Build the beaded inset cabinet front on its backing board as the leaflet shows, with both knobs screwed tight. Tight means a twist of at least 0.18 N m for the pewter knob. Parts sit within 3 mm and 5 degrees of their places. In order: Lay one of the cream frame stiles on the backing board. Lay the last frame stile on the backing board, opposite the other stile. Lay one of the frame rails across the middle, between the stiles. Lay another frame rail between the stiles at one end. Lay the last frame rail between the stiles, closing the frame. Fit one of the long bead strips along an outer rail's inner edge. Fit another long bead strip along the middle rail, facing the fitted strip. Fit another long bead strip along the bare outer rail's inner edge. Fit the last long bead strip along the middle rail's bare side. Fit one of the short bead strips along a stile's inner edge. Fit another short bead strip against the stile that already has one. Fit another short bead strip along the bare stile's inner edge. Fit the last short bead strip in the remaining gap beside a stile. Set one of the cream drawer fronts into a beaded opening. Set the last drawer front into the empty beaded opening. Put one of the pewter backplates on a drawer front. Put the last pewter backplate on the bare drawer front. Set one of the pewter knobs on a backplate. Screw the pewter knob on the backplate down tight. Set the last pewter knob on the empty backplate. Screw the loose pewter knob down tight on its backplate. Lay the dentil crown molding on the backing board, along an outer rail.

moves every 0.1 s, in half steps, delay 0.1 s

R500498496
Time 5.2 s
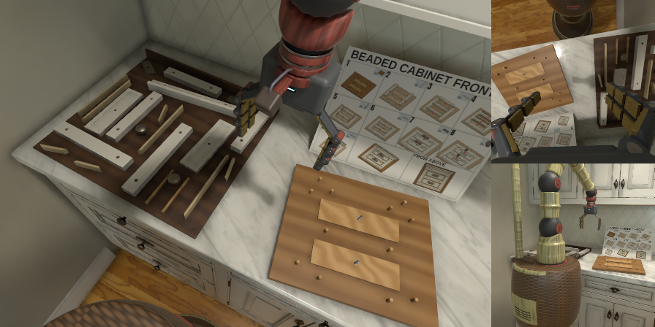C555 R517596326500600500416500554132e465477249

R499500497
R501510498e504514506
R501522498e504530506
R500536496e505542504
R500544496e506546507
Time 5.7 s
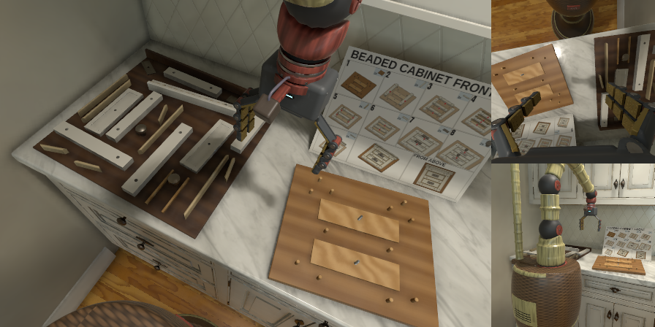C555 R517600326500600500416500554132e465479250

R500552496e507548510
R501548498e505548509
R501544498e506546507
R501538498e503544503
R500542496e504544506
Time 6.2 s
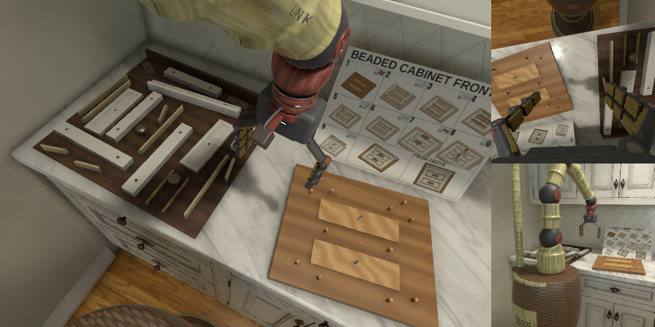C555 R517613326500600500416500554132e466491250

R502538496e504544506
R501538498e504544506
R501536498e503544503
R499540497e504544506
R500538496e503542503
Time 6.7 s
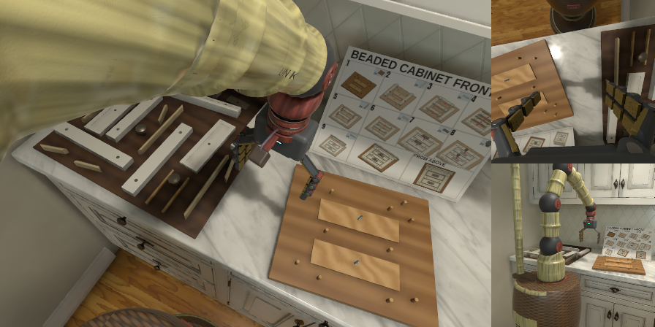C555 R517624326500600500416500554132e466502250

R499538497e504542506
R501536498e503542503
R501534498e503542503
R502528496e500542500
R502514496e500528500
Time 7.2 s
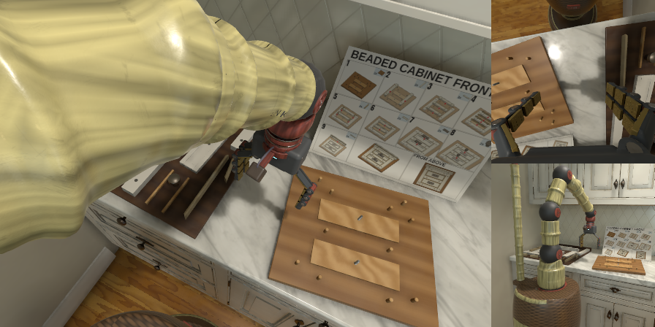C555 R517634326500600500416500554132e466513250

hold
R499496497
R499500497
hold
hold
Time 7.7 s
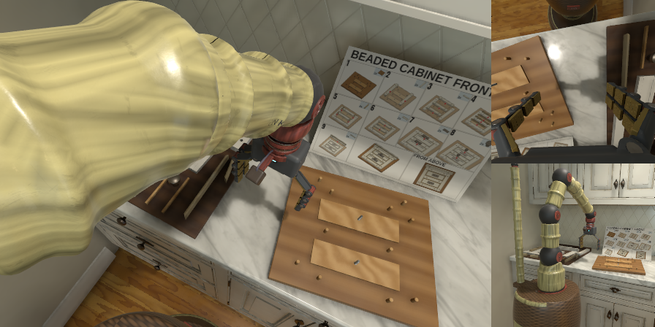C555 R517636326500600500416500554132e465516250

B500503500
B500512500
B501525500
B501538500
B501549501
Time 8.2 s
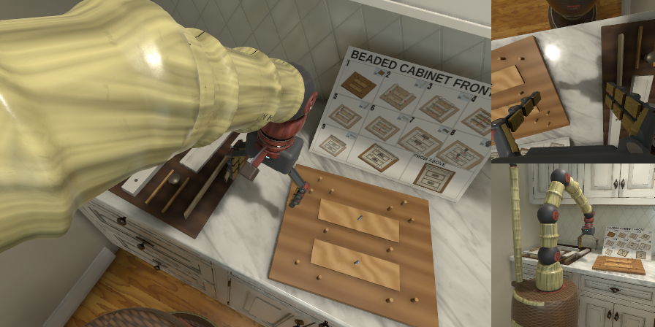C555 R513636329500600500416500554132e461516252

B502557501
B502561501
B502561500
B501558500
B501550501
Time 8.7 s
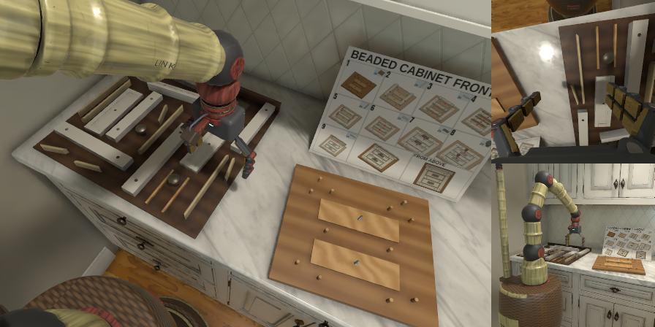C555 R489636345500600500415500553132e438516268

B501539501
B501526500
hold
hold
hold
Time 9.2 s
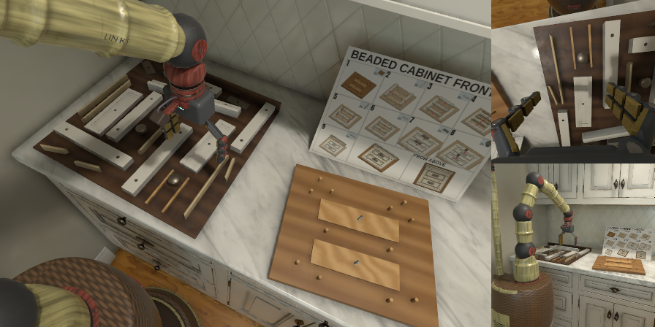C555 R475636355501600500415501553132e423516278

hold
hold
hold
hold
hold
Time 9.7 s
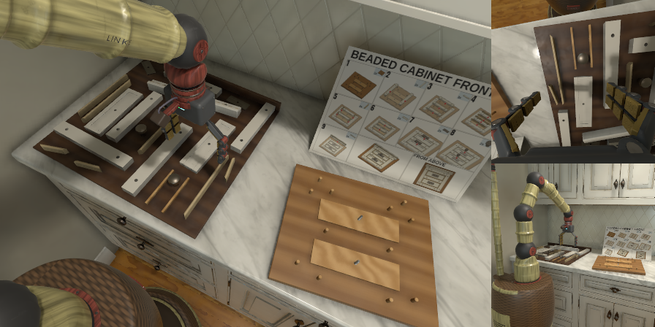C555 R475636355500600500415500553132e423516278

R491500500500500500460
R478506505500500500460
R459514512500498500460
R443520518500496500500
R426528523502494501460
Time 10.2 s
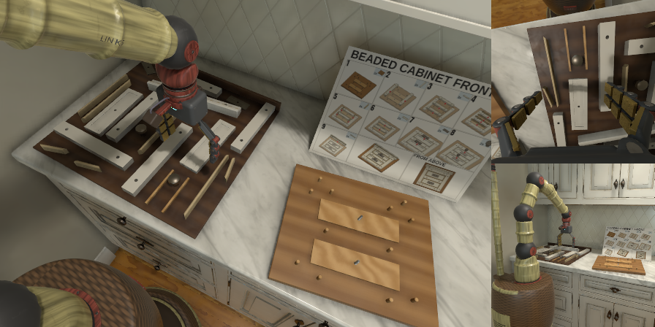C555 R469638357501600500415501553124e422516279

R414532525502494501460
R419530524502494501460
R431524521501494503460
R452518513501496503460
R471512506501498503463
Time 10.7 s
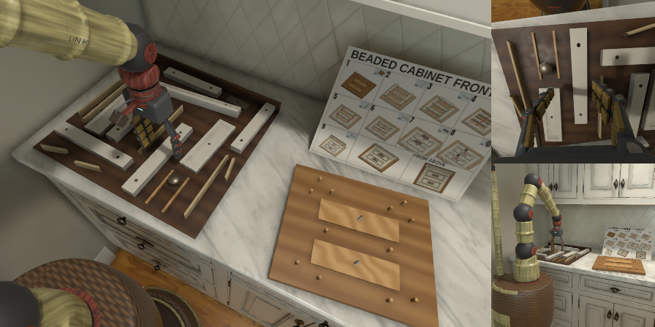C555 R449646364501600500412501548079e419517282

R487504500
hold
hold
R501496498
hold
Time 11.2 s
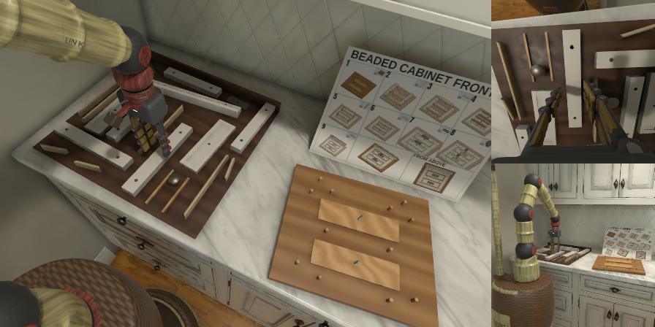C555 R447647364500600500412500548047e418518283

hold
hold
hold
hold
R500494496
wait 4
R501506498
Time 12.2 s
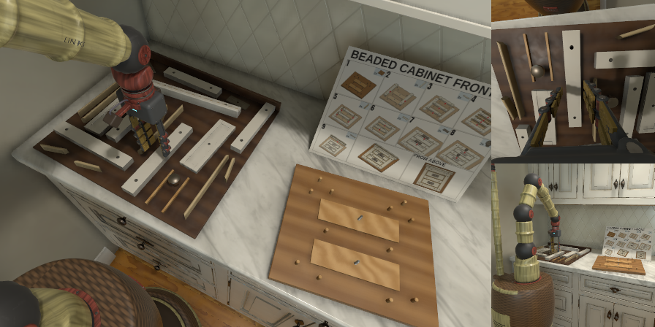C555 R446647364500600500412500548047e418518283

R503514499
R503526499
R501532498501500498500
R499530497
R499522497
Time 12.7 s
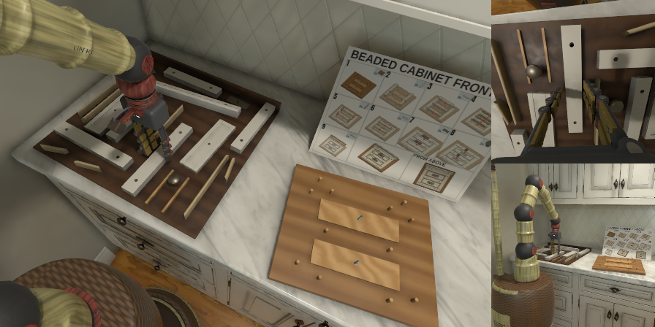C555 R447653365500600500412500548047e419519286

hold
R502500496
R502496496
R502498496500502500481
R501498498
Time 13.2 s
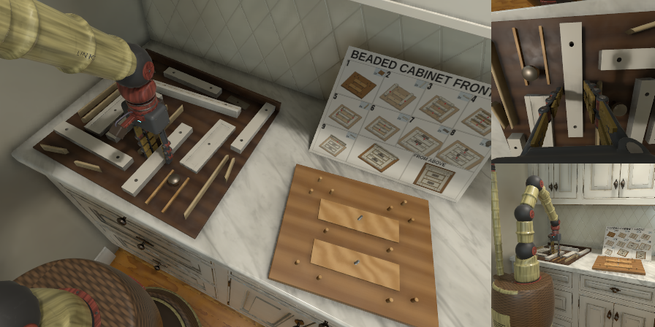C555 R447656365501600500412500548047e420520288

R501496498500500500500
hold
hold
hold
hold
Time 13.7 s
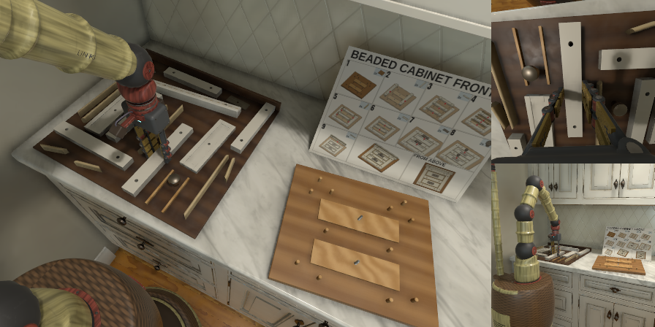C555 R447656365501600500412501548038e420520288

hold
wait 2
R501484498
R502470496
R513456491
R528452482
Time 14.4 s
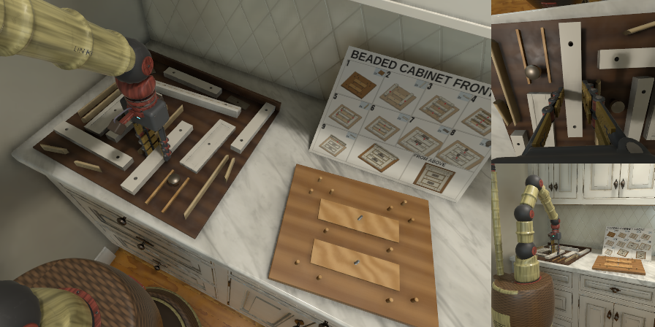C555 R447652365501600500412501548037e419519286

R547454473500498500500
R563460467
R579470457500496500500
R590474451500494500500
R599478446498494499500
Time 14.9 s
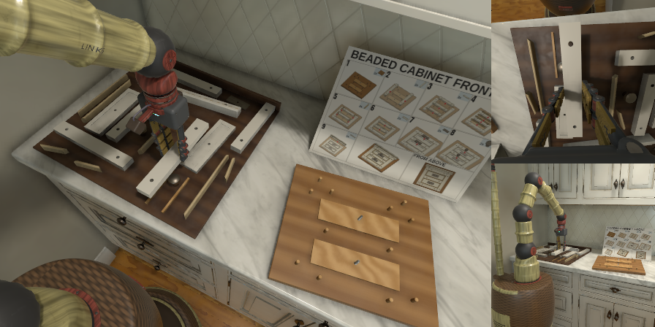C555 R462643357500600501411499546037e420517279

R603478444499494497500
R603482444499492497500
R605484444499492497500
R605488444496492498500
R605492444496492498500
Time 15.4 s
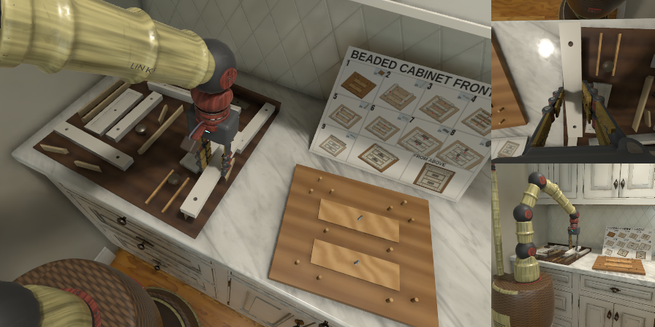C555 R486638344500600501409499541037e426517276

R605494444499492497500
R603496444499492497500
R603500444499492497500
R603502444499492497500
R604504446499494497500
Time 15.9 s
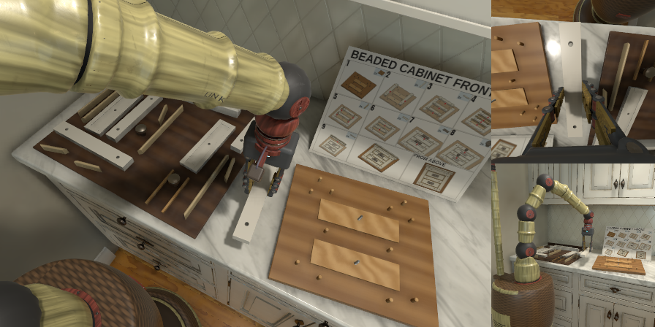C555 R516638329499600500406499534037e438519277

R601506447499494497500
R590510453
R573514461499496497500
R546516472
R522516486
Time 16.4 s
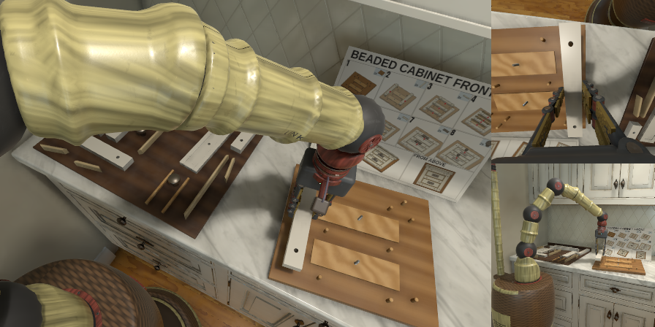C555 R540641317500600500404499529037e453525278

R506510496
R500502500
hold
hold
hold
hold
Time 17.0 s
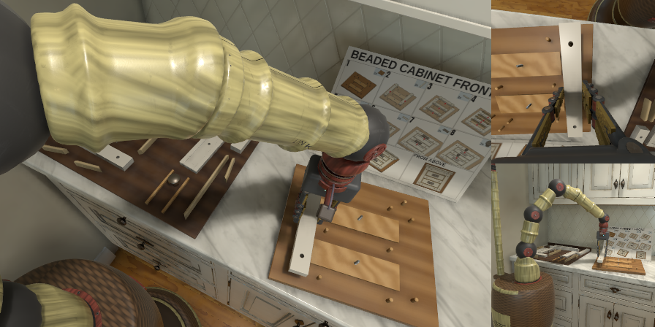C555 R542643316500600500404500529037e456526278

R495496502
hold
hold
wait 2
R496500498
R496504498
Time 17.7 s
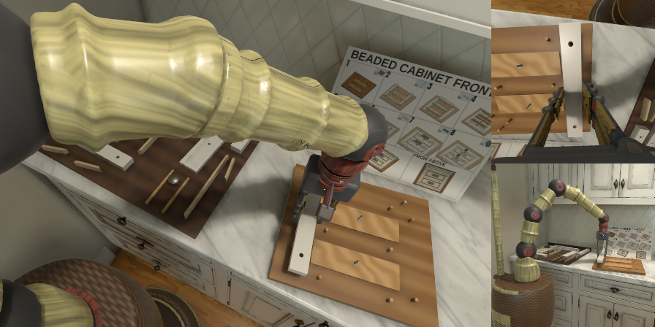C555 R541643316500600500404500529037e455526278

R498508499
R499508497
R499508497
R497508497
R496506498
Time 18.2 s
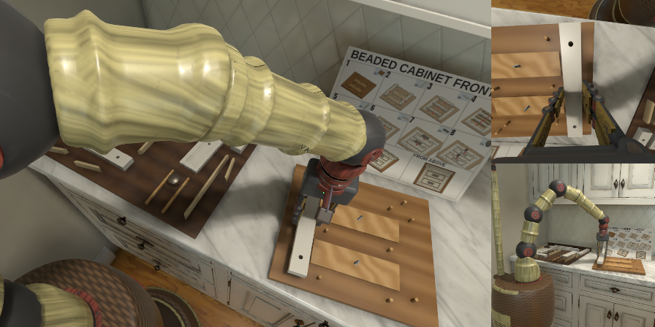C555 R542646316500600500404500529037e457527278

R498506499
R497506501
R497508501
R496508500
R498508499
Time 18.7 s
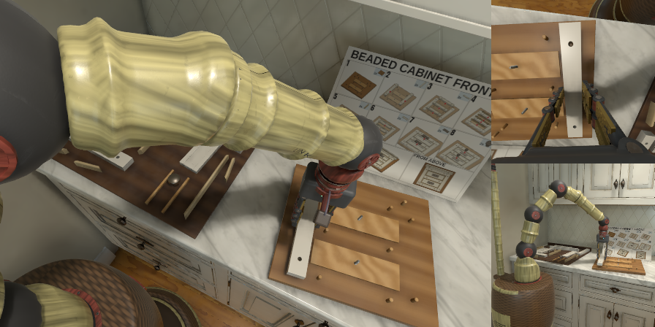C555 R542649316500600500404500529037e458528279

R498506499
R498506499
R496506500
R496504500
R498500499501500498510
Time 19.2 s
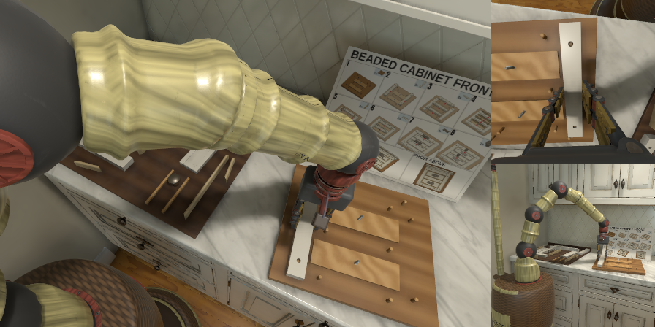C555 R542652316500600500404500529037e459528279

R498498499500500500508
hold
hold
hold
hold
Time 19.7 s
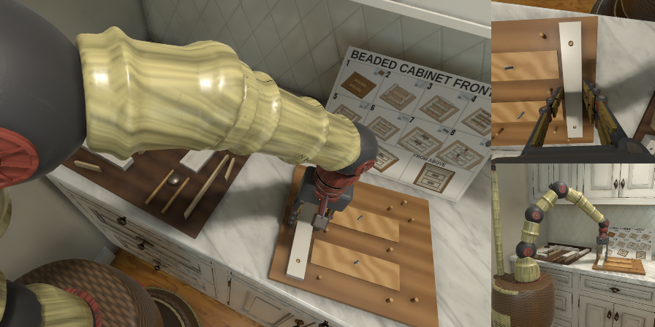C555 R542653316500600500404500529045e459529279

hold
R496494500
R495484502
R488474503
R469466510
R443468520498496499500
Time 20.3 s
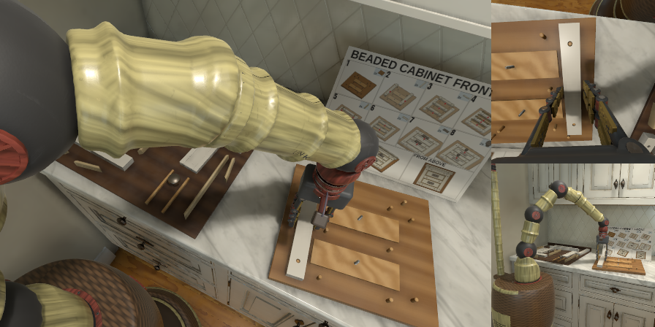C555 R541650317500600500404500529045e458528279

R417474532498486499500
R398482539500478500500
R391488541502474501500
R391490541502472501500
R391490541499468502500
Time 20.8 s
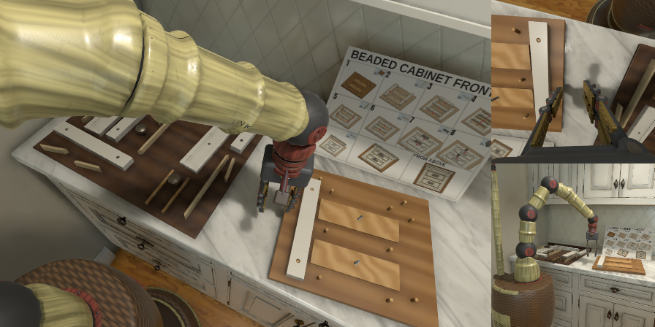C555 R520645325502600500401502517045e442521278

R391490542499466502500
R392492543501464503500
R392494543501464503500
R392494543501464503500
R391494542501462503500
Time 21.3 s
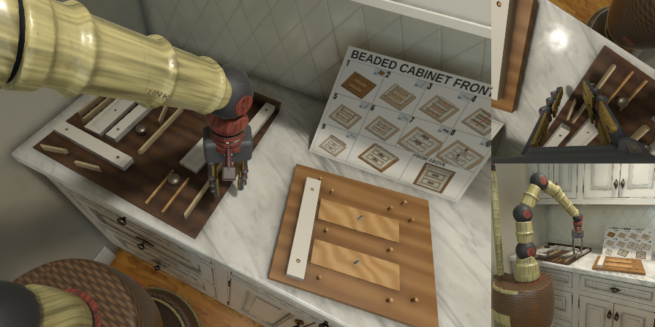C555 R492644336502600499401502486045e427517275

R391494541501462503500
R393496541501462503500
R393498541501462503500
R392498543501462503500
R391500541500462504500
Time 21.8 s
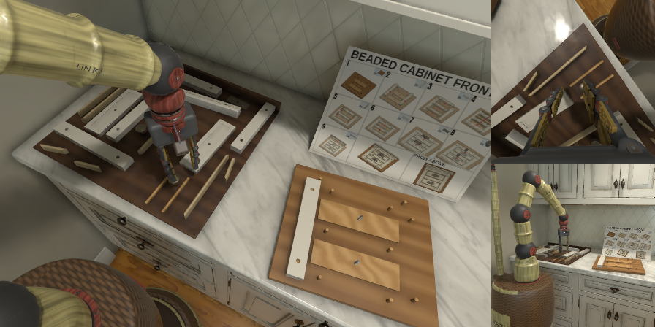C555 R464643347503600500411502454045e418516272

R393500541500464504500
R393500541502464505500
R392500543503466503500
R392502543501466503500
R393502541501468503500
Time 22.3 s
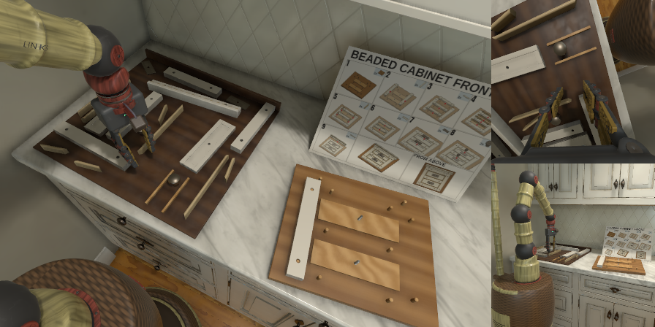C555 R435644358502600500430501429045e413516273

R393504541500470504500
R396504540500474504500
R406506536501480503500
R422510531501488503500
R450516519
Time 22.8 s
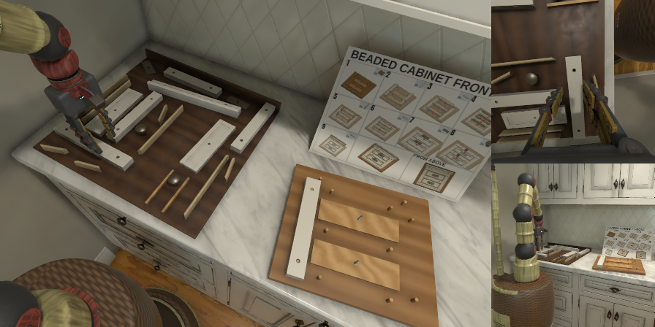C555 R408645369502600500450501414045e409518282

R474518510503498503500
R492510503
R498502499
hold
hold
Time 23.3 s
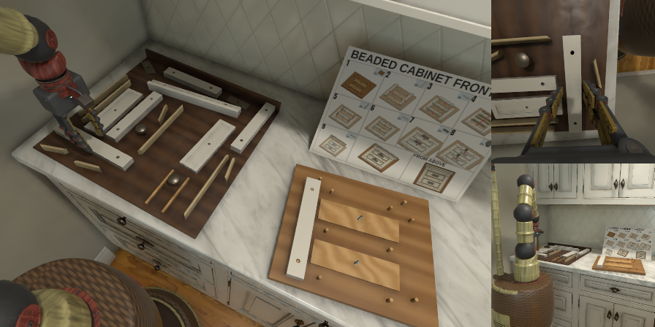C555 R401649372501600501452501412045e407519286

R501496498
hold
R503496497
R504496495
hold
hold
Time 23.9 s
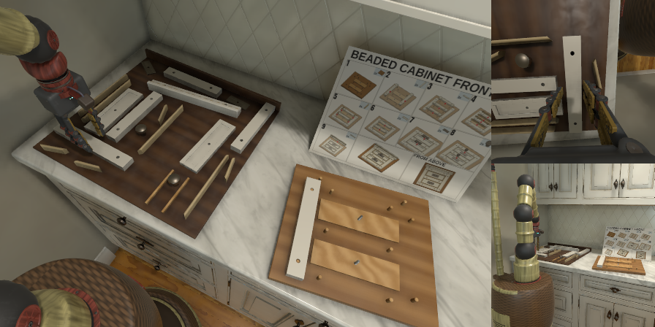C555 R401649372501600501452501412045e407519286

hold
R499502497
R499510497
R500520496
R502526496
R502522496
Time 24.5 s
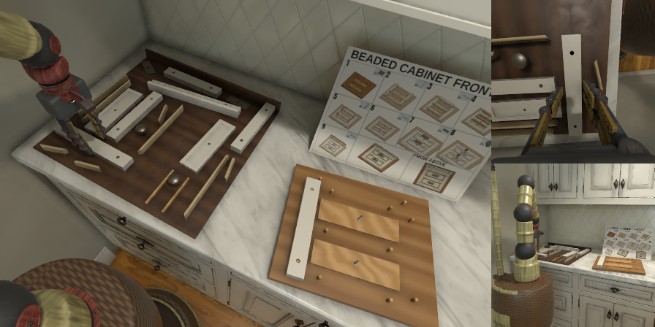C555 R401652372501600501452501412045e407519287

R501514498
R499506497
hold
hold
R501496498499502502483
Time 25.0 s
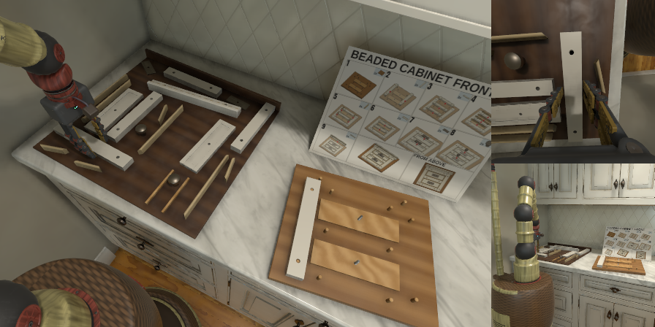C555 R401656372501600501452501412045e407521289

hold
R501496498500500500500
hold
hold
hold
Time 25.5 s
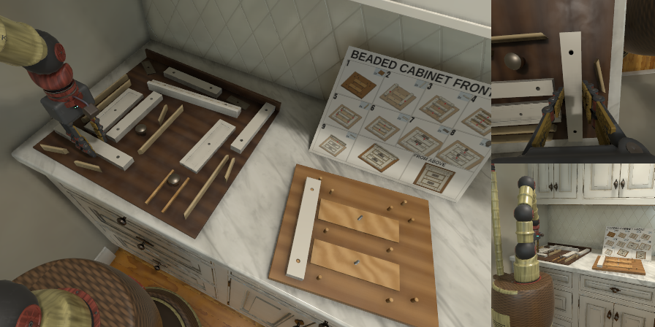C555 R401656372500600500451500413038e407521290

hold
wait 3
R502484496
R504472495
R518456490
R534450483
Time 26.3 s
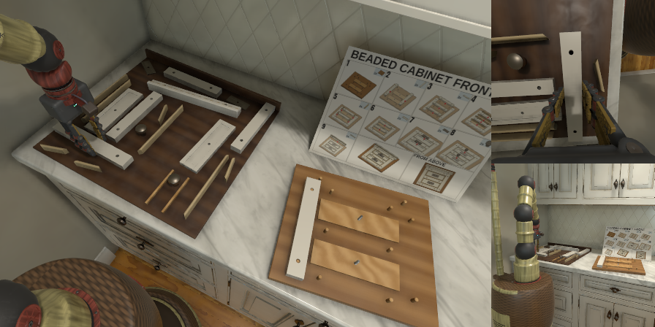C555 R401654372500600500451500413037e407520288

R561454473500504500500
R584468466500508500500
R600480460500514500500
R605486458499516497500
R606490456499518497500
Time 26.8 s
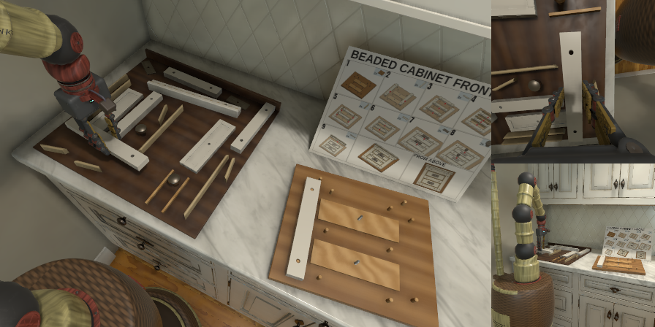C555 R418644365499600501447500415037e411517277

R606490456499520497500
R605490453499522497500
R607490454499522497500
R606490456499522497500
R608490457499524497500
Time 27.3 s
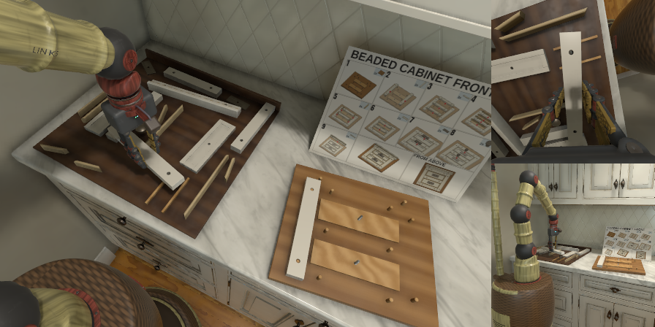C555 R446642354499600501433500426037e415516271

R608492457499524497500
R607492454499524497500
R607492454497526497500
R608492457497526497500
R608494457499526497500
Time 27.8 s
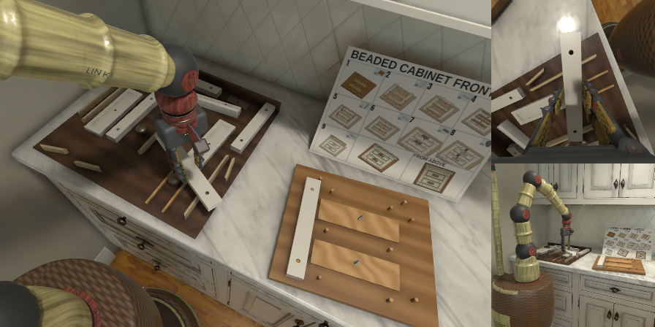C555 R473641343499600501418500442037e420516272

R608494457499526497500
R607494454499526497500
R606494456499526497500
R608496457499526497500
R608498457499526497500
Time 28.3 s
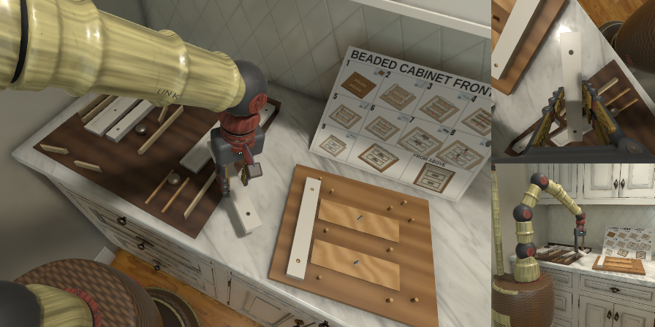C555 R501640332499600501407500463037e431518275

R608498457499526497500
R606498456499526497500
R606498456499526497500
R606498456499526497500
R607498459499524497500
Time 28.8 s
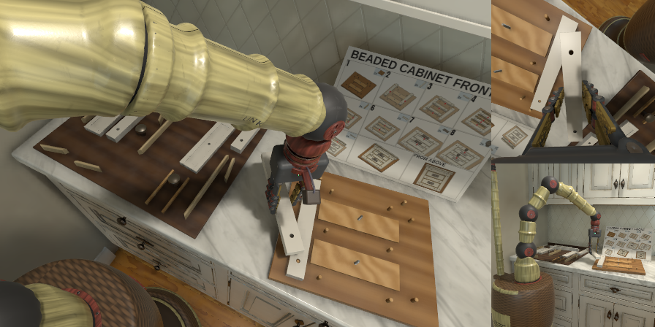C555 R529640322500600501401500485037e446523277

R605500458498524499500
R605500458499524497500
R605500458499524497500
R602500459499522497500
R604502460499522497500
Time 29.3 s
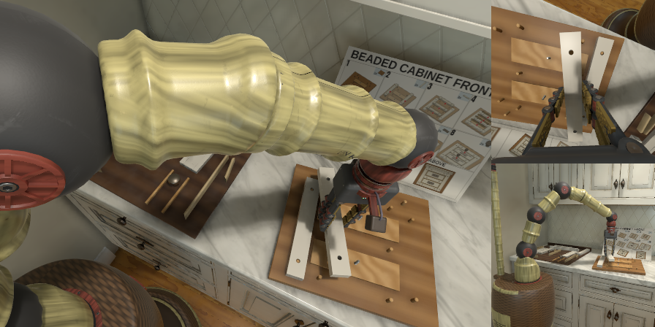C555 R557640311499600500400499507037e465531277

R604500460499520497500
R603500457501520498500
R603500457501518498500
R601502458499516497500
R588506466499510497500
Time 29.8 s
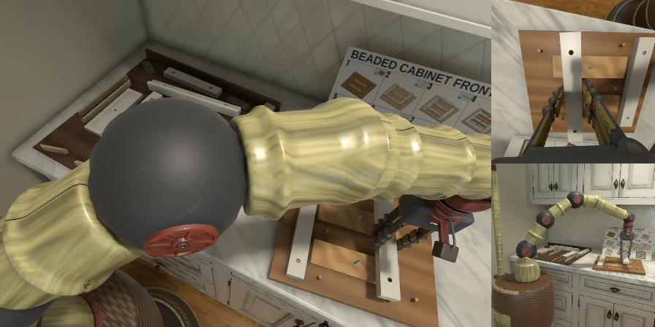C555 R582641301499600500403499523037e486545276

R572510471
R546514481
R520514489
R503506497
hold
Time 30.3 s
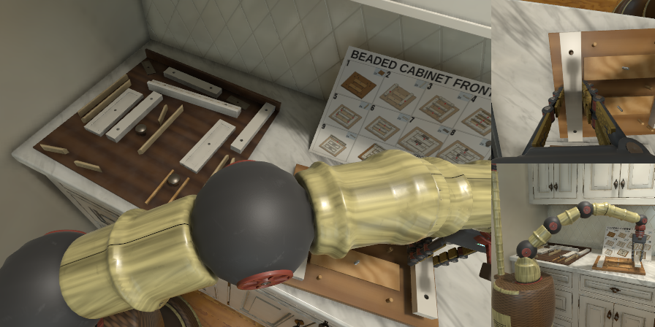C555 R601645293500600500404500529037e499559274

R496496500501502498500
hold
R498498499500500500500
hold
hold
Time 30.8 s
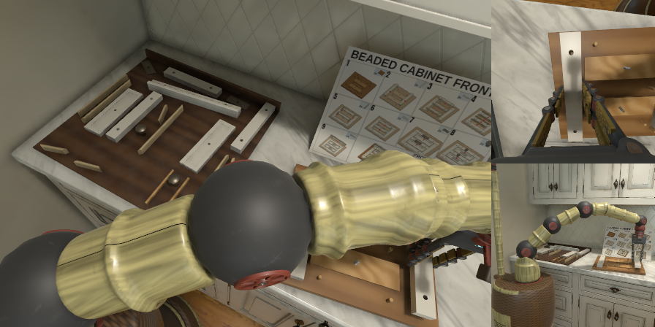C555 R601646293500600500405500530037e499559274

R496494500
hold
R494494499
R491494500
hold
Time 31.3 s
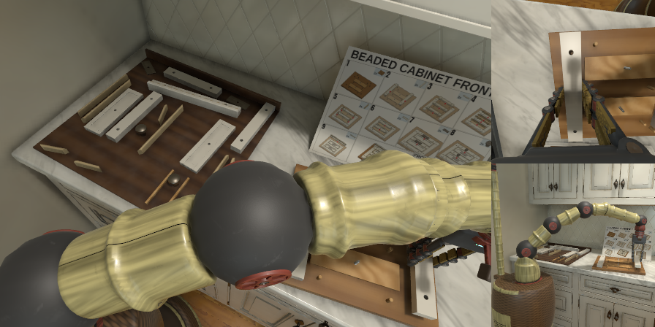C555 R601646293500600500404500529037e499559274

R495494502
hold
hold
hold
R496498498
R496502498
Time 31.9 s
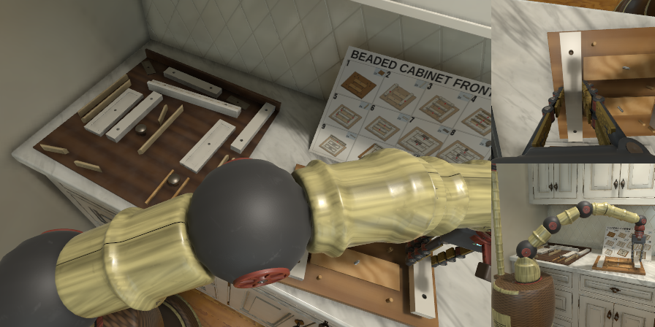C555 R601646294500600500404500529037e498558274

R496506498
R496506498
R496506500
R496506500
R496506500
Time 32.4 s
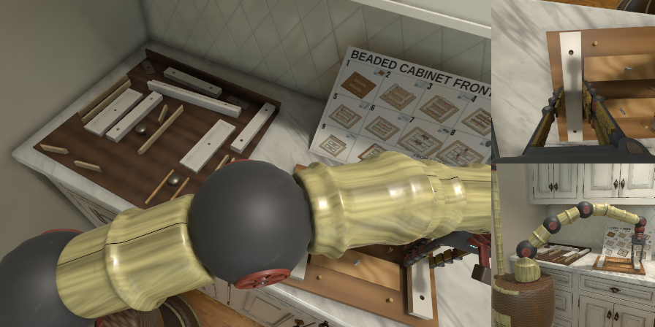C555 R601648294500600500404500530037e498559274

R496508500
R496508500
R496506498
R496506498
R496506498
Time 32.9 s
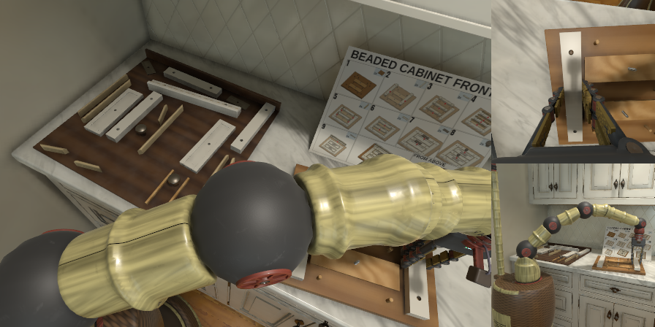C555 R601651294500600500404500529037e499559274

R496504500
R496500500500500500510
R496496500500500500508
hold
hold
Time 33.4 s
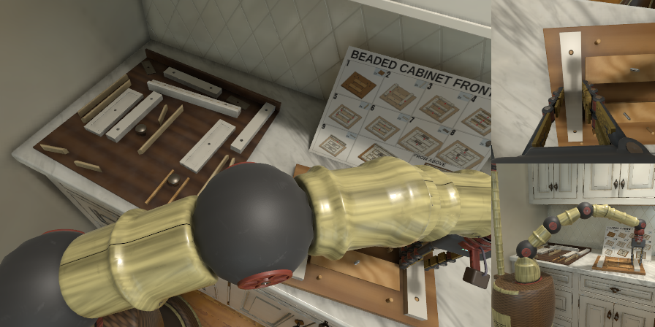C555 R601652294500600500404500529037e499560274

hold
hold
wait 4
R496496498
R499498497
hold
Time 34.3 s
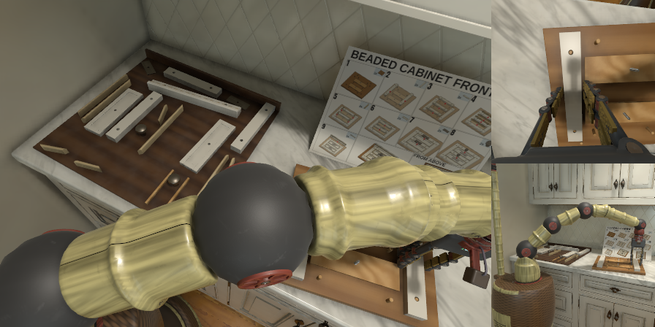C555 R601652294500600500404500530045e499560274

hold
hold
R493484501
R488472503
R471464515
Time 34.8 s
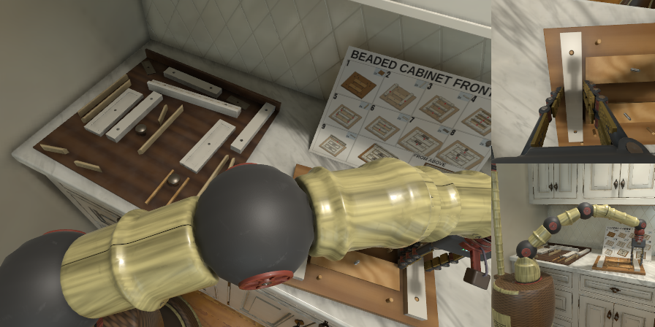C555 R601652294500600500404500530045e499560274

R448466527500500500497
R425472543500502500500
R410478549500504500500
R400486555500506500500
R400488555499506502500
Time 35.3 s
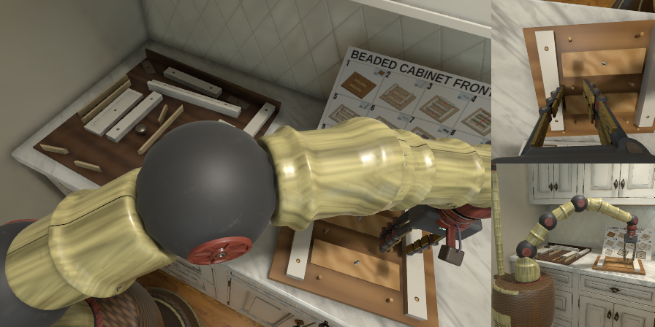C555 R587646302501600500405501531045e487547277

R400490555501506503500
R402490556501506503500
R404490557501506503500
R406490561501506503500
R413492566502506501500
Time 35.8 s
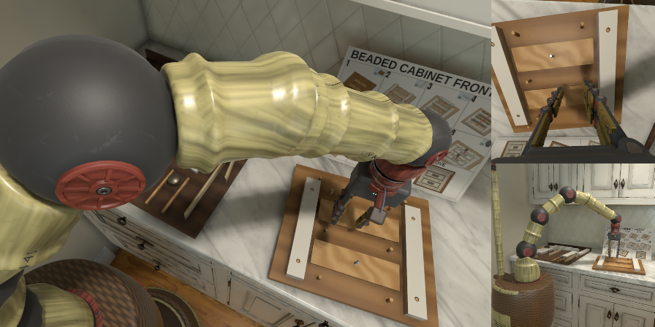C555 R561644317501600500407501536042e470535281

R418492568500508500500
R423492573499508502500
R426494576501506503500
R429498578501506503500
R435496580502506501500
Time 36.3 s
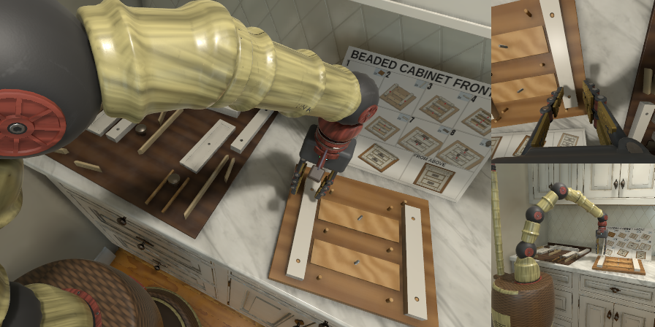C555 R541643335501600499409501542042e458530286

R441496585502506501500
R446498590502506501500
R451500592502506501500
R457502595502506501500
R461500599502506501500
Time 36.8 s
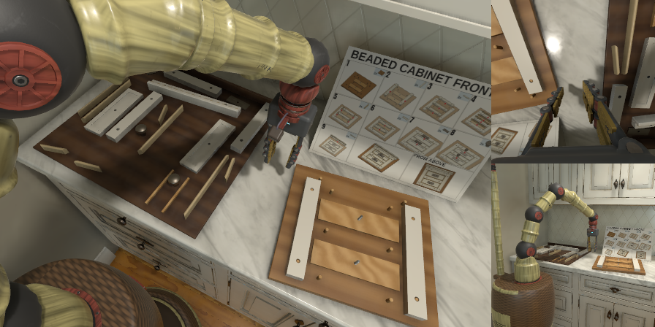C555 R526643358501600500412501547042e453530295

R462502603502506501500
R461502605502506501500
R461504601502504501500
R466506588502504501500
R472512571
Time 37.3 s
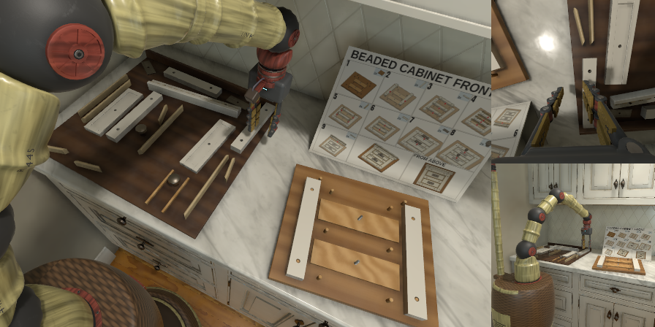C555 R516645385500600500414500551042e453537309

R484516545
R492516523
R498508505
hold
hold
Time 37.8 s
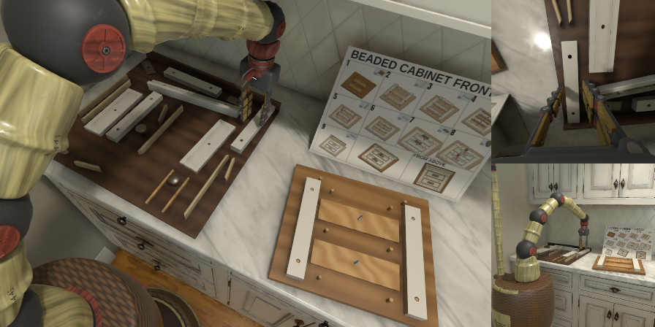C555 R511648396500600500415500552042e453542317

hold
R501498498
hold
R503498497
hold
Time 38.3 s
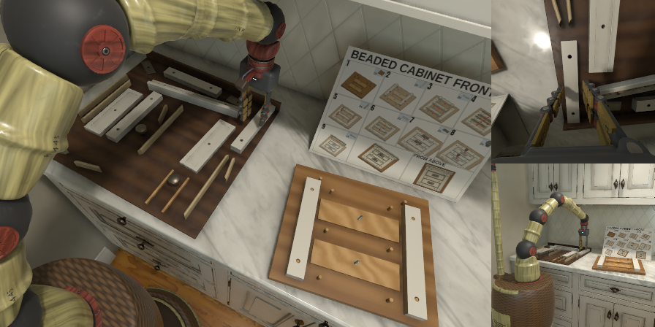C555 R511649396500600500415500552042e453542316

hold
R502496496
hold
hold
R501504498
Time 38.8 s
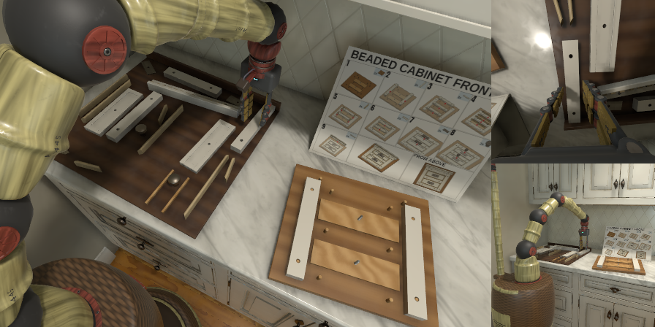C555 R512649396500600500415500552042e453542316

R501512498
R502522496501500498500
R502526496
R501522498
R499516497
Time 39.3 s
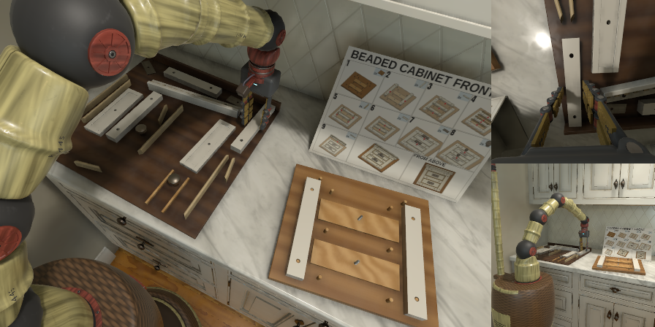C555 R513653396501600501415500552042e454543317

hold
R499500497
hold
R501496498500500500482
hold
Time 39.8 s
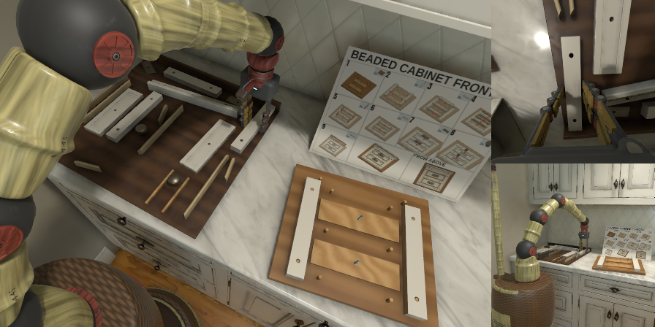C555 R512656396501600501415500552042e454544318

hold
R499498497
hold
hold
hold
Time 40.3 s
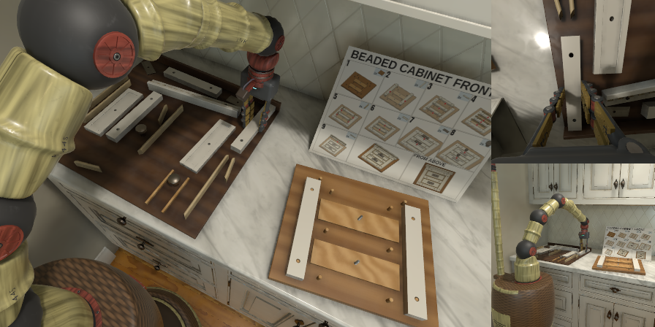C555 R513656396501600500415500552033e454544318

hold
Re507500508
hold
hold
hold
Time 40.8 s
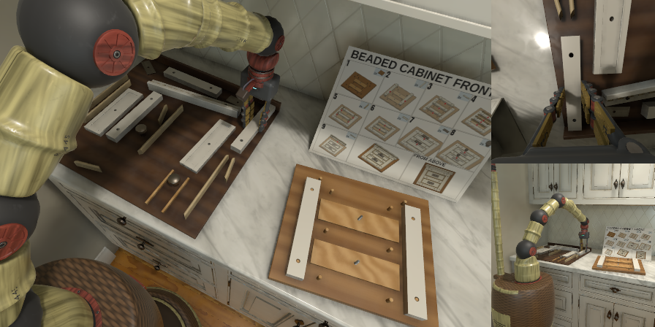C555 R513656396501600500415500552033e454543318

hold
hold
R499496497
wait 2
R499486497
R501472494
R505458485
R509452471
R515454452500506500500
R522462437500514500500
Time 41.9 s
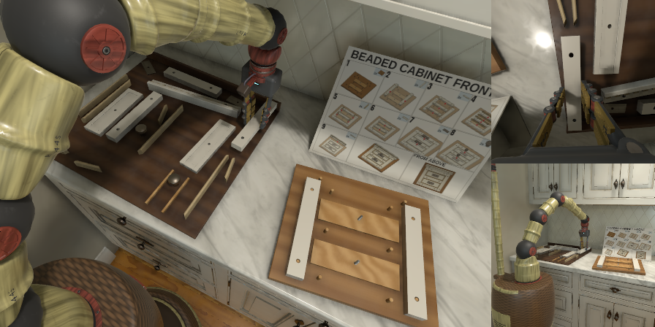C555 R513651394501600501415500552033e453540315

R528474418500524500500
R533480408499532502500
R536484402499536502500
R535486404497538501500
R534486410498538499500
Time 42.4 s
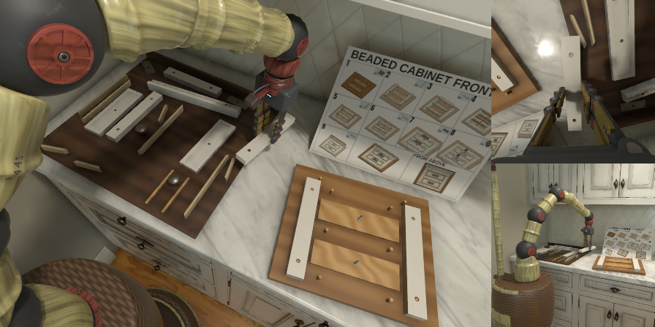C555 R521643373500600501428499570033e453533302

R535486415498538499500
R537488418498536499500
R540492422498536499500
R543494425498538499500
R545494426500538500500
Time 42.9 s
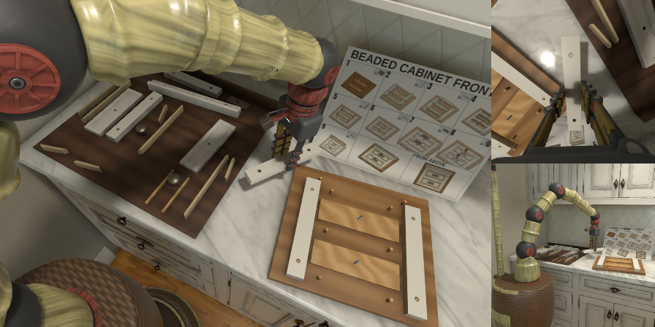C555 R530641353500600501453500588033e454529292

R548494428500538500500
R552494429498538499500
R556496431498538499500
R558500432498536499500
R562500432498536499500
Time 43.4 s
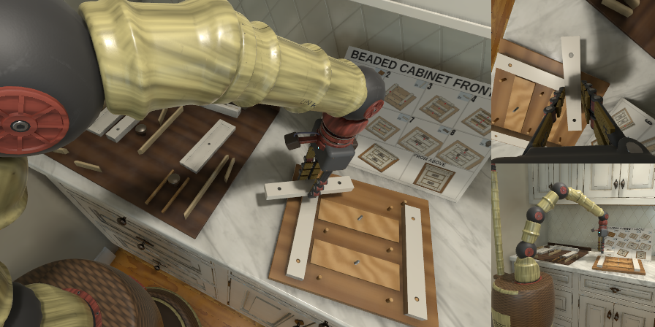C555 R545640333500600501489499599033e460530285

R566500431498538499500
R572502429501538498500
R573504428501534498500
R566506433499526497500
R552510444498516499500
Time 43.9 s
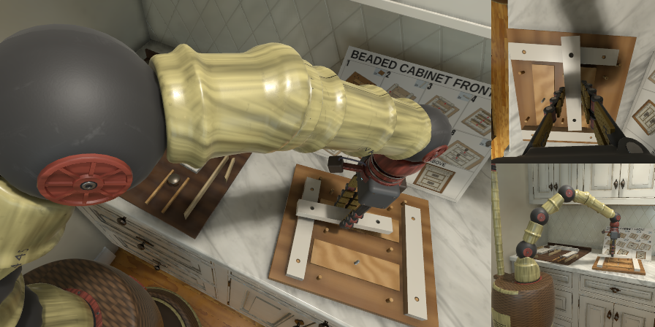C555 R564642314500600501522499598033e471535280

R531516466498508499500
R514516484
R502508495499500497500
hold
hold
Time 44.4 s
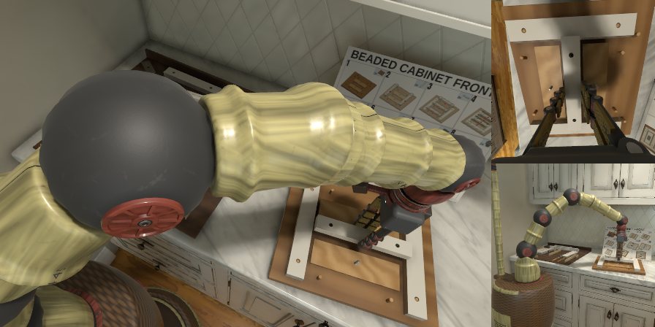C555 R572646306500600500530500595033e478539278

hold
hold
hold
hold
R495494502
hold
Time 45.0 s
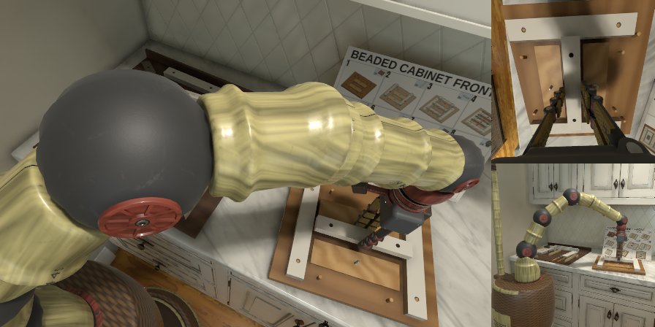C555 R572646306500600500530500596033e477539278

hold
hold
hold
R498498499
R496502498
R496504500
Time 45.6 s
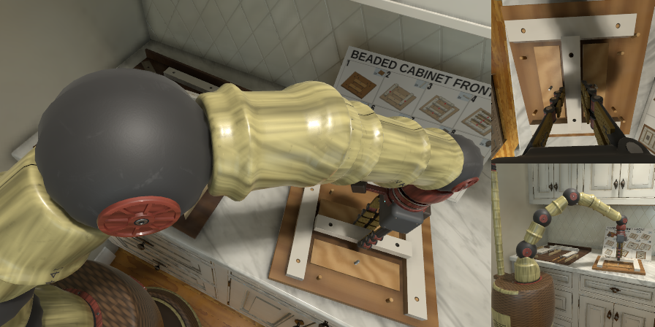C555 R572646306500600500530500596033e477539278

R496506500
R497506501
R496508498
R498508499
R496510498
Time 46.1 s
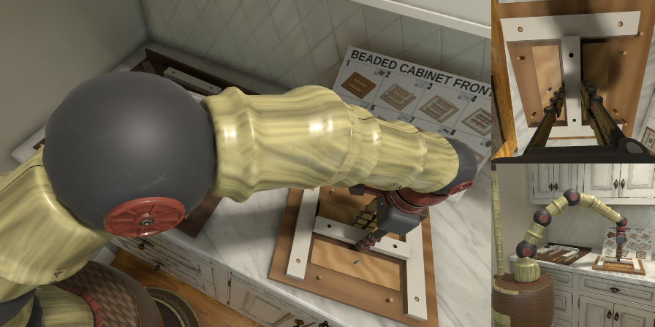C555 R572649306500600500530500596033e478540278

R498508499
R496508498
R496506498
R496506500
hold
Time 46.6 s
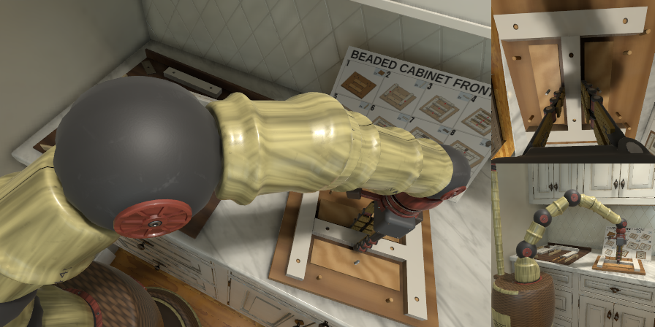C555 R572652306500600500530500596033e479541278

R497498501500500500510
R498498499500500500508
hold
hold
hold
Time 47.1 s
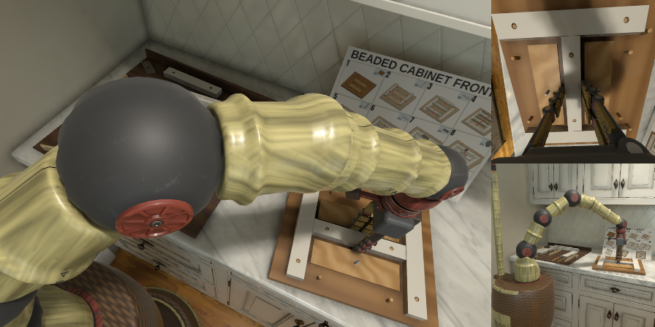C555 R572653306500600500530500596040e479541278

hold
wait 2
R493484501
R489472506
R472464518
R451464530
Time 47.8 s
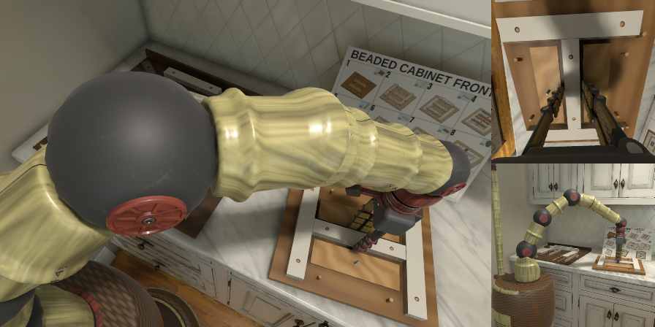C555 R571650307500600500530500595041e478540278

R427470548
R412478559500502500500
R405486564
R405488564500504500500
R405490564
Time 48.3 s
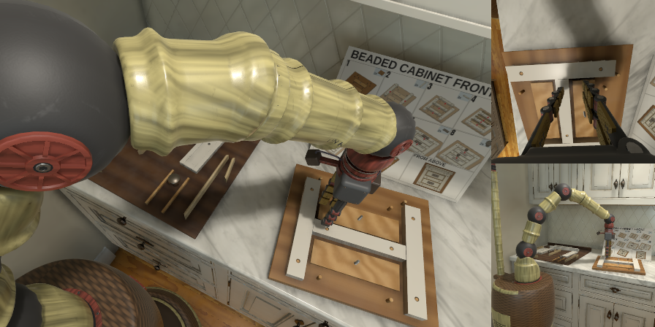C555 R551645321501600500531500595041e464532281

R405488564502504501500
R404488566501504503500
R405488569501504503500
R408490572501504503500
R411490574502504501500
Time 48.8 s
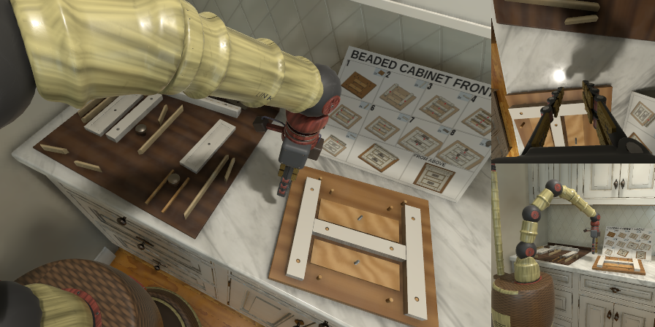C555 R526642339501600500534500594041e450526285

R414490577502504501500
R417492581502504501500
R422494583501504503500
R425496587501504503500
R430496591502504501500
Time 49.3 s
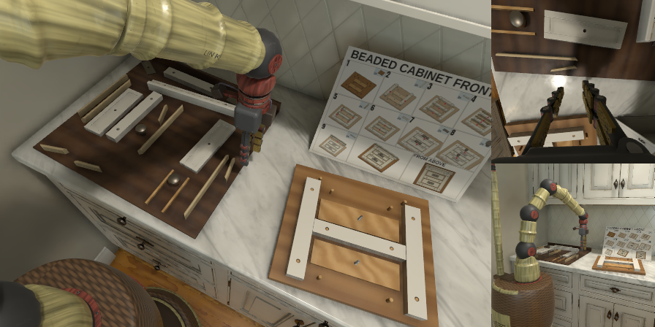C555 R505641359501600500538500593041e441524290

R432496592502504501500
R435496594502504501500
R439498595502504501500
R445498600502504501500
R447500601502504501500
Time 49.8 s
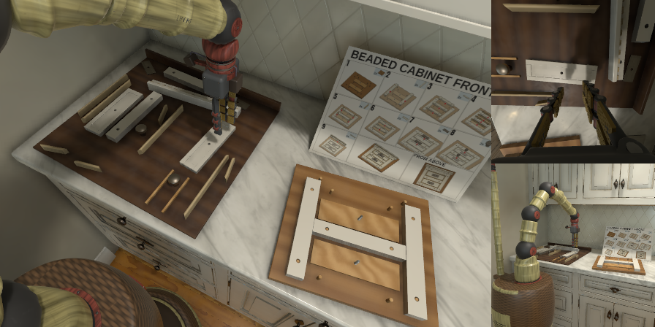C555 R488641384501600500541500591041e437527301

R450506600504504502500
R452510601504504502500
R454514600502504501500
R456518601502504501500
R456514601
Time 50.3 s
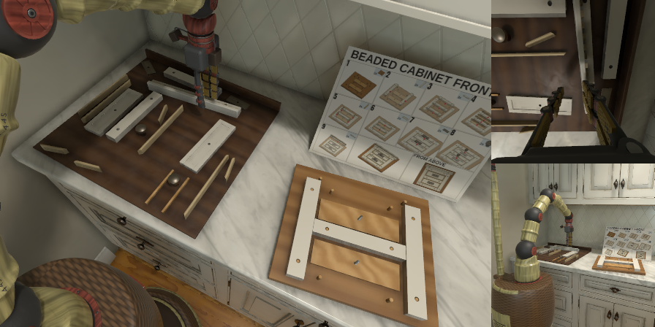C555 R474644411501600499544500590041e436536318

R458506602504504502500
R459502595
R461500586503502499500
R467494573
R473488560
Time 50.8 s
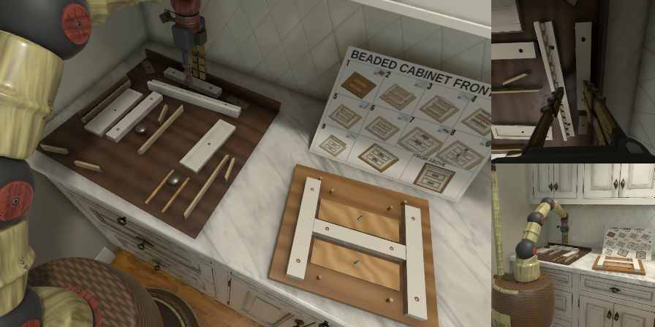C555 R463646437501600500547500588041e433550337

R484496541
R491506520
R498506505
hold
hold
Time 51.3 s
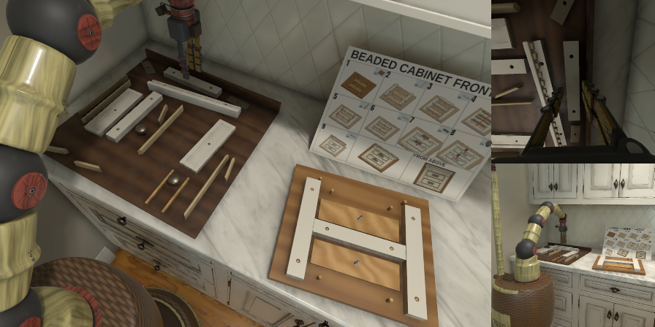C555 R460647445501600500547499588041e432557344

hold
hold
hold
R502496495
R505496494
hold
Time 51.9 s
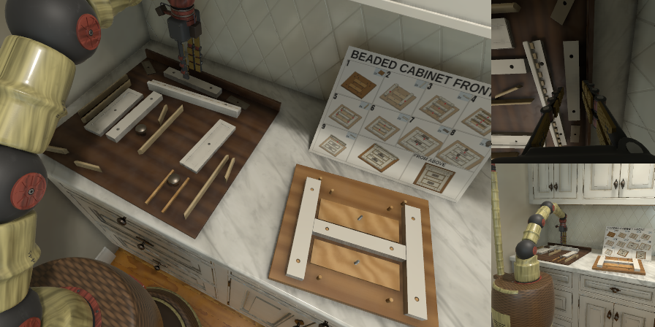C555 R460647444501600501547499588041e432557343

hold
hold
R499504497
R497514497
R498526495
R500530496500502500500
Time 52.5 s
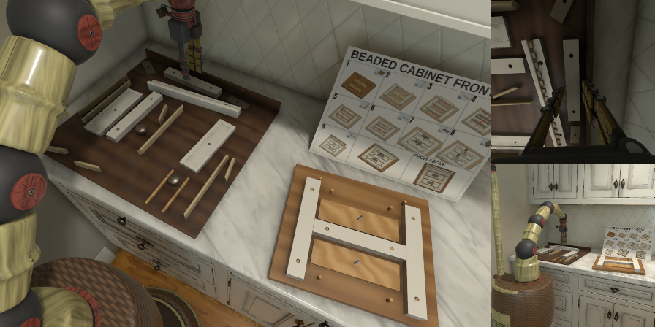C555 R460649444501600501547499588041e432557344

R500528496
R500520496
R500508496
R500500496500500500500
hold
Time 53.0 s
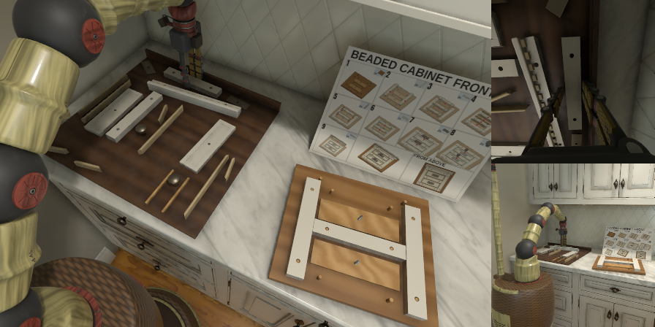C555 R460655444501600500547499588041e433559345

R501496498500500500483
hold
hold
hold
hold
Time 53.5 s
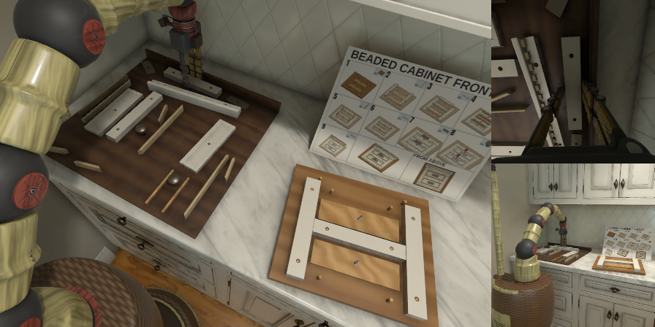C555 R460655444501600500547499588039e433559345

hold
hold
hold
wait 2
R500488496
R500478496
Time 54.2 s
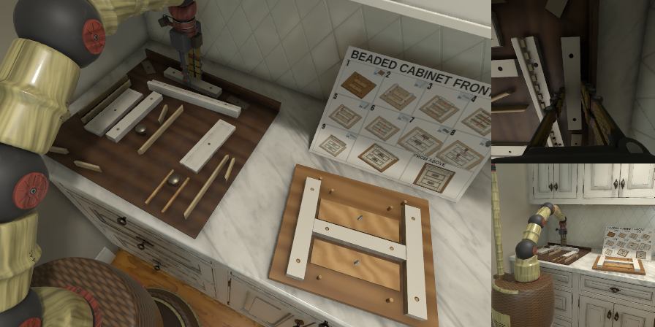C555 R460655444501600500547499588033e433559345

R500464496
R500456496
R501458498
R501470498
R501484498
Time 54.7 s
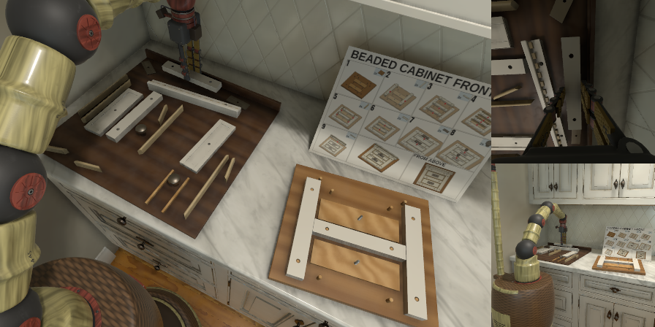C555 R460648444501600500547499588033e432557343

hold
hold
hold
R500494496
Re502520510
Re502528510
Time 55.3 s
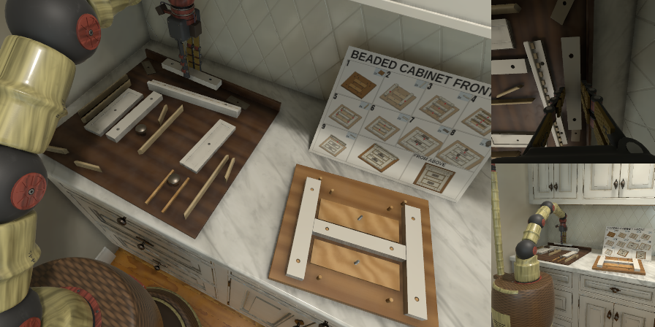C555 R460646444501600500547499588033e432556343

Re502538510
Re502540510
Re504538511
Re503530512
hold
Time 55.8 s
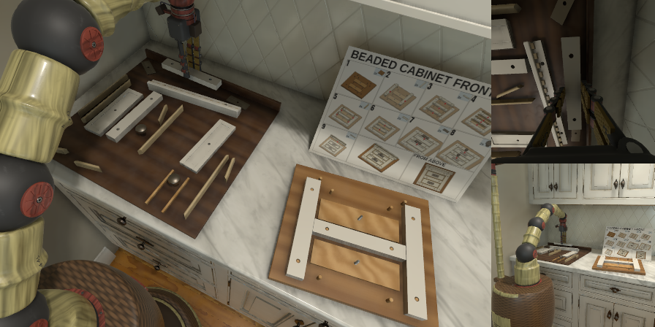C555 R460646444501600500547499588033e432561343

hold
hold
hold
R502486495
R504478491
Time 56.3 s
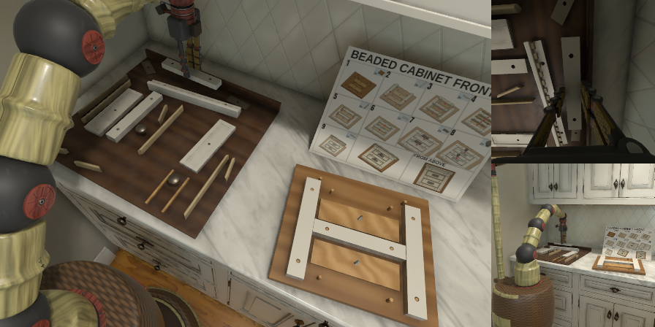C555 R460646444501600500547500588033e432562343

R514480478
R526490461
R543496445
R552496434500498500500
R560496422
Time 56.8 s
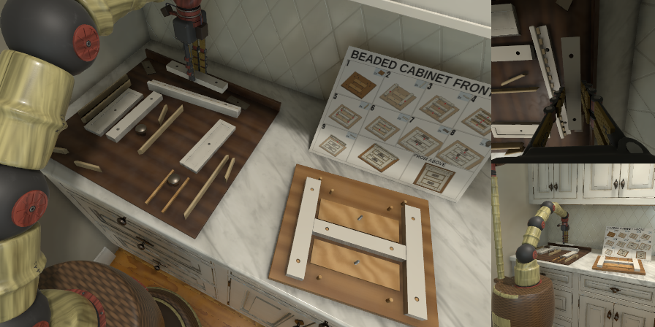C555 R465644438501600500547499588033e434556337

R564496413500496500500
R568494408
R570494409497496501500
R571490412498496499500
R571490412498496499500
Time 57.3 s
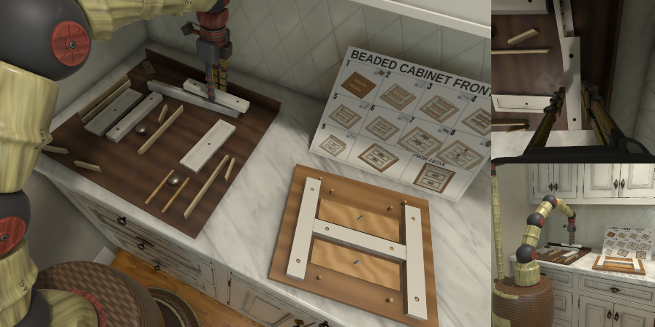C555 R484643414500600501544499590033e439546323

R571486412498496499500
R573484412498496499500
R575482413498496499500
R576482416500494500500
R579486419
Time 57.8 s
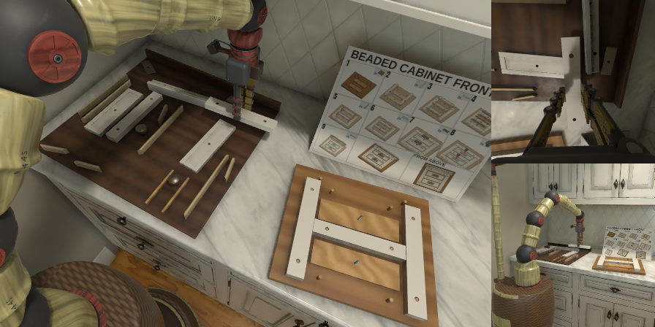C555 R503640392501600501541499591033e444540310

R580490420498496499500
R582494421498496499500
R583496424498494499500
R586498427
R588500428499496497500
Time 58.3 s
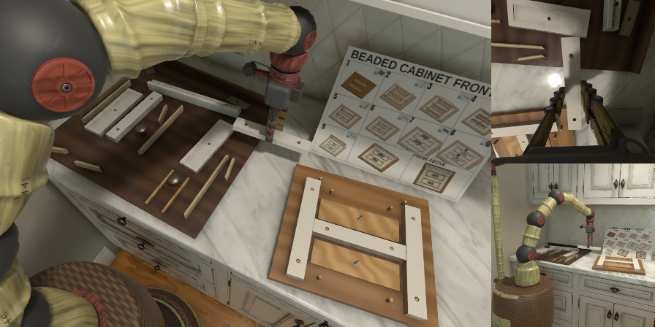C555 R525639372500600500536500593033e452539301

R589500431501496498500
R589500431500494500500
R590500433
R589502435499496497500
R590502438499496497500
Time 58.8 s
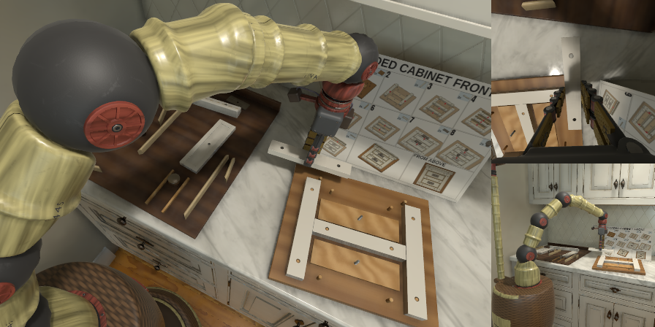C555 R549640355500600501533500594033e464543296

R590500438499496497500
R589502435
R587502439499496497500
R576504444
R562510456
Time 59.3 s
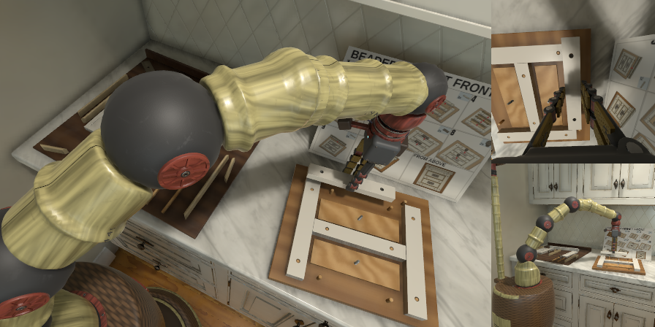C555 R573642338500600500529500596033e478551292

R537514471
R517514486
R504508495
hold
hold
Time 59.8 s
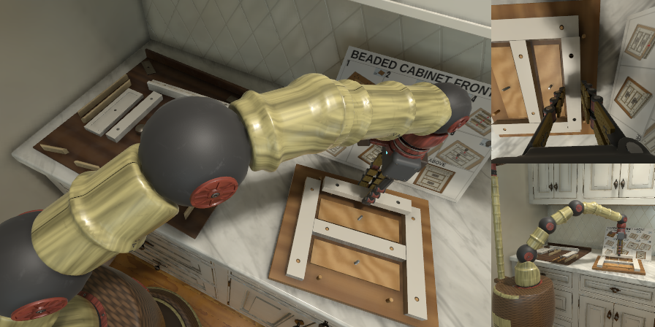C555 R581646333501600500529500596033e485556291

hold
hold
R494496499
R493494501
R493494501
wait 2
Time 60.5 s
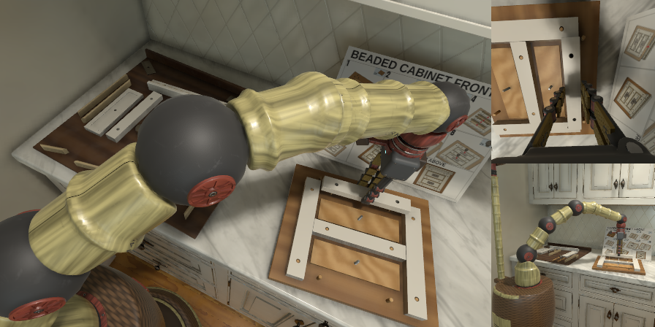C555 R580645333501600500529500596033e485556291

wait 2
R496498498
R495502498502500501500
R496506498
R496508498
R496508500
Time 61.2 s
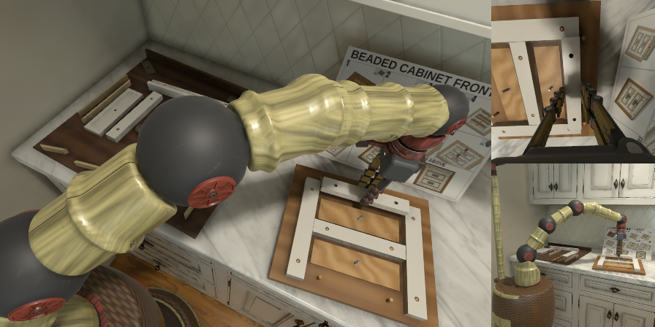C555 R580647333500600501529499596033e485556291

R496508500
R496512498
R496514498
R498514499
R498510499
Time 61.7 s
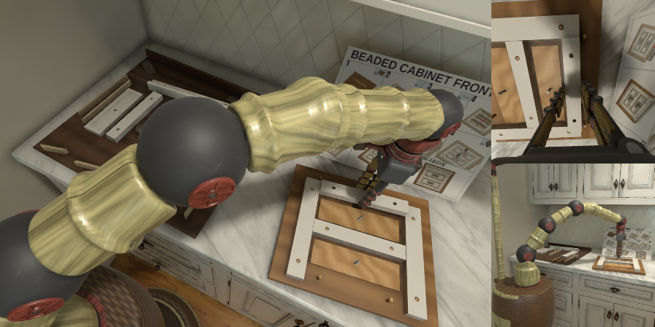C555 R580650333501600500529499596033e485557291

R496504498
R496504498
hold
R496500498499500497510
R496498498499500497508
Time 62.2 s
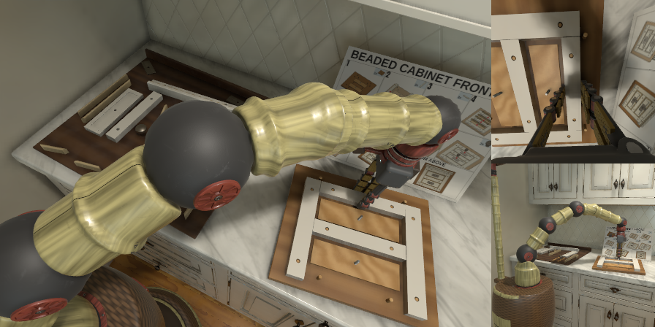C555 R580652333500600501530499596033e486558291

hold
hold
hold
R497496501500500500500
hold
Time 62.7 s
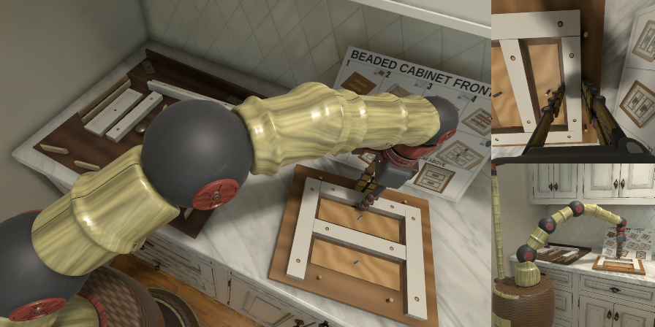C555 R580652333501600500530499596040e486557291

hold
hold
R494484499
R488472503
R468464512
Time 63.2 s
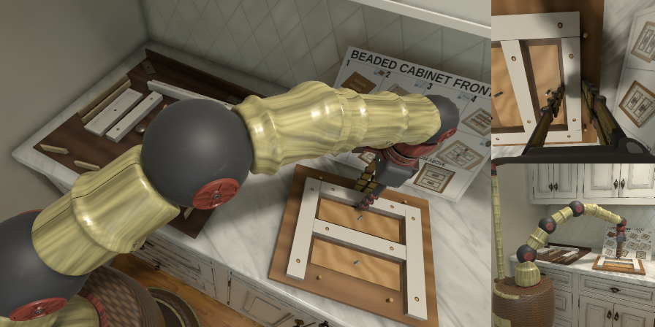C555 R580651333500600501530499596041e485557291

R446468522500498500500
R421474534500490500500
R402482541500482500500
R393488546500478500500
R393490546499476502500
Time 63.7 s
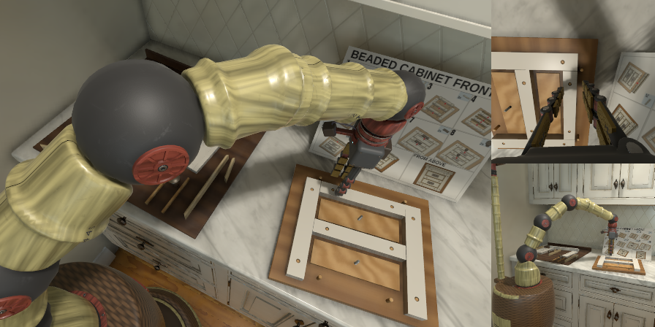C555 R562645341501600501521499598041e474548292

R393492546499474502500
R393492546499472502500
R392492545500470500500
R392492545499470502500
R393492546501470503500
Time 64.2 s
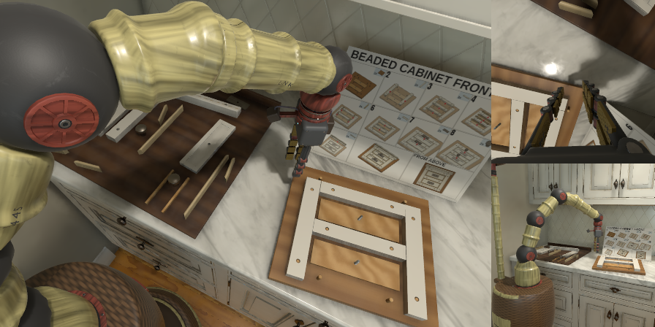C555 R534644353502600500497500600041e457538293

R393494546501468503500
R394494544501468503500
R394494544499468502500
R394496544499468502500
R393498546499466502500
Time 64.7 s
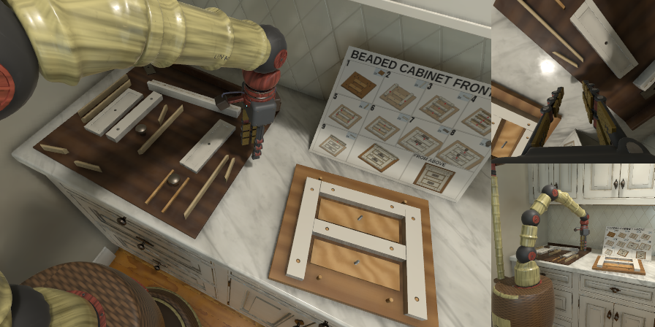C555 R507643365501600500469501595041e443533293

R393498546501468503500
R396496545502468501500
R397498543502468501500
R396498545501468503500
R396500545501468503500
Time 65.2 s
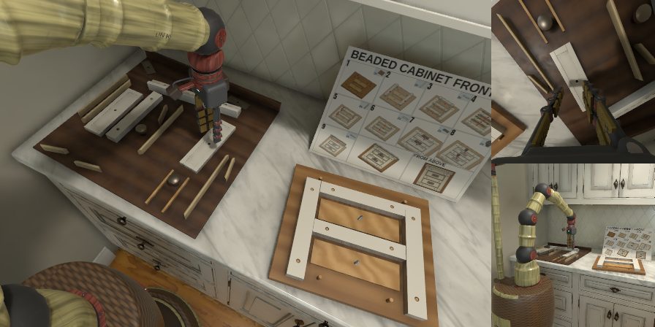C555 R482643376502600500445501583041e431530294

R398500546499468502500
R396500545499470502500
R396500545501472503500
R396500545501474503500
R399500544501474503500
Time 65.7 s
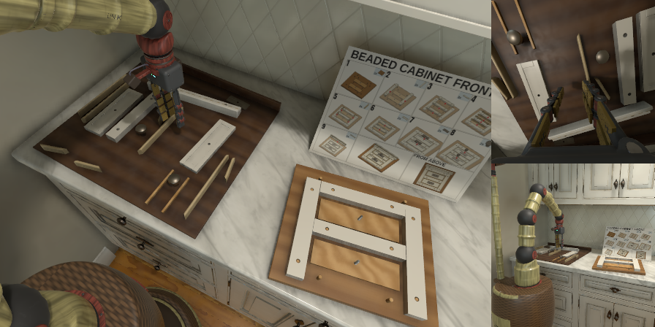C555 R452644390502600500423501563041e423530298

R399502544501476503500
R399502544502478501500
R409506540502484501500
R426510532501490503500
R454516519
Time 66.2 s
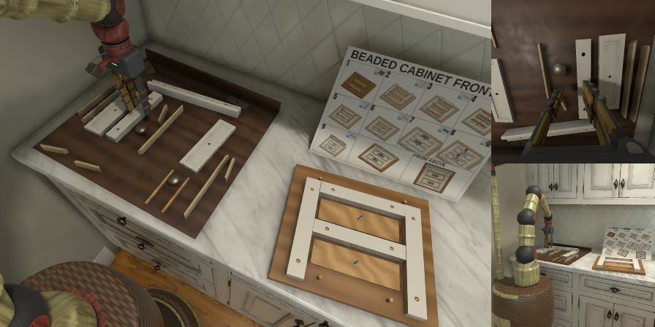C555 R426646401502600500412502548041e415533305

R476516509
R493510501
hold
hold
Re500496509
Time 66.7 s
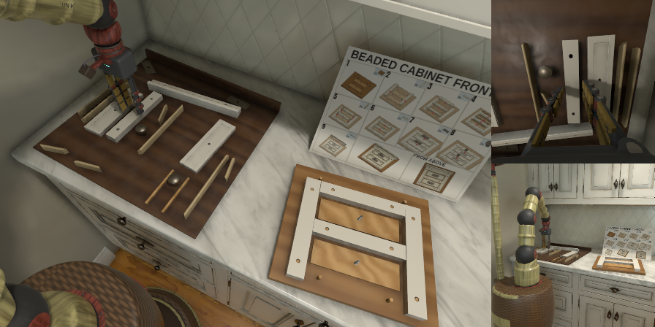C555 R421649403501600500412501547041e413534308

hold
hold
R502502496
R502508496
R501518498
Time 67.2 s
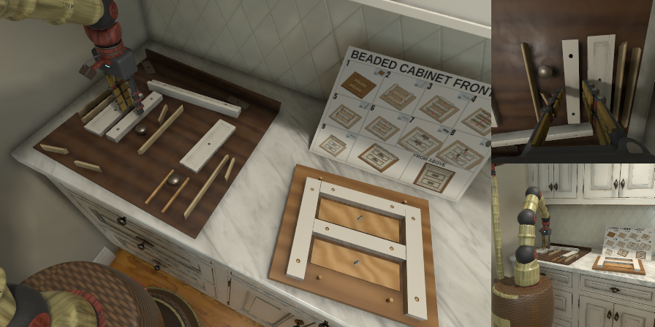C555 R421650403501600500412501547041e413534309

R501524498502502501500
R501522498
R502514496
hold
hold
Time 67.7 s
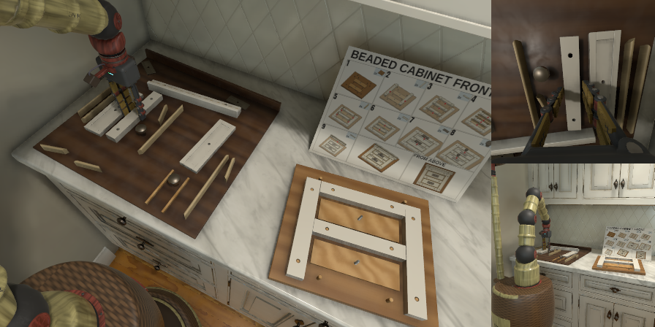C555 R421656403500600500412500548041e413535311

hold
R501496498500500500483
hold
hold
hold
hold
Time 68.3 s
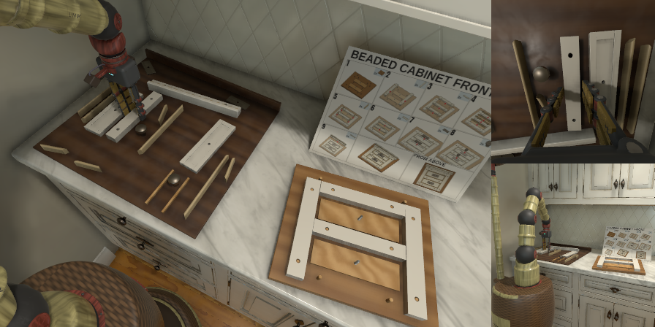C555 R421656403500600500412500548039e413536311

hold
hold
hold
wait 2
R499484497
R502470496
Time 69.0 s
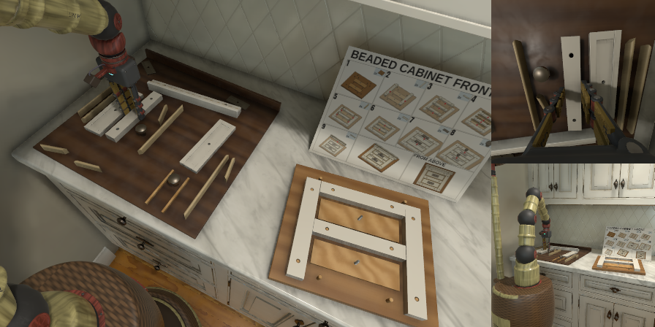C555 R421656403500600500412500548033e413536311

R509450489
R521440479
R539442463500502500500
R556456449500506500500
R571472436500512500500
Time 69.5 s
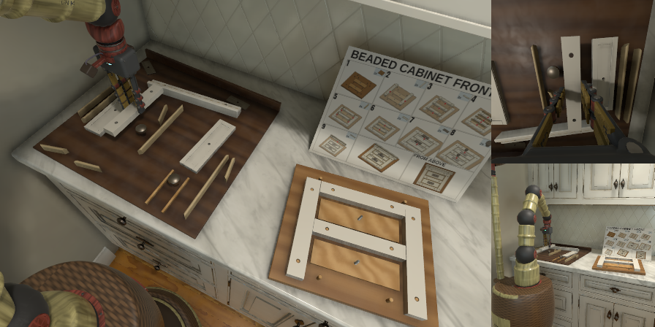C555 R425645399500600501412500548033e414531303

R580482426500518500500
R586488423498522499500
R589488422498524499500
R589488422498524499500
R587488421499526497500
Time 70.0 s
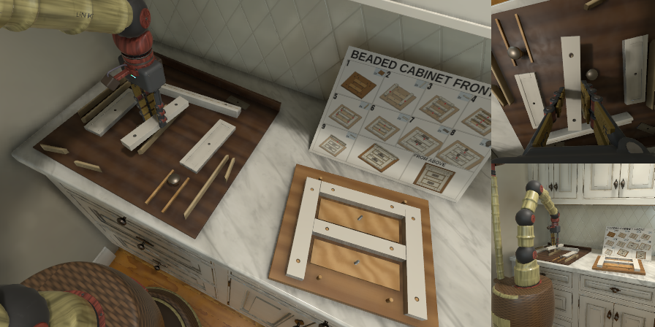C555 R446640382499600501421499562033e419526289

R587490421499526497500
R587490421499528497500
R589490422498528499500
R589492422496530498500
R589492422496530498500
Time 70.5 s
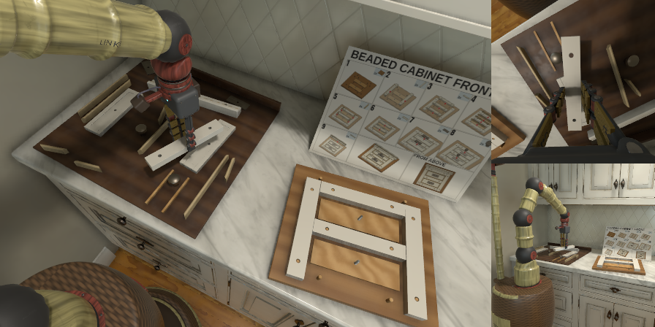C555 R469638362500600502438498578033e421524278

R589492422499530497500
R589492420499530497500
R589494420498530499500
R589496422498530499500
R589498422496532498500
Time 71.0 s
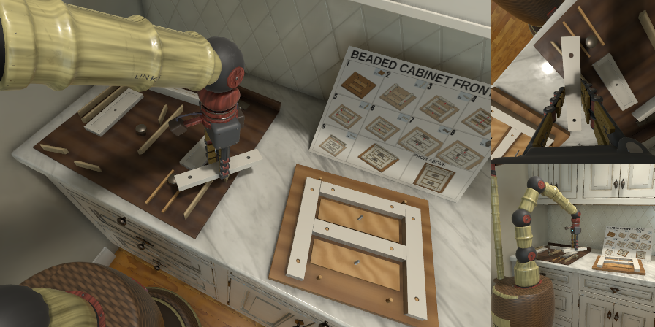C555 R492637342500600501461499592033e425524273

R589496422497532497500
R589496422499530497500
R589498422499530497500
R589500422498528499500
R588500423498528499500
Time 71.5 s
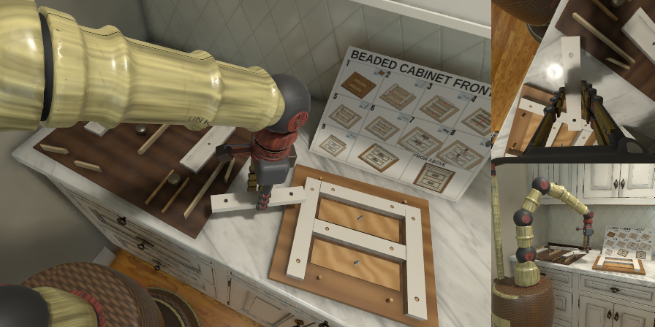C555 R512637324500600501485499599033e433525272

R588500423498528499500
R587500421497528497500
R587500421497526497500
R586502423499524497500
R588502423498522499500
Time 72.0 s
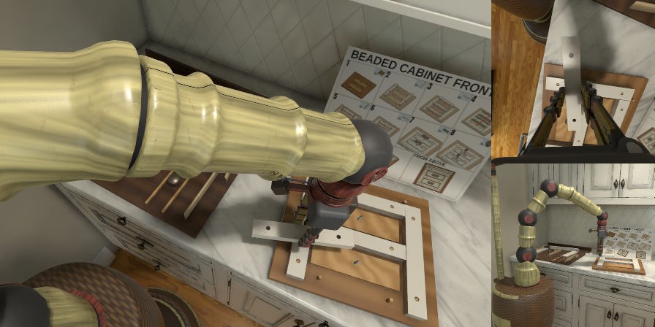C555 R538638302500600501512499599033e446528270

R588504423498522499500
R582506427499520497500
R568516439499512497500
R553522452
R530528472
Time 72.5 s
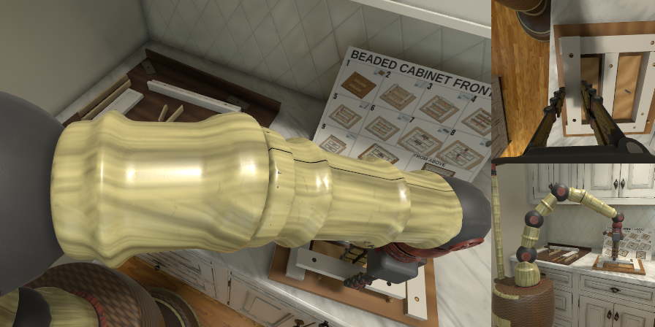C555 R559640283499600501529499596033e462534266

R512526488
R501514498
hold
hold
hold
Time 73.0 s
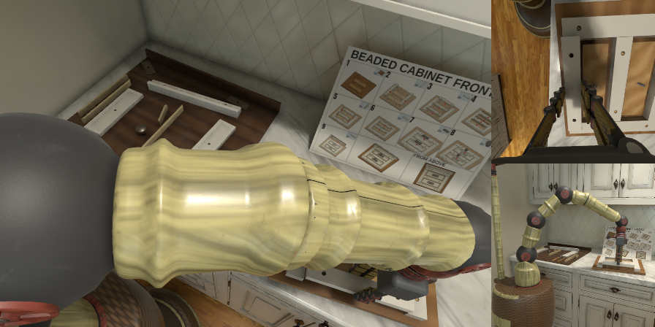C555 R564646280500600500529500596033e467537265

hold
hold
R498496499
R498498499
R499502497
R499506497
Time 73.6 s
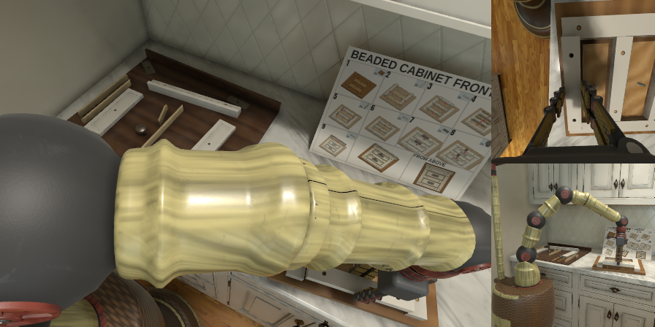C555 R564646280500600500529500596033e467537265

R498508499
R497508501
R496506500
R496512500
R496516500
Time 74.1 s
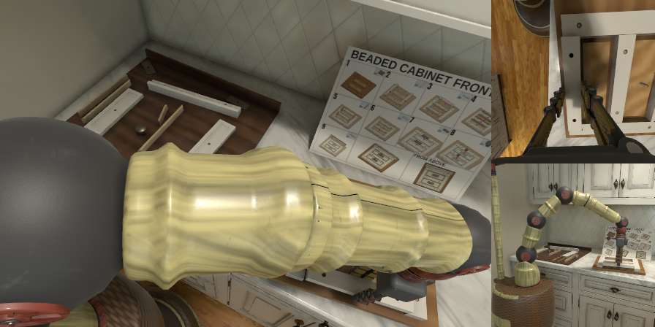C555 R564648279500600500529500596033e468538265

R498496499
R497496501
hold
R494496499
hold
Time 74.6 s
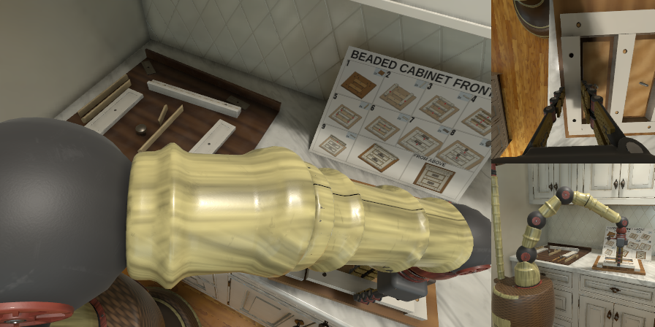C555 R565648280500600500529500596033e468538265

hold
hold
R496494500
R494494499499500502500
R494496499
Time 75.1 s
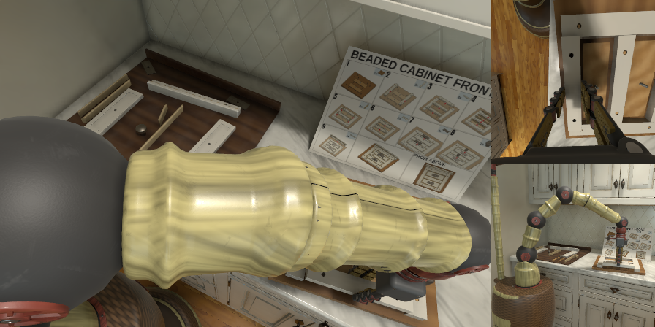C555 R564648280500600500529500596033e467538265

R496502498
R498504499
R496506498
R496506498
R496504498
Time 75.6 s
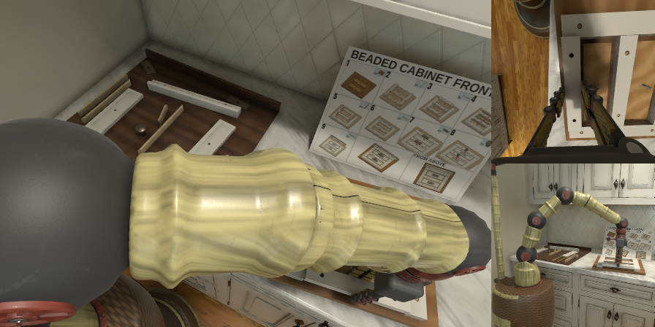C555 R564650279499600500529500596033e468538266

R496504498
R496506498
R496506498
R496506498
hold
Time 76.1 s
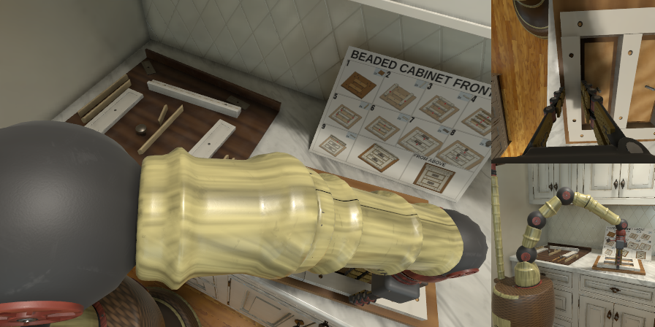C555 R564652279500600500529500596033e469539266

R496500498498500499510
R496498498498500499508
R496496498500500500500
hold
R497496501
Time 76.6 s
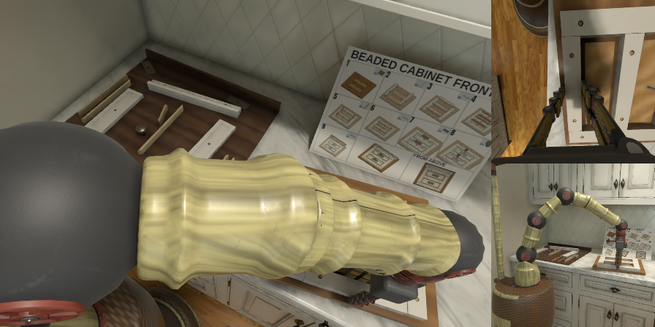C555 R563653279500600500529500596039e469539266

hold
hold
R498496499
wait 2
R495484502
R489472506
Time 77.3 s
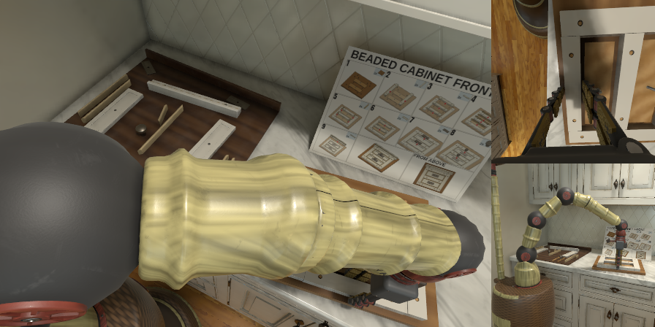C555 R564653279500600500529500596041e469539266

R474464519501496498500
R455468532500490500479
R434474549500480500500
R421482558500470500500
R416486563500462500500
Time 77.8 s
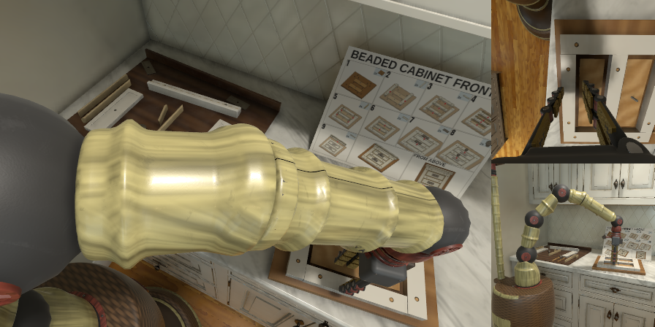C555 R555646286500600500522500597041e460534267

R418488559499460502500
R422492555501460503500
R427494555502460501500
R429494554502460501500
R428494551501460503500
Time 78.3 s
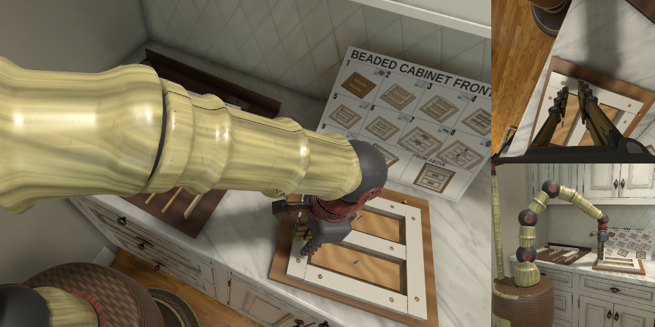C555 R535644301501600500487501599020e445529270

R429494549501462503500
R431496550502462501500
R433498551502460501500
R431498550502460501500
R430498552502460501500
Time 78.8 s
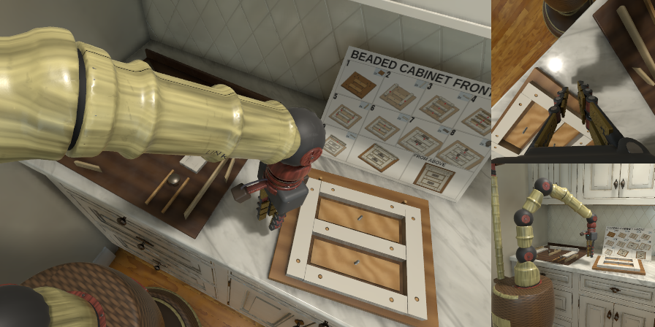C555 R519644313501600500457501590020e435526271

R428500553502462501500
R427500555501462503500
R426502556501460503500
R422504559502460501500
R417506561502462501500
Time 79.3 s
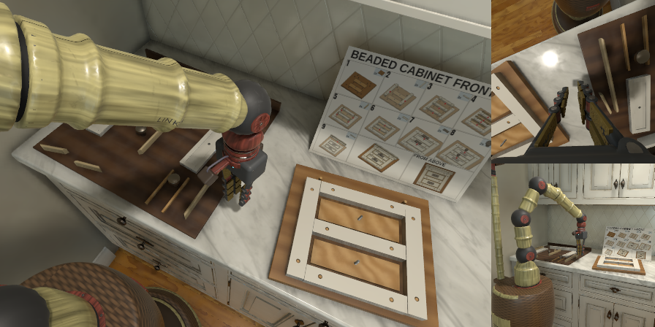C555 R501644328501600500428501570020e427524271

R421508556502470501500
R434512549502478501500
R456516533
R477516516
R492512503501500503500
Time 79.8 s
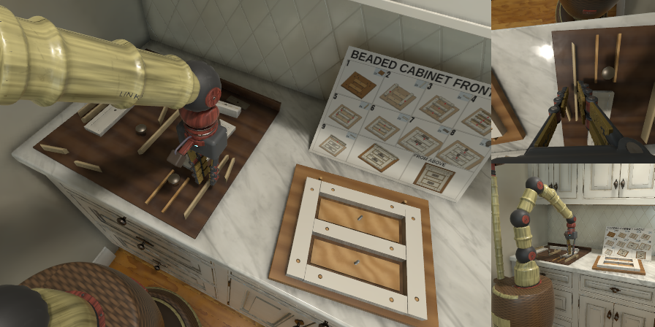C555 R481648343502600500412501547020e422524273

hold
hold
R501496498
hold
hold
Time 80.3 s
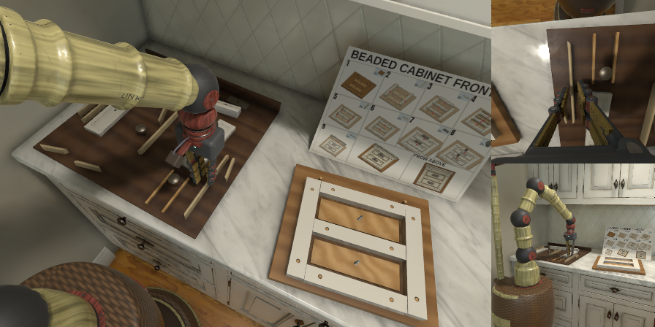C555 R480650344501600501412500547020e423525274

R503498497
hold
R503498497
hold
hold
hold
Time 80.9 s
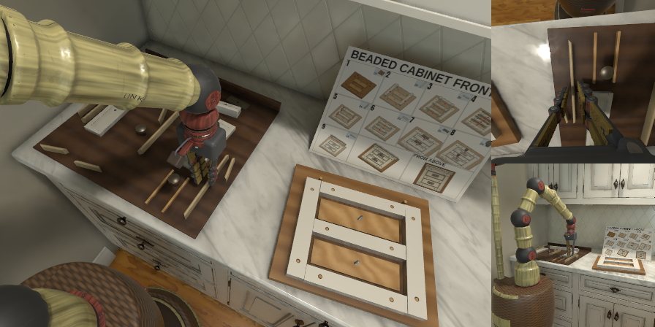C555 R480650344500600501412500547020e423525275

R501502498
R502508496
R502516496
R501518498
R501516498
R501512498
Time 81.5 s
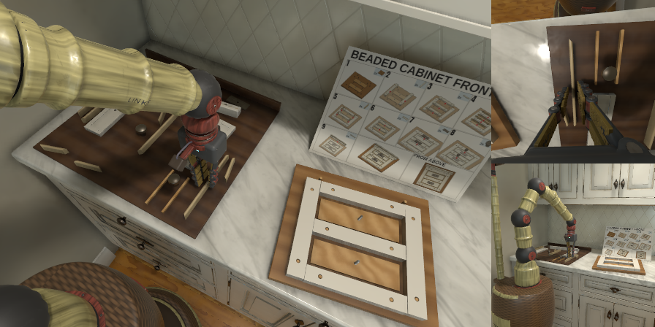C555 R481653343500600501412500547020e425526276

hold
R499500497
hold
R499496497500500500480
hold
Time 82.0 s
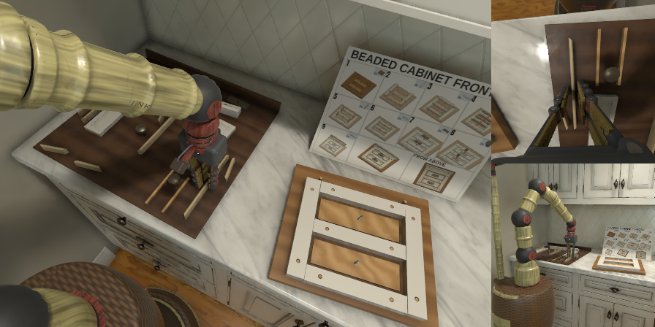C555 R481655343501600501412500547020e425526277

hold
hold
hold
hold
hold
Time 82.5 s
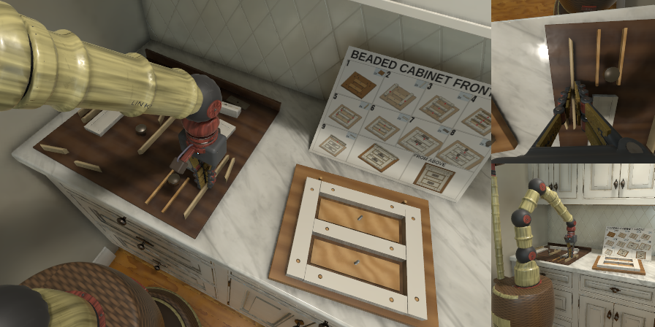C555 R481655343500600500412500547007e425526277

hold
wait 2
R501486498
R502472495
R511458490
R524452482
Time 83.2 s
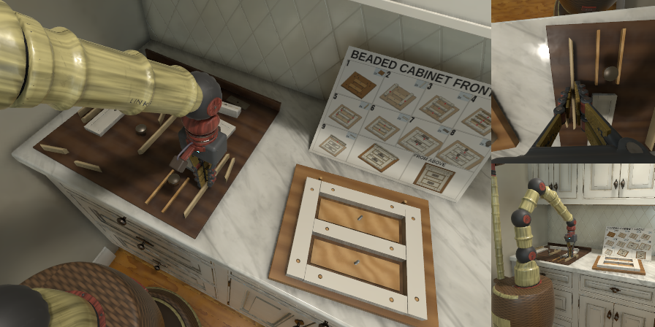C555 R481653343501600501412500547006e424526276

R542456471500508500500
R556464460500518500500
R569472450500528500500
R576478444499534497500
R577482443499538497500
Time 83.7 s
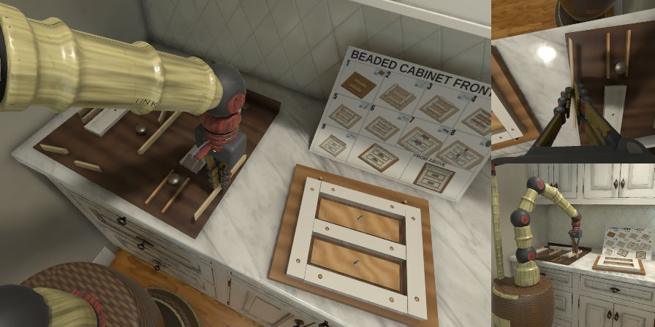C555 R492643336500600501418499557006e425524272

R573486445499538497500
R572486449499538497500
R569488450497538497500
R566490451497538497500
R564490452499538497500
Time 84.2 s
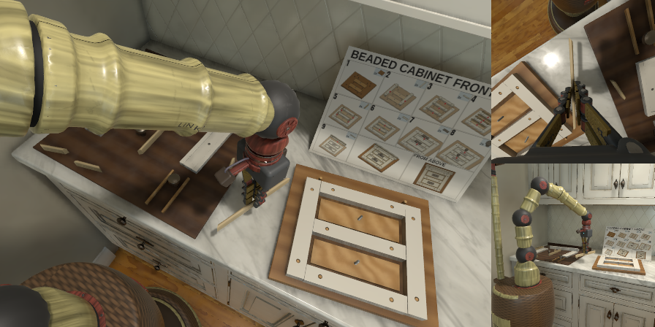C555 R512640322501600501441500581006e431525271

R563492454499538497500
R563494454499538497500
R565496455499540497500
R563496454499540497500
R564496452499538497500
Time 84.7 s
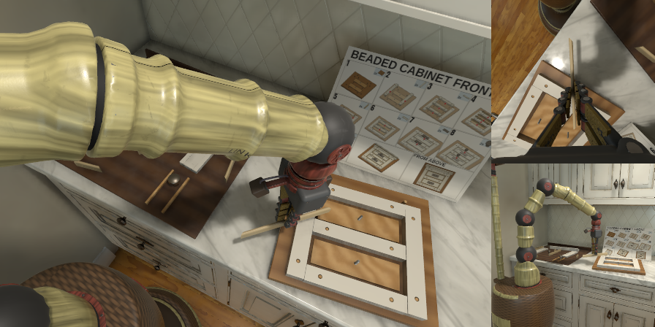C555 R529638310502600500473501596006e440527271

R565496453499536497500
R568500452499538497500
R570502448497538497500
R574504444497538497500
R577504443499536497500
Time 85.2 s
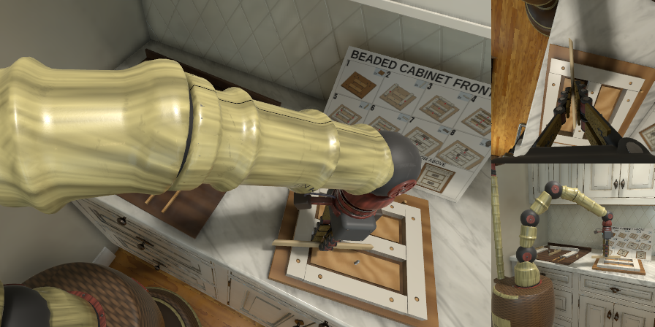C555 R548639298503600499507501600006e452531270

R572508447499530497500
R562512456499520497500
R540516470499510497500
R518516484
R502508495
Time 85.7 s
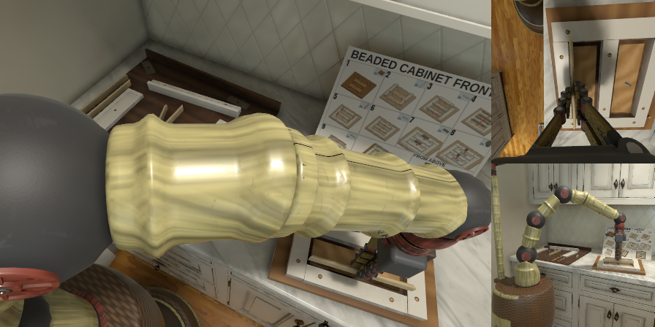C555 R565642285503600497529502596006e466537268

hold
hold
hold
hold
hold
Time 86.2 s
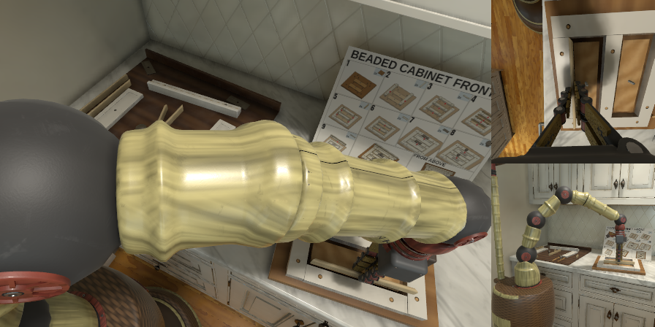C555 R566644285504600497529502596006e466538268

R496496500
R495496502
hold
R496496500
R496496498
hold
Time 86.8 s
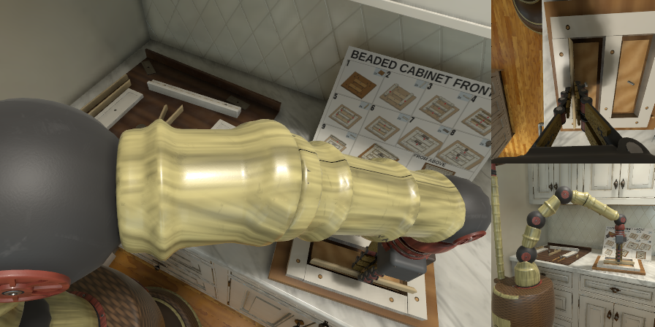C555 R566644285504600497529502596006e466537268

R496498498
R496502498
R496506500
R497508501
R497508501
R496506498
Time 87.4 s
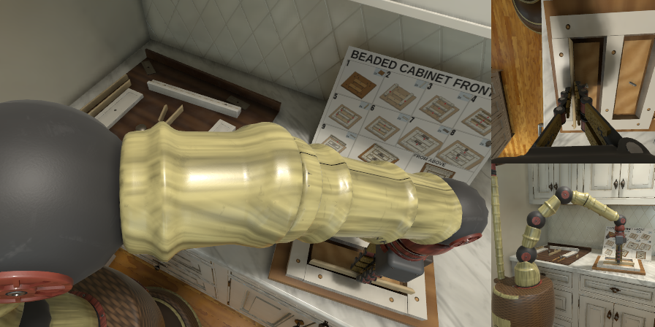C555 R566646285504600497529502596006e467538268

R492504498
R492500498
R494500499500500500500
R496502498501500503500
R498504499502500505500
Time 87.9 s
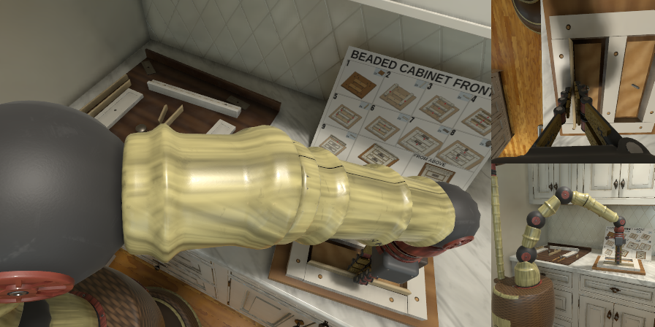C555 R565648285504600497529502596006e467538268

R499506497502500505500
R499506497
R497504497
R496500498500500500500
hold
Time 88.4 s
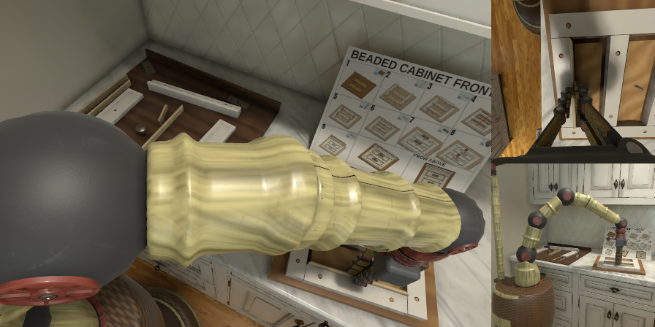C555 R565650285500600498529502596006e469540268

R496496498499500502510
R498496499500500500507
hold
hold
hold
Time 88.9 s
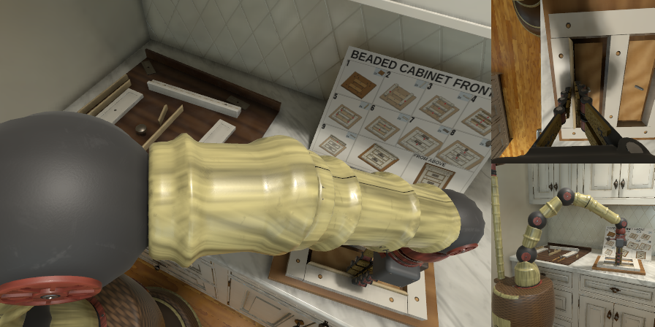C555 R565650285500600498529502596007e469540268

hold
hold
hold
R496484500
R489474504
R471466520
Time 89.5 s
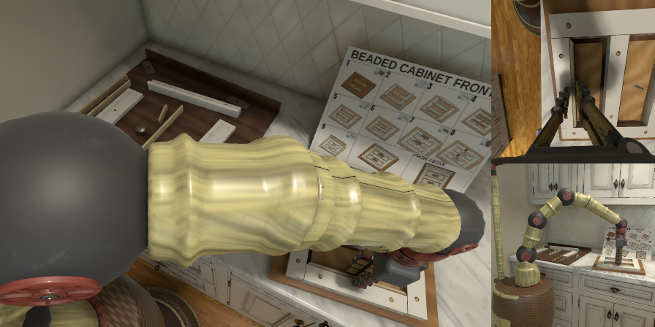C555 R565649285500600498529502596014e469540268

R450468537500500500506
R431476554500494500500
R418484564500488500500
R411490569500484500500
R408492572501482503500
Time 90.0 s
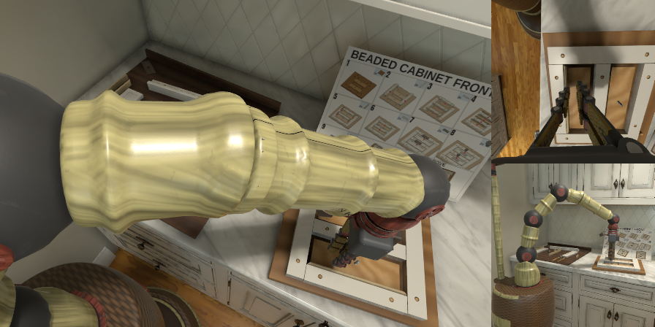C555 R552644295501600498525502597016e458533271

R408494572501480503500
R408494572502480501500
R408494572502480501500
R408494572501478503500
R408494572501476503500
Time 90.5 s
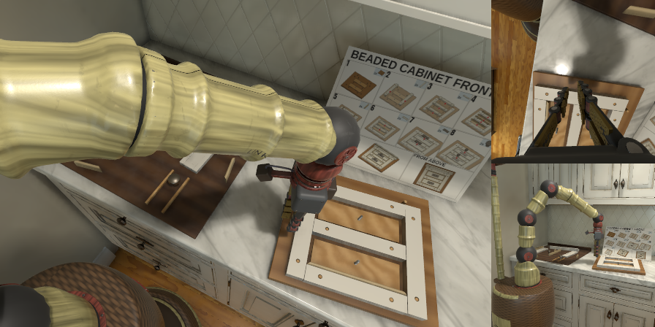C555 R528642314501600498508502600020e442528273

R408494572502476501500
R408494572502476501500
R410494573501476503500
R410496573501476503500
R410498573503476503500
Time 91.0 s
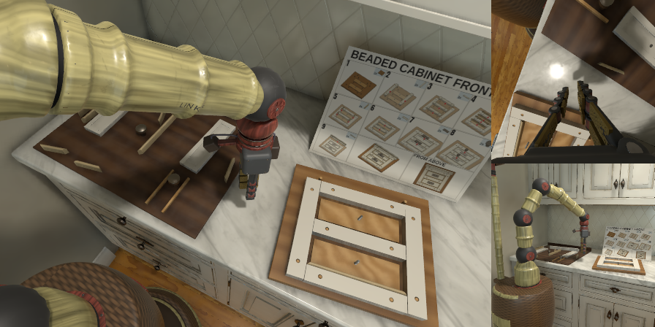C555 R505642333502600498487502599020e431526275

R408498572503474503500
R409496570503474503500
R410498571502474501500
R410498571502474501500
R410500573501474503500
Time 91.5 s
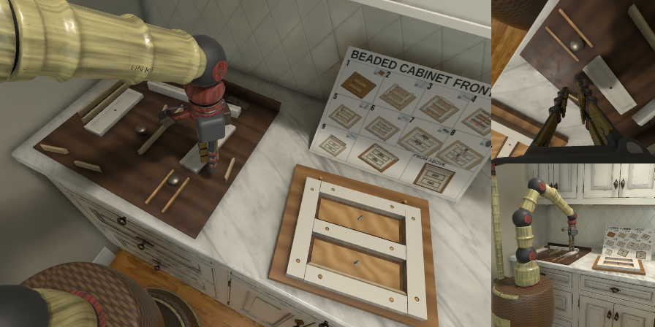C555 R481642352502600498465502594020e424525278

R411498574503474503500
R412500572503474503500
R410500571503474503500
R410500571501476503500
R410500573501476503500
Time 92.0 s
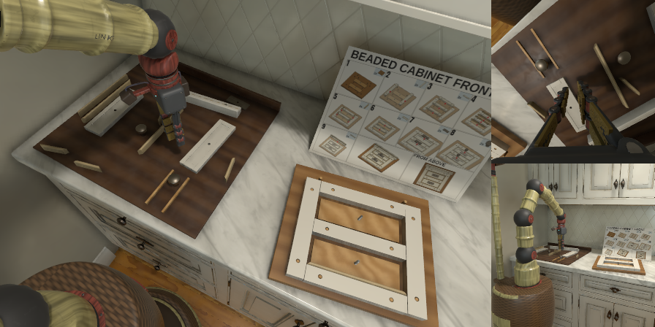C555 R458642371502600499444502583020e420526285

R411500574503476503500
R412502572503476503500
R412502572502476501500
R412502572502476501500
R410502573503478503500
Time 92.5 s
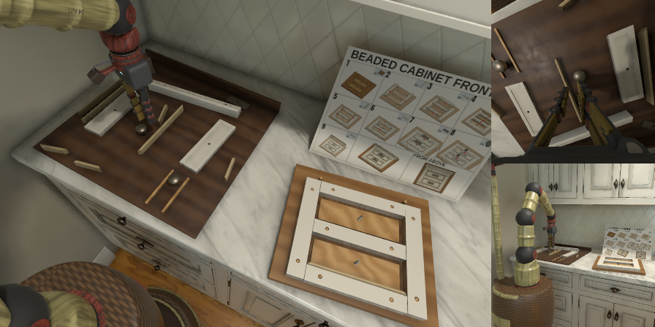C555 R434643390502600499428502569020e416529297

R412502572503478503500
R412502572502480501500
R412502572502480501500
R410502571501482503500
R413504570503484503500
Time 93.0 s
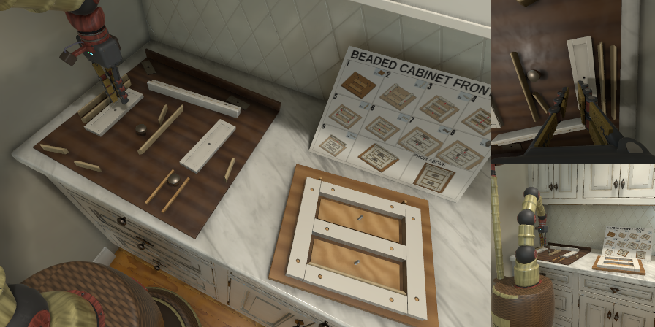C555 R411645409502600500416502554020e409535311

R423508562504490502500
R437512551502494501500
R459514532
R479516517
R496510505
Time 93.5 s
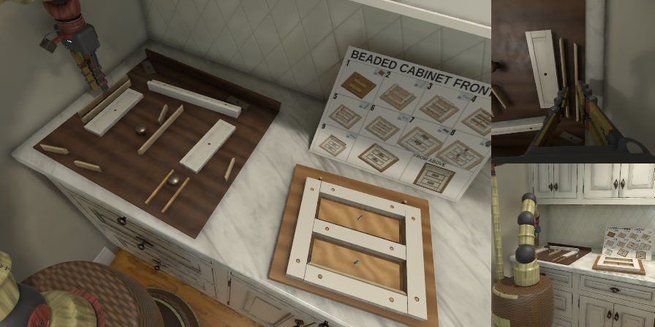C555 R392648424502600499412502547020e402544324

hold
hold
hold
hold
hold
R502496496
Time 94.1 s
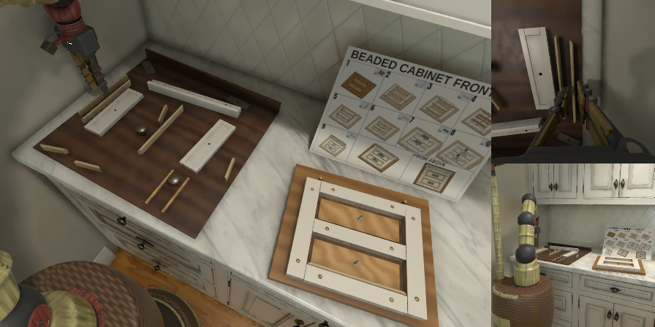C555 R391650425501600500412501547020e402544325

R504496495
hold
hold
hold
R499502497
R499508497
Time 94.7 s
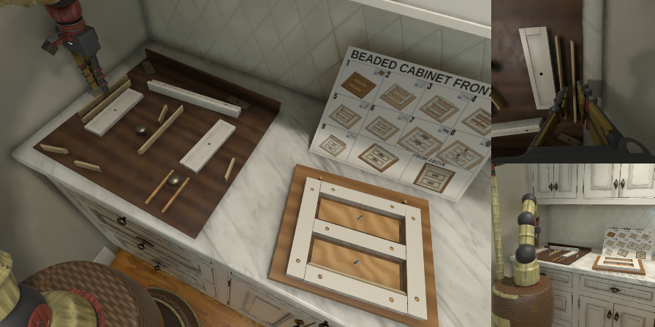C555 R392650424501600500412501547020e402544325

R499516497
R498518499502500501500
R499518497
R502512496
R502504496
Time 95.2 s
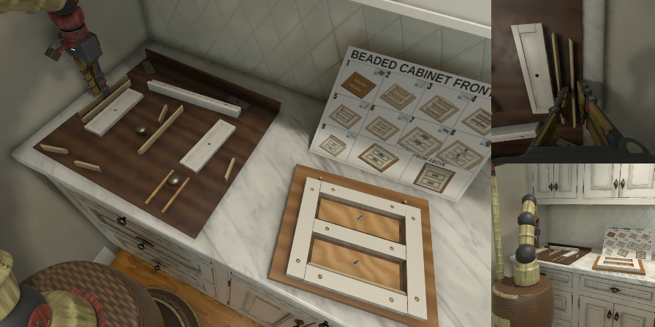C555 R391655425501600501412500547020e401546326

hold
R499496497500502500480
hold
hold
hold
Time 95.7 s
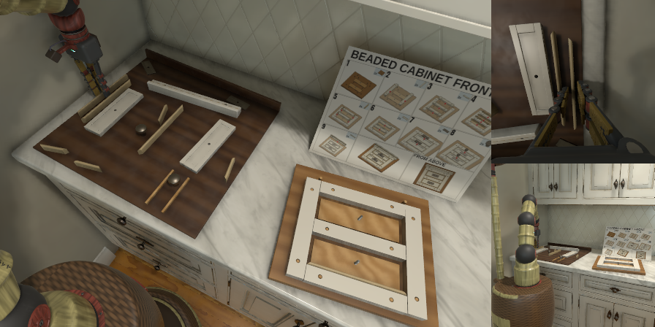C555 R391655425501600501412500548019e401546327

hold
hold
hold
hold
hold
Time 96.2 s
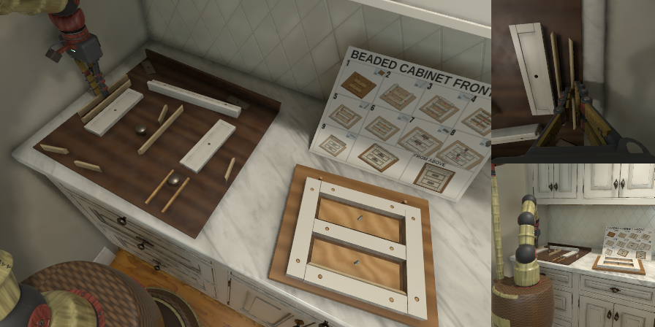C555 R391655425501600501412500548006e401546327

hold
R502484496
R504470495
R517454488
R531450475500498500500
R557454458500494500500
R577466443500490500500
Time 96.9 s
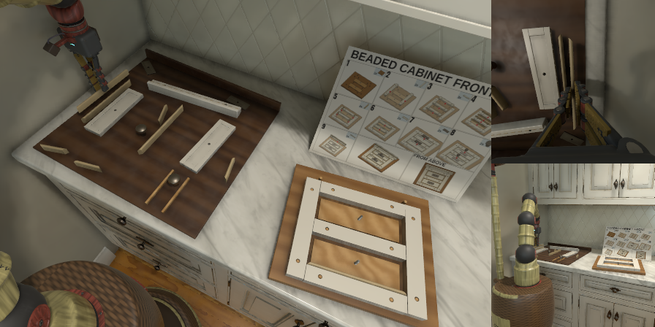C555 R395648423501600501412500547006e403542323

R589478435500484500500
R592486432500480500500
R592488432498476499500
R592488432498474499500
R592488432499472497500
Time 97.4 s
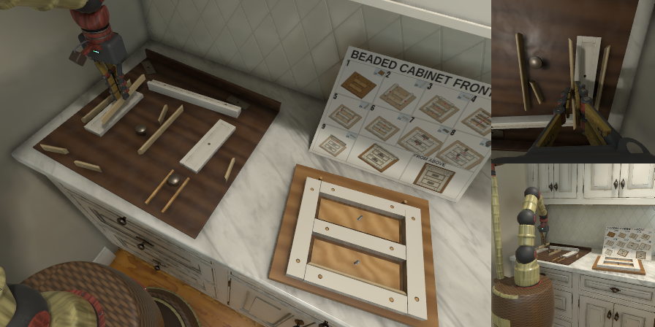C555 R417643407500600502406499533006e412534308

R595490431499472497500
R595488431499472497500
R595488431498470499500
R593490430499468497500
R595492431499468497500
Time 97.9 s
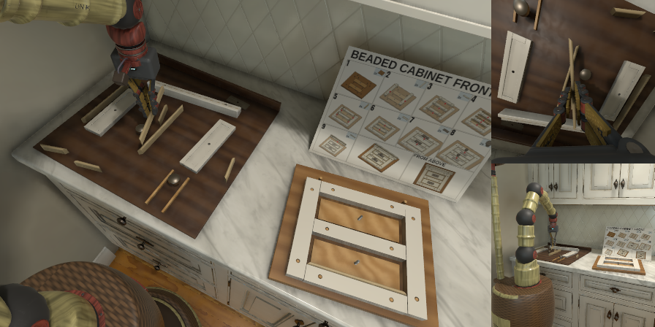C555 R441641390500600502400499508006e418529295

R595490431499468497500
R595490431500468500500
R595492431500468500500
R595494431499466497500
R594494433499466497500
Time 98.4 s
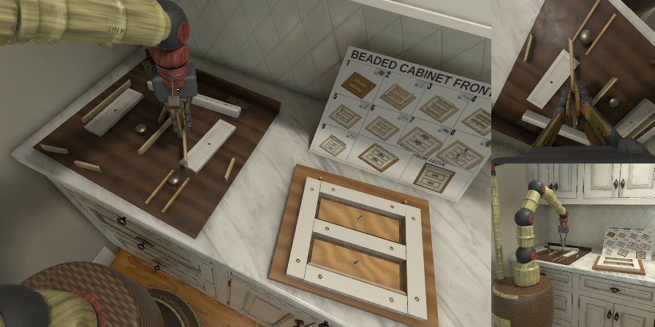C555 R466639373499600503402499480006e423526285

R594494433499466497500
R596494434499466497500
R597494432499466497500
R595496431501466498500
R595496431501466498500
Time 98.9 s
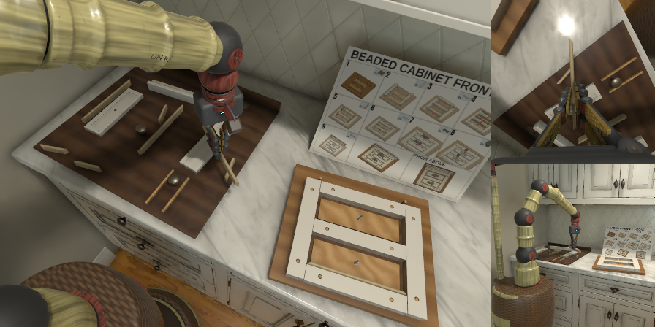C555 R490638356499600503413500451006e429526281

R595496431499468497500
R596498434498468499500
R596500434498468499500
R594500433499468497500
R595500431499470497500
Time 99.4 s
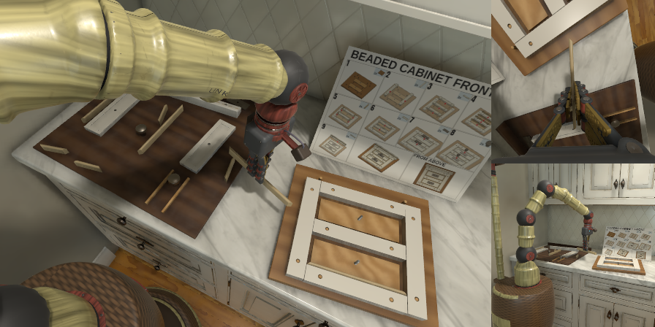C555 R515638339497600503431500428006e439528279

R594500433501470498500
R594502433500472500500
R594500433499472497500
R594500433499472497500
R592500434499474497500
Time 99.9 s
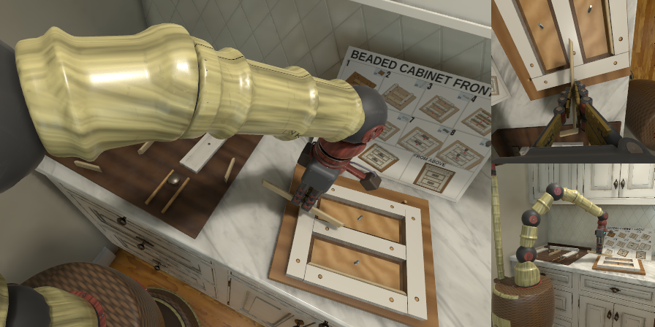C555 R540639322497600503452501412006e453533278

R592500434499476497500
R591502436499480497500
R581506443501486498500
R565510453
R542514471499498497500
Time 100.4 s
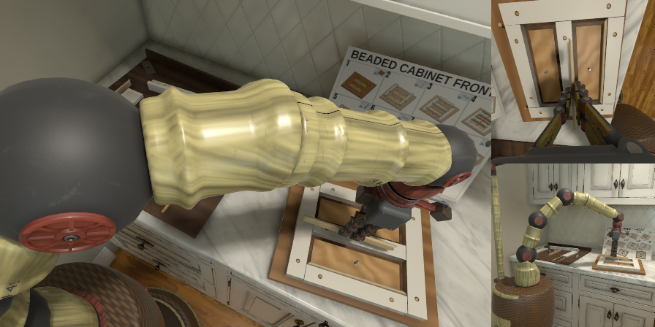C555 R564641305496600502470501405006e470540275

R520516485
R504510495
hold
hold
hold
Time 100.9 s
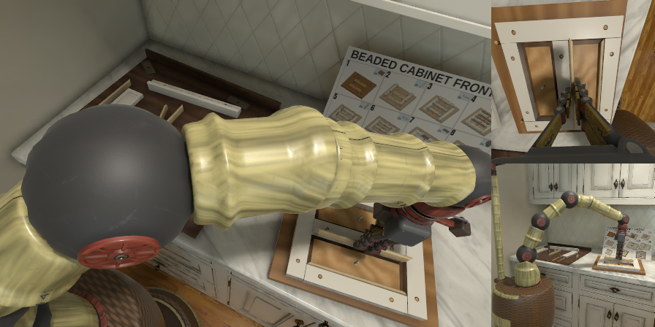C555 R570644301497600502470501404006e474544274

hold
R496496500
R493496501
hold
hold
hold
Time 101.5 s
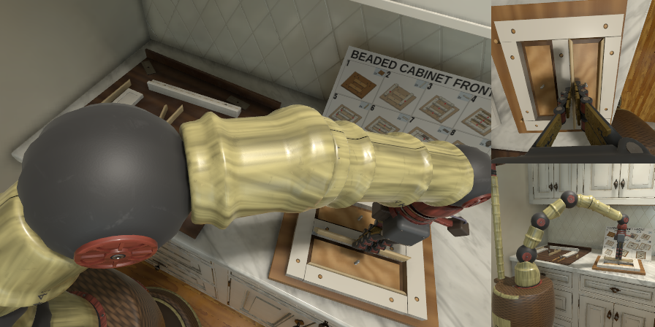C555 R570644301497600502470501404006e474543274

hold
R497500501
R497504501502500501500
R496508500
R496508498
R498506499
R500504500
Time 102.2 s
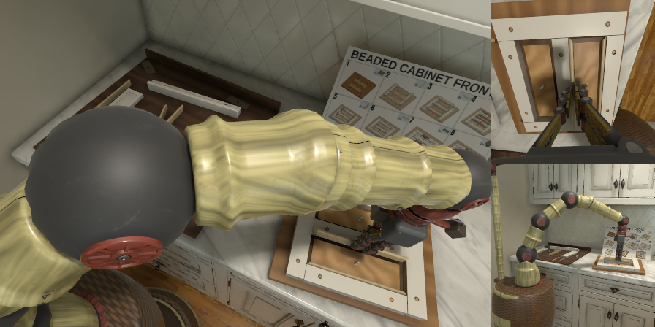C555 R570646301497600503470502404006e475544274

R503502499
R503502499
R501502498499500497500
R497504501498500495500
R495504502498500495500
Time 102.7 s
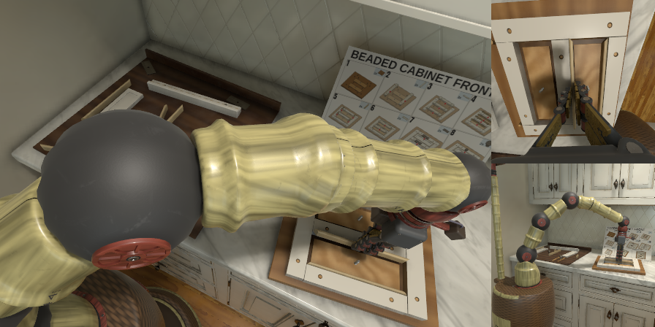C555 R571648301497600502470501404006e476545274

R495504502498500495500
R496504500
R496504500
hold
R498498499500500500510
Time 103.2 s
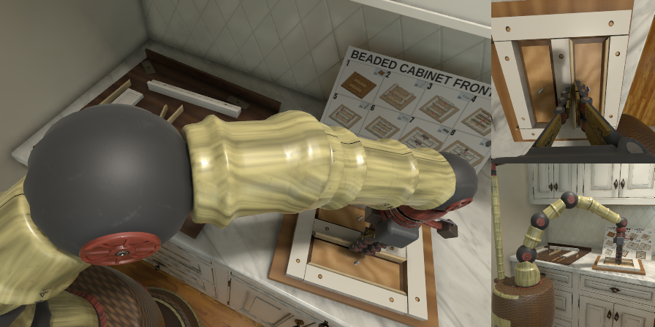C555 R570650301501600501471501404006e474544275

R498496499500500500507
hold
hold
hold
hold
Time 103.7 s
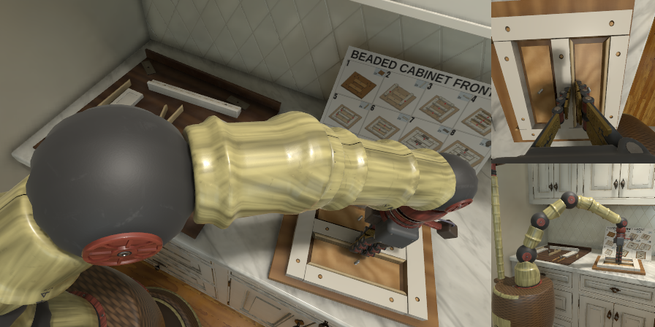C555 R570650301500600501471501404015e475544275

hold
hold
R496486500
R489476504
R473466516
R452466529500504500506
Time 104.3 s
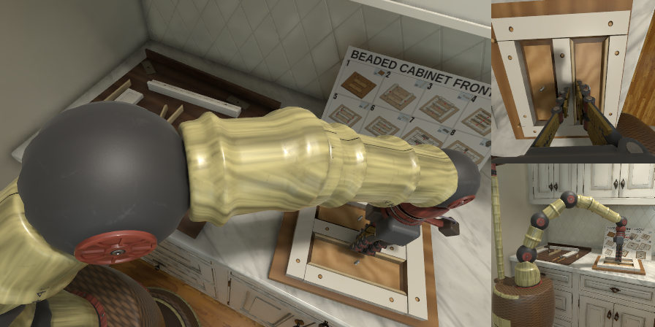C555 R570647302500600501471501404014e474544275

R429472545500514500500
R413482555500524500500
R406490561500532500500
R406490561499534502500
R407492559501536503500
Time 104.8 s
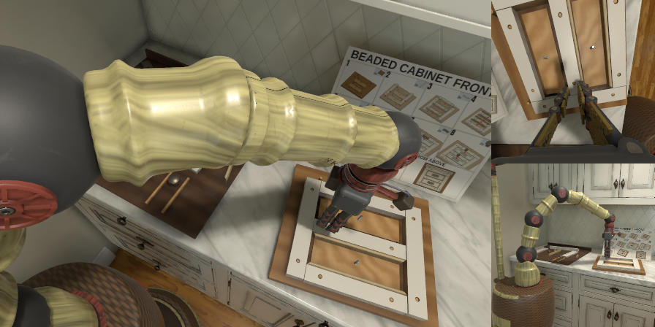C555 R550643315501600501453501412020e460536277

R410492558501538503500
R411492556501538503500
R413492555499538502500
R416494554500538500500
R419496553502538501500
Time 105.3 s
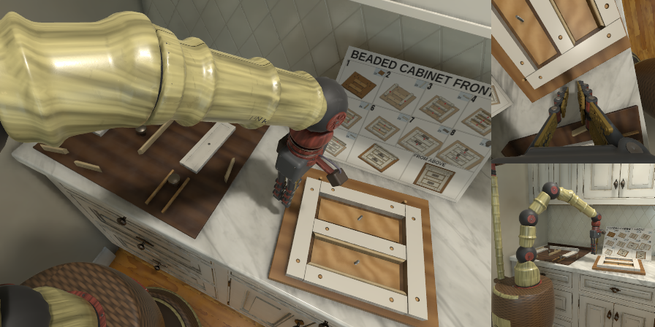C555 R527642330501600500427501432020e446530279

R419496551501538503500
R419494551501538503500
R421496552501538503500
R422496550502536501500
R422498550502536501500
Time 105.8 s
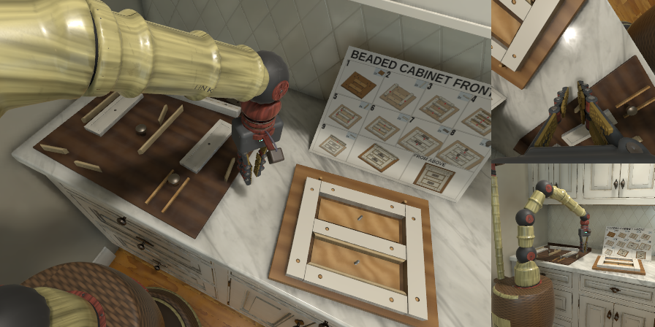C555 R506642344501600500408501461020e436528280

R422498550501538503500
R422498550501538503500
R422500550501538503500
R419500551502538501500
R419500553502538501500
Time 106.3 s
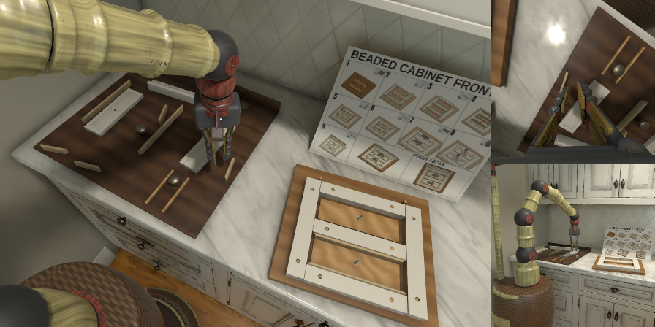C555 R486642357501600500400501494020e429527282

R416500554502536501500
R413502555501536503500
R411502556503538503500
R409502560503536503500
R409502560502534501500
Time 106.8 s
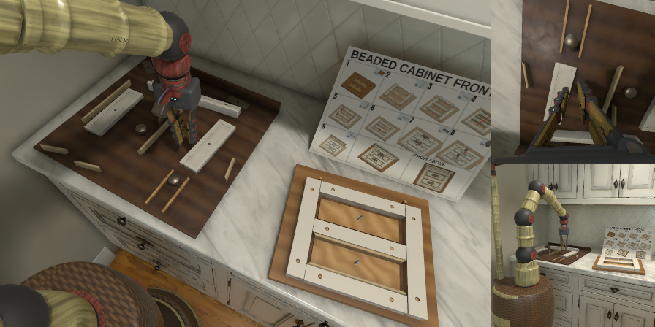C555 R466643370501600500403501524020e423527286

R412504559502530501500
R421506552501522503500
R437510542501512503500
R460516526
R482516511504502502500
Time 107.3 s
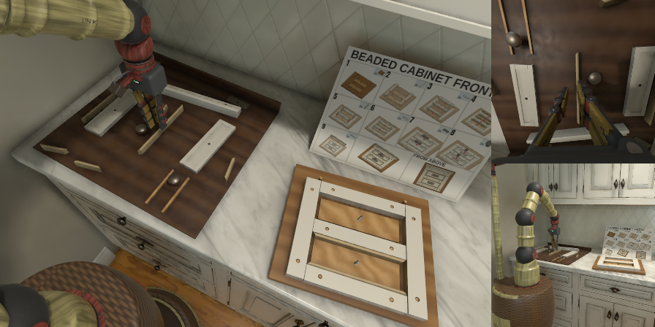C555 R443646386501600500411501546020e419529294

R495510502
hold
hold
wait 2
R502498496
R504496495
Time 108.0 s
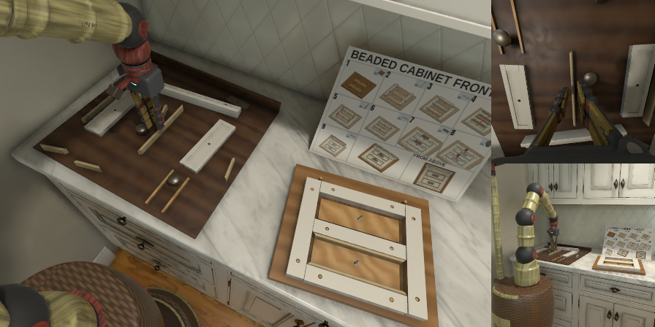C555 R441648387501600501411500546020e418530295

hold
hold
R499498497
hold
R499500497
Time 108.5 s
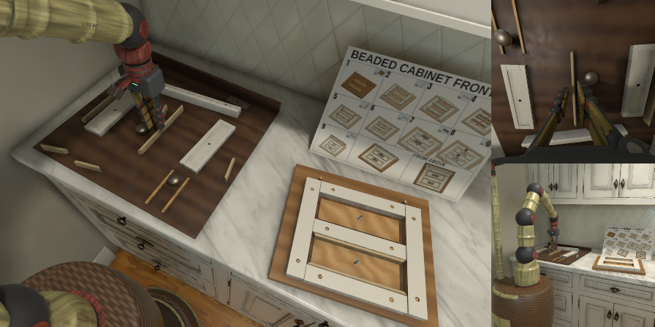C555 R442648387501600502411500546020e419530295

R501506498
R501516498
R501524498
R502524496
R502518496497500501500
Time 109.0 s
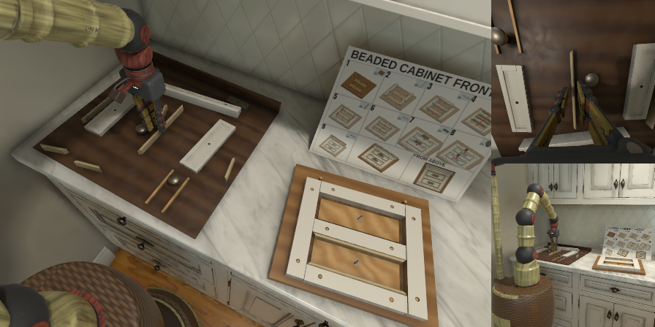C555 R442652387501600501411500546020e419531297

R502510496
R501502498500500500500
hold
hold
R499496497502500501480
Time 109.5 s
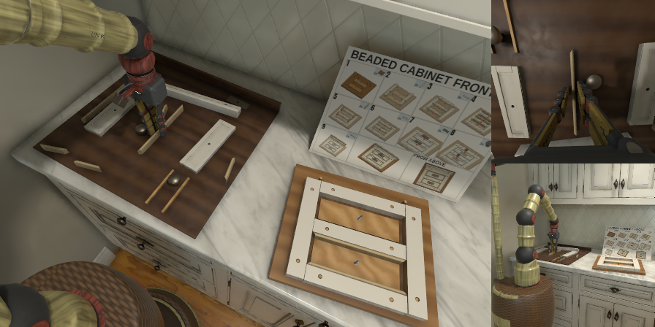C555 R442655387500600500411500546020e419532299

hold
hold
hold
hold
hold
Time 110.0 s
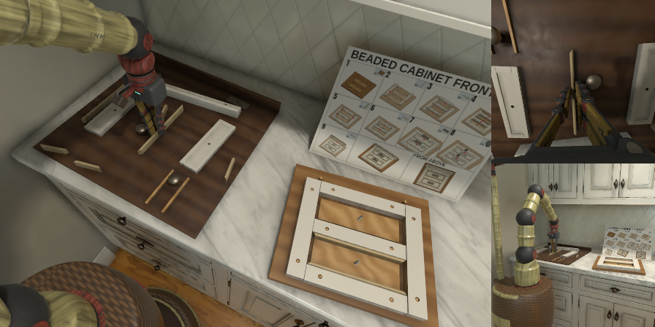C555 R442655387500600501411500546007e419532298

hold
hold
hold
hold
R502484496
R504470495
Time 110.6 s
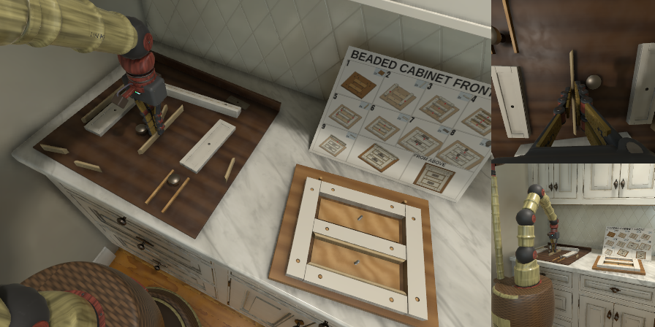C555 R442655387500600501411500546006e419532298

R518456490
R534450483498502499500
R558454474500508500500
R578466465500516500500
R592478456500522500500
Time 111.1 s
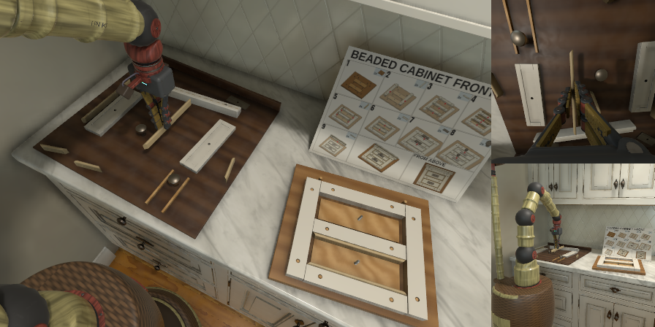C555 R450645383500600501413499550006e420529293

R601482452500528500500
R605484449501532498500
R607486450499534497500
R607486450499536497500
R606488451501538498500
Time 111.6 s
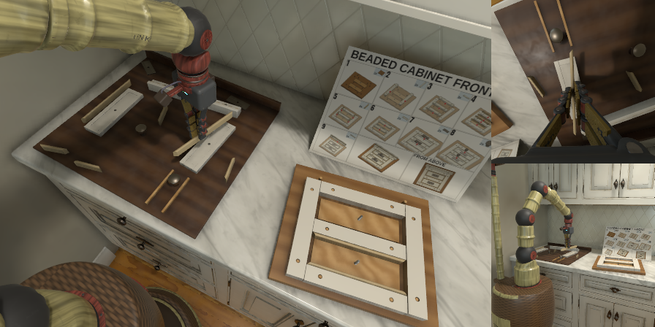C555 R477641371499600502429498571006e427528288

R606488451501538498500
R606490451501538498500
R604492451499538497500
R603492452499538497500
R602494454502540496500
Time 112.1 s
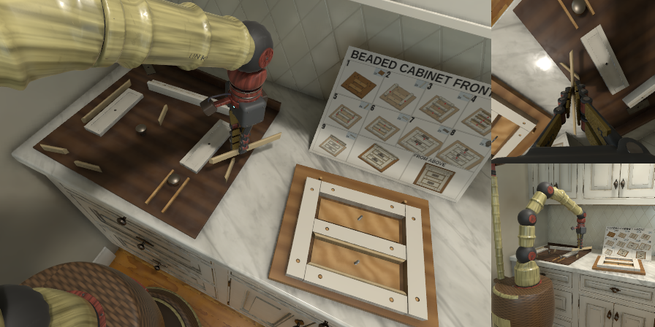C555 R504639359500600503457498590006e436529287

R603496452502540496500
R603498452499538497500
R603498452499538497500
R605500453501538498500
R606502451502538496500
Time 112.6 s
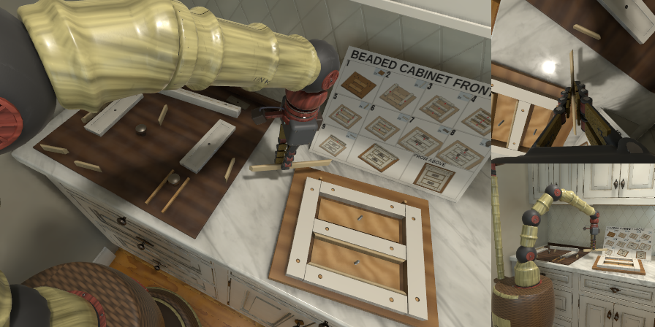C555 R532638347502600503491497600006e449533287

R606502451500536496500
R606502451500534496500
R605502453499532497500
R600504453501528498500
R592508458500522496500
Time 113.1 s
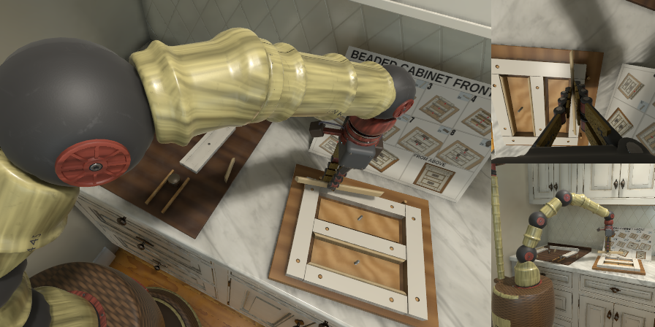C555 R557639336503600503519497598006e465541287

R573512465500514496500
R547514480
R523514488
R506510496
hold
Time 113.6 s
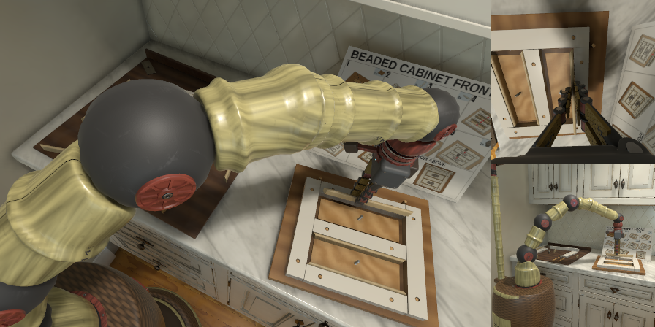C555 R574644328505600502529496595006e477548286

R497496501500500500500
hold
hold
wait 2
R494494499
R493494501
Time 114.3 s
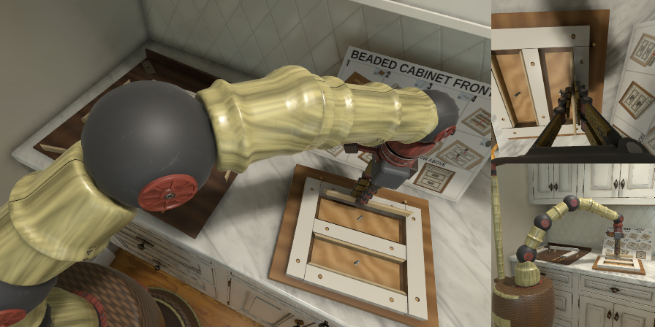C555 R575644329505600502529496595006e477549286

hold
hold
hold
R496498498
R496502498
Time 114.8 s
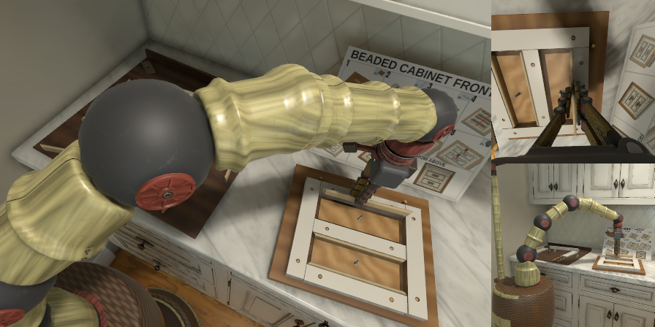C555 R574644329505600502529496596006e477548286

R496506498
R496508500
R496508500
R496506500
R496504500
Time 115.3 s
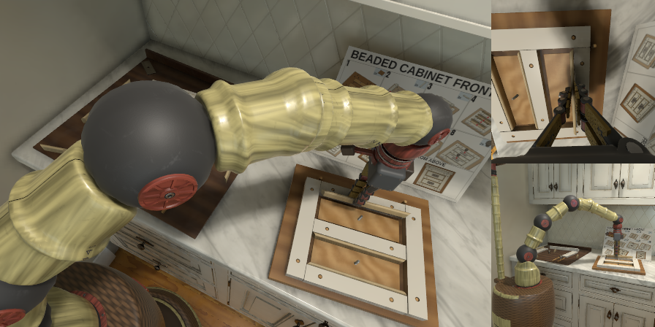C555 R574647329505600502529496595006e477549287

R493502501
R492500503
R495502502502500501500
R497504501501500503500
R499506497502500505500
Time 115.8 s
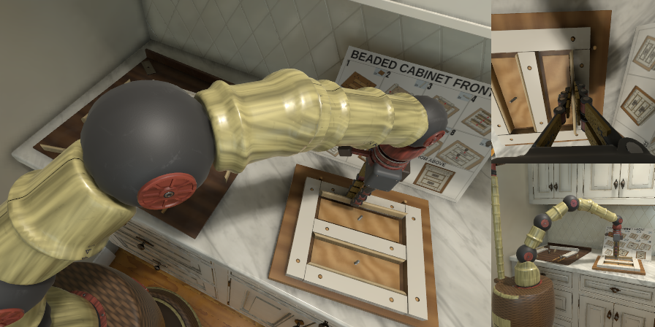C555 R573648330504600503529496595006e477549287

R500504500502500505500
R500502500
R497502501
hold
R496496498500500500510
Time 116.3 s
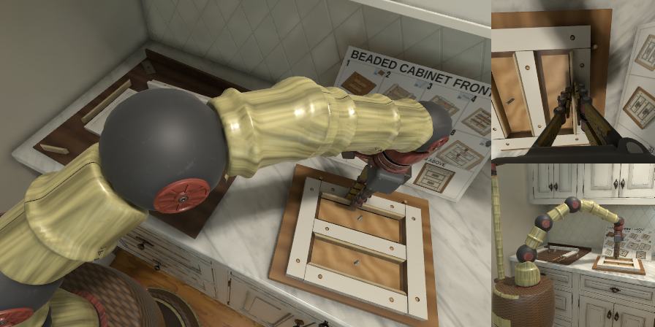C555 R574650330501600504530496595006e479551287

R498496499500500500507
R498496499
hold
hold
hold
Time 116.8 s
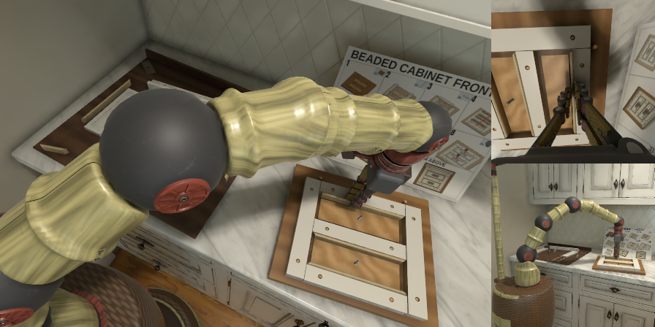C555 R574650330501600504529496595011e479551287

hold
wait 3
R496484500
R489474504
R470466517
R448468531500498500506
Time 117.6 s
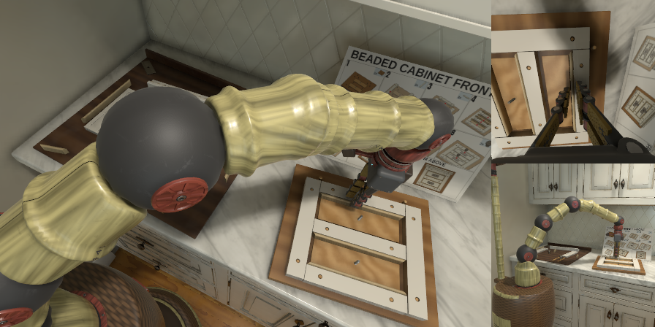C555 R573649330501600504530496595014e478550287

R426474547498492499500
R411484556498486499500
R401492563500482500500
R401492563499480502500
R402492561499478502500
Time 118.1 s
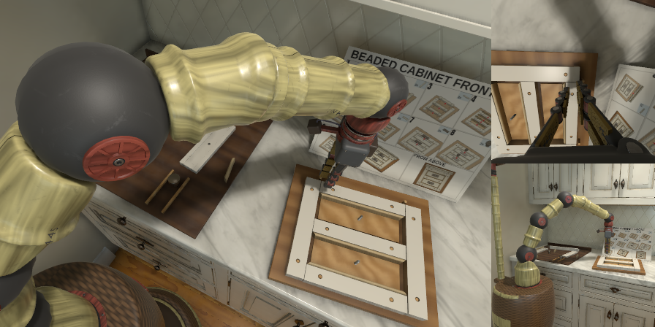C555 R554643342502600503521496598018e466542290

R402494561499476502500
R401494563502474501500
R401492563502474501500
R401492563499474502500
R401494563499474502500
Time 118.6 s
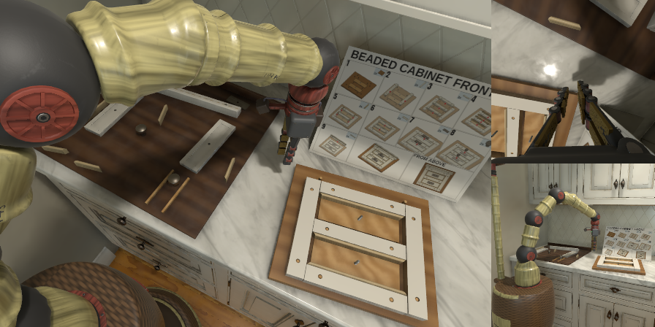C555 R529642359501600503500497600020e452537293

R403494563499472502500
R404496562499472502500
R404496562501472503500
R402496561502470501500
R403496563502470501500
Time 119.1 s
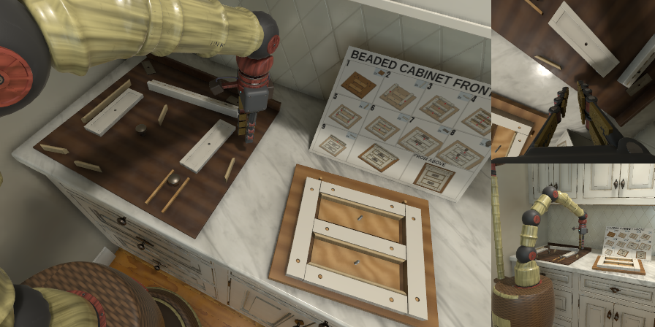C555 R504642375500600502475498597020e442534298

R403496563499472502500
R404498562499472502500
R404498562502470501500
R404500562502470501500
R405498560501472503500
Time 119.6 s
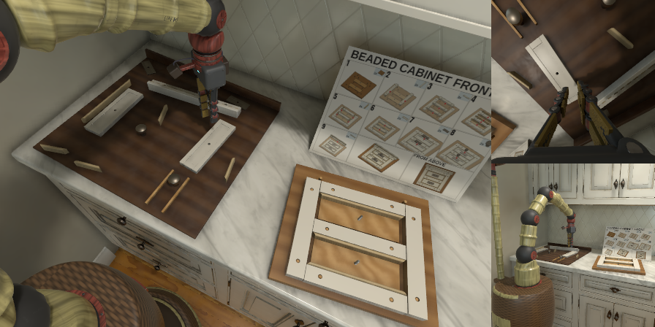C555 R478642392501600501450499587020e433535303

R406500561499472502500
R406500561500472500500
R406502562502474501500
R404502562501474503500
R405502560501474503500
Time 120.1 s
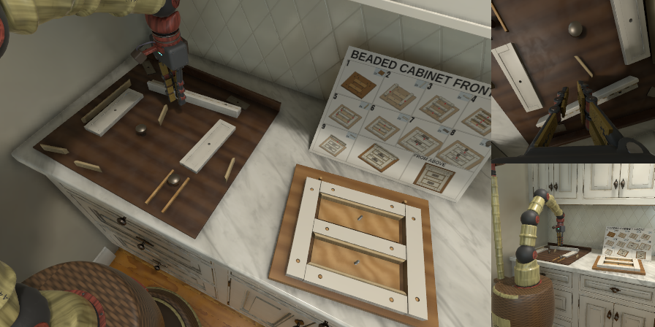C555 R453643409501600501430500572020e425538313

R405502560502476501500
R406500561502478501500
R406500561502478501500
R406502561502478501500
R406504561502480501500
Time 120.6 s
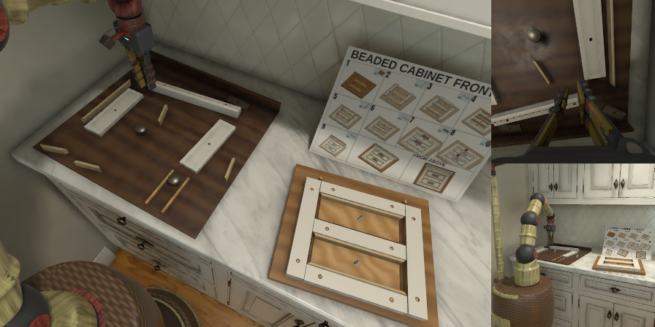C555 R430644424501600500418500557020e416544324

R417508552502488501500
R433512542502494501500
R457514527
R477516512
hold
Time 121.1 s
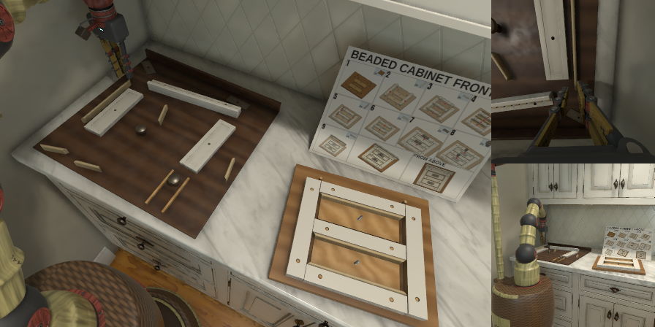C555 R408647438501600500411501546020e408552335

hold
R502496496
hold
hold
R501496498
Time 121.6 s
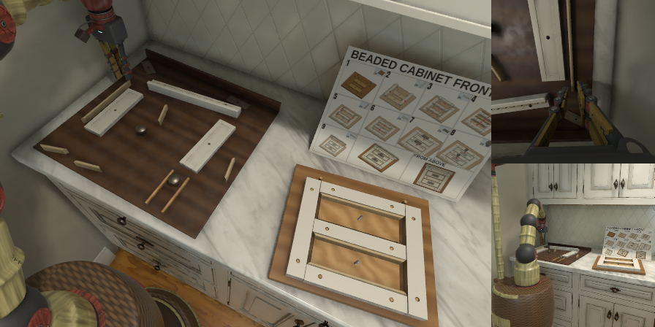C555 R407649439501600501411500546020e408552335

R503496497
R504496495
R504496495
hold
hold
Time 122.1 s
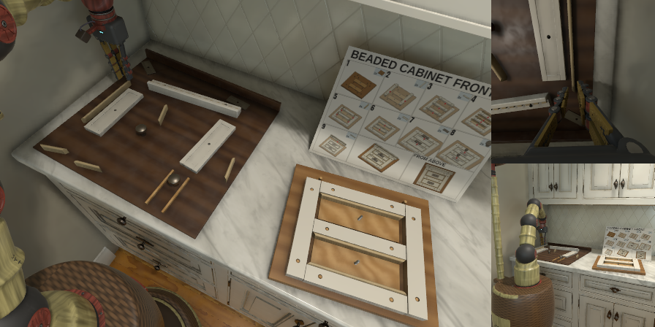C555 R407649439500600501411500546020e408552335

R500502496
R500508496
R498518495
R498522495
R500520496
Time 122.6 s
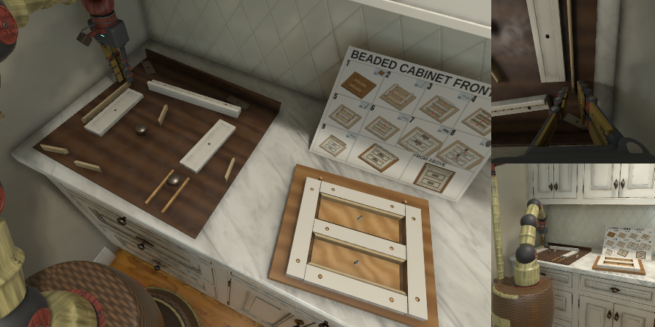C555 R407652438501600501411500546020e408553336

R501510498
R501504498
hold
hold
R500494496500500500480
hold
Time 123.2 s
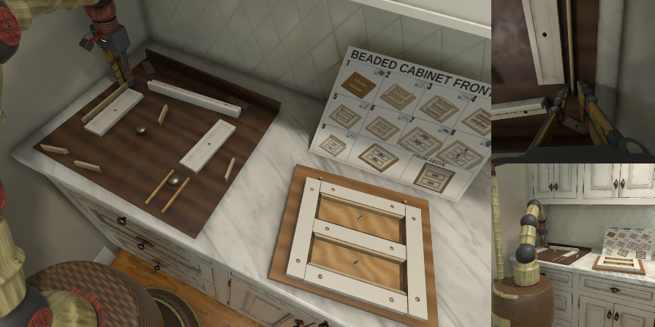C555 R407655439501600501411500546020e408554336

hold
hold
hold
hold
hold
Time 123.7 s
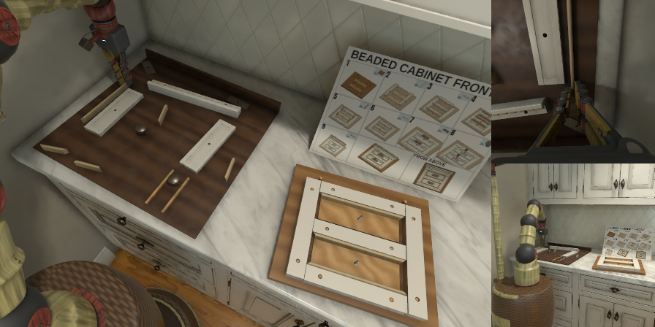C555 R407655438501600501411500546007e408554336

hold
hold
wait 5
R502484496
R503472493
R513456486
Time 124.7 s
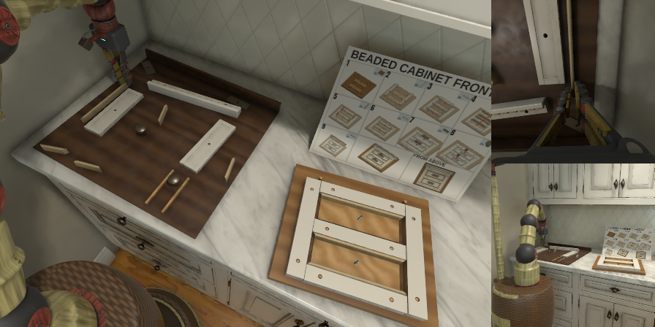C555 R407654438501600501411500546006e408554336

R528450473
R550452457500494500500
R566464442500488500500
R579476433499480502500
R583482428500476500500
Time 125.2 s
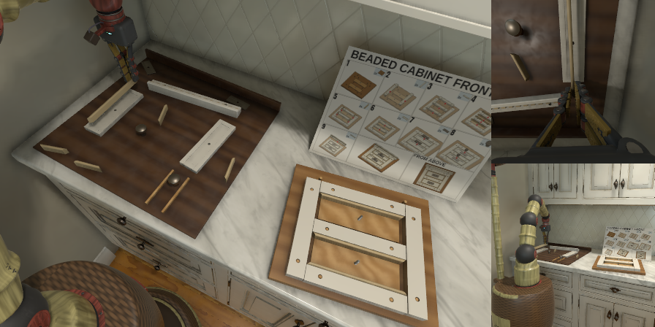C555 R418644429500600502409499541006e412546327

R585486424498472499500
R585486424498470499500
R585488424498470499500
R586486427500468500500
R586486427500466500500
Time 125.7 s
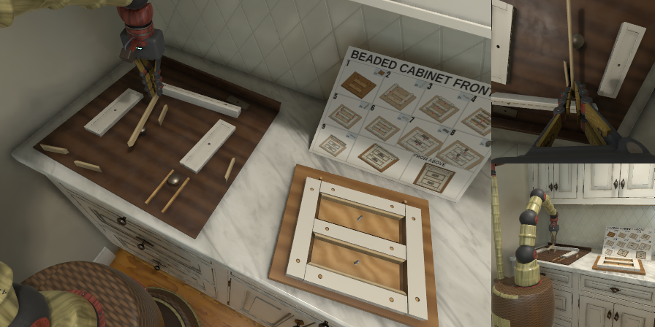C555 R441641410499600502401499516006e420537313

R587486425498466499500
R587488425498466499500
R587490425498464499500
R587490425500462500500
R584490426500462500500
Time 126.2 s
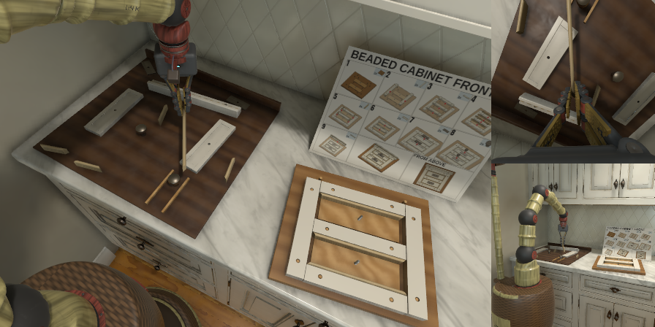C555 R464639392498600502401498484006e426532300

R584492426498464499500
R586494427498464499500
R587494425498462499500
R587494425500462500500
R587496425500462500500
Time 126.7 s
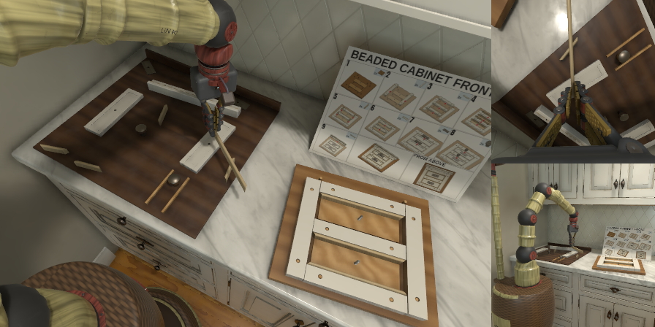C555 R484638375497600502410498456006e432530292

R587498425498464499500
R587498425498464499500
R586498427498464499500
R586498427498464499500
R586500427498466499500
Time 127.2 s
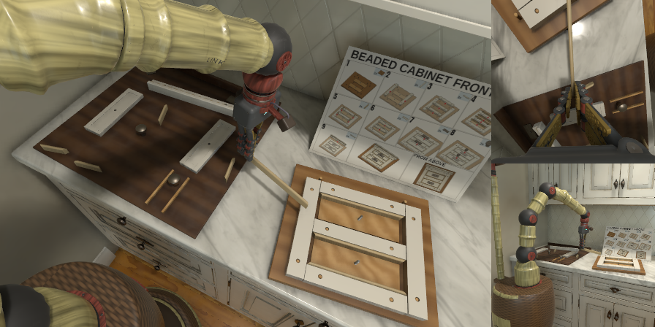C555 R508638354495600500432497426006e439530287

R586500427498468499500
R586502427499468497500
R586500427501470498500
R586500427500470500500
R586500427498472499500
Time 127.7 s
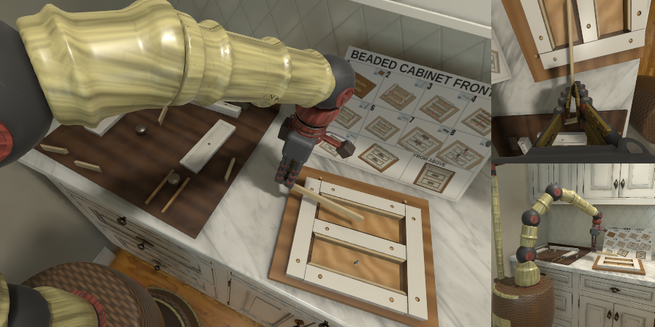C555 R531638335495600500456497410006e450533284

R583504430499476497500
R572508438499484497500
R558510450499492497500
R536514468
R516514483
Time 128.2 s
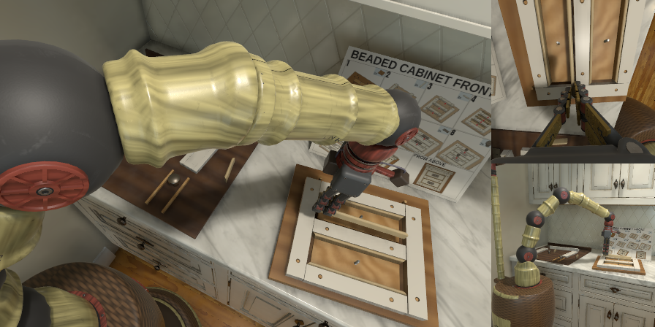C555 R551641320495600498471497404006e462537281

R502508495
hold
hold
hold
hold
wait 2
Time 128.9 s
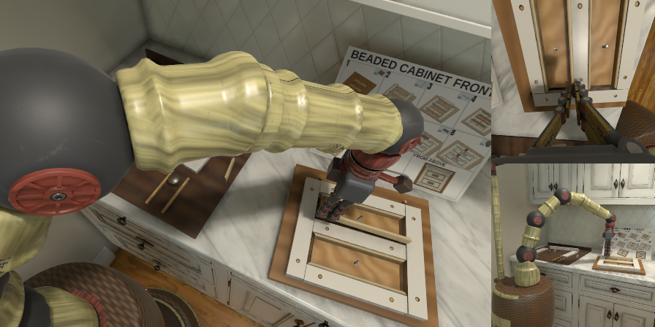C555 R552643318496600498471497404006e463539280

R495496502
hold
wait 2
R497498501
R497502501
R497506501
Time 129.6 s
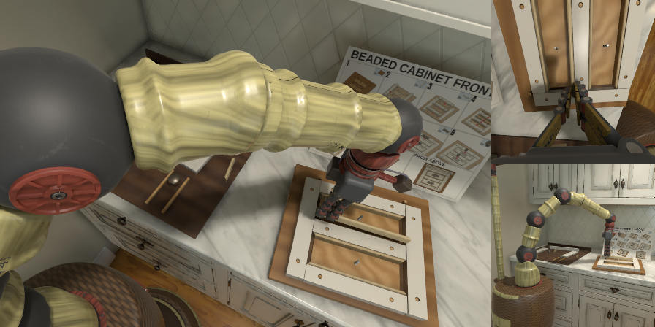C555 R552643319496600498470497405006e463539281

R498508499
R496508498
R497506497
R499504497
R502500496
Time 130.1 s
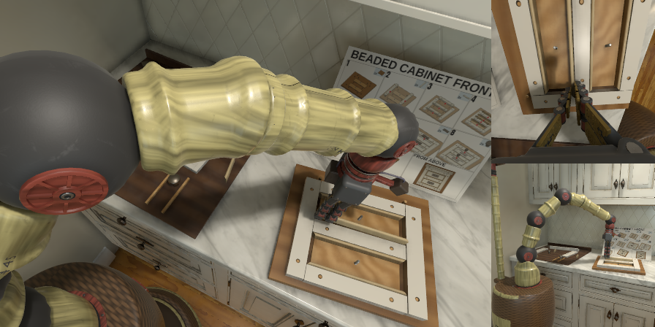C555 R552646319496600498470497405006e464539281

R502502496
R499504497499500497500
R496506498
R496506500498500495500
R494506499498500495500
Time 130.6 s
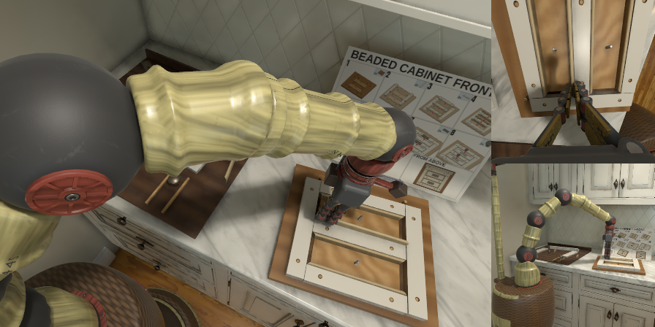C555 R552648318497600498470497405006e465540281

R494506499
R496504498
R496502498
R496500498501500498510
R496496498501500498507
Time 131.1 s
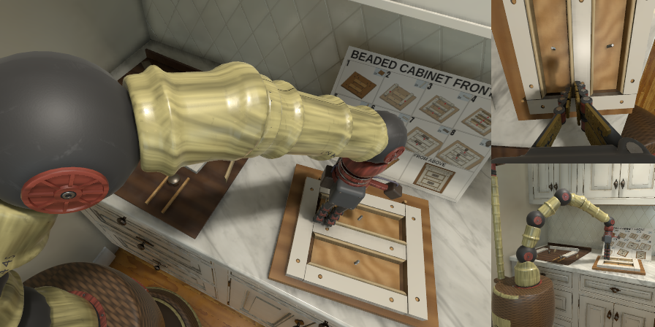C555 R552650318499600497470497405006e464540281

R496496498500500500500
R498496499
hold
hold
hold
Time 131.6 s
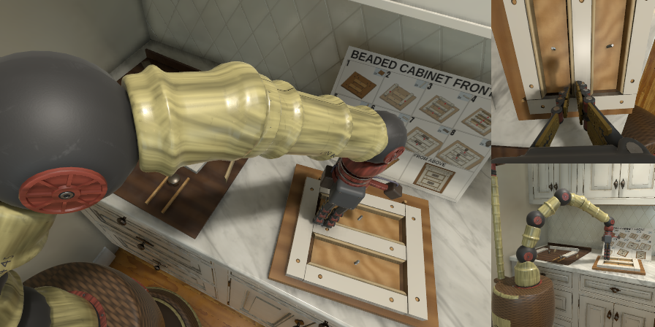C555 R552650318499600497470497405013e464540281

hold
R494486499
R488476501
R471466506
R446466513500500500506
R419474518
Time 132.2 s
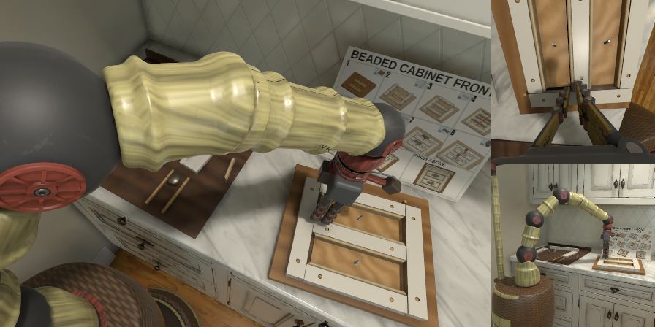C555 R548646319499600497470497405014e461538281

R400482522
R390490524
R389490526502498501500
R389492526
R389494526
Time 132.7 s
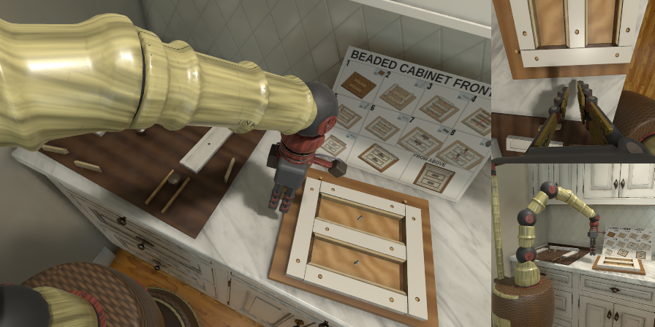C555 R522643325500600497471498404020e443530277

R391494527
R391494527502498501500
R389494526
R390496524
R390496524
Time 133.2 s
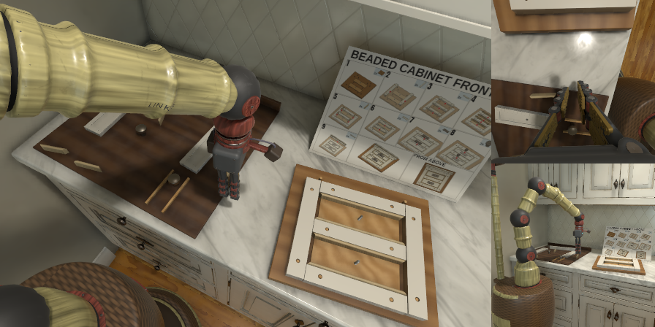C555 R494642332501600498472498404020e426525272

R391498527501498503500
R391498527
R392500525503498503500
R392500525
R392502525
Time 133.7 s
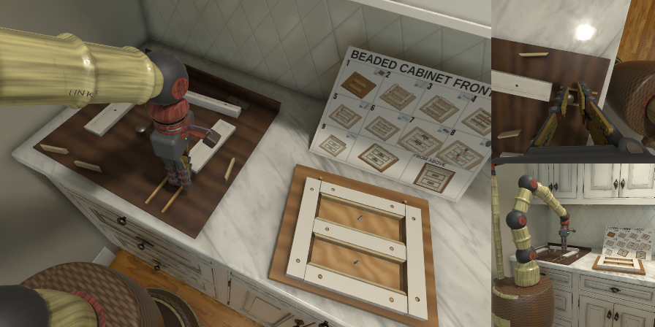C555 R465642339501600499473499404020e414523264

R392502525502500501500
R392504525502498501500
R392504525
R392504525
R394506526503500503500
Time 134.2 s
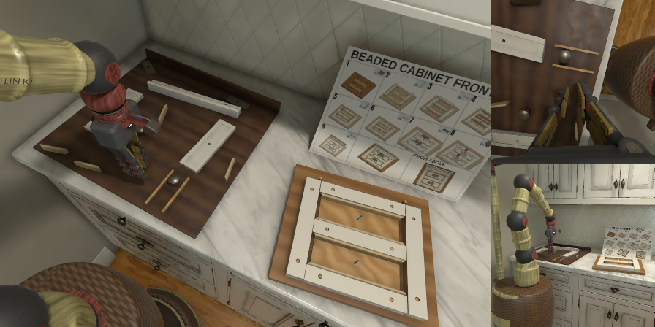C555 R437644346502600499474500403020e410523259

R394506526
R392506525503498503500
R394506524
R407510521
R424514518
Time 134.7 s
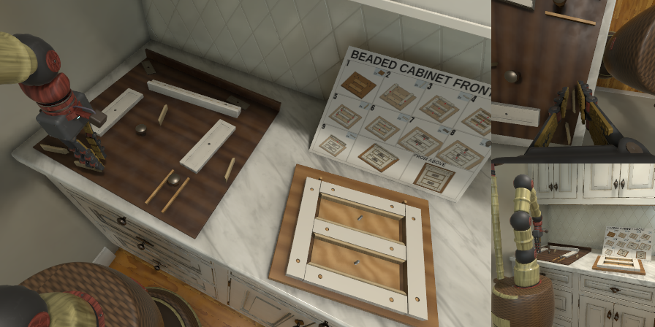C555 R409646353502600500475501403020e409523262

R451516511
R475516506
R493510501
R498502499
hold
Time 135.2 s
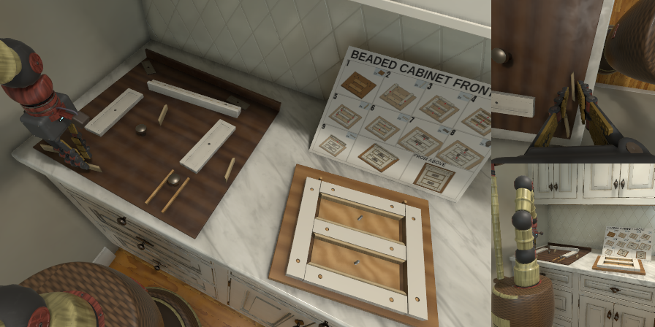C555 R400650355501600501475501403020e408524267

hold
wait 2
R503498497
R504498495
hold
hold
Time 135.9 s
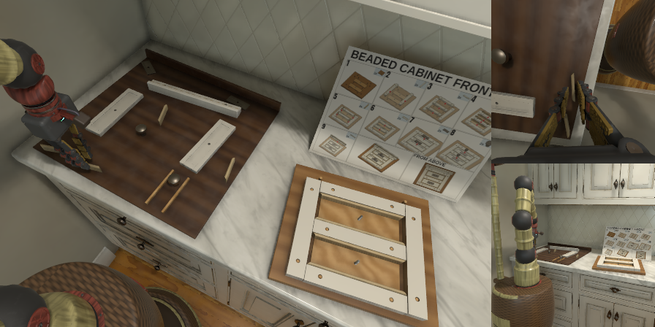C555 R401650355501600501475501403020e408524267

hold
R501506498
R501514498
R501520498
R501518498
hold
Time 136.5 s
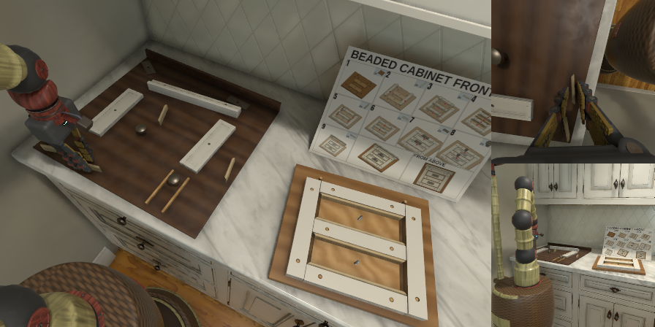C555 R401654355501600501475501403020e408525269

R500500496
hold
R499498497499500502480
R501498498
hold
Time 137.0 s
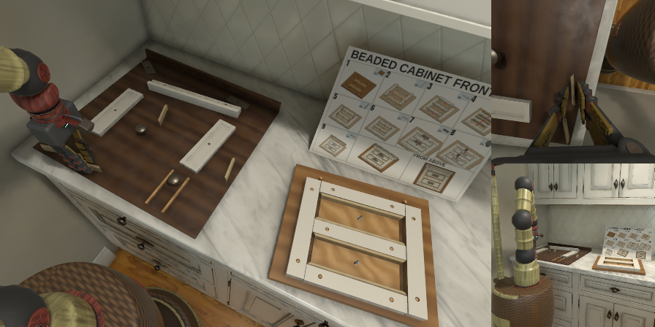C555 R400655355500600500475500403020e408525270

hold
hold
hold
hold
hold
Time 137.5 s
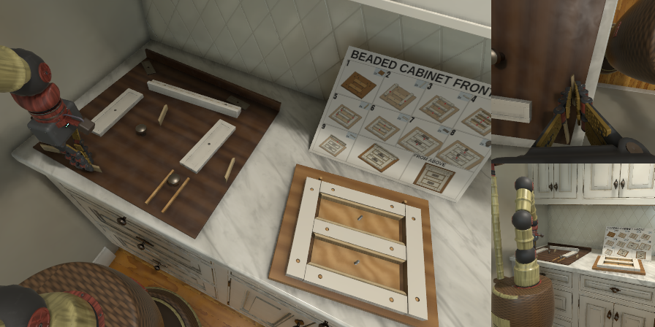C555 R401655355500600500475500403007e408525270

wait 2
R501484498
R503472497
R515456491
R532452484500502500500
R557456476500508500500
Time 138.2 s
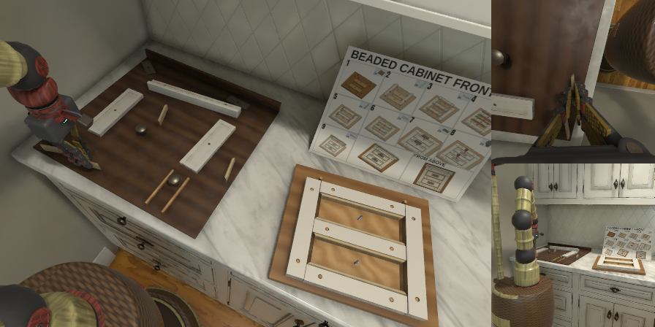C555 R402650355500600500475500403006e408524267

R576466469500516500500
R592476463500522500500
R601482458498528499500
R605488458498534499500
R604488460500536500500
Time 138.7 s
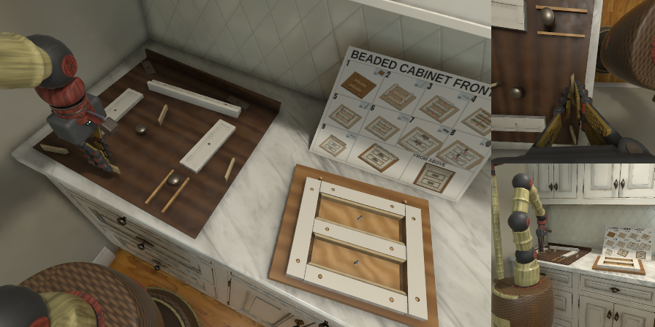C555 R422643347498600501461500408006e409523256

R601488458500536500500
R599488457501536498500
R595490460499536497500
R594490462498536499500
R594492464500536500500
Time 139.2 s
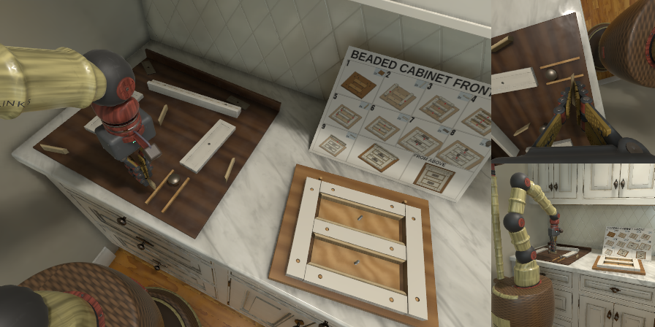C555 R447640337496600503433500425006e407523253

R592492463501536498500
R590494462501538498500
R589494464501538498500
R591496465500536500500
R591496465500536500500
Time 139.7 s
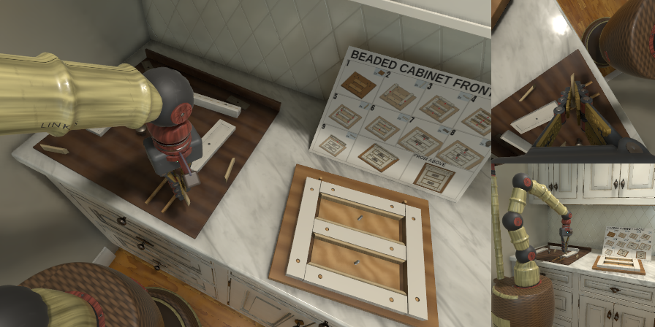C555 R471639328496600505413499451006e409523257

R592498463501536498500
R592498463501536498500
R592500463501538498500
R594502462501538498500
R597502461501536498500
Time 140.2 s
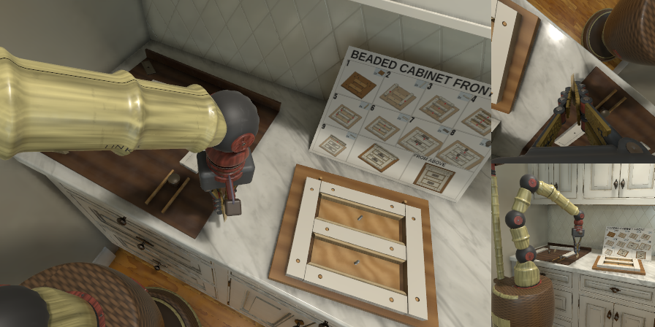C555 R495638319497600508402499481006e418523263

R600502460501536498500
R602502459501536498500
R604502460501536498500
R607504459502534496500
R604504460502530496500
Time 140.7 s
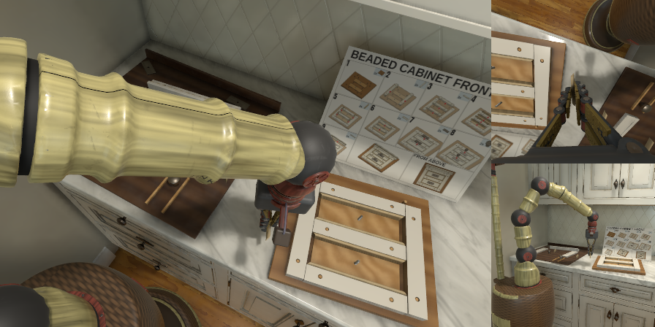C555 R521639309499599510401498513006e433526267

R591508465501522498500
R573512470499514497500
R547518480
R522516490
R505510498
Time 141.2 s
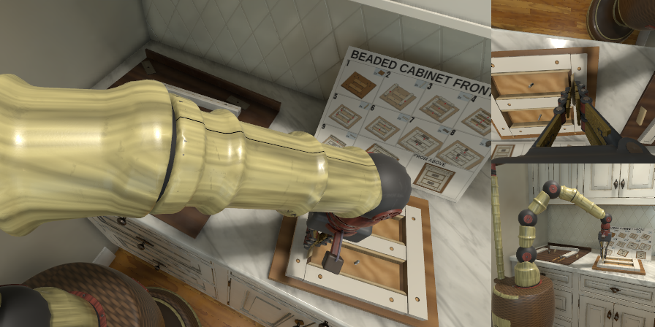C555 R542642301501599511404498530006e449530268

hold
hold
R498498499
hold
hold
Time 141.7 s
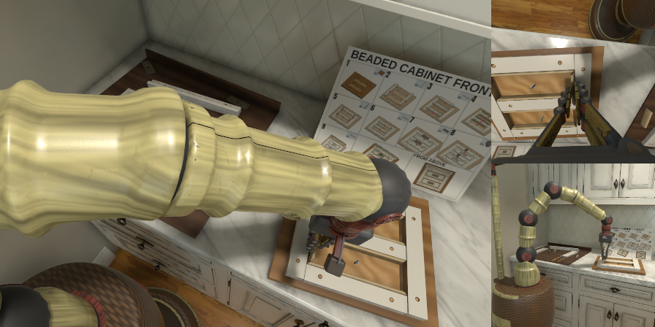C555 R543644301502599511404499530006e450531268

hold
R496496500
hold
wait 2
R496498498
R496502498
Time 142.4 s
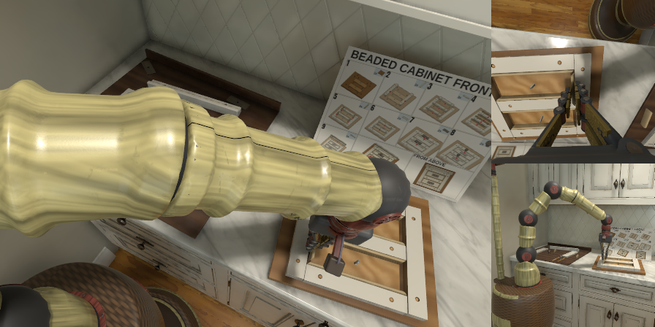C555 R543644301502599511404499530006e450531268

R496504498
R498506499
R498506499
R496506498
R493502497
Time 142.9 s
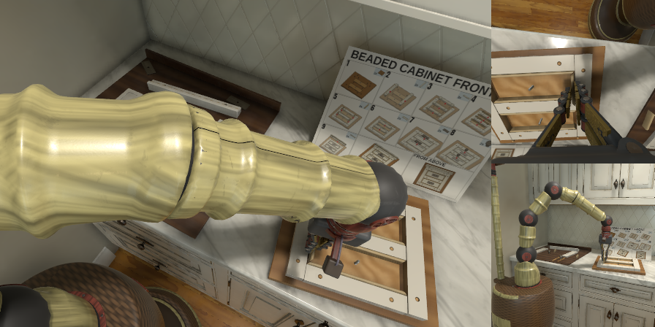C555 R543647301502599511404499530006e451531268

R491500496
R493500497497500501500
R496502498492500503500
R497506501489500504500
R498508504487500505500
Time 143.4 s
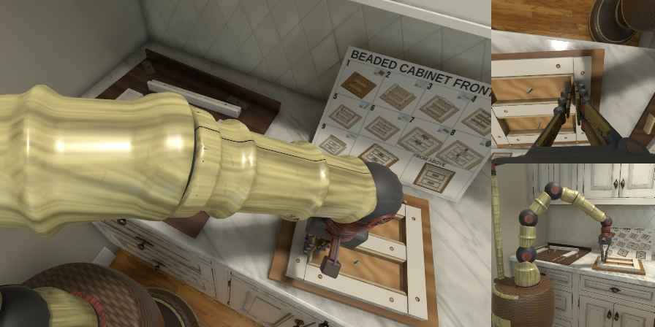C555 R543648300501600507404499529006e451532269

R498506504488500503500
R499504502
R500500500
hold
R498496499500500500510
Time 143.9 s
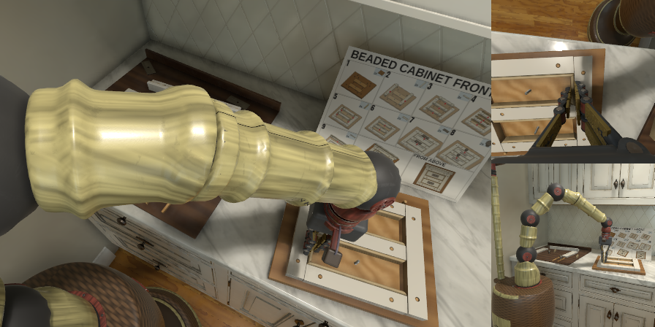C555 R543650301499600501405499530006e454533271

R498498499500500500507
R497498501
hold
hold
R496496498
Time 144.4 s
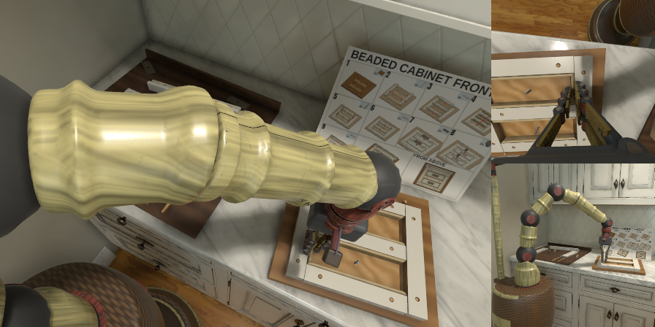C555 R543650301499600501405499530011e454533272

hold
hold
hold
hold
hold
hold
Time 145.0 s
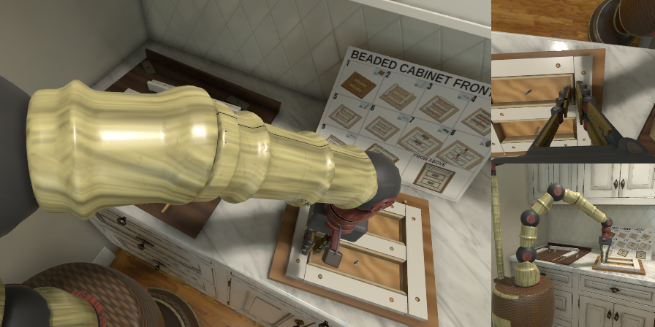C555 R543650301499600501405499530014e454533271

R496484500
R490474502
R469466510
R445468519500500500506
R420474531500508500500
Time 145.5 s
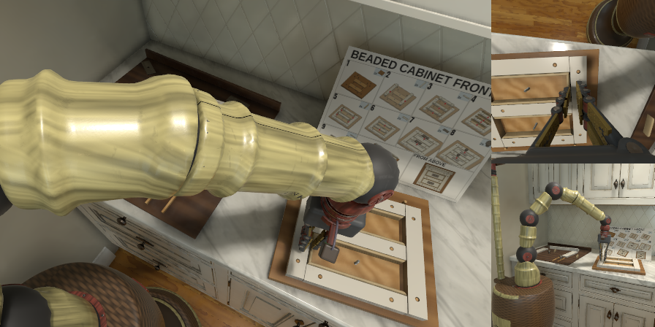C555 R539646302499600501405499530014e451532271

R404484537500518500500
R396490540500522500500
R393492541499524502500
R391492541501526503500
R393494541501528503500
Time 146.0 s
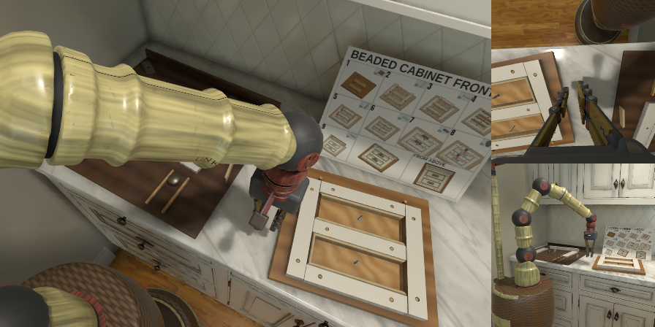C555 R517643311500600500410500543020e433526269

R393494541501530503500
R393494541501530503500
R393494541502530501500
R393494541501532503500
R393496541501534503500
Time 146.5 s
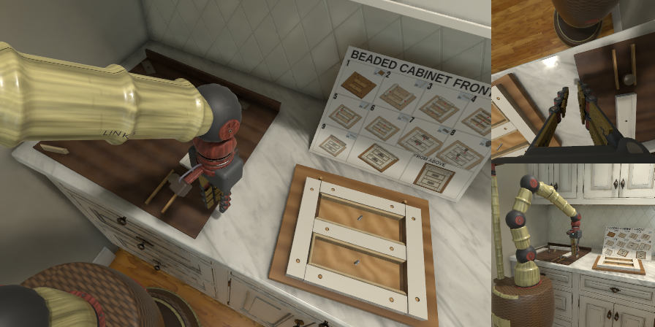C555 R487642323501600500426501567020e417523264

R393496541501534503500
R393496541501534503500
R393496541501534503500
R395498542501534503500
R396500540503532503500
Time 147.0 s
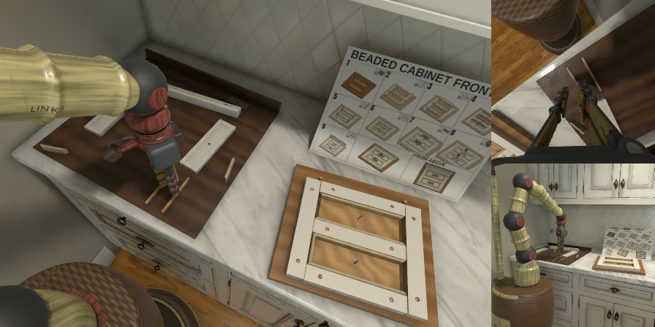C555 R459642334501600500449501586020e409523257

R396500540503532503500
R394500540503534503500
R394500540501534503500
R396500540501532503500
R395502542501532503500
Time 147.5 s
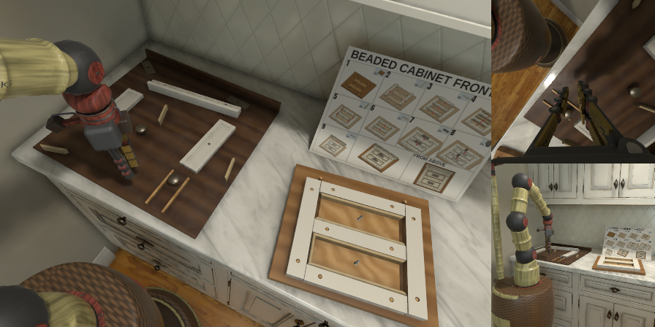C555 R431642345502600500476501597020e408523255

R395502542503532503500
R393502541503530503500
R393502541502528505500
R395502542502528505500
R395504542501528503500
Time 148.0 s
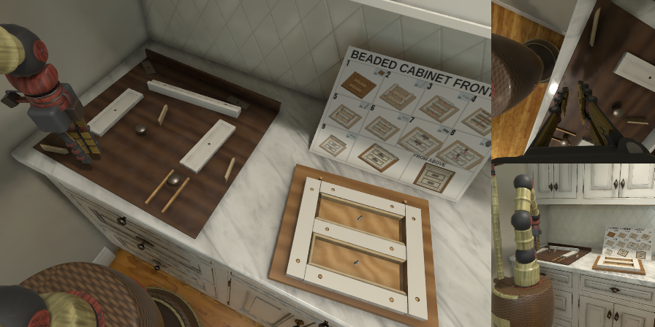C555 R406644355502600500500500600020e409523263

R395504542501526503500
R396504540501522503500
R409508535503514503500
R425512530503508503500
R452516518
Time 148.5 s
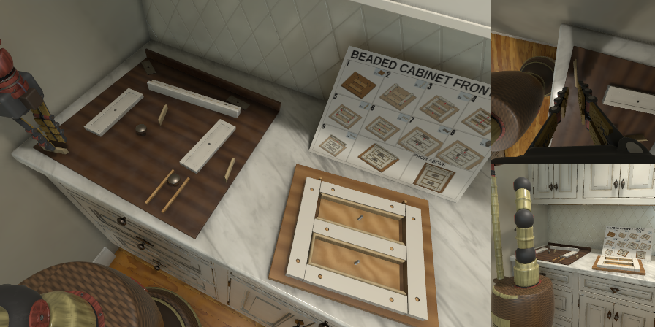C555 R378646366502600500521500598020e403525277

R474516510
R490510502
hold
hold
hold
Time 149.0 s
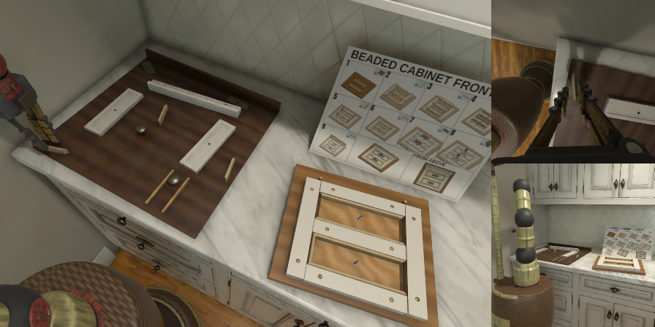C555 R373649368501600500522500598020e401526282

hold
hold
hold
R503496497
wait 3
R498502499
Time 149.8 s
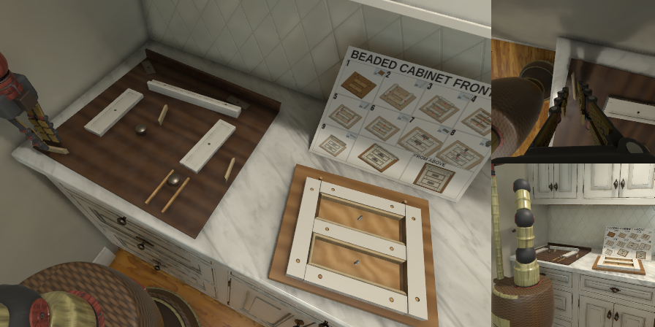C555 R373649368500600501522499598020e401526281

R498510499500498500500
R498516499500496500500
R498520499500496500500
R499518497
R499512497502498501500
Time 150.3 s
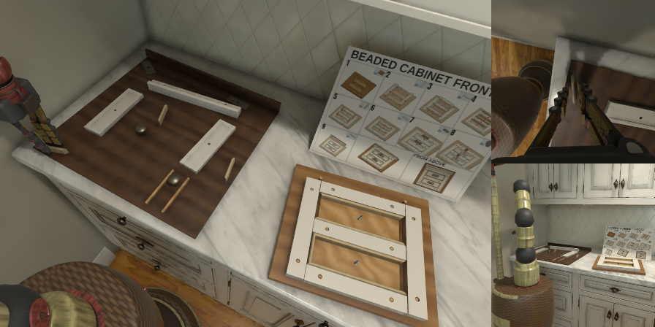C555 R373654368500600500519500598020e400527284

R501504498
hold
hold
R500496496500500500480
hold
hold
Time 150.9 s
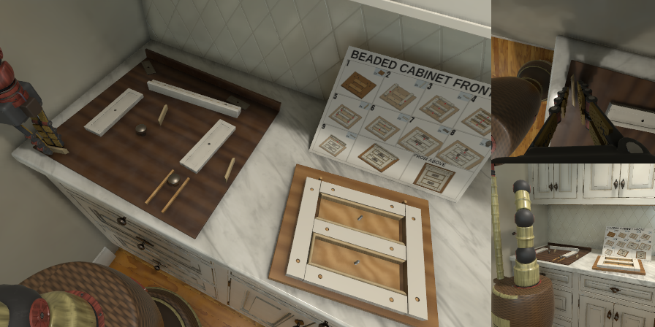C555 R373655368500600501519499598020e400527285

R501498498
hold
hold
hold
hold
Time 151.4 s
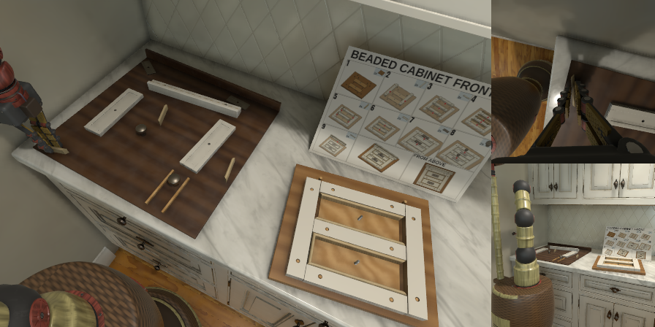C555 R372655368500600501519499598009e400528285

hold
hold
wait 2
R502484496
R506470496
R519454493
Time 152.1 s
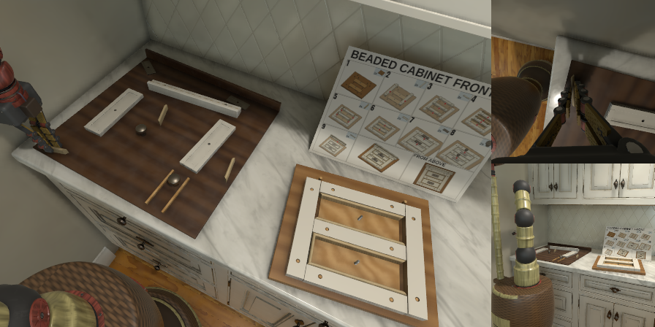C555 R373654368500600501519499598006e400527284

R538448489500498500500
R566456482498494499500
R590468477498488499500
R605480473499482497500
R612484472500478496500
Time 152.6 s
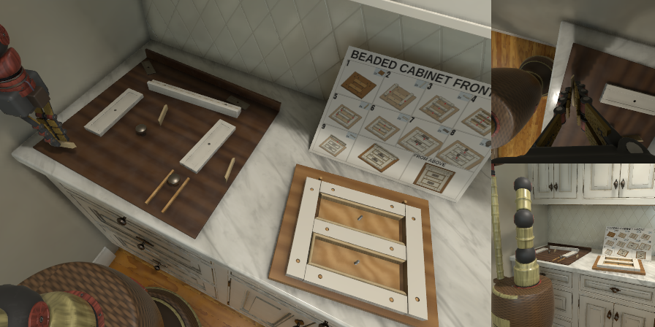C555 R383645366499600500516500599006e405524275

R614488471500476496500
R614488471500474496500
R614488471500472496500
R614488471498470495500
R614488471498470495500
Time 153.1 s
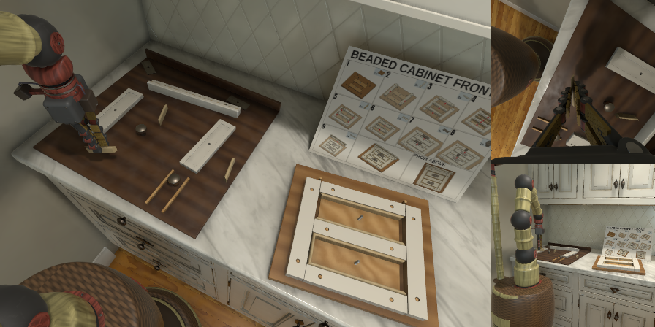C555 R415641359500600501492499600006e409523265

R614490471500468496500
R614492471501468494500
R614492471501468494500
R614492471501466494500
R616494472501466494500
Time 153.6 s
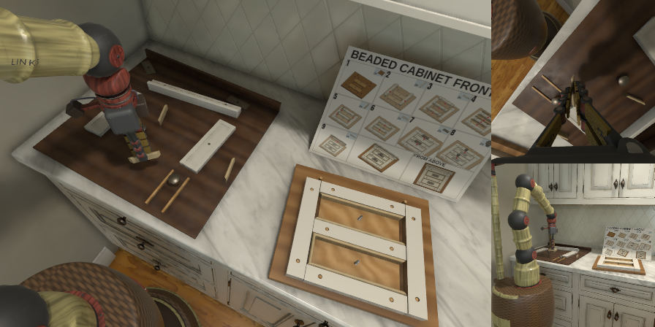C555 R444639352502600502465499594006e411523263

R616494472501466494500
R616494472500466496500
R616496472500466496500
R616498472501468494500
R614498471501468494500
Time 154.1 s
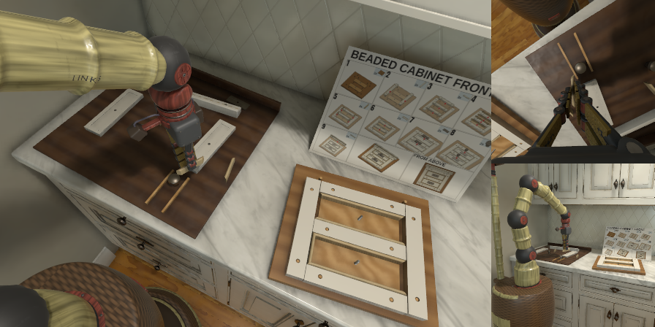C555 R474638345503600504439499579006e416523267

R614498471502468495500
R616500472502468496500
R616500472502468496500
R615502474502470496500
R616502472502472496500
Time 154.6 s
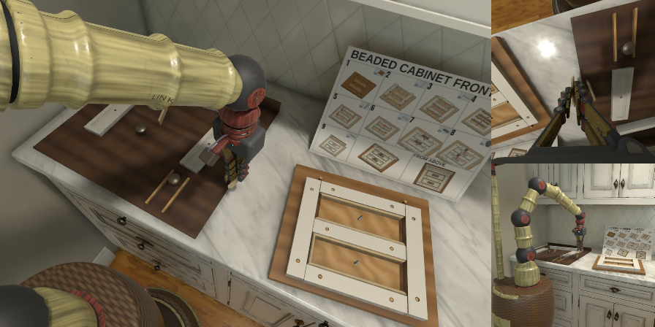C555 R503638339503600507419499558006e428525273

R614502471502472496500
R614502473502472496500
R614504473502474495500
R611504474502478496500
R599508475500486496500
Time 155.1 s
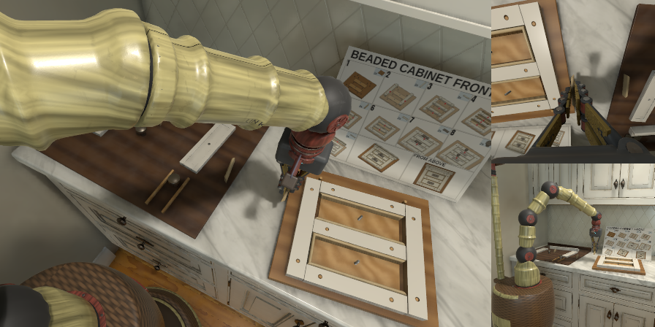C555 R533639332503599510407499537006e446530278

R583512481499492497500
R552516487
R525516494
R505510498
hold
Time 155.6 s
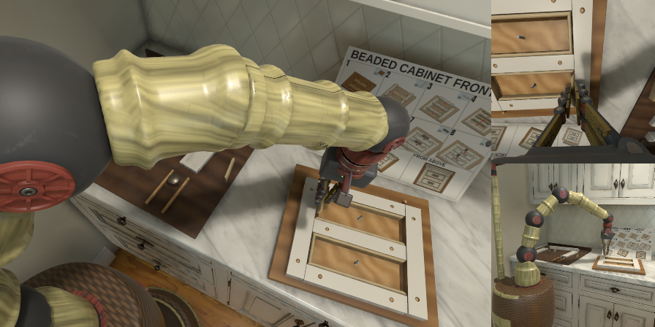C555 R551643327502599510404499530006e460537280

R498498499501500498500
hold
hold
hold
hold
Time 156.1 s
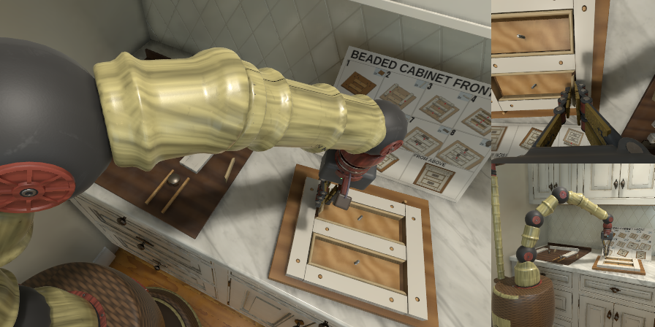C555 R552644327503599510405500530006e460537280

R496494500
R495494502
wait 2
R496496498
hold
R496498498
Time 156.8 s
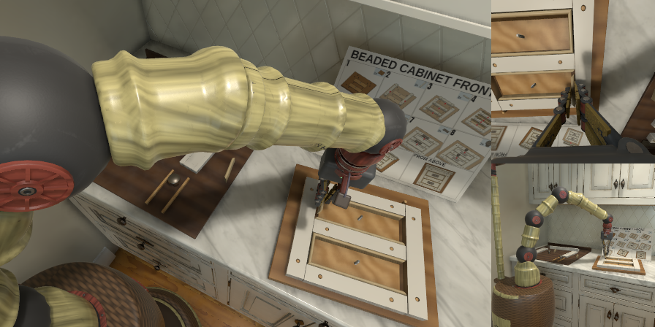C555 R552644328503599510404500530006e460537280

R496502498
R496506498
R496508498
R496506498
R495504498
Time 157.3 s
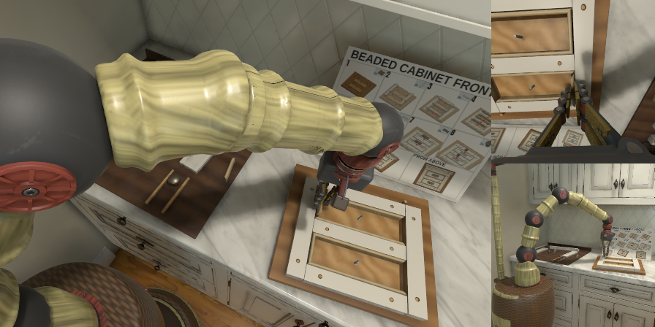C555 R552646327503599510405500530006e460537280

R493502497
R491502496
R493502497497500501500
R496504498495500502500
R497506501489500504500
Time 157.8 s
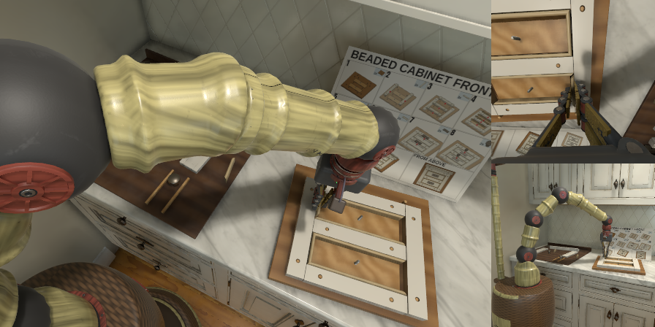C555 R551647327503600509404500530006e460537280

R498506504487500505500
R498510504487500505500
R499512502
R500510500496500500500
hold
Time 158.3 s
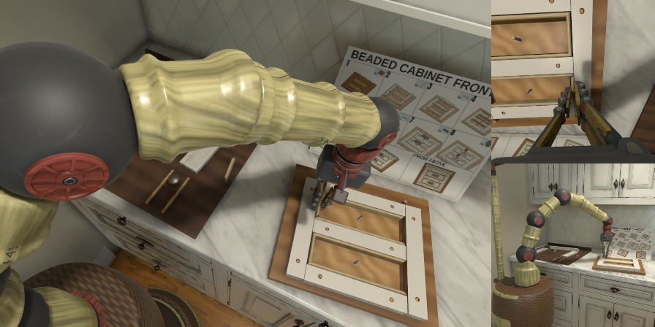C555 R551649327500600501404500530007e463540284

R500502500498500499510
R500502500500500500507
hold
hold
hold
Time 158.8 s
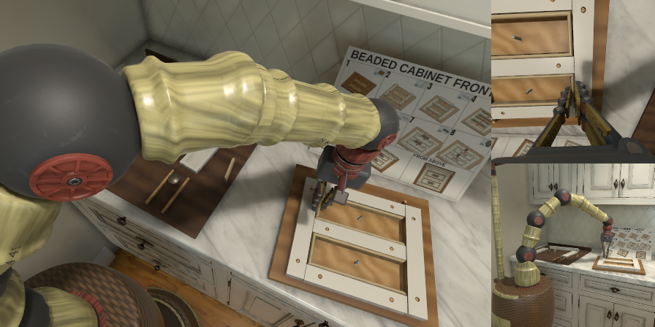C555 R551650327500600501404500529010e464540284

hold
hold
hold
hold
R496486500
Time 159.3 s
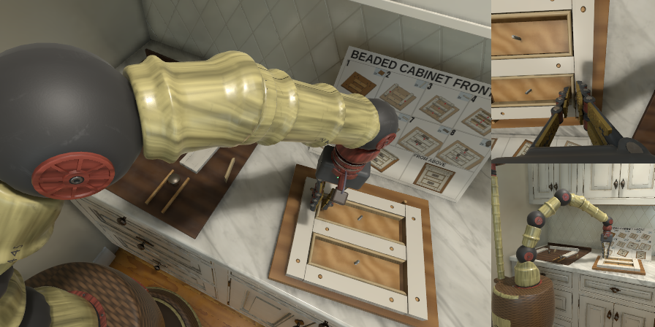C555 R551650327500600501404500529014e464540284

R493476501
R481468507
R467470514500500500506
R450472523
R436478530
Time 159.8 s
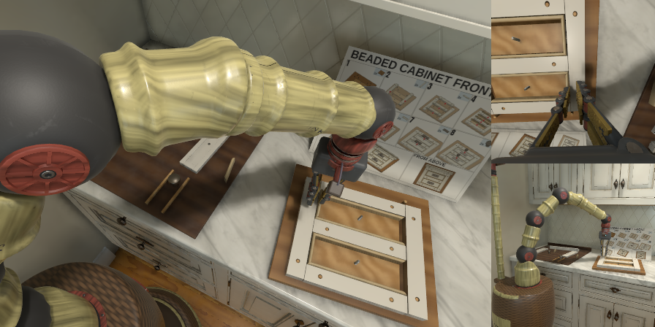C555 R547644329500600501404500529014e460538283

R422484537
R415486542
R409490546
R404496546499500502500
R402502546
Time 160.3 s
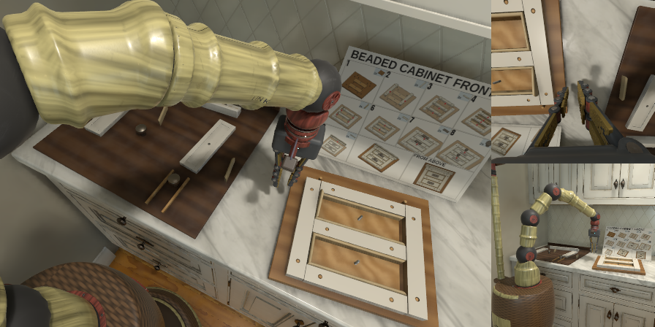C555 R526642340501600501404501529020e448532283

R402506546
R404510546
R408514544
R422518537
R438520529
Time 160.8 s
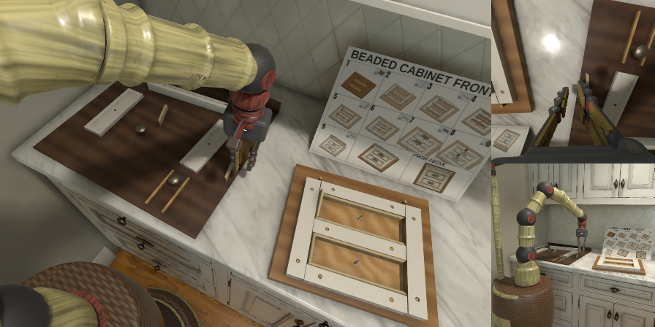C555 R502645352501600500404501529020e436529284

R461520517
R481518509
R493510501
hold
hold
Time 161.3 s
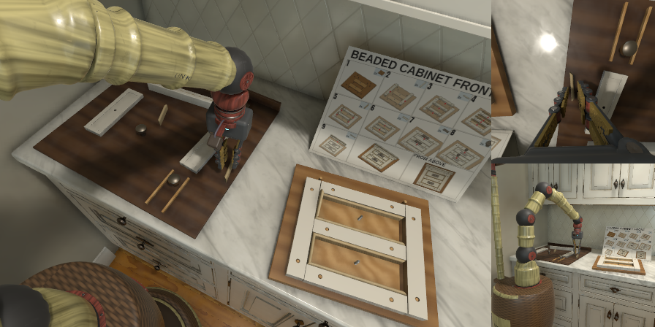C555 R494649356500600500404500529020e434530286

hold
hold
R502498496
R502500496
hold
hold
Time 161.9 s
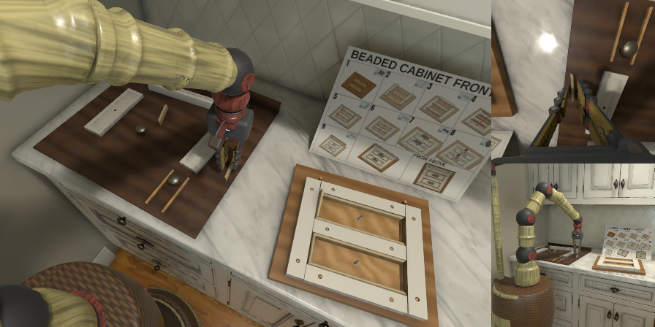C555 R495650356500600500404500529020e434530286

hold
R502486496
R505474494
R518464490
R532464484503500499500
R550466477505500498500
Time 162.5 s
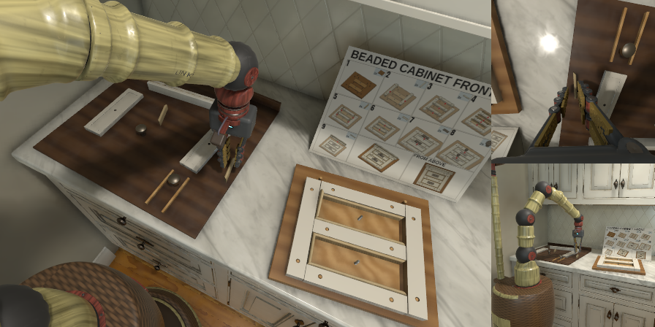C555 R497645354500600501404500529020e434529285

R563470467508500497500
R575472462511500496500
R583476459512500497500
R590480457515500496500
R592484458516500494500
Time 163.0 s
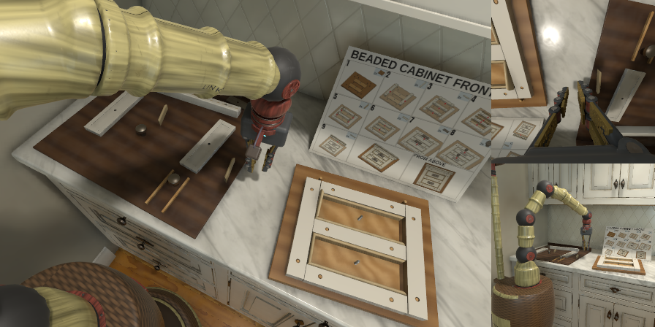C555 R515638346502600510404499529020e437528280

R591490456516502494500
R590494457516502494500
R590502457516502494500
R590506457514500493500
R577512461510500493500
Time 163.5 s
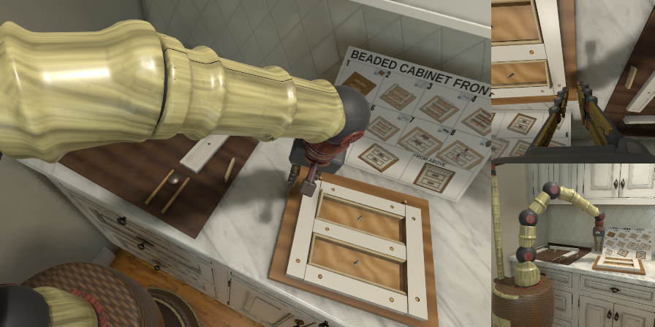C555 R540638335506597524405498530020e447530276

R561514468507500494500
R535516481
R516518490501502498500
R503510497
hold
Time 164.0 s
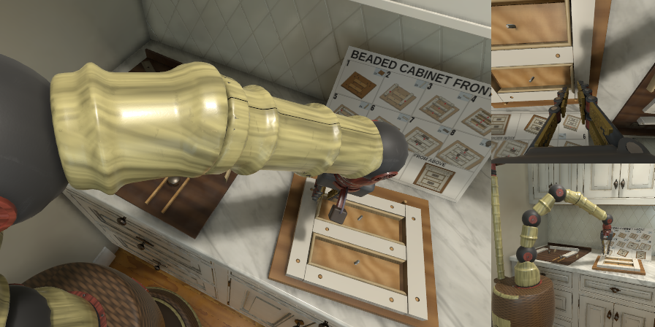C555 R552642329508596528405499530020e456534275

hold
hold
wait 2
R495496502
hold
hold
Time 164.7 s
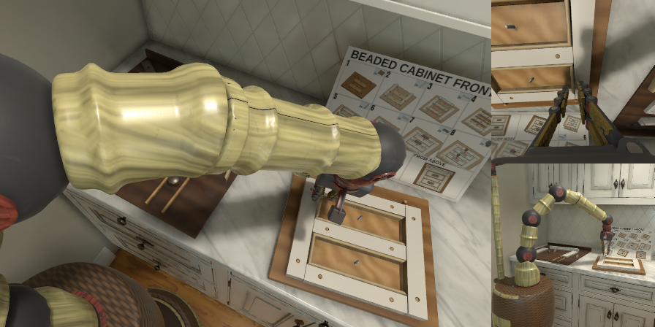C555 R552643329508596528405499530020e456534275

hold
R498496499500500500494
hold
hold
hold
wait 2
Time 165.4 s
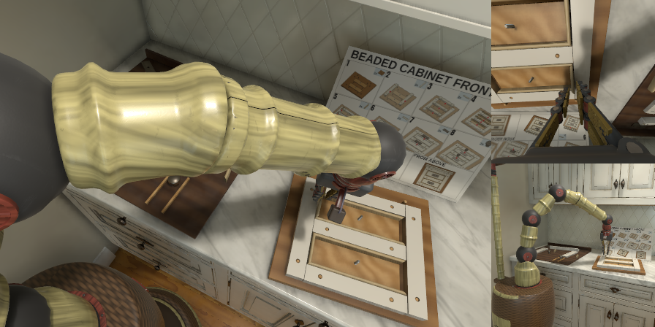C555 R552642330508596528405499530014e456534275

hold
R498500504495500502500
R500504509488500503500
R503508512480500504500
R506510511478500505500
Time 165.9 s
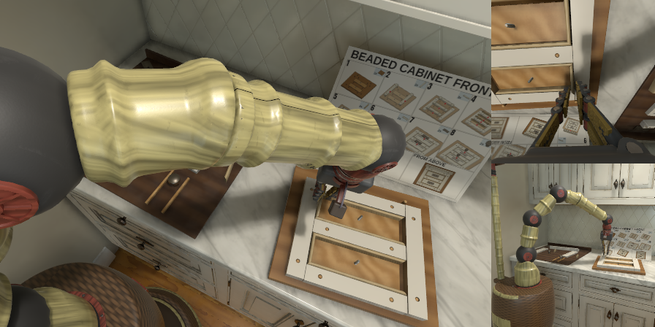C555 R552644331506597523405499530014e458535277

R503512508475500506500
R499516502475500506500
R496514500480500506500
R496512498485500504500
R496506498491500500500
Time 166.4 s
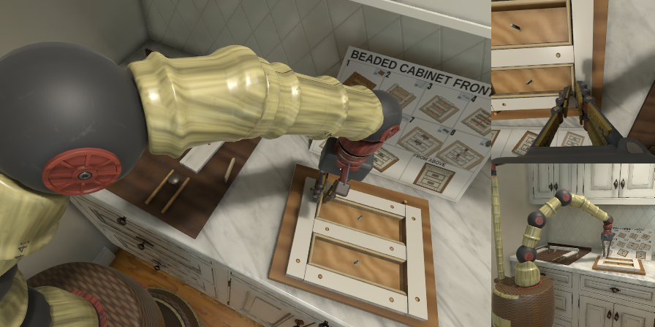C555 R553648332501600503405500530014e464540285

hold
R496496498
R496496498500500500486
R498496499
hold
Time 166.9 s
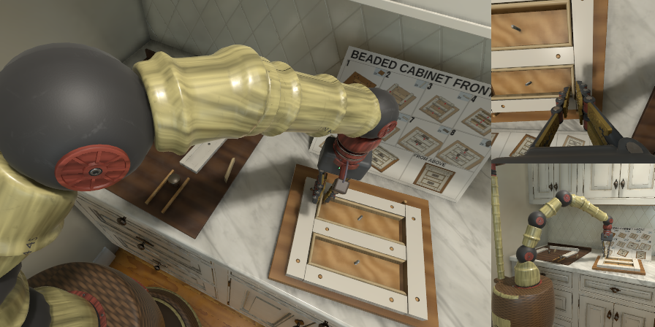C555 R553649332501600500405501530014e465541286

hold
hold
R496496498
hold
hold
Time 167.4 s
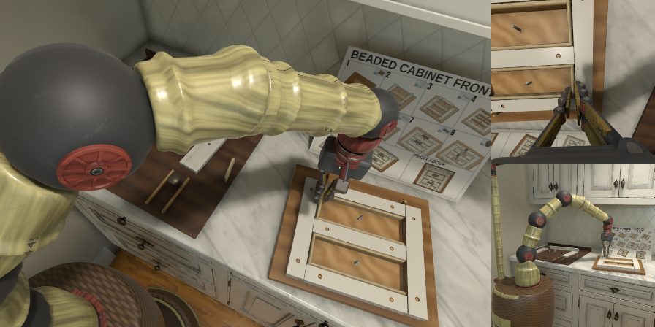C555 R553649332501600500405501530007e465541286

hold
hold
R497486501503500499500
R496472500504500500500
R496456498508500497500
R497452497511500496500
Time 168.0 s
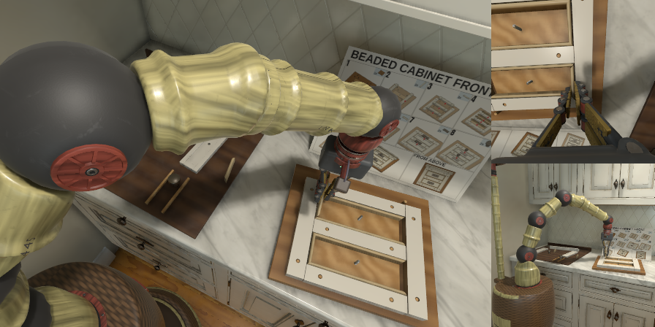C555 R553647332501600502405500530006e464540286

R496466494511498496500
R494488493507498499500
R496510494505500498500
R497516497505500498500
R495512498
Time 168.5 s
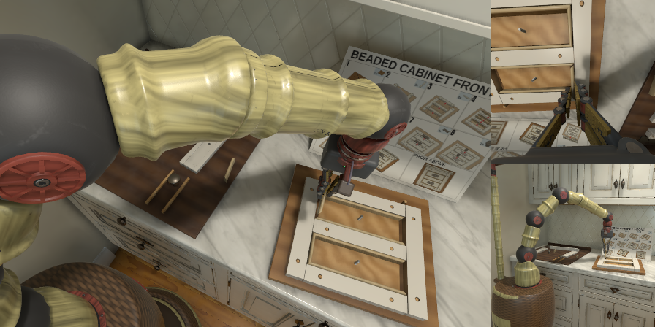C555 R553641331503600509405500530006e461537282

R496502498
hold
hold
R497490501495500502500
R496484500489500504500
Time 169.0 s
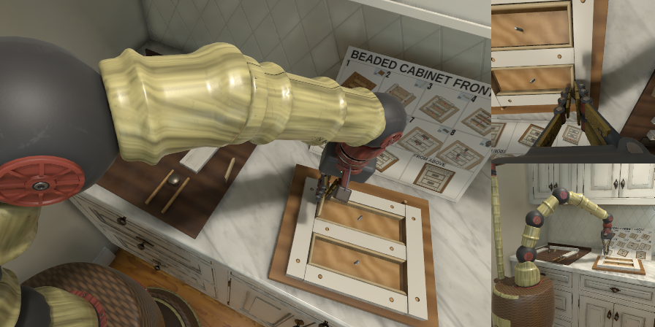C555 R552643331504599510404500530006e461537281

R495484502485500504500
R489492504482500505500
R488504508475500506500
R485514509470500508500
R485522509469500510500
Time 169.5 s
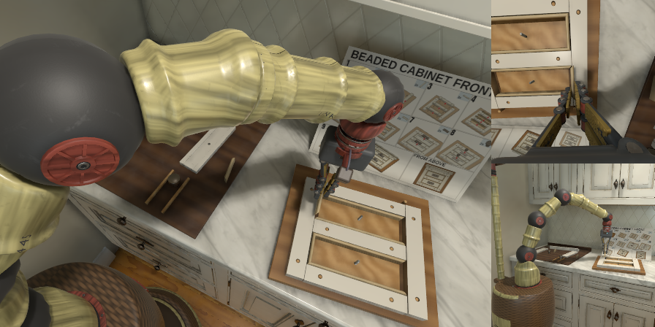C555 R551642332498600493404501530006e464540287

R489520506474500510500
R493518501479500508500
R495512498485500504500
R495506498
R496500500498500499511
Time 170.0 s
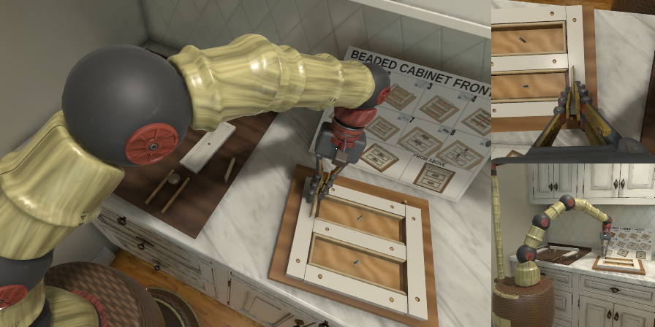C555 R549648333492596474404500530006e470548296

hold
hold
R498496499
hold
hold
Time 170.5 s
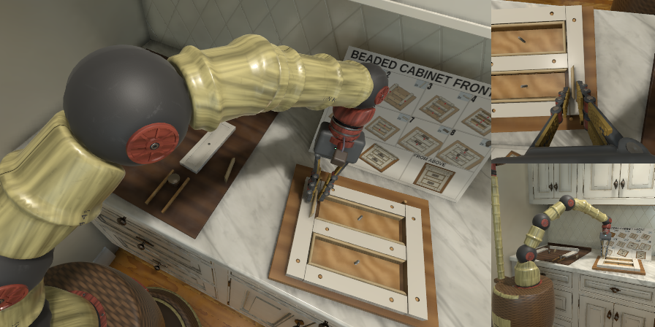C555 R549648333492596474404500530017e470548297

R496496498
R494496493508500497500
R492494488516500494500
R489490480526500492500
R488490479531500490500
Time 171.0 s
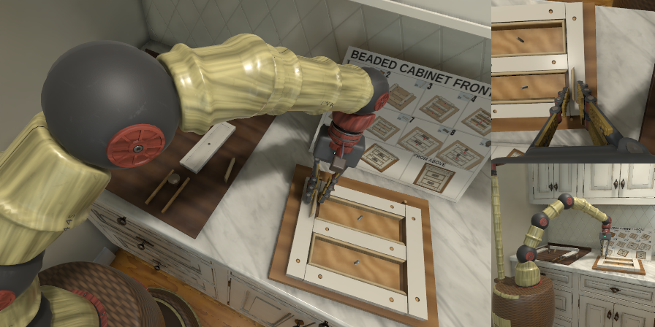C555 R549648332494598481404500530018e468545294

R489490482529500489500
R491492487523500493500
R494494493512500497500
hold
hold
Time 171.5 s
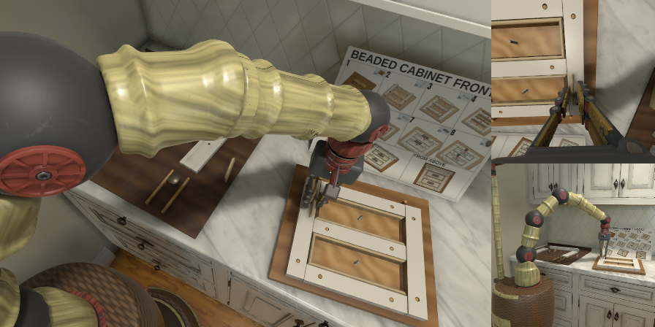C555 R547647328500600500404500530018e460538283

hold
hold
hold
hold
R496496498
hold
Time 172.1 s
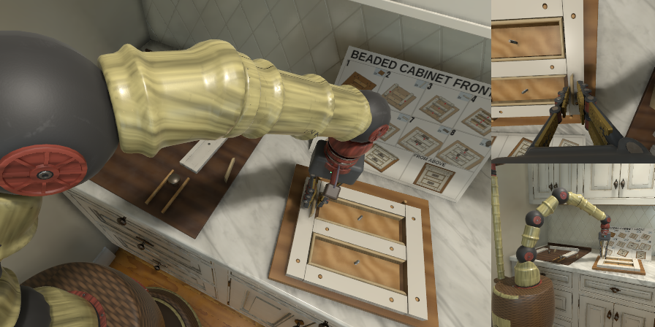C555 R547647328500600500405500530018e460538283

hold
hold
R498496499
R501496498500500500482
hold
R498496499
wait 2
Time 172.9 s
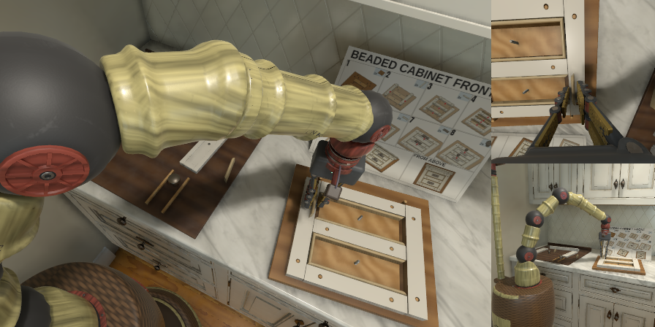C555 R547647328500600500405500530018e460538283

hold
hold
hold
hold
hold
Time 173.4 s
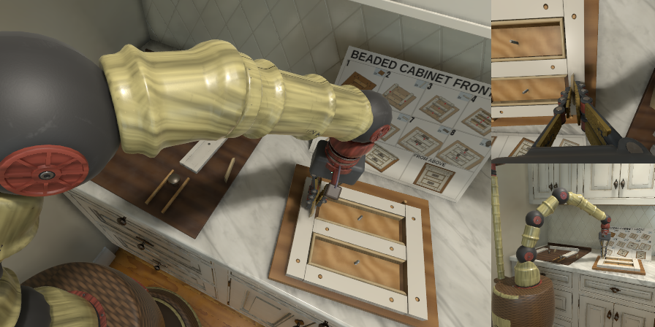C555 R547647328500600500405500530007e460538283

R498490499503500499500
R498486499507500499500
R500482500507500499500
R503482497507500499500
R510486498509500500500
R512492497510500498500
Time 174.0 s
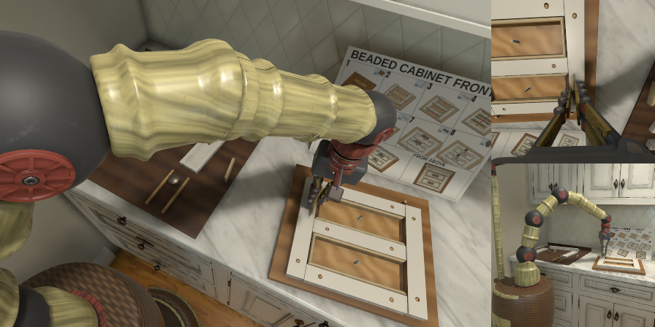C555 R548645328501600504404499530007e459537282

R512496497509500500500
R510496498507498499500
R505498498
R501498498
hold
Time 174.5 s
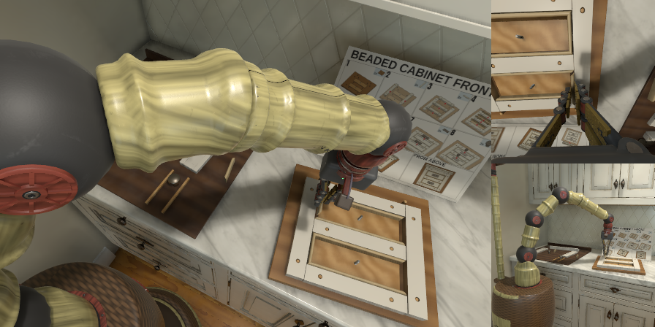C555 R551644327501599511404498529007e461537280

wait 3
R497500501
R497504501
R497508501
R498506499
R496506498
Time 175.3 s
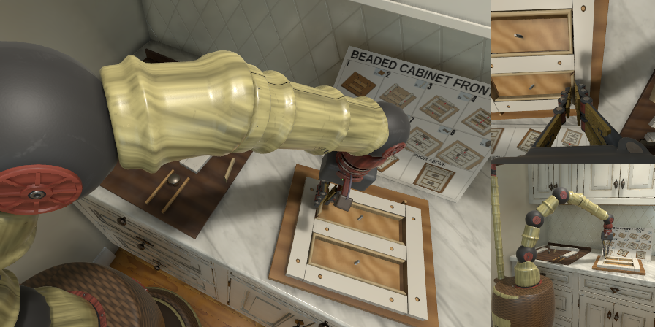C555 R552645327501599511404498529007e461537280

R493504497
R491502496
R493500497
R495502498495500502500
R498504499491500505500
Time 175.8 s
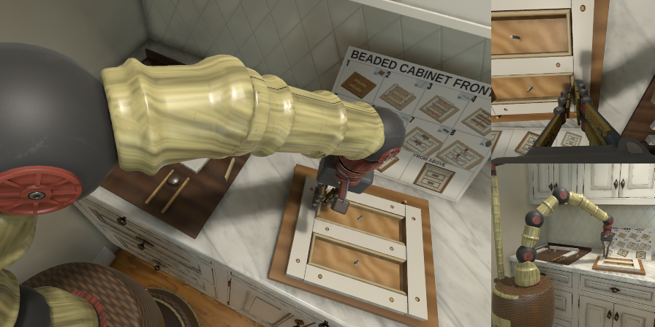C555 R551647327501599511404498529007e461537280

R499506502487500505500
R498508504486500502500
R498504504490500502500
R497504501
R499500497
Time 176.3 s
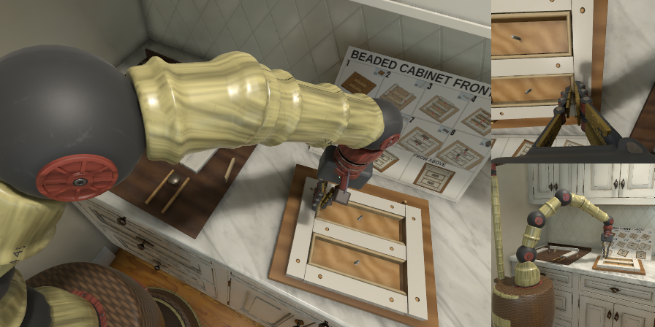C555 R551649328498600501404498529007e464540284

R499498497501500498510
R498496499501500498507
R496496500500500500500
hold
hold
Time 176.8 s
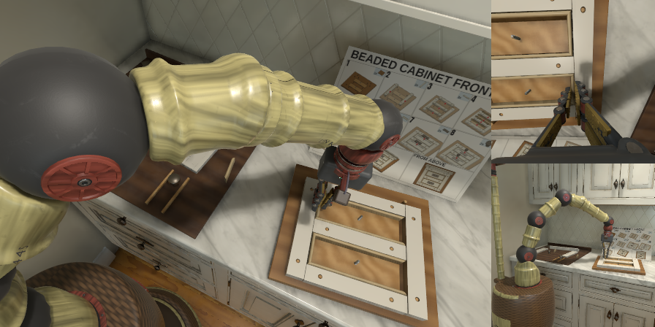C555 R551650327498600501404498529007e465541284

hold
hold
hold
R496486500
R493476501
R481468507
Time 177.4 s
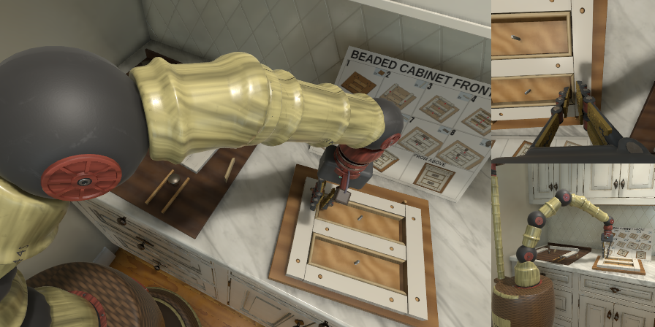C555 R551649328498600501404497529014e465540284

R467470514500500500506
R450472523
R438478531
R423482538
R413488542501500498500
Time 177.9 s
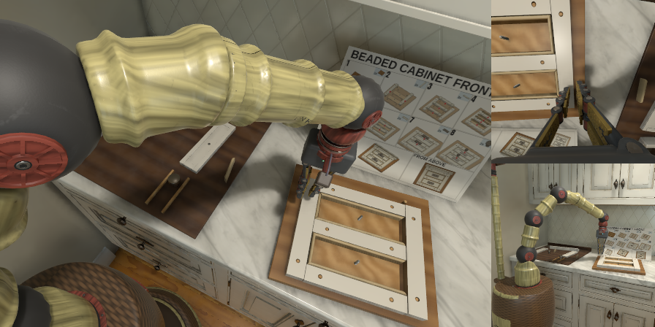C555 R540642333498600501404498529015e457536284

R405492545
R402494546498500499500
R402502546
R402508546
R404512546502500501500
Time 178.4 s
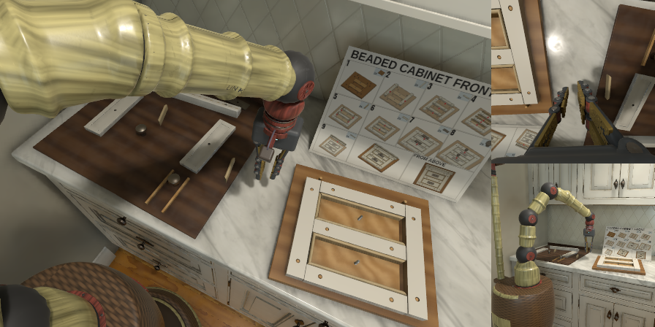C555 R516642345500600500404500529020e443531284

R409512544
R422516537
R439520527
R462520516
R481518507
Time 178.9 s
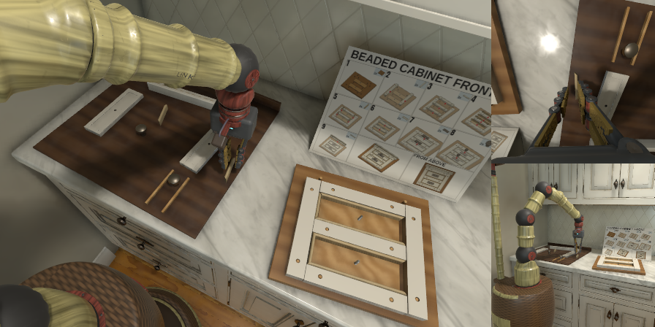C555 R496647355500600500404500529020e434529285

R493510501
R498504499500500500500
hold
R499496497
hold
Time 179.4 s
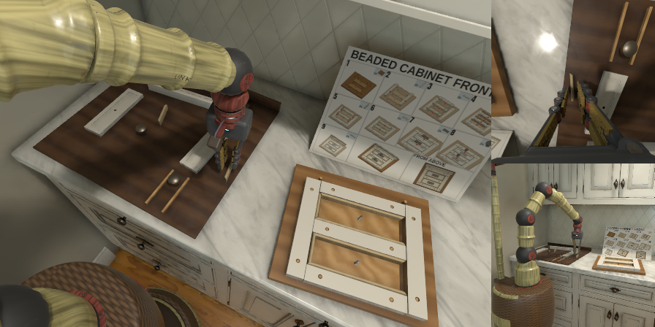C555 R494650356500600500404500529020e434530286

hold
R502498496
R503498497
R503498497
hold
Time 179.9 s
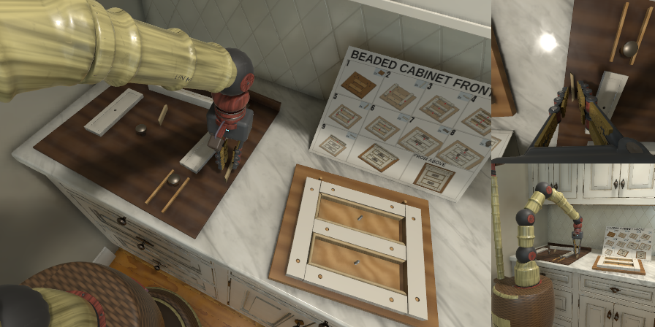C555 R495650356500600501404500529020e434530286

hold
hold
R499502497
R501508498
R501516498
R501518498
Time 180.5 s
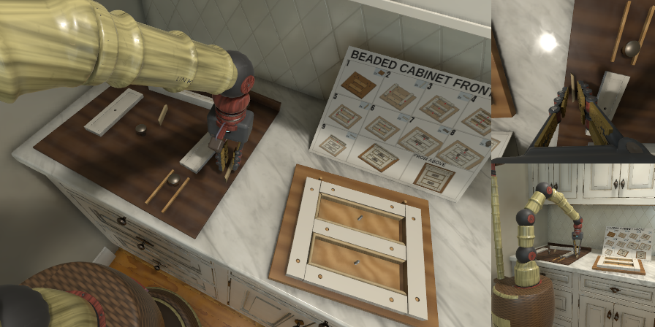C555 R495651356500600500404500529020e434530286

R499516497
R499510497
R501504498
hold
hold
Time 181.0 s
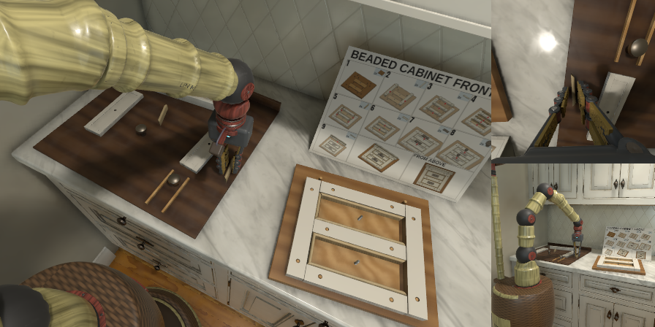C555 R495655356500600501404500529020e436531287

R498498499500498500480
hold
hold
hold
hold
hold
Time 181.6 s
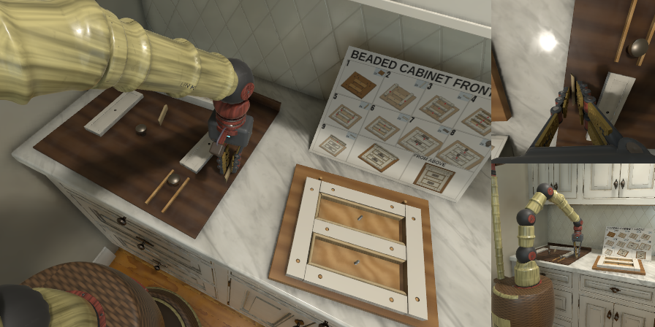C555 R495655356500600500404500528012e436531288

hold
hold
hold
hold
R500484496
R502470495
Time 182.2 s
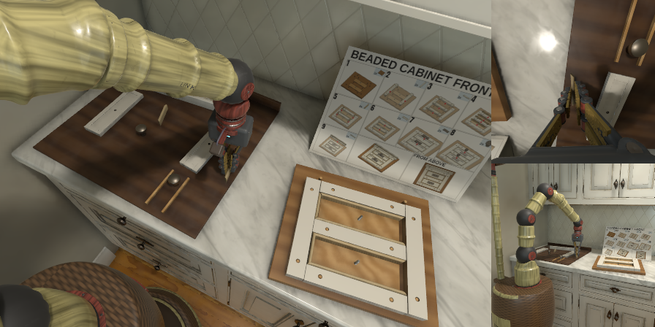C555 R495655356500600500404500528007e436531288

R514456489
R527450479
R544454465
R561466453501502498500
R577476443
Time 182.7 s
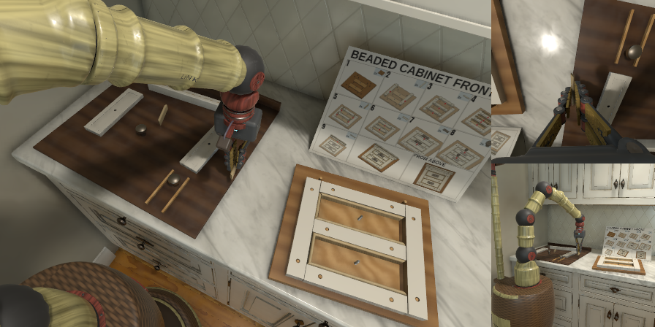C555 R500645352500600501404500528006e435529284

R586480436501500498500
R592482432503500499500
R593484430503500497500
R594486429
R593484430502500496500
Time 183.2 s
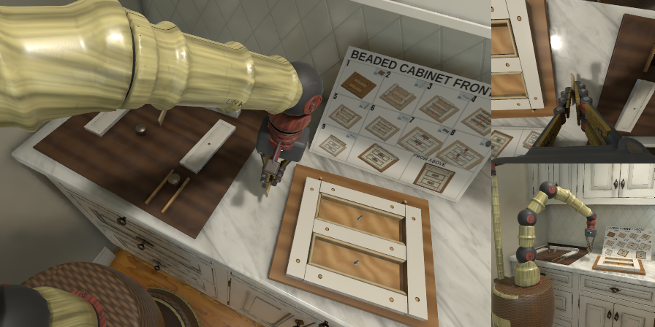C555 R523641336500600504404499529006e442530279

R593488430502500496500
R593492430502500496500
R591494430502500496500
R592494432503500497500
R592496432
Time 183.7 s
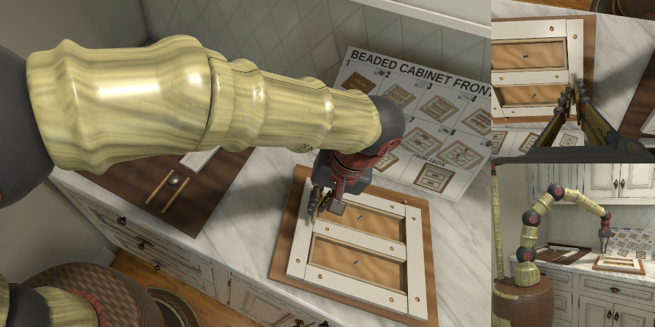C555 R548638318501600506404500529006e455533276

R591498431502502496500
R591500431502502496500
R591500431502500496500
R592504432502500496500
R590504433502500496500
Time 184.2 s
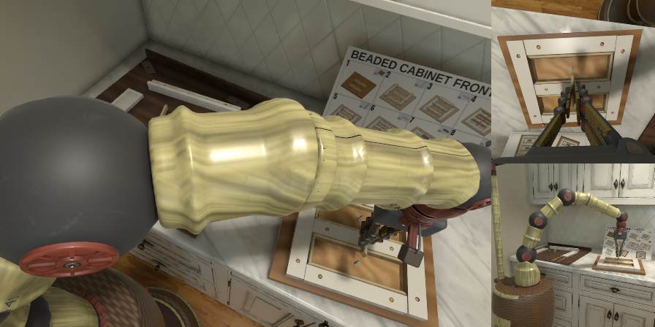C555 R572639300502600509404500529006e472541271

R580508440502500496500
R564512450
R541516468
R520516485501502498500
R504508495
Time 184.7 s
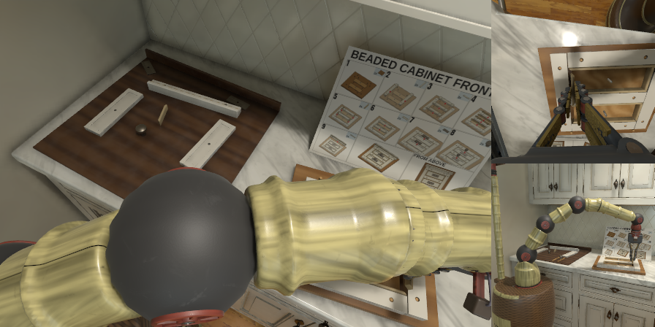C555 R592642286503599510404500529006e487552267

hold
hold
hold
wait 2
R496496500
R495496502
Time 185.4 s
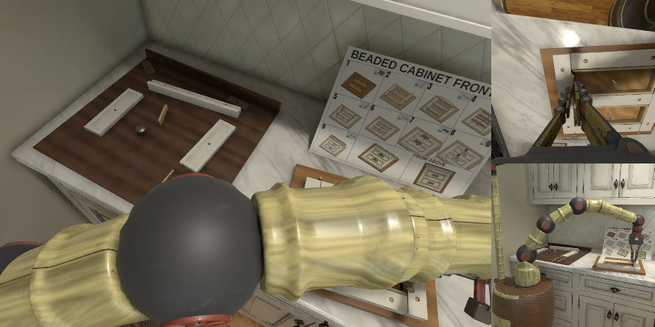C555 R593644285504599510405500530006e488553266

hold
hold
hold
R496498498
R495502498
R494506499499500497500
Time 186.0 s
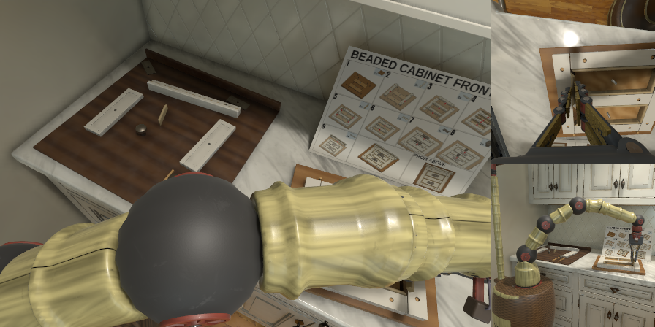C555 R593644286504599510405500530006e487553266

R496506500
R496504498
R497504497
R498504495
R499502493
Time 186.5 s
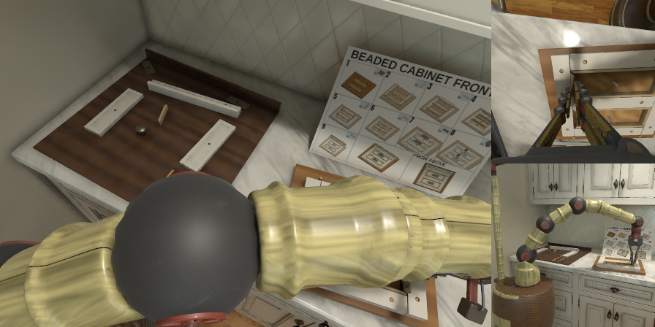C555 R592646286505599510405502530006e487553266

R498502495497500501500
R499502497493500501500
R499504502489500504500
R498506504487500505500
R498508505488500503500
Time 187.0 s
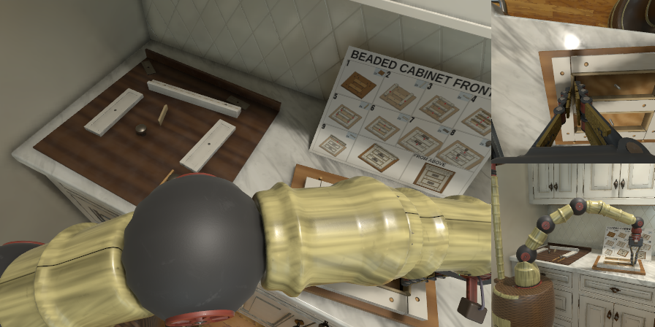C555 R593648285503600506404501530006e489554267

R497504503
R496500500
hold
R496496500500500500510
R496496500500500500507
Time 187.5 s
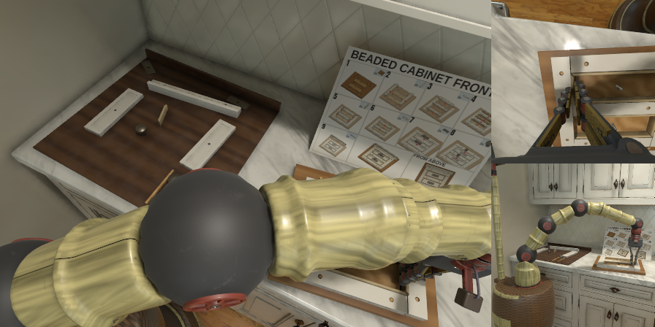C555 R593650285502600500404501530006e490556269

hold
hold
hold
hold
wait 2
R495486502
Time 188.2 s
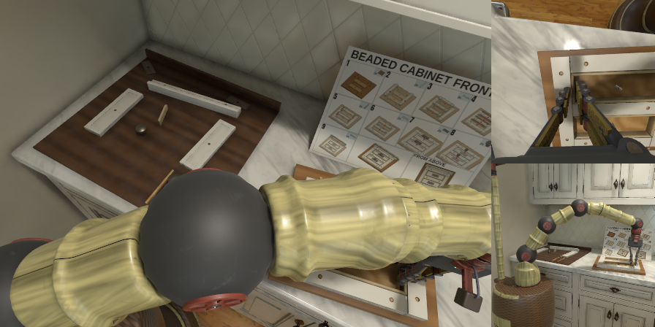C555 R592650286501600500404501530014e490556270

R491474505
R475466517
R455466532500500500506
R433472551
R419482562500498500500
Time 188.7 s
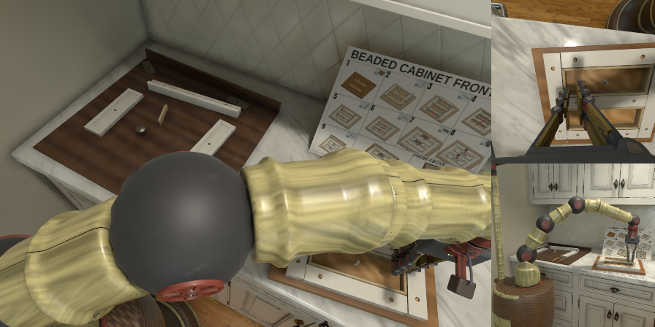C555 R588645289501600500404501530014e485552271

R412492568
R412492568499498502500
R410492567499498502500
R409492569
R409494569502496501500
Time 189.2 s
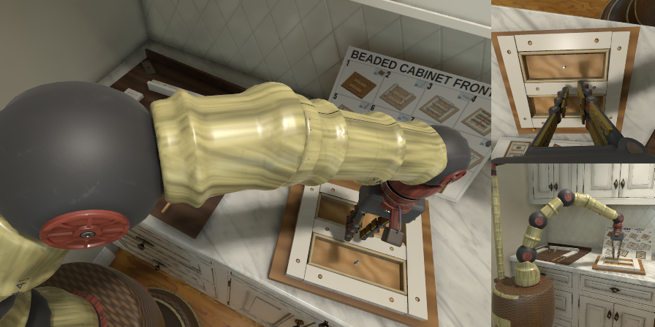C555 R564643308502600499404502528020e469541276

R409492569
R409492569501496503500
R409494569
R411494569501496503500
R412496568
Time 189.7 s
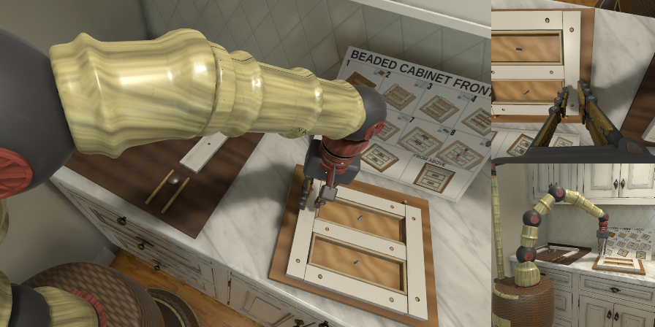C555 R541642326502600500403502525020e455534280

R411496569502496501500
R409496569
R409496569502496501500
R411496569
R411498569501496503500
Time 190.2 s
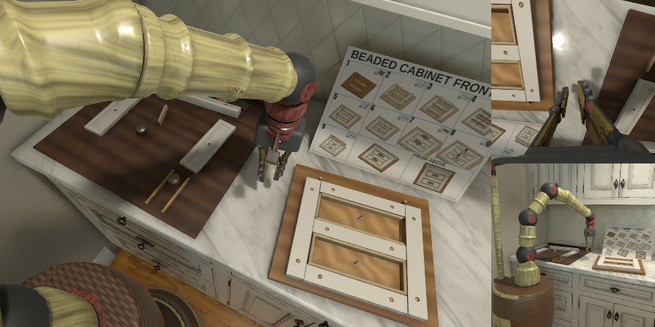C555 R518642344502600500402502522020e443531283

R411498569501496503500
R412500568501496503500
R412500568
R412500568502496501500
R412500568
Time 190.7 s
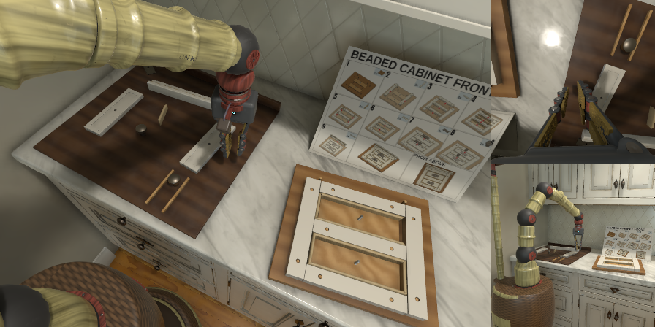C555 R495642363501600500402501519020e434530287

R414502568501496503500
R414502568
R414502568501498503500
R412502568502496501500
R414504568
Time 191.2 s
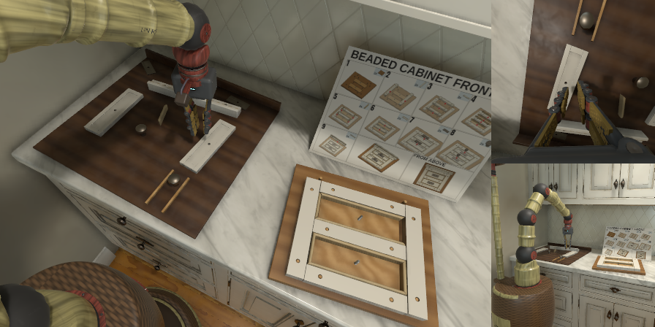C555 R472644381501600500401501517020e429530294

R414502568
R415504567501498503500
R417504566
R428508557
R441510548502498501500
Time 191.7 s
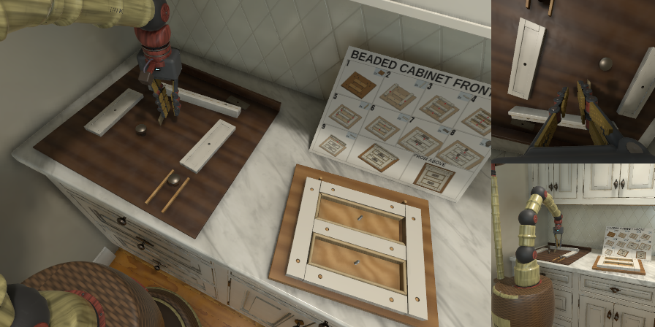C555 R449645399501600500401501515020e423534304

R463516529
R483516514
R495510502
hold
hold
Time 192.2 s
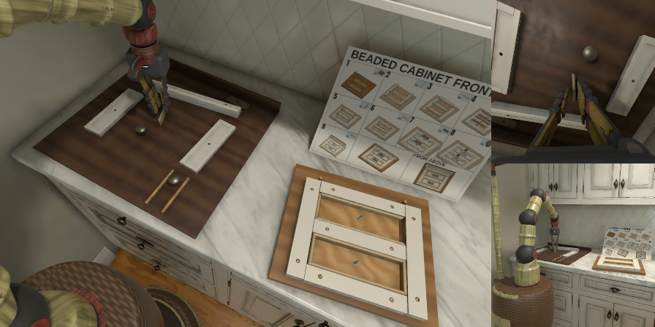C555 R442649405501600500401501514020e421537310

hold
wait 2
R503498497
R504498495
hold
hold
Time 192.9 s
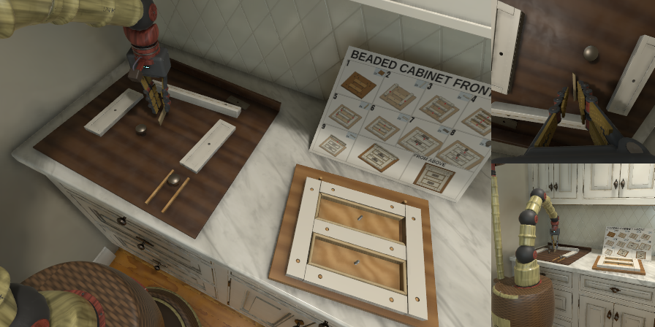C555 R442650404501600500401501514020e421537310

hold
R499502497
R498508499
R496516500502500501500
R496518500
R499518497502502501500
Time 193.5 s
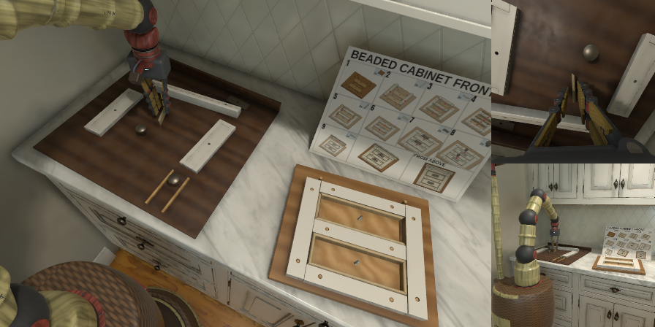C555 R442652405501600501401501514020e421537311

R500514496
R502506496
hold
hold
R499496497500500500480
hold
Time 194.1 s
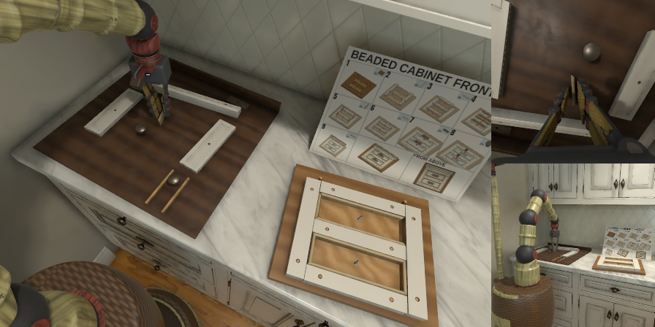C555 R442655405500600501401500515020e421538312

hold
hold
hold
hold
hold
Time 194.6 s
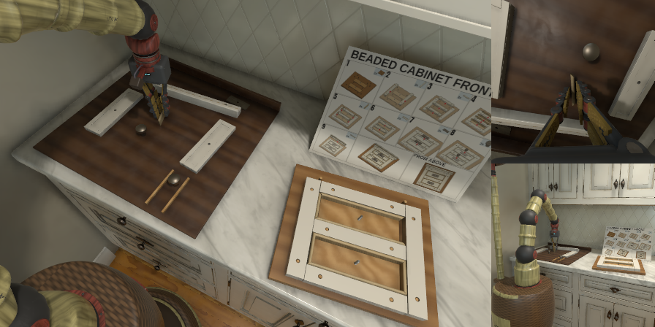C555 R441655405500600501401500515010e421538312

hold
hold
hold
R502484496
R504470495
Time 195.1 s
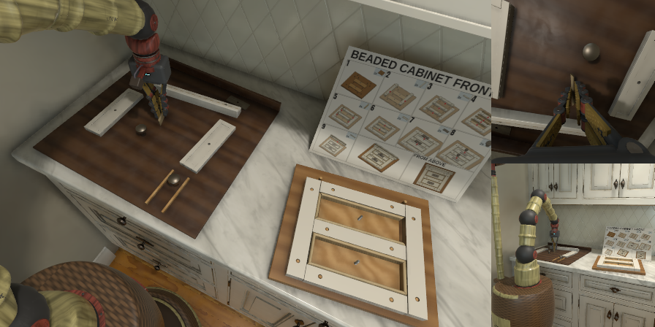C555 R441655405500600501401500515006e421538312

R517454488
R535450476
R559454463
R580468451
R594478444500502500500
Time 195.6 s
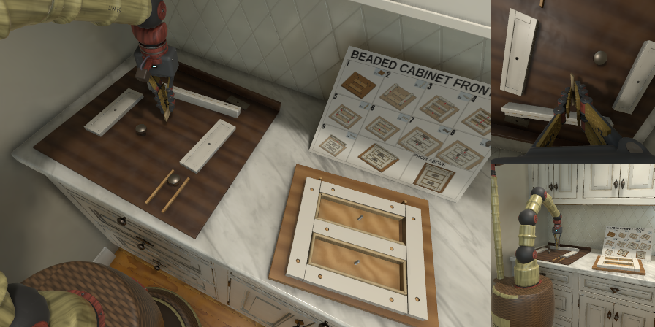C555 R450645400500600501401500515006e423535306

R600484440501502498500
R601486438501504498500
R599486437
R601488438501502498500
R601488438502502496500
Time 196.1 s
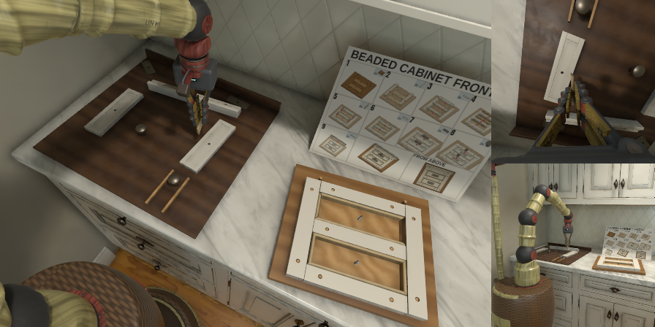C555 R476642385500600503401499517006e430532298

R601488438502504496500
R601488438501504498500
R600490440501504498500
R600492440501504498500
R601492438502504496500
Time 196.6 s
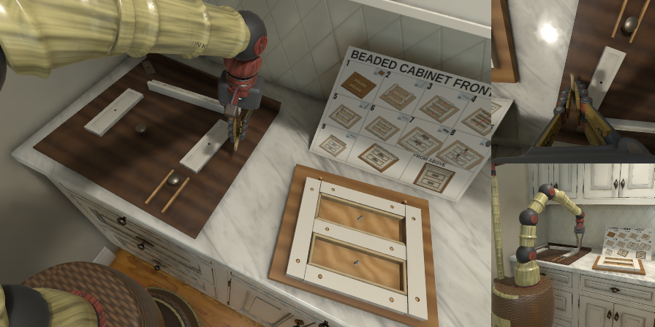C555 R502639369500600504402500520006e438531292

R601492438503504499500
R600494440503504499500
R600494440
R600496440502502496500
R600496440502504496500
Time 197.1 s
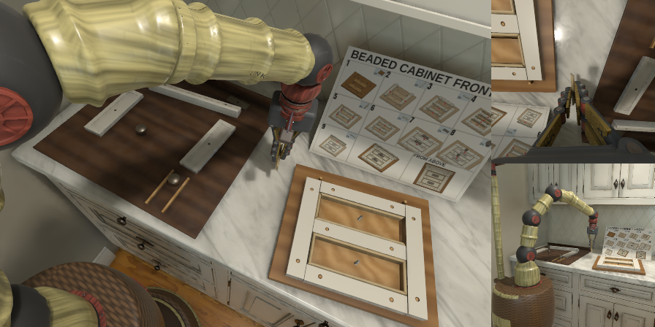C555 R529638354501600507403499523006e449534289

R600496440
R598498439501504498500
R597500441502504496500
R597500441502504496500
R597498441
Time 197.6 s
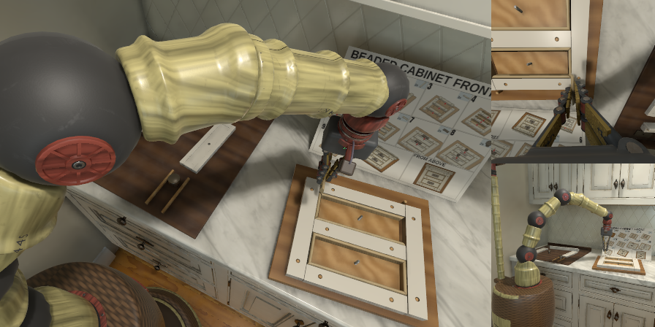C555 R556639339502600508403500526006e463539286

R599500442501504498500
R599500442
R597502441502504496500
R597500441
R595502442502502496500
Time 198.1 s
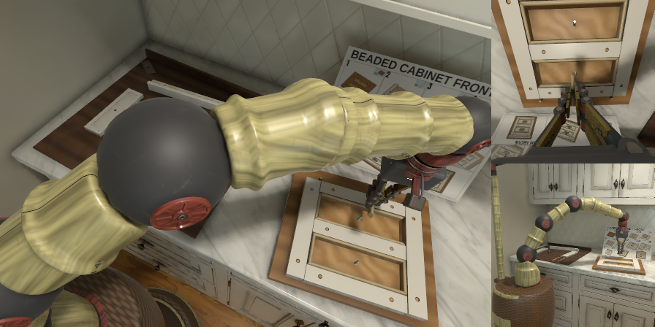C555 R582640323502600509404500529006e480550283

R585506449
R570510457
R543514473
R520516485
hold
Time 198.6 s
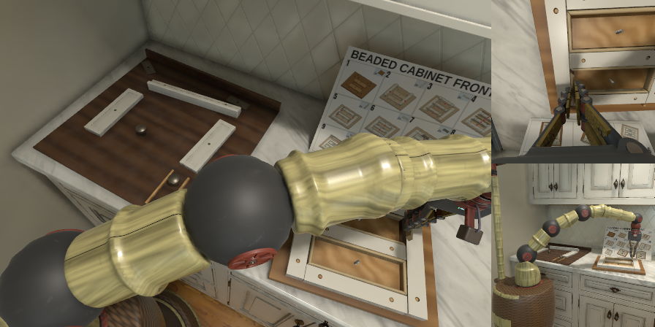C555 R601643312503599510404500529006e496564279

R498498499
hold
hold
hold
hold
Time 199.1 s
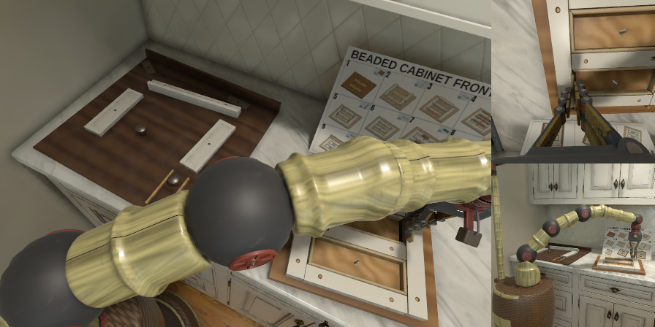C555 R601644312504599510404501529006e496565279

R493496501
hold
R493496501
hold
hold
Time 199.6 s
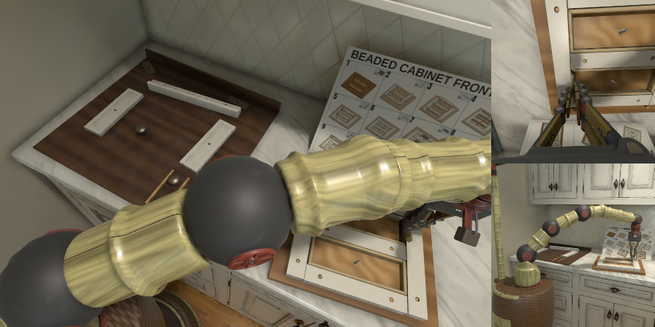C555 R601644312504599510404501529006e496564279

hold
R496498500
R494502499
R494506499
R495506498
R497506497
R499504497
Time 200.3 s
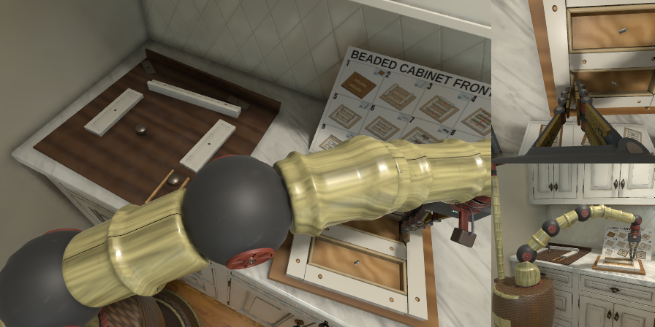C555 R600646313504599510404501529006e496564279

R498504495
R499500493
R498500495497502501500
R498500499493502501500
R497506501488500503500
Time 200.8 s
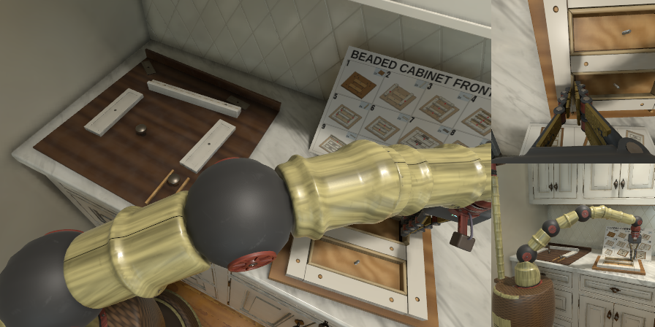C555 R601647311503599510404500530006e497565279

R498508504486500502500
R498508504488500503500
R495502502
R494500499
hold
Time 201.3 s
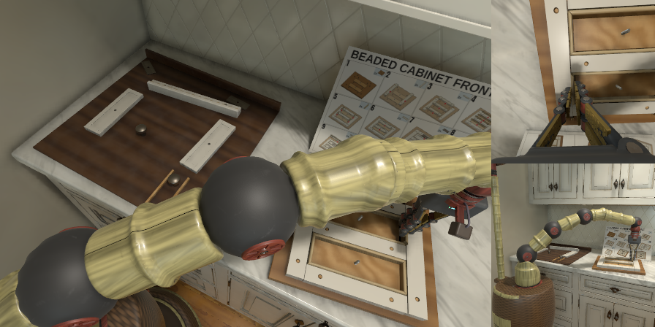C555 R601650312501600500404501530006e499570283

R496496500500500500510
R497496501500500500507
hold
hold
hold
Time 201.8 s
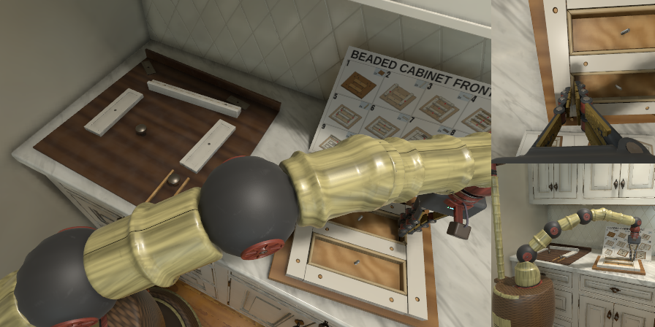C555 R601650312501600500405501530007e499570283

hold
hold
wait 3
R494484499
R488472503
R469464515
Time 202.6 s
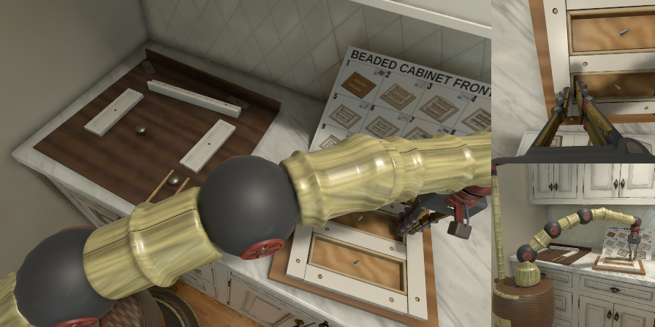C555 R600649312501600500405501530014e499569283

R446466528500500500540
R420474540500502500540
R403480548500504500540
R396488554500506500540
R396490554502506501540
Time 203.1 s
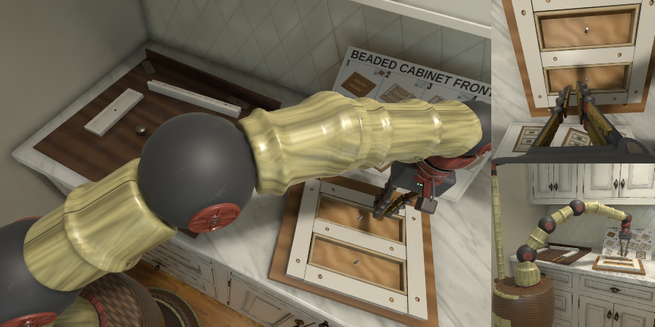C555 R583643322501600500405501532015e486556285

R397492552501506503540
R397492552501508503540
R396492554501508503534
R395494556501508503500
R396494554499506502500
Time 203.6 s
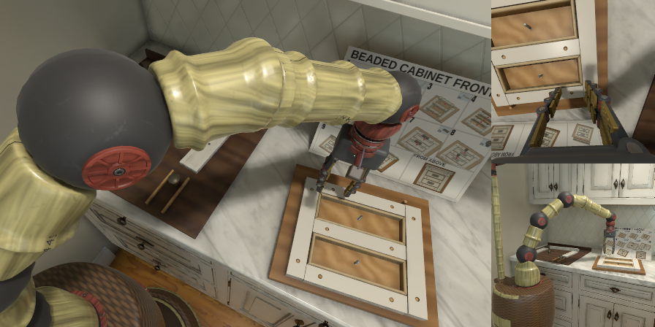C555 R556642336501600501407501538056e468543288

R396498554499506502500
R396498554502508501500
R396500554502508501500
R396500554501508503500
R396502554501508503500
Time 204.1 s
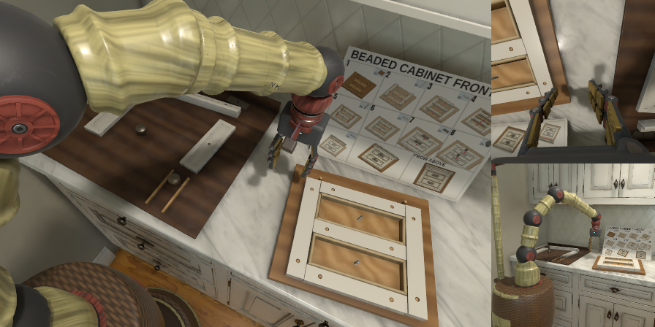C555 R530642350502600500410501544068e452536289

R396504554501506503500
R396506554502506501500
R398506555502506501500
R399506553501506503500
R399508553501506503500
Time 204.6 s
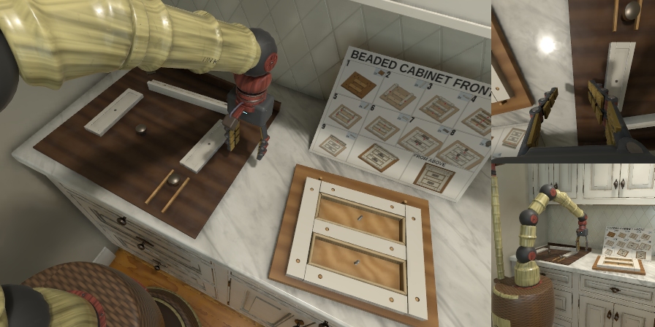C555 R503644365502600501413501549068e440532291

R402508552501506503500
R411512545
R428514537
R454518523
R478518510
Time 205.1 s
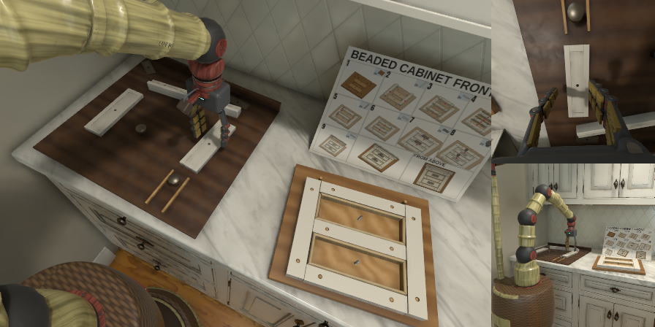C555 R480648377501600500415501552068e432532295

R493512501
R501502498502502501500
hold
hold
hold
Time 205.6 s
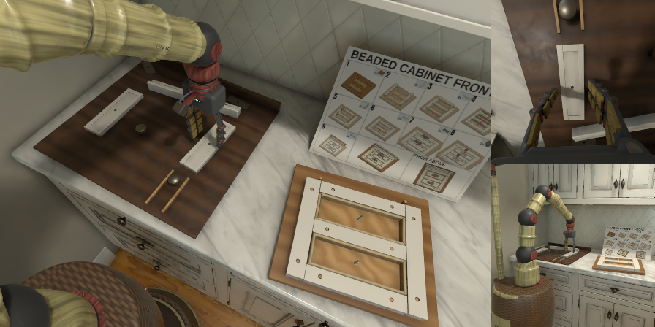C555 R479651378500600501415500553068e432533296

hold
R502498496
R504498495
hold
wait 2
R499502497
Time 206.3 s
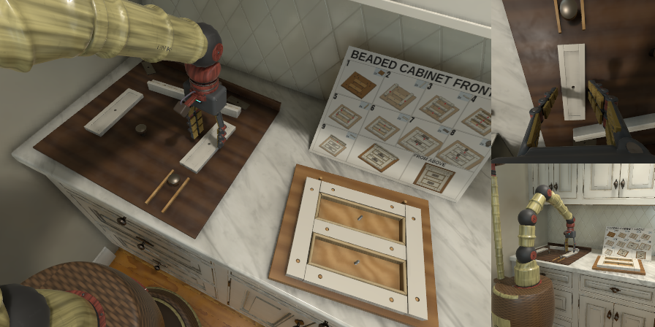C555 R479651377500600501415500553068e432533296

R501508498
R502516496
R502518496
R501518498500500500500
R501512498
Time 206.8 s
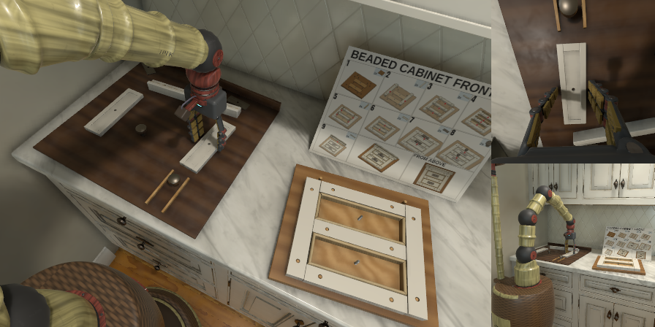C555 R479655377500600501415500553068e433534297

hold
hold
R499496497500500500480
hold
hold
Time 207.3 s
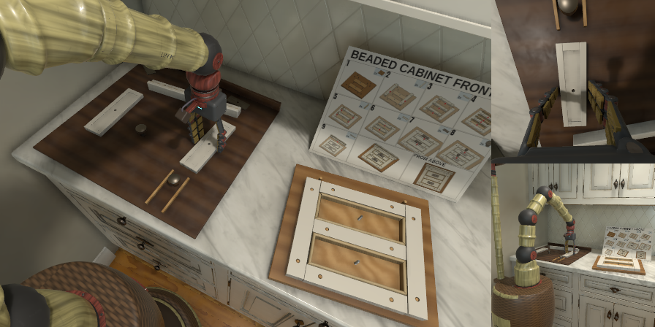C555 R479656377500600501415500553068e433534298

hold
R502496496
hold
hold
hold
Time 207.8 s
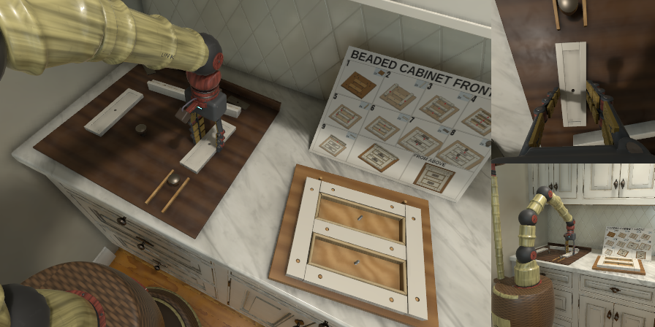C555 R479656377500600501415500553057e433534298

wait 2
R501484498
R502472495
R510456487
R522452477
R537454462500508500500
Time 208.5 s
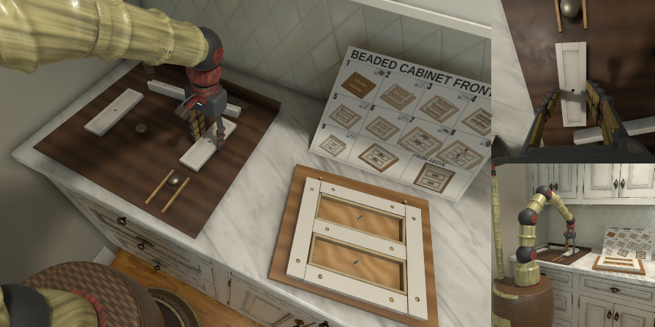C555 R480652377501600501415500553057e432533296

R553464447500514500500
R566472433500522500500
R575478427500530500500
R580480422498536499500
R580480420498538499500
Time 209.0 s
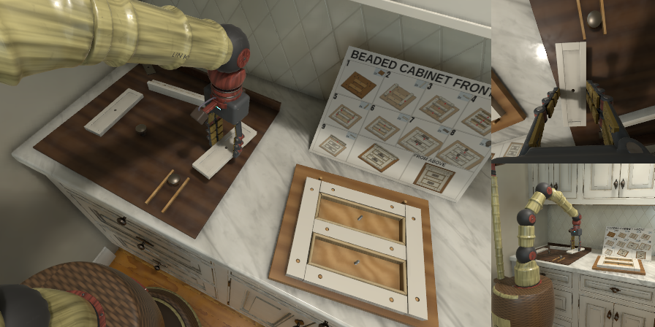C555 R494643363500600502424499565057e434530288

R580482422498538499500
R577484423498538499500
R575488427498538499500
R573490428499538497500
R570492429499538497500
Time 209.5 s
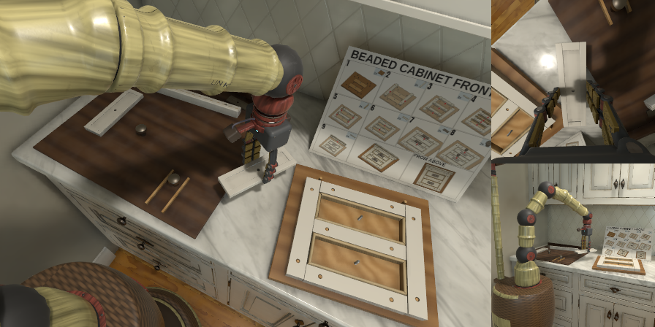C555 R515640344500600501451499587057e440529282

R570492429498538499500
R572494429498540499500
R572496429498540499500
R573496428499538497500
R573498426498538499500
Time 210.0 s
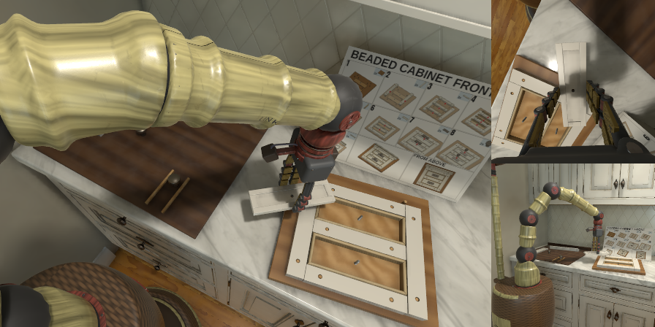C555 R534639325500600501484499599057e448531278

R576500425498538499500
R577502423498538499500
R578504421499536497500
R575504422499532497500
R566506431499522497500
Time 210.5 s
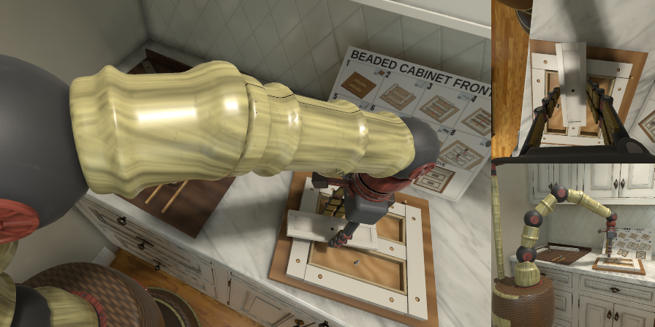C555 R555640305500600501518499598057e460536274

R556510444499514497500
R536514464
R515516481
R502508495
hold
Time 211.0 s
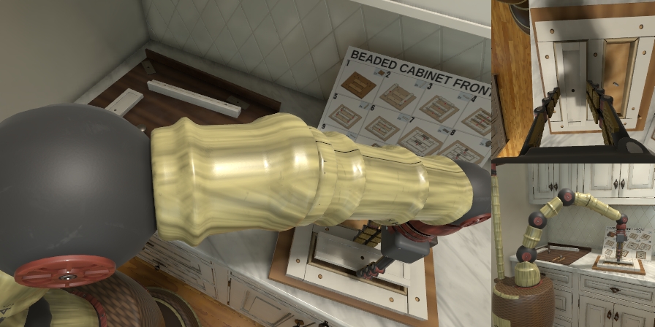C555 R568644293500600501530499596057e470540271

hold
hold
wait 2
R496496500
R493496501
hold
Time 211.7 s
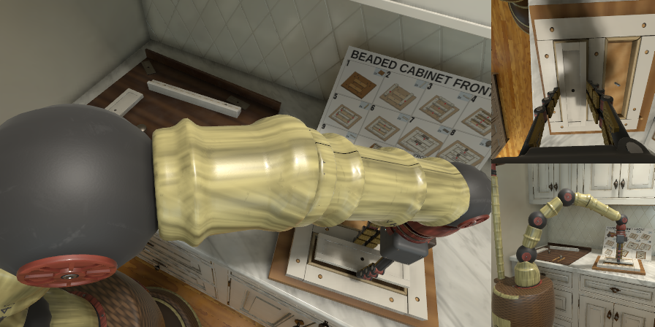C555 R568644293501600500529499596057e470541271

hold
hold
R498496499500502500500
R498498499
R498500499500500500500
R498502499
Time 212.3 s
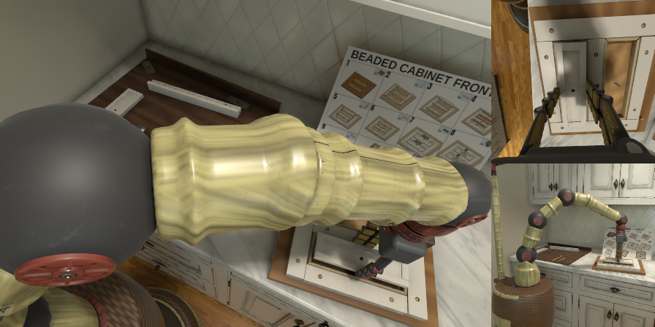C555 R568645293501600500530499595057e470541271

R496504498
R496506498
R496506498
R497506501
R497506501
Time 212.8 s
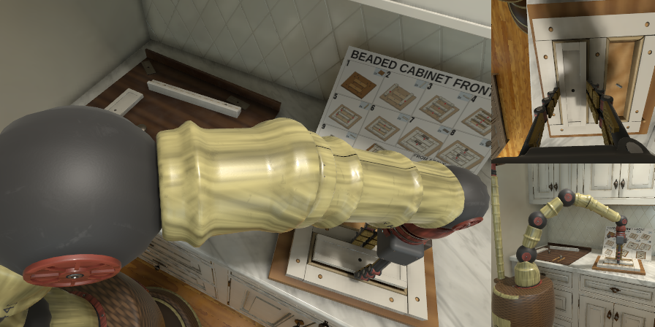C555 R568647293501600500530499596057e471541271

R498506499
R498506499
hold
R496498500
hold
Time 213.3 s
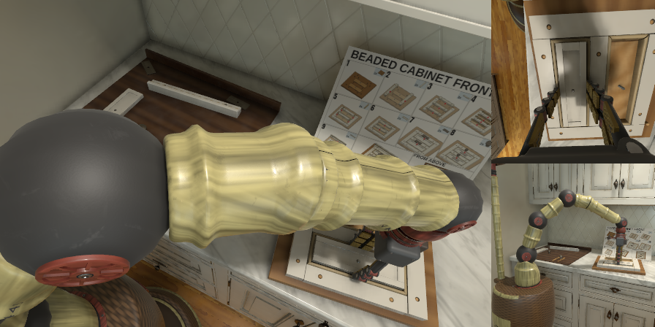C555 R568650293500600500530500596057e471542271

hold
R498496499500500500510
R498496499500500500507
hold
hold
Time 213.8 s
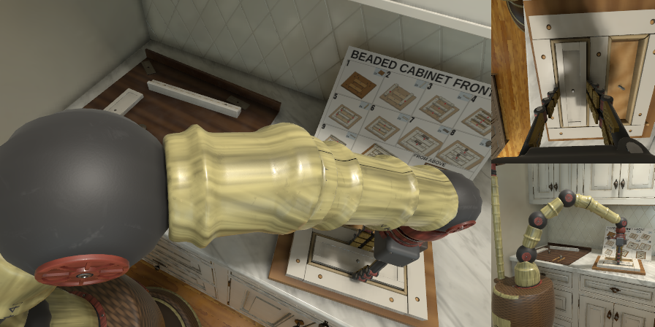C555 R568650293501600500530500596057e471542271

hold
hold
hold
R496488500
R492476503
R474466514
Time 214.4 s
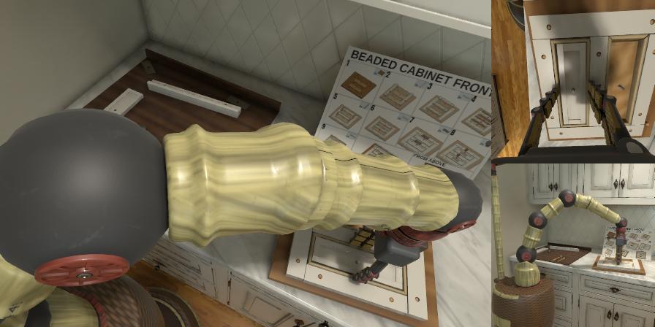C555 R568649293500600500530500596065e471542271

R454466529500500500503
R431474545500494500500
R414484558500486500500
R405490564500482500500
R404492566499478502500
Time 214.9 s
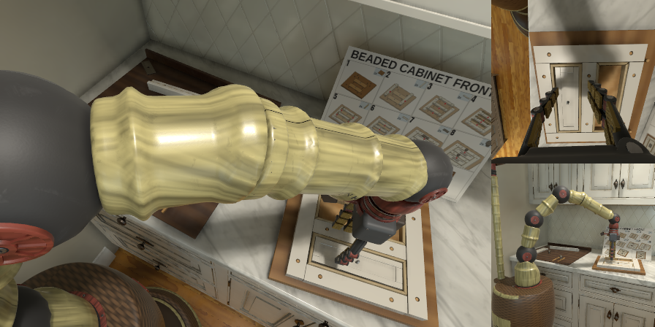C555 R557643300501600500527499596064e460535273

R404494566499476502500
R404494566501476503500
R404492566502476501500
R402492565502474501500
R402494565501474503500
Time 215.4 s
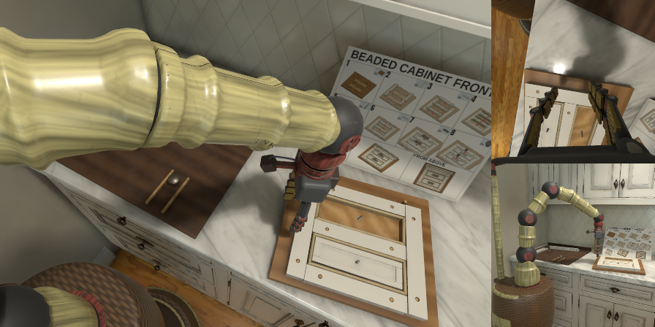C555 R530642320501600500505500600067e444530275

R404494566501474503500
R403496568501472503500
R403496568502470501500
R404498566502470501500
R404498566501470503500
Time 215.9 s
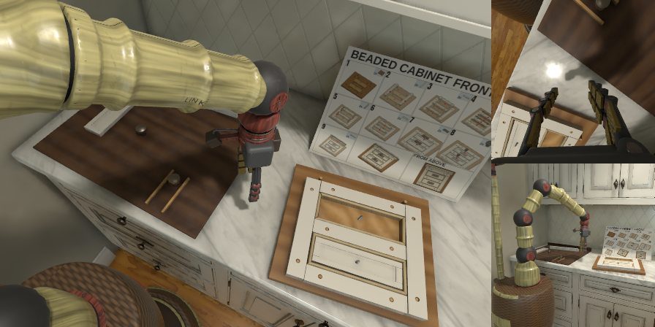C555 R505641337501600500480500598067e431527276

R404498566501470503500
R406498567501470503500
R407500565501472503500
R405502564501472503500
R405502564501470503500
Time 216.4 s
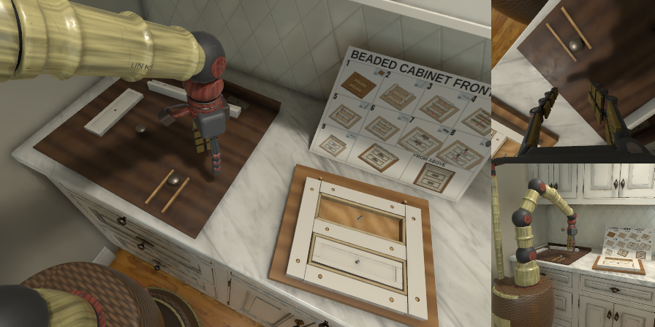C555 R480641355501600500455501590067e424526278

R407502565501470503500
R406502567502472501500
R406504567502472501500
R407504565501472503500
R408504566503472503500
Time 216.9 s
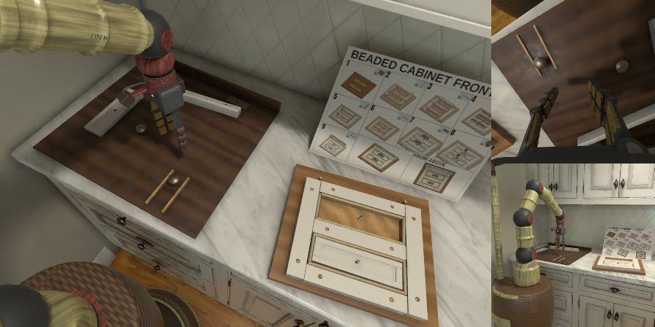C555 R455643372502600500434502575067e420527284

R407506565503474503500
R406504567501474503500
R407506565501476503500
R408506568501476503500
R408506568502478501500
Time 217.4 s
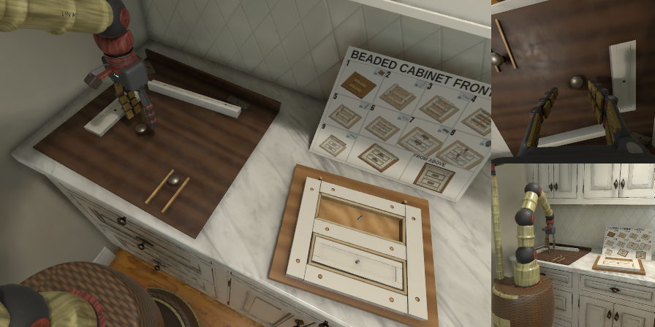C555 R433644387501600500420501559067e415530296

R408504566502480501500
R416508558503486503500
R429512549503492503500
R452518533
R474518519
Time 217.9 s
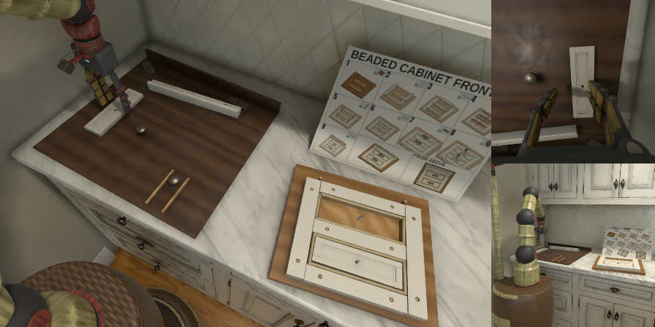C555 R408648405501600500411501545067e408535309

R490512507502500501500
hold
hold
hold
hold
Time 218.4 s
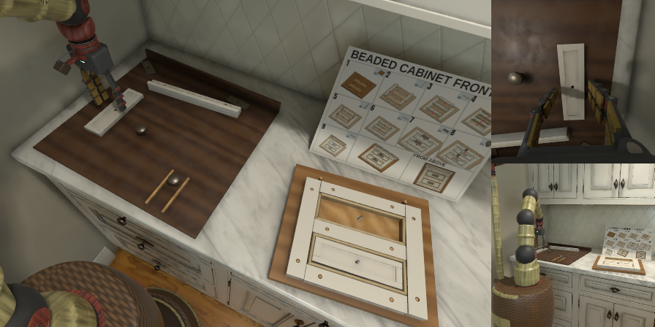C555 R404651408501600501411500545067e407537312

hold
R502498496
R504496495
R504496495
hold
hold
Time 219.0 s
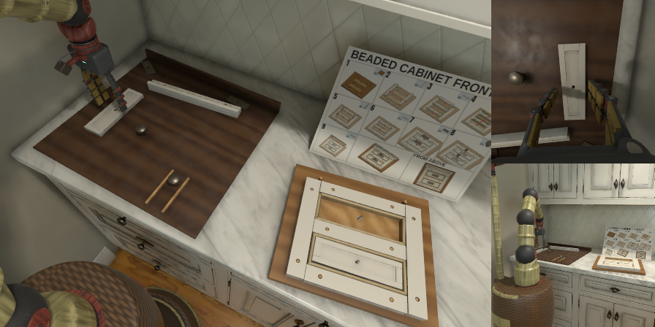C555 R405651408501600501411500545067e407537311

R499502497
R499508497
R500516496
R500518496
R500516496
R501510498
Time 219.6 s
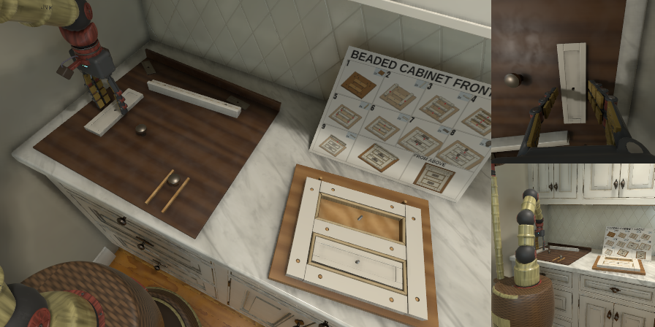C555 R405654408501600500411500545067e407538313

R501504498
hold
hold
R501496498500500500481
R501496498
hold
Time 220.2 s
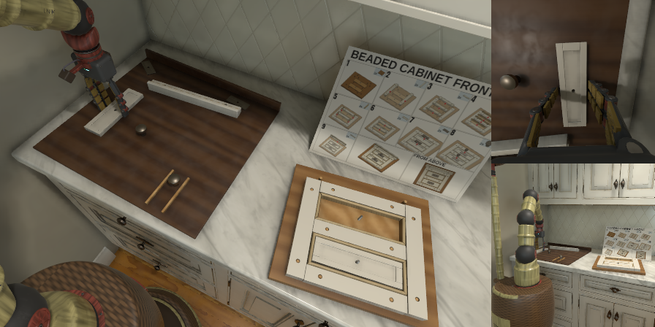C555 R405656408501600500411500545068e407538313

hold
hold
hold
hold
hold
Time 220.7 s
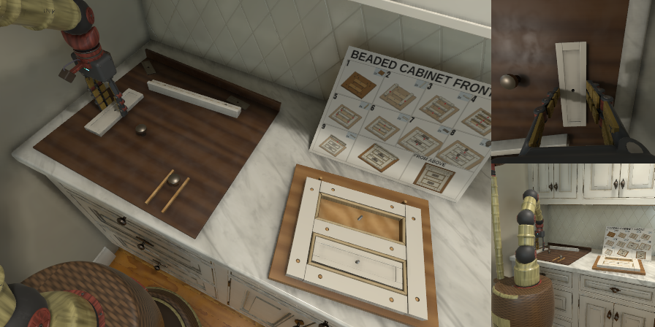C555 R405656408501600500411500545058e407538314

hold
hold
R502484496
R504470495
R516454490
R534448478
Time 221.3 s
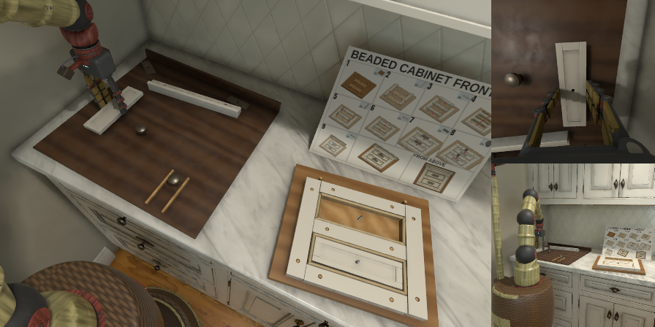C555 R405654408501600500411500545057e407538312

R560454466500496500500
R580464455500488500500
R594476448500480500500
R599482446498476499500
R602488445498474499500
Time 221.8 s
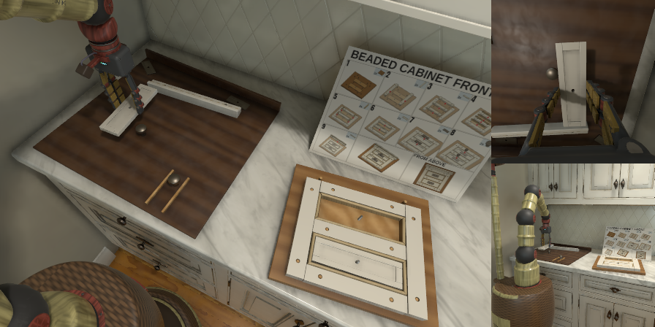C555 R424644398500600501406499535057e413532302

R602488445498470499500
R602486445499468497500
R601486443499468497500
R602486445499468497500
R602488445498466499500
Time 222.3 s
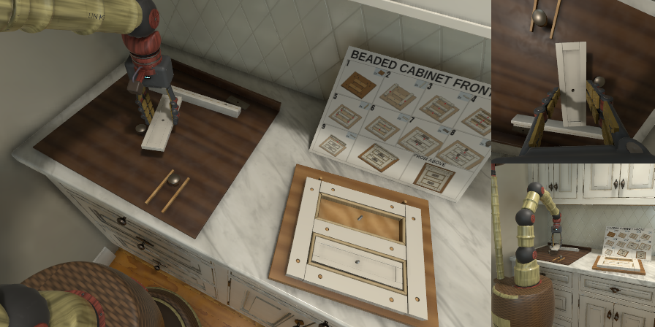C555 R450641384499600501400499509057e420529293

R602488445498464499500
R603490444499464497500
R605490444499464497500
R604490446499464497500
R604492446499462497500
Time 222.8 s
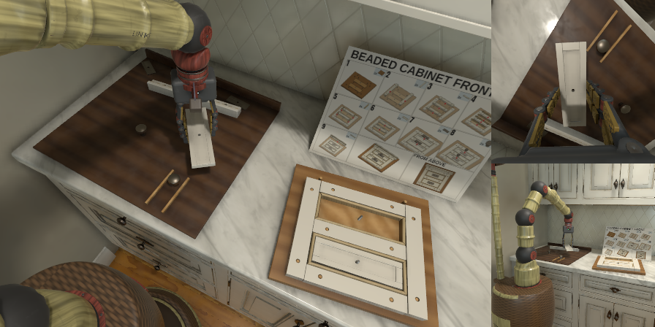C555 R477639370499600500403499477057e427528288

R603494444499462497500
R603494444499462497500
R604494446499464497500
R604496446499464497500
R602498445500464500500
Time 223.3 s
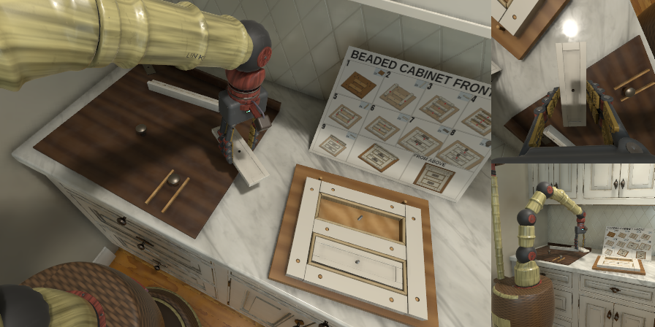C555 R503638357500600500416500446057e435529286

R604496446501464498500
R604498446499464497500
R602500445499464497500
R602500445499466497500
R602500445499468497500
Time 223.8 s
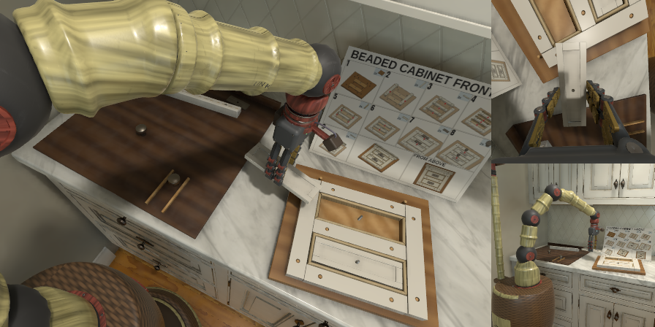C555 R530639343499600500437500422057e448533286

R601500447499468497500
R601502447501470498500
R601500447501470498500
R601500447499472497500
R598502450499476497500
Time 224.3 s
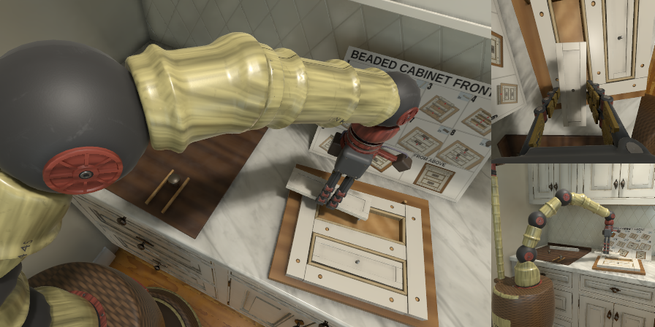C555 R557640329499600500461500408057e465540285

R586506456499484497500
R570510462499492497500
R545514474
R521516488
R504508495501500498500
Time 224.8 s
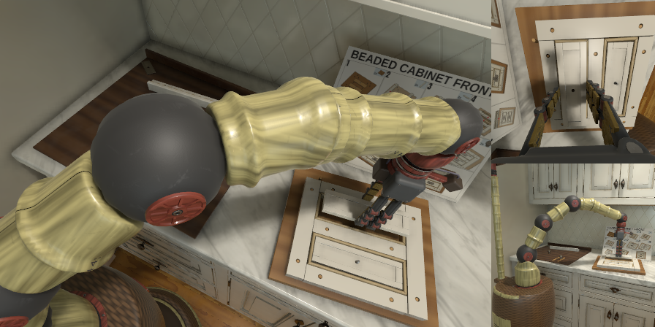C555 R576643320500600500471500404057e479549284

R498500499501500498500
hold
hold
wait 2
R496496500
R493494501
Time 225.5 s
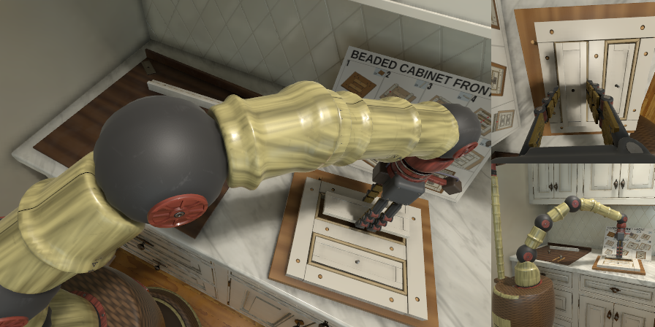C555 R576644320501600500471500404057e480550283

hold
hold
hold
hold
R496498498
R496500500
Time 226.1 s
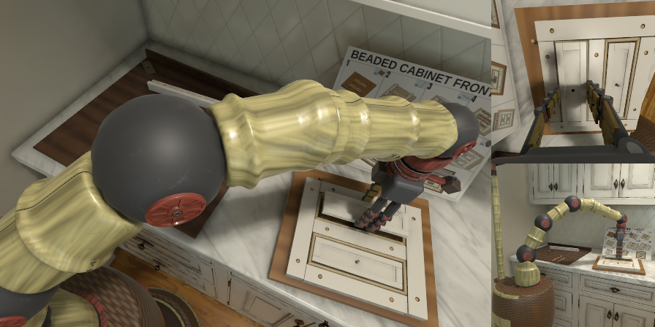C555 R576644320501600500471500404057e479550284

R496504500
R496506500
R496508498
R496506498501500498500
R498506499
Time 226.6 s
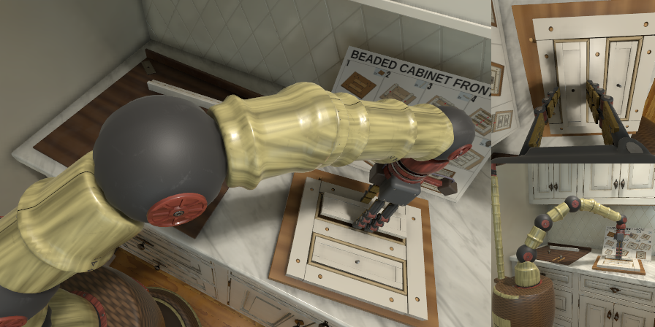C555 R576646320500600500471500404057e480550284

R498504499
R496506498
R496506500
R496504500
hold
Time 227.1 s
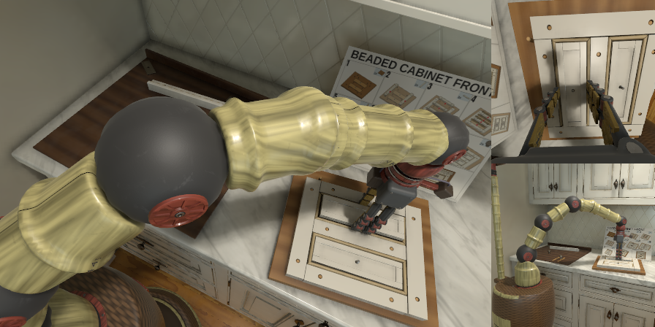C555 R576649320501600500471501404057e480550284

hold
hold
R498496499500500500510
R498496499500500500507
hold
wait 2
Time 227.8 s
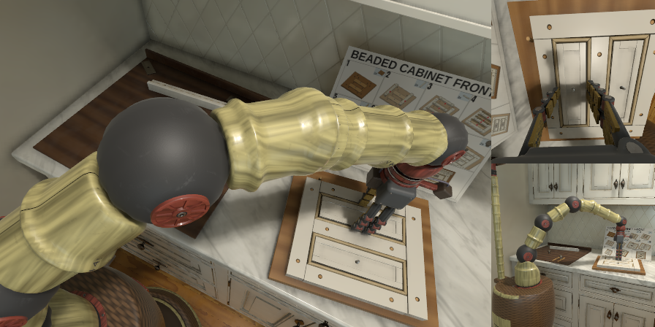C555 R576649320501600500471501404063e480551284

hold
R496490498
R496478500
R488466508
R476456520
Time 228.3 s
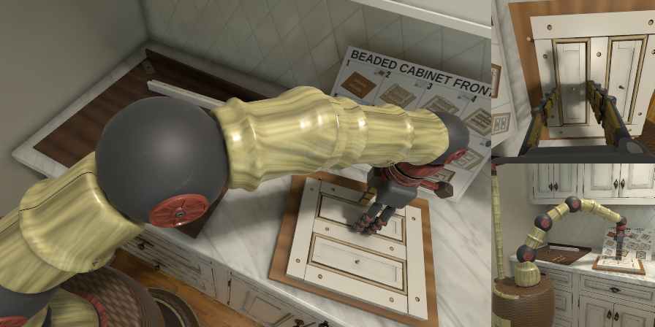C555 R576648320501600500471501404065e480550284

R457458537500500500475
R438468555500502500500
R423484568500506500500
R416492574500510500500
R415498576502510501500
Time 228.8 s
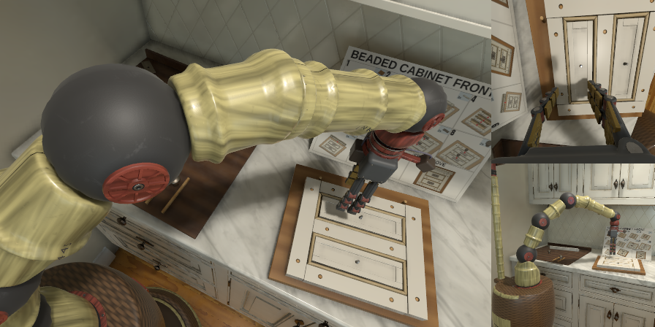C555 R566640329501600500470501405065e471544287

R415498576501512503500
R415496576501512503500
R414496577502512501500
R412498577502512501500
R412498577499512502500
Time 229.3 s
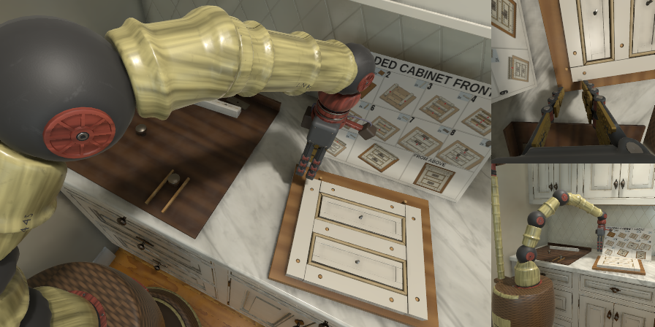C555 R542640351501600500459501409040e459539292

R415496576499514502500
R415498576502514501500
R415498576502514501500
R415498576502514501500
R417498576502514501500
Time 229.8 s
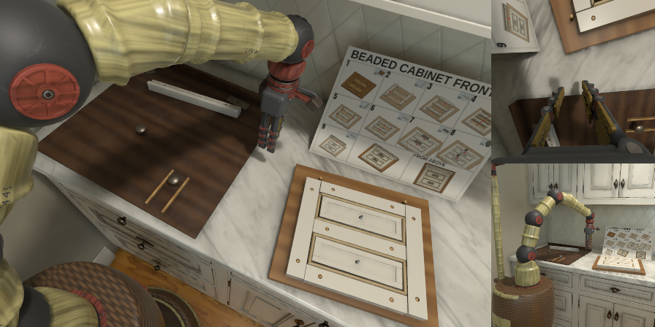C555 R520641371501600500448501415040e449538299

R415500576502514501500
R415500576502514501500
R417500576501516503500
R418500575501516503500
R418500575502514501500
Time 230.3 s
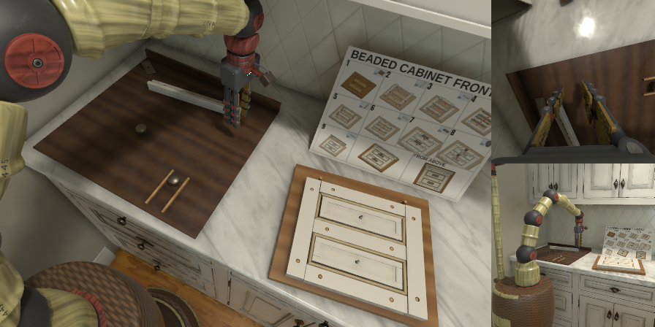C555 R500641389501600500438501421040e442539307

R418498575502514501500
R416500574502514501500
R418502575502514501500
R418502575502514501500
R418500573502514501500
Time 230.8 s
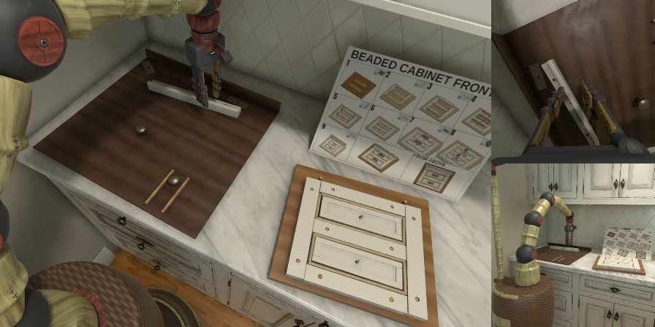C555 R476642412501600500427501431040e435543318

R418500573502514501500
R418502575502514501500
R418502575502512501500
R418502575502512501500
R418502573502512501500
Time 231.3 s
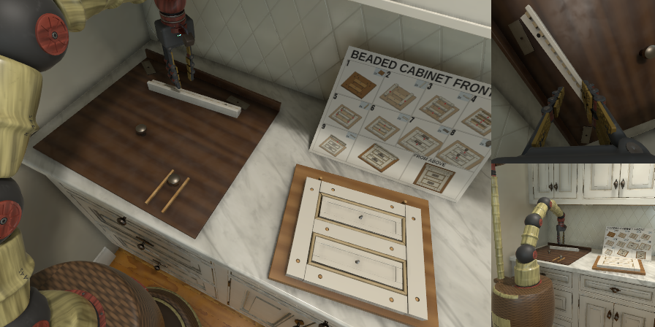C555 R454643432501600500419501441040e428551332

R418502575502512501500
R418502575502510501500
R420504574502510501500
R421506572502510501500
R429512564
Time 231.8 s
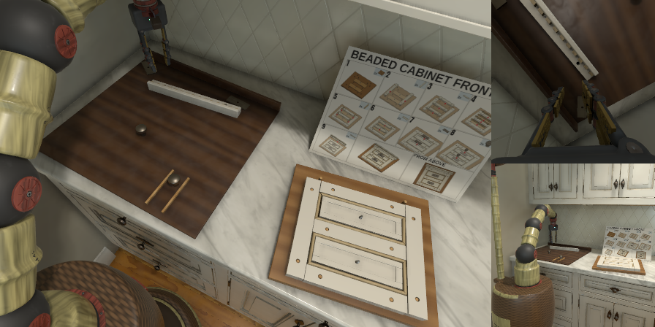C555 R432645452501600500414501450040e419565347

R441522552
R461528533
R481528513
R497518501504502502500
hold
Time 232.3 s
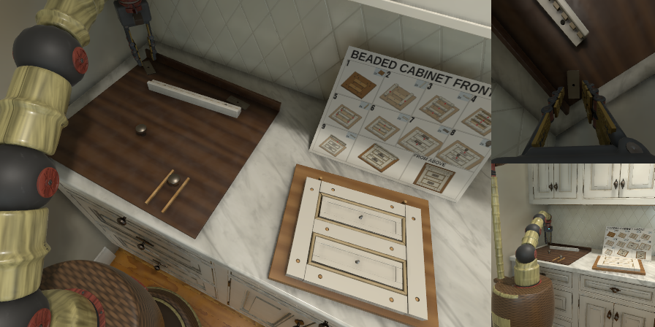C555 R418651464501600500412501452040e413582358

R502496495502500501500
hold
hold
hold
R501496494
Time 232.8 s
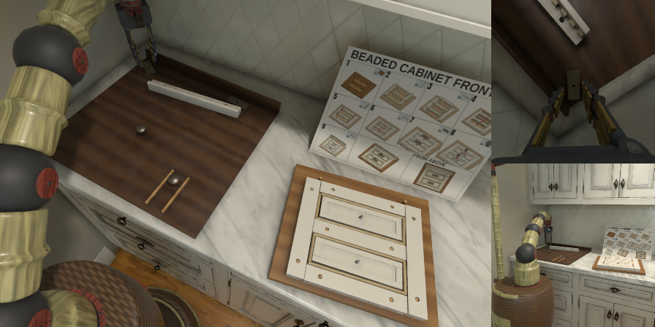C555 R418652464501600501412501453040e413581358

R502496490
R502496490
R503496493
hold
hold
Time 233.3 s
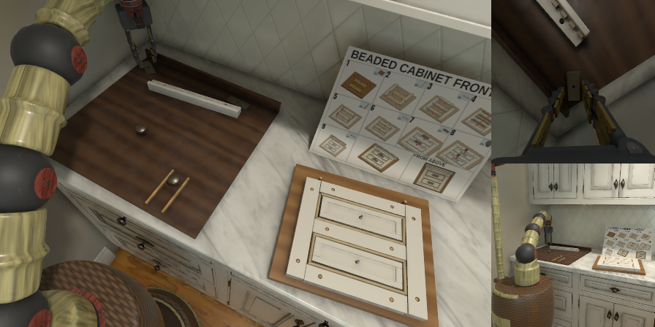C555 R419653464501600501412501453040e414580357

hold
R499500493
R499508493
R499516493
R499522493
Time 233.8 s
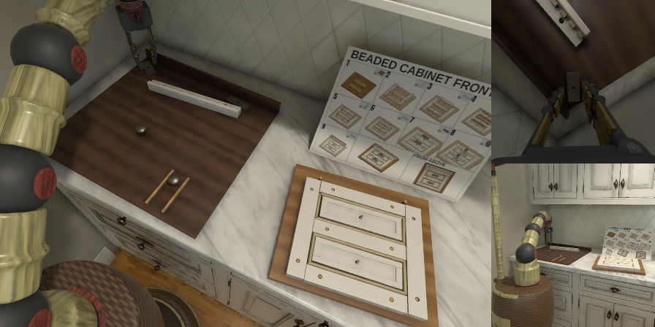C555 R419654464501600501412501453040e414580357

R499520493500502500500
R501514494
hold
hold
hold
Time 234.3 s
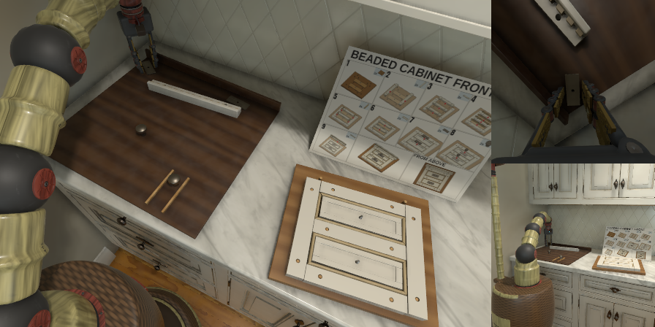C555 R419658463501600501412501453040e413580357

hold
hold
R500504496500500500480
hold
hold
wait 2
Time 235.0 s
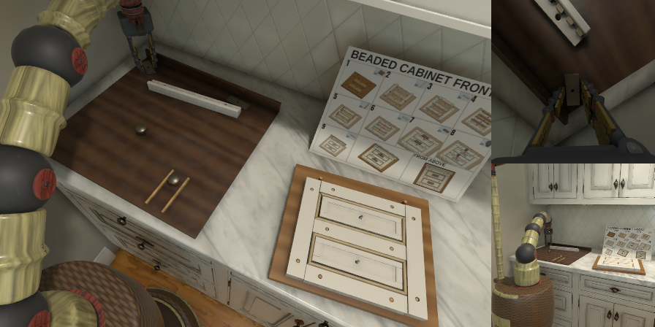C555 R418658463500600500412500453034e414581358

hold
hold
hold
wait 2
R504490495
R505478494
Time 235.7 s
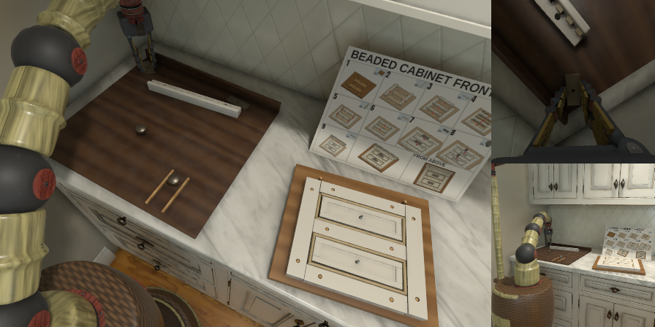C555 R418658463500600500412500453029e414581358

R514458484
R527444470
R547448449502498501500
R566464433500496500500
R579478424500492500500
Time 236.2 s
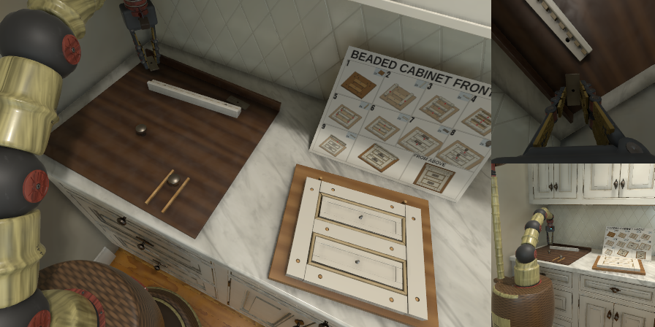C555 R426649457500600501412501452029e416571352

R582484421498490499500
R582488421498490499500
R582488421498488499500
R582486421498488499500
R583486419498488499500
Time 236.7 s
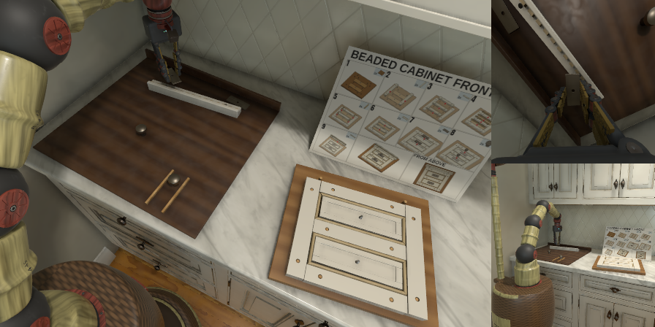C555 R447646437500600501417501444029e425555336

R582486421500488500500
R582488421500486500500
R582488421498486499500
R583490419498486499500
R582488421498486499500
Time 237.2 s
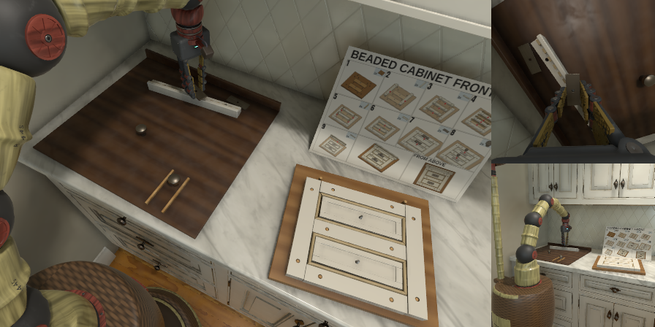C555 R469644417500600501424501435029e432545322

R582490421498486499500
R582490421498486499500
R585492420498486499500
R585490420498486499500
R582492421500486500500
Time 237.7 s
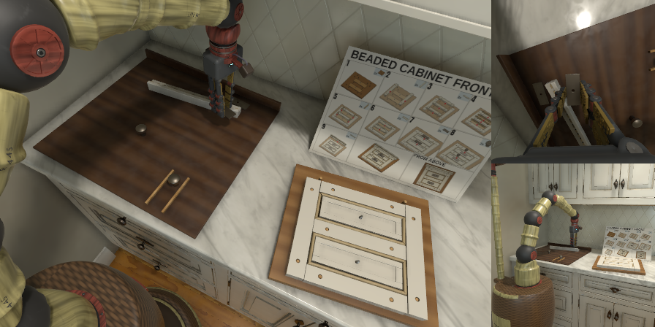C555 R491642397500600501433500426029e439540311

R582492421501484498500
R582494421499484497500
R582494421498486499500
R582496421498486499500
R584494422498486499500
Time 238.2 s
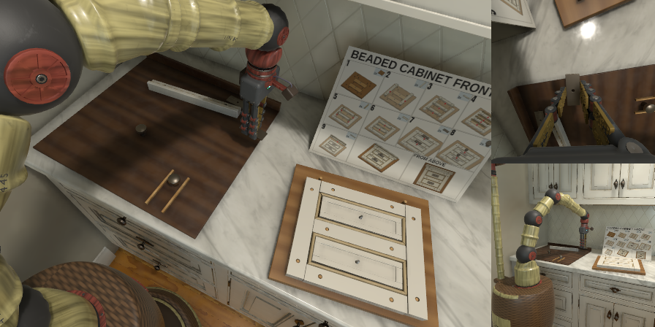C555 R513641377500600501444500417029e446538302

R582496421499486497500
R581496423501486498500
R581498423500486500500
R582496421498486499500
R582498421498488499500
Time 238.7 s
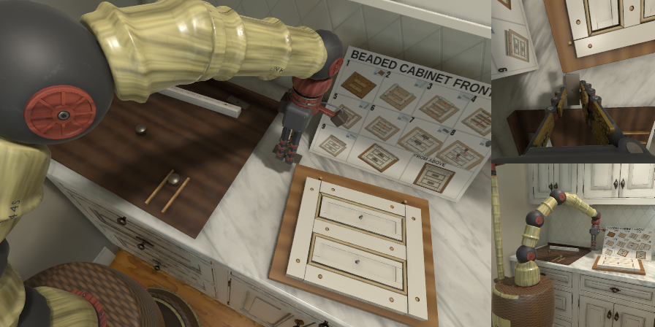C555 R535641357499600501455500411029e455539295

R581496423499488497500
R581498425499488497500
R581496425499488497500
R579498424501490498500
R580498422500490500500
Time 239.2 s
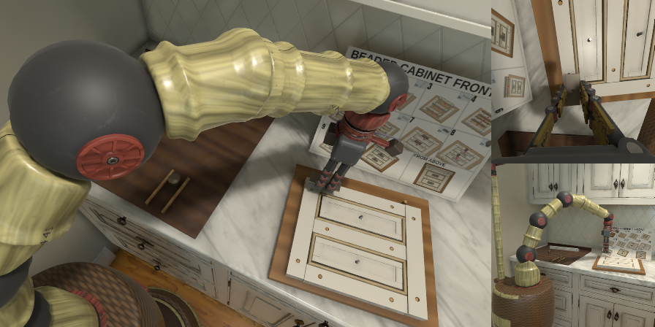C555 R557641337500600500465500406029e466543289

R578498426498490499500
R569502435499494497500
R555508446
R534512465
R515514481
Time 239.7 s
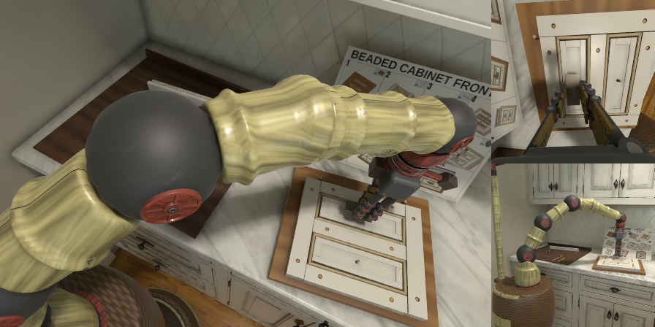C555 R575643320500600501470500405029e478549284

R503508493
hold
hold
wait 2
R495496502
R494496504
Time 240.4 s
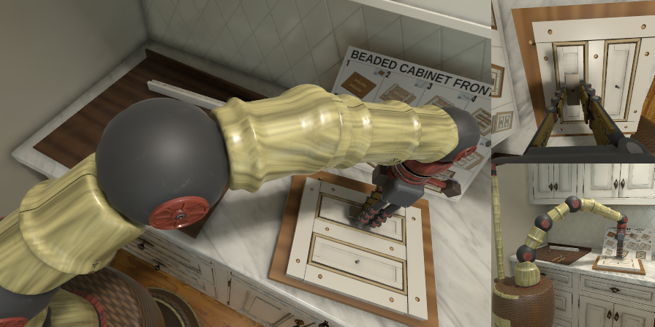C555 R577645319500600500470500405029e480550283

R494496504
hold
hold
R496496498
hold
R496498498500498500500
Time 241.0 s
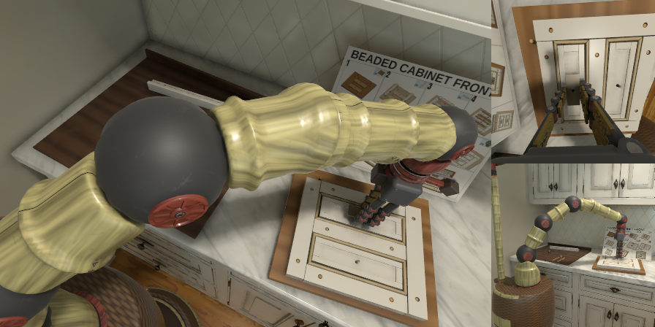C555 R576646320500600500470500405029e480550284

R498502499
R498504499
R498506499
R496506498
R496506500
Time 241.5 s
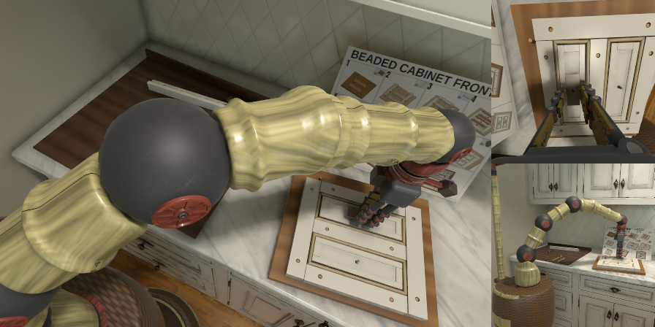C555 R576647320500600500471500404029e480551284

R496506500
R498508499
hold
hold
hold
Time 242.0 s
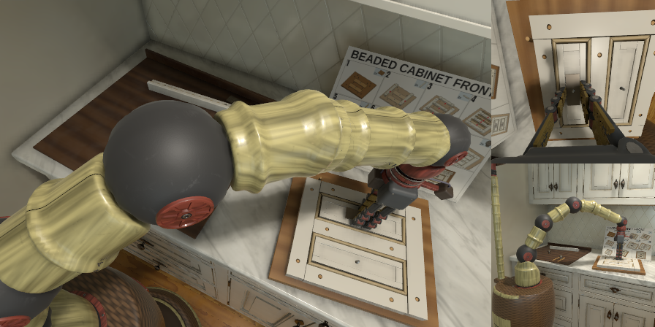C555 R576650320500600500471500404029e481552284

R496496498500500500510
R496496498500500500507
hold
hold
hold
hold
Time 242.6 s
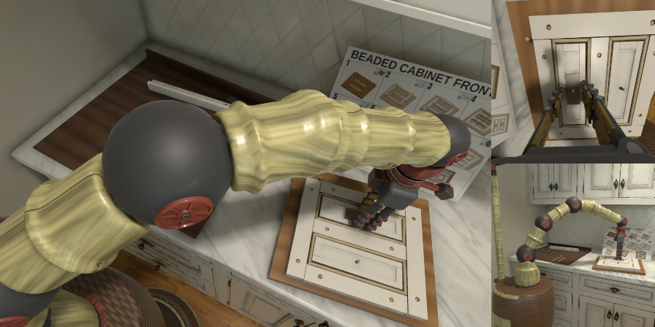C555 R576649320500600500471500404038e481551284

R496490500
R494478504
R487468514501502498500
R474466532500508500500
R464472545500516500470
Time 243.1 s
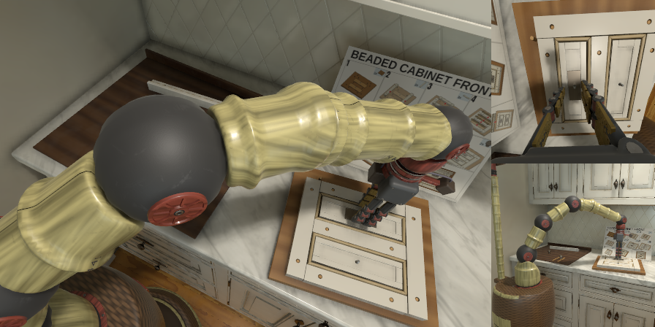C555 R575646322500600501470501405037e479550284

R460480550500528500500
R461488548500536500500
R463492547500540500500
R465492543500540500500
R466494541500540500500
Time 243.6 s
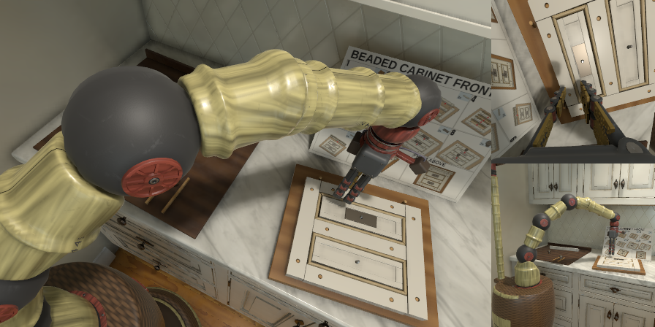C555 R565642334501600500444500417029e474547288

R467494540500538500500
R467494540500538500500
R469494539500540500500
R470494537502540501500
R470494537502540501500
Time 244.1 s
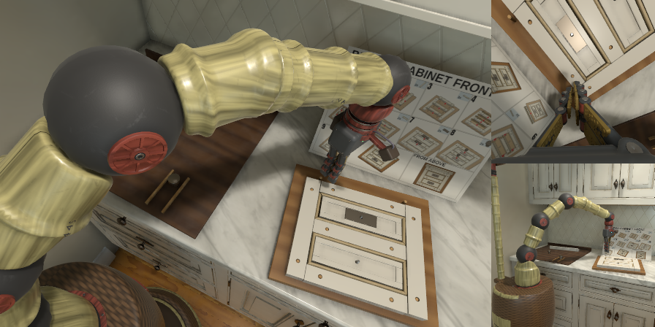C555 R557642345501600499419500442003e469546292

R468494536500540500500
R469494534500538500500
R471496535500538500500
R472496533500540500500
R471496535500540500500
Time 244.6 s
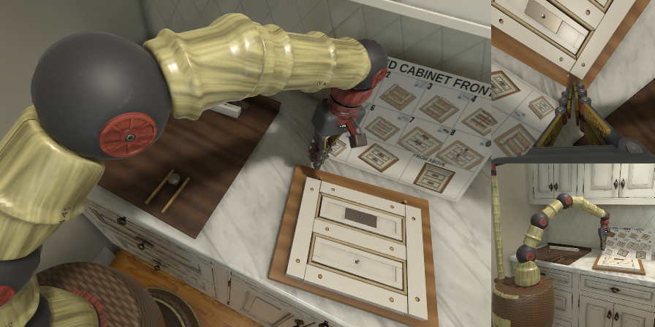C555 R551641353501600500404500471003e466545296

R472494533502540501500
R472496533502538501500
R472496531500538500500
R473496534500540500500
R473496534500540500500
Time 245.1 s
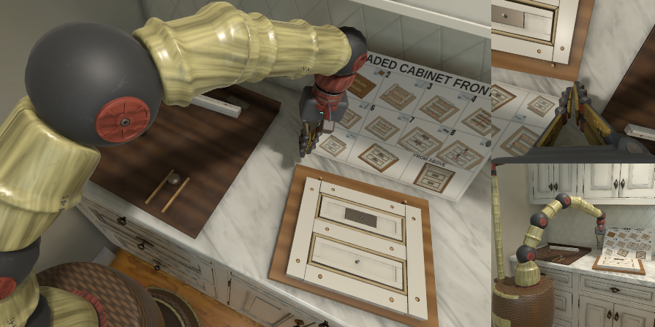C555 R544641362500600500400500506003e464545300

R472498531500540500500
R472498531500538500500
R472496531502538501500
R472496531502540501500
R472498531500540500500
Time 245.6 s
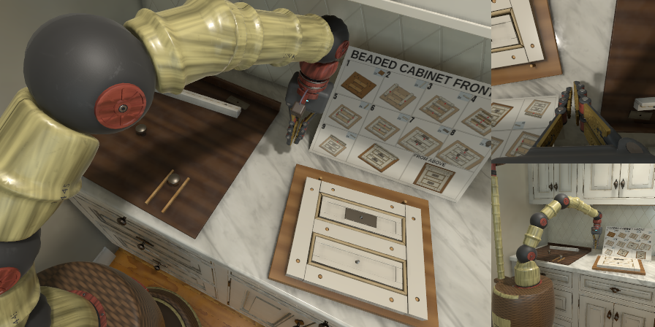C555 R537641372500600500410500544003e461545303

R474498532500540500500
R473498534500540500500
R473498534502540501500
R472498531502538501500
R472498531500538500500
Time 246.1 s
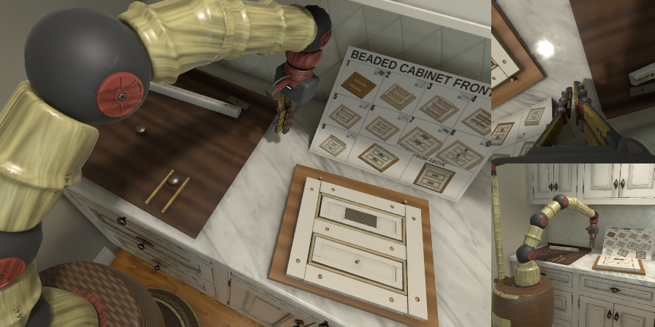C555 R531642381500600500432500573003e459546307

R472498531500540500500
R473500534500540500500
R473500534501540498500
R473500534501538498500
R472498533502538501500
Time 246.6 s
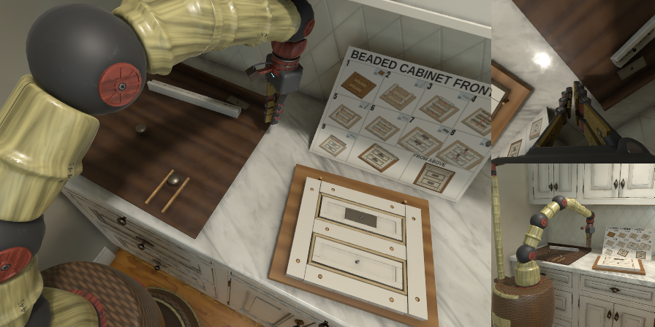C555 R524642390500600500462500592003e457548312

R472498533502540501500
R473500534502540501500
R471502535500540500500
R471502535500538500500
R469500539501538498500
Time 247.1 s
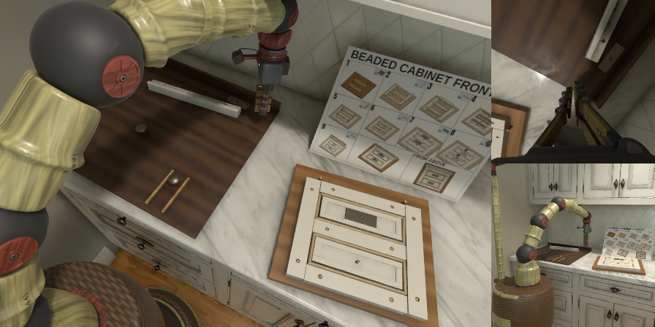C555 R516643400500600500497500600003e455549317

R470500537502540501500
R469502539502540501500
R469502539500540500500
R467502542500538500500
R464504545500538500500
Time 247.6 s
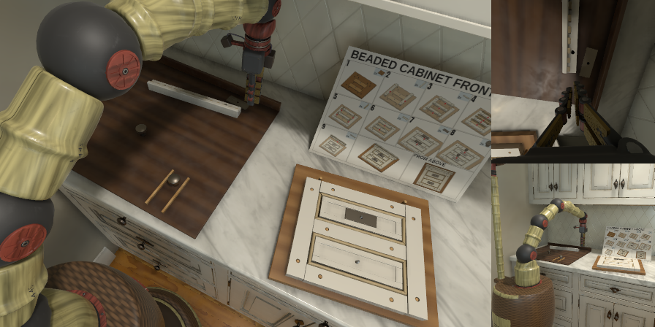C555 R508644410500600500532500595003e452553323

R463506547503536499500
R462510549503528499500
R468512541502516501500
R480518524500508500500
R491516509
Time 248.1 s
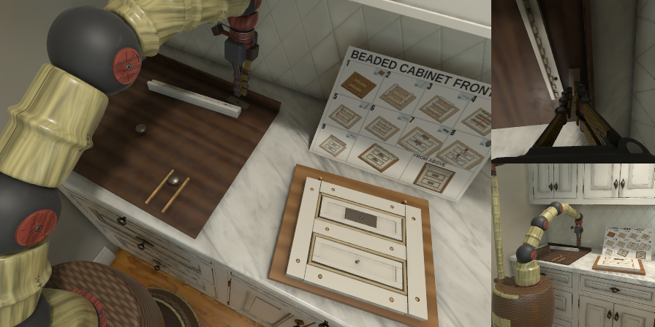C555 R500647422501600500553500585003e449558330

hold
R499498497
hold
hold
hold
R502496496
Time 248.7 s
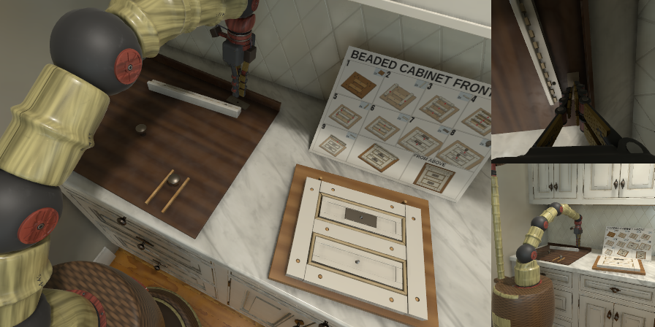C555 R499650424501600500554499584003e449559332

R503496493
hold
R502496495
hold
hold
R501502498
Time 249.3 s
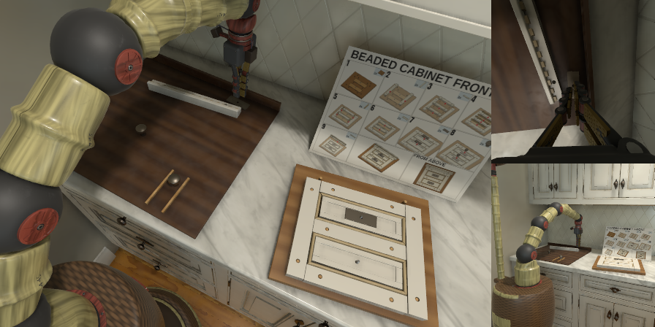C555 R499649423501600500554499584003e449559331

R501508498
R502518496
R502522496
R502526496
R502524496500500500500
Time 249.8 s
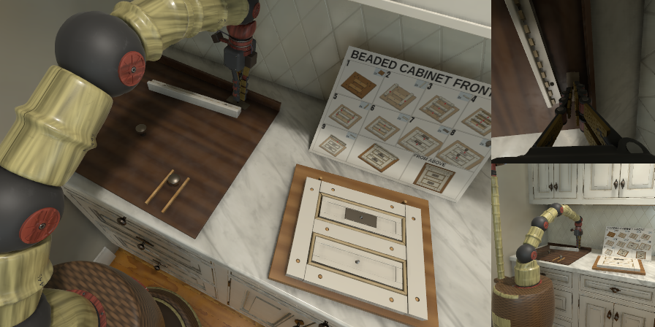C555 R499654423501600500554500584003e450560332

R500518496
R499512497
R499504497
hold
R502504495
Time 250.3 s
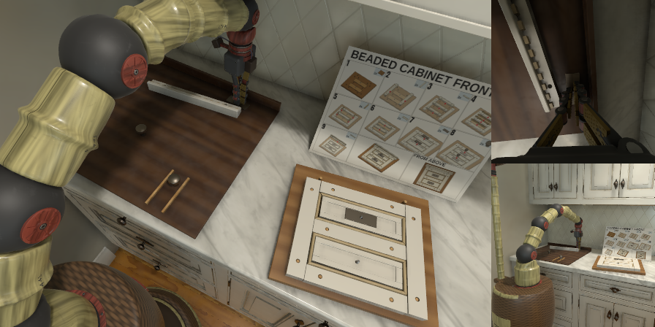C555 R500657423501600500554499584002e450561333

R509504491
R512504488
R515504487
R513504486
R513502486
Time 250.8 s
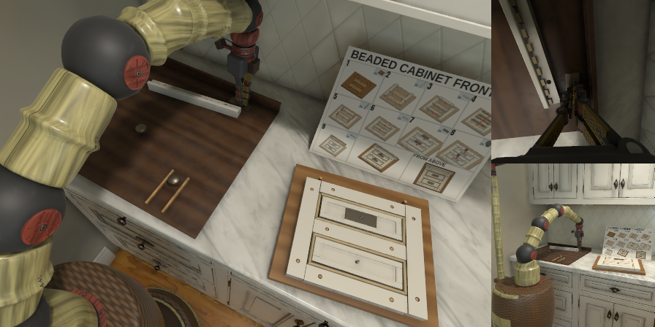C555 R502658422501600500554499584000e451562332

R513502486
R515502487
R516502485
R516502485
R513502486
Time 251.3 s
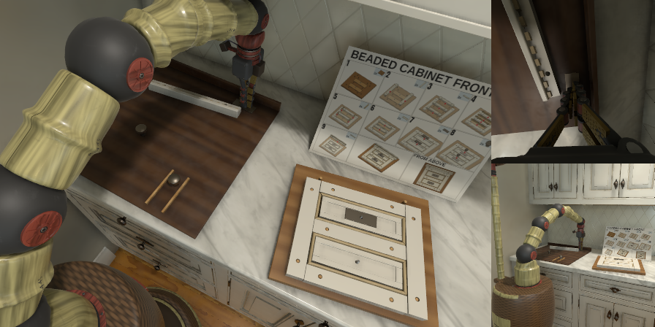C555 R506658419501600500554499584000e453561331

R509502489
R506502492
hold
R502494495
R502484495498500499531
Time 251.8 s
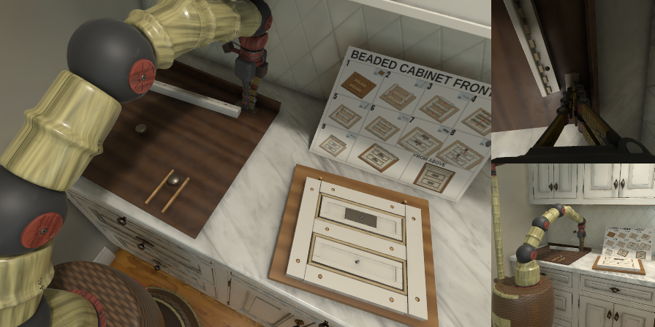C555 R507658418500600500554500584000e454561331

R502472495
R502464495
R504464495
R505472494
R504486495
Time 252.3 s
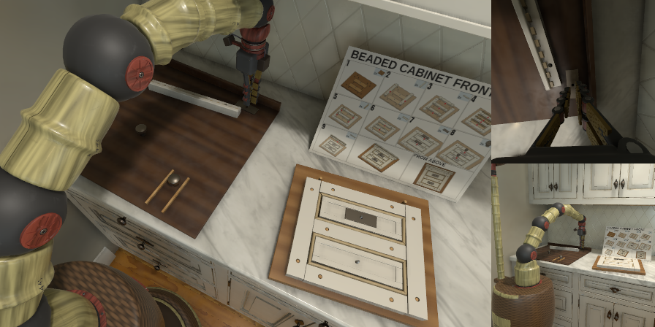C555 R508651418501600500554500584015e453560330

R502494496
hold
hold
hold
hold
R500504496
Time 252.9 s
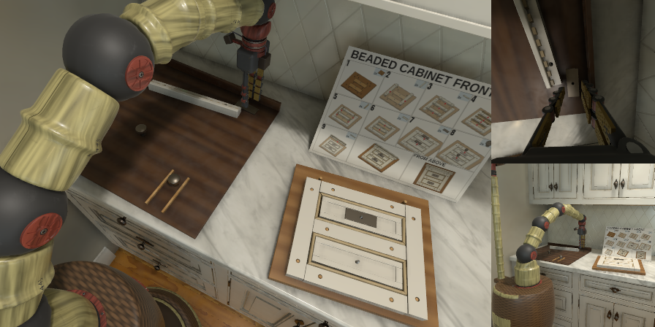C555 R508650418501600499554500584037e453559329

R500514496500498500500
R500526496
R499532497500498500500
R499528497
R499518497
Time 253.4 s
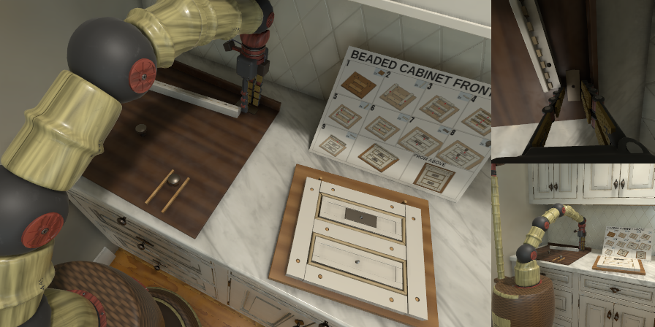C555 R508657418501600499553500585037e454561330

R500506496
hold
R500504496500498500500
R500504496500498500490
R500504496500500500490
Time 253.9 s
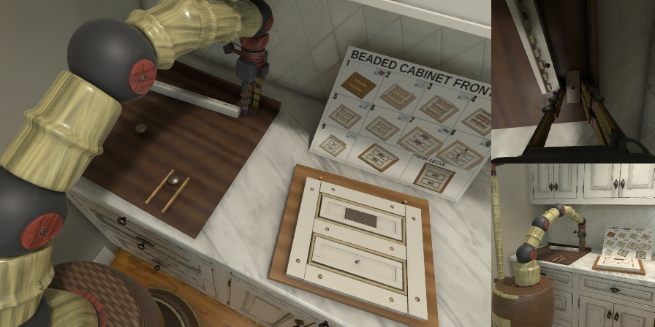C555 R508658418501600500553499585037e454561330

R500504496499500502490
hold
hold
R498504495498500499490
R498504495498500499490
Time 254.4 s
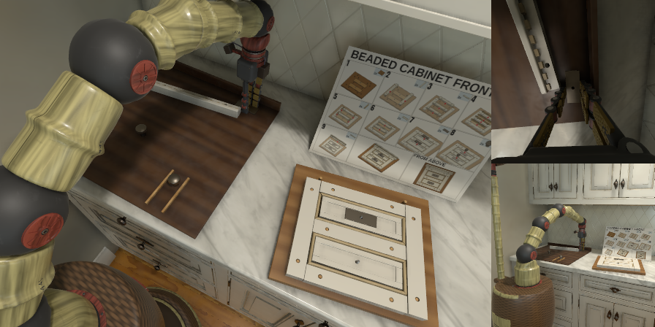C555 R508658418501600500553500585030e454561330

hold
hold
hold
hold
hold
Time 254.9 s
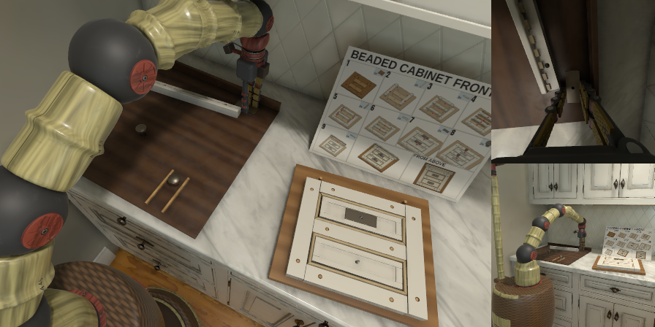C555 R508658418501600500553499585029e454561330

R498492495
R499480493
R503458488
R510440478
R517438462
R524450447
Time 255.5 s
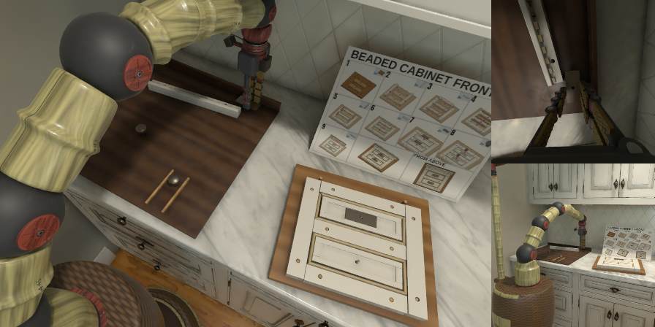C555 R509649415501600500553500585029e453558328

R532464431500498500500
R540474417500496500500
R542478407500494500500
R545480402500494500500
R546480400500494500500
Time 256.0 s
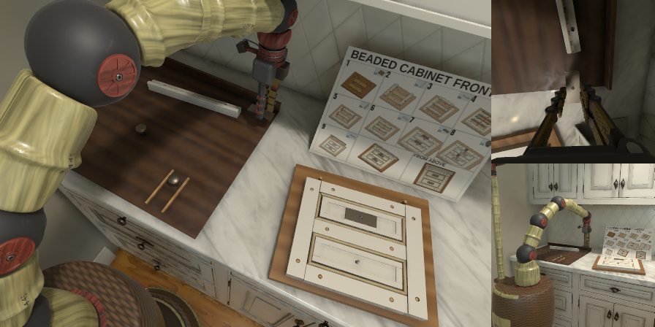C555 R519642395501600500550499587029e454549316

R548482399499494502500
R547484401497494501500
R547486401498492499500
R546486400498492499500
R544486399500492500500
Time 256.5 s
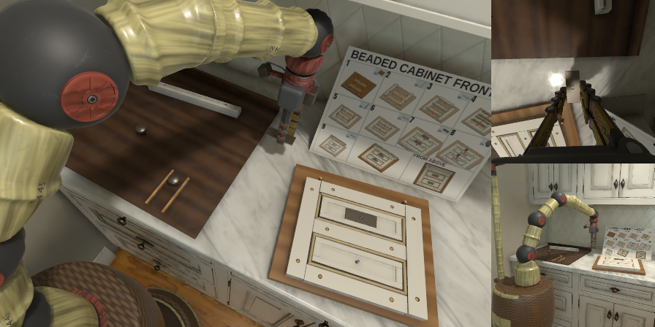C555 R532639370501600501544499590029e456542302

R546488400500494500500
R546490400498494499500
R546494400498492499500
R546494400498492499500
R546496400500494500500
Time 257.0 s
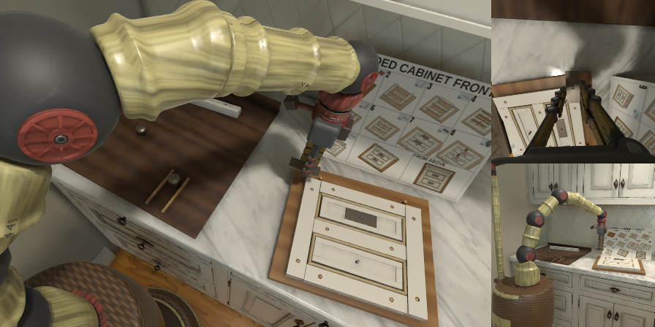C555 R544637344500600501538499592029e458538290

R545498402498494499500
R545498402498492499500
R545498402498492499500
R545500402500494500500
R543502401498494499500
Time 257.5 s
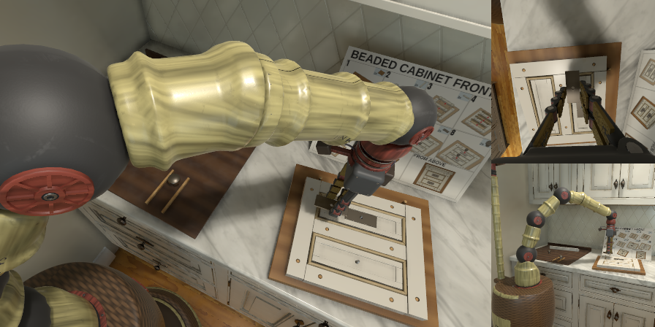C555 R557638318500600501532499595029e463538280

R542504403499494497500
R542506407
R533516423500498500500
R524524443
R512528468
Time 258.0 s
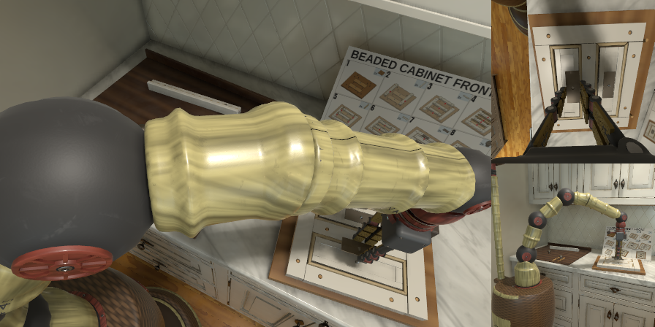C555 R567640296500600502529498596029e469540272

R503522488
R497512497
hold
hold
hold
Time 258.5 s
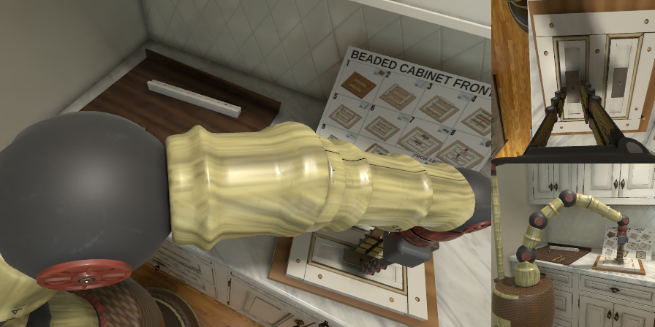C555 R569646292500600501529499596029e472542270

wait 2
R495494502
R494494504
hold
R496496500
hold
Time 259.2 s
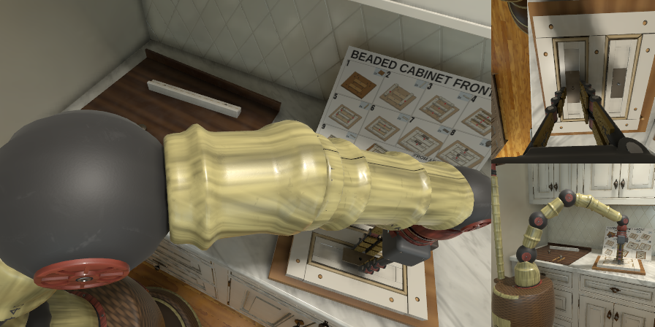C555 R569646293500600501529499596029e472542271

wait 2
R498500499498500499500
R498502499
R498506499
R496506498
R496506498
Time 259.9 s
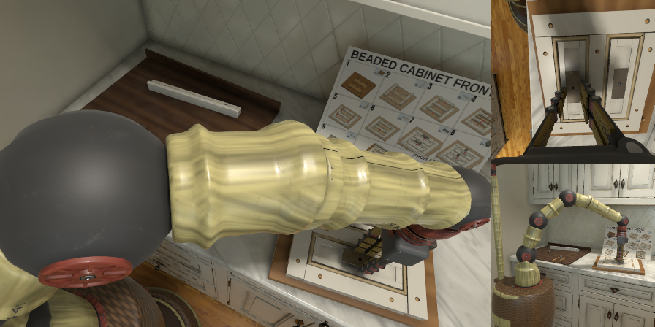C555 R569647293500600500529500596029e472542271

R496506500
R497506501
R497504501
hold
R496498498
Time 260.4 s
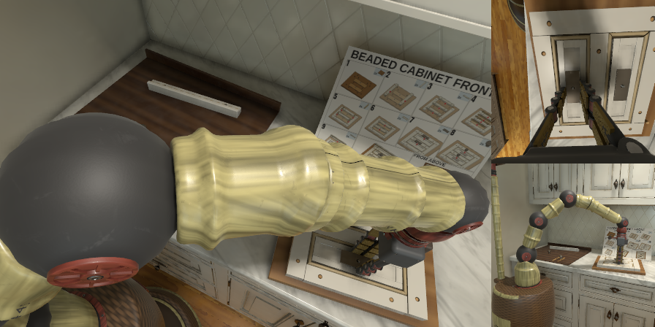C555 R569649293500600500529500596029e473543271

hold
hold
R496496500500500500510
R497496501500500500507
hold
hold
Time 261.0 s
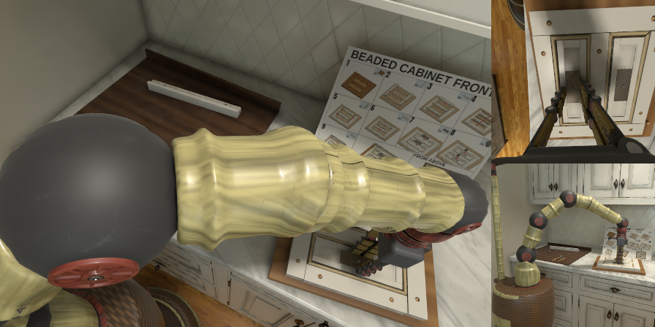C555 R569650293500600500529500596029e473543271

R496496498
hold
R496492498
R496482500
R487472505
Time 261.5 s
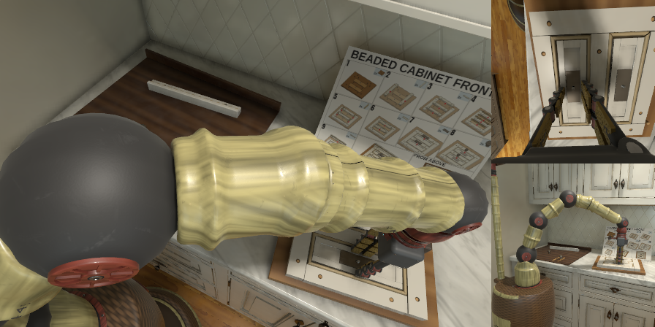C555 R569649293500600500529500596037e473543271

R465466515501498498500
R442466526500492500508
R420472536500480500500
R406482543500472500500
R400488547500466500500
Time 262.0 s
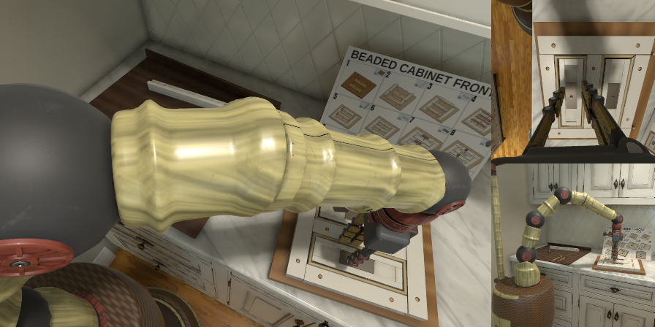C555 R561643296500600500525499597037e463537272

R400490547499464502500
R403490544499462502500
R407492541499462502500
R409492540501462503500
R411494541501464503500
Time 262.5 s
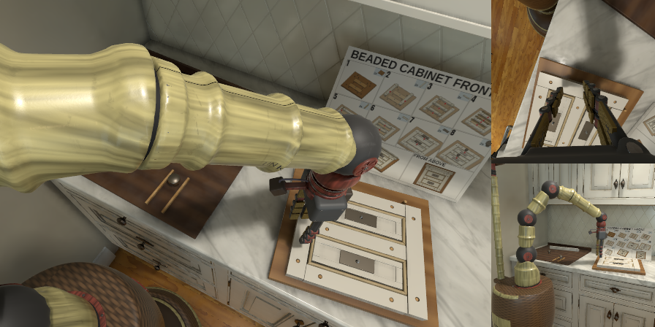C555 R534641309501600500490501600045e444529272

R413494542501464503500
R414494540499462502500
R414496540499462502500
R414498540501462503500
R414498540502462501500
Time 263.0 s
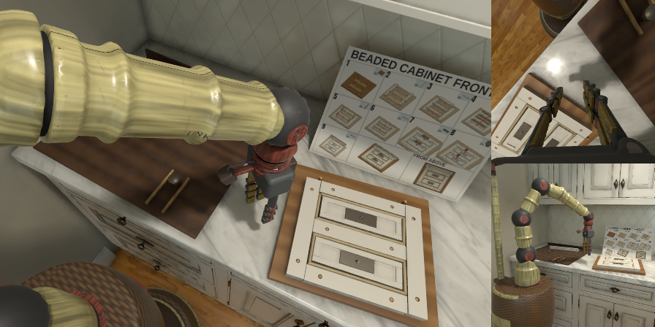C555 R511640320501600499458501591045e430526270

R414498540502462501500
R412498539499462502500
R410500543499462502500
R408502544501462503500
R402502546501464503500
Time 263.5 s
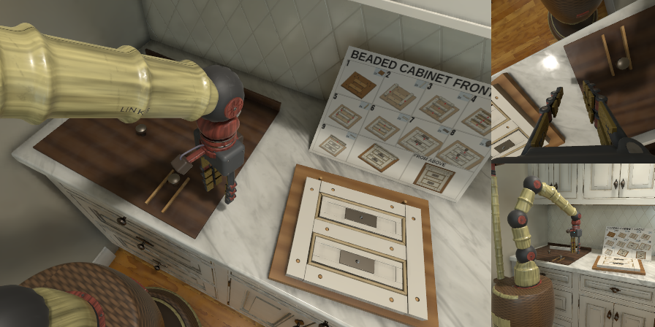C555 R488641331502600499430502571045e420524267

R400504545501466503500
R405506545501470503500
R419510538501478503500
R438512529501486503500
R462518516
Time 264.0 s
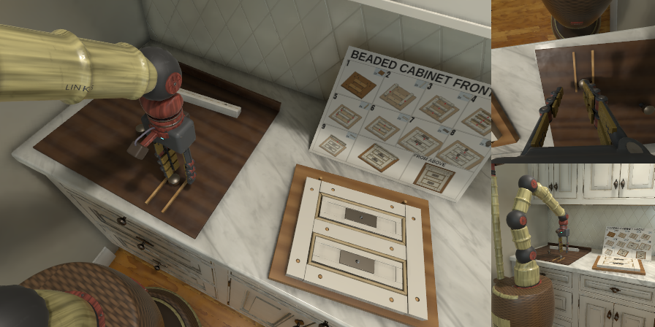C555 R464643342502600499413502549045e414524265

R481516507
hold
hold
R501496498
hold
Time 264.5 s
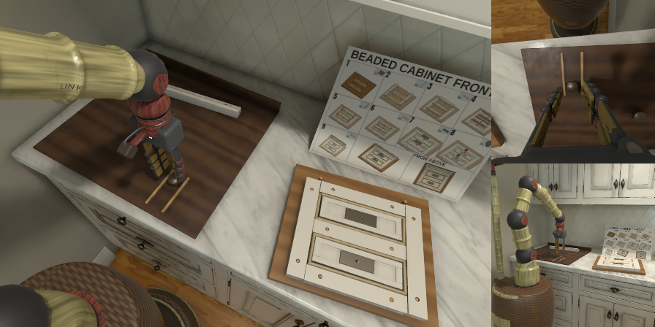C555 R458646345501600499412501547045e414524266

hold
hold
R504498495
hold
hold
hold
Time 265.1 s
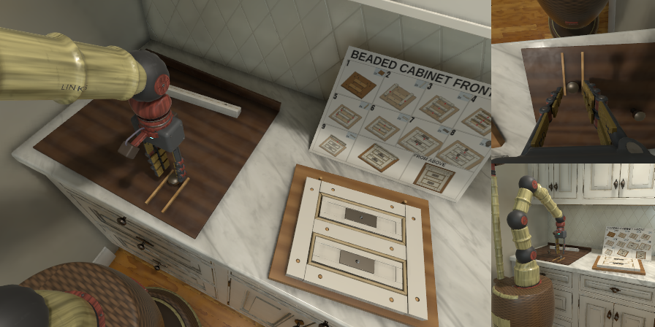C555 R459646345501600499412501547045e414524267

R502504496
R503514497
R503526497502500501500
R503532497
R502528496
R500520496503500499500
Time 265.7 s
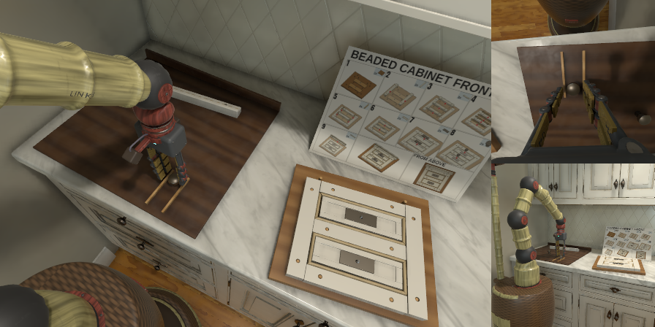C555 R459651345500600500412501547045e416525269

R499508497
hold
hold
R502498496500500500476
hold
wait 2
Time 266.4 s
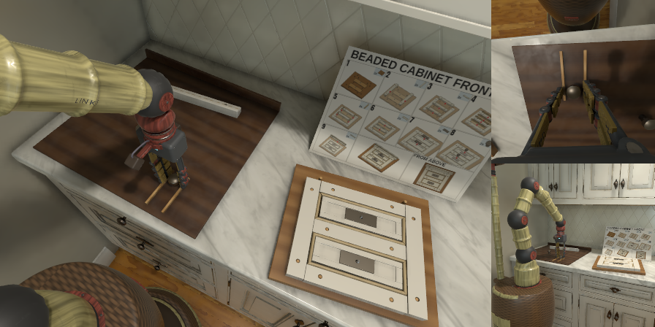C555 R460654345501600501412501547045e416525270

hold
hold
hold
hold
hold
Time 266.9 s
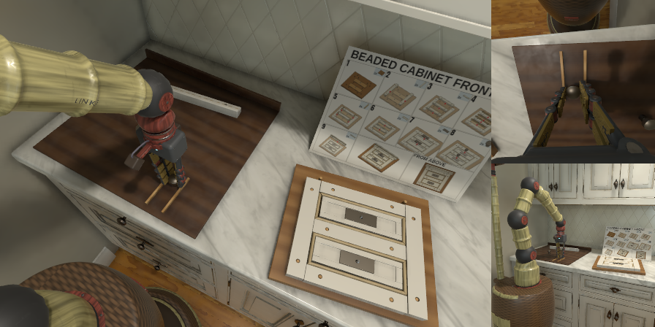C555 R460654345501600500412501547029e416525270

hold
R501486498
R502472496
R513458491
R527450484
R546454477500492500500
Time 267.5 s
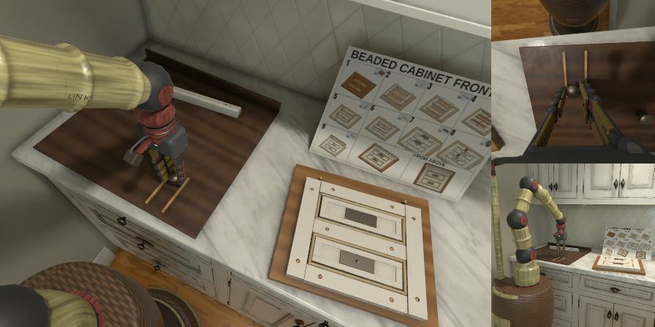C555 R461649344501600501412500547029e415525267

R562464469499482502500
R574474463500472500500
R580480460498466499500
R580484460499462497500
R577486461499462497500
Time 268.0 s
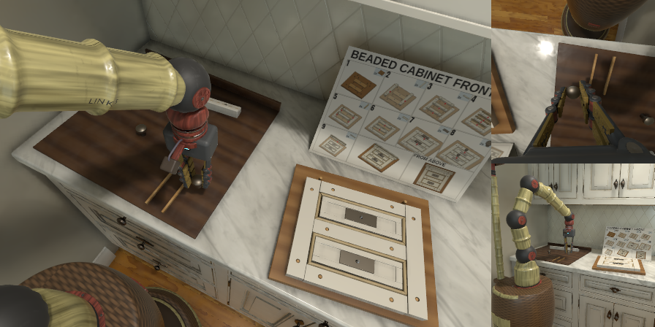C555 R476642337499600501405499530029e416524266

R575488462499462497500
R572486463499462497500
R569488465498462499500
R566490466498462499500
R566492466499462497500
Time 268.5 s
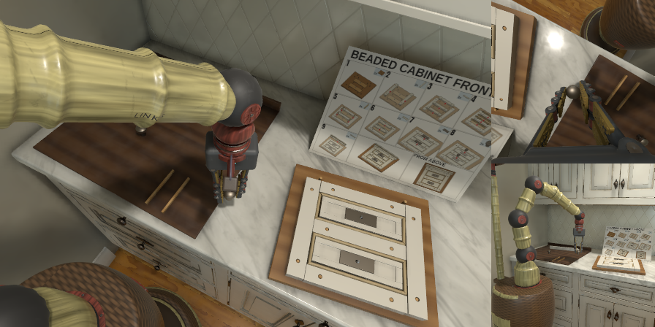C555 R496639327499600501400499496029e422524268

R566492466499462497500
R563492467499460497500
R563492467499460497500
R562494469501462498500
R562494469500464500500
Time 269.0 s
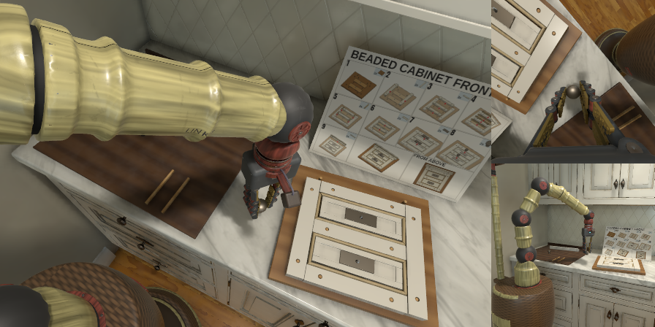C555 R515638318500600500409500459029e431525270

R563496467498462499500
R563496467499462497500
R563498467501462498500
R563498467501462498500
R566498466499462497500
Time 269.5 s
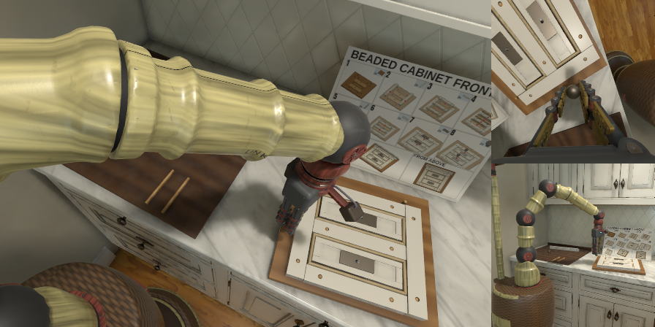C555 R532637310499600501428500431029e442528272

R567498465499462497500
R569500464499464497500
R572500463501464498500
R579502461501462498500
R582502460499464497500
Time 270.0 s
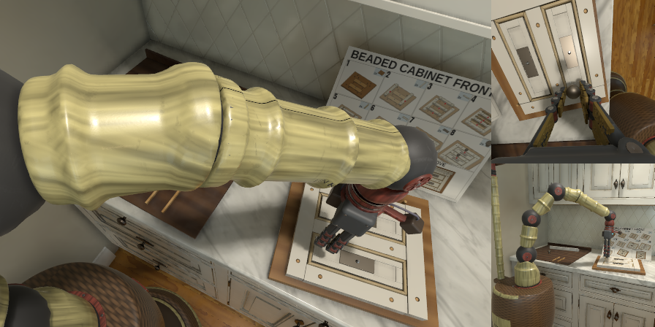C555 R551638301500600500455500411029e455533272

R575506462499472497500
R563510467499482497500
R540514479501490498500
R520516489
R504508495
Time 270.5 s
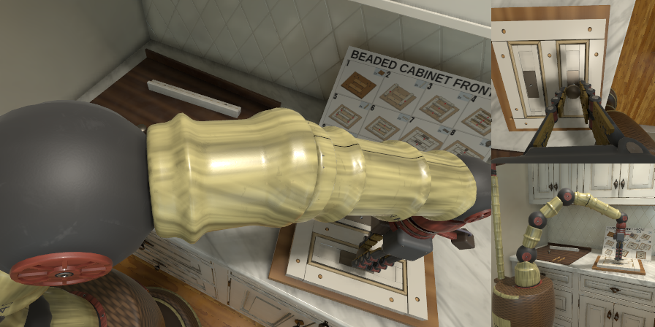C555 R568642293500600500473500404029e469540271

hold
hold
hold
hold
hold
R495496502
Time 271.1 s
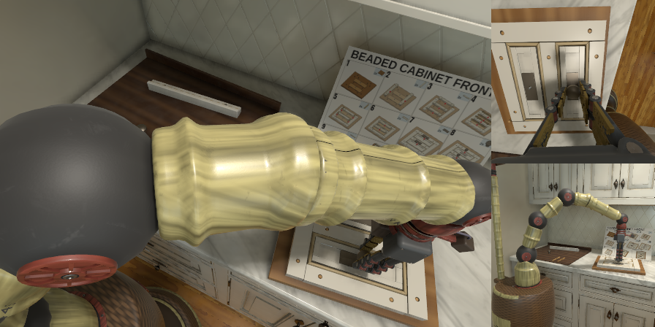C555 R568643293500600500473500404029e470541271

hold
hold
hold
R496496498
R496498500
R496500500
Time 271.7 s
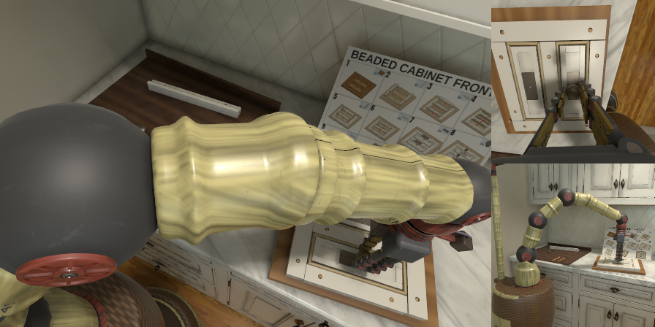C555 R568643293500600500473500404029e470540271

R496502500
R496504498
R498506499
R498506499
R496504500
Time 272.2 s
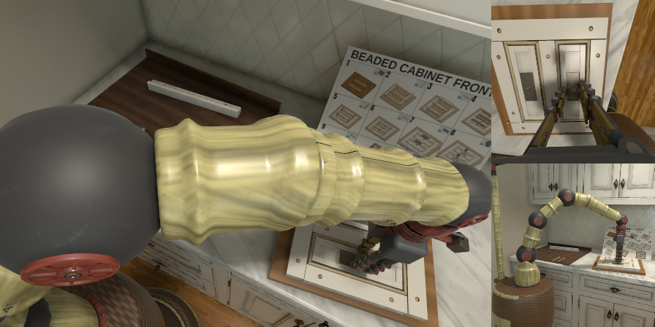C555 R568645293500600500473500404029e470541271

R498496499
hold
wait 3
R496496500
R496496500500504500504
R496496500500526500500
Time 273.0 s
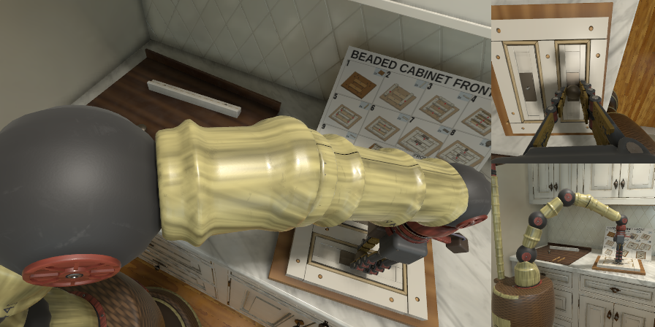C555 R568645293500600500473500404029e471541271

R496498500500552500500
R496498500500582500500
R496498500500602500500
R496500500500612500500
R497500501500616500500
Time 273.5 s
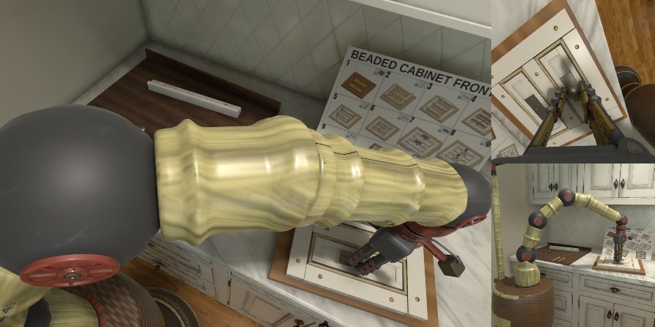C555 R568645293501600500421501439029e470541271

R497500501502616501500
R497500501502616501500
R497500501502616501500
R497500501500616500500
R497500501500614500500
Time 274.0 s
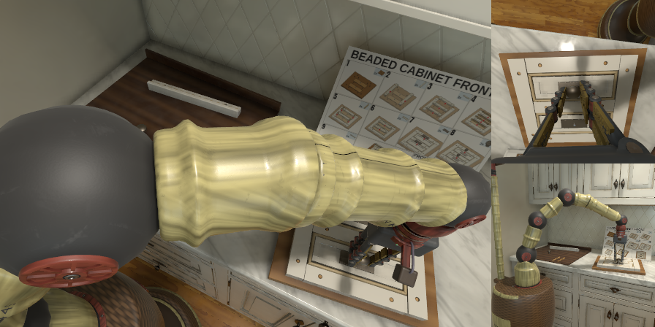C555 R568645293501600500408501538029e470541271

R497500501502614501500
R497500501502616501500
R497500501502616501500
R497500501502616501500
R497500501500616500500
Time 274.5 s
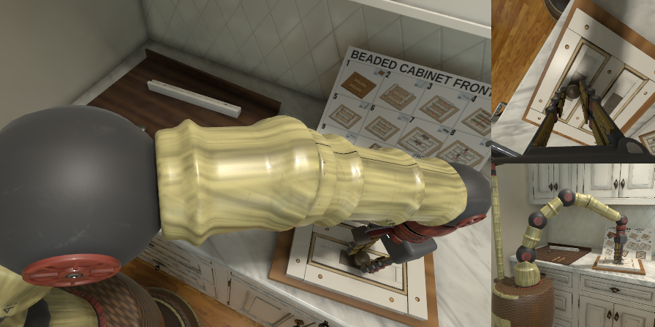C555 R568645293500600500486500599029e471541271

R497500501500616500500
R497500501501614498500
R497500501501614498500
R497500501503616499500
R497500501502616501500
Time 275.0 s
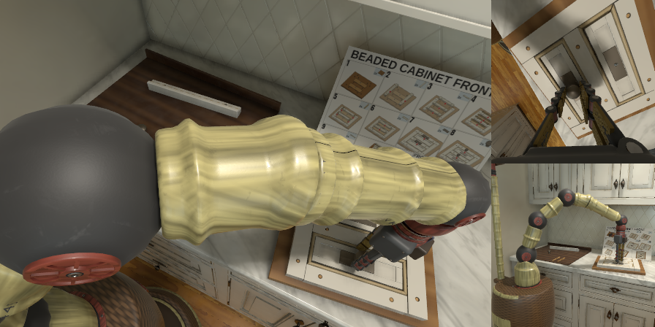C555 R568645293500600500578500563029e471541271

R498500499500616500500
R497500501500616500500
R497500501501616498500
R498500499501614498500
R498500499500612500510
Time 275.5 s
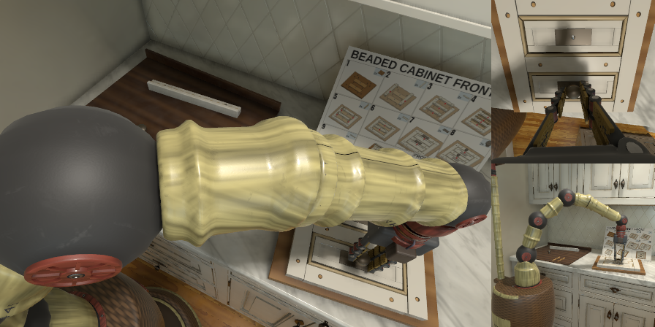C555 R568645293500600500594500465029e471541271

R498500499500600500509
R497500501500580500500
R497500501500546500500
R496496498500518500500
hold
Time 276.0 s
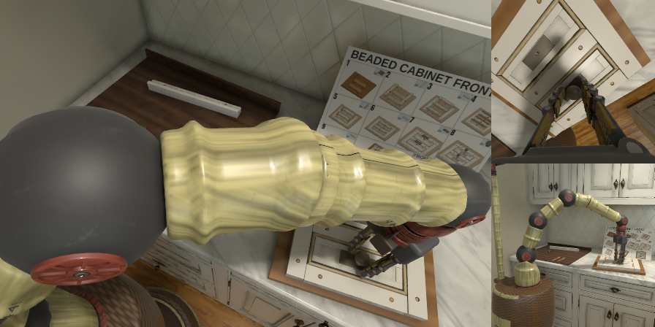C555 R568646293500600500551500414038e471542271

hold
hold
hold
R498496499501472498500
R498496499501444498500
R496496500500416500500
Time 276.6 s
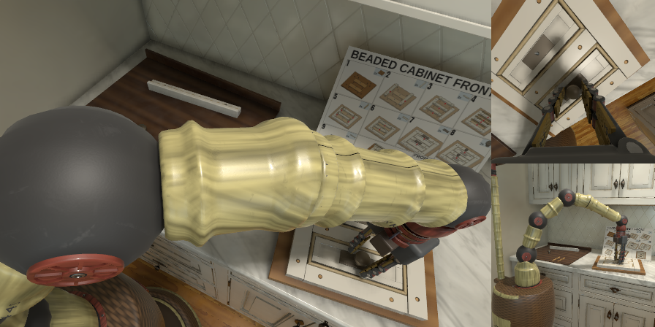C555 R568646293500600501556500417038e471541271

R496496500500400500500
R498496499500392500500
R498496499501390498500
R498496499501390498500
R496496498500390500500
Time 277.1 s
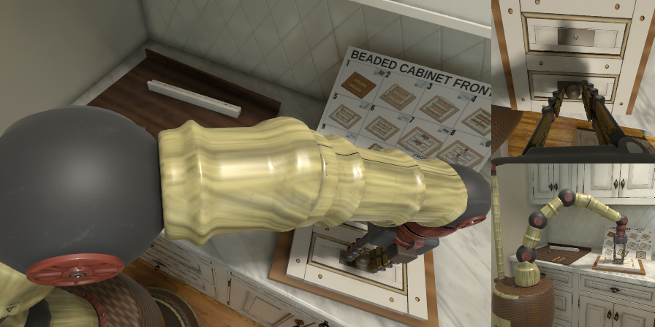C555 R568646293500600500599500489038e471541271

R496496498500390500500
R497498501500388500500
R498496499500388500500
R496496498500390500500
R496496498501390498500
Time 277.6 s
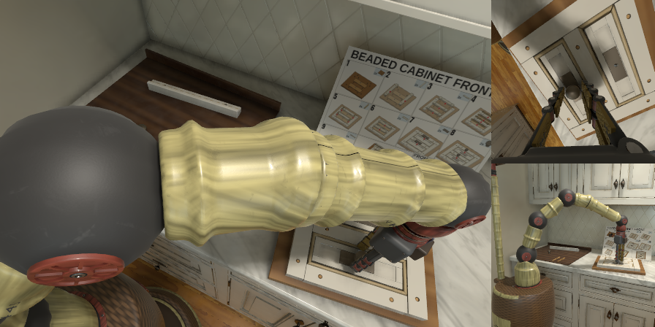C555 R568646293500600500563500578038e471541271

R496496500501390498500
R496496498500390500500
R498498499500390500500
R498498499500390500500
R497496501501390498500
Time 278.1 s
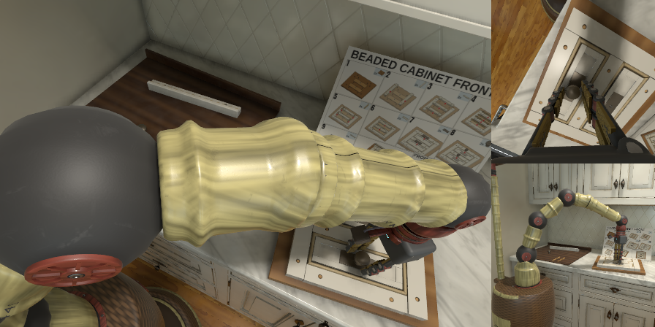C555 R568646293500600500469500595038e471541271

R496494500501390498500
R496496498500390500500
R498496499498388499500
R498498499501388498500
R496496500501390498500
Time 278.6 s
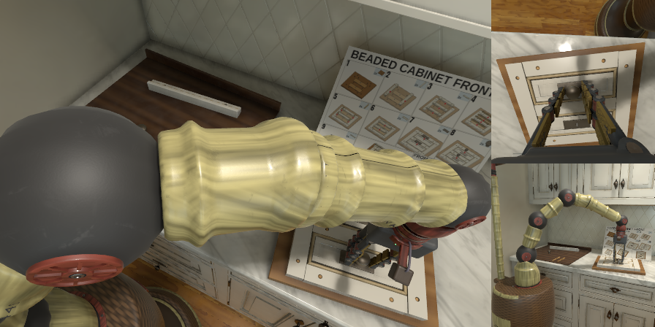C555 R568646293500600500403500526038e471541271

R496496498500390500500
R498496499500390500500
R498498499500390500500
R496496498501390498500
R496494500501392498484
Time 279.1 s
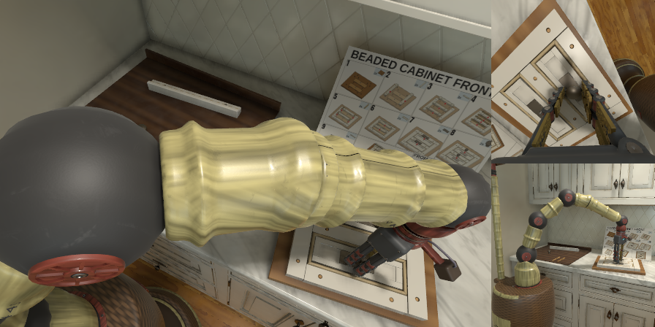C555 R568646293500600500426500433038e471541271

R496494500500408500500
R497496501500428500500
R498498499500458500500
R498498499501488498500
R496496498500526500500
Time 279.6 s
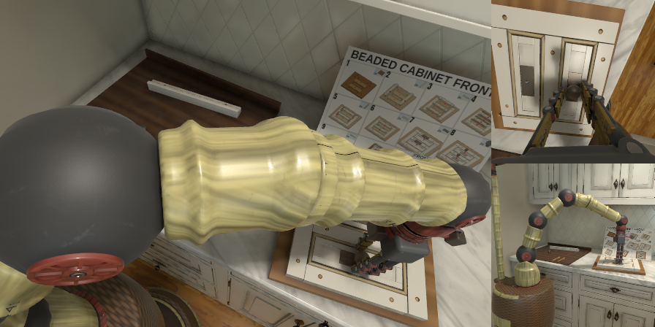C555 R568646293500600500487500401036e471541271

R496496500500556500500
R496496500500582500500
R496496500500602500500
R496496500500610500500
R496496500500612500500
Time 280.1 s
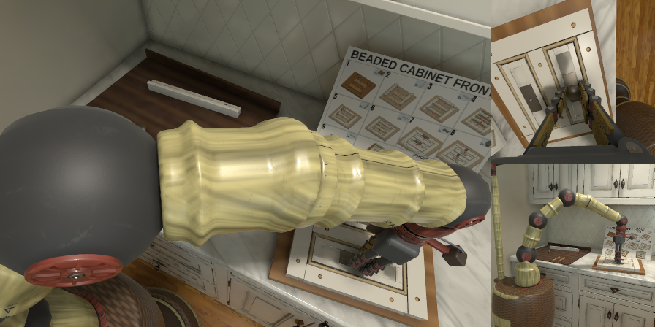C555 R568646293500600500440500420029e471541271

R496496500500612500500
R497496501500612500500
R497496501500612500500
R497496501502612501500
R497496501502612501500
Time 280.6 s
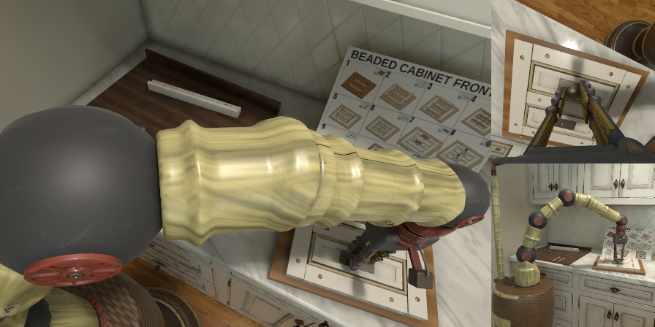C555 R568646293501600500400501509029e470541271

R497494501500612500500
R497494501500612500500
R497494501502612501500
R497494501502612501500
R497494501500612500500
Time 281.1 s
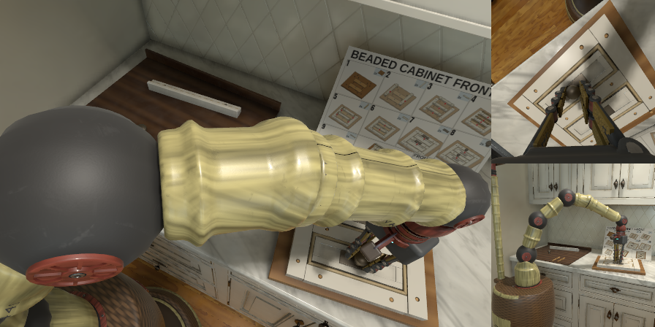C555 R568646293500600500445500584029e471541271

R497494501501612498500
R497494501501612498500
R497494501500612500500
R497494501500612500500
R497494501500612500500
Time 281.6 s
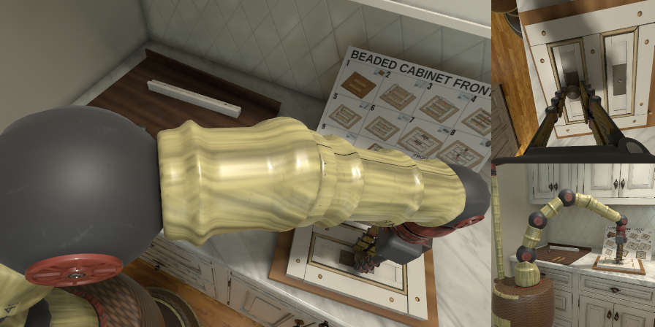C555 R568646293500600500550500586029e471541271

R497494501500612500500
R497494501500612500500
R498494499500612500500
R498494499500612500500
R498494499500612500500
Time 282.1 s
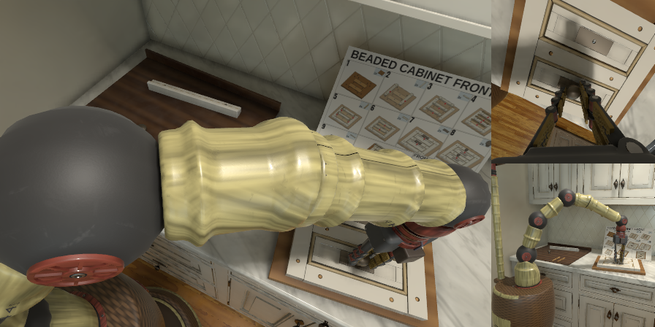C555 R568646293500600500600500504029e471541271

R497494501500612500500
R497494501500610500510
R497494501500594500509
R498494499500574500500
R498494499500542500500
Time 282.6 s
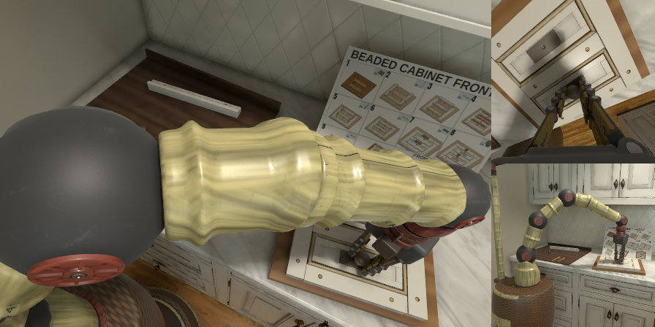C555 R568646293500600500560500420029e471541271

hold
R496498498500502500500
hold
hold
R496496500
hold
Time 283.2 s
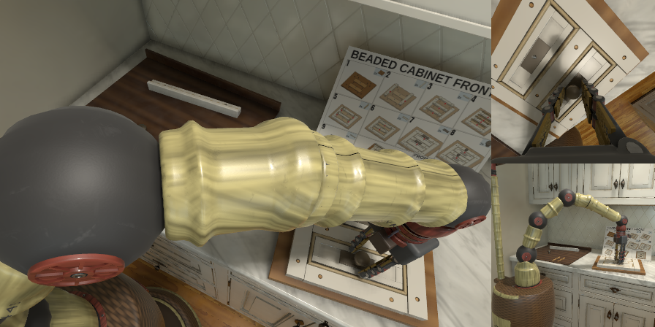C555 R568646293500600500544500410038e471541271

hold
hold
R496496498500474500500
R496496498500444500500
R498496499501416498500
R498496499501400498500
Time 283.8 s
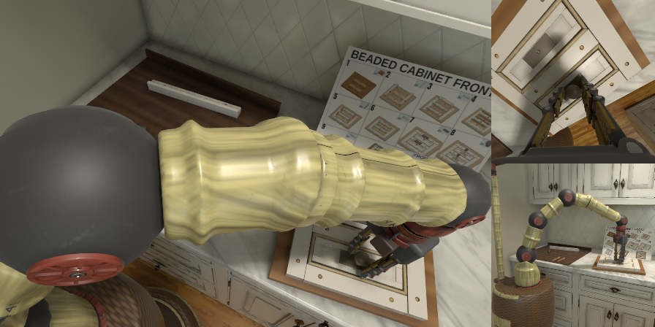C555 R568646293500600500560500420038e471541271

R496496498500392500500
R496496498500390500500
R497496501500390500500
R497496501500390500500
R496496498500388500500
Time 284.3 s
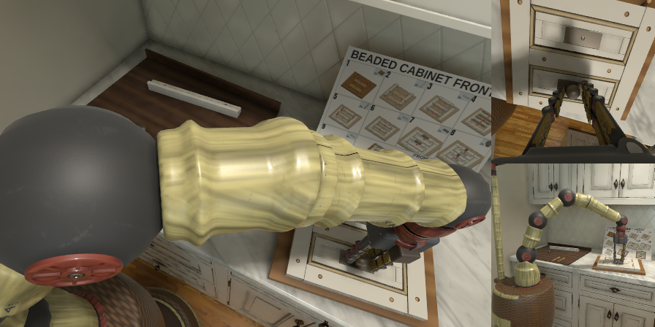C555 R568646293500600500600500502038e471541271

R496496498500388500500
R496496498501390498500
R497496501501390498500
R498496499500390500500
R498496499500390500500
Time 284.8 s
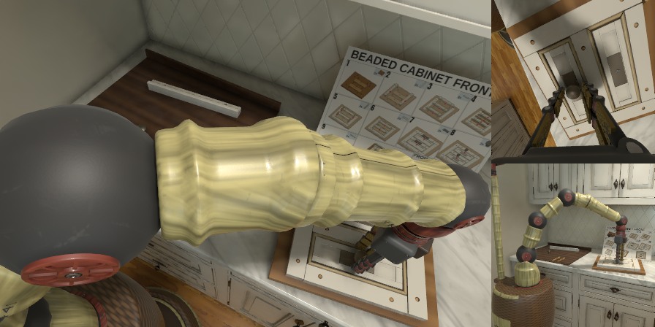C555 R568646293501600500561499580038e470541271

R498498499500390500500
R496496498500390500500
R496496498500390500500
R496496498500390500500
R497496501501388498500
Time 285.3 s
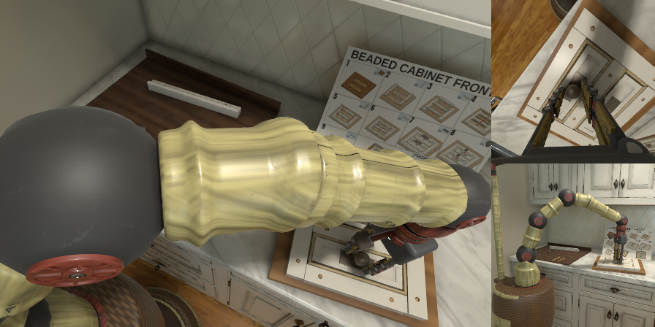C555 R568646293500600500457500590038e471541271

R497496501501388498500
R496496500501390498500
R496496498498390499500
R498496499498390499500
R498496499500390500500
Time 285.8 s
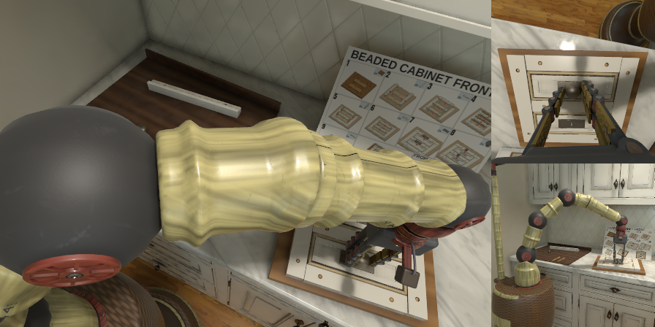C555 R568646293500600500401500513038e470541271

R496498498500390500500
R496496498501390498500
R496496500501390498500
R497496501500392500484
R498496499500406500500
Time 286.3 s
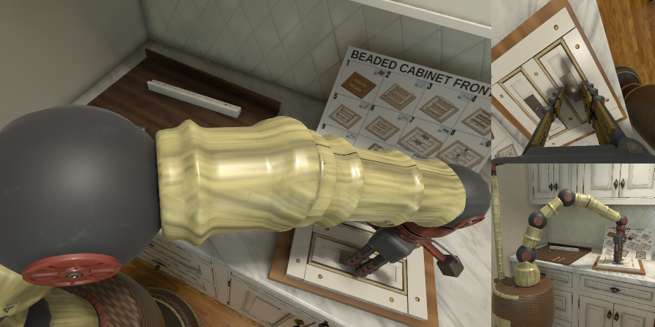C555 R568646293501600500435501424038e470541271

R498496499500428500500
R496496498500460500500
R496496500500490500500
R497496501500524500500
R497496501500552500500
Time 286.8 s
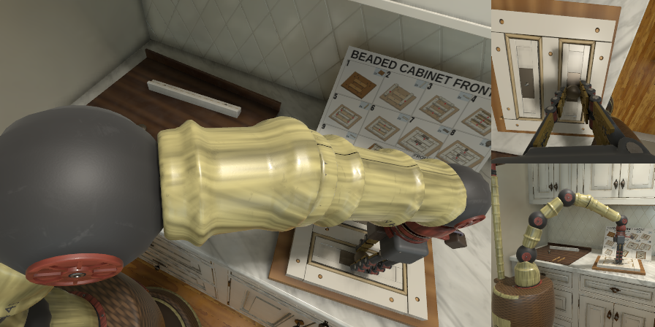C555 R568646293500600500482500402029e471541271

R497496501500580500500
R497496501500598500500
R496496498500608500504
R496496500500610500500
R496496500500608500500
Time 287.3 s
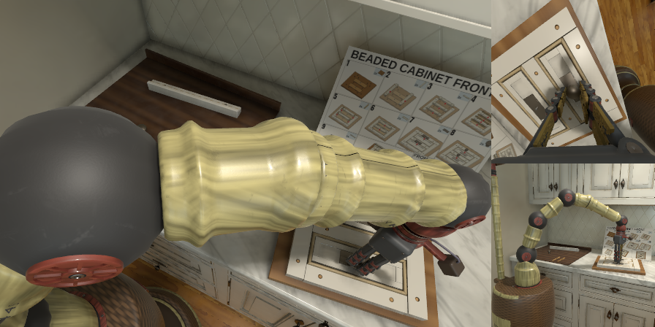C555 R568646293500600500422500438029e471541271

R496496500500608500500
R497496501500608500500
R497496501500608500500
R497496501500608500500
R497496501500610500500
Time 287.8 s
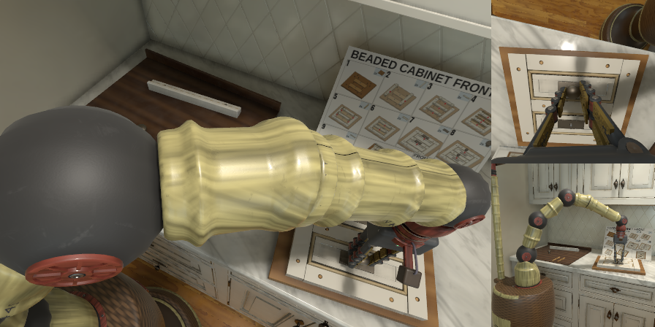C555 R568646293500600500404500530029e471541271

R497496501500610500500
R497496501500608500500
R497496501501608498500
R497496501501608498500
R497496501501608498500
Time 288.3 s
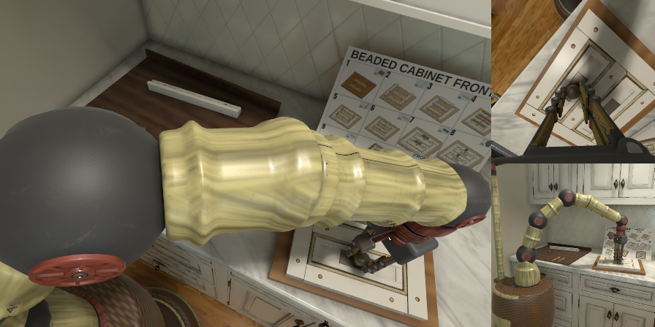C555 R568646293500600500471500596029e471541271

R497496501500608500500
R497496501500610500500
R497496501500610500500
R497496501500608500500
R497494501500608500500
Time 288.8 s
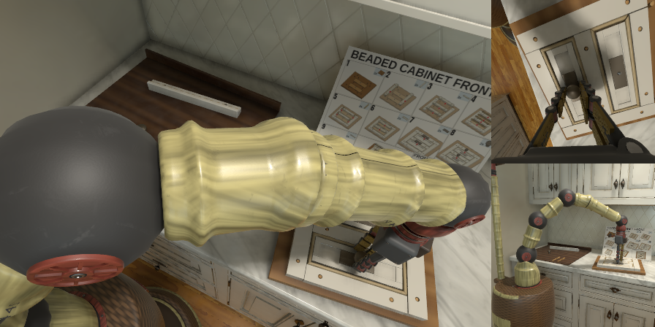C555 R568646293500600500556500583029e471541271

R497494501501608498500
R497494501501608498500
R497494501500608500500
R497494501500610500500
R497494501500610500500
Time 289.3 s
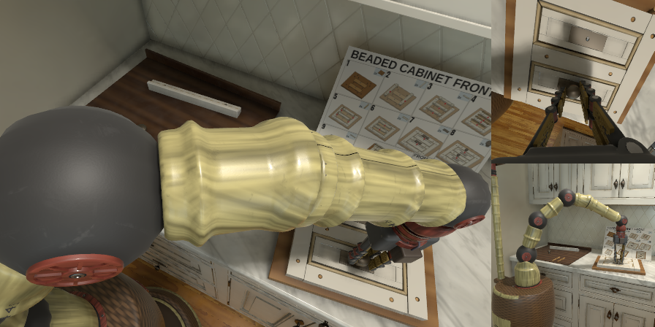C555 R568646293500600500600500491029e471541271

R497494501501606498510
R497494501501590498509
R497494501500570500500
R498494499500540500500
R496496498500516500500
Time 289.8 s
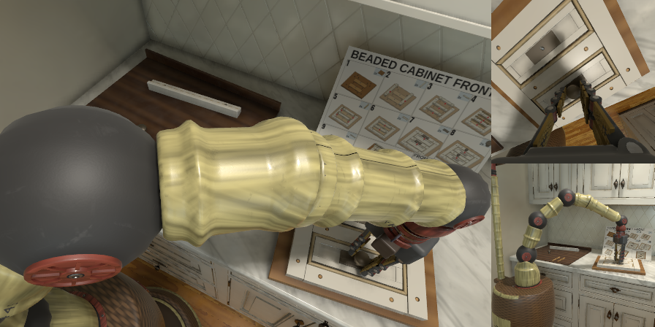C555 R568646293500600500559500419033e471541271

hold
hold
hold
hold
R498496499500472500500
R498496499500444500500
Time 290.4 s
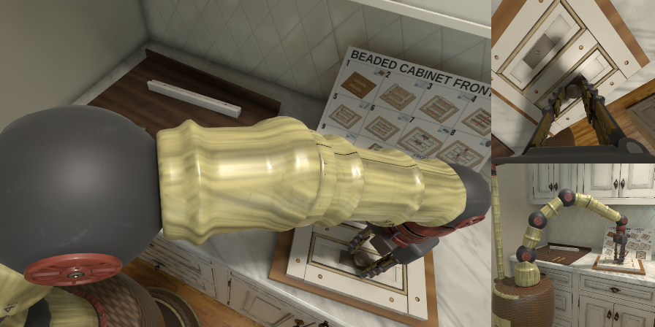C555 R568646293500600500553500415038e471541271

R498496499500416500500
R496496498501400498500
R496496500501392498500
R496496500500390500500
R498498499500390500500
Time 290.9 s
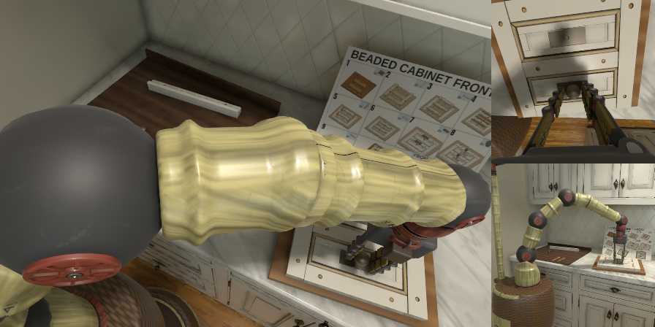C555 R568646293501600500596499473038e470541271

R498498499500390500500
R498496499500390500500
R496494498500388500500
R496496498500388500500
R496496498500390500500
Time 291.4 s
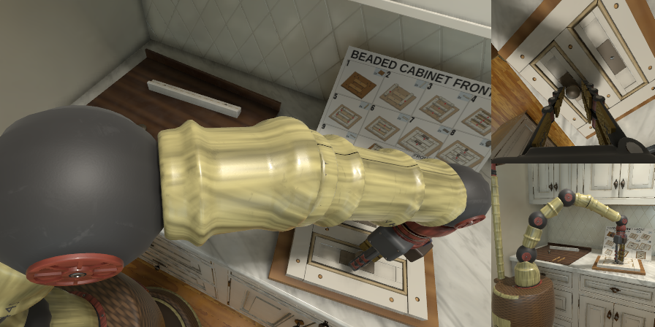C555 R568646293500600500575500566038e471541271

R497496501500390500500
R497496501501390498500
R498498499501390498500
R496496498500390500500
R496496498500390500500
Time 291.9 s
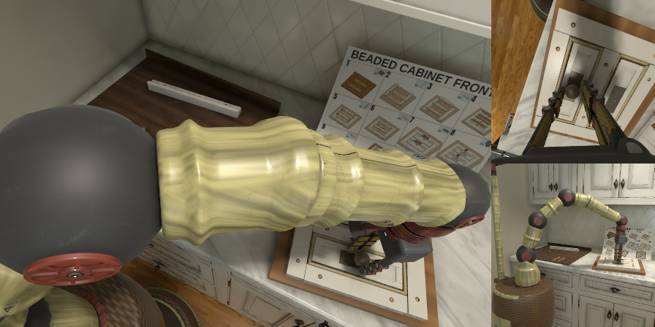C555 R568646293501600500495500600038e470541271

R498496499500390500500
R498496499500390500500
R498496499500390500500
R496496500501388498500
R496496500501388498500
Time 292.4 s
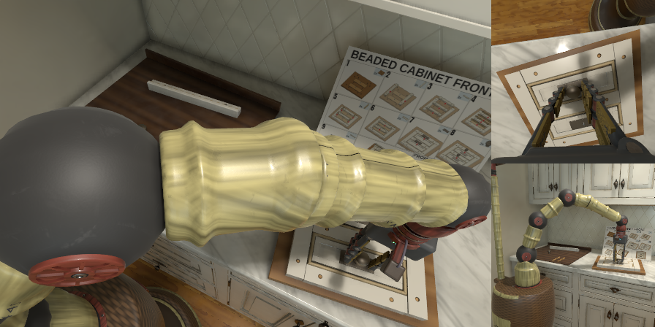C555 R568646293500600500409500541038e471541271

R496496498501390498500
R498496499500390500500
R498496499500390500500
R497496501500390500500
R496496500501390498500
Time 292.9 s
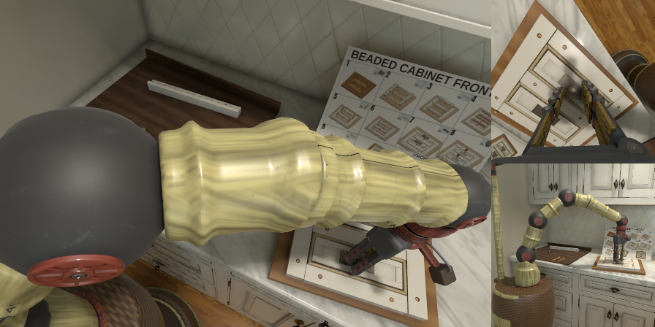C555 R568646293500600500411500454038e471541271

R496496498501392498484
R496496498501408498500
R498496499500428500500
R497496501500458500500
R497496501500488500500
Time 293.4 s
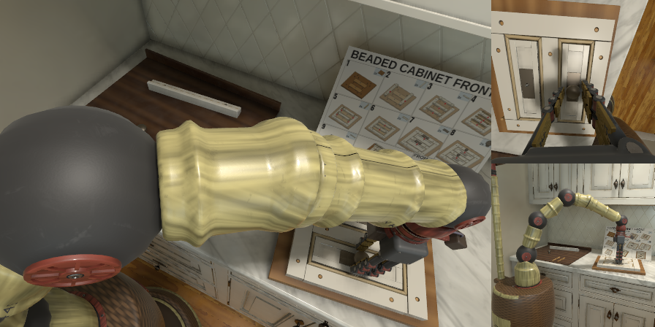C555 R568646293500600501481501402038e471541271

R496496498500524500500
R496496500500556500500
R496496500500584500500
R496496500500602500500
R496496500500610500504
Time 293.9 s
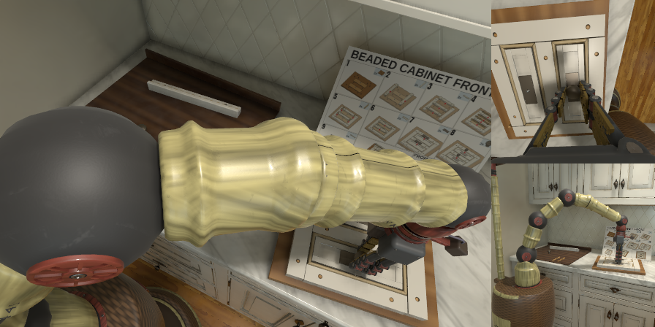C555 R568646293500600500460500409029e471541271

R496496500500612500500
R496496500500612500500
R496496500500614500500
R497496501500614500500
R497496501500612500500
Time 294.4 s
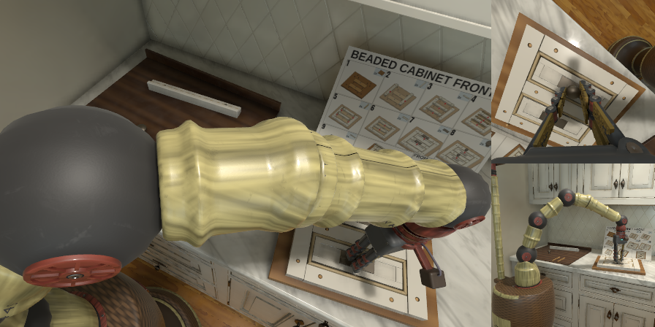C555 R568646293501600500401501485029e470541271

R497496501500612500500
R497496501502612501500
R497496501502612501500
R497496501500612500500
R497496501500612500500
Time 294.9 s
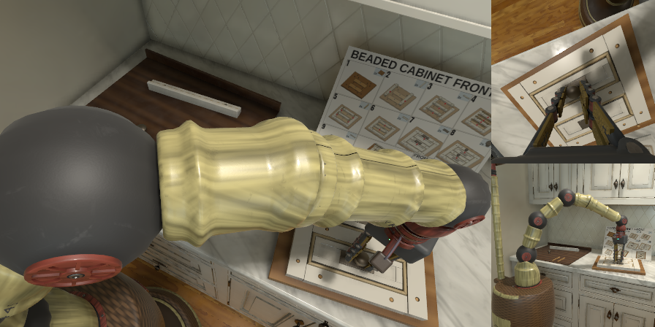C555 R568646293500600500434500575029e471541271

R497496501500612500500
R497496501501612498500
R497496501501612498500
R497496501500612500500
R497496501502612501500
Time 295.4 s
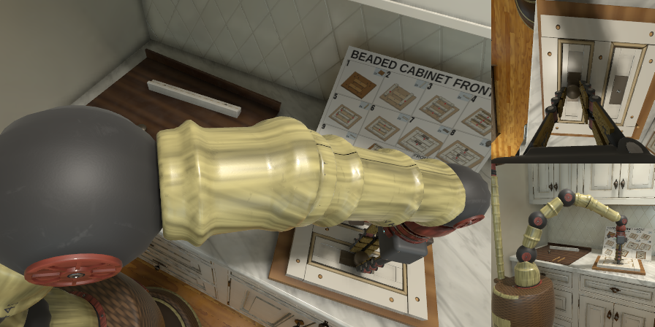C555 R568646293500600500529500596029e471541271

R497496501500612500500
R497496501501612498500
R497496501501612498500
R498496499500612500500
R498494499500612500500
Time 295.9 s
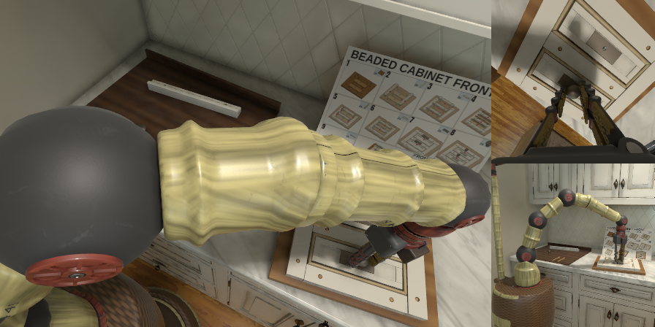C555 R568646293500600500593500537029e471541271

R498494499500612500500
R498494499500614500500
R498494499500610500510
R497494501500594500509
R497494501500574500500
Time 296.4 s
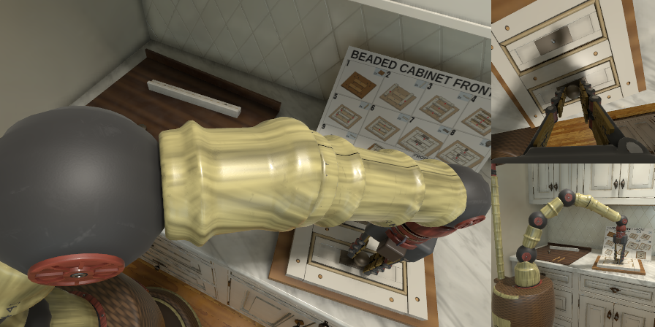C555 R568646293500600500574500433029e471541271

R496494500500542500500
R496496498
hold
hold
hold
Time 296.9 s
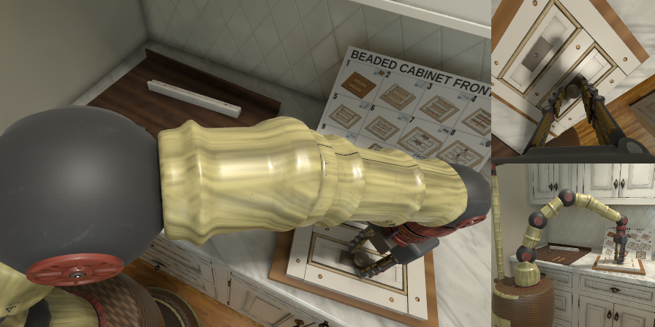C555 R568646293500600500547500412038e471541271

hold
R496496500501474498500
R496496500501446498500
R496496498500420500500
R498498499500402500500
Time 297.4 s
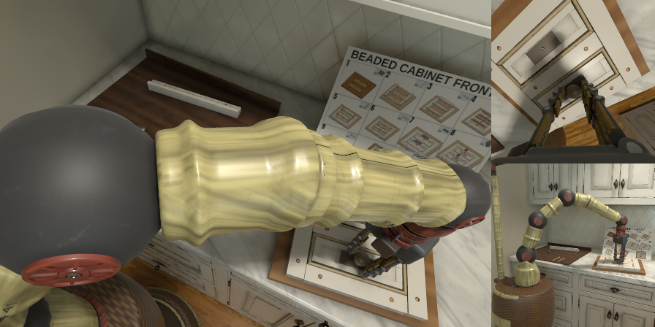C555 R568646293500600501568500427038e470541271

R498498499500394500500
R498496499500392500500
R496494498501392498500
R496496500501392498500
R496496500500394500500
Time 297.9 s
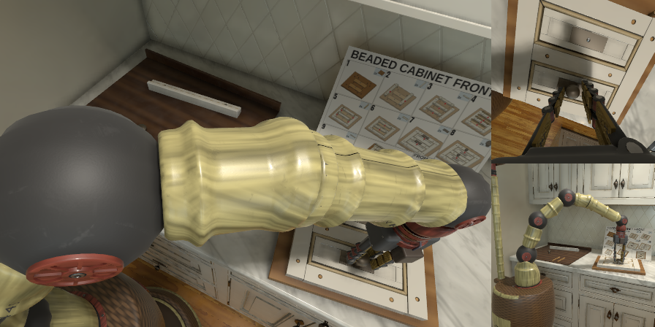C555 R568646293500600501599499513038e471541271

R498496499500394500500
R498496499500392500500
R496496498500392500500
R496496498500392500500
R498496499501392498500
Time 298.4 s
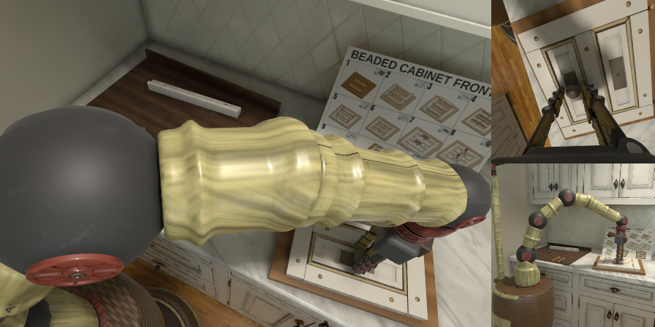C555 R568646293500600500546500589038e471541271

R498498499501392498500
R496496500500392500500
R496496500500392500500
R498496499500392500500
R498496499501394498500
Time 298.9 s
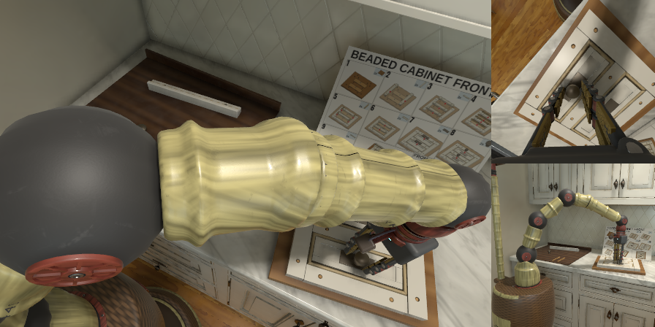C555 R568646293500600501452499588038e471541271

R498496499501396498484
R496496498498410499500
R496496498498430499500
R497496501500460500500
R497496501500488500500
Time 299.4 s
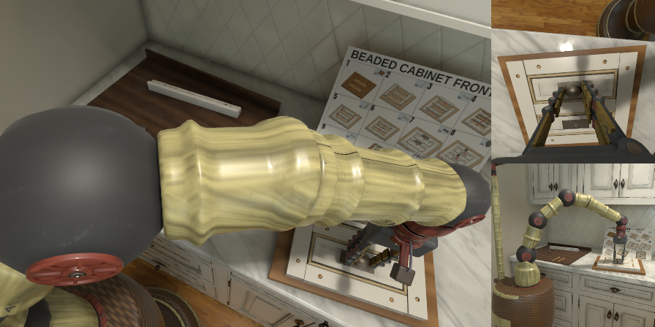C555 R568646293500600500404500528036e471541271

R496498498500522500500
R496496498500552500500
R496496498500580500500
R496496498500596500500
R496496498500604500504
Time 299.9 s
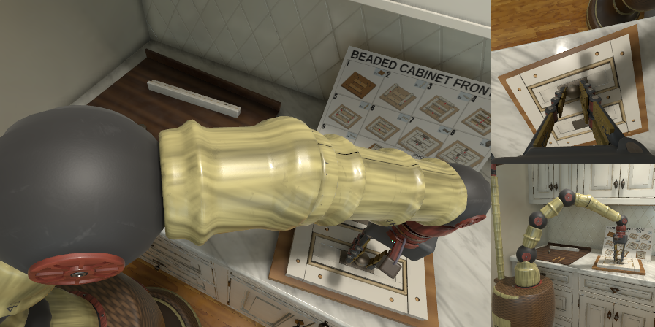C555 R568646293500600500417500556029e471541271

R496496500500604500500
R496496500500604500500
R496496500500606500500
R496496500500606500500
R496496500500604500500
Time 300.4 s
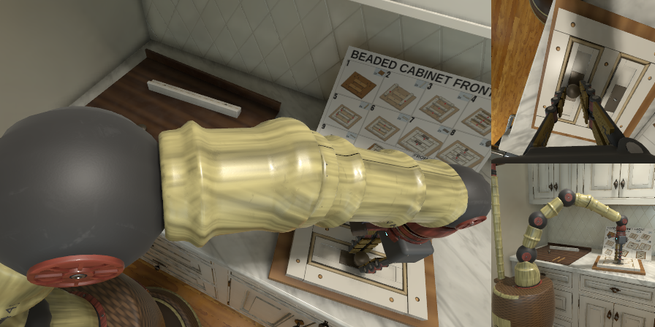C555 R568646293500600500506500600029e471541271

R496496500500604500500
R496496500500606500500
R496496500500606500500
R497496503500604500500
R497496503500604500500
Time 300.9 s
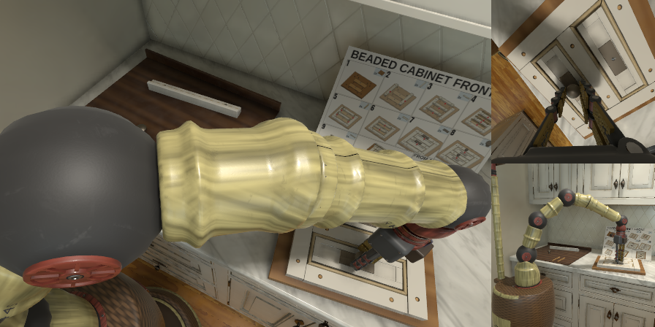C555 R568646293500600500584499554029e470541271

R497496503500602500500
R497496501500588500500
R497496501500572500500
R497496501502554501500
R497496501502542501500
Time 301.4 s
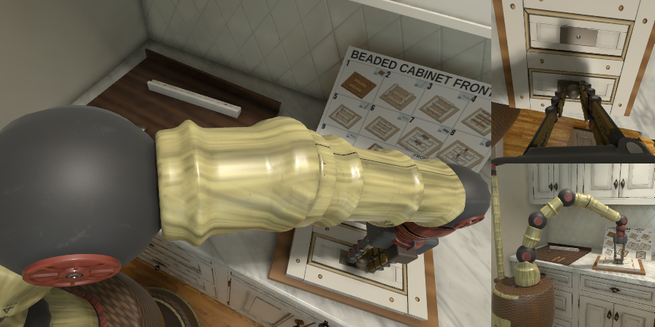C555 R568646293501600500598499479029e470541271

R497496501500534500500
R497496501500528500500
R497496501500516500500
hold
hold
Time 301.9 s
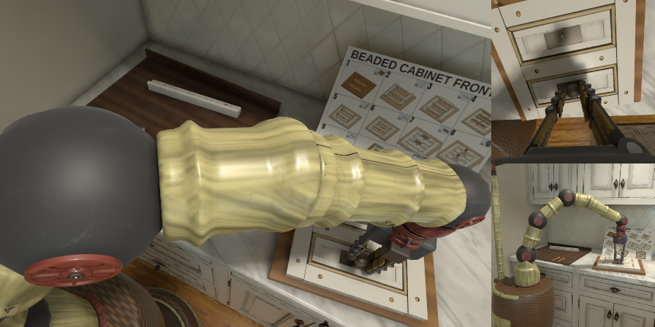C555 R568646293500600500590500457029e471541271

R497496501500510500500
R497496501500518500500
R497496501501522498500
R497496501501522498500
R497496501500520500500
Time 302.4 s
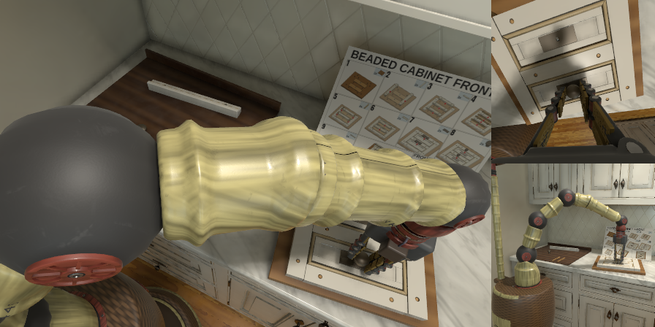C555 R568646293501600500584500446029e471541271

R498496499500516500500
R498496499502514501500
R498496499503512499500
hold
hold
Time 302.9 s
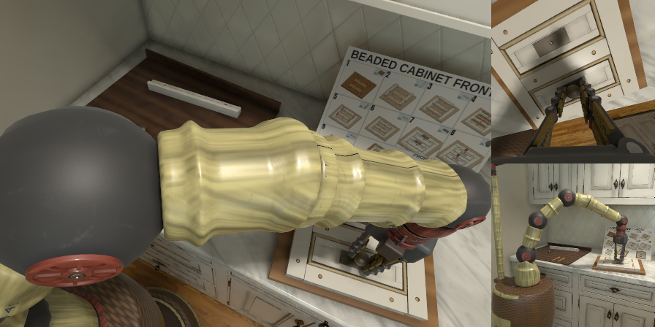C555 R568646293500600501577500436029e471541271

R496496498498508499500
R496496498498514499500
R496496498500516500500
R496496498500516500500
R496496498500514500500
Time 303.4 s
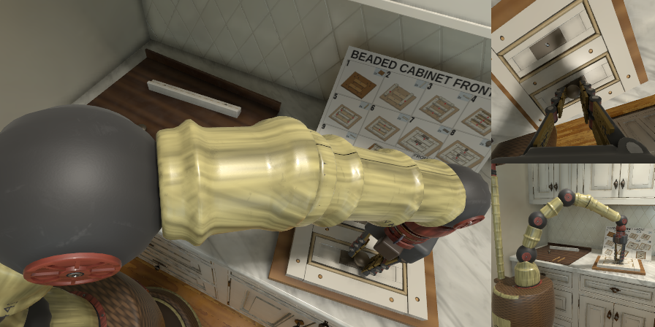C555 R568646293501600500571500430029e470541271

R497496501500510500500
R497496501500508500500
R497496501500508500500
hold
hold
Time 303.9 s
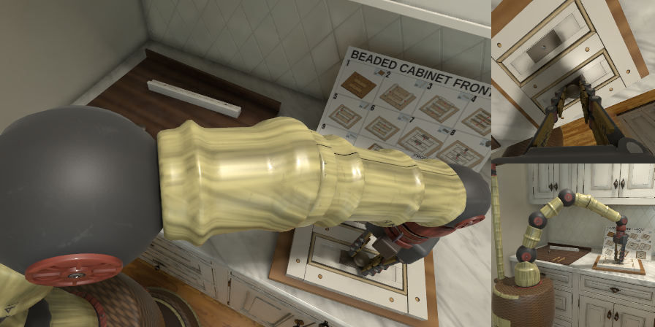C555 R568646293500600500565500424029e471541271

R496496498500508500500
R496496498500514500500
R496496498500516500500
R497496501500516500500
R497496501500516500500
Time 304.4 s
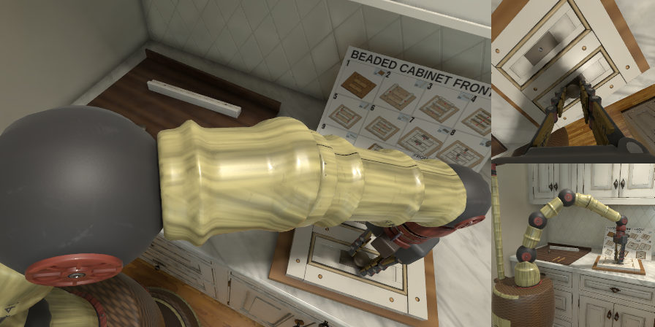C555 R568646293500600500559500419029e471541271

R498496499500512500500
R498496499501510498500
R496496498501508498500
hold
hold
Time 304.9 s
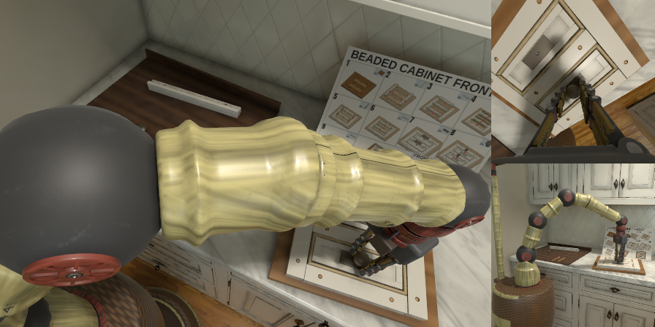C555 R568646293501600500551500414029e470541271

hold
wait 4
R496496498500508500510
R496496498500516500509
hold
hold
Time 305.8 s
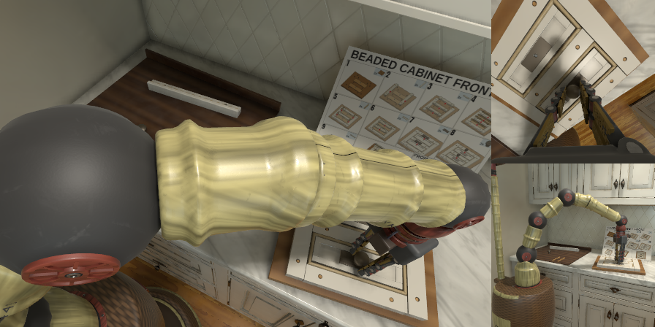C555 R568646293501600500546500411029e470541271

R496496498500502500500
hold
hold
hold
hold
R496496500500474500500
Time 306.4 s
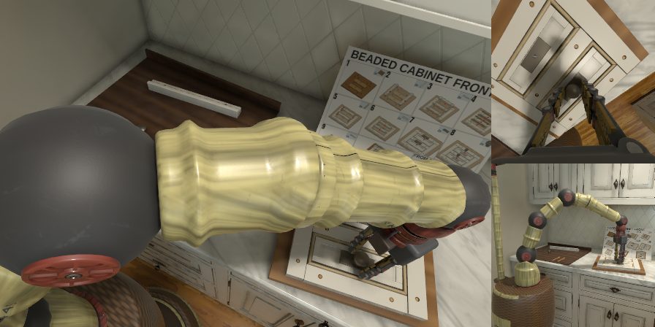C555 R568646293501600500544500410038e470541271

R496496500500444500500
R496496498500416500500
R498496499500402500484
R498496499500408500500
R498496499500428500500
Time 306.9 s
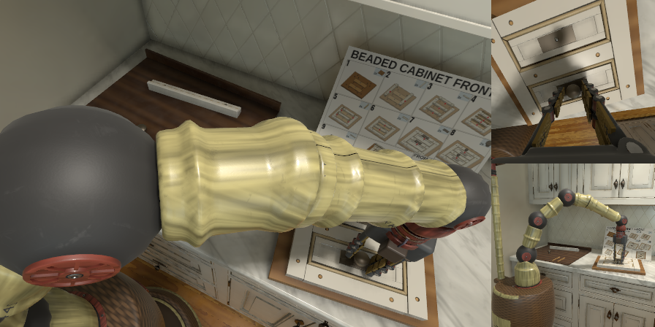C555 R568646293500600500588500453038e470541271

R496496498500458500500
hold
R496496498500508500500
R496496500500520500500
R496496500500524500500
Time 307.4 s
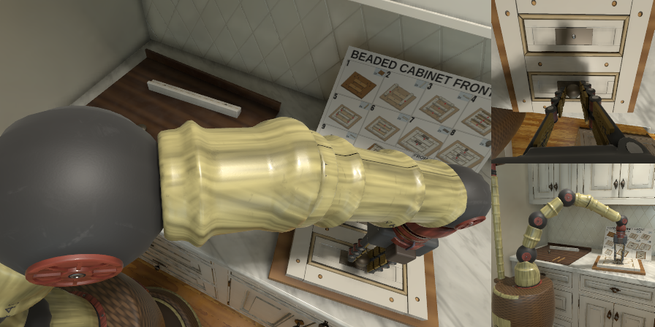C555 R568646293500600500596500473029e471541271

R496496500500524500500
R496496498500520500500
R496496498500516500500
R496496498500514500504
R496496498500512500500
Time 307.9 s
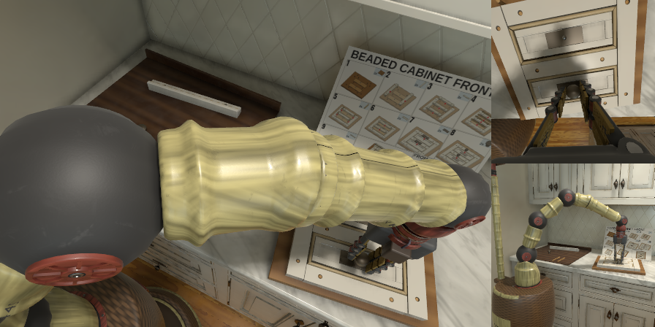C555 R568646293500600500591500458029e471541271

R496496498500508500500
hold
hold
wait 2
R496496498500518500500
R496496498500532500500
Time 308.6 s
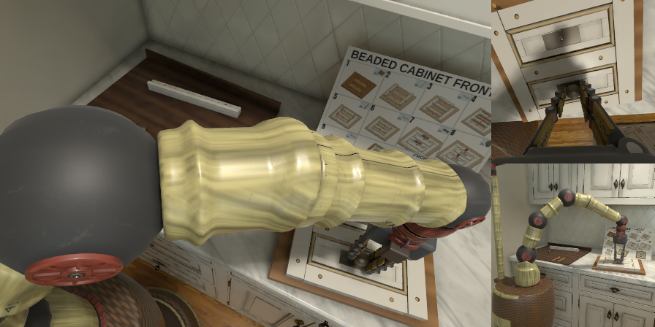C555 R568646293500600500589500454029e471541271

R496496498500526500500
hold
hold
R496496498500508500500
R496496498500514500500
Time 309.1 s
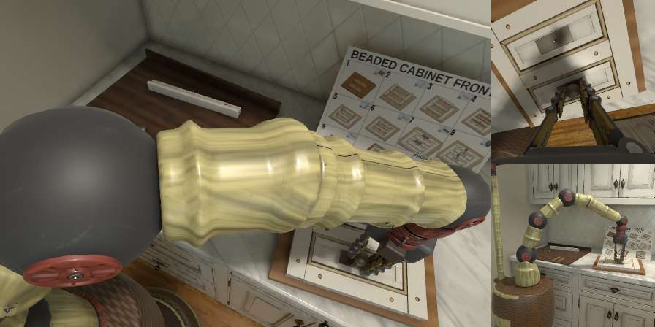C555 R568646293500600501581500441029e471541271

R496496498500518500500
R496494498500516500500
R496494498500514500500
R496494498498512499500
R496496498498510499500
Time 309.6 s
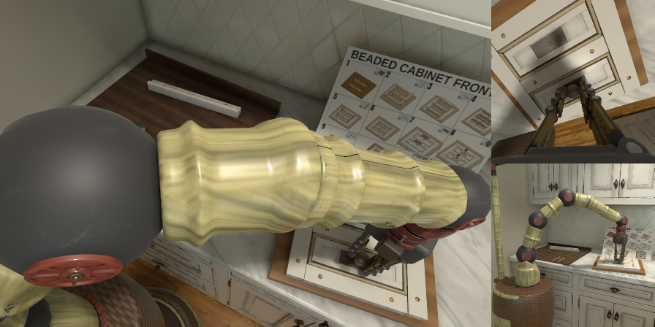C555 R568646293500600501573500432029e470541271

R496496498500508500500
hold
hold
R496496498500514500500
R496496498500528500510
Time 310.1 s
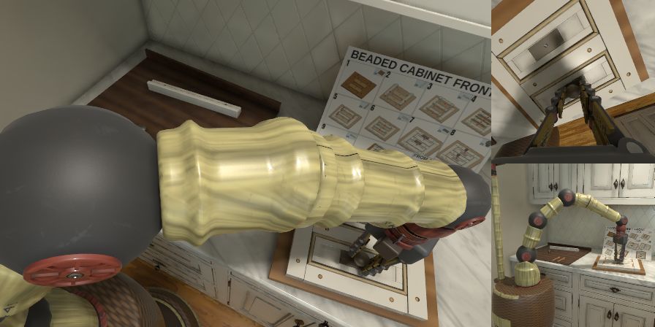C555 R568646293500600501569500428029e470541271

R496496498500534500509
R498496499500532500500
R498496499498522499500
hold
R497496501500502500500
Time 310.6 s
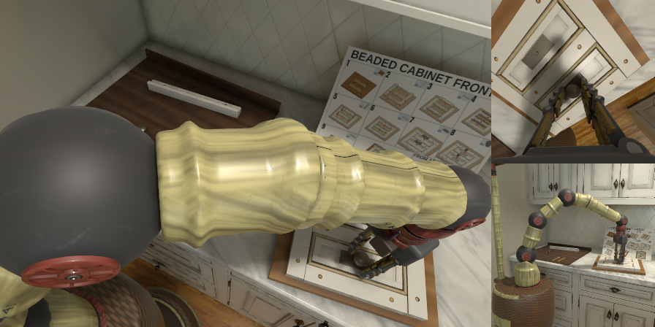C555 R568646293500600500550500413039e470541271

hold
hold
hold
R496496500500482500500
R496496500500460500500
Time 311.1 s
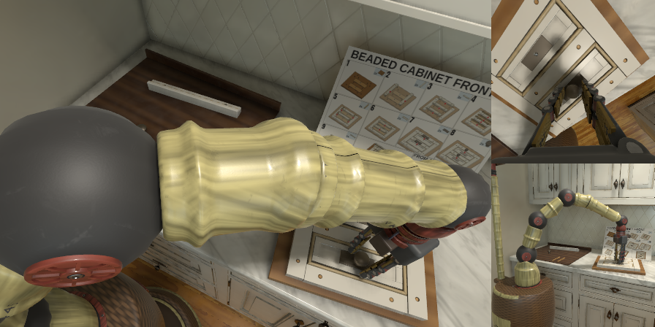C555 R568646293500600500549500413038e471541271

R496496500500442500500
R496496498500434500484
R498496499500438500500
R498496499501450498500
R498496499501472498500
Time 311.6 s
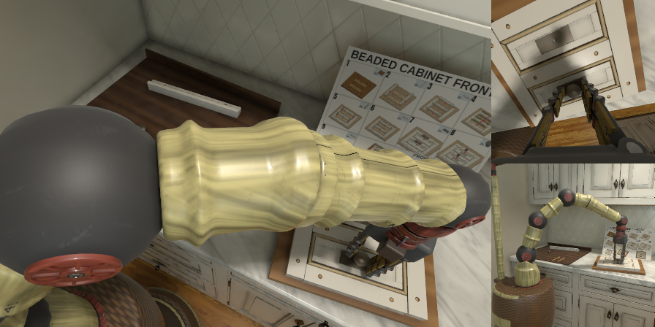C555 R568646293500600500584500445038e471541271

R496496498500492500500
R496496498500516500500
R496496498500530500500
R496496498500524500500
hold
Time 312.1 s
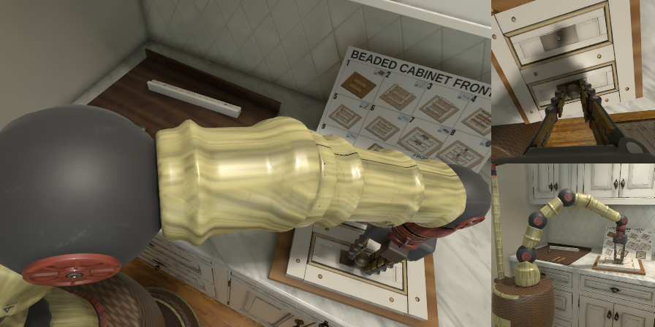C555 R568646293500600500585500447029e470541271

R497496501500502500504
R497496501500502500500
hold
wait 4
R498496499500510500500
R498496499500520500500
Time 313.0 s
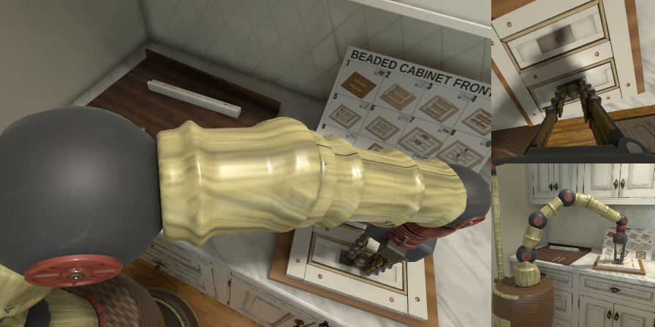C555 R568646293500600500582500443029e471541271

R496496498501524498500
R496496498501524498500
R496496498500522500500
R496496498500518500500
R496496498500514500500
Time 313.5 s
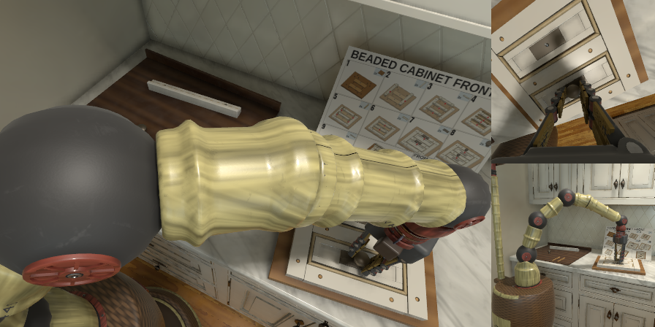C555 R568646293500600500571500430029e470541271

R496496498500512500500
hold
hold
R496496498500508500500
R496496498500514500500
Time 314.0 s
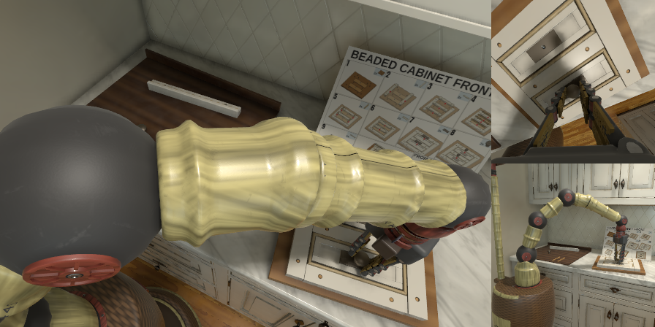C555 R568646293500600500565500424029e470541271

R496496498500518500500
R498496499500518500500
R498496499500516500500
R498496499500512500500
R496496498498510499500
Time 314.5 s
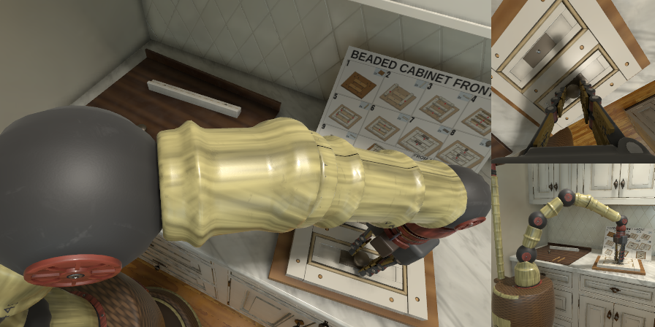C555 R568646293500600501554501416029e471541271

R496496498498508499500
R496496498500506500500
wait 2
R496496498500500500490
hold
R496496498500502500500
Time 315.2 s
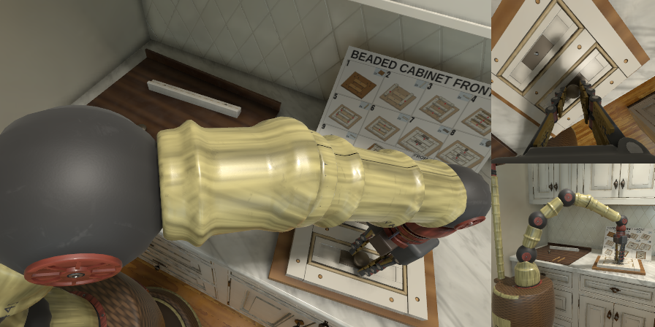C555 R568646293500600500550500414029e471541271

R496496498500508500500
R496496498500516500500
R496496498500520500500
R496496498500520500500
R496496498500514500500
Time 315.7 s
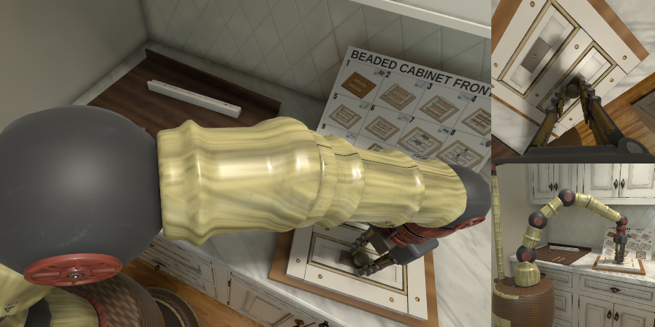C555 R568646293500600501543500410029e470541271

hold
hold
R496496498500502500510
R496496498500502500509
hold
hold
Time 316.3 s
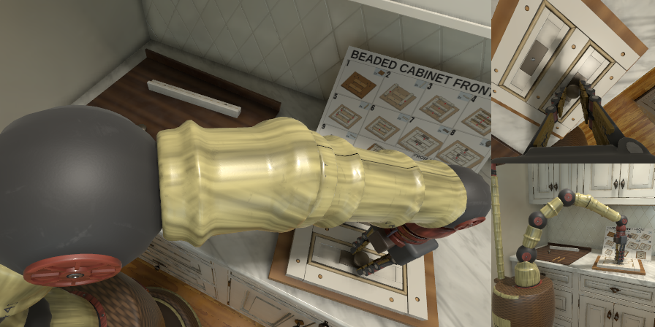C555 R568646293500600501538501408029e470541271

hold
hold
R497494501
R496484500
R492470503
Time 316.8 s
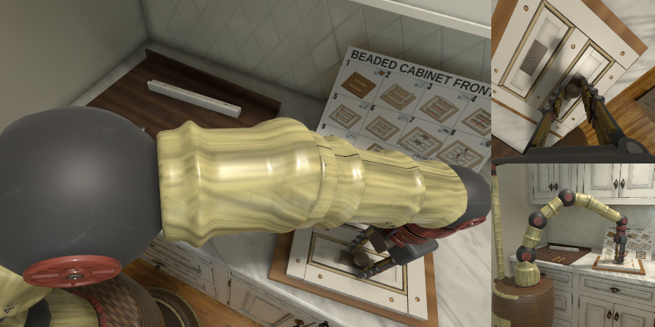C555 R568646293500600501538501407038e471541271

R479458512
R463454523500498500507
R444460536498486499500
R433474542500474500500
R430486547500464500500
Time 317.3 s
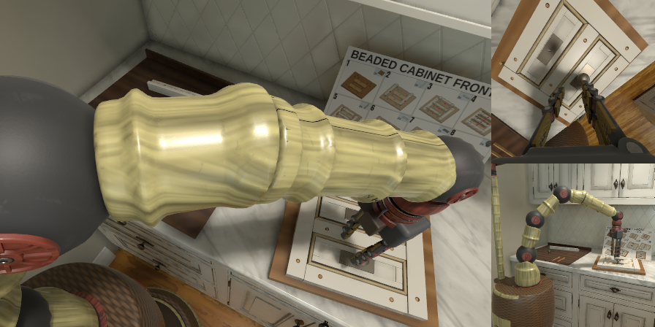C555 R561637297501600500541500409038e463536271

R434492544500462500500
R437494542499460502500
R438494540501460503500
R441494539501460503500
R442494535502460501500
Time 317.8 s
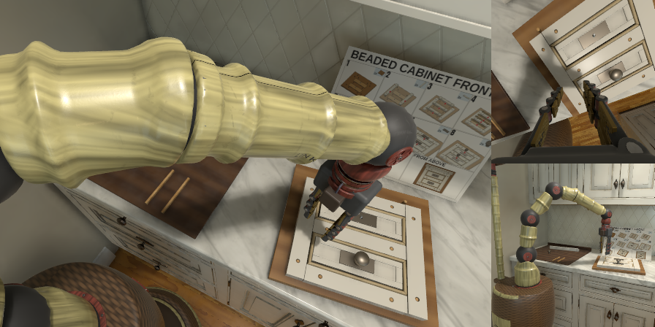C555 R543636310501600500572500430045e451531273

R442494535502460501500
R444494536500460500500
R447494535499462502500
R447494533501462503500
R448496531502460501500
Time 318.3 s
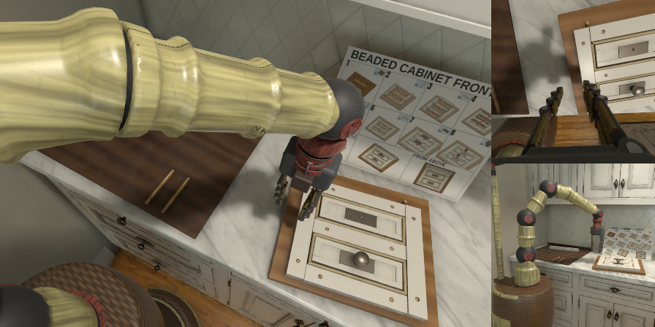C555 R529635319500600500592500460045e442528274

R448496531500460500500
R447494533500460500500
R450494532501460503500
R453496531501460503500
R453498531500462500500
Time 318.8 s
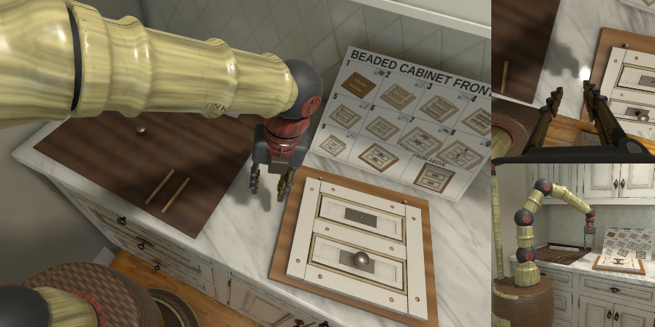C555 R516634328500600500600500496045e435526274

R451498530500462500500
R451496530502460501500
R452496529501460503500
R454496529502460501500
R454498529500462500500
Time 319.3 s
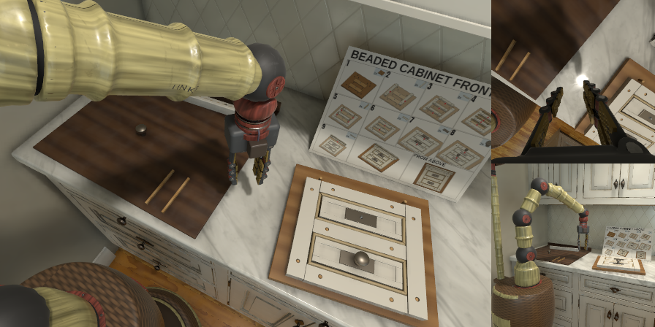C555 R504635336500600499595500531045e430525274

R454498529500462500500
R454498529499460502500
R454498529501460503500
R454498529502460501500
R454498529502460501500
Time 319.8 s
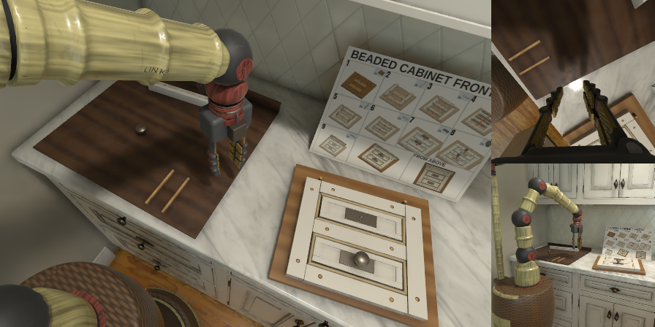C555 R492635345500600499578500562045e426525274

R454498529502460501500
R454500529501462503500
R454500529499462502500
R453500531500460500500
R451500530502460501500
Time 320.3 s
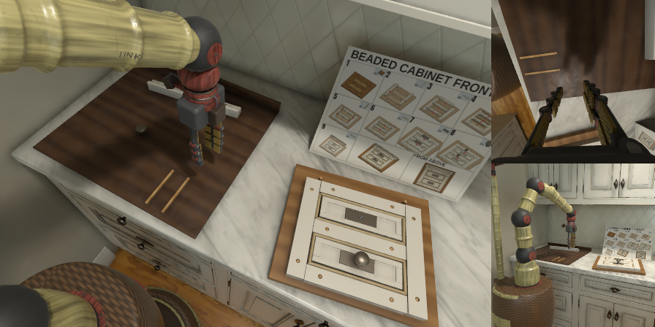C555 R479635353501600499551500586045e423525275

R451500530502460501500
R451500530502460501500
R451500530502462501500
R450500532501462503500
R450500532499460502500
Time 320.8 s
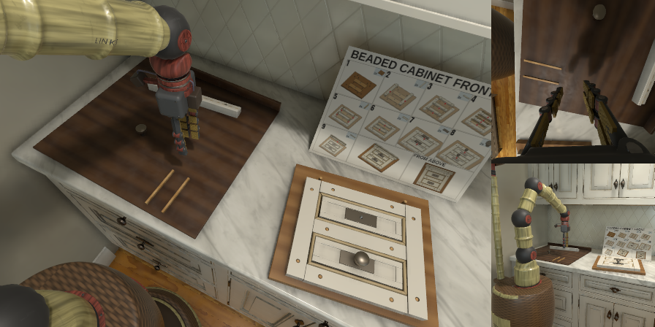C555 R466636362501600500518500598045e420525277

R449500534500460500500
R447500533502460501500
R445500534502462501500
R444500536502462501500
R442502540501460503500
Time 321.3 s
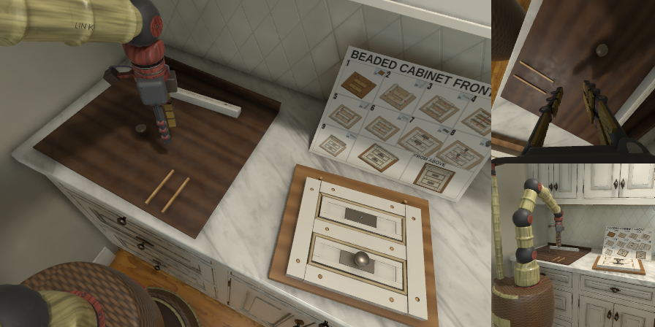C555 R454637370501600500485500599045e418525281

R440502541501460503500
R437504542501460503500
R434506543502464501500
R438518540502476501500
R445526534502488501500
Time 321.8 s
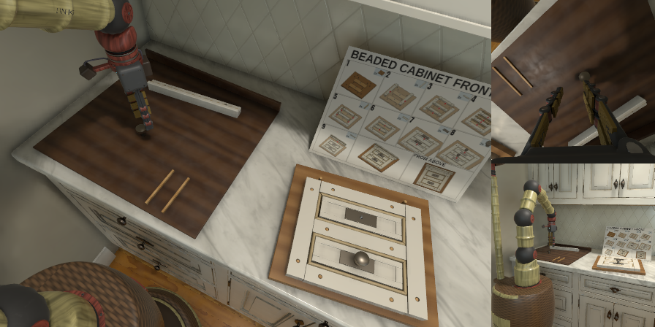C555 R435639383501600500450501586045e416527288

R466530522
R486526507
R499514497
hold
hold
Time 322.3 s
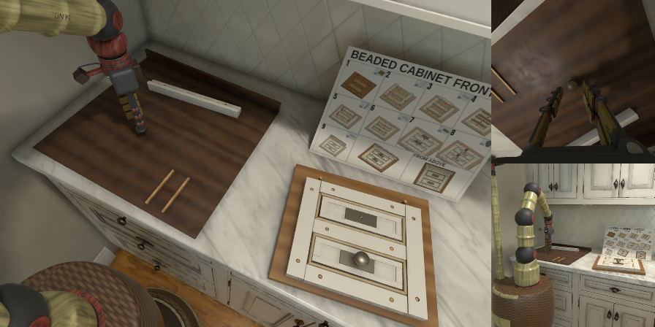C555 R429645387501600500447500585045e415529294

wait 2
R501498498
R503498497
hold
R503498497
hold
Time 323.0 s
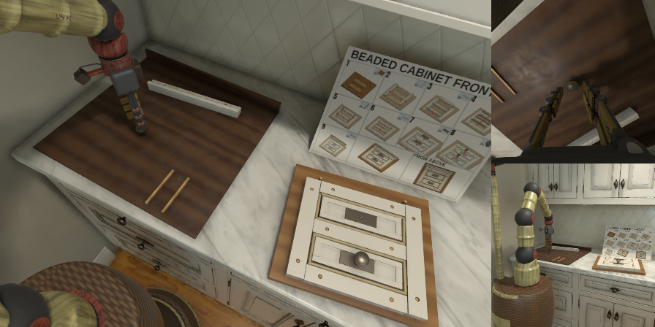C555 R430646387501600501447500585045e415529294

hold
hold
R500504496
R499514493
R501528494
R500534496
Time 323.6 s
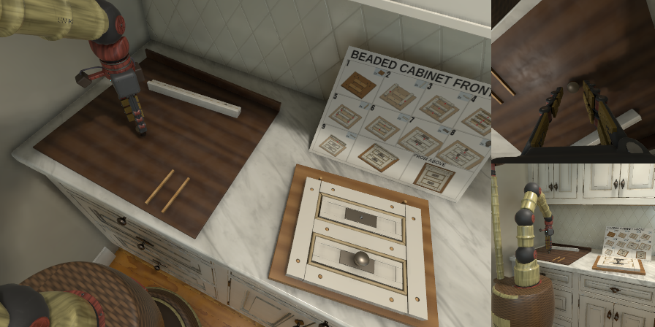C555 R430648387501600501447500585045e415529294

R501530498
R501520498
R500508496
hold
hold
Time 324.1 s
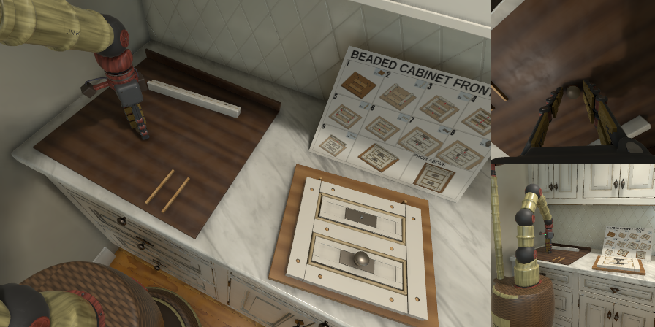C555 R430655387501600501447500585045e415531297

R501498498500500500476
hold
hold
hold
hold
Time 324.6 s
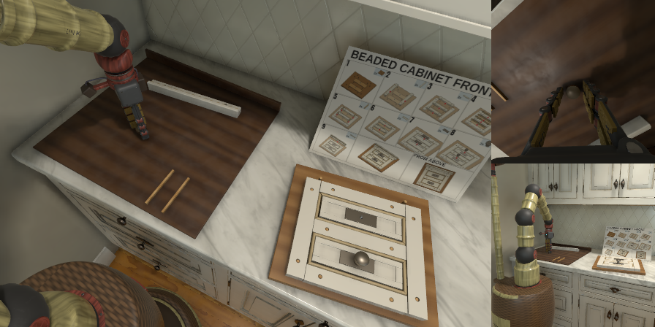C555 R430655387501600500447500585042e415531297

hold
hold
hold
hold
hold
R502484496
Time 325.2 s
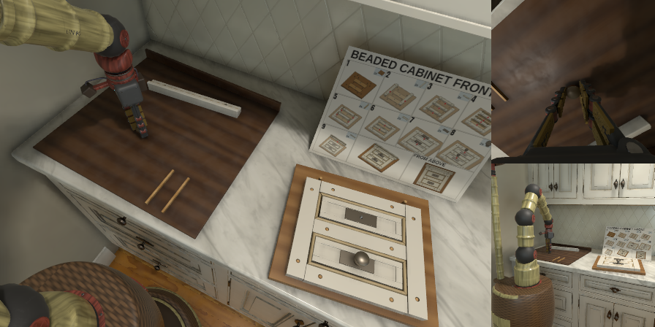C555 R430655387501600500447500585029e415531297

R504470495
R518454490
R535448481500498500500
R559452472500488500500
R577464461500478500500
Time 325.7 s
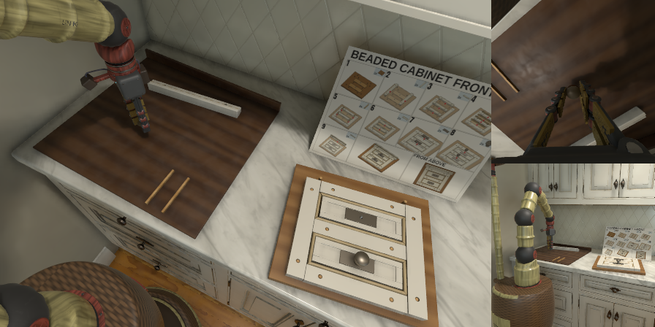C555 R435646384501600501446500584029e416529293

R588478457500468500500
R588484457498464499500
R585486458498462499500
R582486460499460497500
R579488461499460497500
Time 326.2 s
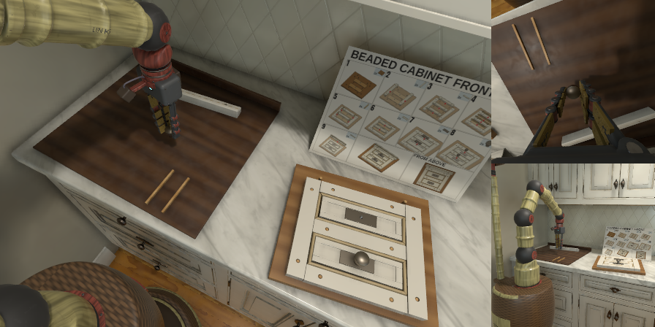C555 R457642374499600501423499564029e420527286

R577488462499460497500
R576488464501460498500
R573488465501460498500
R570490466498460499500
R569492465498460499500
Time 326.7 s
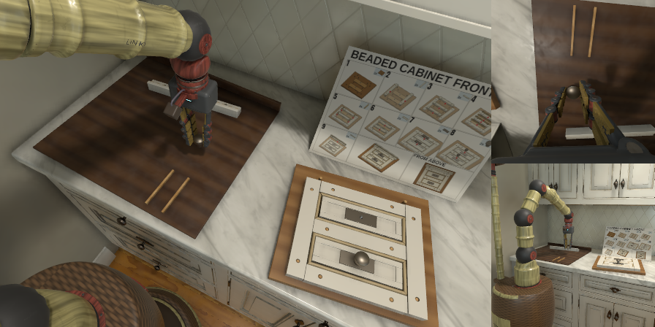C555 R475640366500600501407499536029e425527284

R568492467499460497500
R568492467501462498500
R566492466501462498500
R566494466500460500500
R566494466498460499500
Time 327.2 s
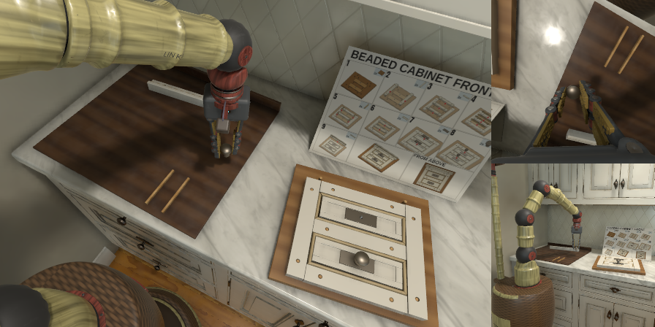C555 R492638358499600501400499502029e431527283

R565494468499460497500
R565494468501462498500
R565492468501462498500
R566496466501460498500
R565496468499460497500
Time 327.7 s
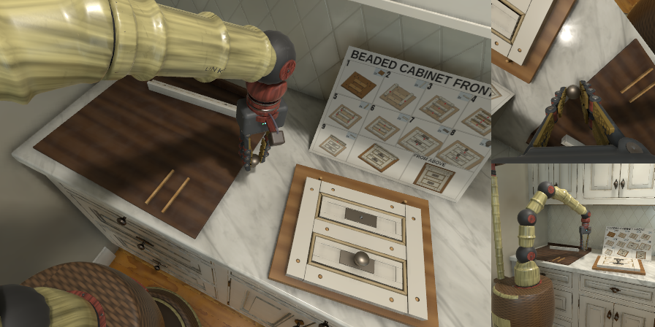C555 R511637349499600501407500463029e438529284

R565496468498460499500
R565496468500462500500
R566498466501462498500
R569498465501460498500
R569498465501460498500
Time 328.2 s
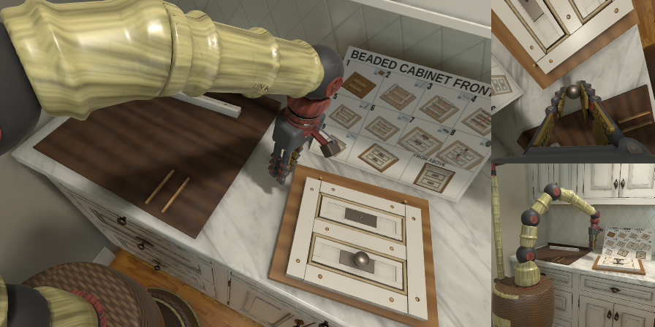C555 R529638341499600500426500433029e447532284

R570498466501462498500
R573500465499462497500
R574500463499460497500
R577500462501460498500
R579498461501460498500
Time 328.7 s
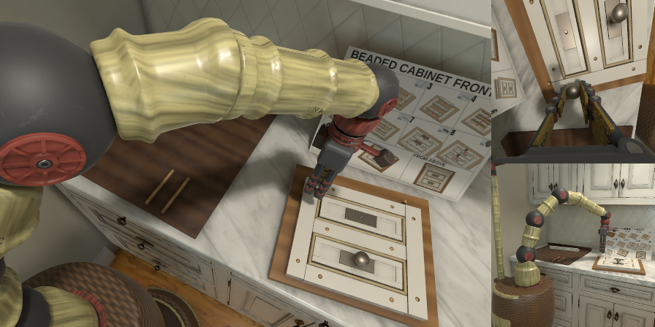C555 R549638332499600500455500411029e459537285

R584500459501462498500
R587502458499464497500
R582506460499472497500
R569510464499482497500
R546514477501492498500
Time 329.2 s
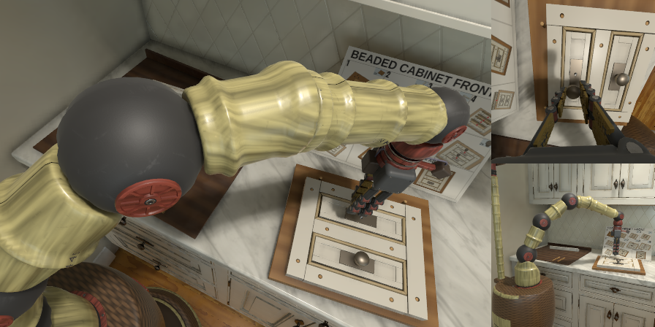C555 R571640322499600500483500401029e475546284

R523514488
R504508495
hold
hold
hold
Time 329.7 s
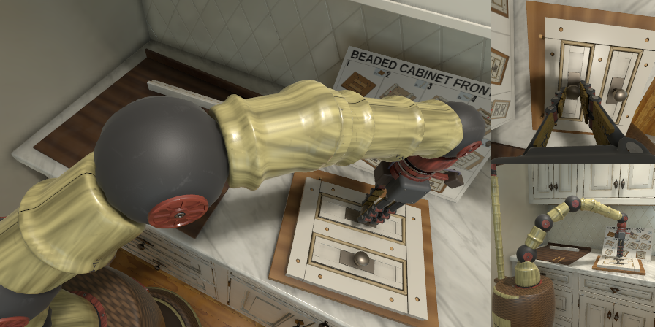C555 R576643320500600501485501401029e480550283

hold
hold
R496496500
R493494501
hold
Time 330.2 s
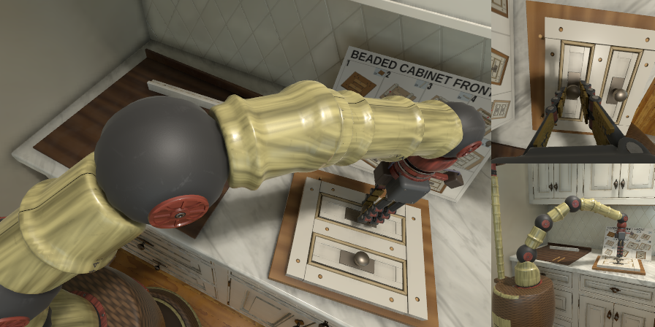C555 R576643320500600501485500401029e480550283

hold
R498496499
hold
R498498499
R496500500
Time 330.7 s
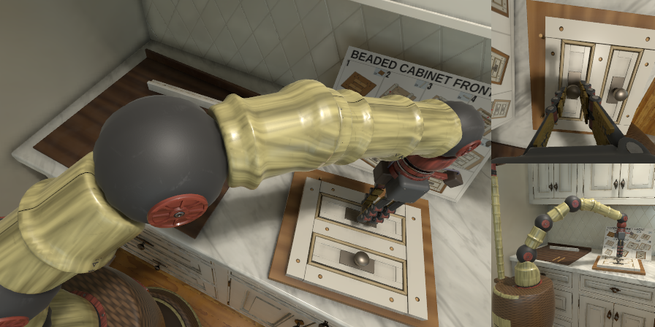C555 R576643320500600501485500401029e480550283

R494502499
R496504500
R498504499
R498504499
R496504498
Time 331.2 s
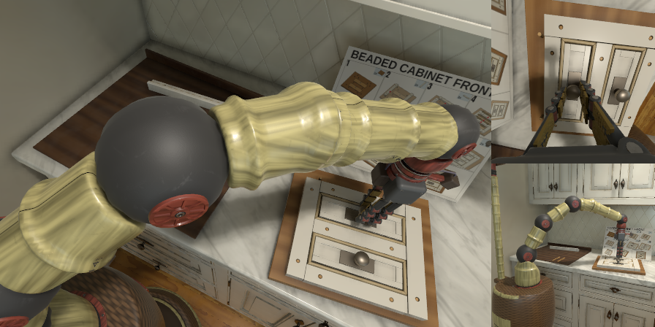C555 R576645320500600500485500401029e480550284

R496504498
R498504499
hold
R498496499
hold
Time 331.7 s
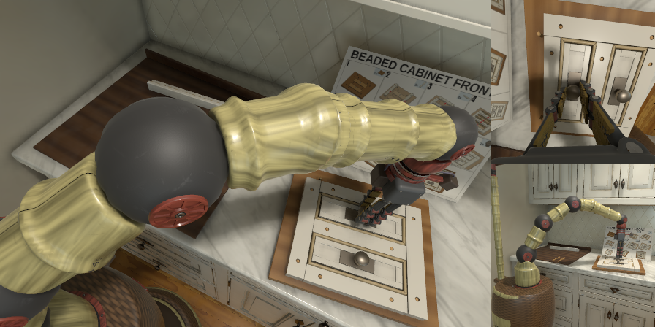C555 R576645320500600500485500401029e480551284

hold
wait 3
R498498499501526498504
R498498499501558498500
R498498499500588500500
R498500499500604500500
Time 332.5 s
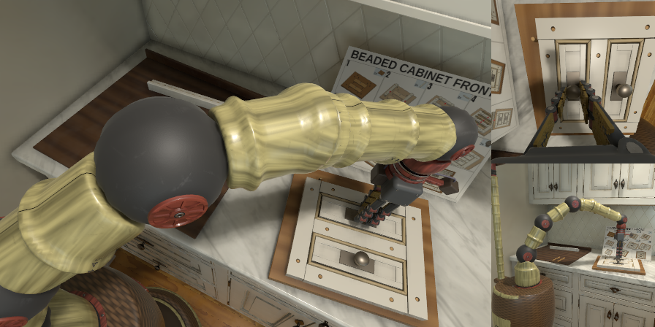C555 R576645320500600501467501406029e480550284

R498500499500614500500
R498500499500616500500
R498502499500616500500
R498502499500616500500
R498502499500616500500
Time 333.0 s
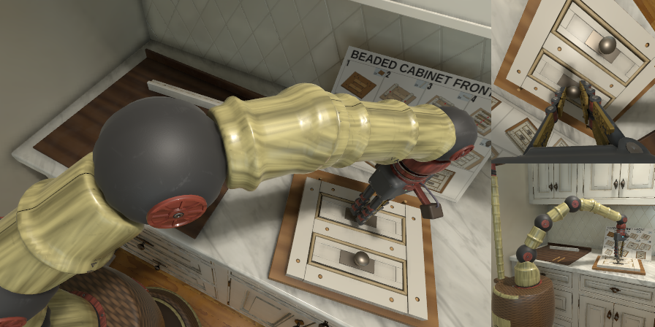C555 R576646320501600501403501476029e480550284

R498502499500616500500
R497502501500616500500
R497502501502616501500
R498502499502616501500
R498502499502616501500
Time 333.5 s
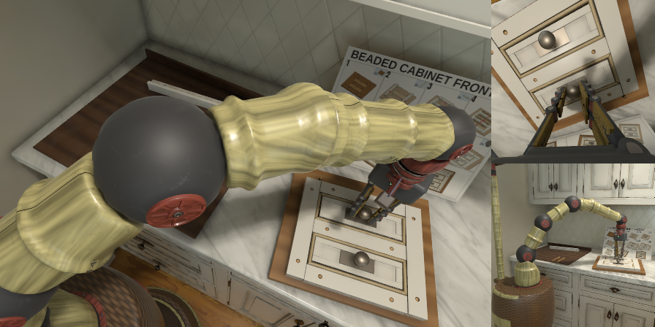C555 R576646320501600500430500572029e480550284

R498500499500616500500
R498500499500616500500
R498500499500616500500
R498500499500616500500
R498500499500614500500
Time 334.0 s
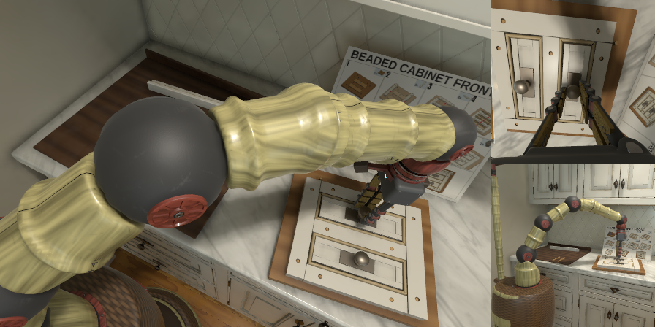C555 R576646320500600500526500596029e480550284

R498500499500616500500
R498500499500616500500
R498500499500616500500
R498500499500616500500
R498500499500616500500
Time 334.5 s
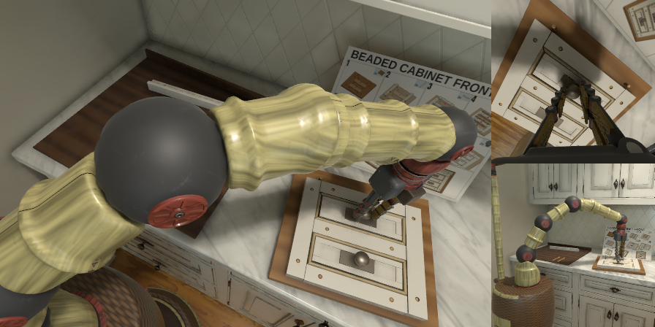C555 R576646320500600501596500527029e480550284

R498500499500616500500
R498500499500612500510
R498500499500598500509
R498500499500576500500
R498500499500544500500
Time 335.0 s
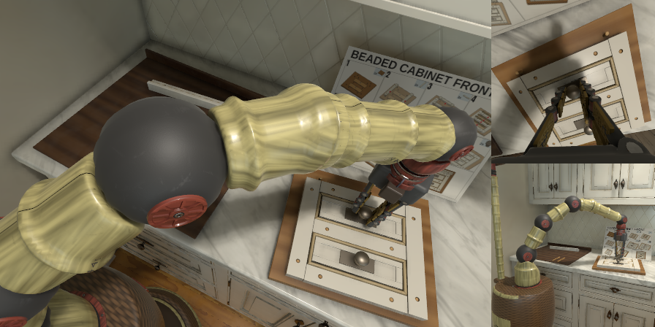C555 R576646320500600501575500434030e480550284

hold
hold
hold
hold
hold
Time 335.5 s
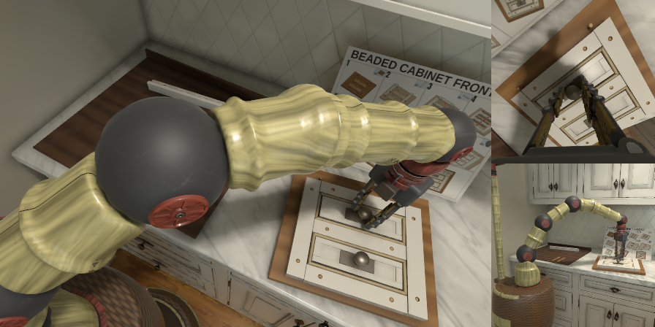C555 R576646320500600501561500421038e480550283

R496496498500474500500
R496496498500444500500
R496496498500416500500
R498496499501400498500
R497496501501392498500
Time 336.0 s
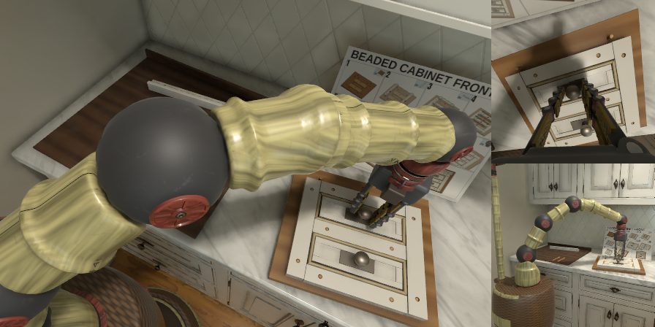C555 R576646320500600501589500455038e480550284

R496496500500390500500
R496496498500390500500
R498496499501390498500
R498496499501390498500
R496496498500390500500
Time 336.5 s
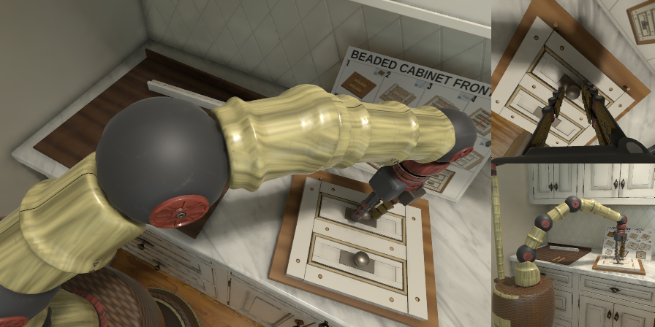C555 R576646320500600501587499550038e480550283

R496496498498390499500
R498496499501388498500
R496496500501388498500
R496496498500390500500
R496496498498390499500
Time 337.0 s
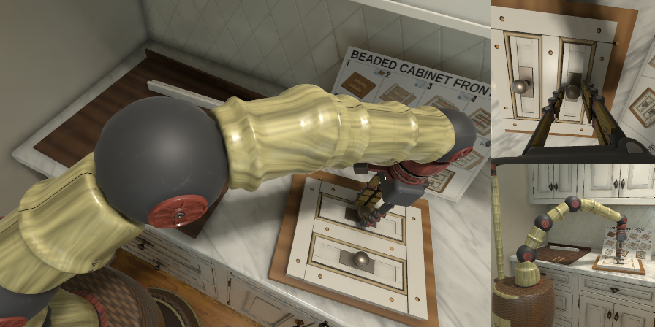C555 R576646320500600501505499600038e480550283

R498496499500390500500
R497496501500390500500
R498496499501390498500
R496496498501390498500
R496496498501390498500
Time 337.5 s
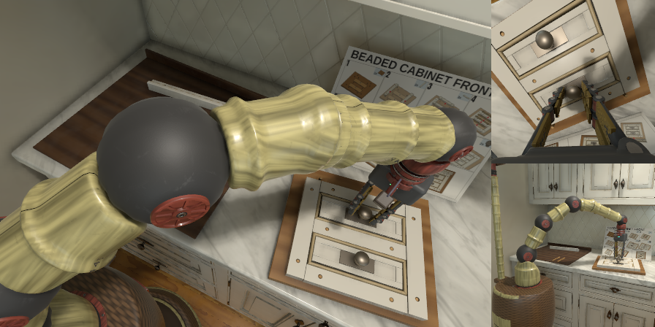C555 R576646320500600501419500559038e480550284

R496496498500390500500
R497496501500390500500
R497496501501388498500
R496496500501388498500
R496496498499390497500
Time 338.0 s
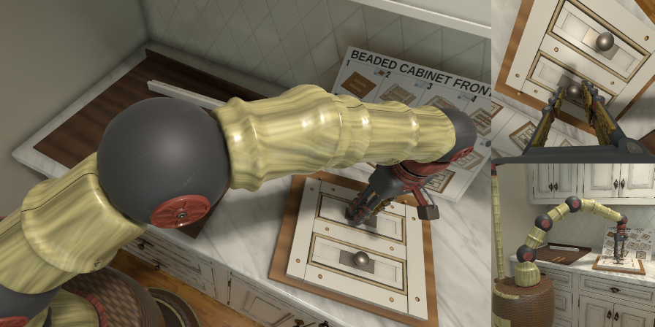C555 R576646320500600501407500464038e480550284

R496496498499390497500
R498496499500390500500
R498496499500392500484
R498496499500408500500
R496496500500428500500
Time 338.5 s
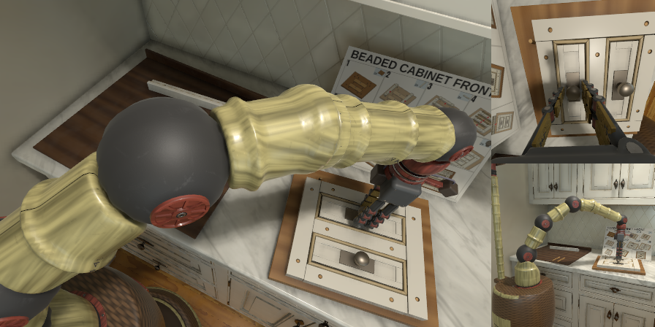C555 R576646320500600500478500402038e480550284

R496496500500458500500
R496496498501488498500
R496496498501526498500
R496496498500556500500
R498496499500584500500
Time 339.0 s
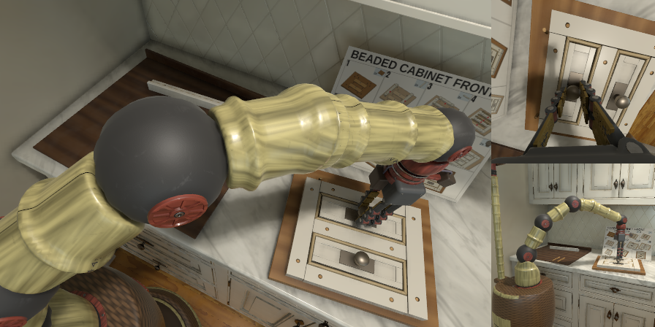C555 R576646320501600501496501400029e480550284

R498496499500602500500
R498496499500610500504
R498496499500612500500
R498494499500612500500
R498494499500612500500
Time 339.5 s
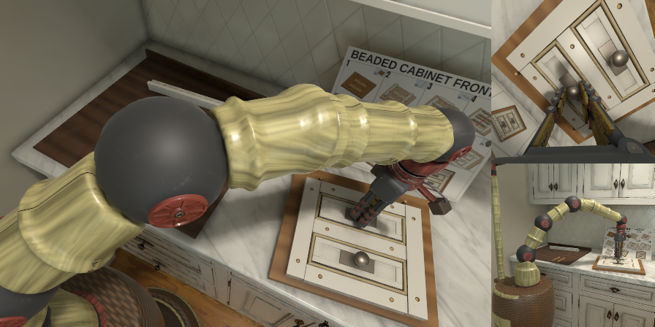C555 R576646320501600500415501448029e480550284

R497494501502612501500
R497494501502612501500
R497494501500612500500
R497494501500612500500
R497494501502612501500
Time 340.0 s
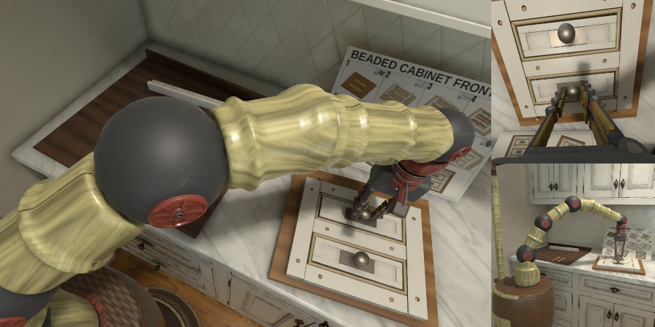C555 R576646320501600500410500544029e480550284

R498494499502612501500
R498494499500612500500
R498494499500612500500
R498494499500612500500
R498494499500612500500
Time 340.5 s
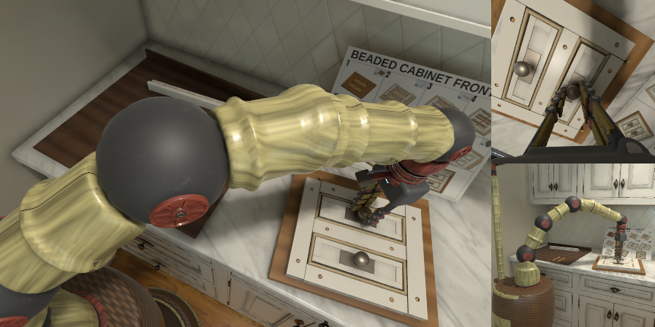C555 R576646320500600500490500599029e480550284

R498494499500612500500
R498494499500612500500
R498494499500612500500
R498494499500612500500
R498494499500612500500
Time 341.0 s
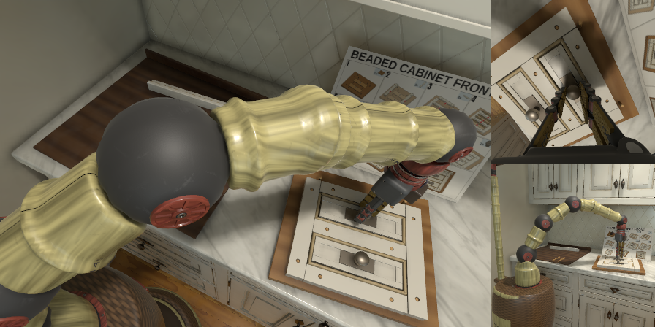C555 R576647320500600501579500562029e480550284

R498494499498612499500
R498494499498612499500
R498494499500612500500
R498494499500612500500
R498494499500608500510
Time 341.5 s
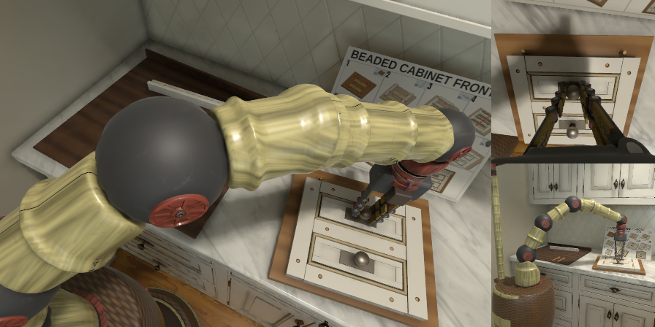C555 R576647320500600500597500476029e480550284

R498494499500594500509
R498494499500574500500
R498494499500542500500
R496496498500516500500
hold
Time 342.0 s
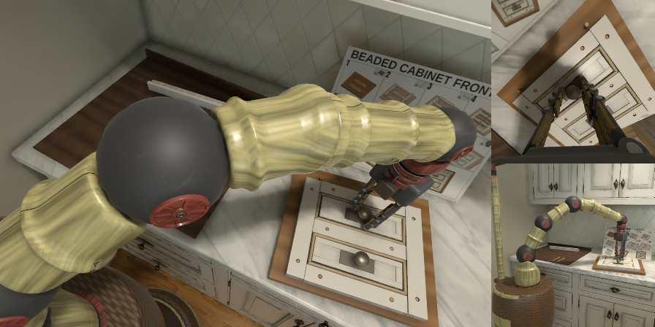C555 R576646320500600500556500417039e480550284

hold
hold
hold
R496498498500472500500
R496498498500442500500
R496496498500414500500
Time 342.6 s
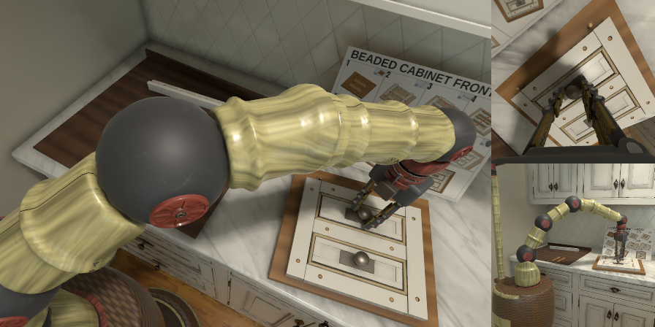C555 R576646320500600500566500424038e480550284

R497496501501396498500
R497496501501388498500
R496496498500386500500
R496496498500386500500
R498496499500386500500
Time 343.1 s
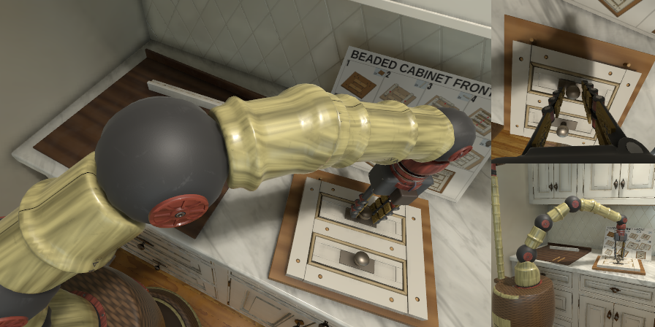C555 R576646320500600500600500499038e480550284

R498496499501386498500
R496496498501386498500
R496496498500386500500
R496496498500386500500
R497496501500386500500
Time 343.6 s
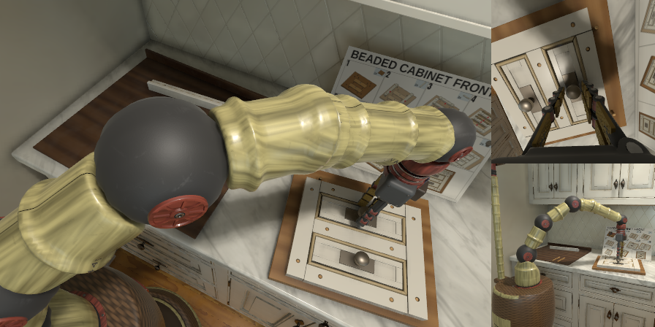C555 R576646320500600501544499590038e480550283

R497496501501386498500
R498496499501386498500
R496496498500388500500
R496496498498388499500
R498496499499386497500
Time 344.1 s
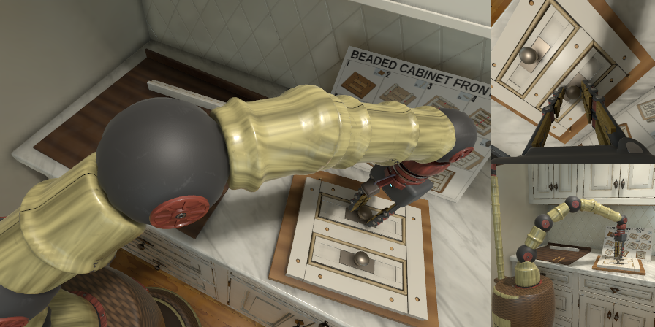C555 R576646320500600501446499584038e480550283

R496496498501386498500
R496496498500386500500
R496496498500386500500
R497496501500386500500
R497496501501386498500
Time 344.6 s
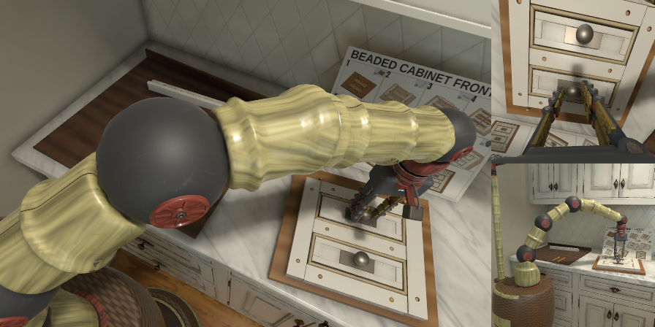C555 R576646320500600501400500498038e480550284

R497496501501386498500
R496494498501386498500
R496496498500386500500
R496496498500386500500
R498498499501390498484
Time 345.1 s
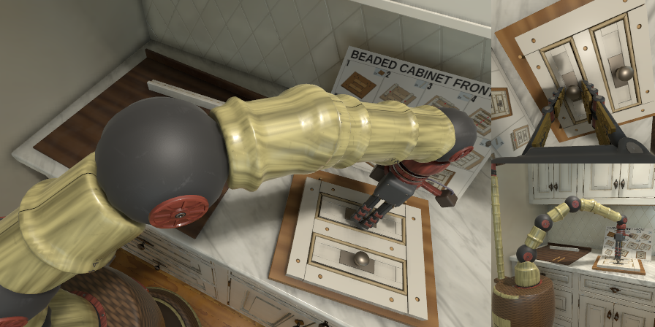C555 R576646320500600501450500413038e480550284

R498496499501404498500
R496496498500426500500
R496494500500458500500
R496496500500488500500
R496496498500524500500
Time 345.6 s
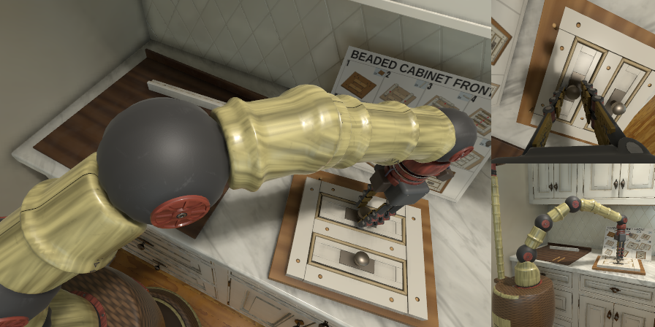C555 R576646320500600501513501401032e480550284

R496496498500554500500
R496496498500584500500
R496496498500602500500
R498496499500610500504
R498496499500612500500
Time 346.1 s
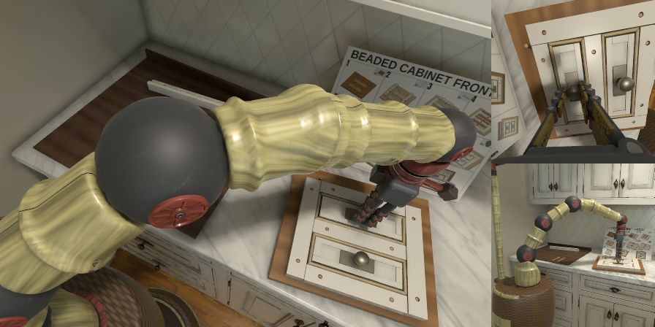C555 R576646320500600501451501413029e480550283

R498496499500612500500
R497496501499612502500
R497496501499612502500
R497496501500612500500
R497496501500612500500
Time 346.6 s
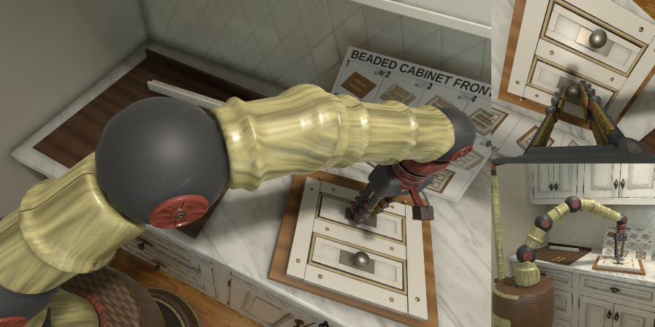C555 R576646320500600500400500495029e480550284

R497496501500612500500
R497496501500612500500
R498496499502612501500
R498496499502612501500
R498496499500612500500
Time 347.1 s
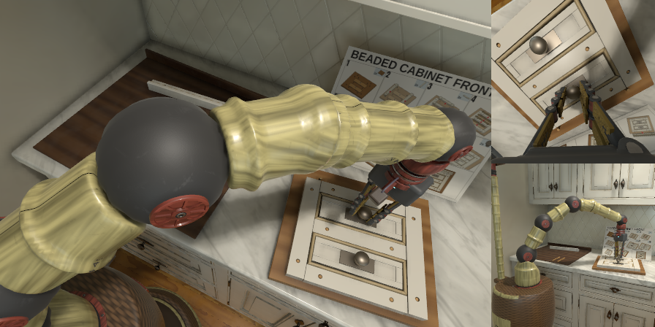C555 R576646320500600500442500582029e480550284

R497496501500612500500
R497496501500612500500
R498496499500612500500
R498496499500612500500
R498496499500612500500
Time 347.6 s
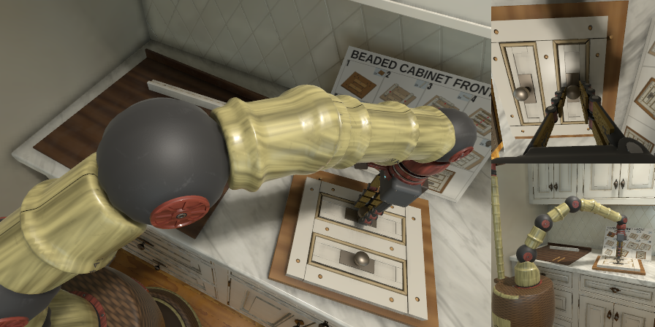C555 R576646320500600501538499592029e480551284

R498496499498612499500
R498496499498612499500
R498494499500612500500
R498494499500612500500
R498494499500612500500
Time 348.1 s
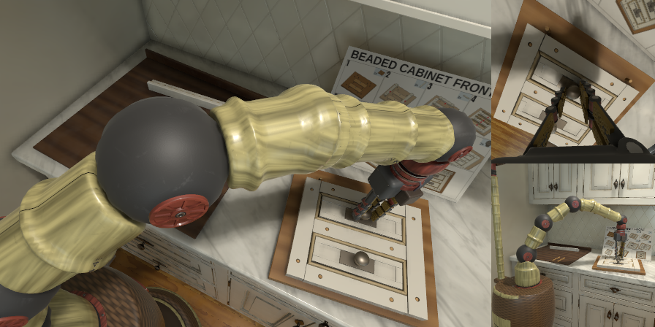C555 R576646320500600501599500517029e480550284

R498494499500612500500
R498494499500610500510
R498494499500594500509
R498494499500574500500
R498494499500542500500
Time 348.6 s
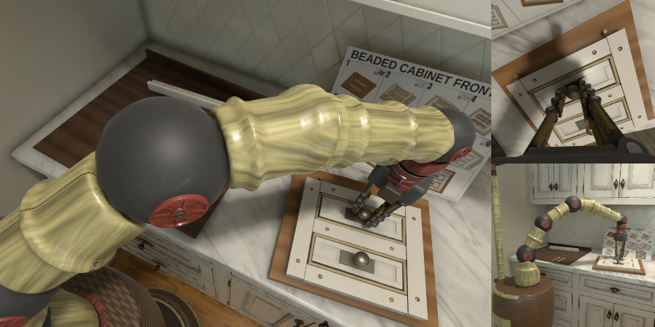C555 R576646320500600501573500432029e480550284

hold
R496496498500502500500
hold
hold
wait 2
R498496499500474500500
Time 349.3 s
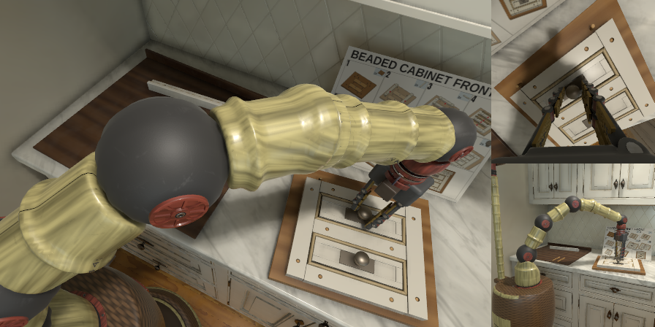C555 R576646320500600501564500423038e480550284

R498496499500444500500
R496496498500416500500
R496496500501400498500
R496496500501392498500
R496496498501390498500
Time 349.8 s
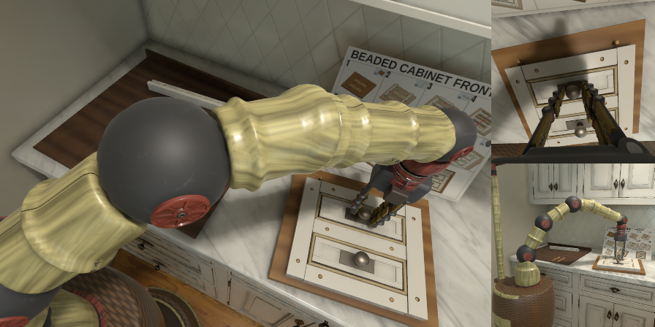C555 R576646320500600501594500467038e480550284

R498496499500390500500
R498496499500390500500
R498496499500388500500
R496496498501388498500
R496496498501390498500
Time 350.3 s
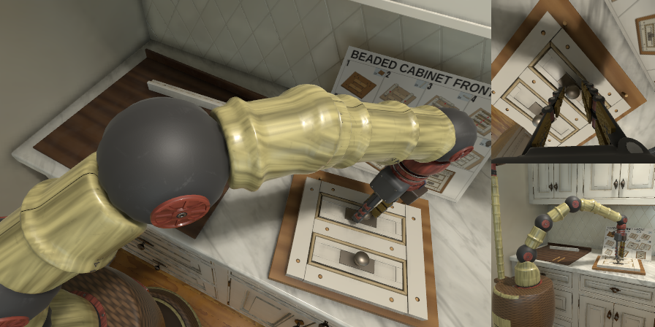C555 R576646320500600501579500561038e480550284

R496496498500390500500
R496496498498390499500
R497496501501390498500
R496496500501390498500
R496496498500390500500
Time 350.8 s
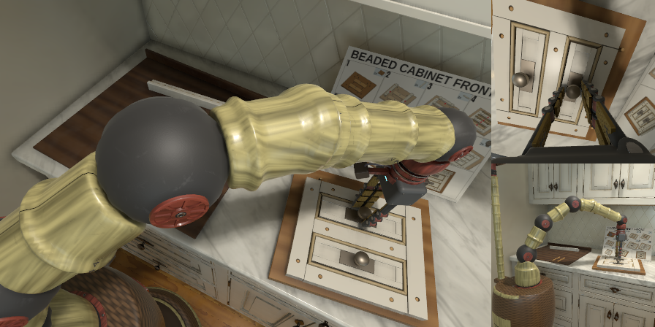C555 R576646320500600501492499600038e480550284

R498496499498390499500
R498496499500390500500
R497496501501388498500
R496496498501388498500
R496496498501390498500
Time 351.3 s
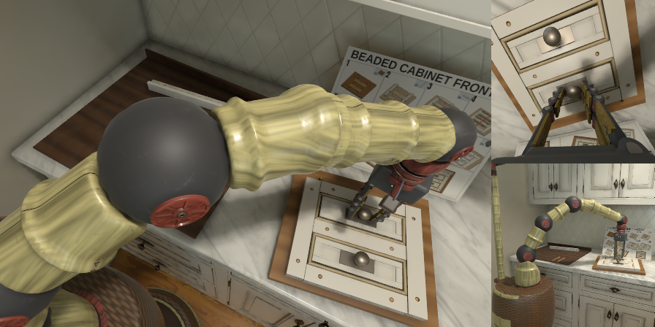C555 R576646320500600501412500547038e480550284

R496496498500390500500
R498496499500390500500
R497496501501390498500
R496496500501390498500
R496496498501390498500
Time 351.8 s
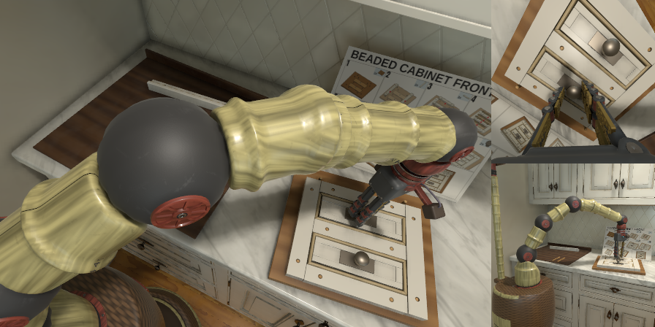C555 R576646320500600501412500452038e480550284

R496496498498390499500
R498496499498392499484
R497496501501406498500
R498496499503428499500
R496496498500460500500
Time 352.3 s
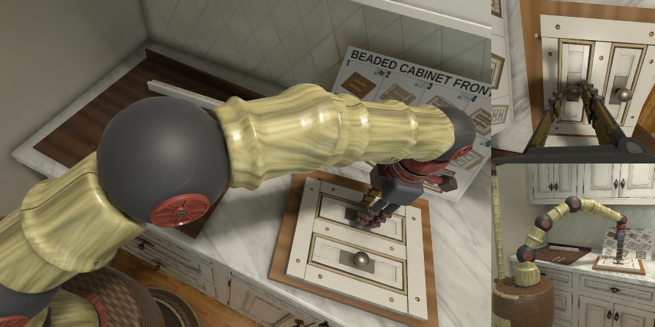C555 R576646320500600500488500401038e480550284

R496496498500490500500
R496496500500524500500
R496496498500554500500
R496496498500584500500
R496496498500602500500
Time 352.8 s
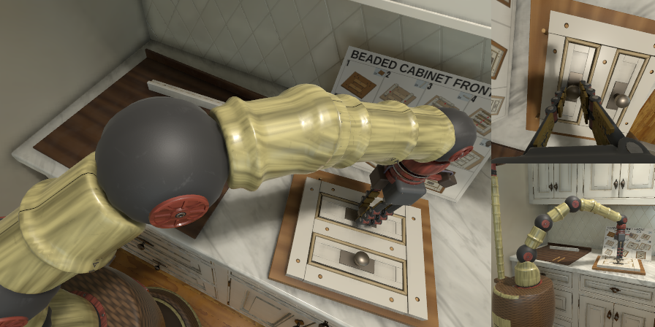C555 R576646320500600501488501401029e480550284

R496496500500610500504
R496496500500612500500
R496496500499612502500
R497496501501612503500
R497496501502612501500
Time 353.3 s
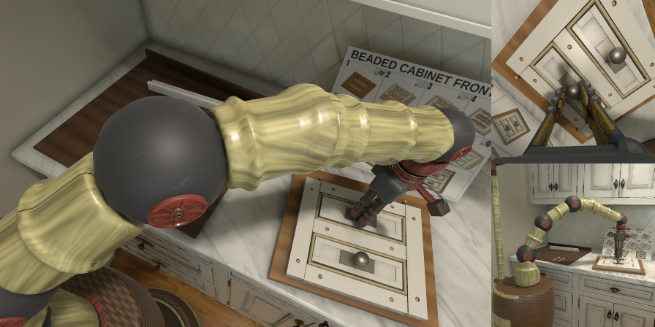C555 R576646320501600500411501453029e480550284

R497496501500612500500
R497496501500612500500
R497496501500612500500
R497496501502612501500
R497496501502612501500
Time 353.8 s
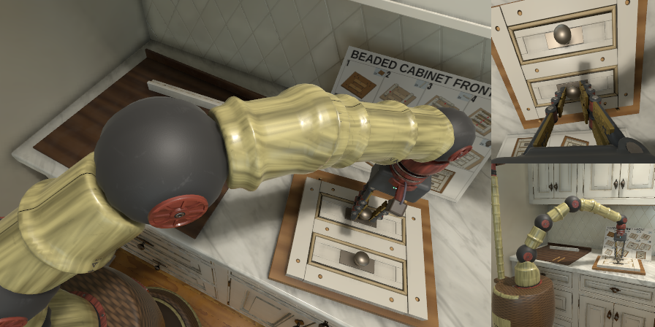C555 R576646320500600500409500541029e480550284

R497496501500612500500
R499496502500612500500
R500496500500612500500
R500496500501612498500
R500496500501612498500
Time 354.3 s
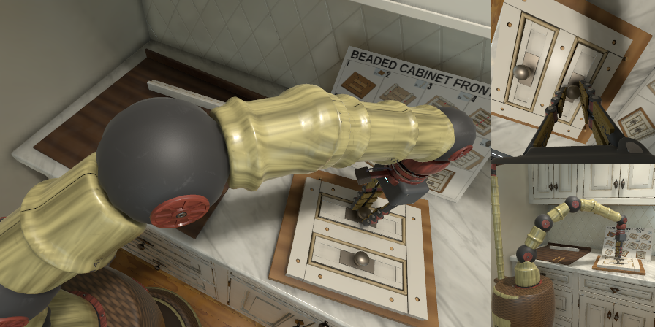C555 R576646320500600500496500600029e480551284

R500496500501612498500
R498496499500612500500
R498496499500612500500
R498496499500612500500
R498496499500612500500
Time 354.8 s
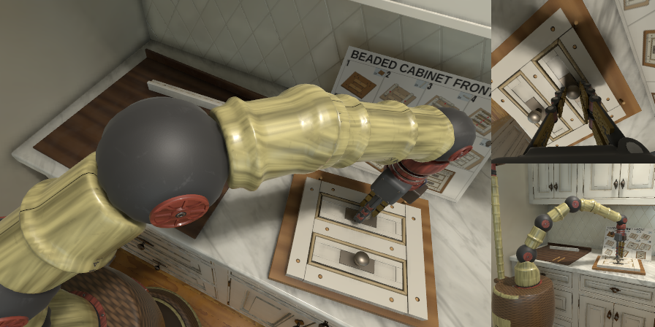C555 R576646320500600500582500557029e480550284

R498496499500612500500
R498496499500612500500
R498496499500612500500
R498496499500610500510
R498494499500594500509
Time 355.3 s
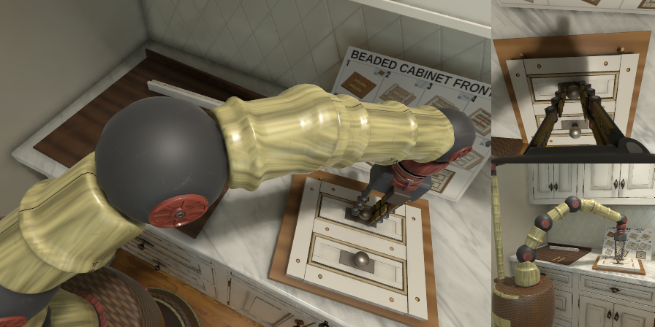C555 R576646320500600501595500470029e480550284

R498494499500574500500
R496494498500542500500
R496496498500516500500
hold
hold
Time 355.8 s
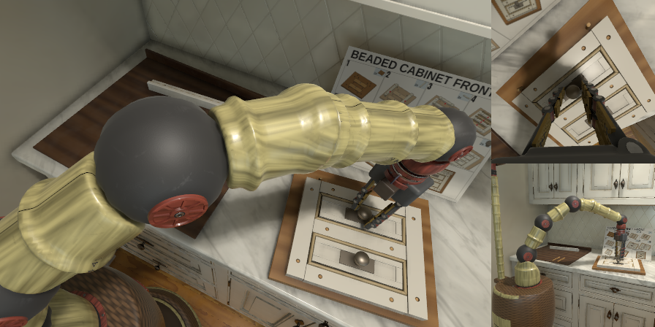C555 R576646320501600501558500419038e480550283

hold
hold
R496496498500474500500
R496496498500444500500
R498496499500418500500
R498496499500402500500
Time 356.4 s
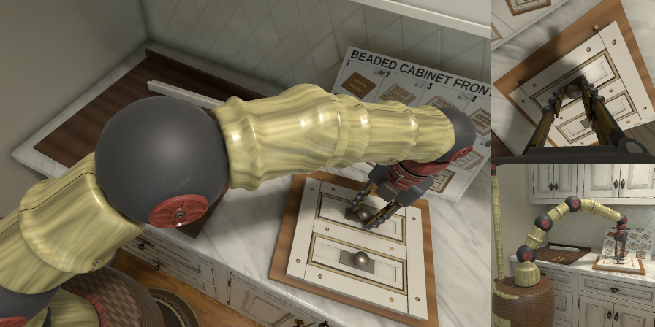C555 R576646320500600501572500431038e480550284

R496496500500394500500
R496496500501392498500
R496496498501392498500
R496496498500392500500
R498496499500392500500
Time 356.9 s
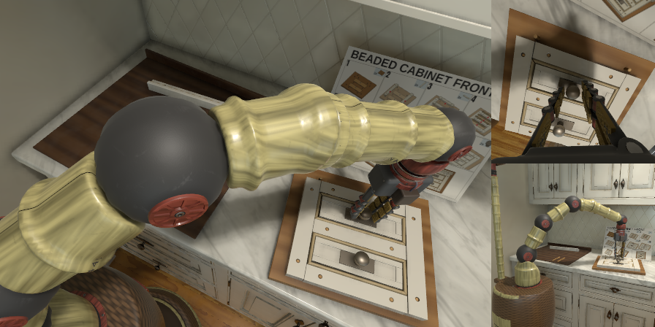C555 R576646320501600501599499516038e480550284

R498496499500392500500
R496496498501392498500
R496496498501392498500
R496496498500392500500
R498496499500392500500
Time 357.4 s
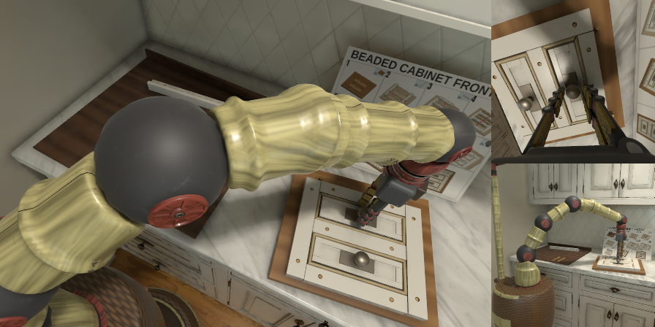C555 R576646320500600501542499591038e480550283

R497496501500392500500
R497496501501392498500
R496496498501392498500
R496496498501392498500
R496496498498392499500
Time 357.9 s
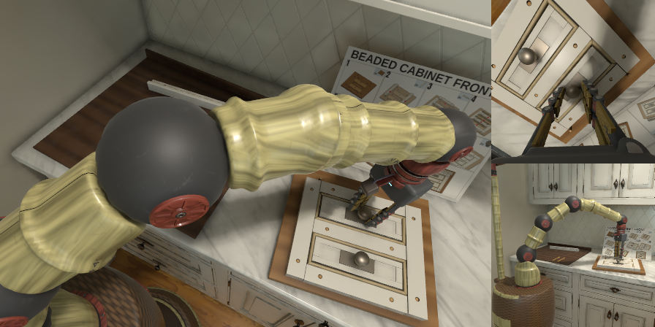C555 R576646320500600501448499586038e480550283

R498496499498394499484
R497496501500408500500
R498496499501430498500
R496496498501460498500
R496496498500490500500
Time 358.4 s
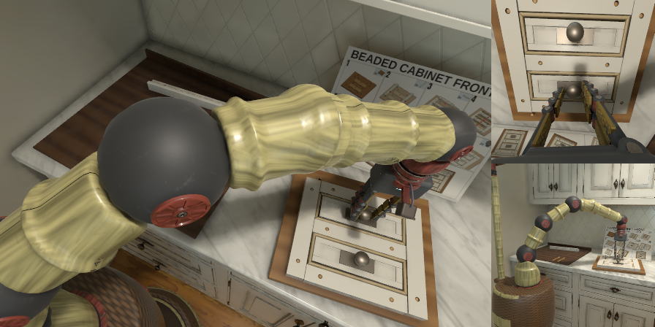C555 R576646320500600500403500523038e480550284

R496496500500524500500
R498496499500552500500
R498496499500578500500
R496496498500594500500
R496496500500602500483
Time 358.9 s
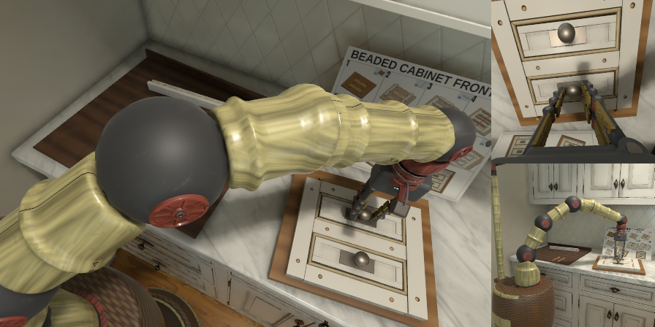C555 R576646320500600501410500543033e480550284

R498496499500606500500
R498496499500606500500
R498496499500606500500
R498496499500606500500
R498496499500606500500
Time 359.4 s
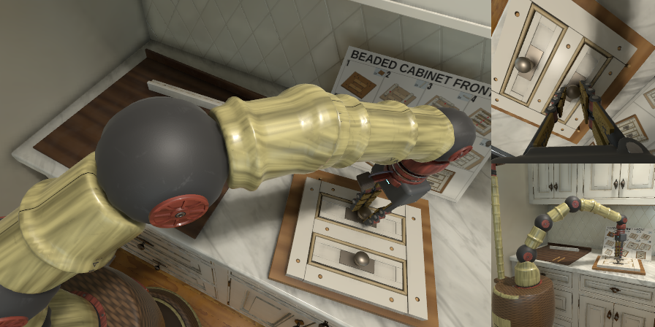C555 R576646320500600500482500598029e480550284

R497496501500606500500
R497496501500606500500
R497496501500606500500
R498496499500606500500
R498496499500604500500
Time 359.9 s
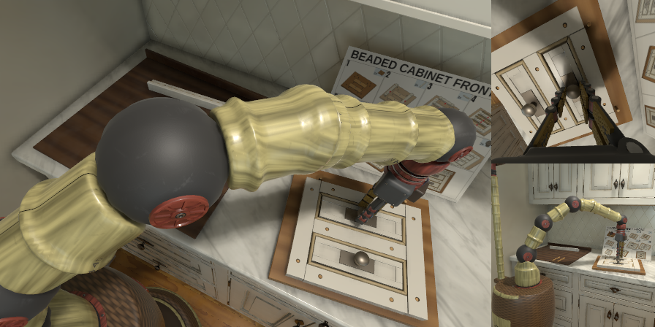C555 R576646320500600501563500578029e480550284

R498496499500602500500
R498496499500588500500
R498496499500572500500
R498496499500556500500
R498496499500542500500
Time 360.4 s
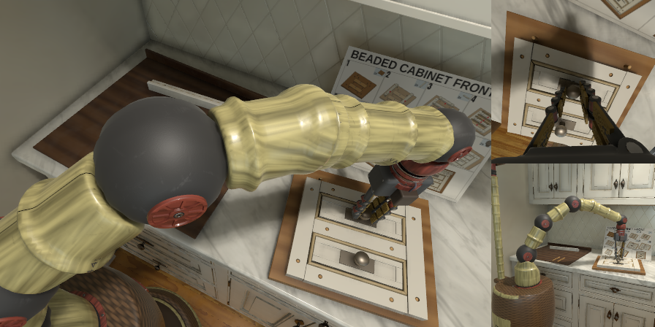C555 R576646320501600501600500497029e480550283

R498494499500532500500
R498494499500526500500
R498494499500516500500
hold
hold
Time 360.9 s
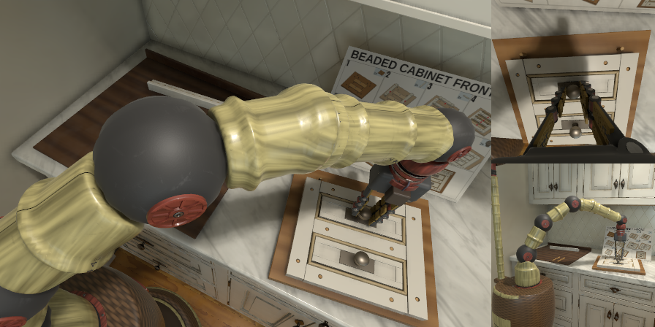C555 R576646320501600501595500469029e480550283

R498494499500512500500
R498494499500526500500
R498494499500532500500
R498494499500532500500
R498494499500526500500
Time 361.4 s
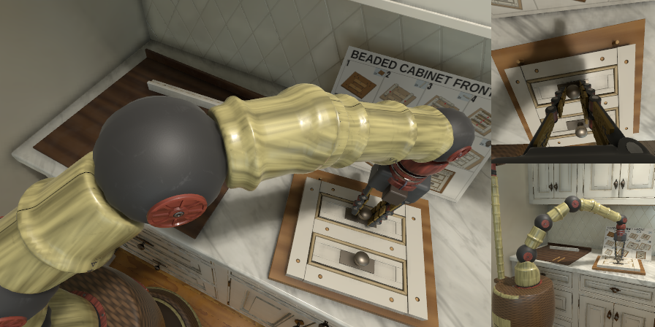C555 R576646320501600500591500457029e480550284

R498494499500520500500
R498494499500516500500
R498494499500514500500
R498494499500510500500
hold
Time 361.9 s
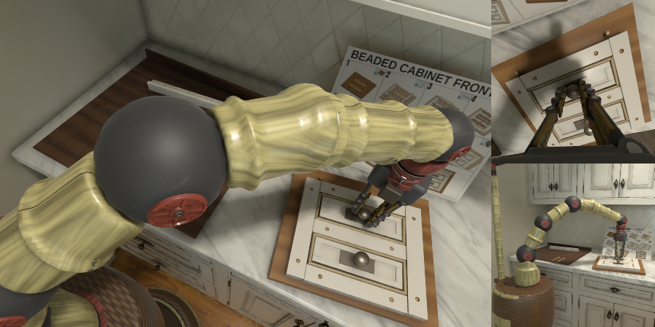C555 R576646320501600500580500439029e480550284

hold
R498494499502506501500
R498494499502512501500
R498494499500516500500
R498494499500516500500
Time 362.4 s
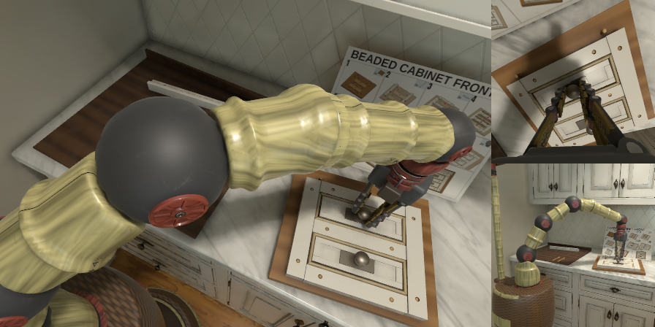C555 R576646320500600501576500435029e480550284

R498494499500514500500
R498496499501512498500
R498496499501510498500
R498496499500508500500
hold
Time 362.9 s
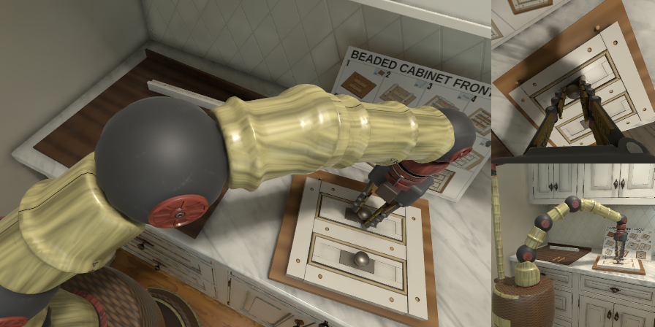C555 R576646320500600501568500427029e480550283

hold
R498496499501510498510
R498496499501516498509
R498496499500514500500
R496496498
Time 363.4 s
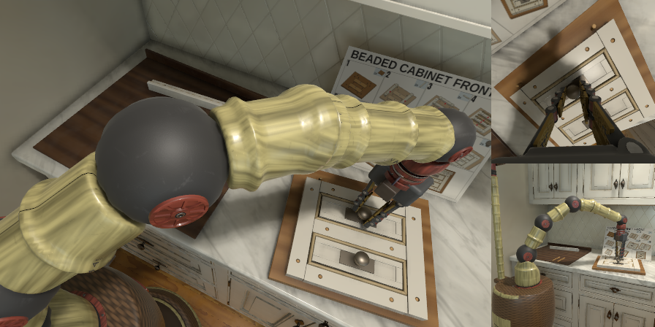C555 R576646320500600501563501423030e480550284

hold
hold
hold
hold
hold
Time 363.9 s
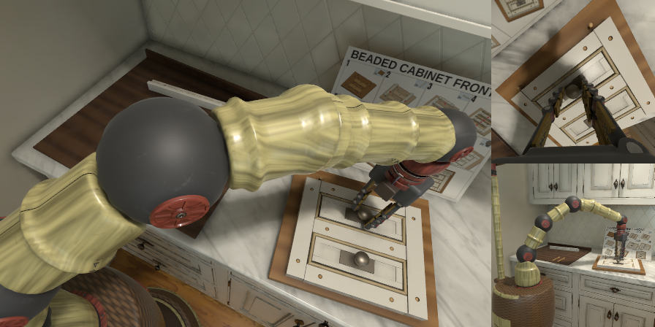C555 R576646320500600501561501421038e480550284

R498496499500482500500
R498496499501462498500
R496496498501442498500
R496494498500432500484
R496496498500438500500
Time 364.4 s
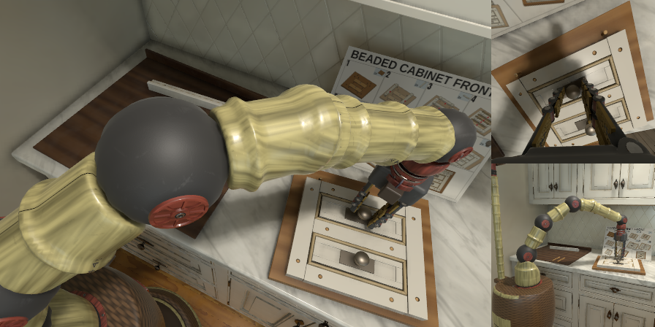C555 R576646320500600501578500438038e480550283

R497496501500452500500
R496496500500472500500
R498496499500492500500
R496496498501514498483
R498496499501530498500
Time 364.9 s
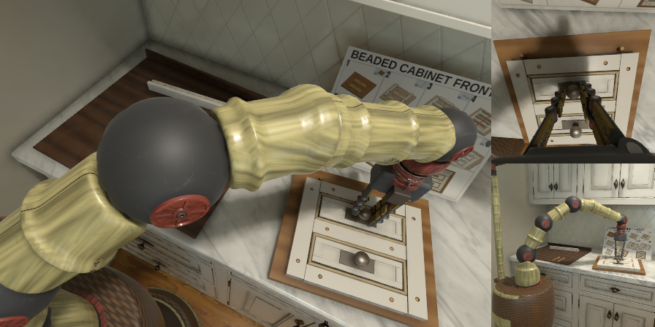C555 R576646320500600501595501468029e480550284

R498496499500524500500
hold
hold
R498496499500508500500
R498496499500514500500
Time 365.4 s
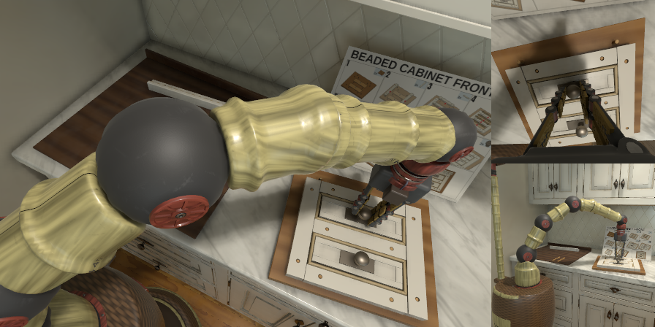C555 R576646320500600501590501457029e480550284

R498496499501518498500
R498496499499518497500
R498496499498514499500
R498496499500512500500
hold
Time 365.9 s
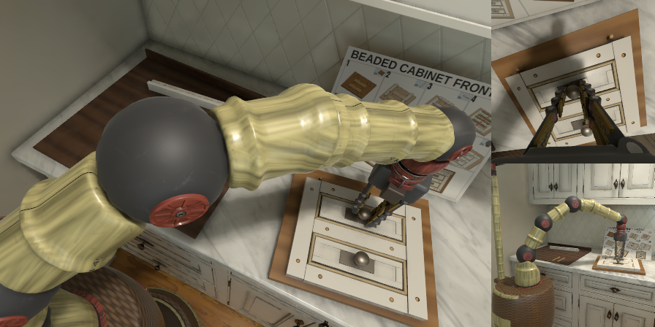C555 R576646320500600500584500446029e480550284

R496496498501506498500
hold
R496496498500504500500
hold
R498496499500504500500
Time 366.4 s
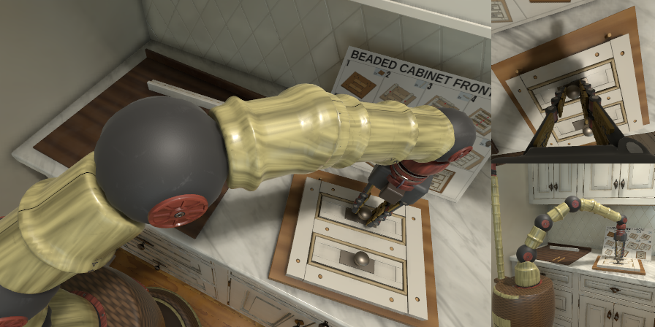C555 R576646320500600501582500443029e480550283

hold
hold
R498496499500512500500
R498496499500520500500
hold
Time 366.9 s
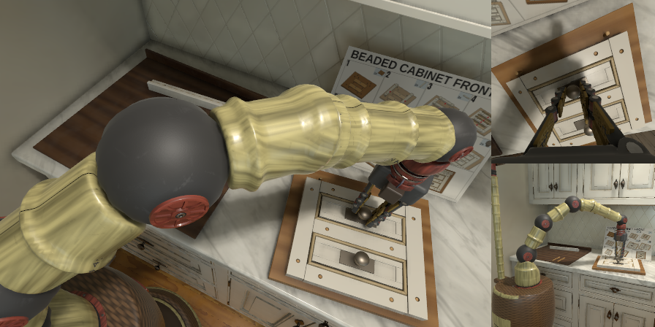C555 R576646320500600501580501440029e480550284

hold
R498496499
hold
R498496499499504497500
R498496499499508497500
R498496499500512500500
R498496499500516500500
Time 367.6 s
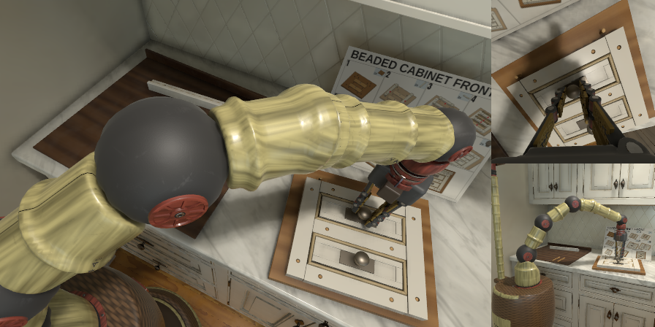C555 R576646320500600501575500434029e480550284

R498496499500516500500
R498496499501514498500
R498496499501512498500
R498496499500510500500
R498496499500510500500
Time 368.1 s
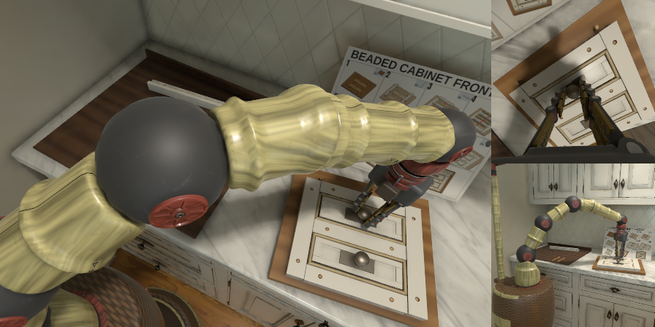C555 R576646320500600501567501426029e480550283

hold
hold
R496496498500502500510
R496496498500502500509
hold
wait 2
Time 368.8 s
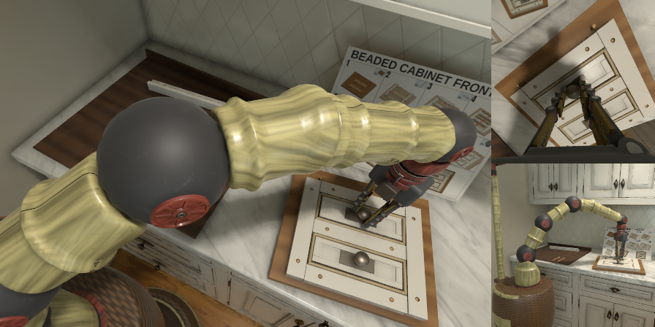C555 R576646320500600501564501424029e480550284

hold
hold
hold
R497494501
R497484501
R495472502
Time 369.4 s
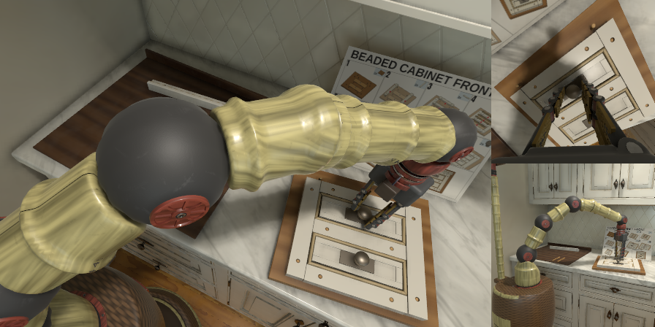C555 R576646320500600501564501423038e480550284

R483460512
R469456525500498500492
R450462543498488499500
R433474555498478499500
R422488565500470500500
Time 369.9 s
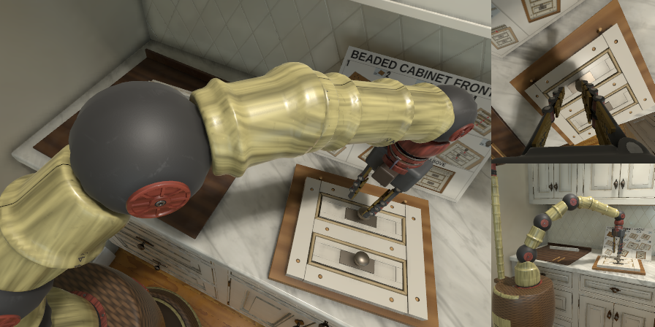C555 R571638325500600501566500425038e475546285

R421494567502464501500
R424496566502462501500
R427496563501462503500
R431496561499462502500
R433496560500462500500
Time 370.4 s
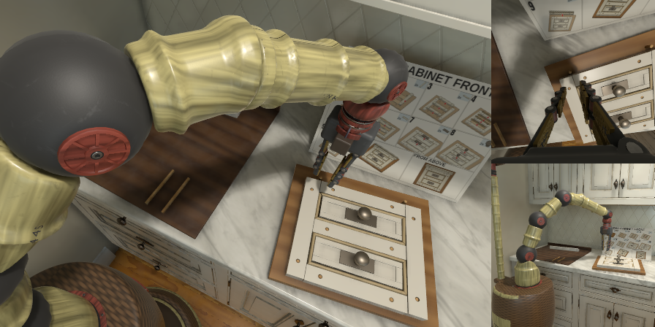C555 R551637342500600500586500449030e463540290

R434494558502462501500
R434494553502462501500
R437496552502462501500
R438498553500462500500
R438500553499462502500
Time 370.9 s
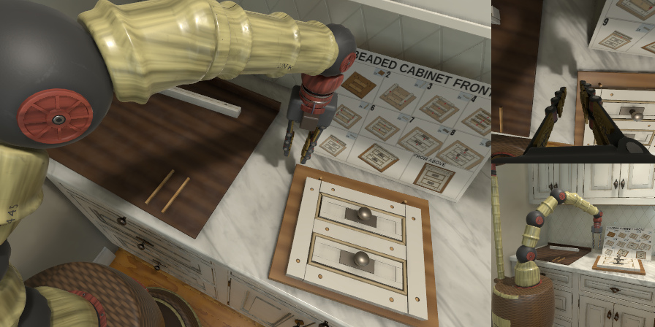C555 R535637357501600500598499482030e455538294

R439500551501462503500
R441498552502462501500
R442498550502462501500
R440498550500462500500
R440500550500462500500
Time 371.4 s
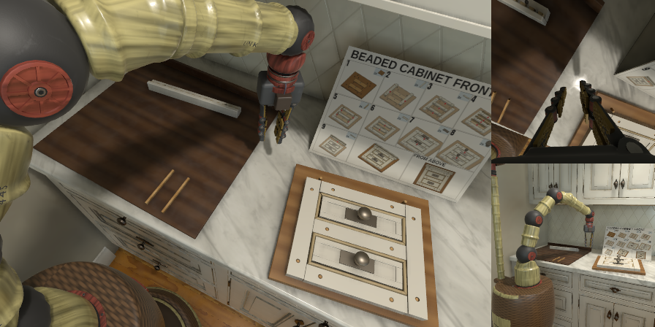C555 R519637371500600500599500516030e449537298

R441500552502462501500
R441500552502462501500
R441500552502462501500
R439500551500462500500
R438502553500462500500
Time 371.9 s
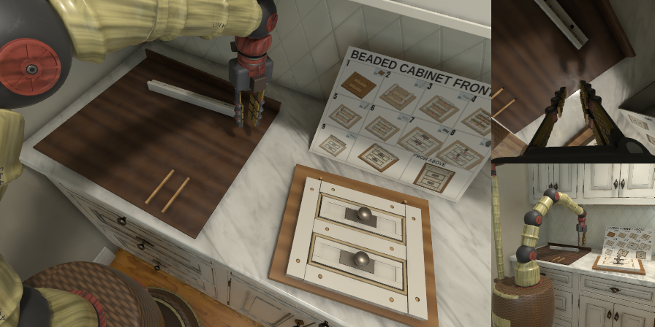C555 R504638385501600500587499549030e443537304

R438502555502462501500
R437504557501462503500
R435504556501462503500
R431506559500462500500
R428506562502462501500
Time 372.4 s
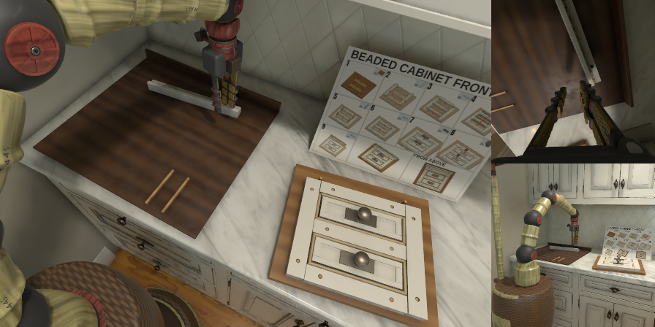C555 R487640400500600500565500576030e438540311

R424506566502464501500
R424506566502466501500
R431508561502474501500
R443510549502484501500
R464514530
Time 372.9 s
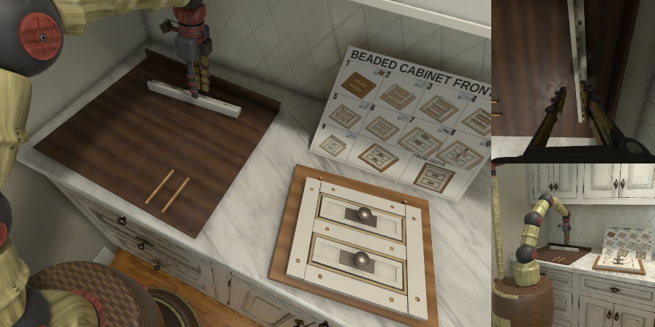C555 R468642417501600500539500592030e432544322

R483516514
R495510502
hold
hold
hold
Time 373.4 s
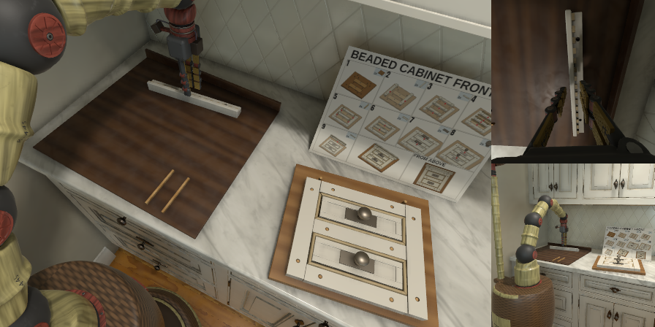C555 R462646422501600500537500593030e431547325

hold
R502496496
R504496495
hold
hold
hold
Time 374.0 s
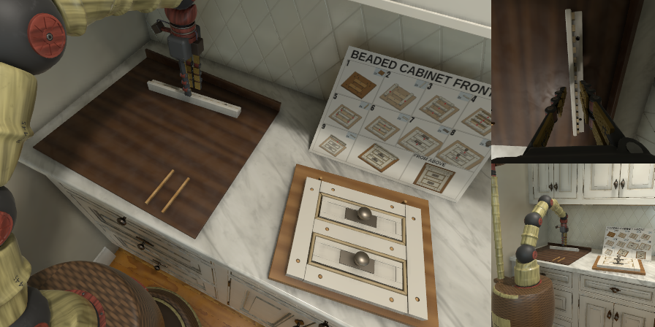C555 R463646422501600500537499593030e431547325

R499504497
R500512500
R500522500
R500526500
R499524497
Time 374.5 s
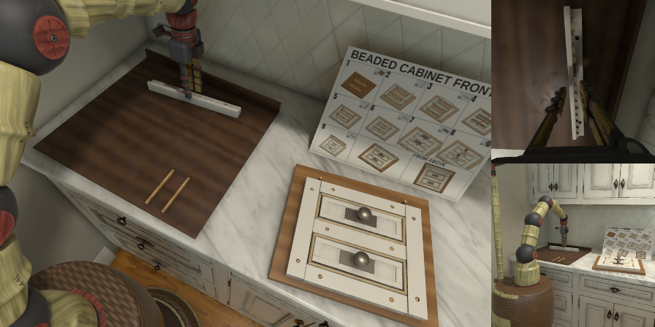C555 R463649423500600500537499593030e431548326

R500516496
R500506496500498500500
hold
hold
R501496498500500500479
hold
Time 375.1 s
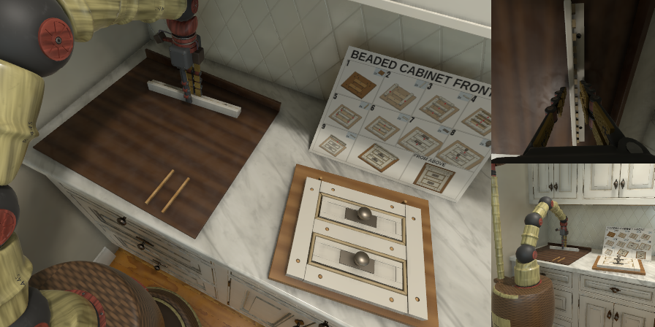C555 R462653422500600500536500593030e432549327

hold
hold
hold
hold
hold
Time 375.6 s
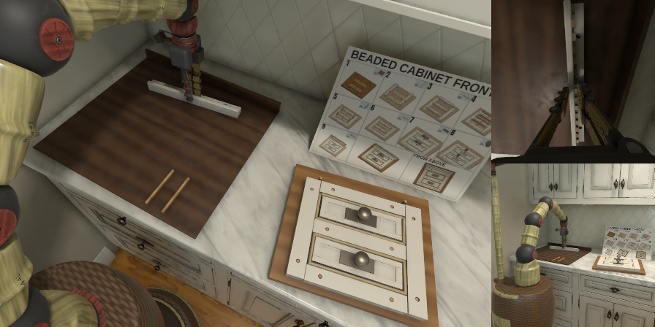C555 R463653423500600500536500593018e432549327

hold
hold
hold
R502484496
R503470493
R514454484
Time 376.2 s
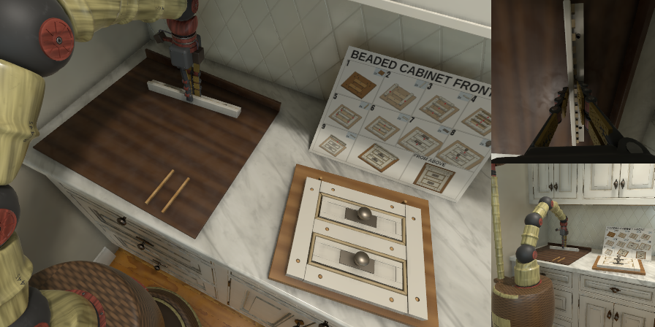C555 R463653422500600500536500593018e432549327

R525448474
R536454464500488500500
R543466458500474500500
R541482457499466502500
R541488459499464502500
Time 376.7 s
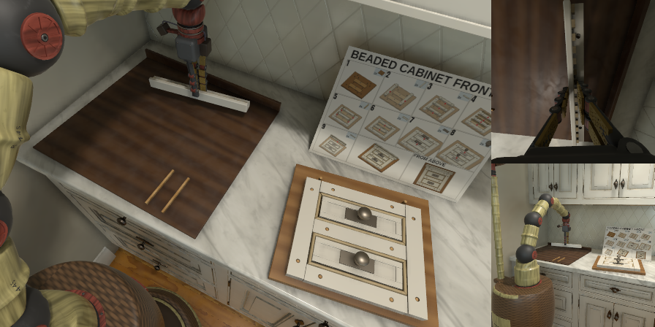C555 R469642416500600500527499596018e433544320

R537490462500462500500
R536490464501460498500
R534490465500460500500
R534492465498460499500
R534494465498462499500
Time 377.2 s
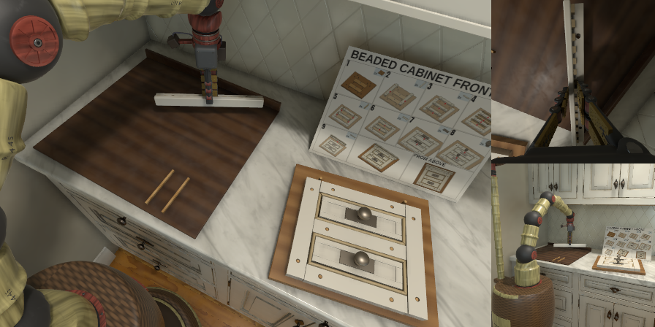C555 R479641407500600501493499600018e436541315

R533492467500462500500
R532490468500462500500
R530492468500460500500
R530494468500460500500
R529492469500462500500
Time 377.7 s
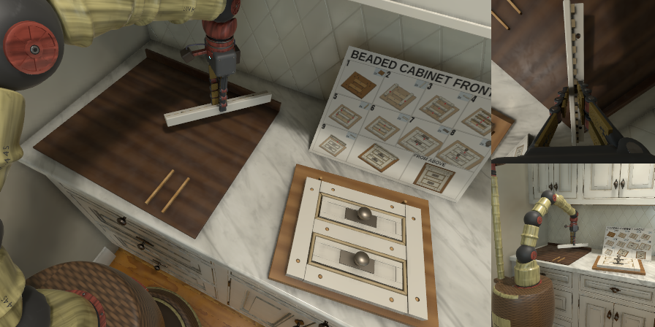C555 R488640399500600500458500591018e439539310

R531492470500462500500
R530492472500462500500
R530494472500462500500
R529492471501462498500
R529492471501460498500
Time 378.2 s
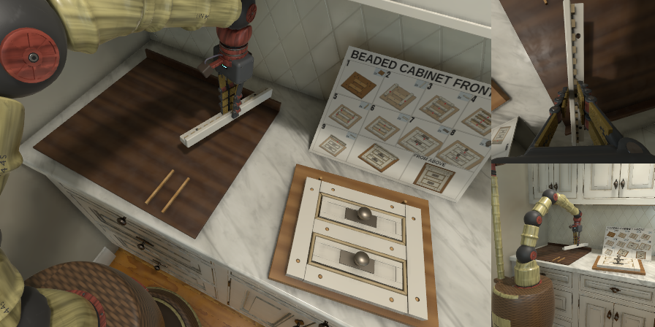C555 R496639392500600500429500571018e441538307

R530492472500460500500
R530494472498462499500
R531494475498462499500
R530494474500462500500
R530494474500460500500
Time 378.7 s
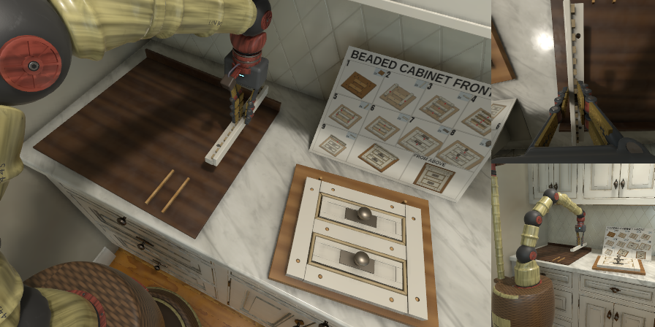C555 R503638385500600500409500541018e444538304

R530494472500462500500
R531494475500462500500
R530494477500462500500
R530494477500460500500
R530494477501460498500
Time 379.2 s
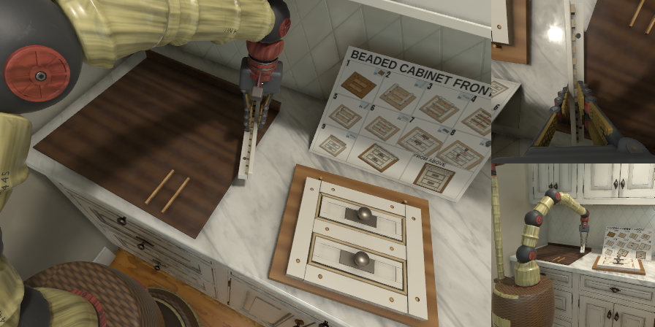C555 R511638380500600500401500511018e447538302

R533496476501462498500
R533496476500462500500
R533496476500462500500
R532496477500462500500
R532494477500460500500
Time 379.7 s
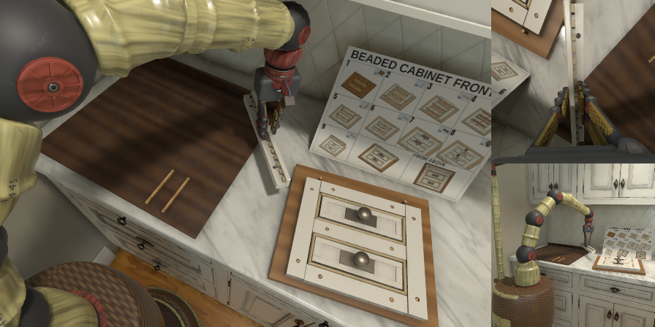C555 R519638374500600500403500475018e450538300

R533494476500460500500
R535496476501462498500
R535496476501462498500
R537496477500460500500
R537496477500460500500
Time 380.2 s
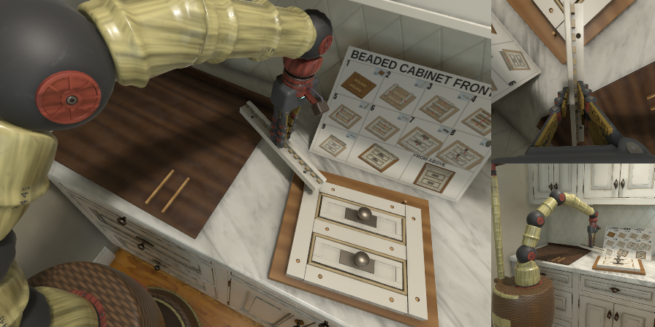C555 R530638368500600501420501440018e454540299

R539496476500462500500
R541494477501462498500
R542496475501462498500
R544496476501462498500
R547498475500462500500
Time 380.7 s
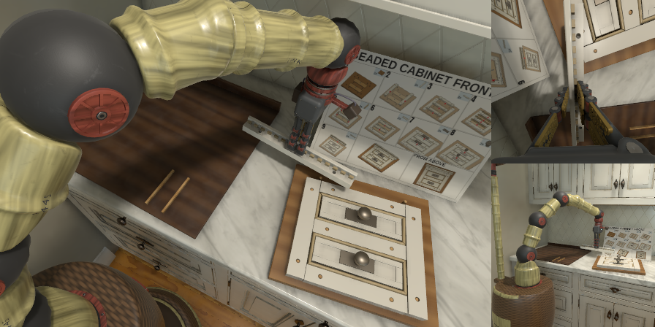C555 R541638362500600501447501415018e460542298

R549500474500466500500
R559498472501474498500
R573498465499486497500
R587498458
R598500454
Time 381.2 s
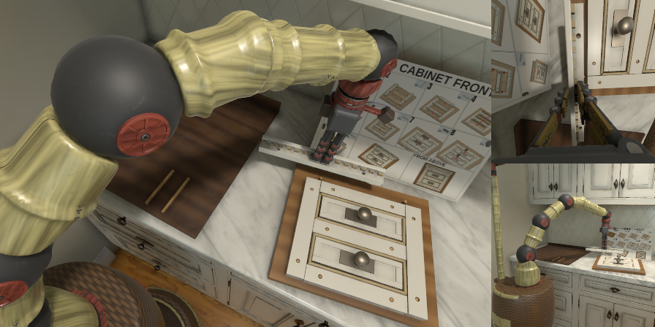C555 R554638356500600501470501405018e470547297

R600502453
R588506457501500498500
R571510464
R545512479
R523514488
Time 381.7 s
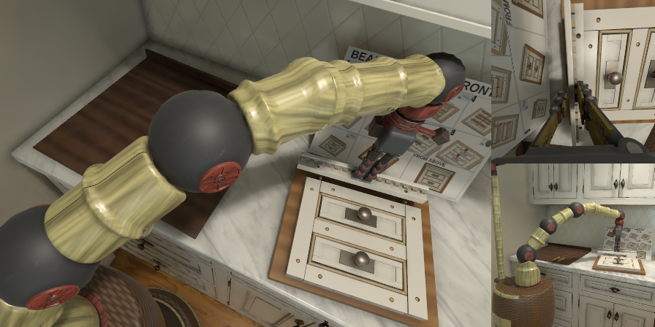C555 R580640344499600501471500404018e487560296

R506506496
hold
hold
hold
hold
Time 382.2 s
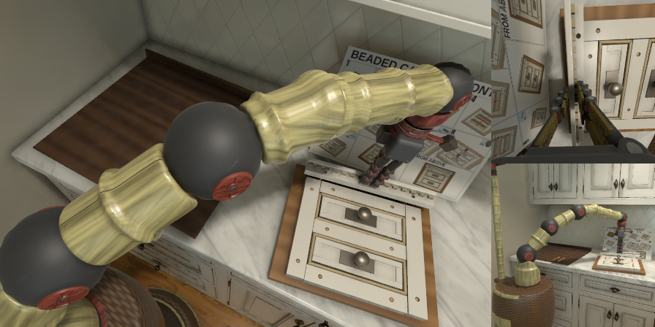C555 R584643343500600501471501404018e489563296

hold
R494496499
R493496501
R493494501
hold
hold
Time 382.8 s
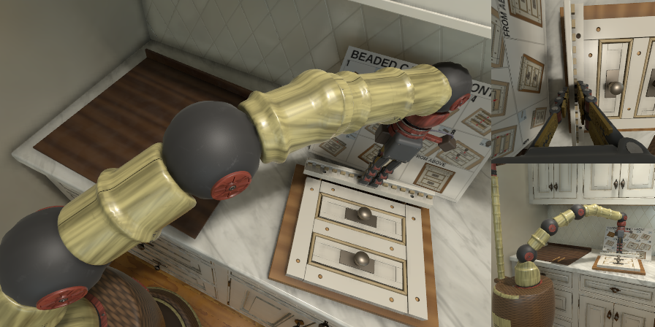C555 R583643343500600501471501404018e489563296

hold
R496498498
R496500500
R496502500
R496504500
R496508500
R496508498
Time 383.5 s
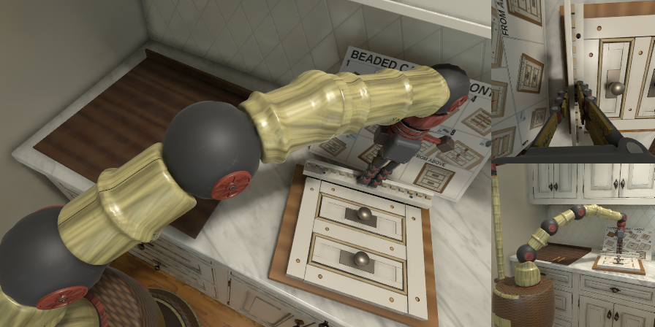C555 R583644344500600501471501404018e489563296

R496506498
R496508500
R496508500
R496506500
R498506499
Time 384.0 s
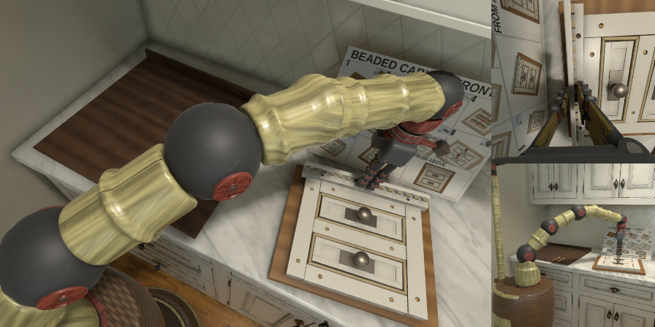C555 R583647344500600500471500404018e489564297

R498506499
R498504499
R496500500
R496498500500500500510
R496498500500500500507
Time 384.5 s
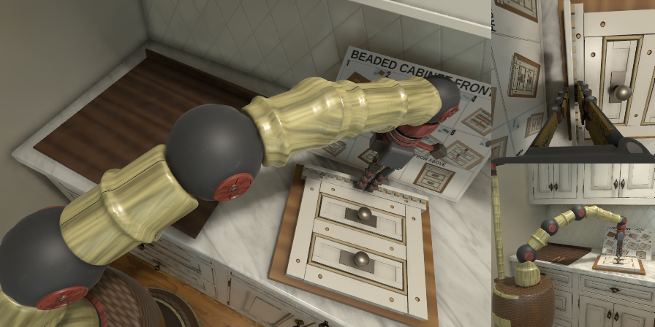C555 R583650343500600500471500404018e489564297

hold
hold
hold
hold
hold
hold
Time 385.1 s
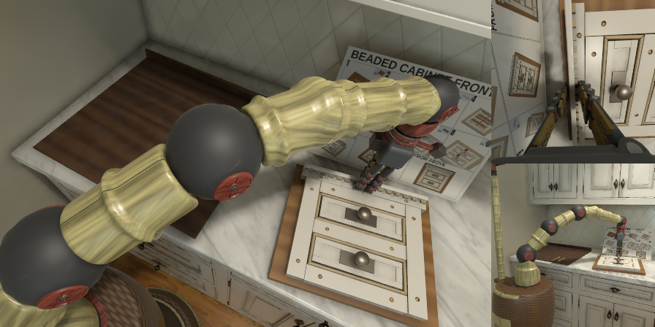C555 R583650344500600500471500404028e489564297

hold
hold
hold
R498486499
R496472498
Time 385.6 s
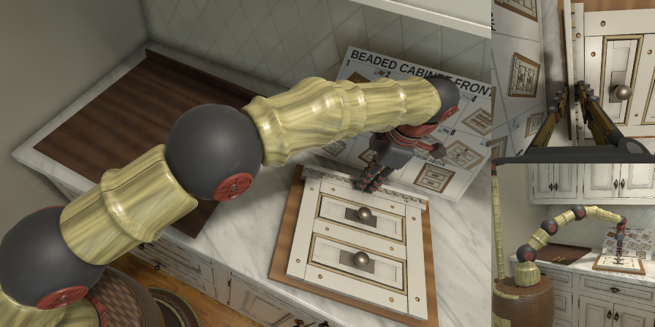C555 R583650344500600500471500404025e489564297

R495456496
R493448490500500500535
R490448482
R490456474
R487462466
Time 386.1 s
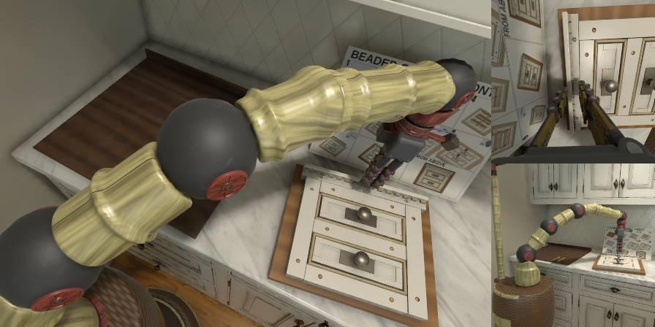C555 R582639341500600500471500404025e488561295

R484466458
R480470451
R477472444
R474468431
R472462421
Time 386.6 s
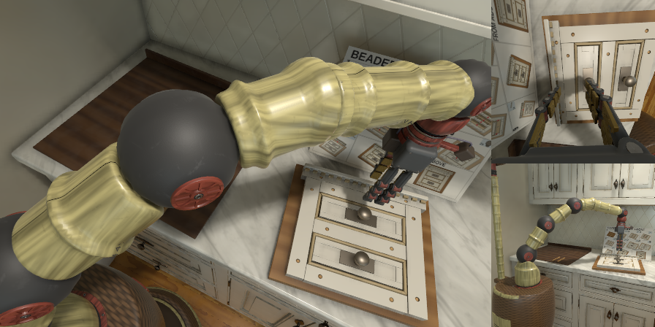C555 R578632329500600500471501404059e482552288

R469460409
R468462406
R470466416
R475474429
R481482450
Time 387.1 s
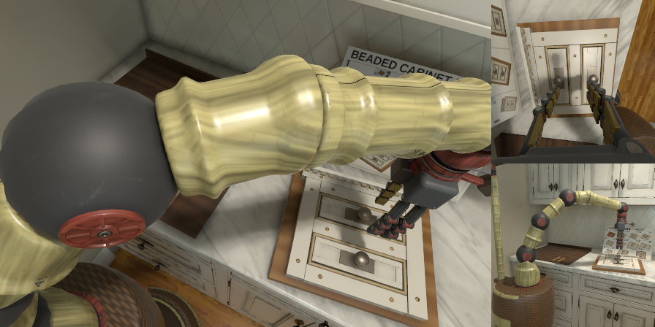C555 R571624307500600501471501404060e472541277

R488488468
R493492486
hold
hold
hold
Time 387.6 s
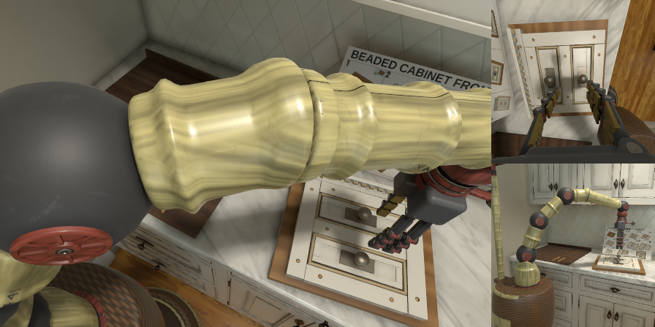C555 R570622301500600500471500404060e469538273

hold
hold
hold
hold
hold
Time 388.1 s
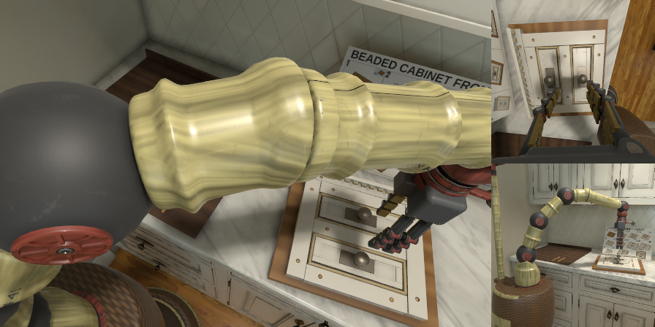C555 R570622301500600500471500404060e469538273

hold
hold
hold
hold
hold
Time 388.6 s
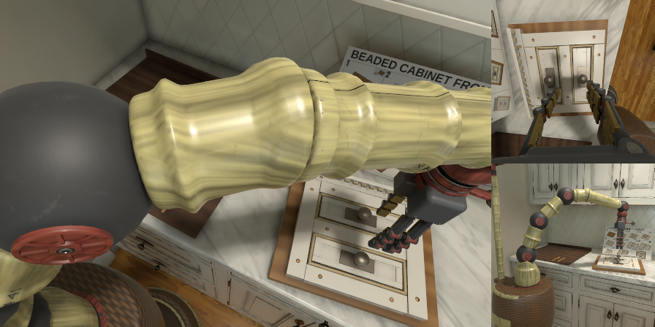C555 R570622301500600500471500404060e469538273

done
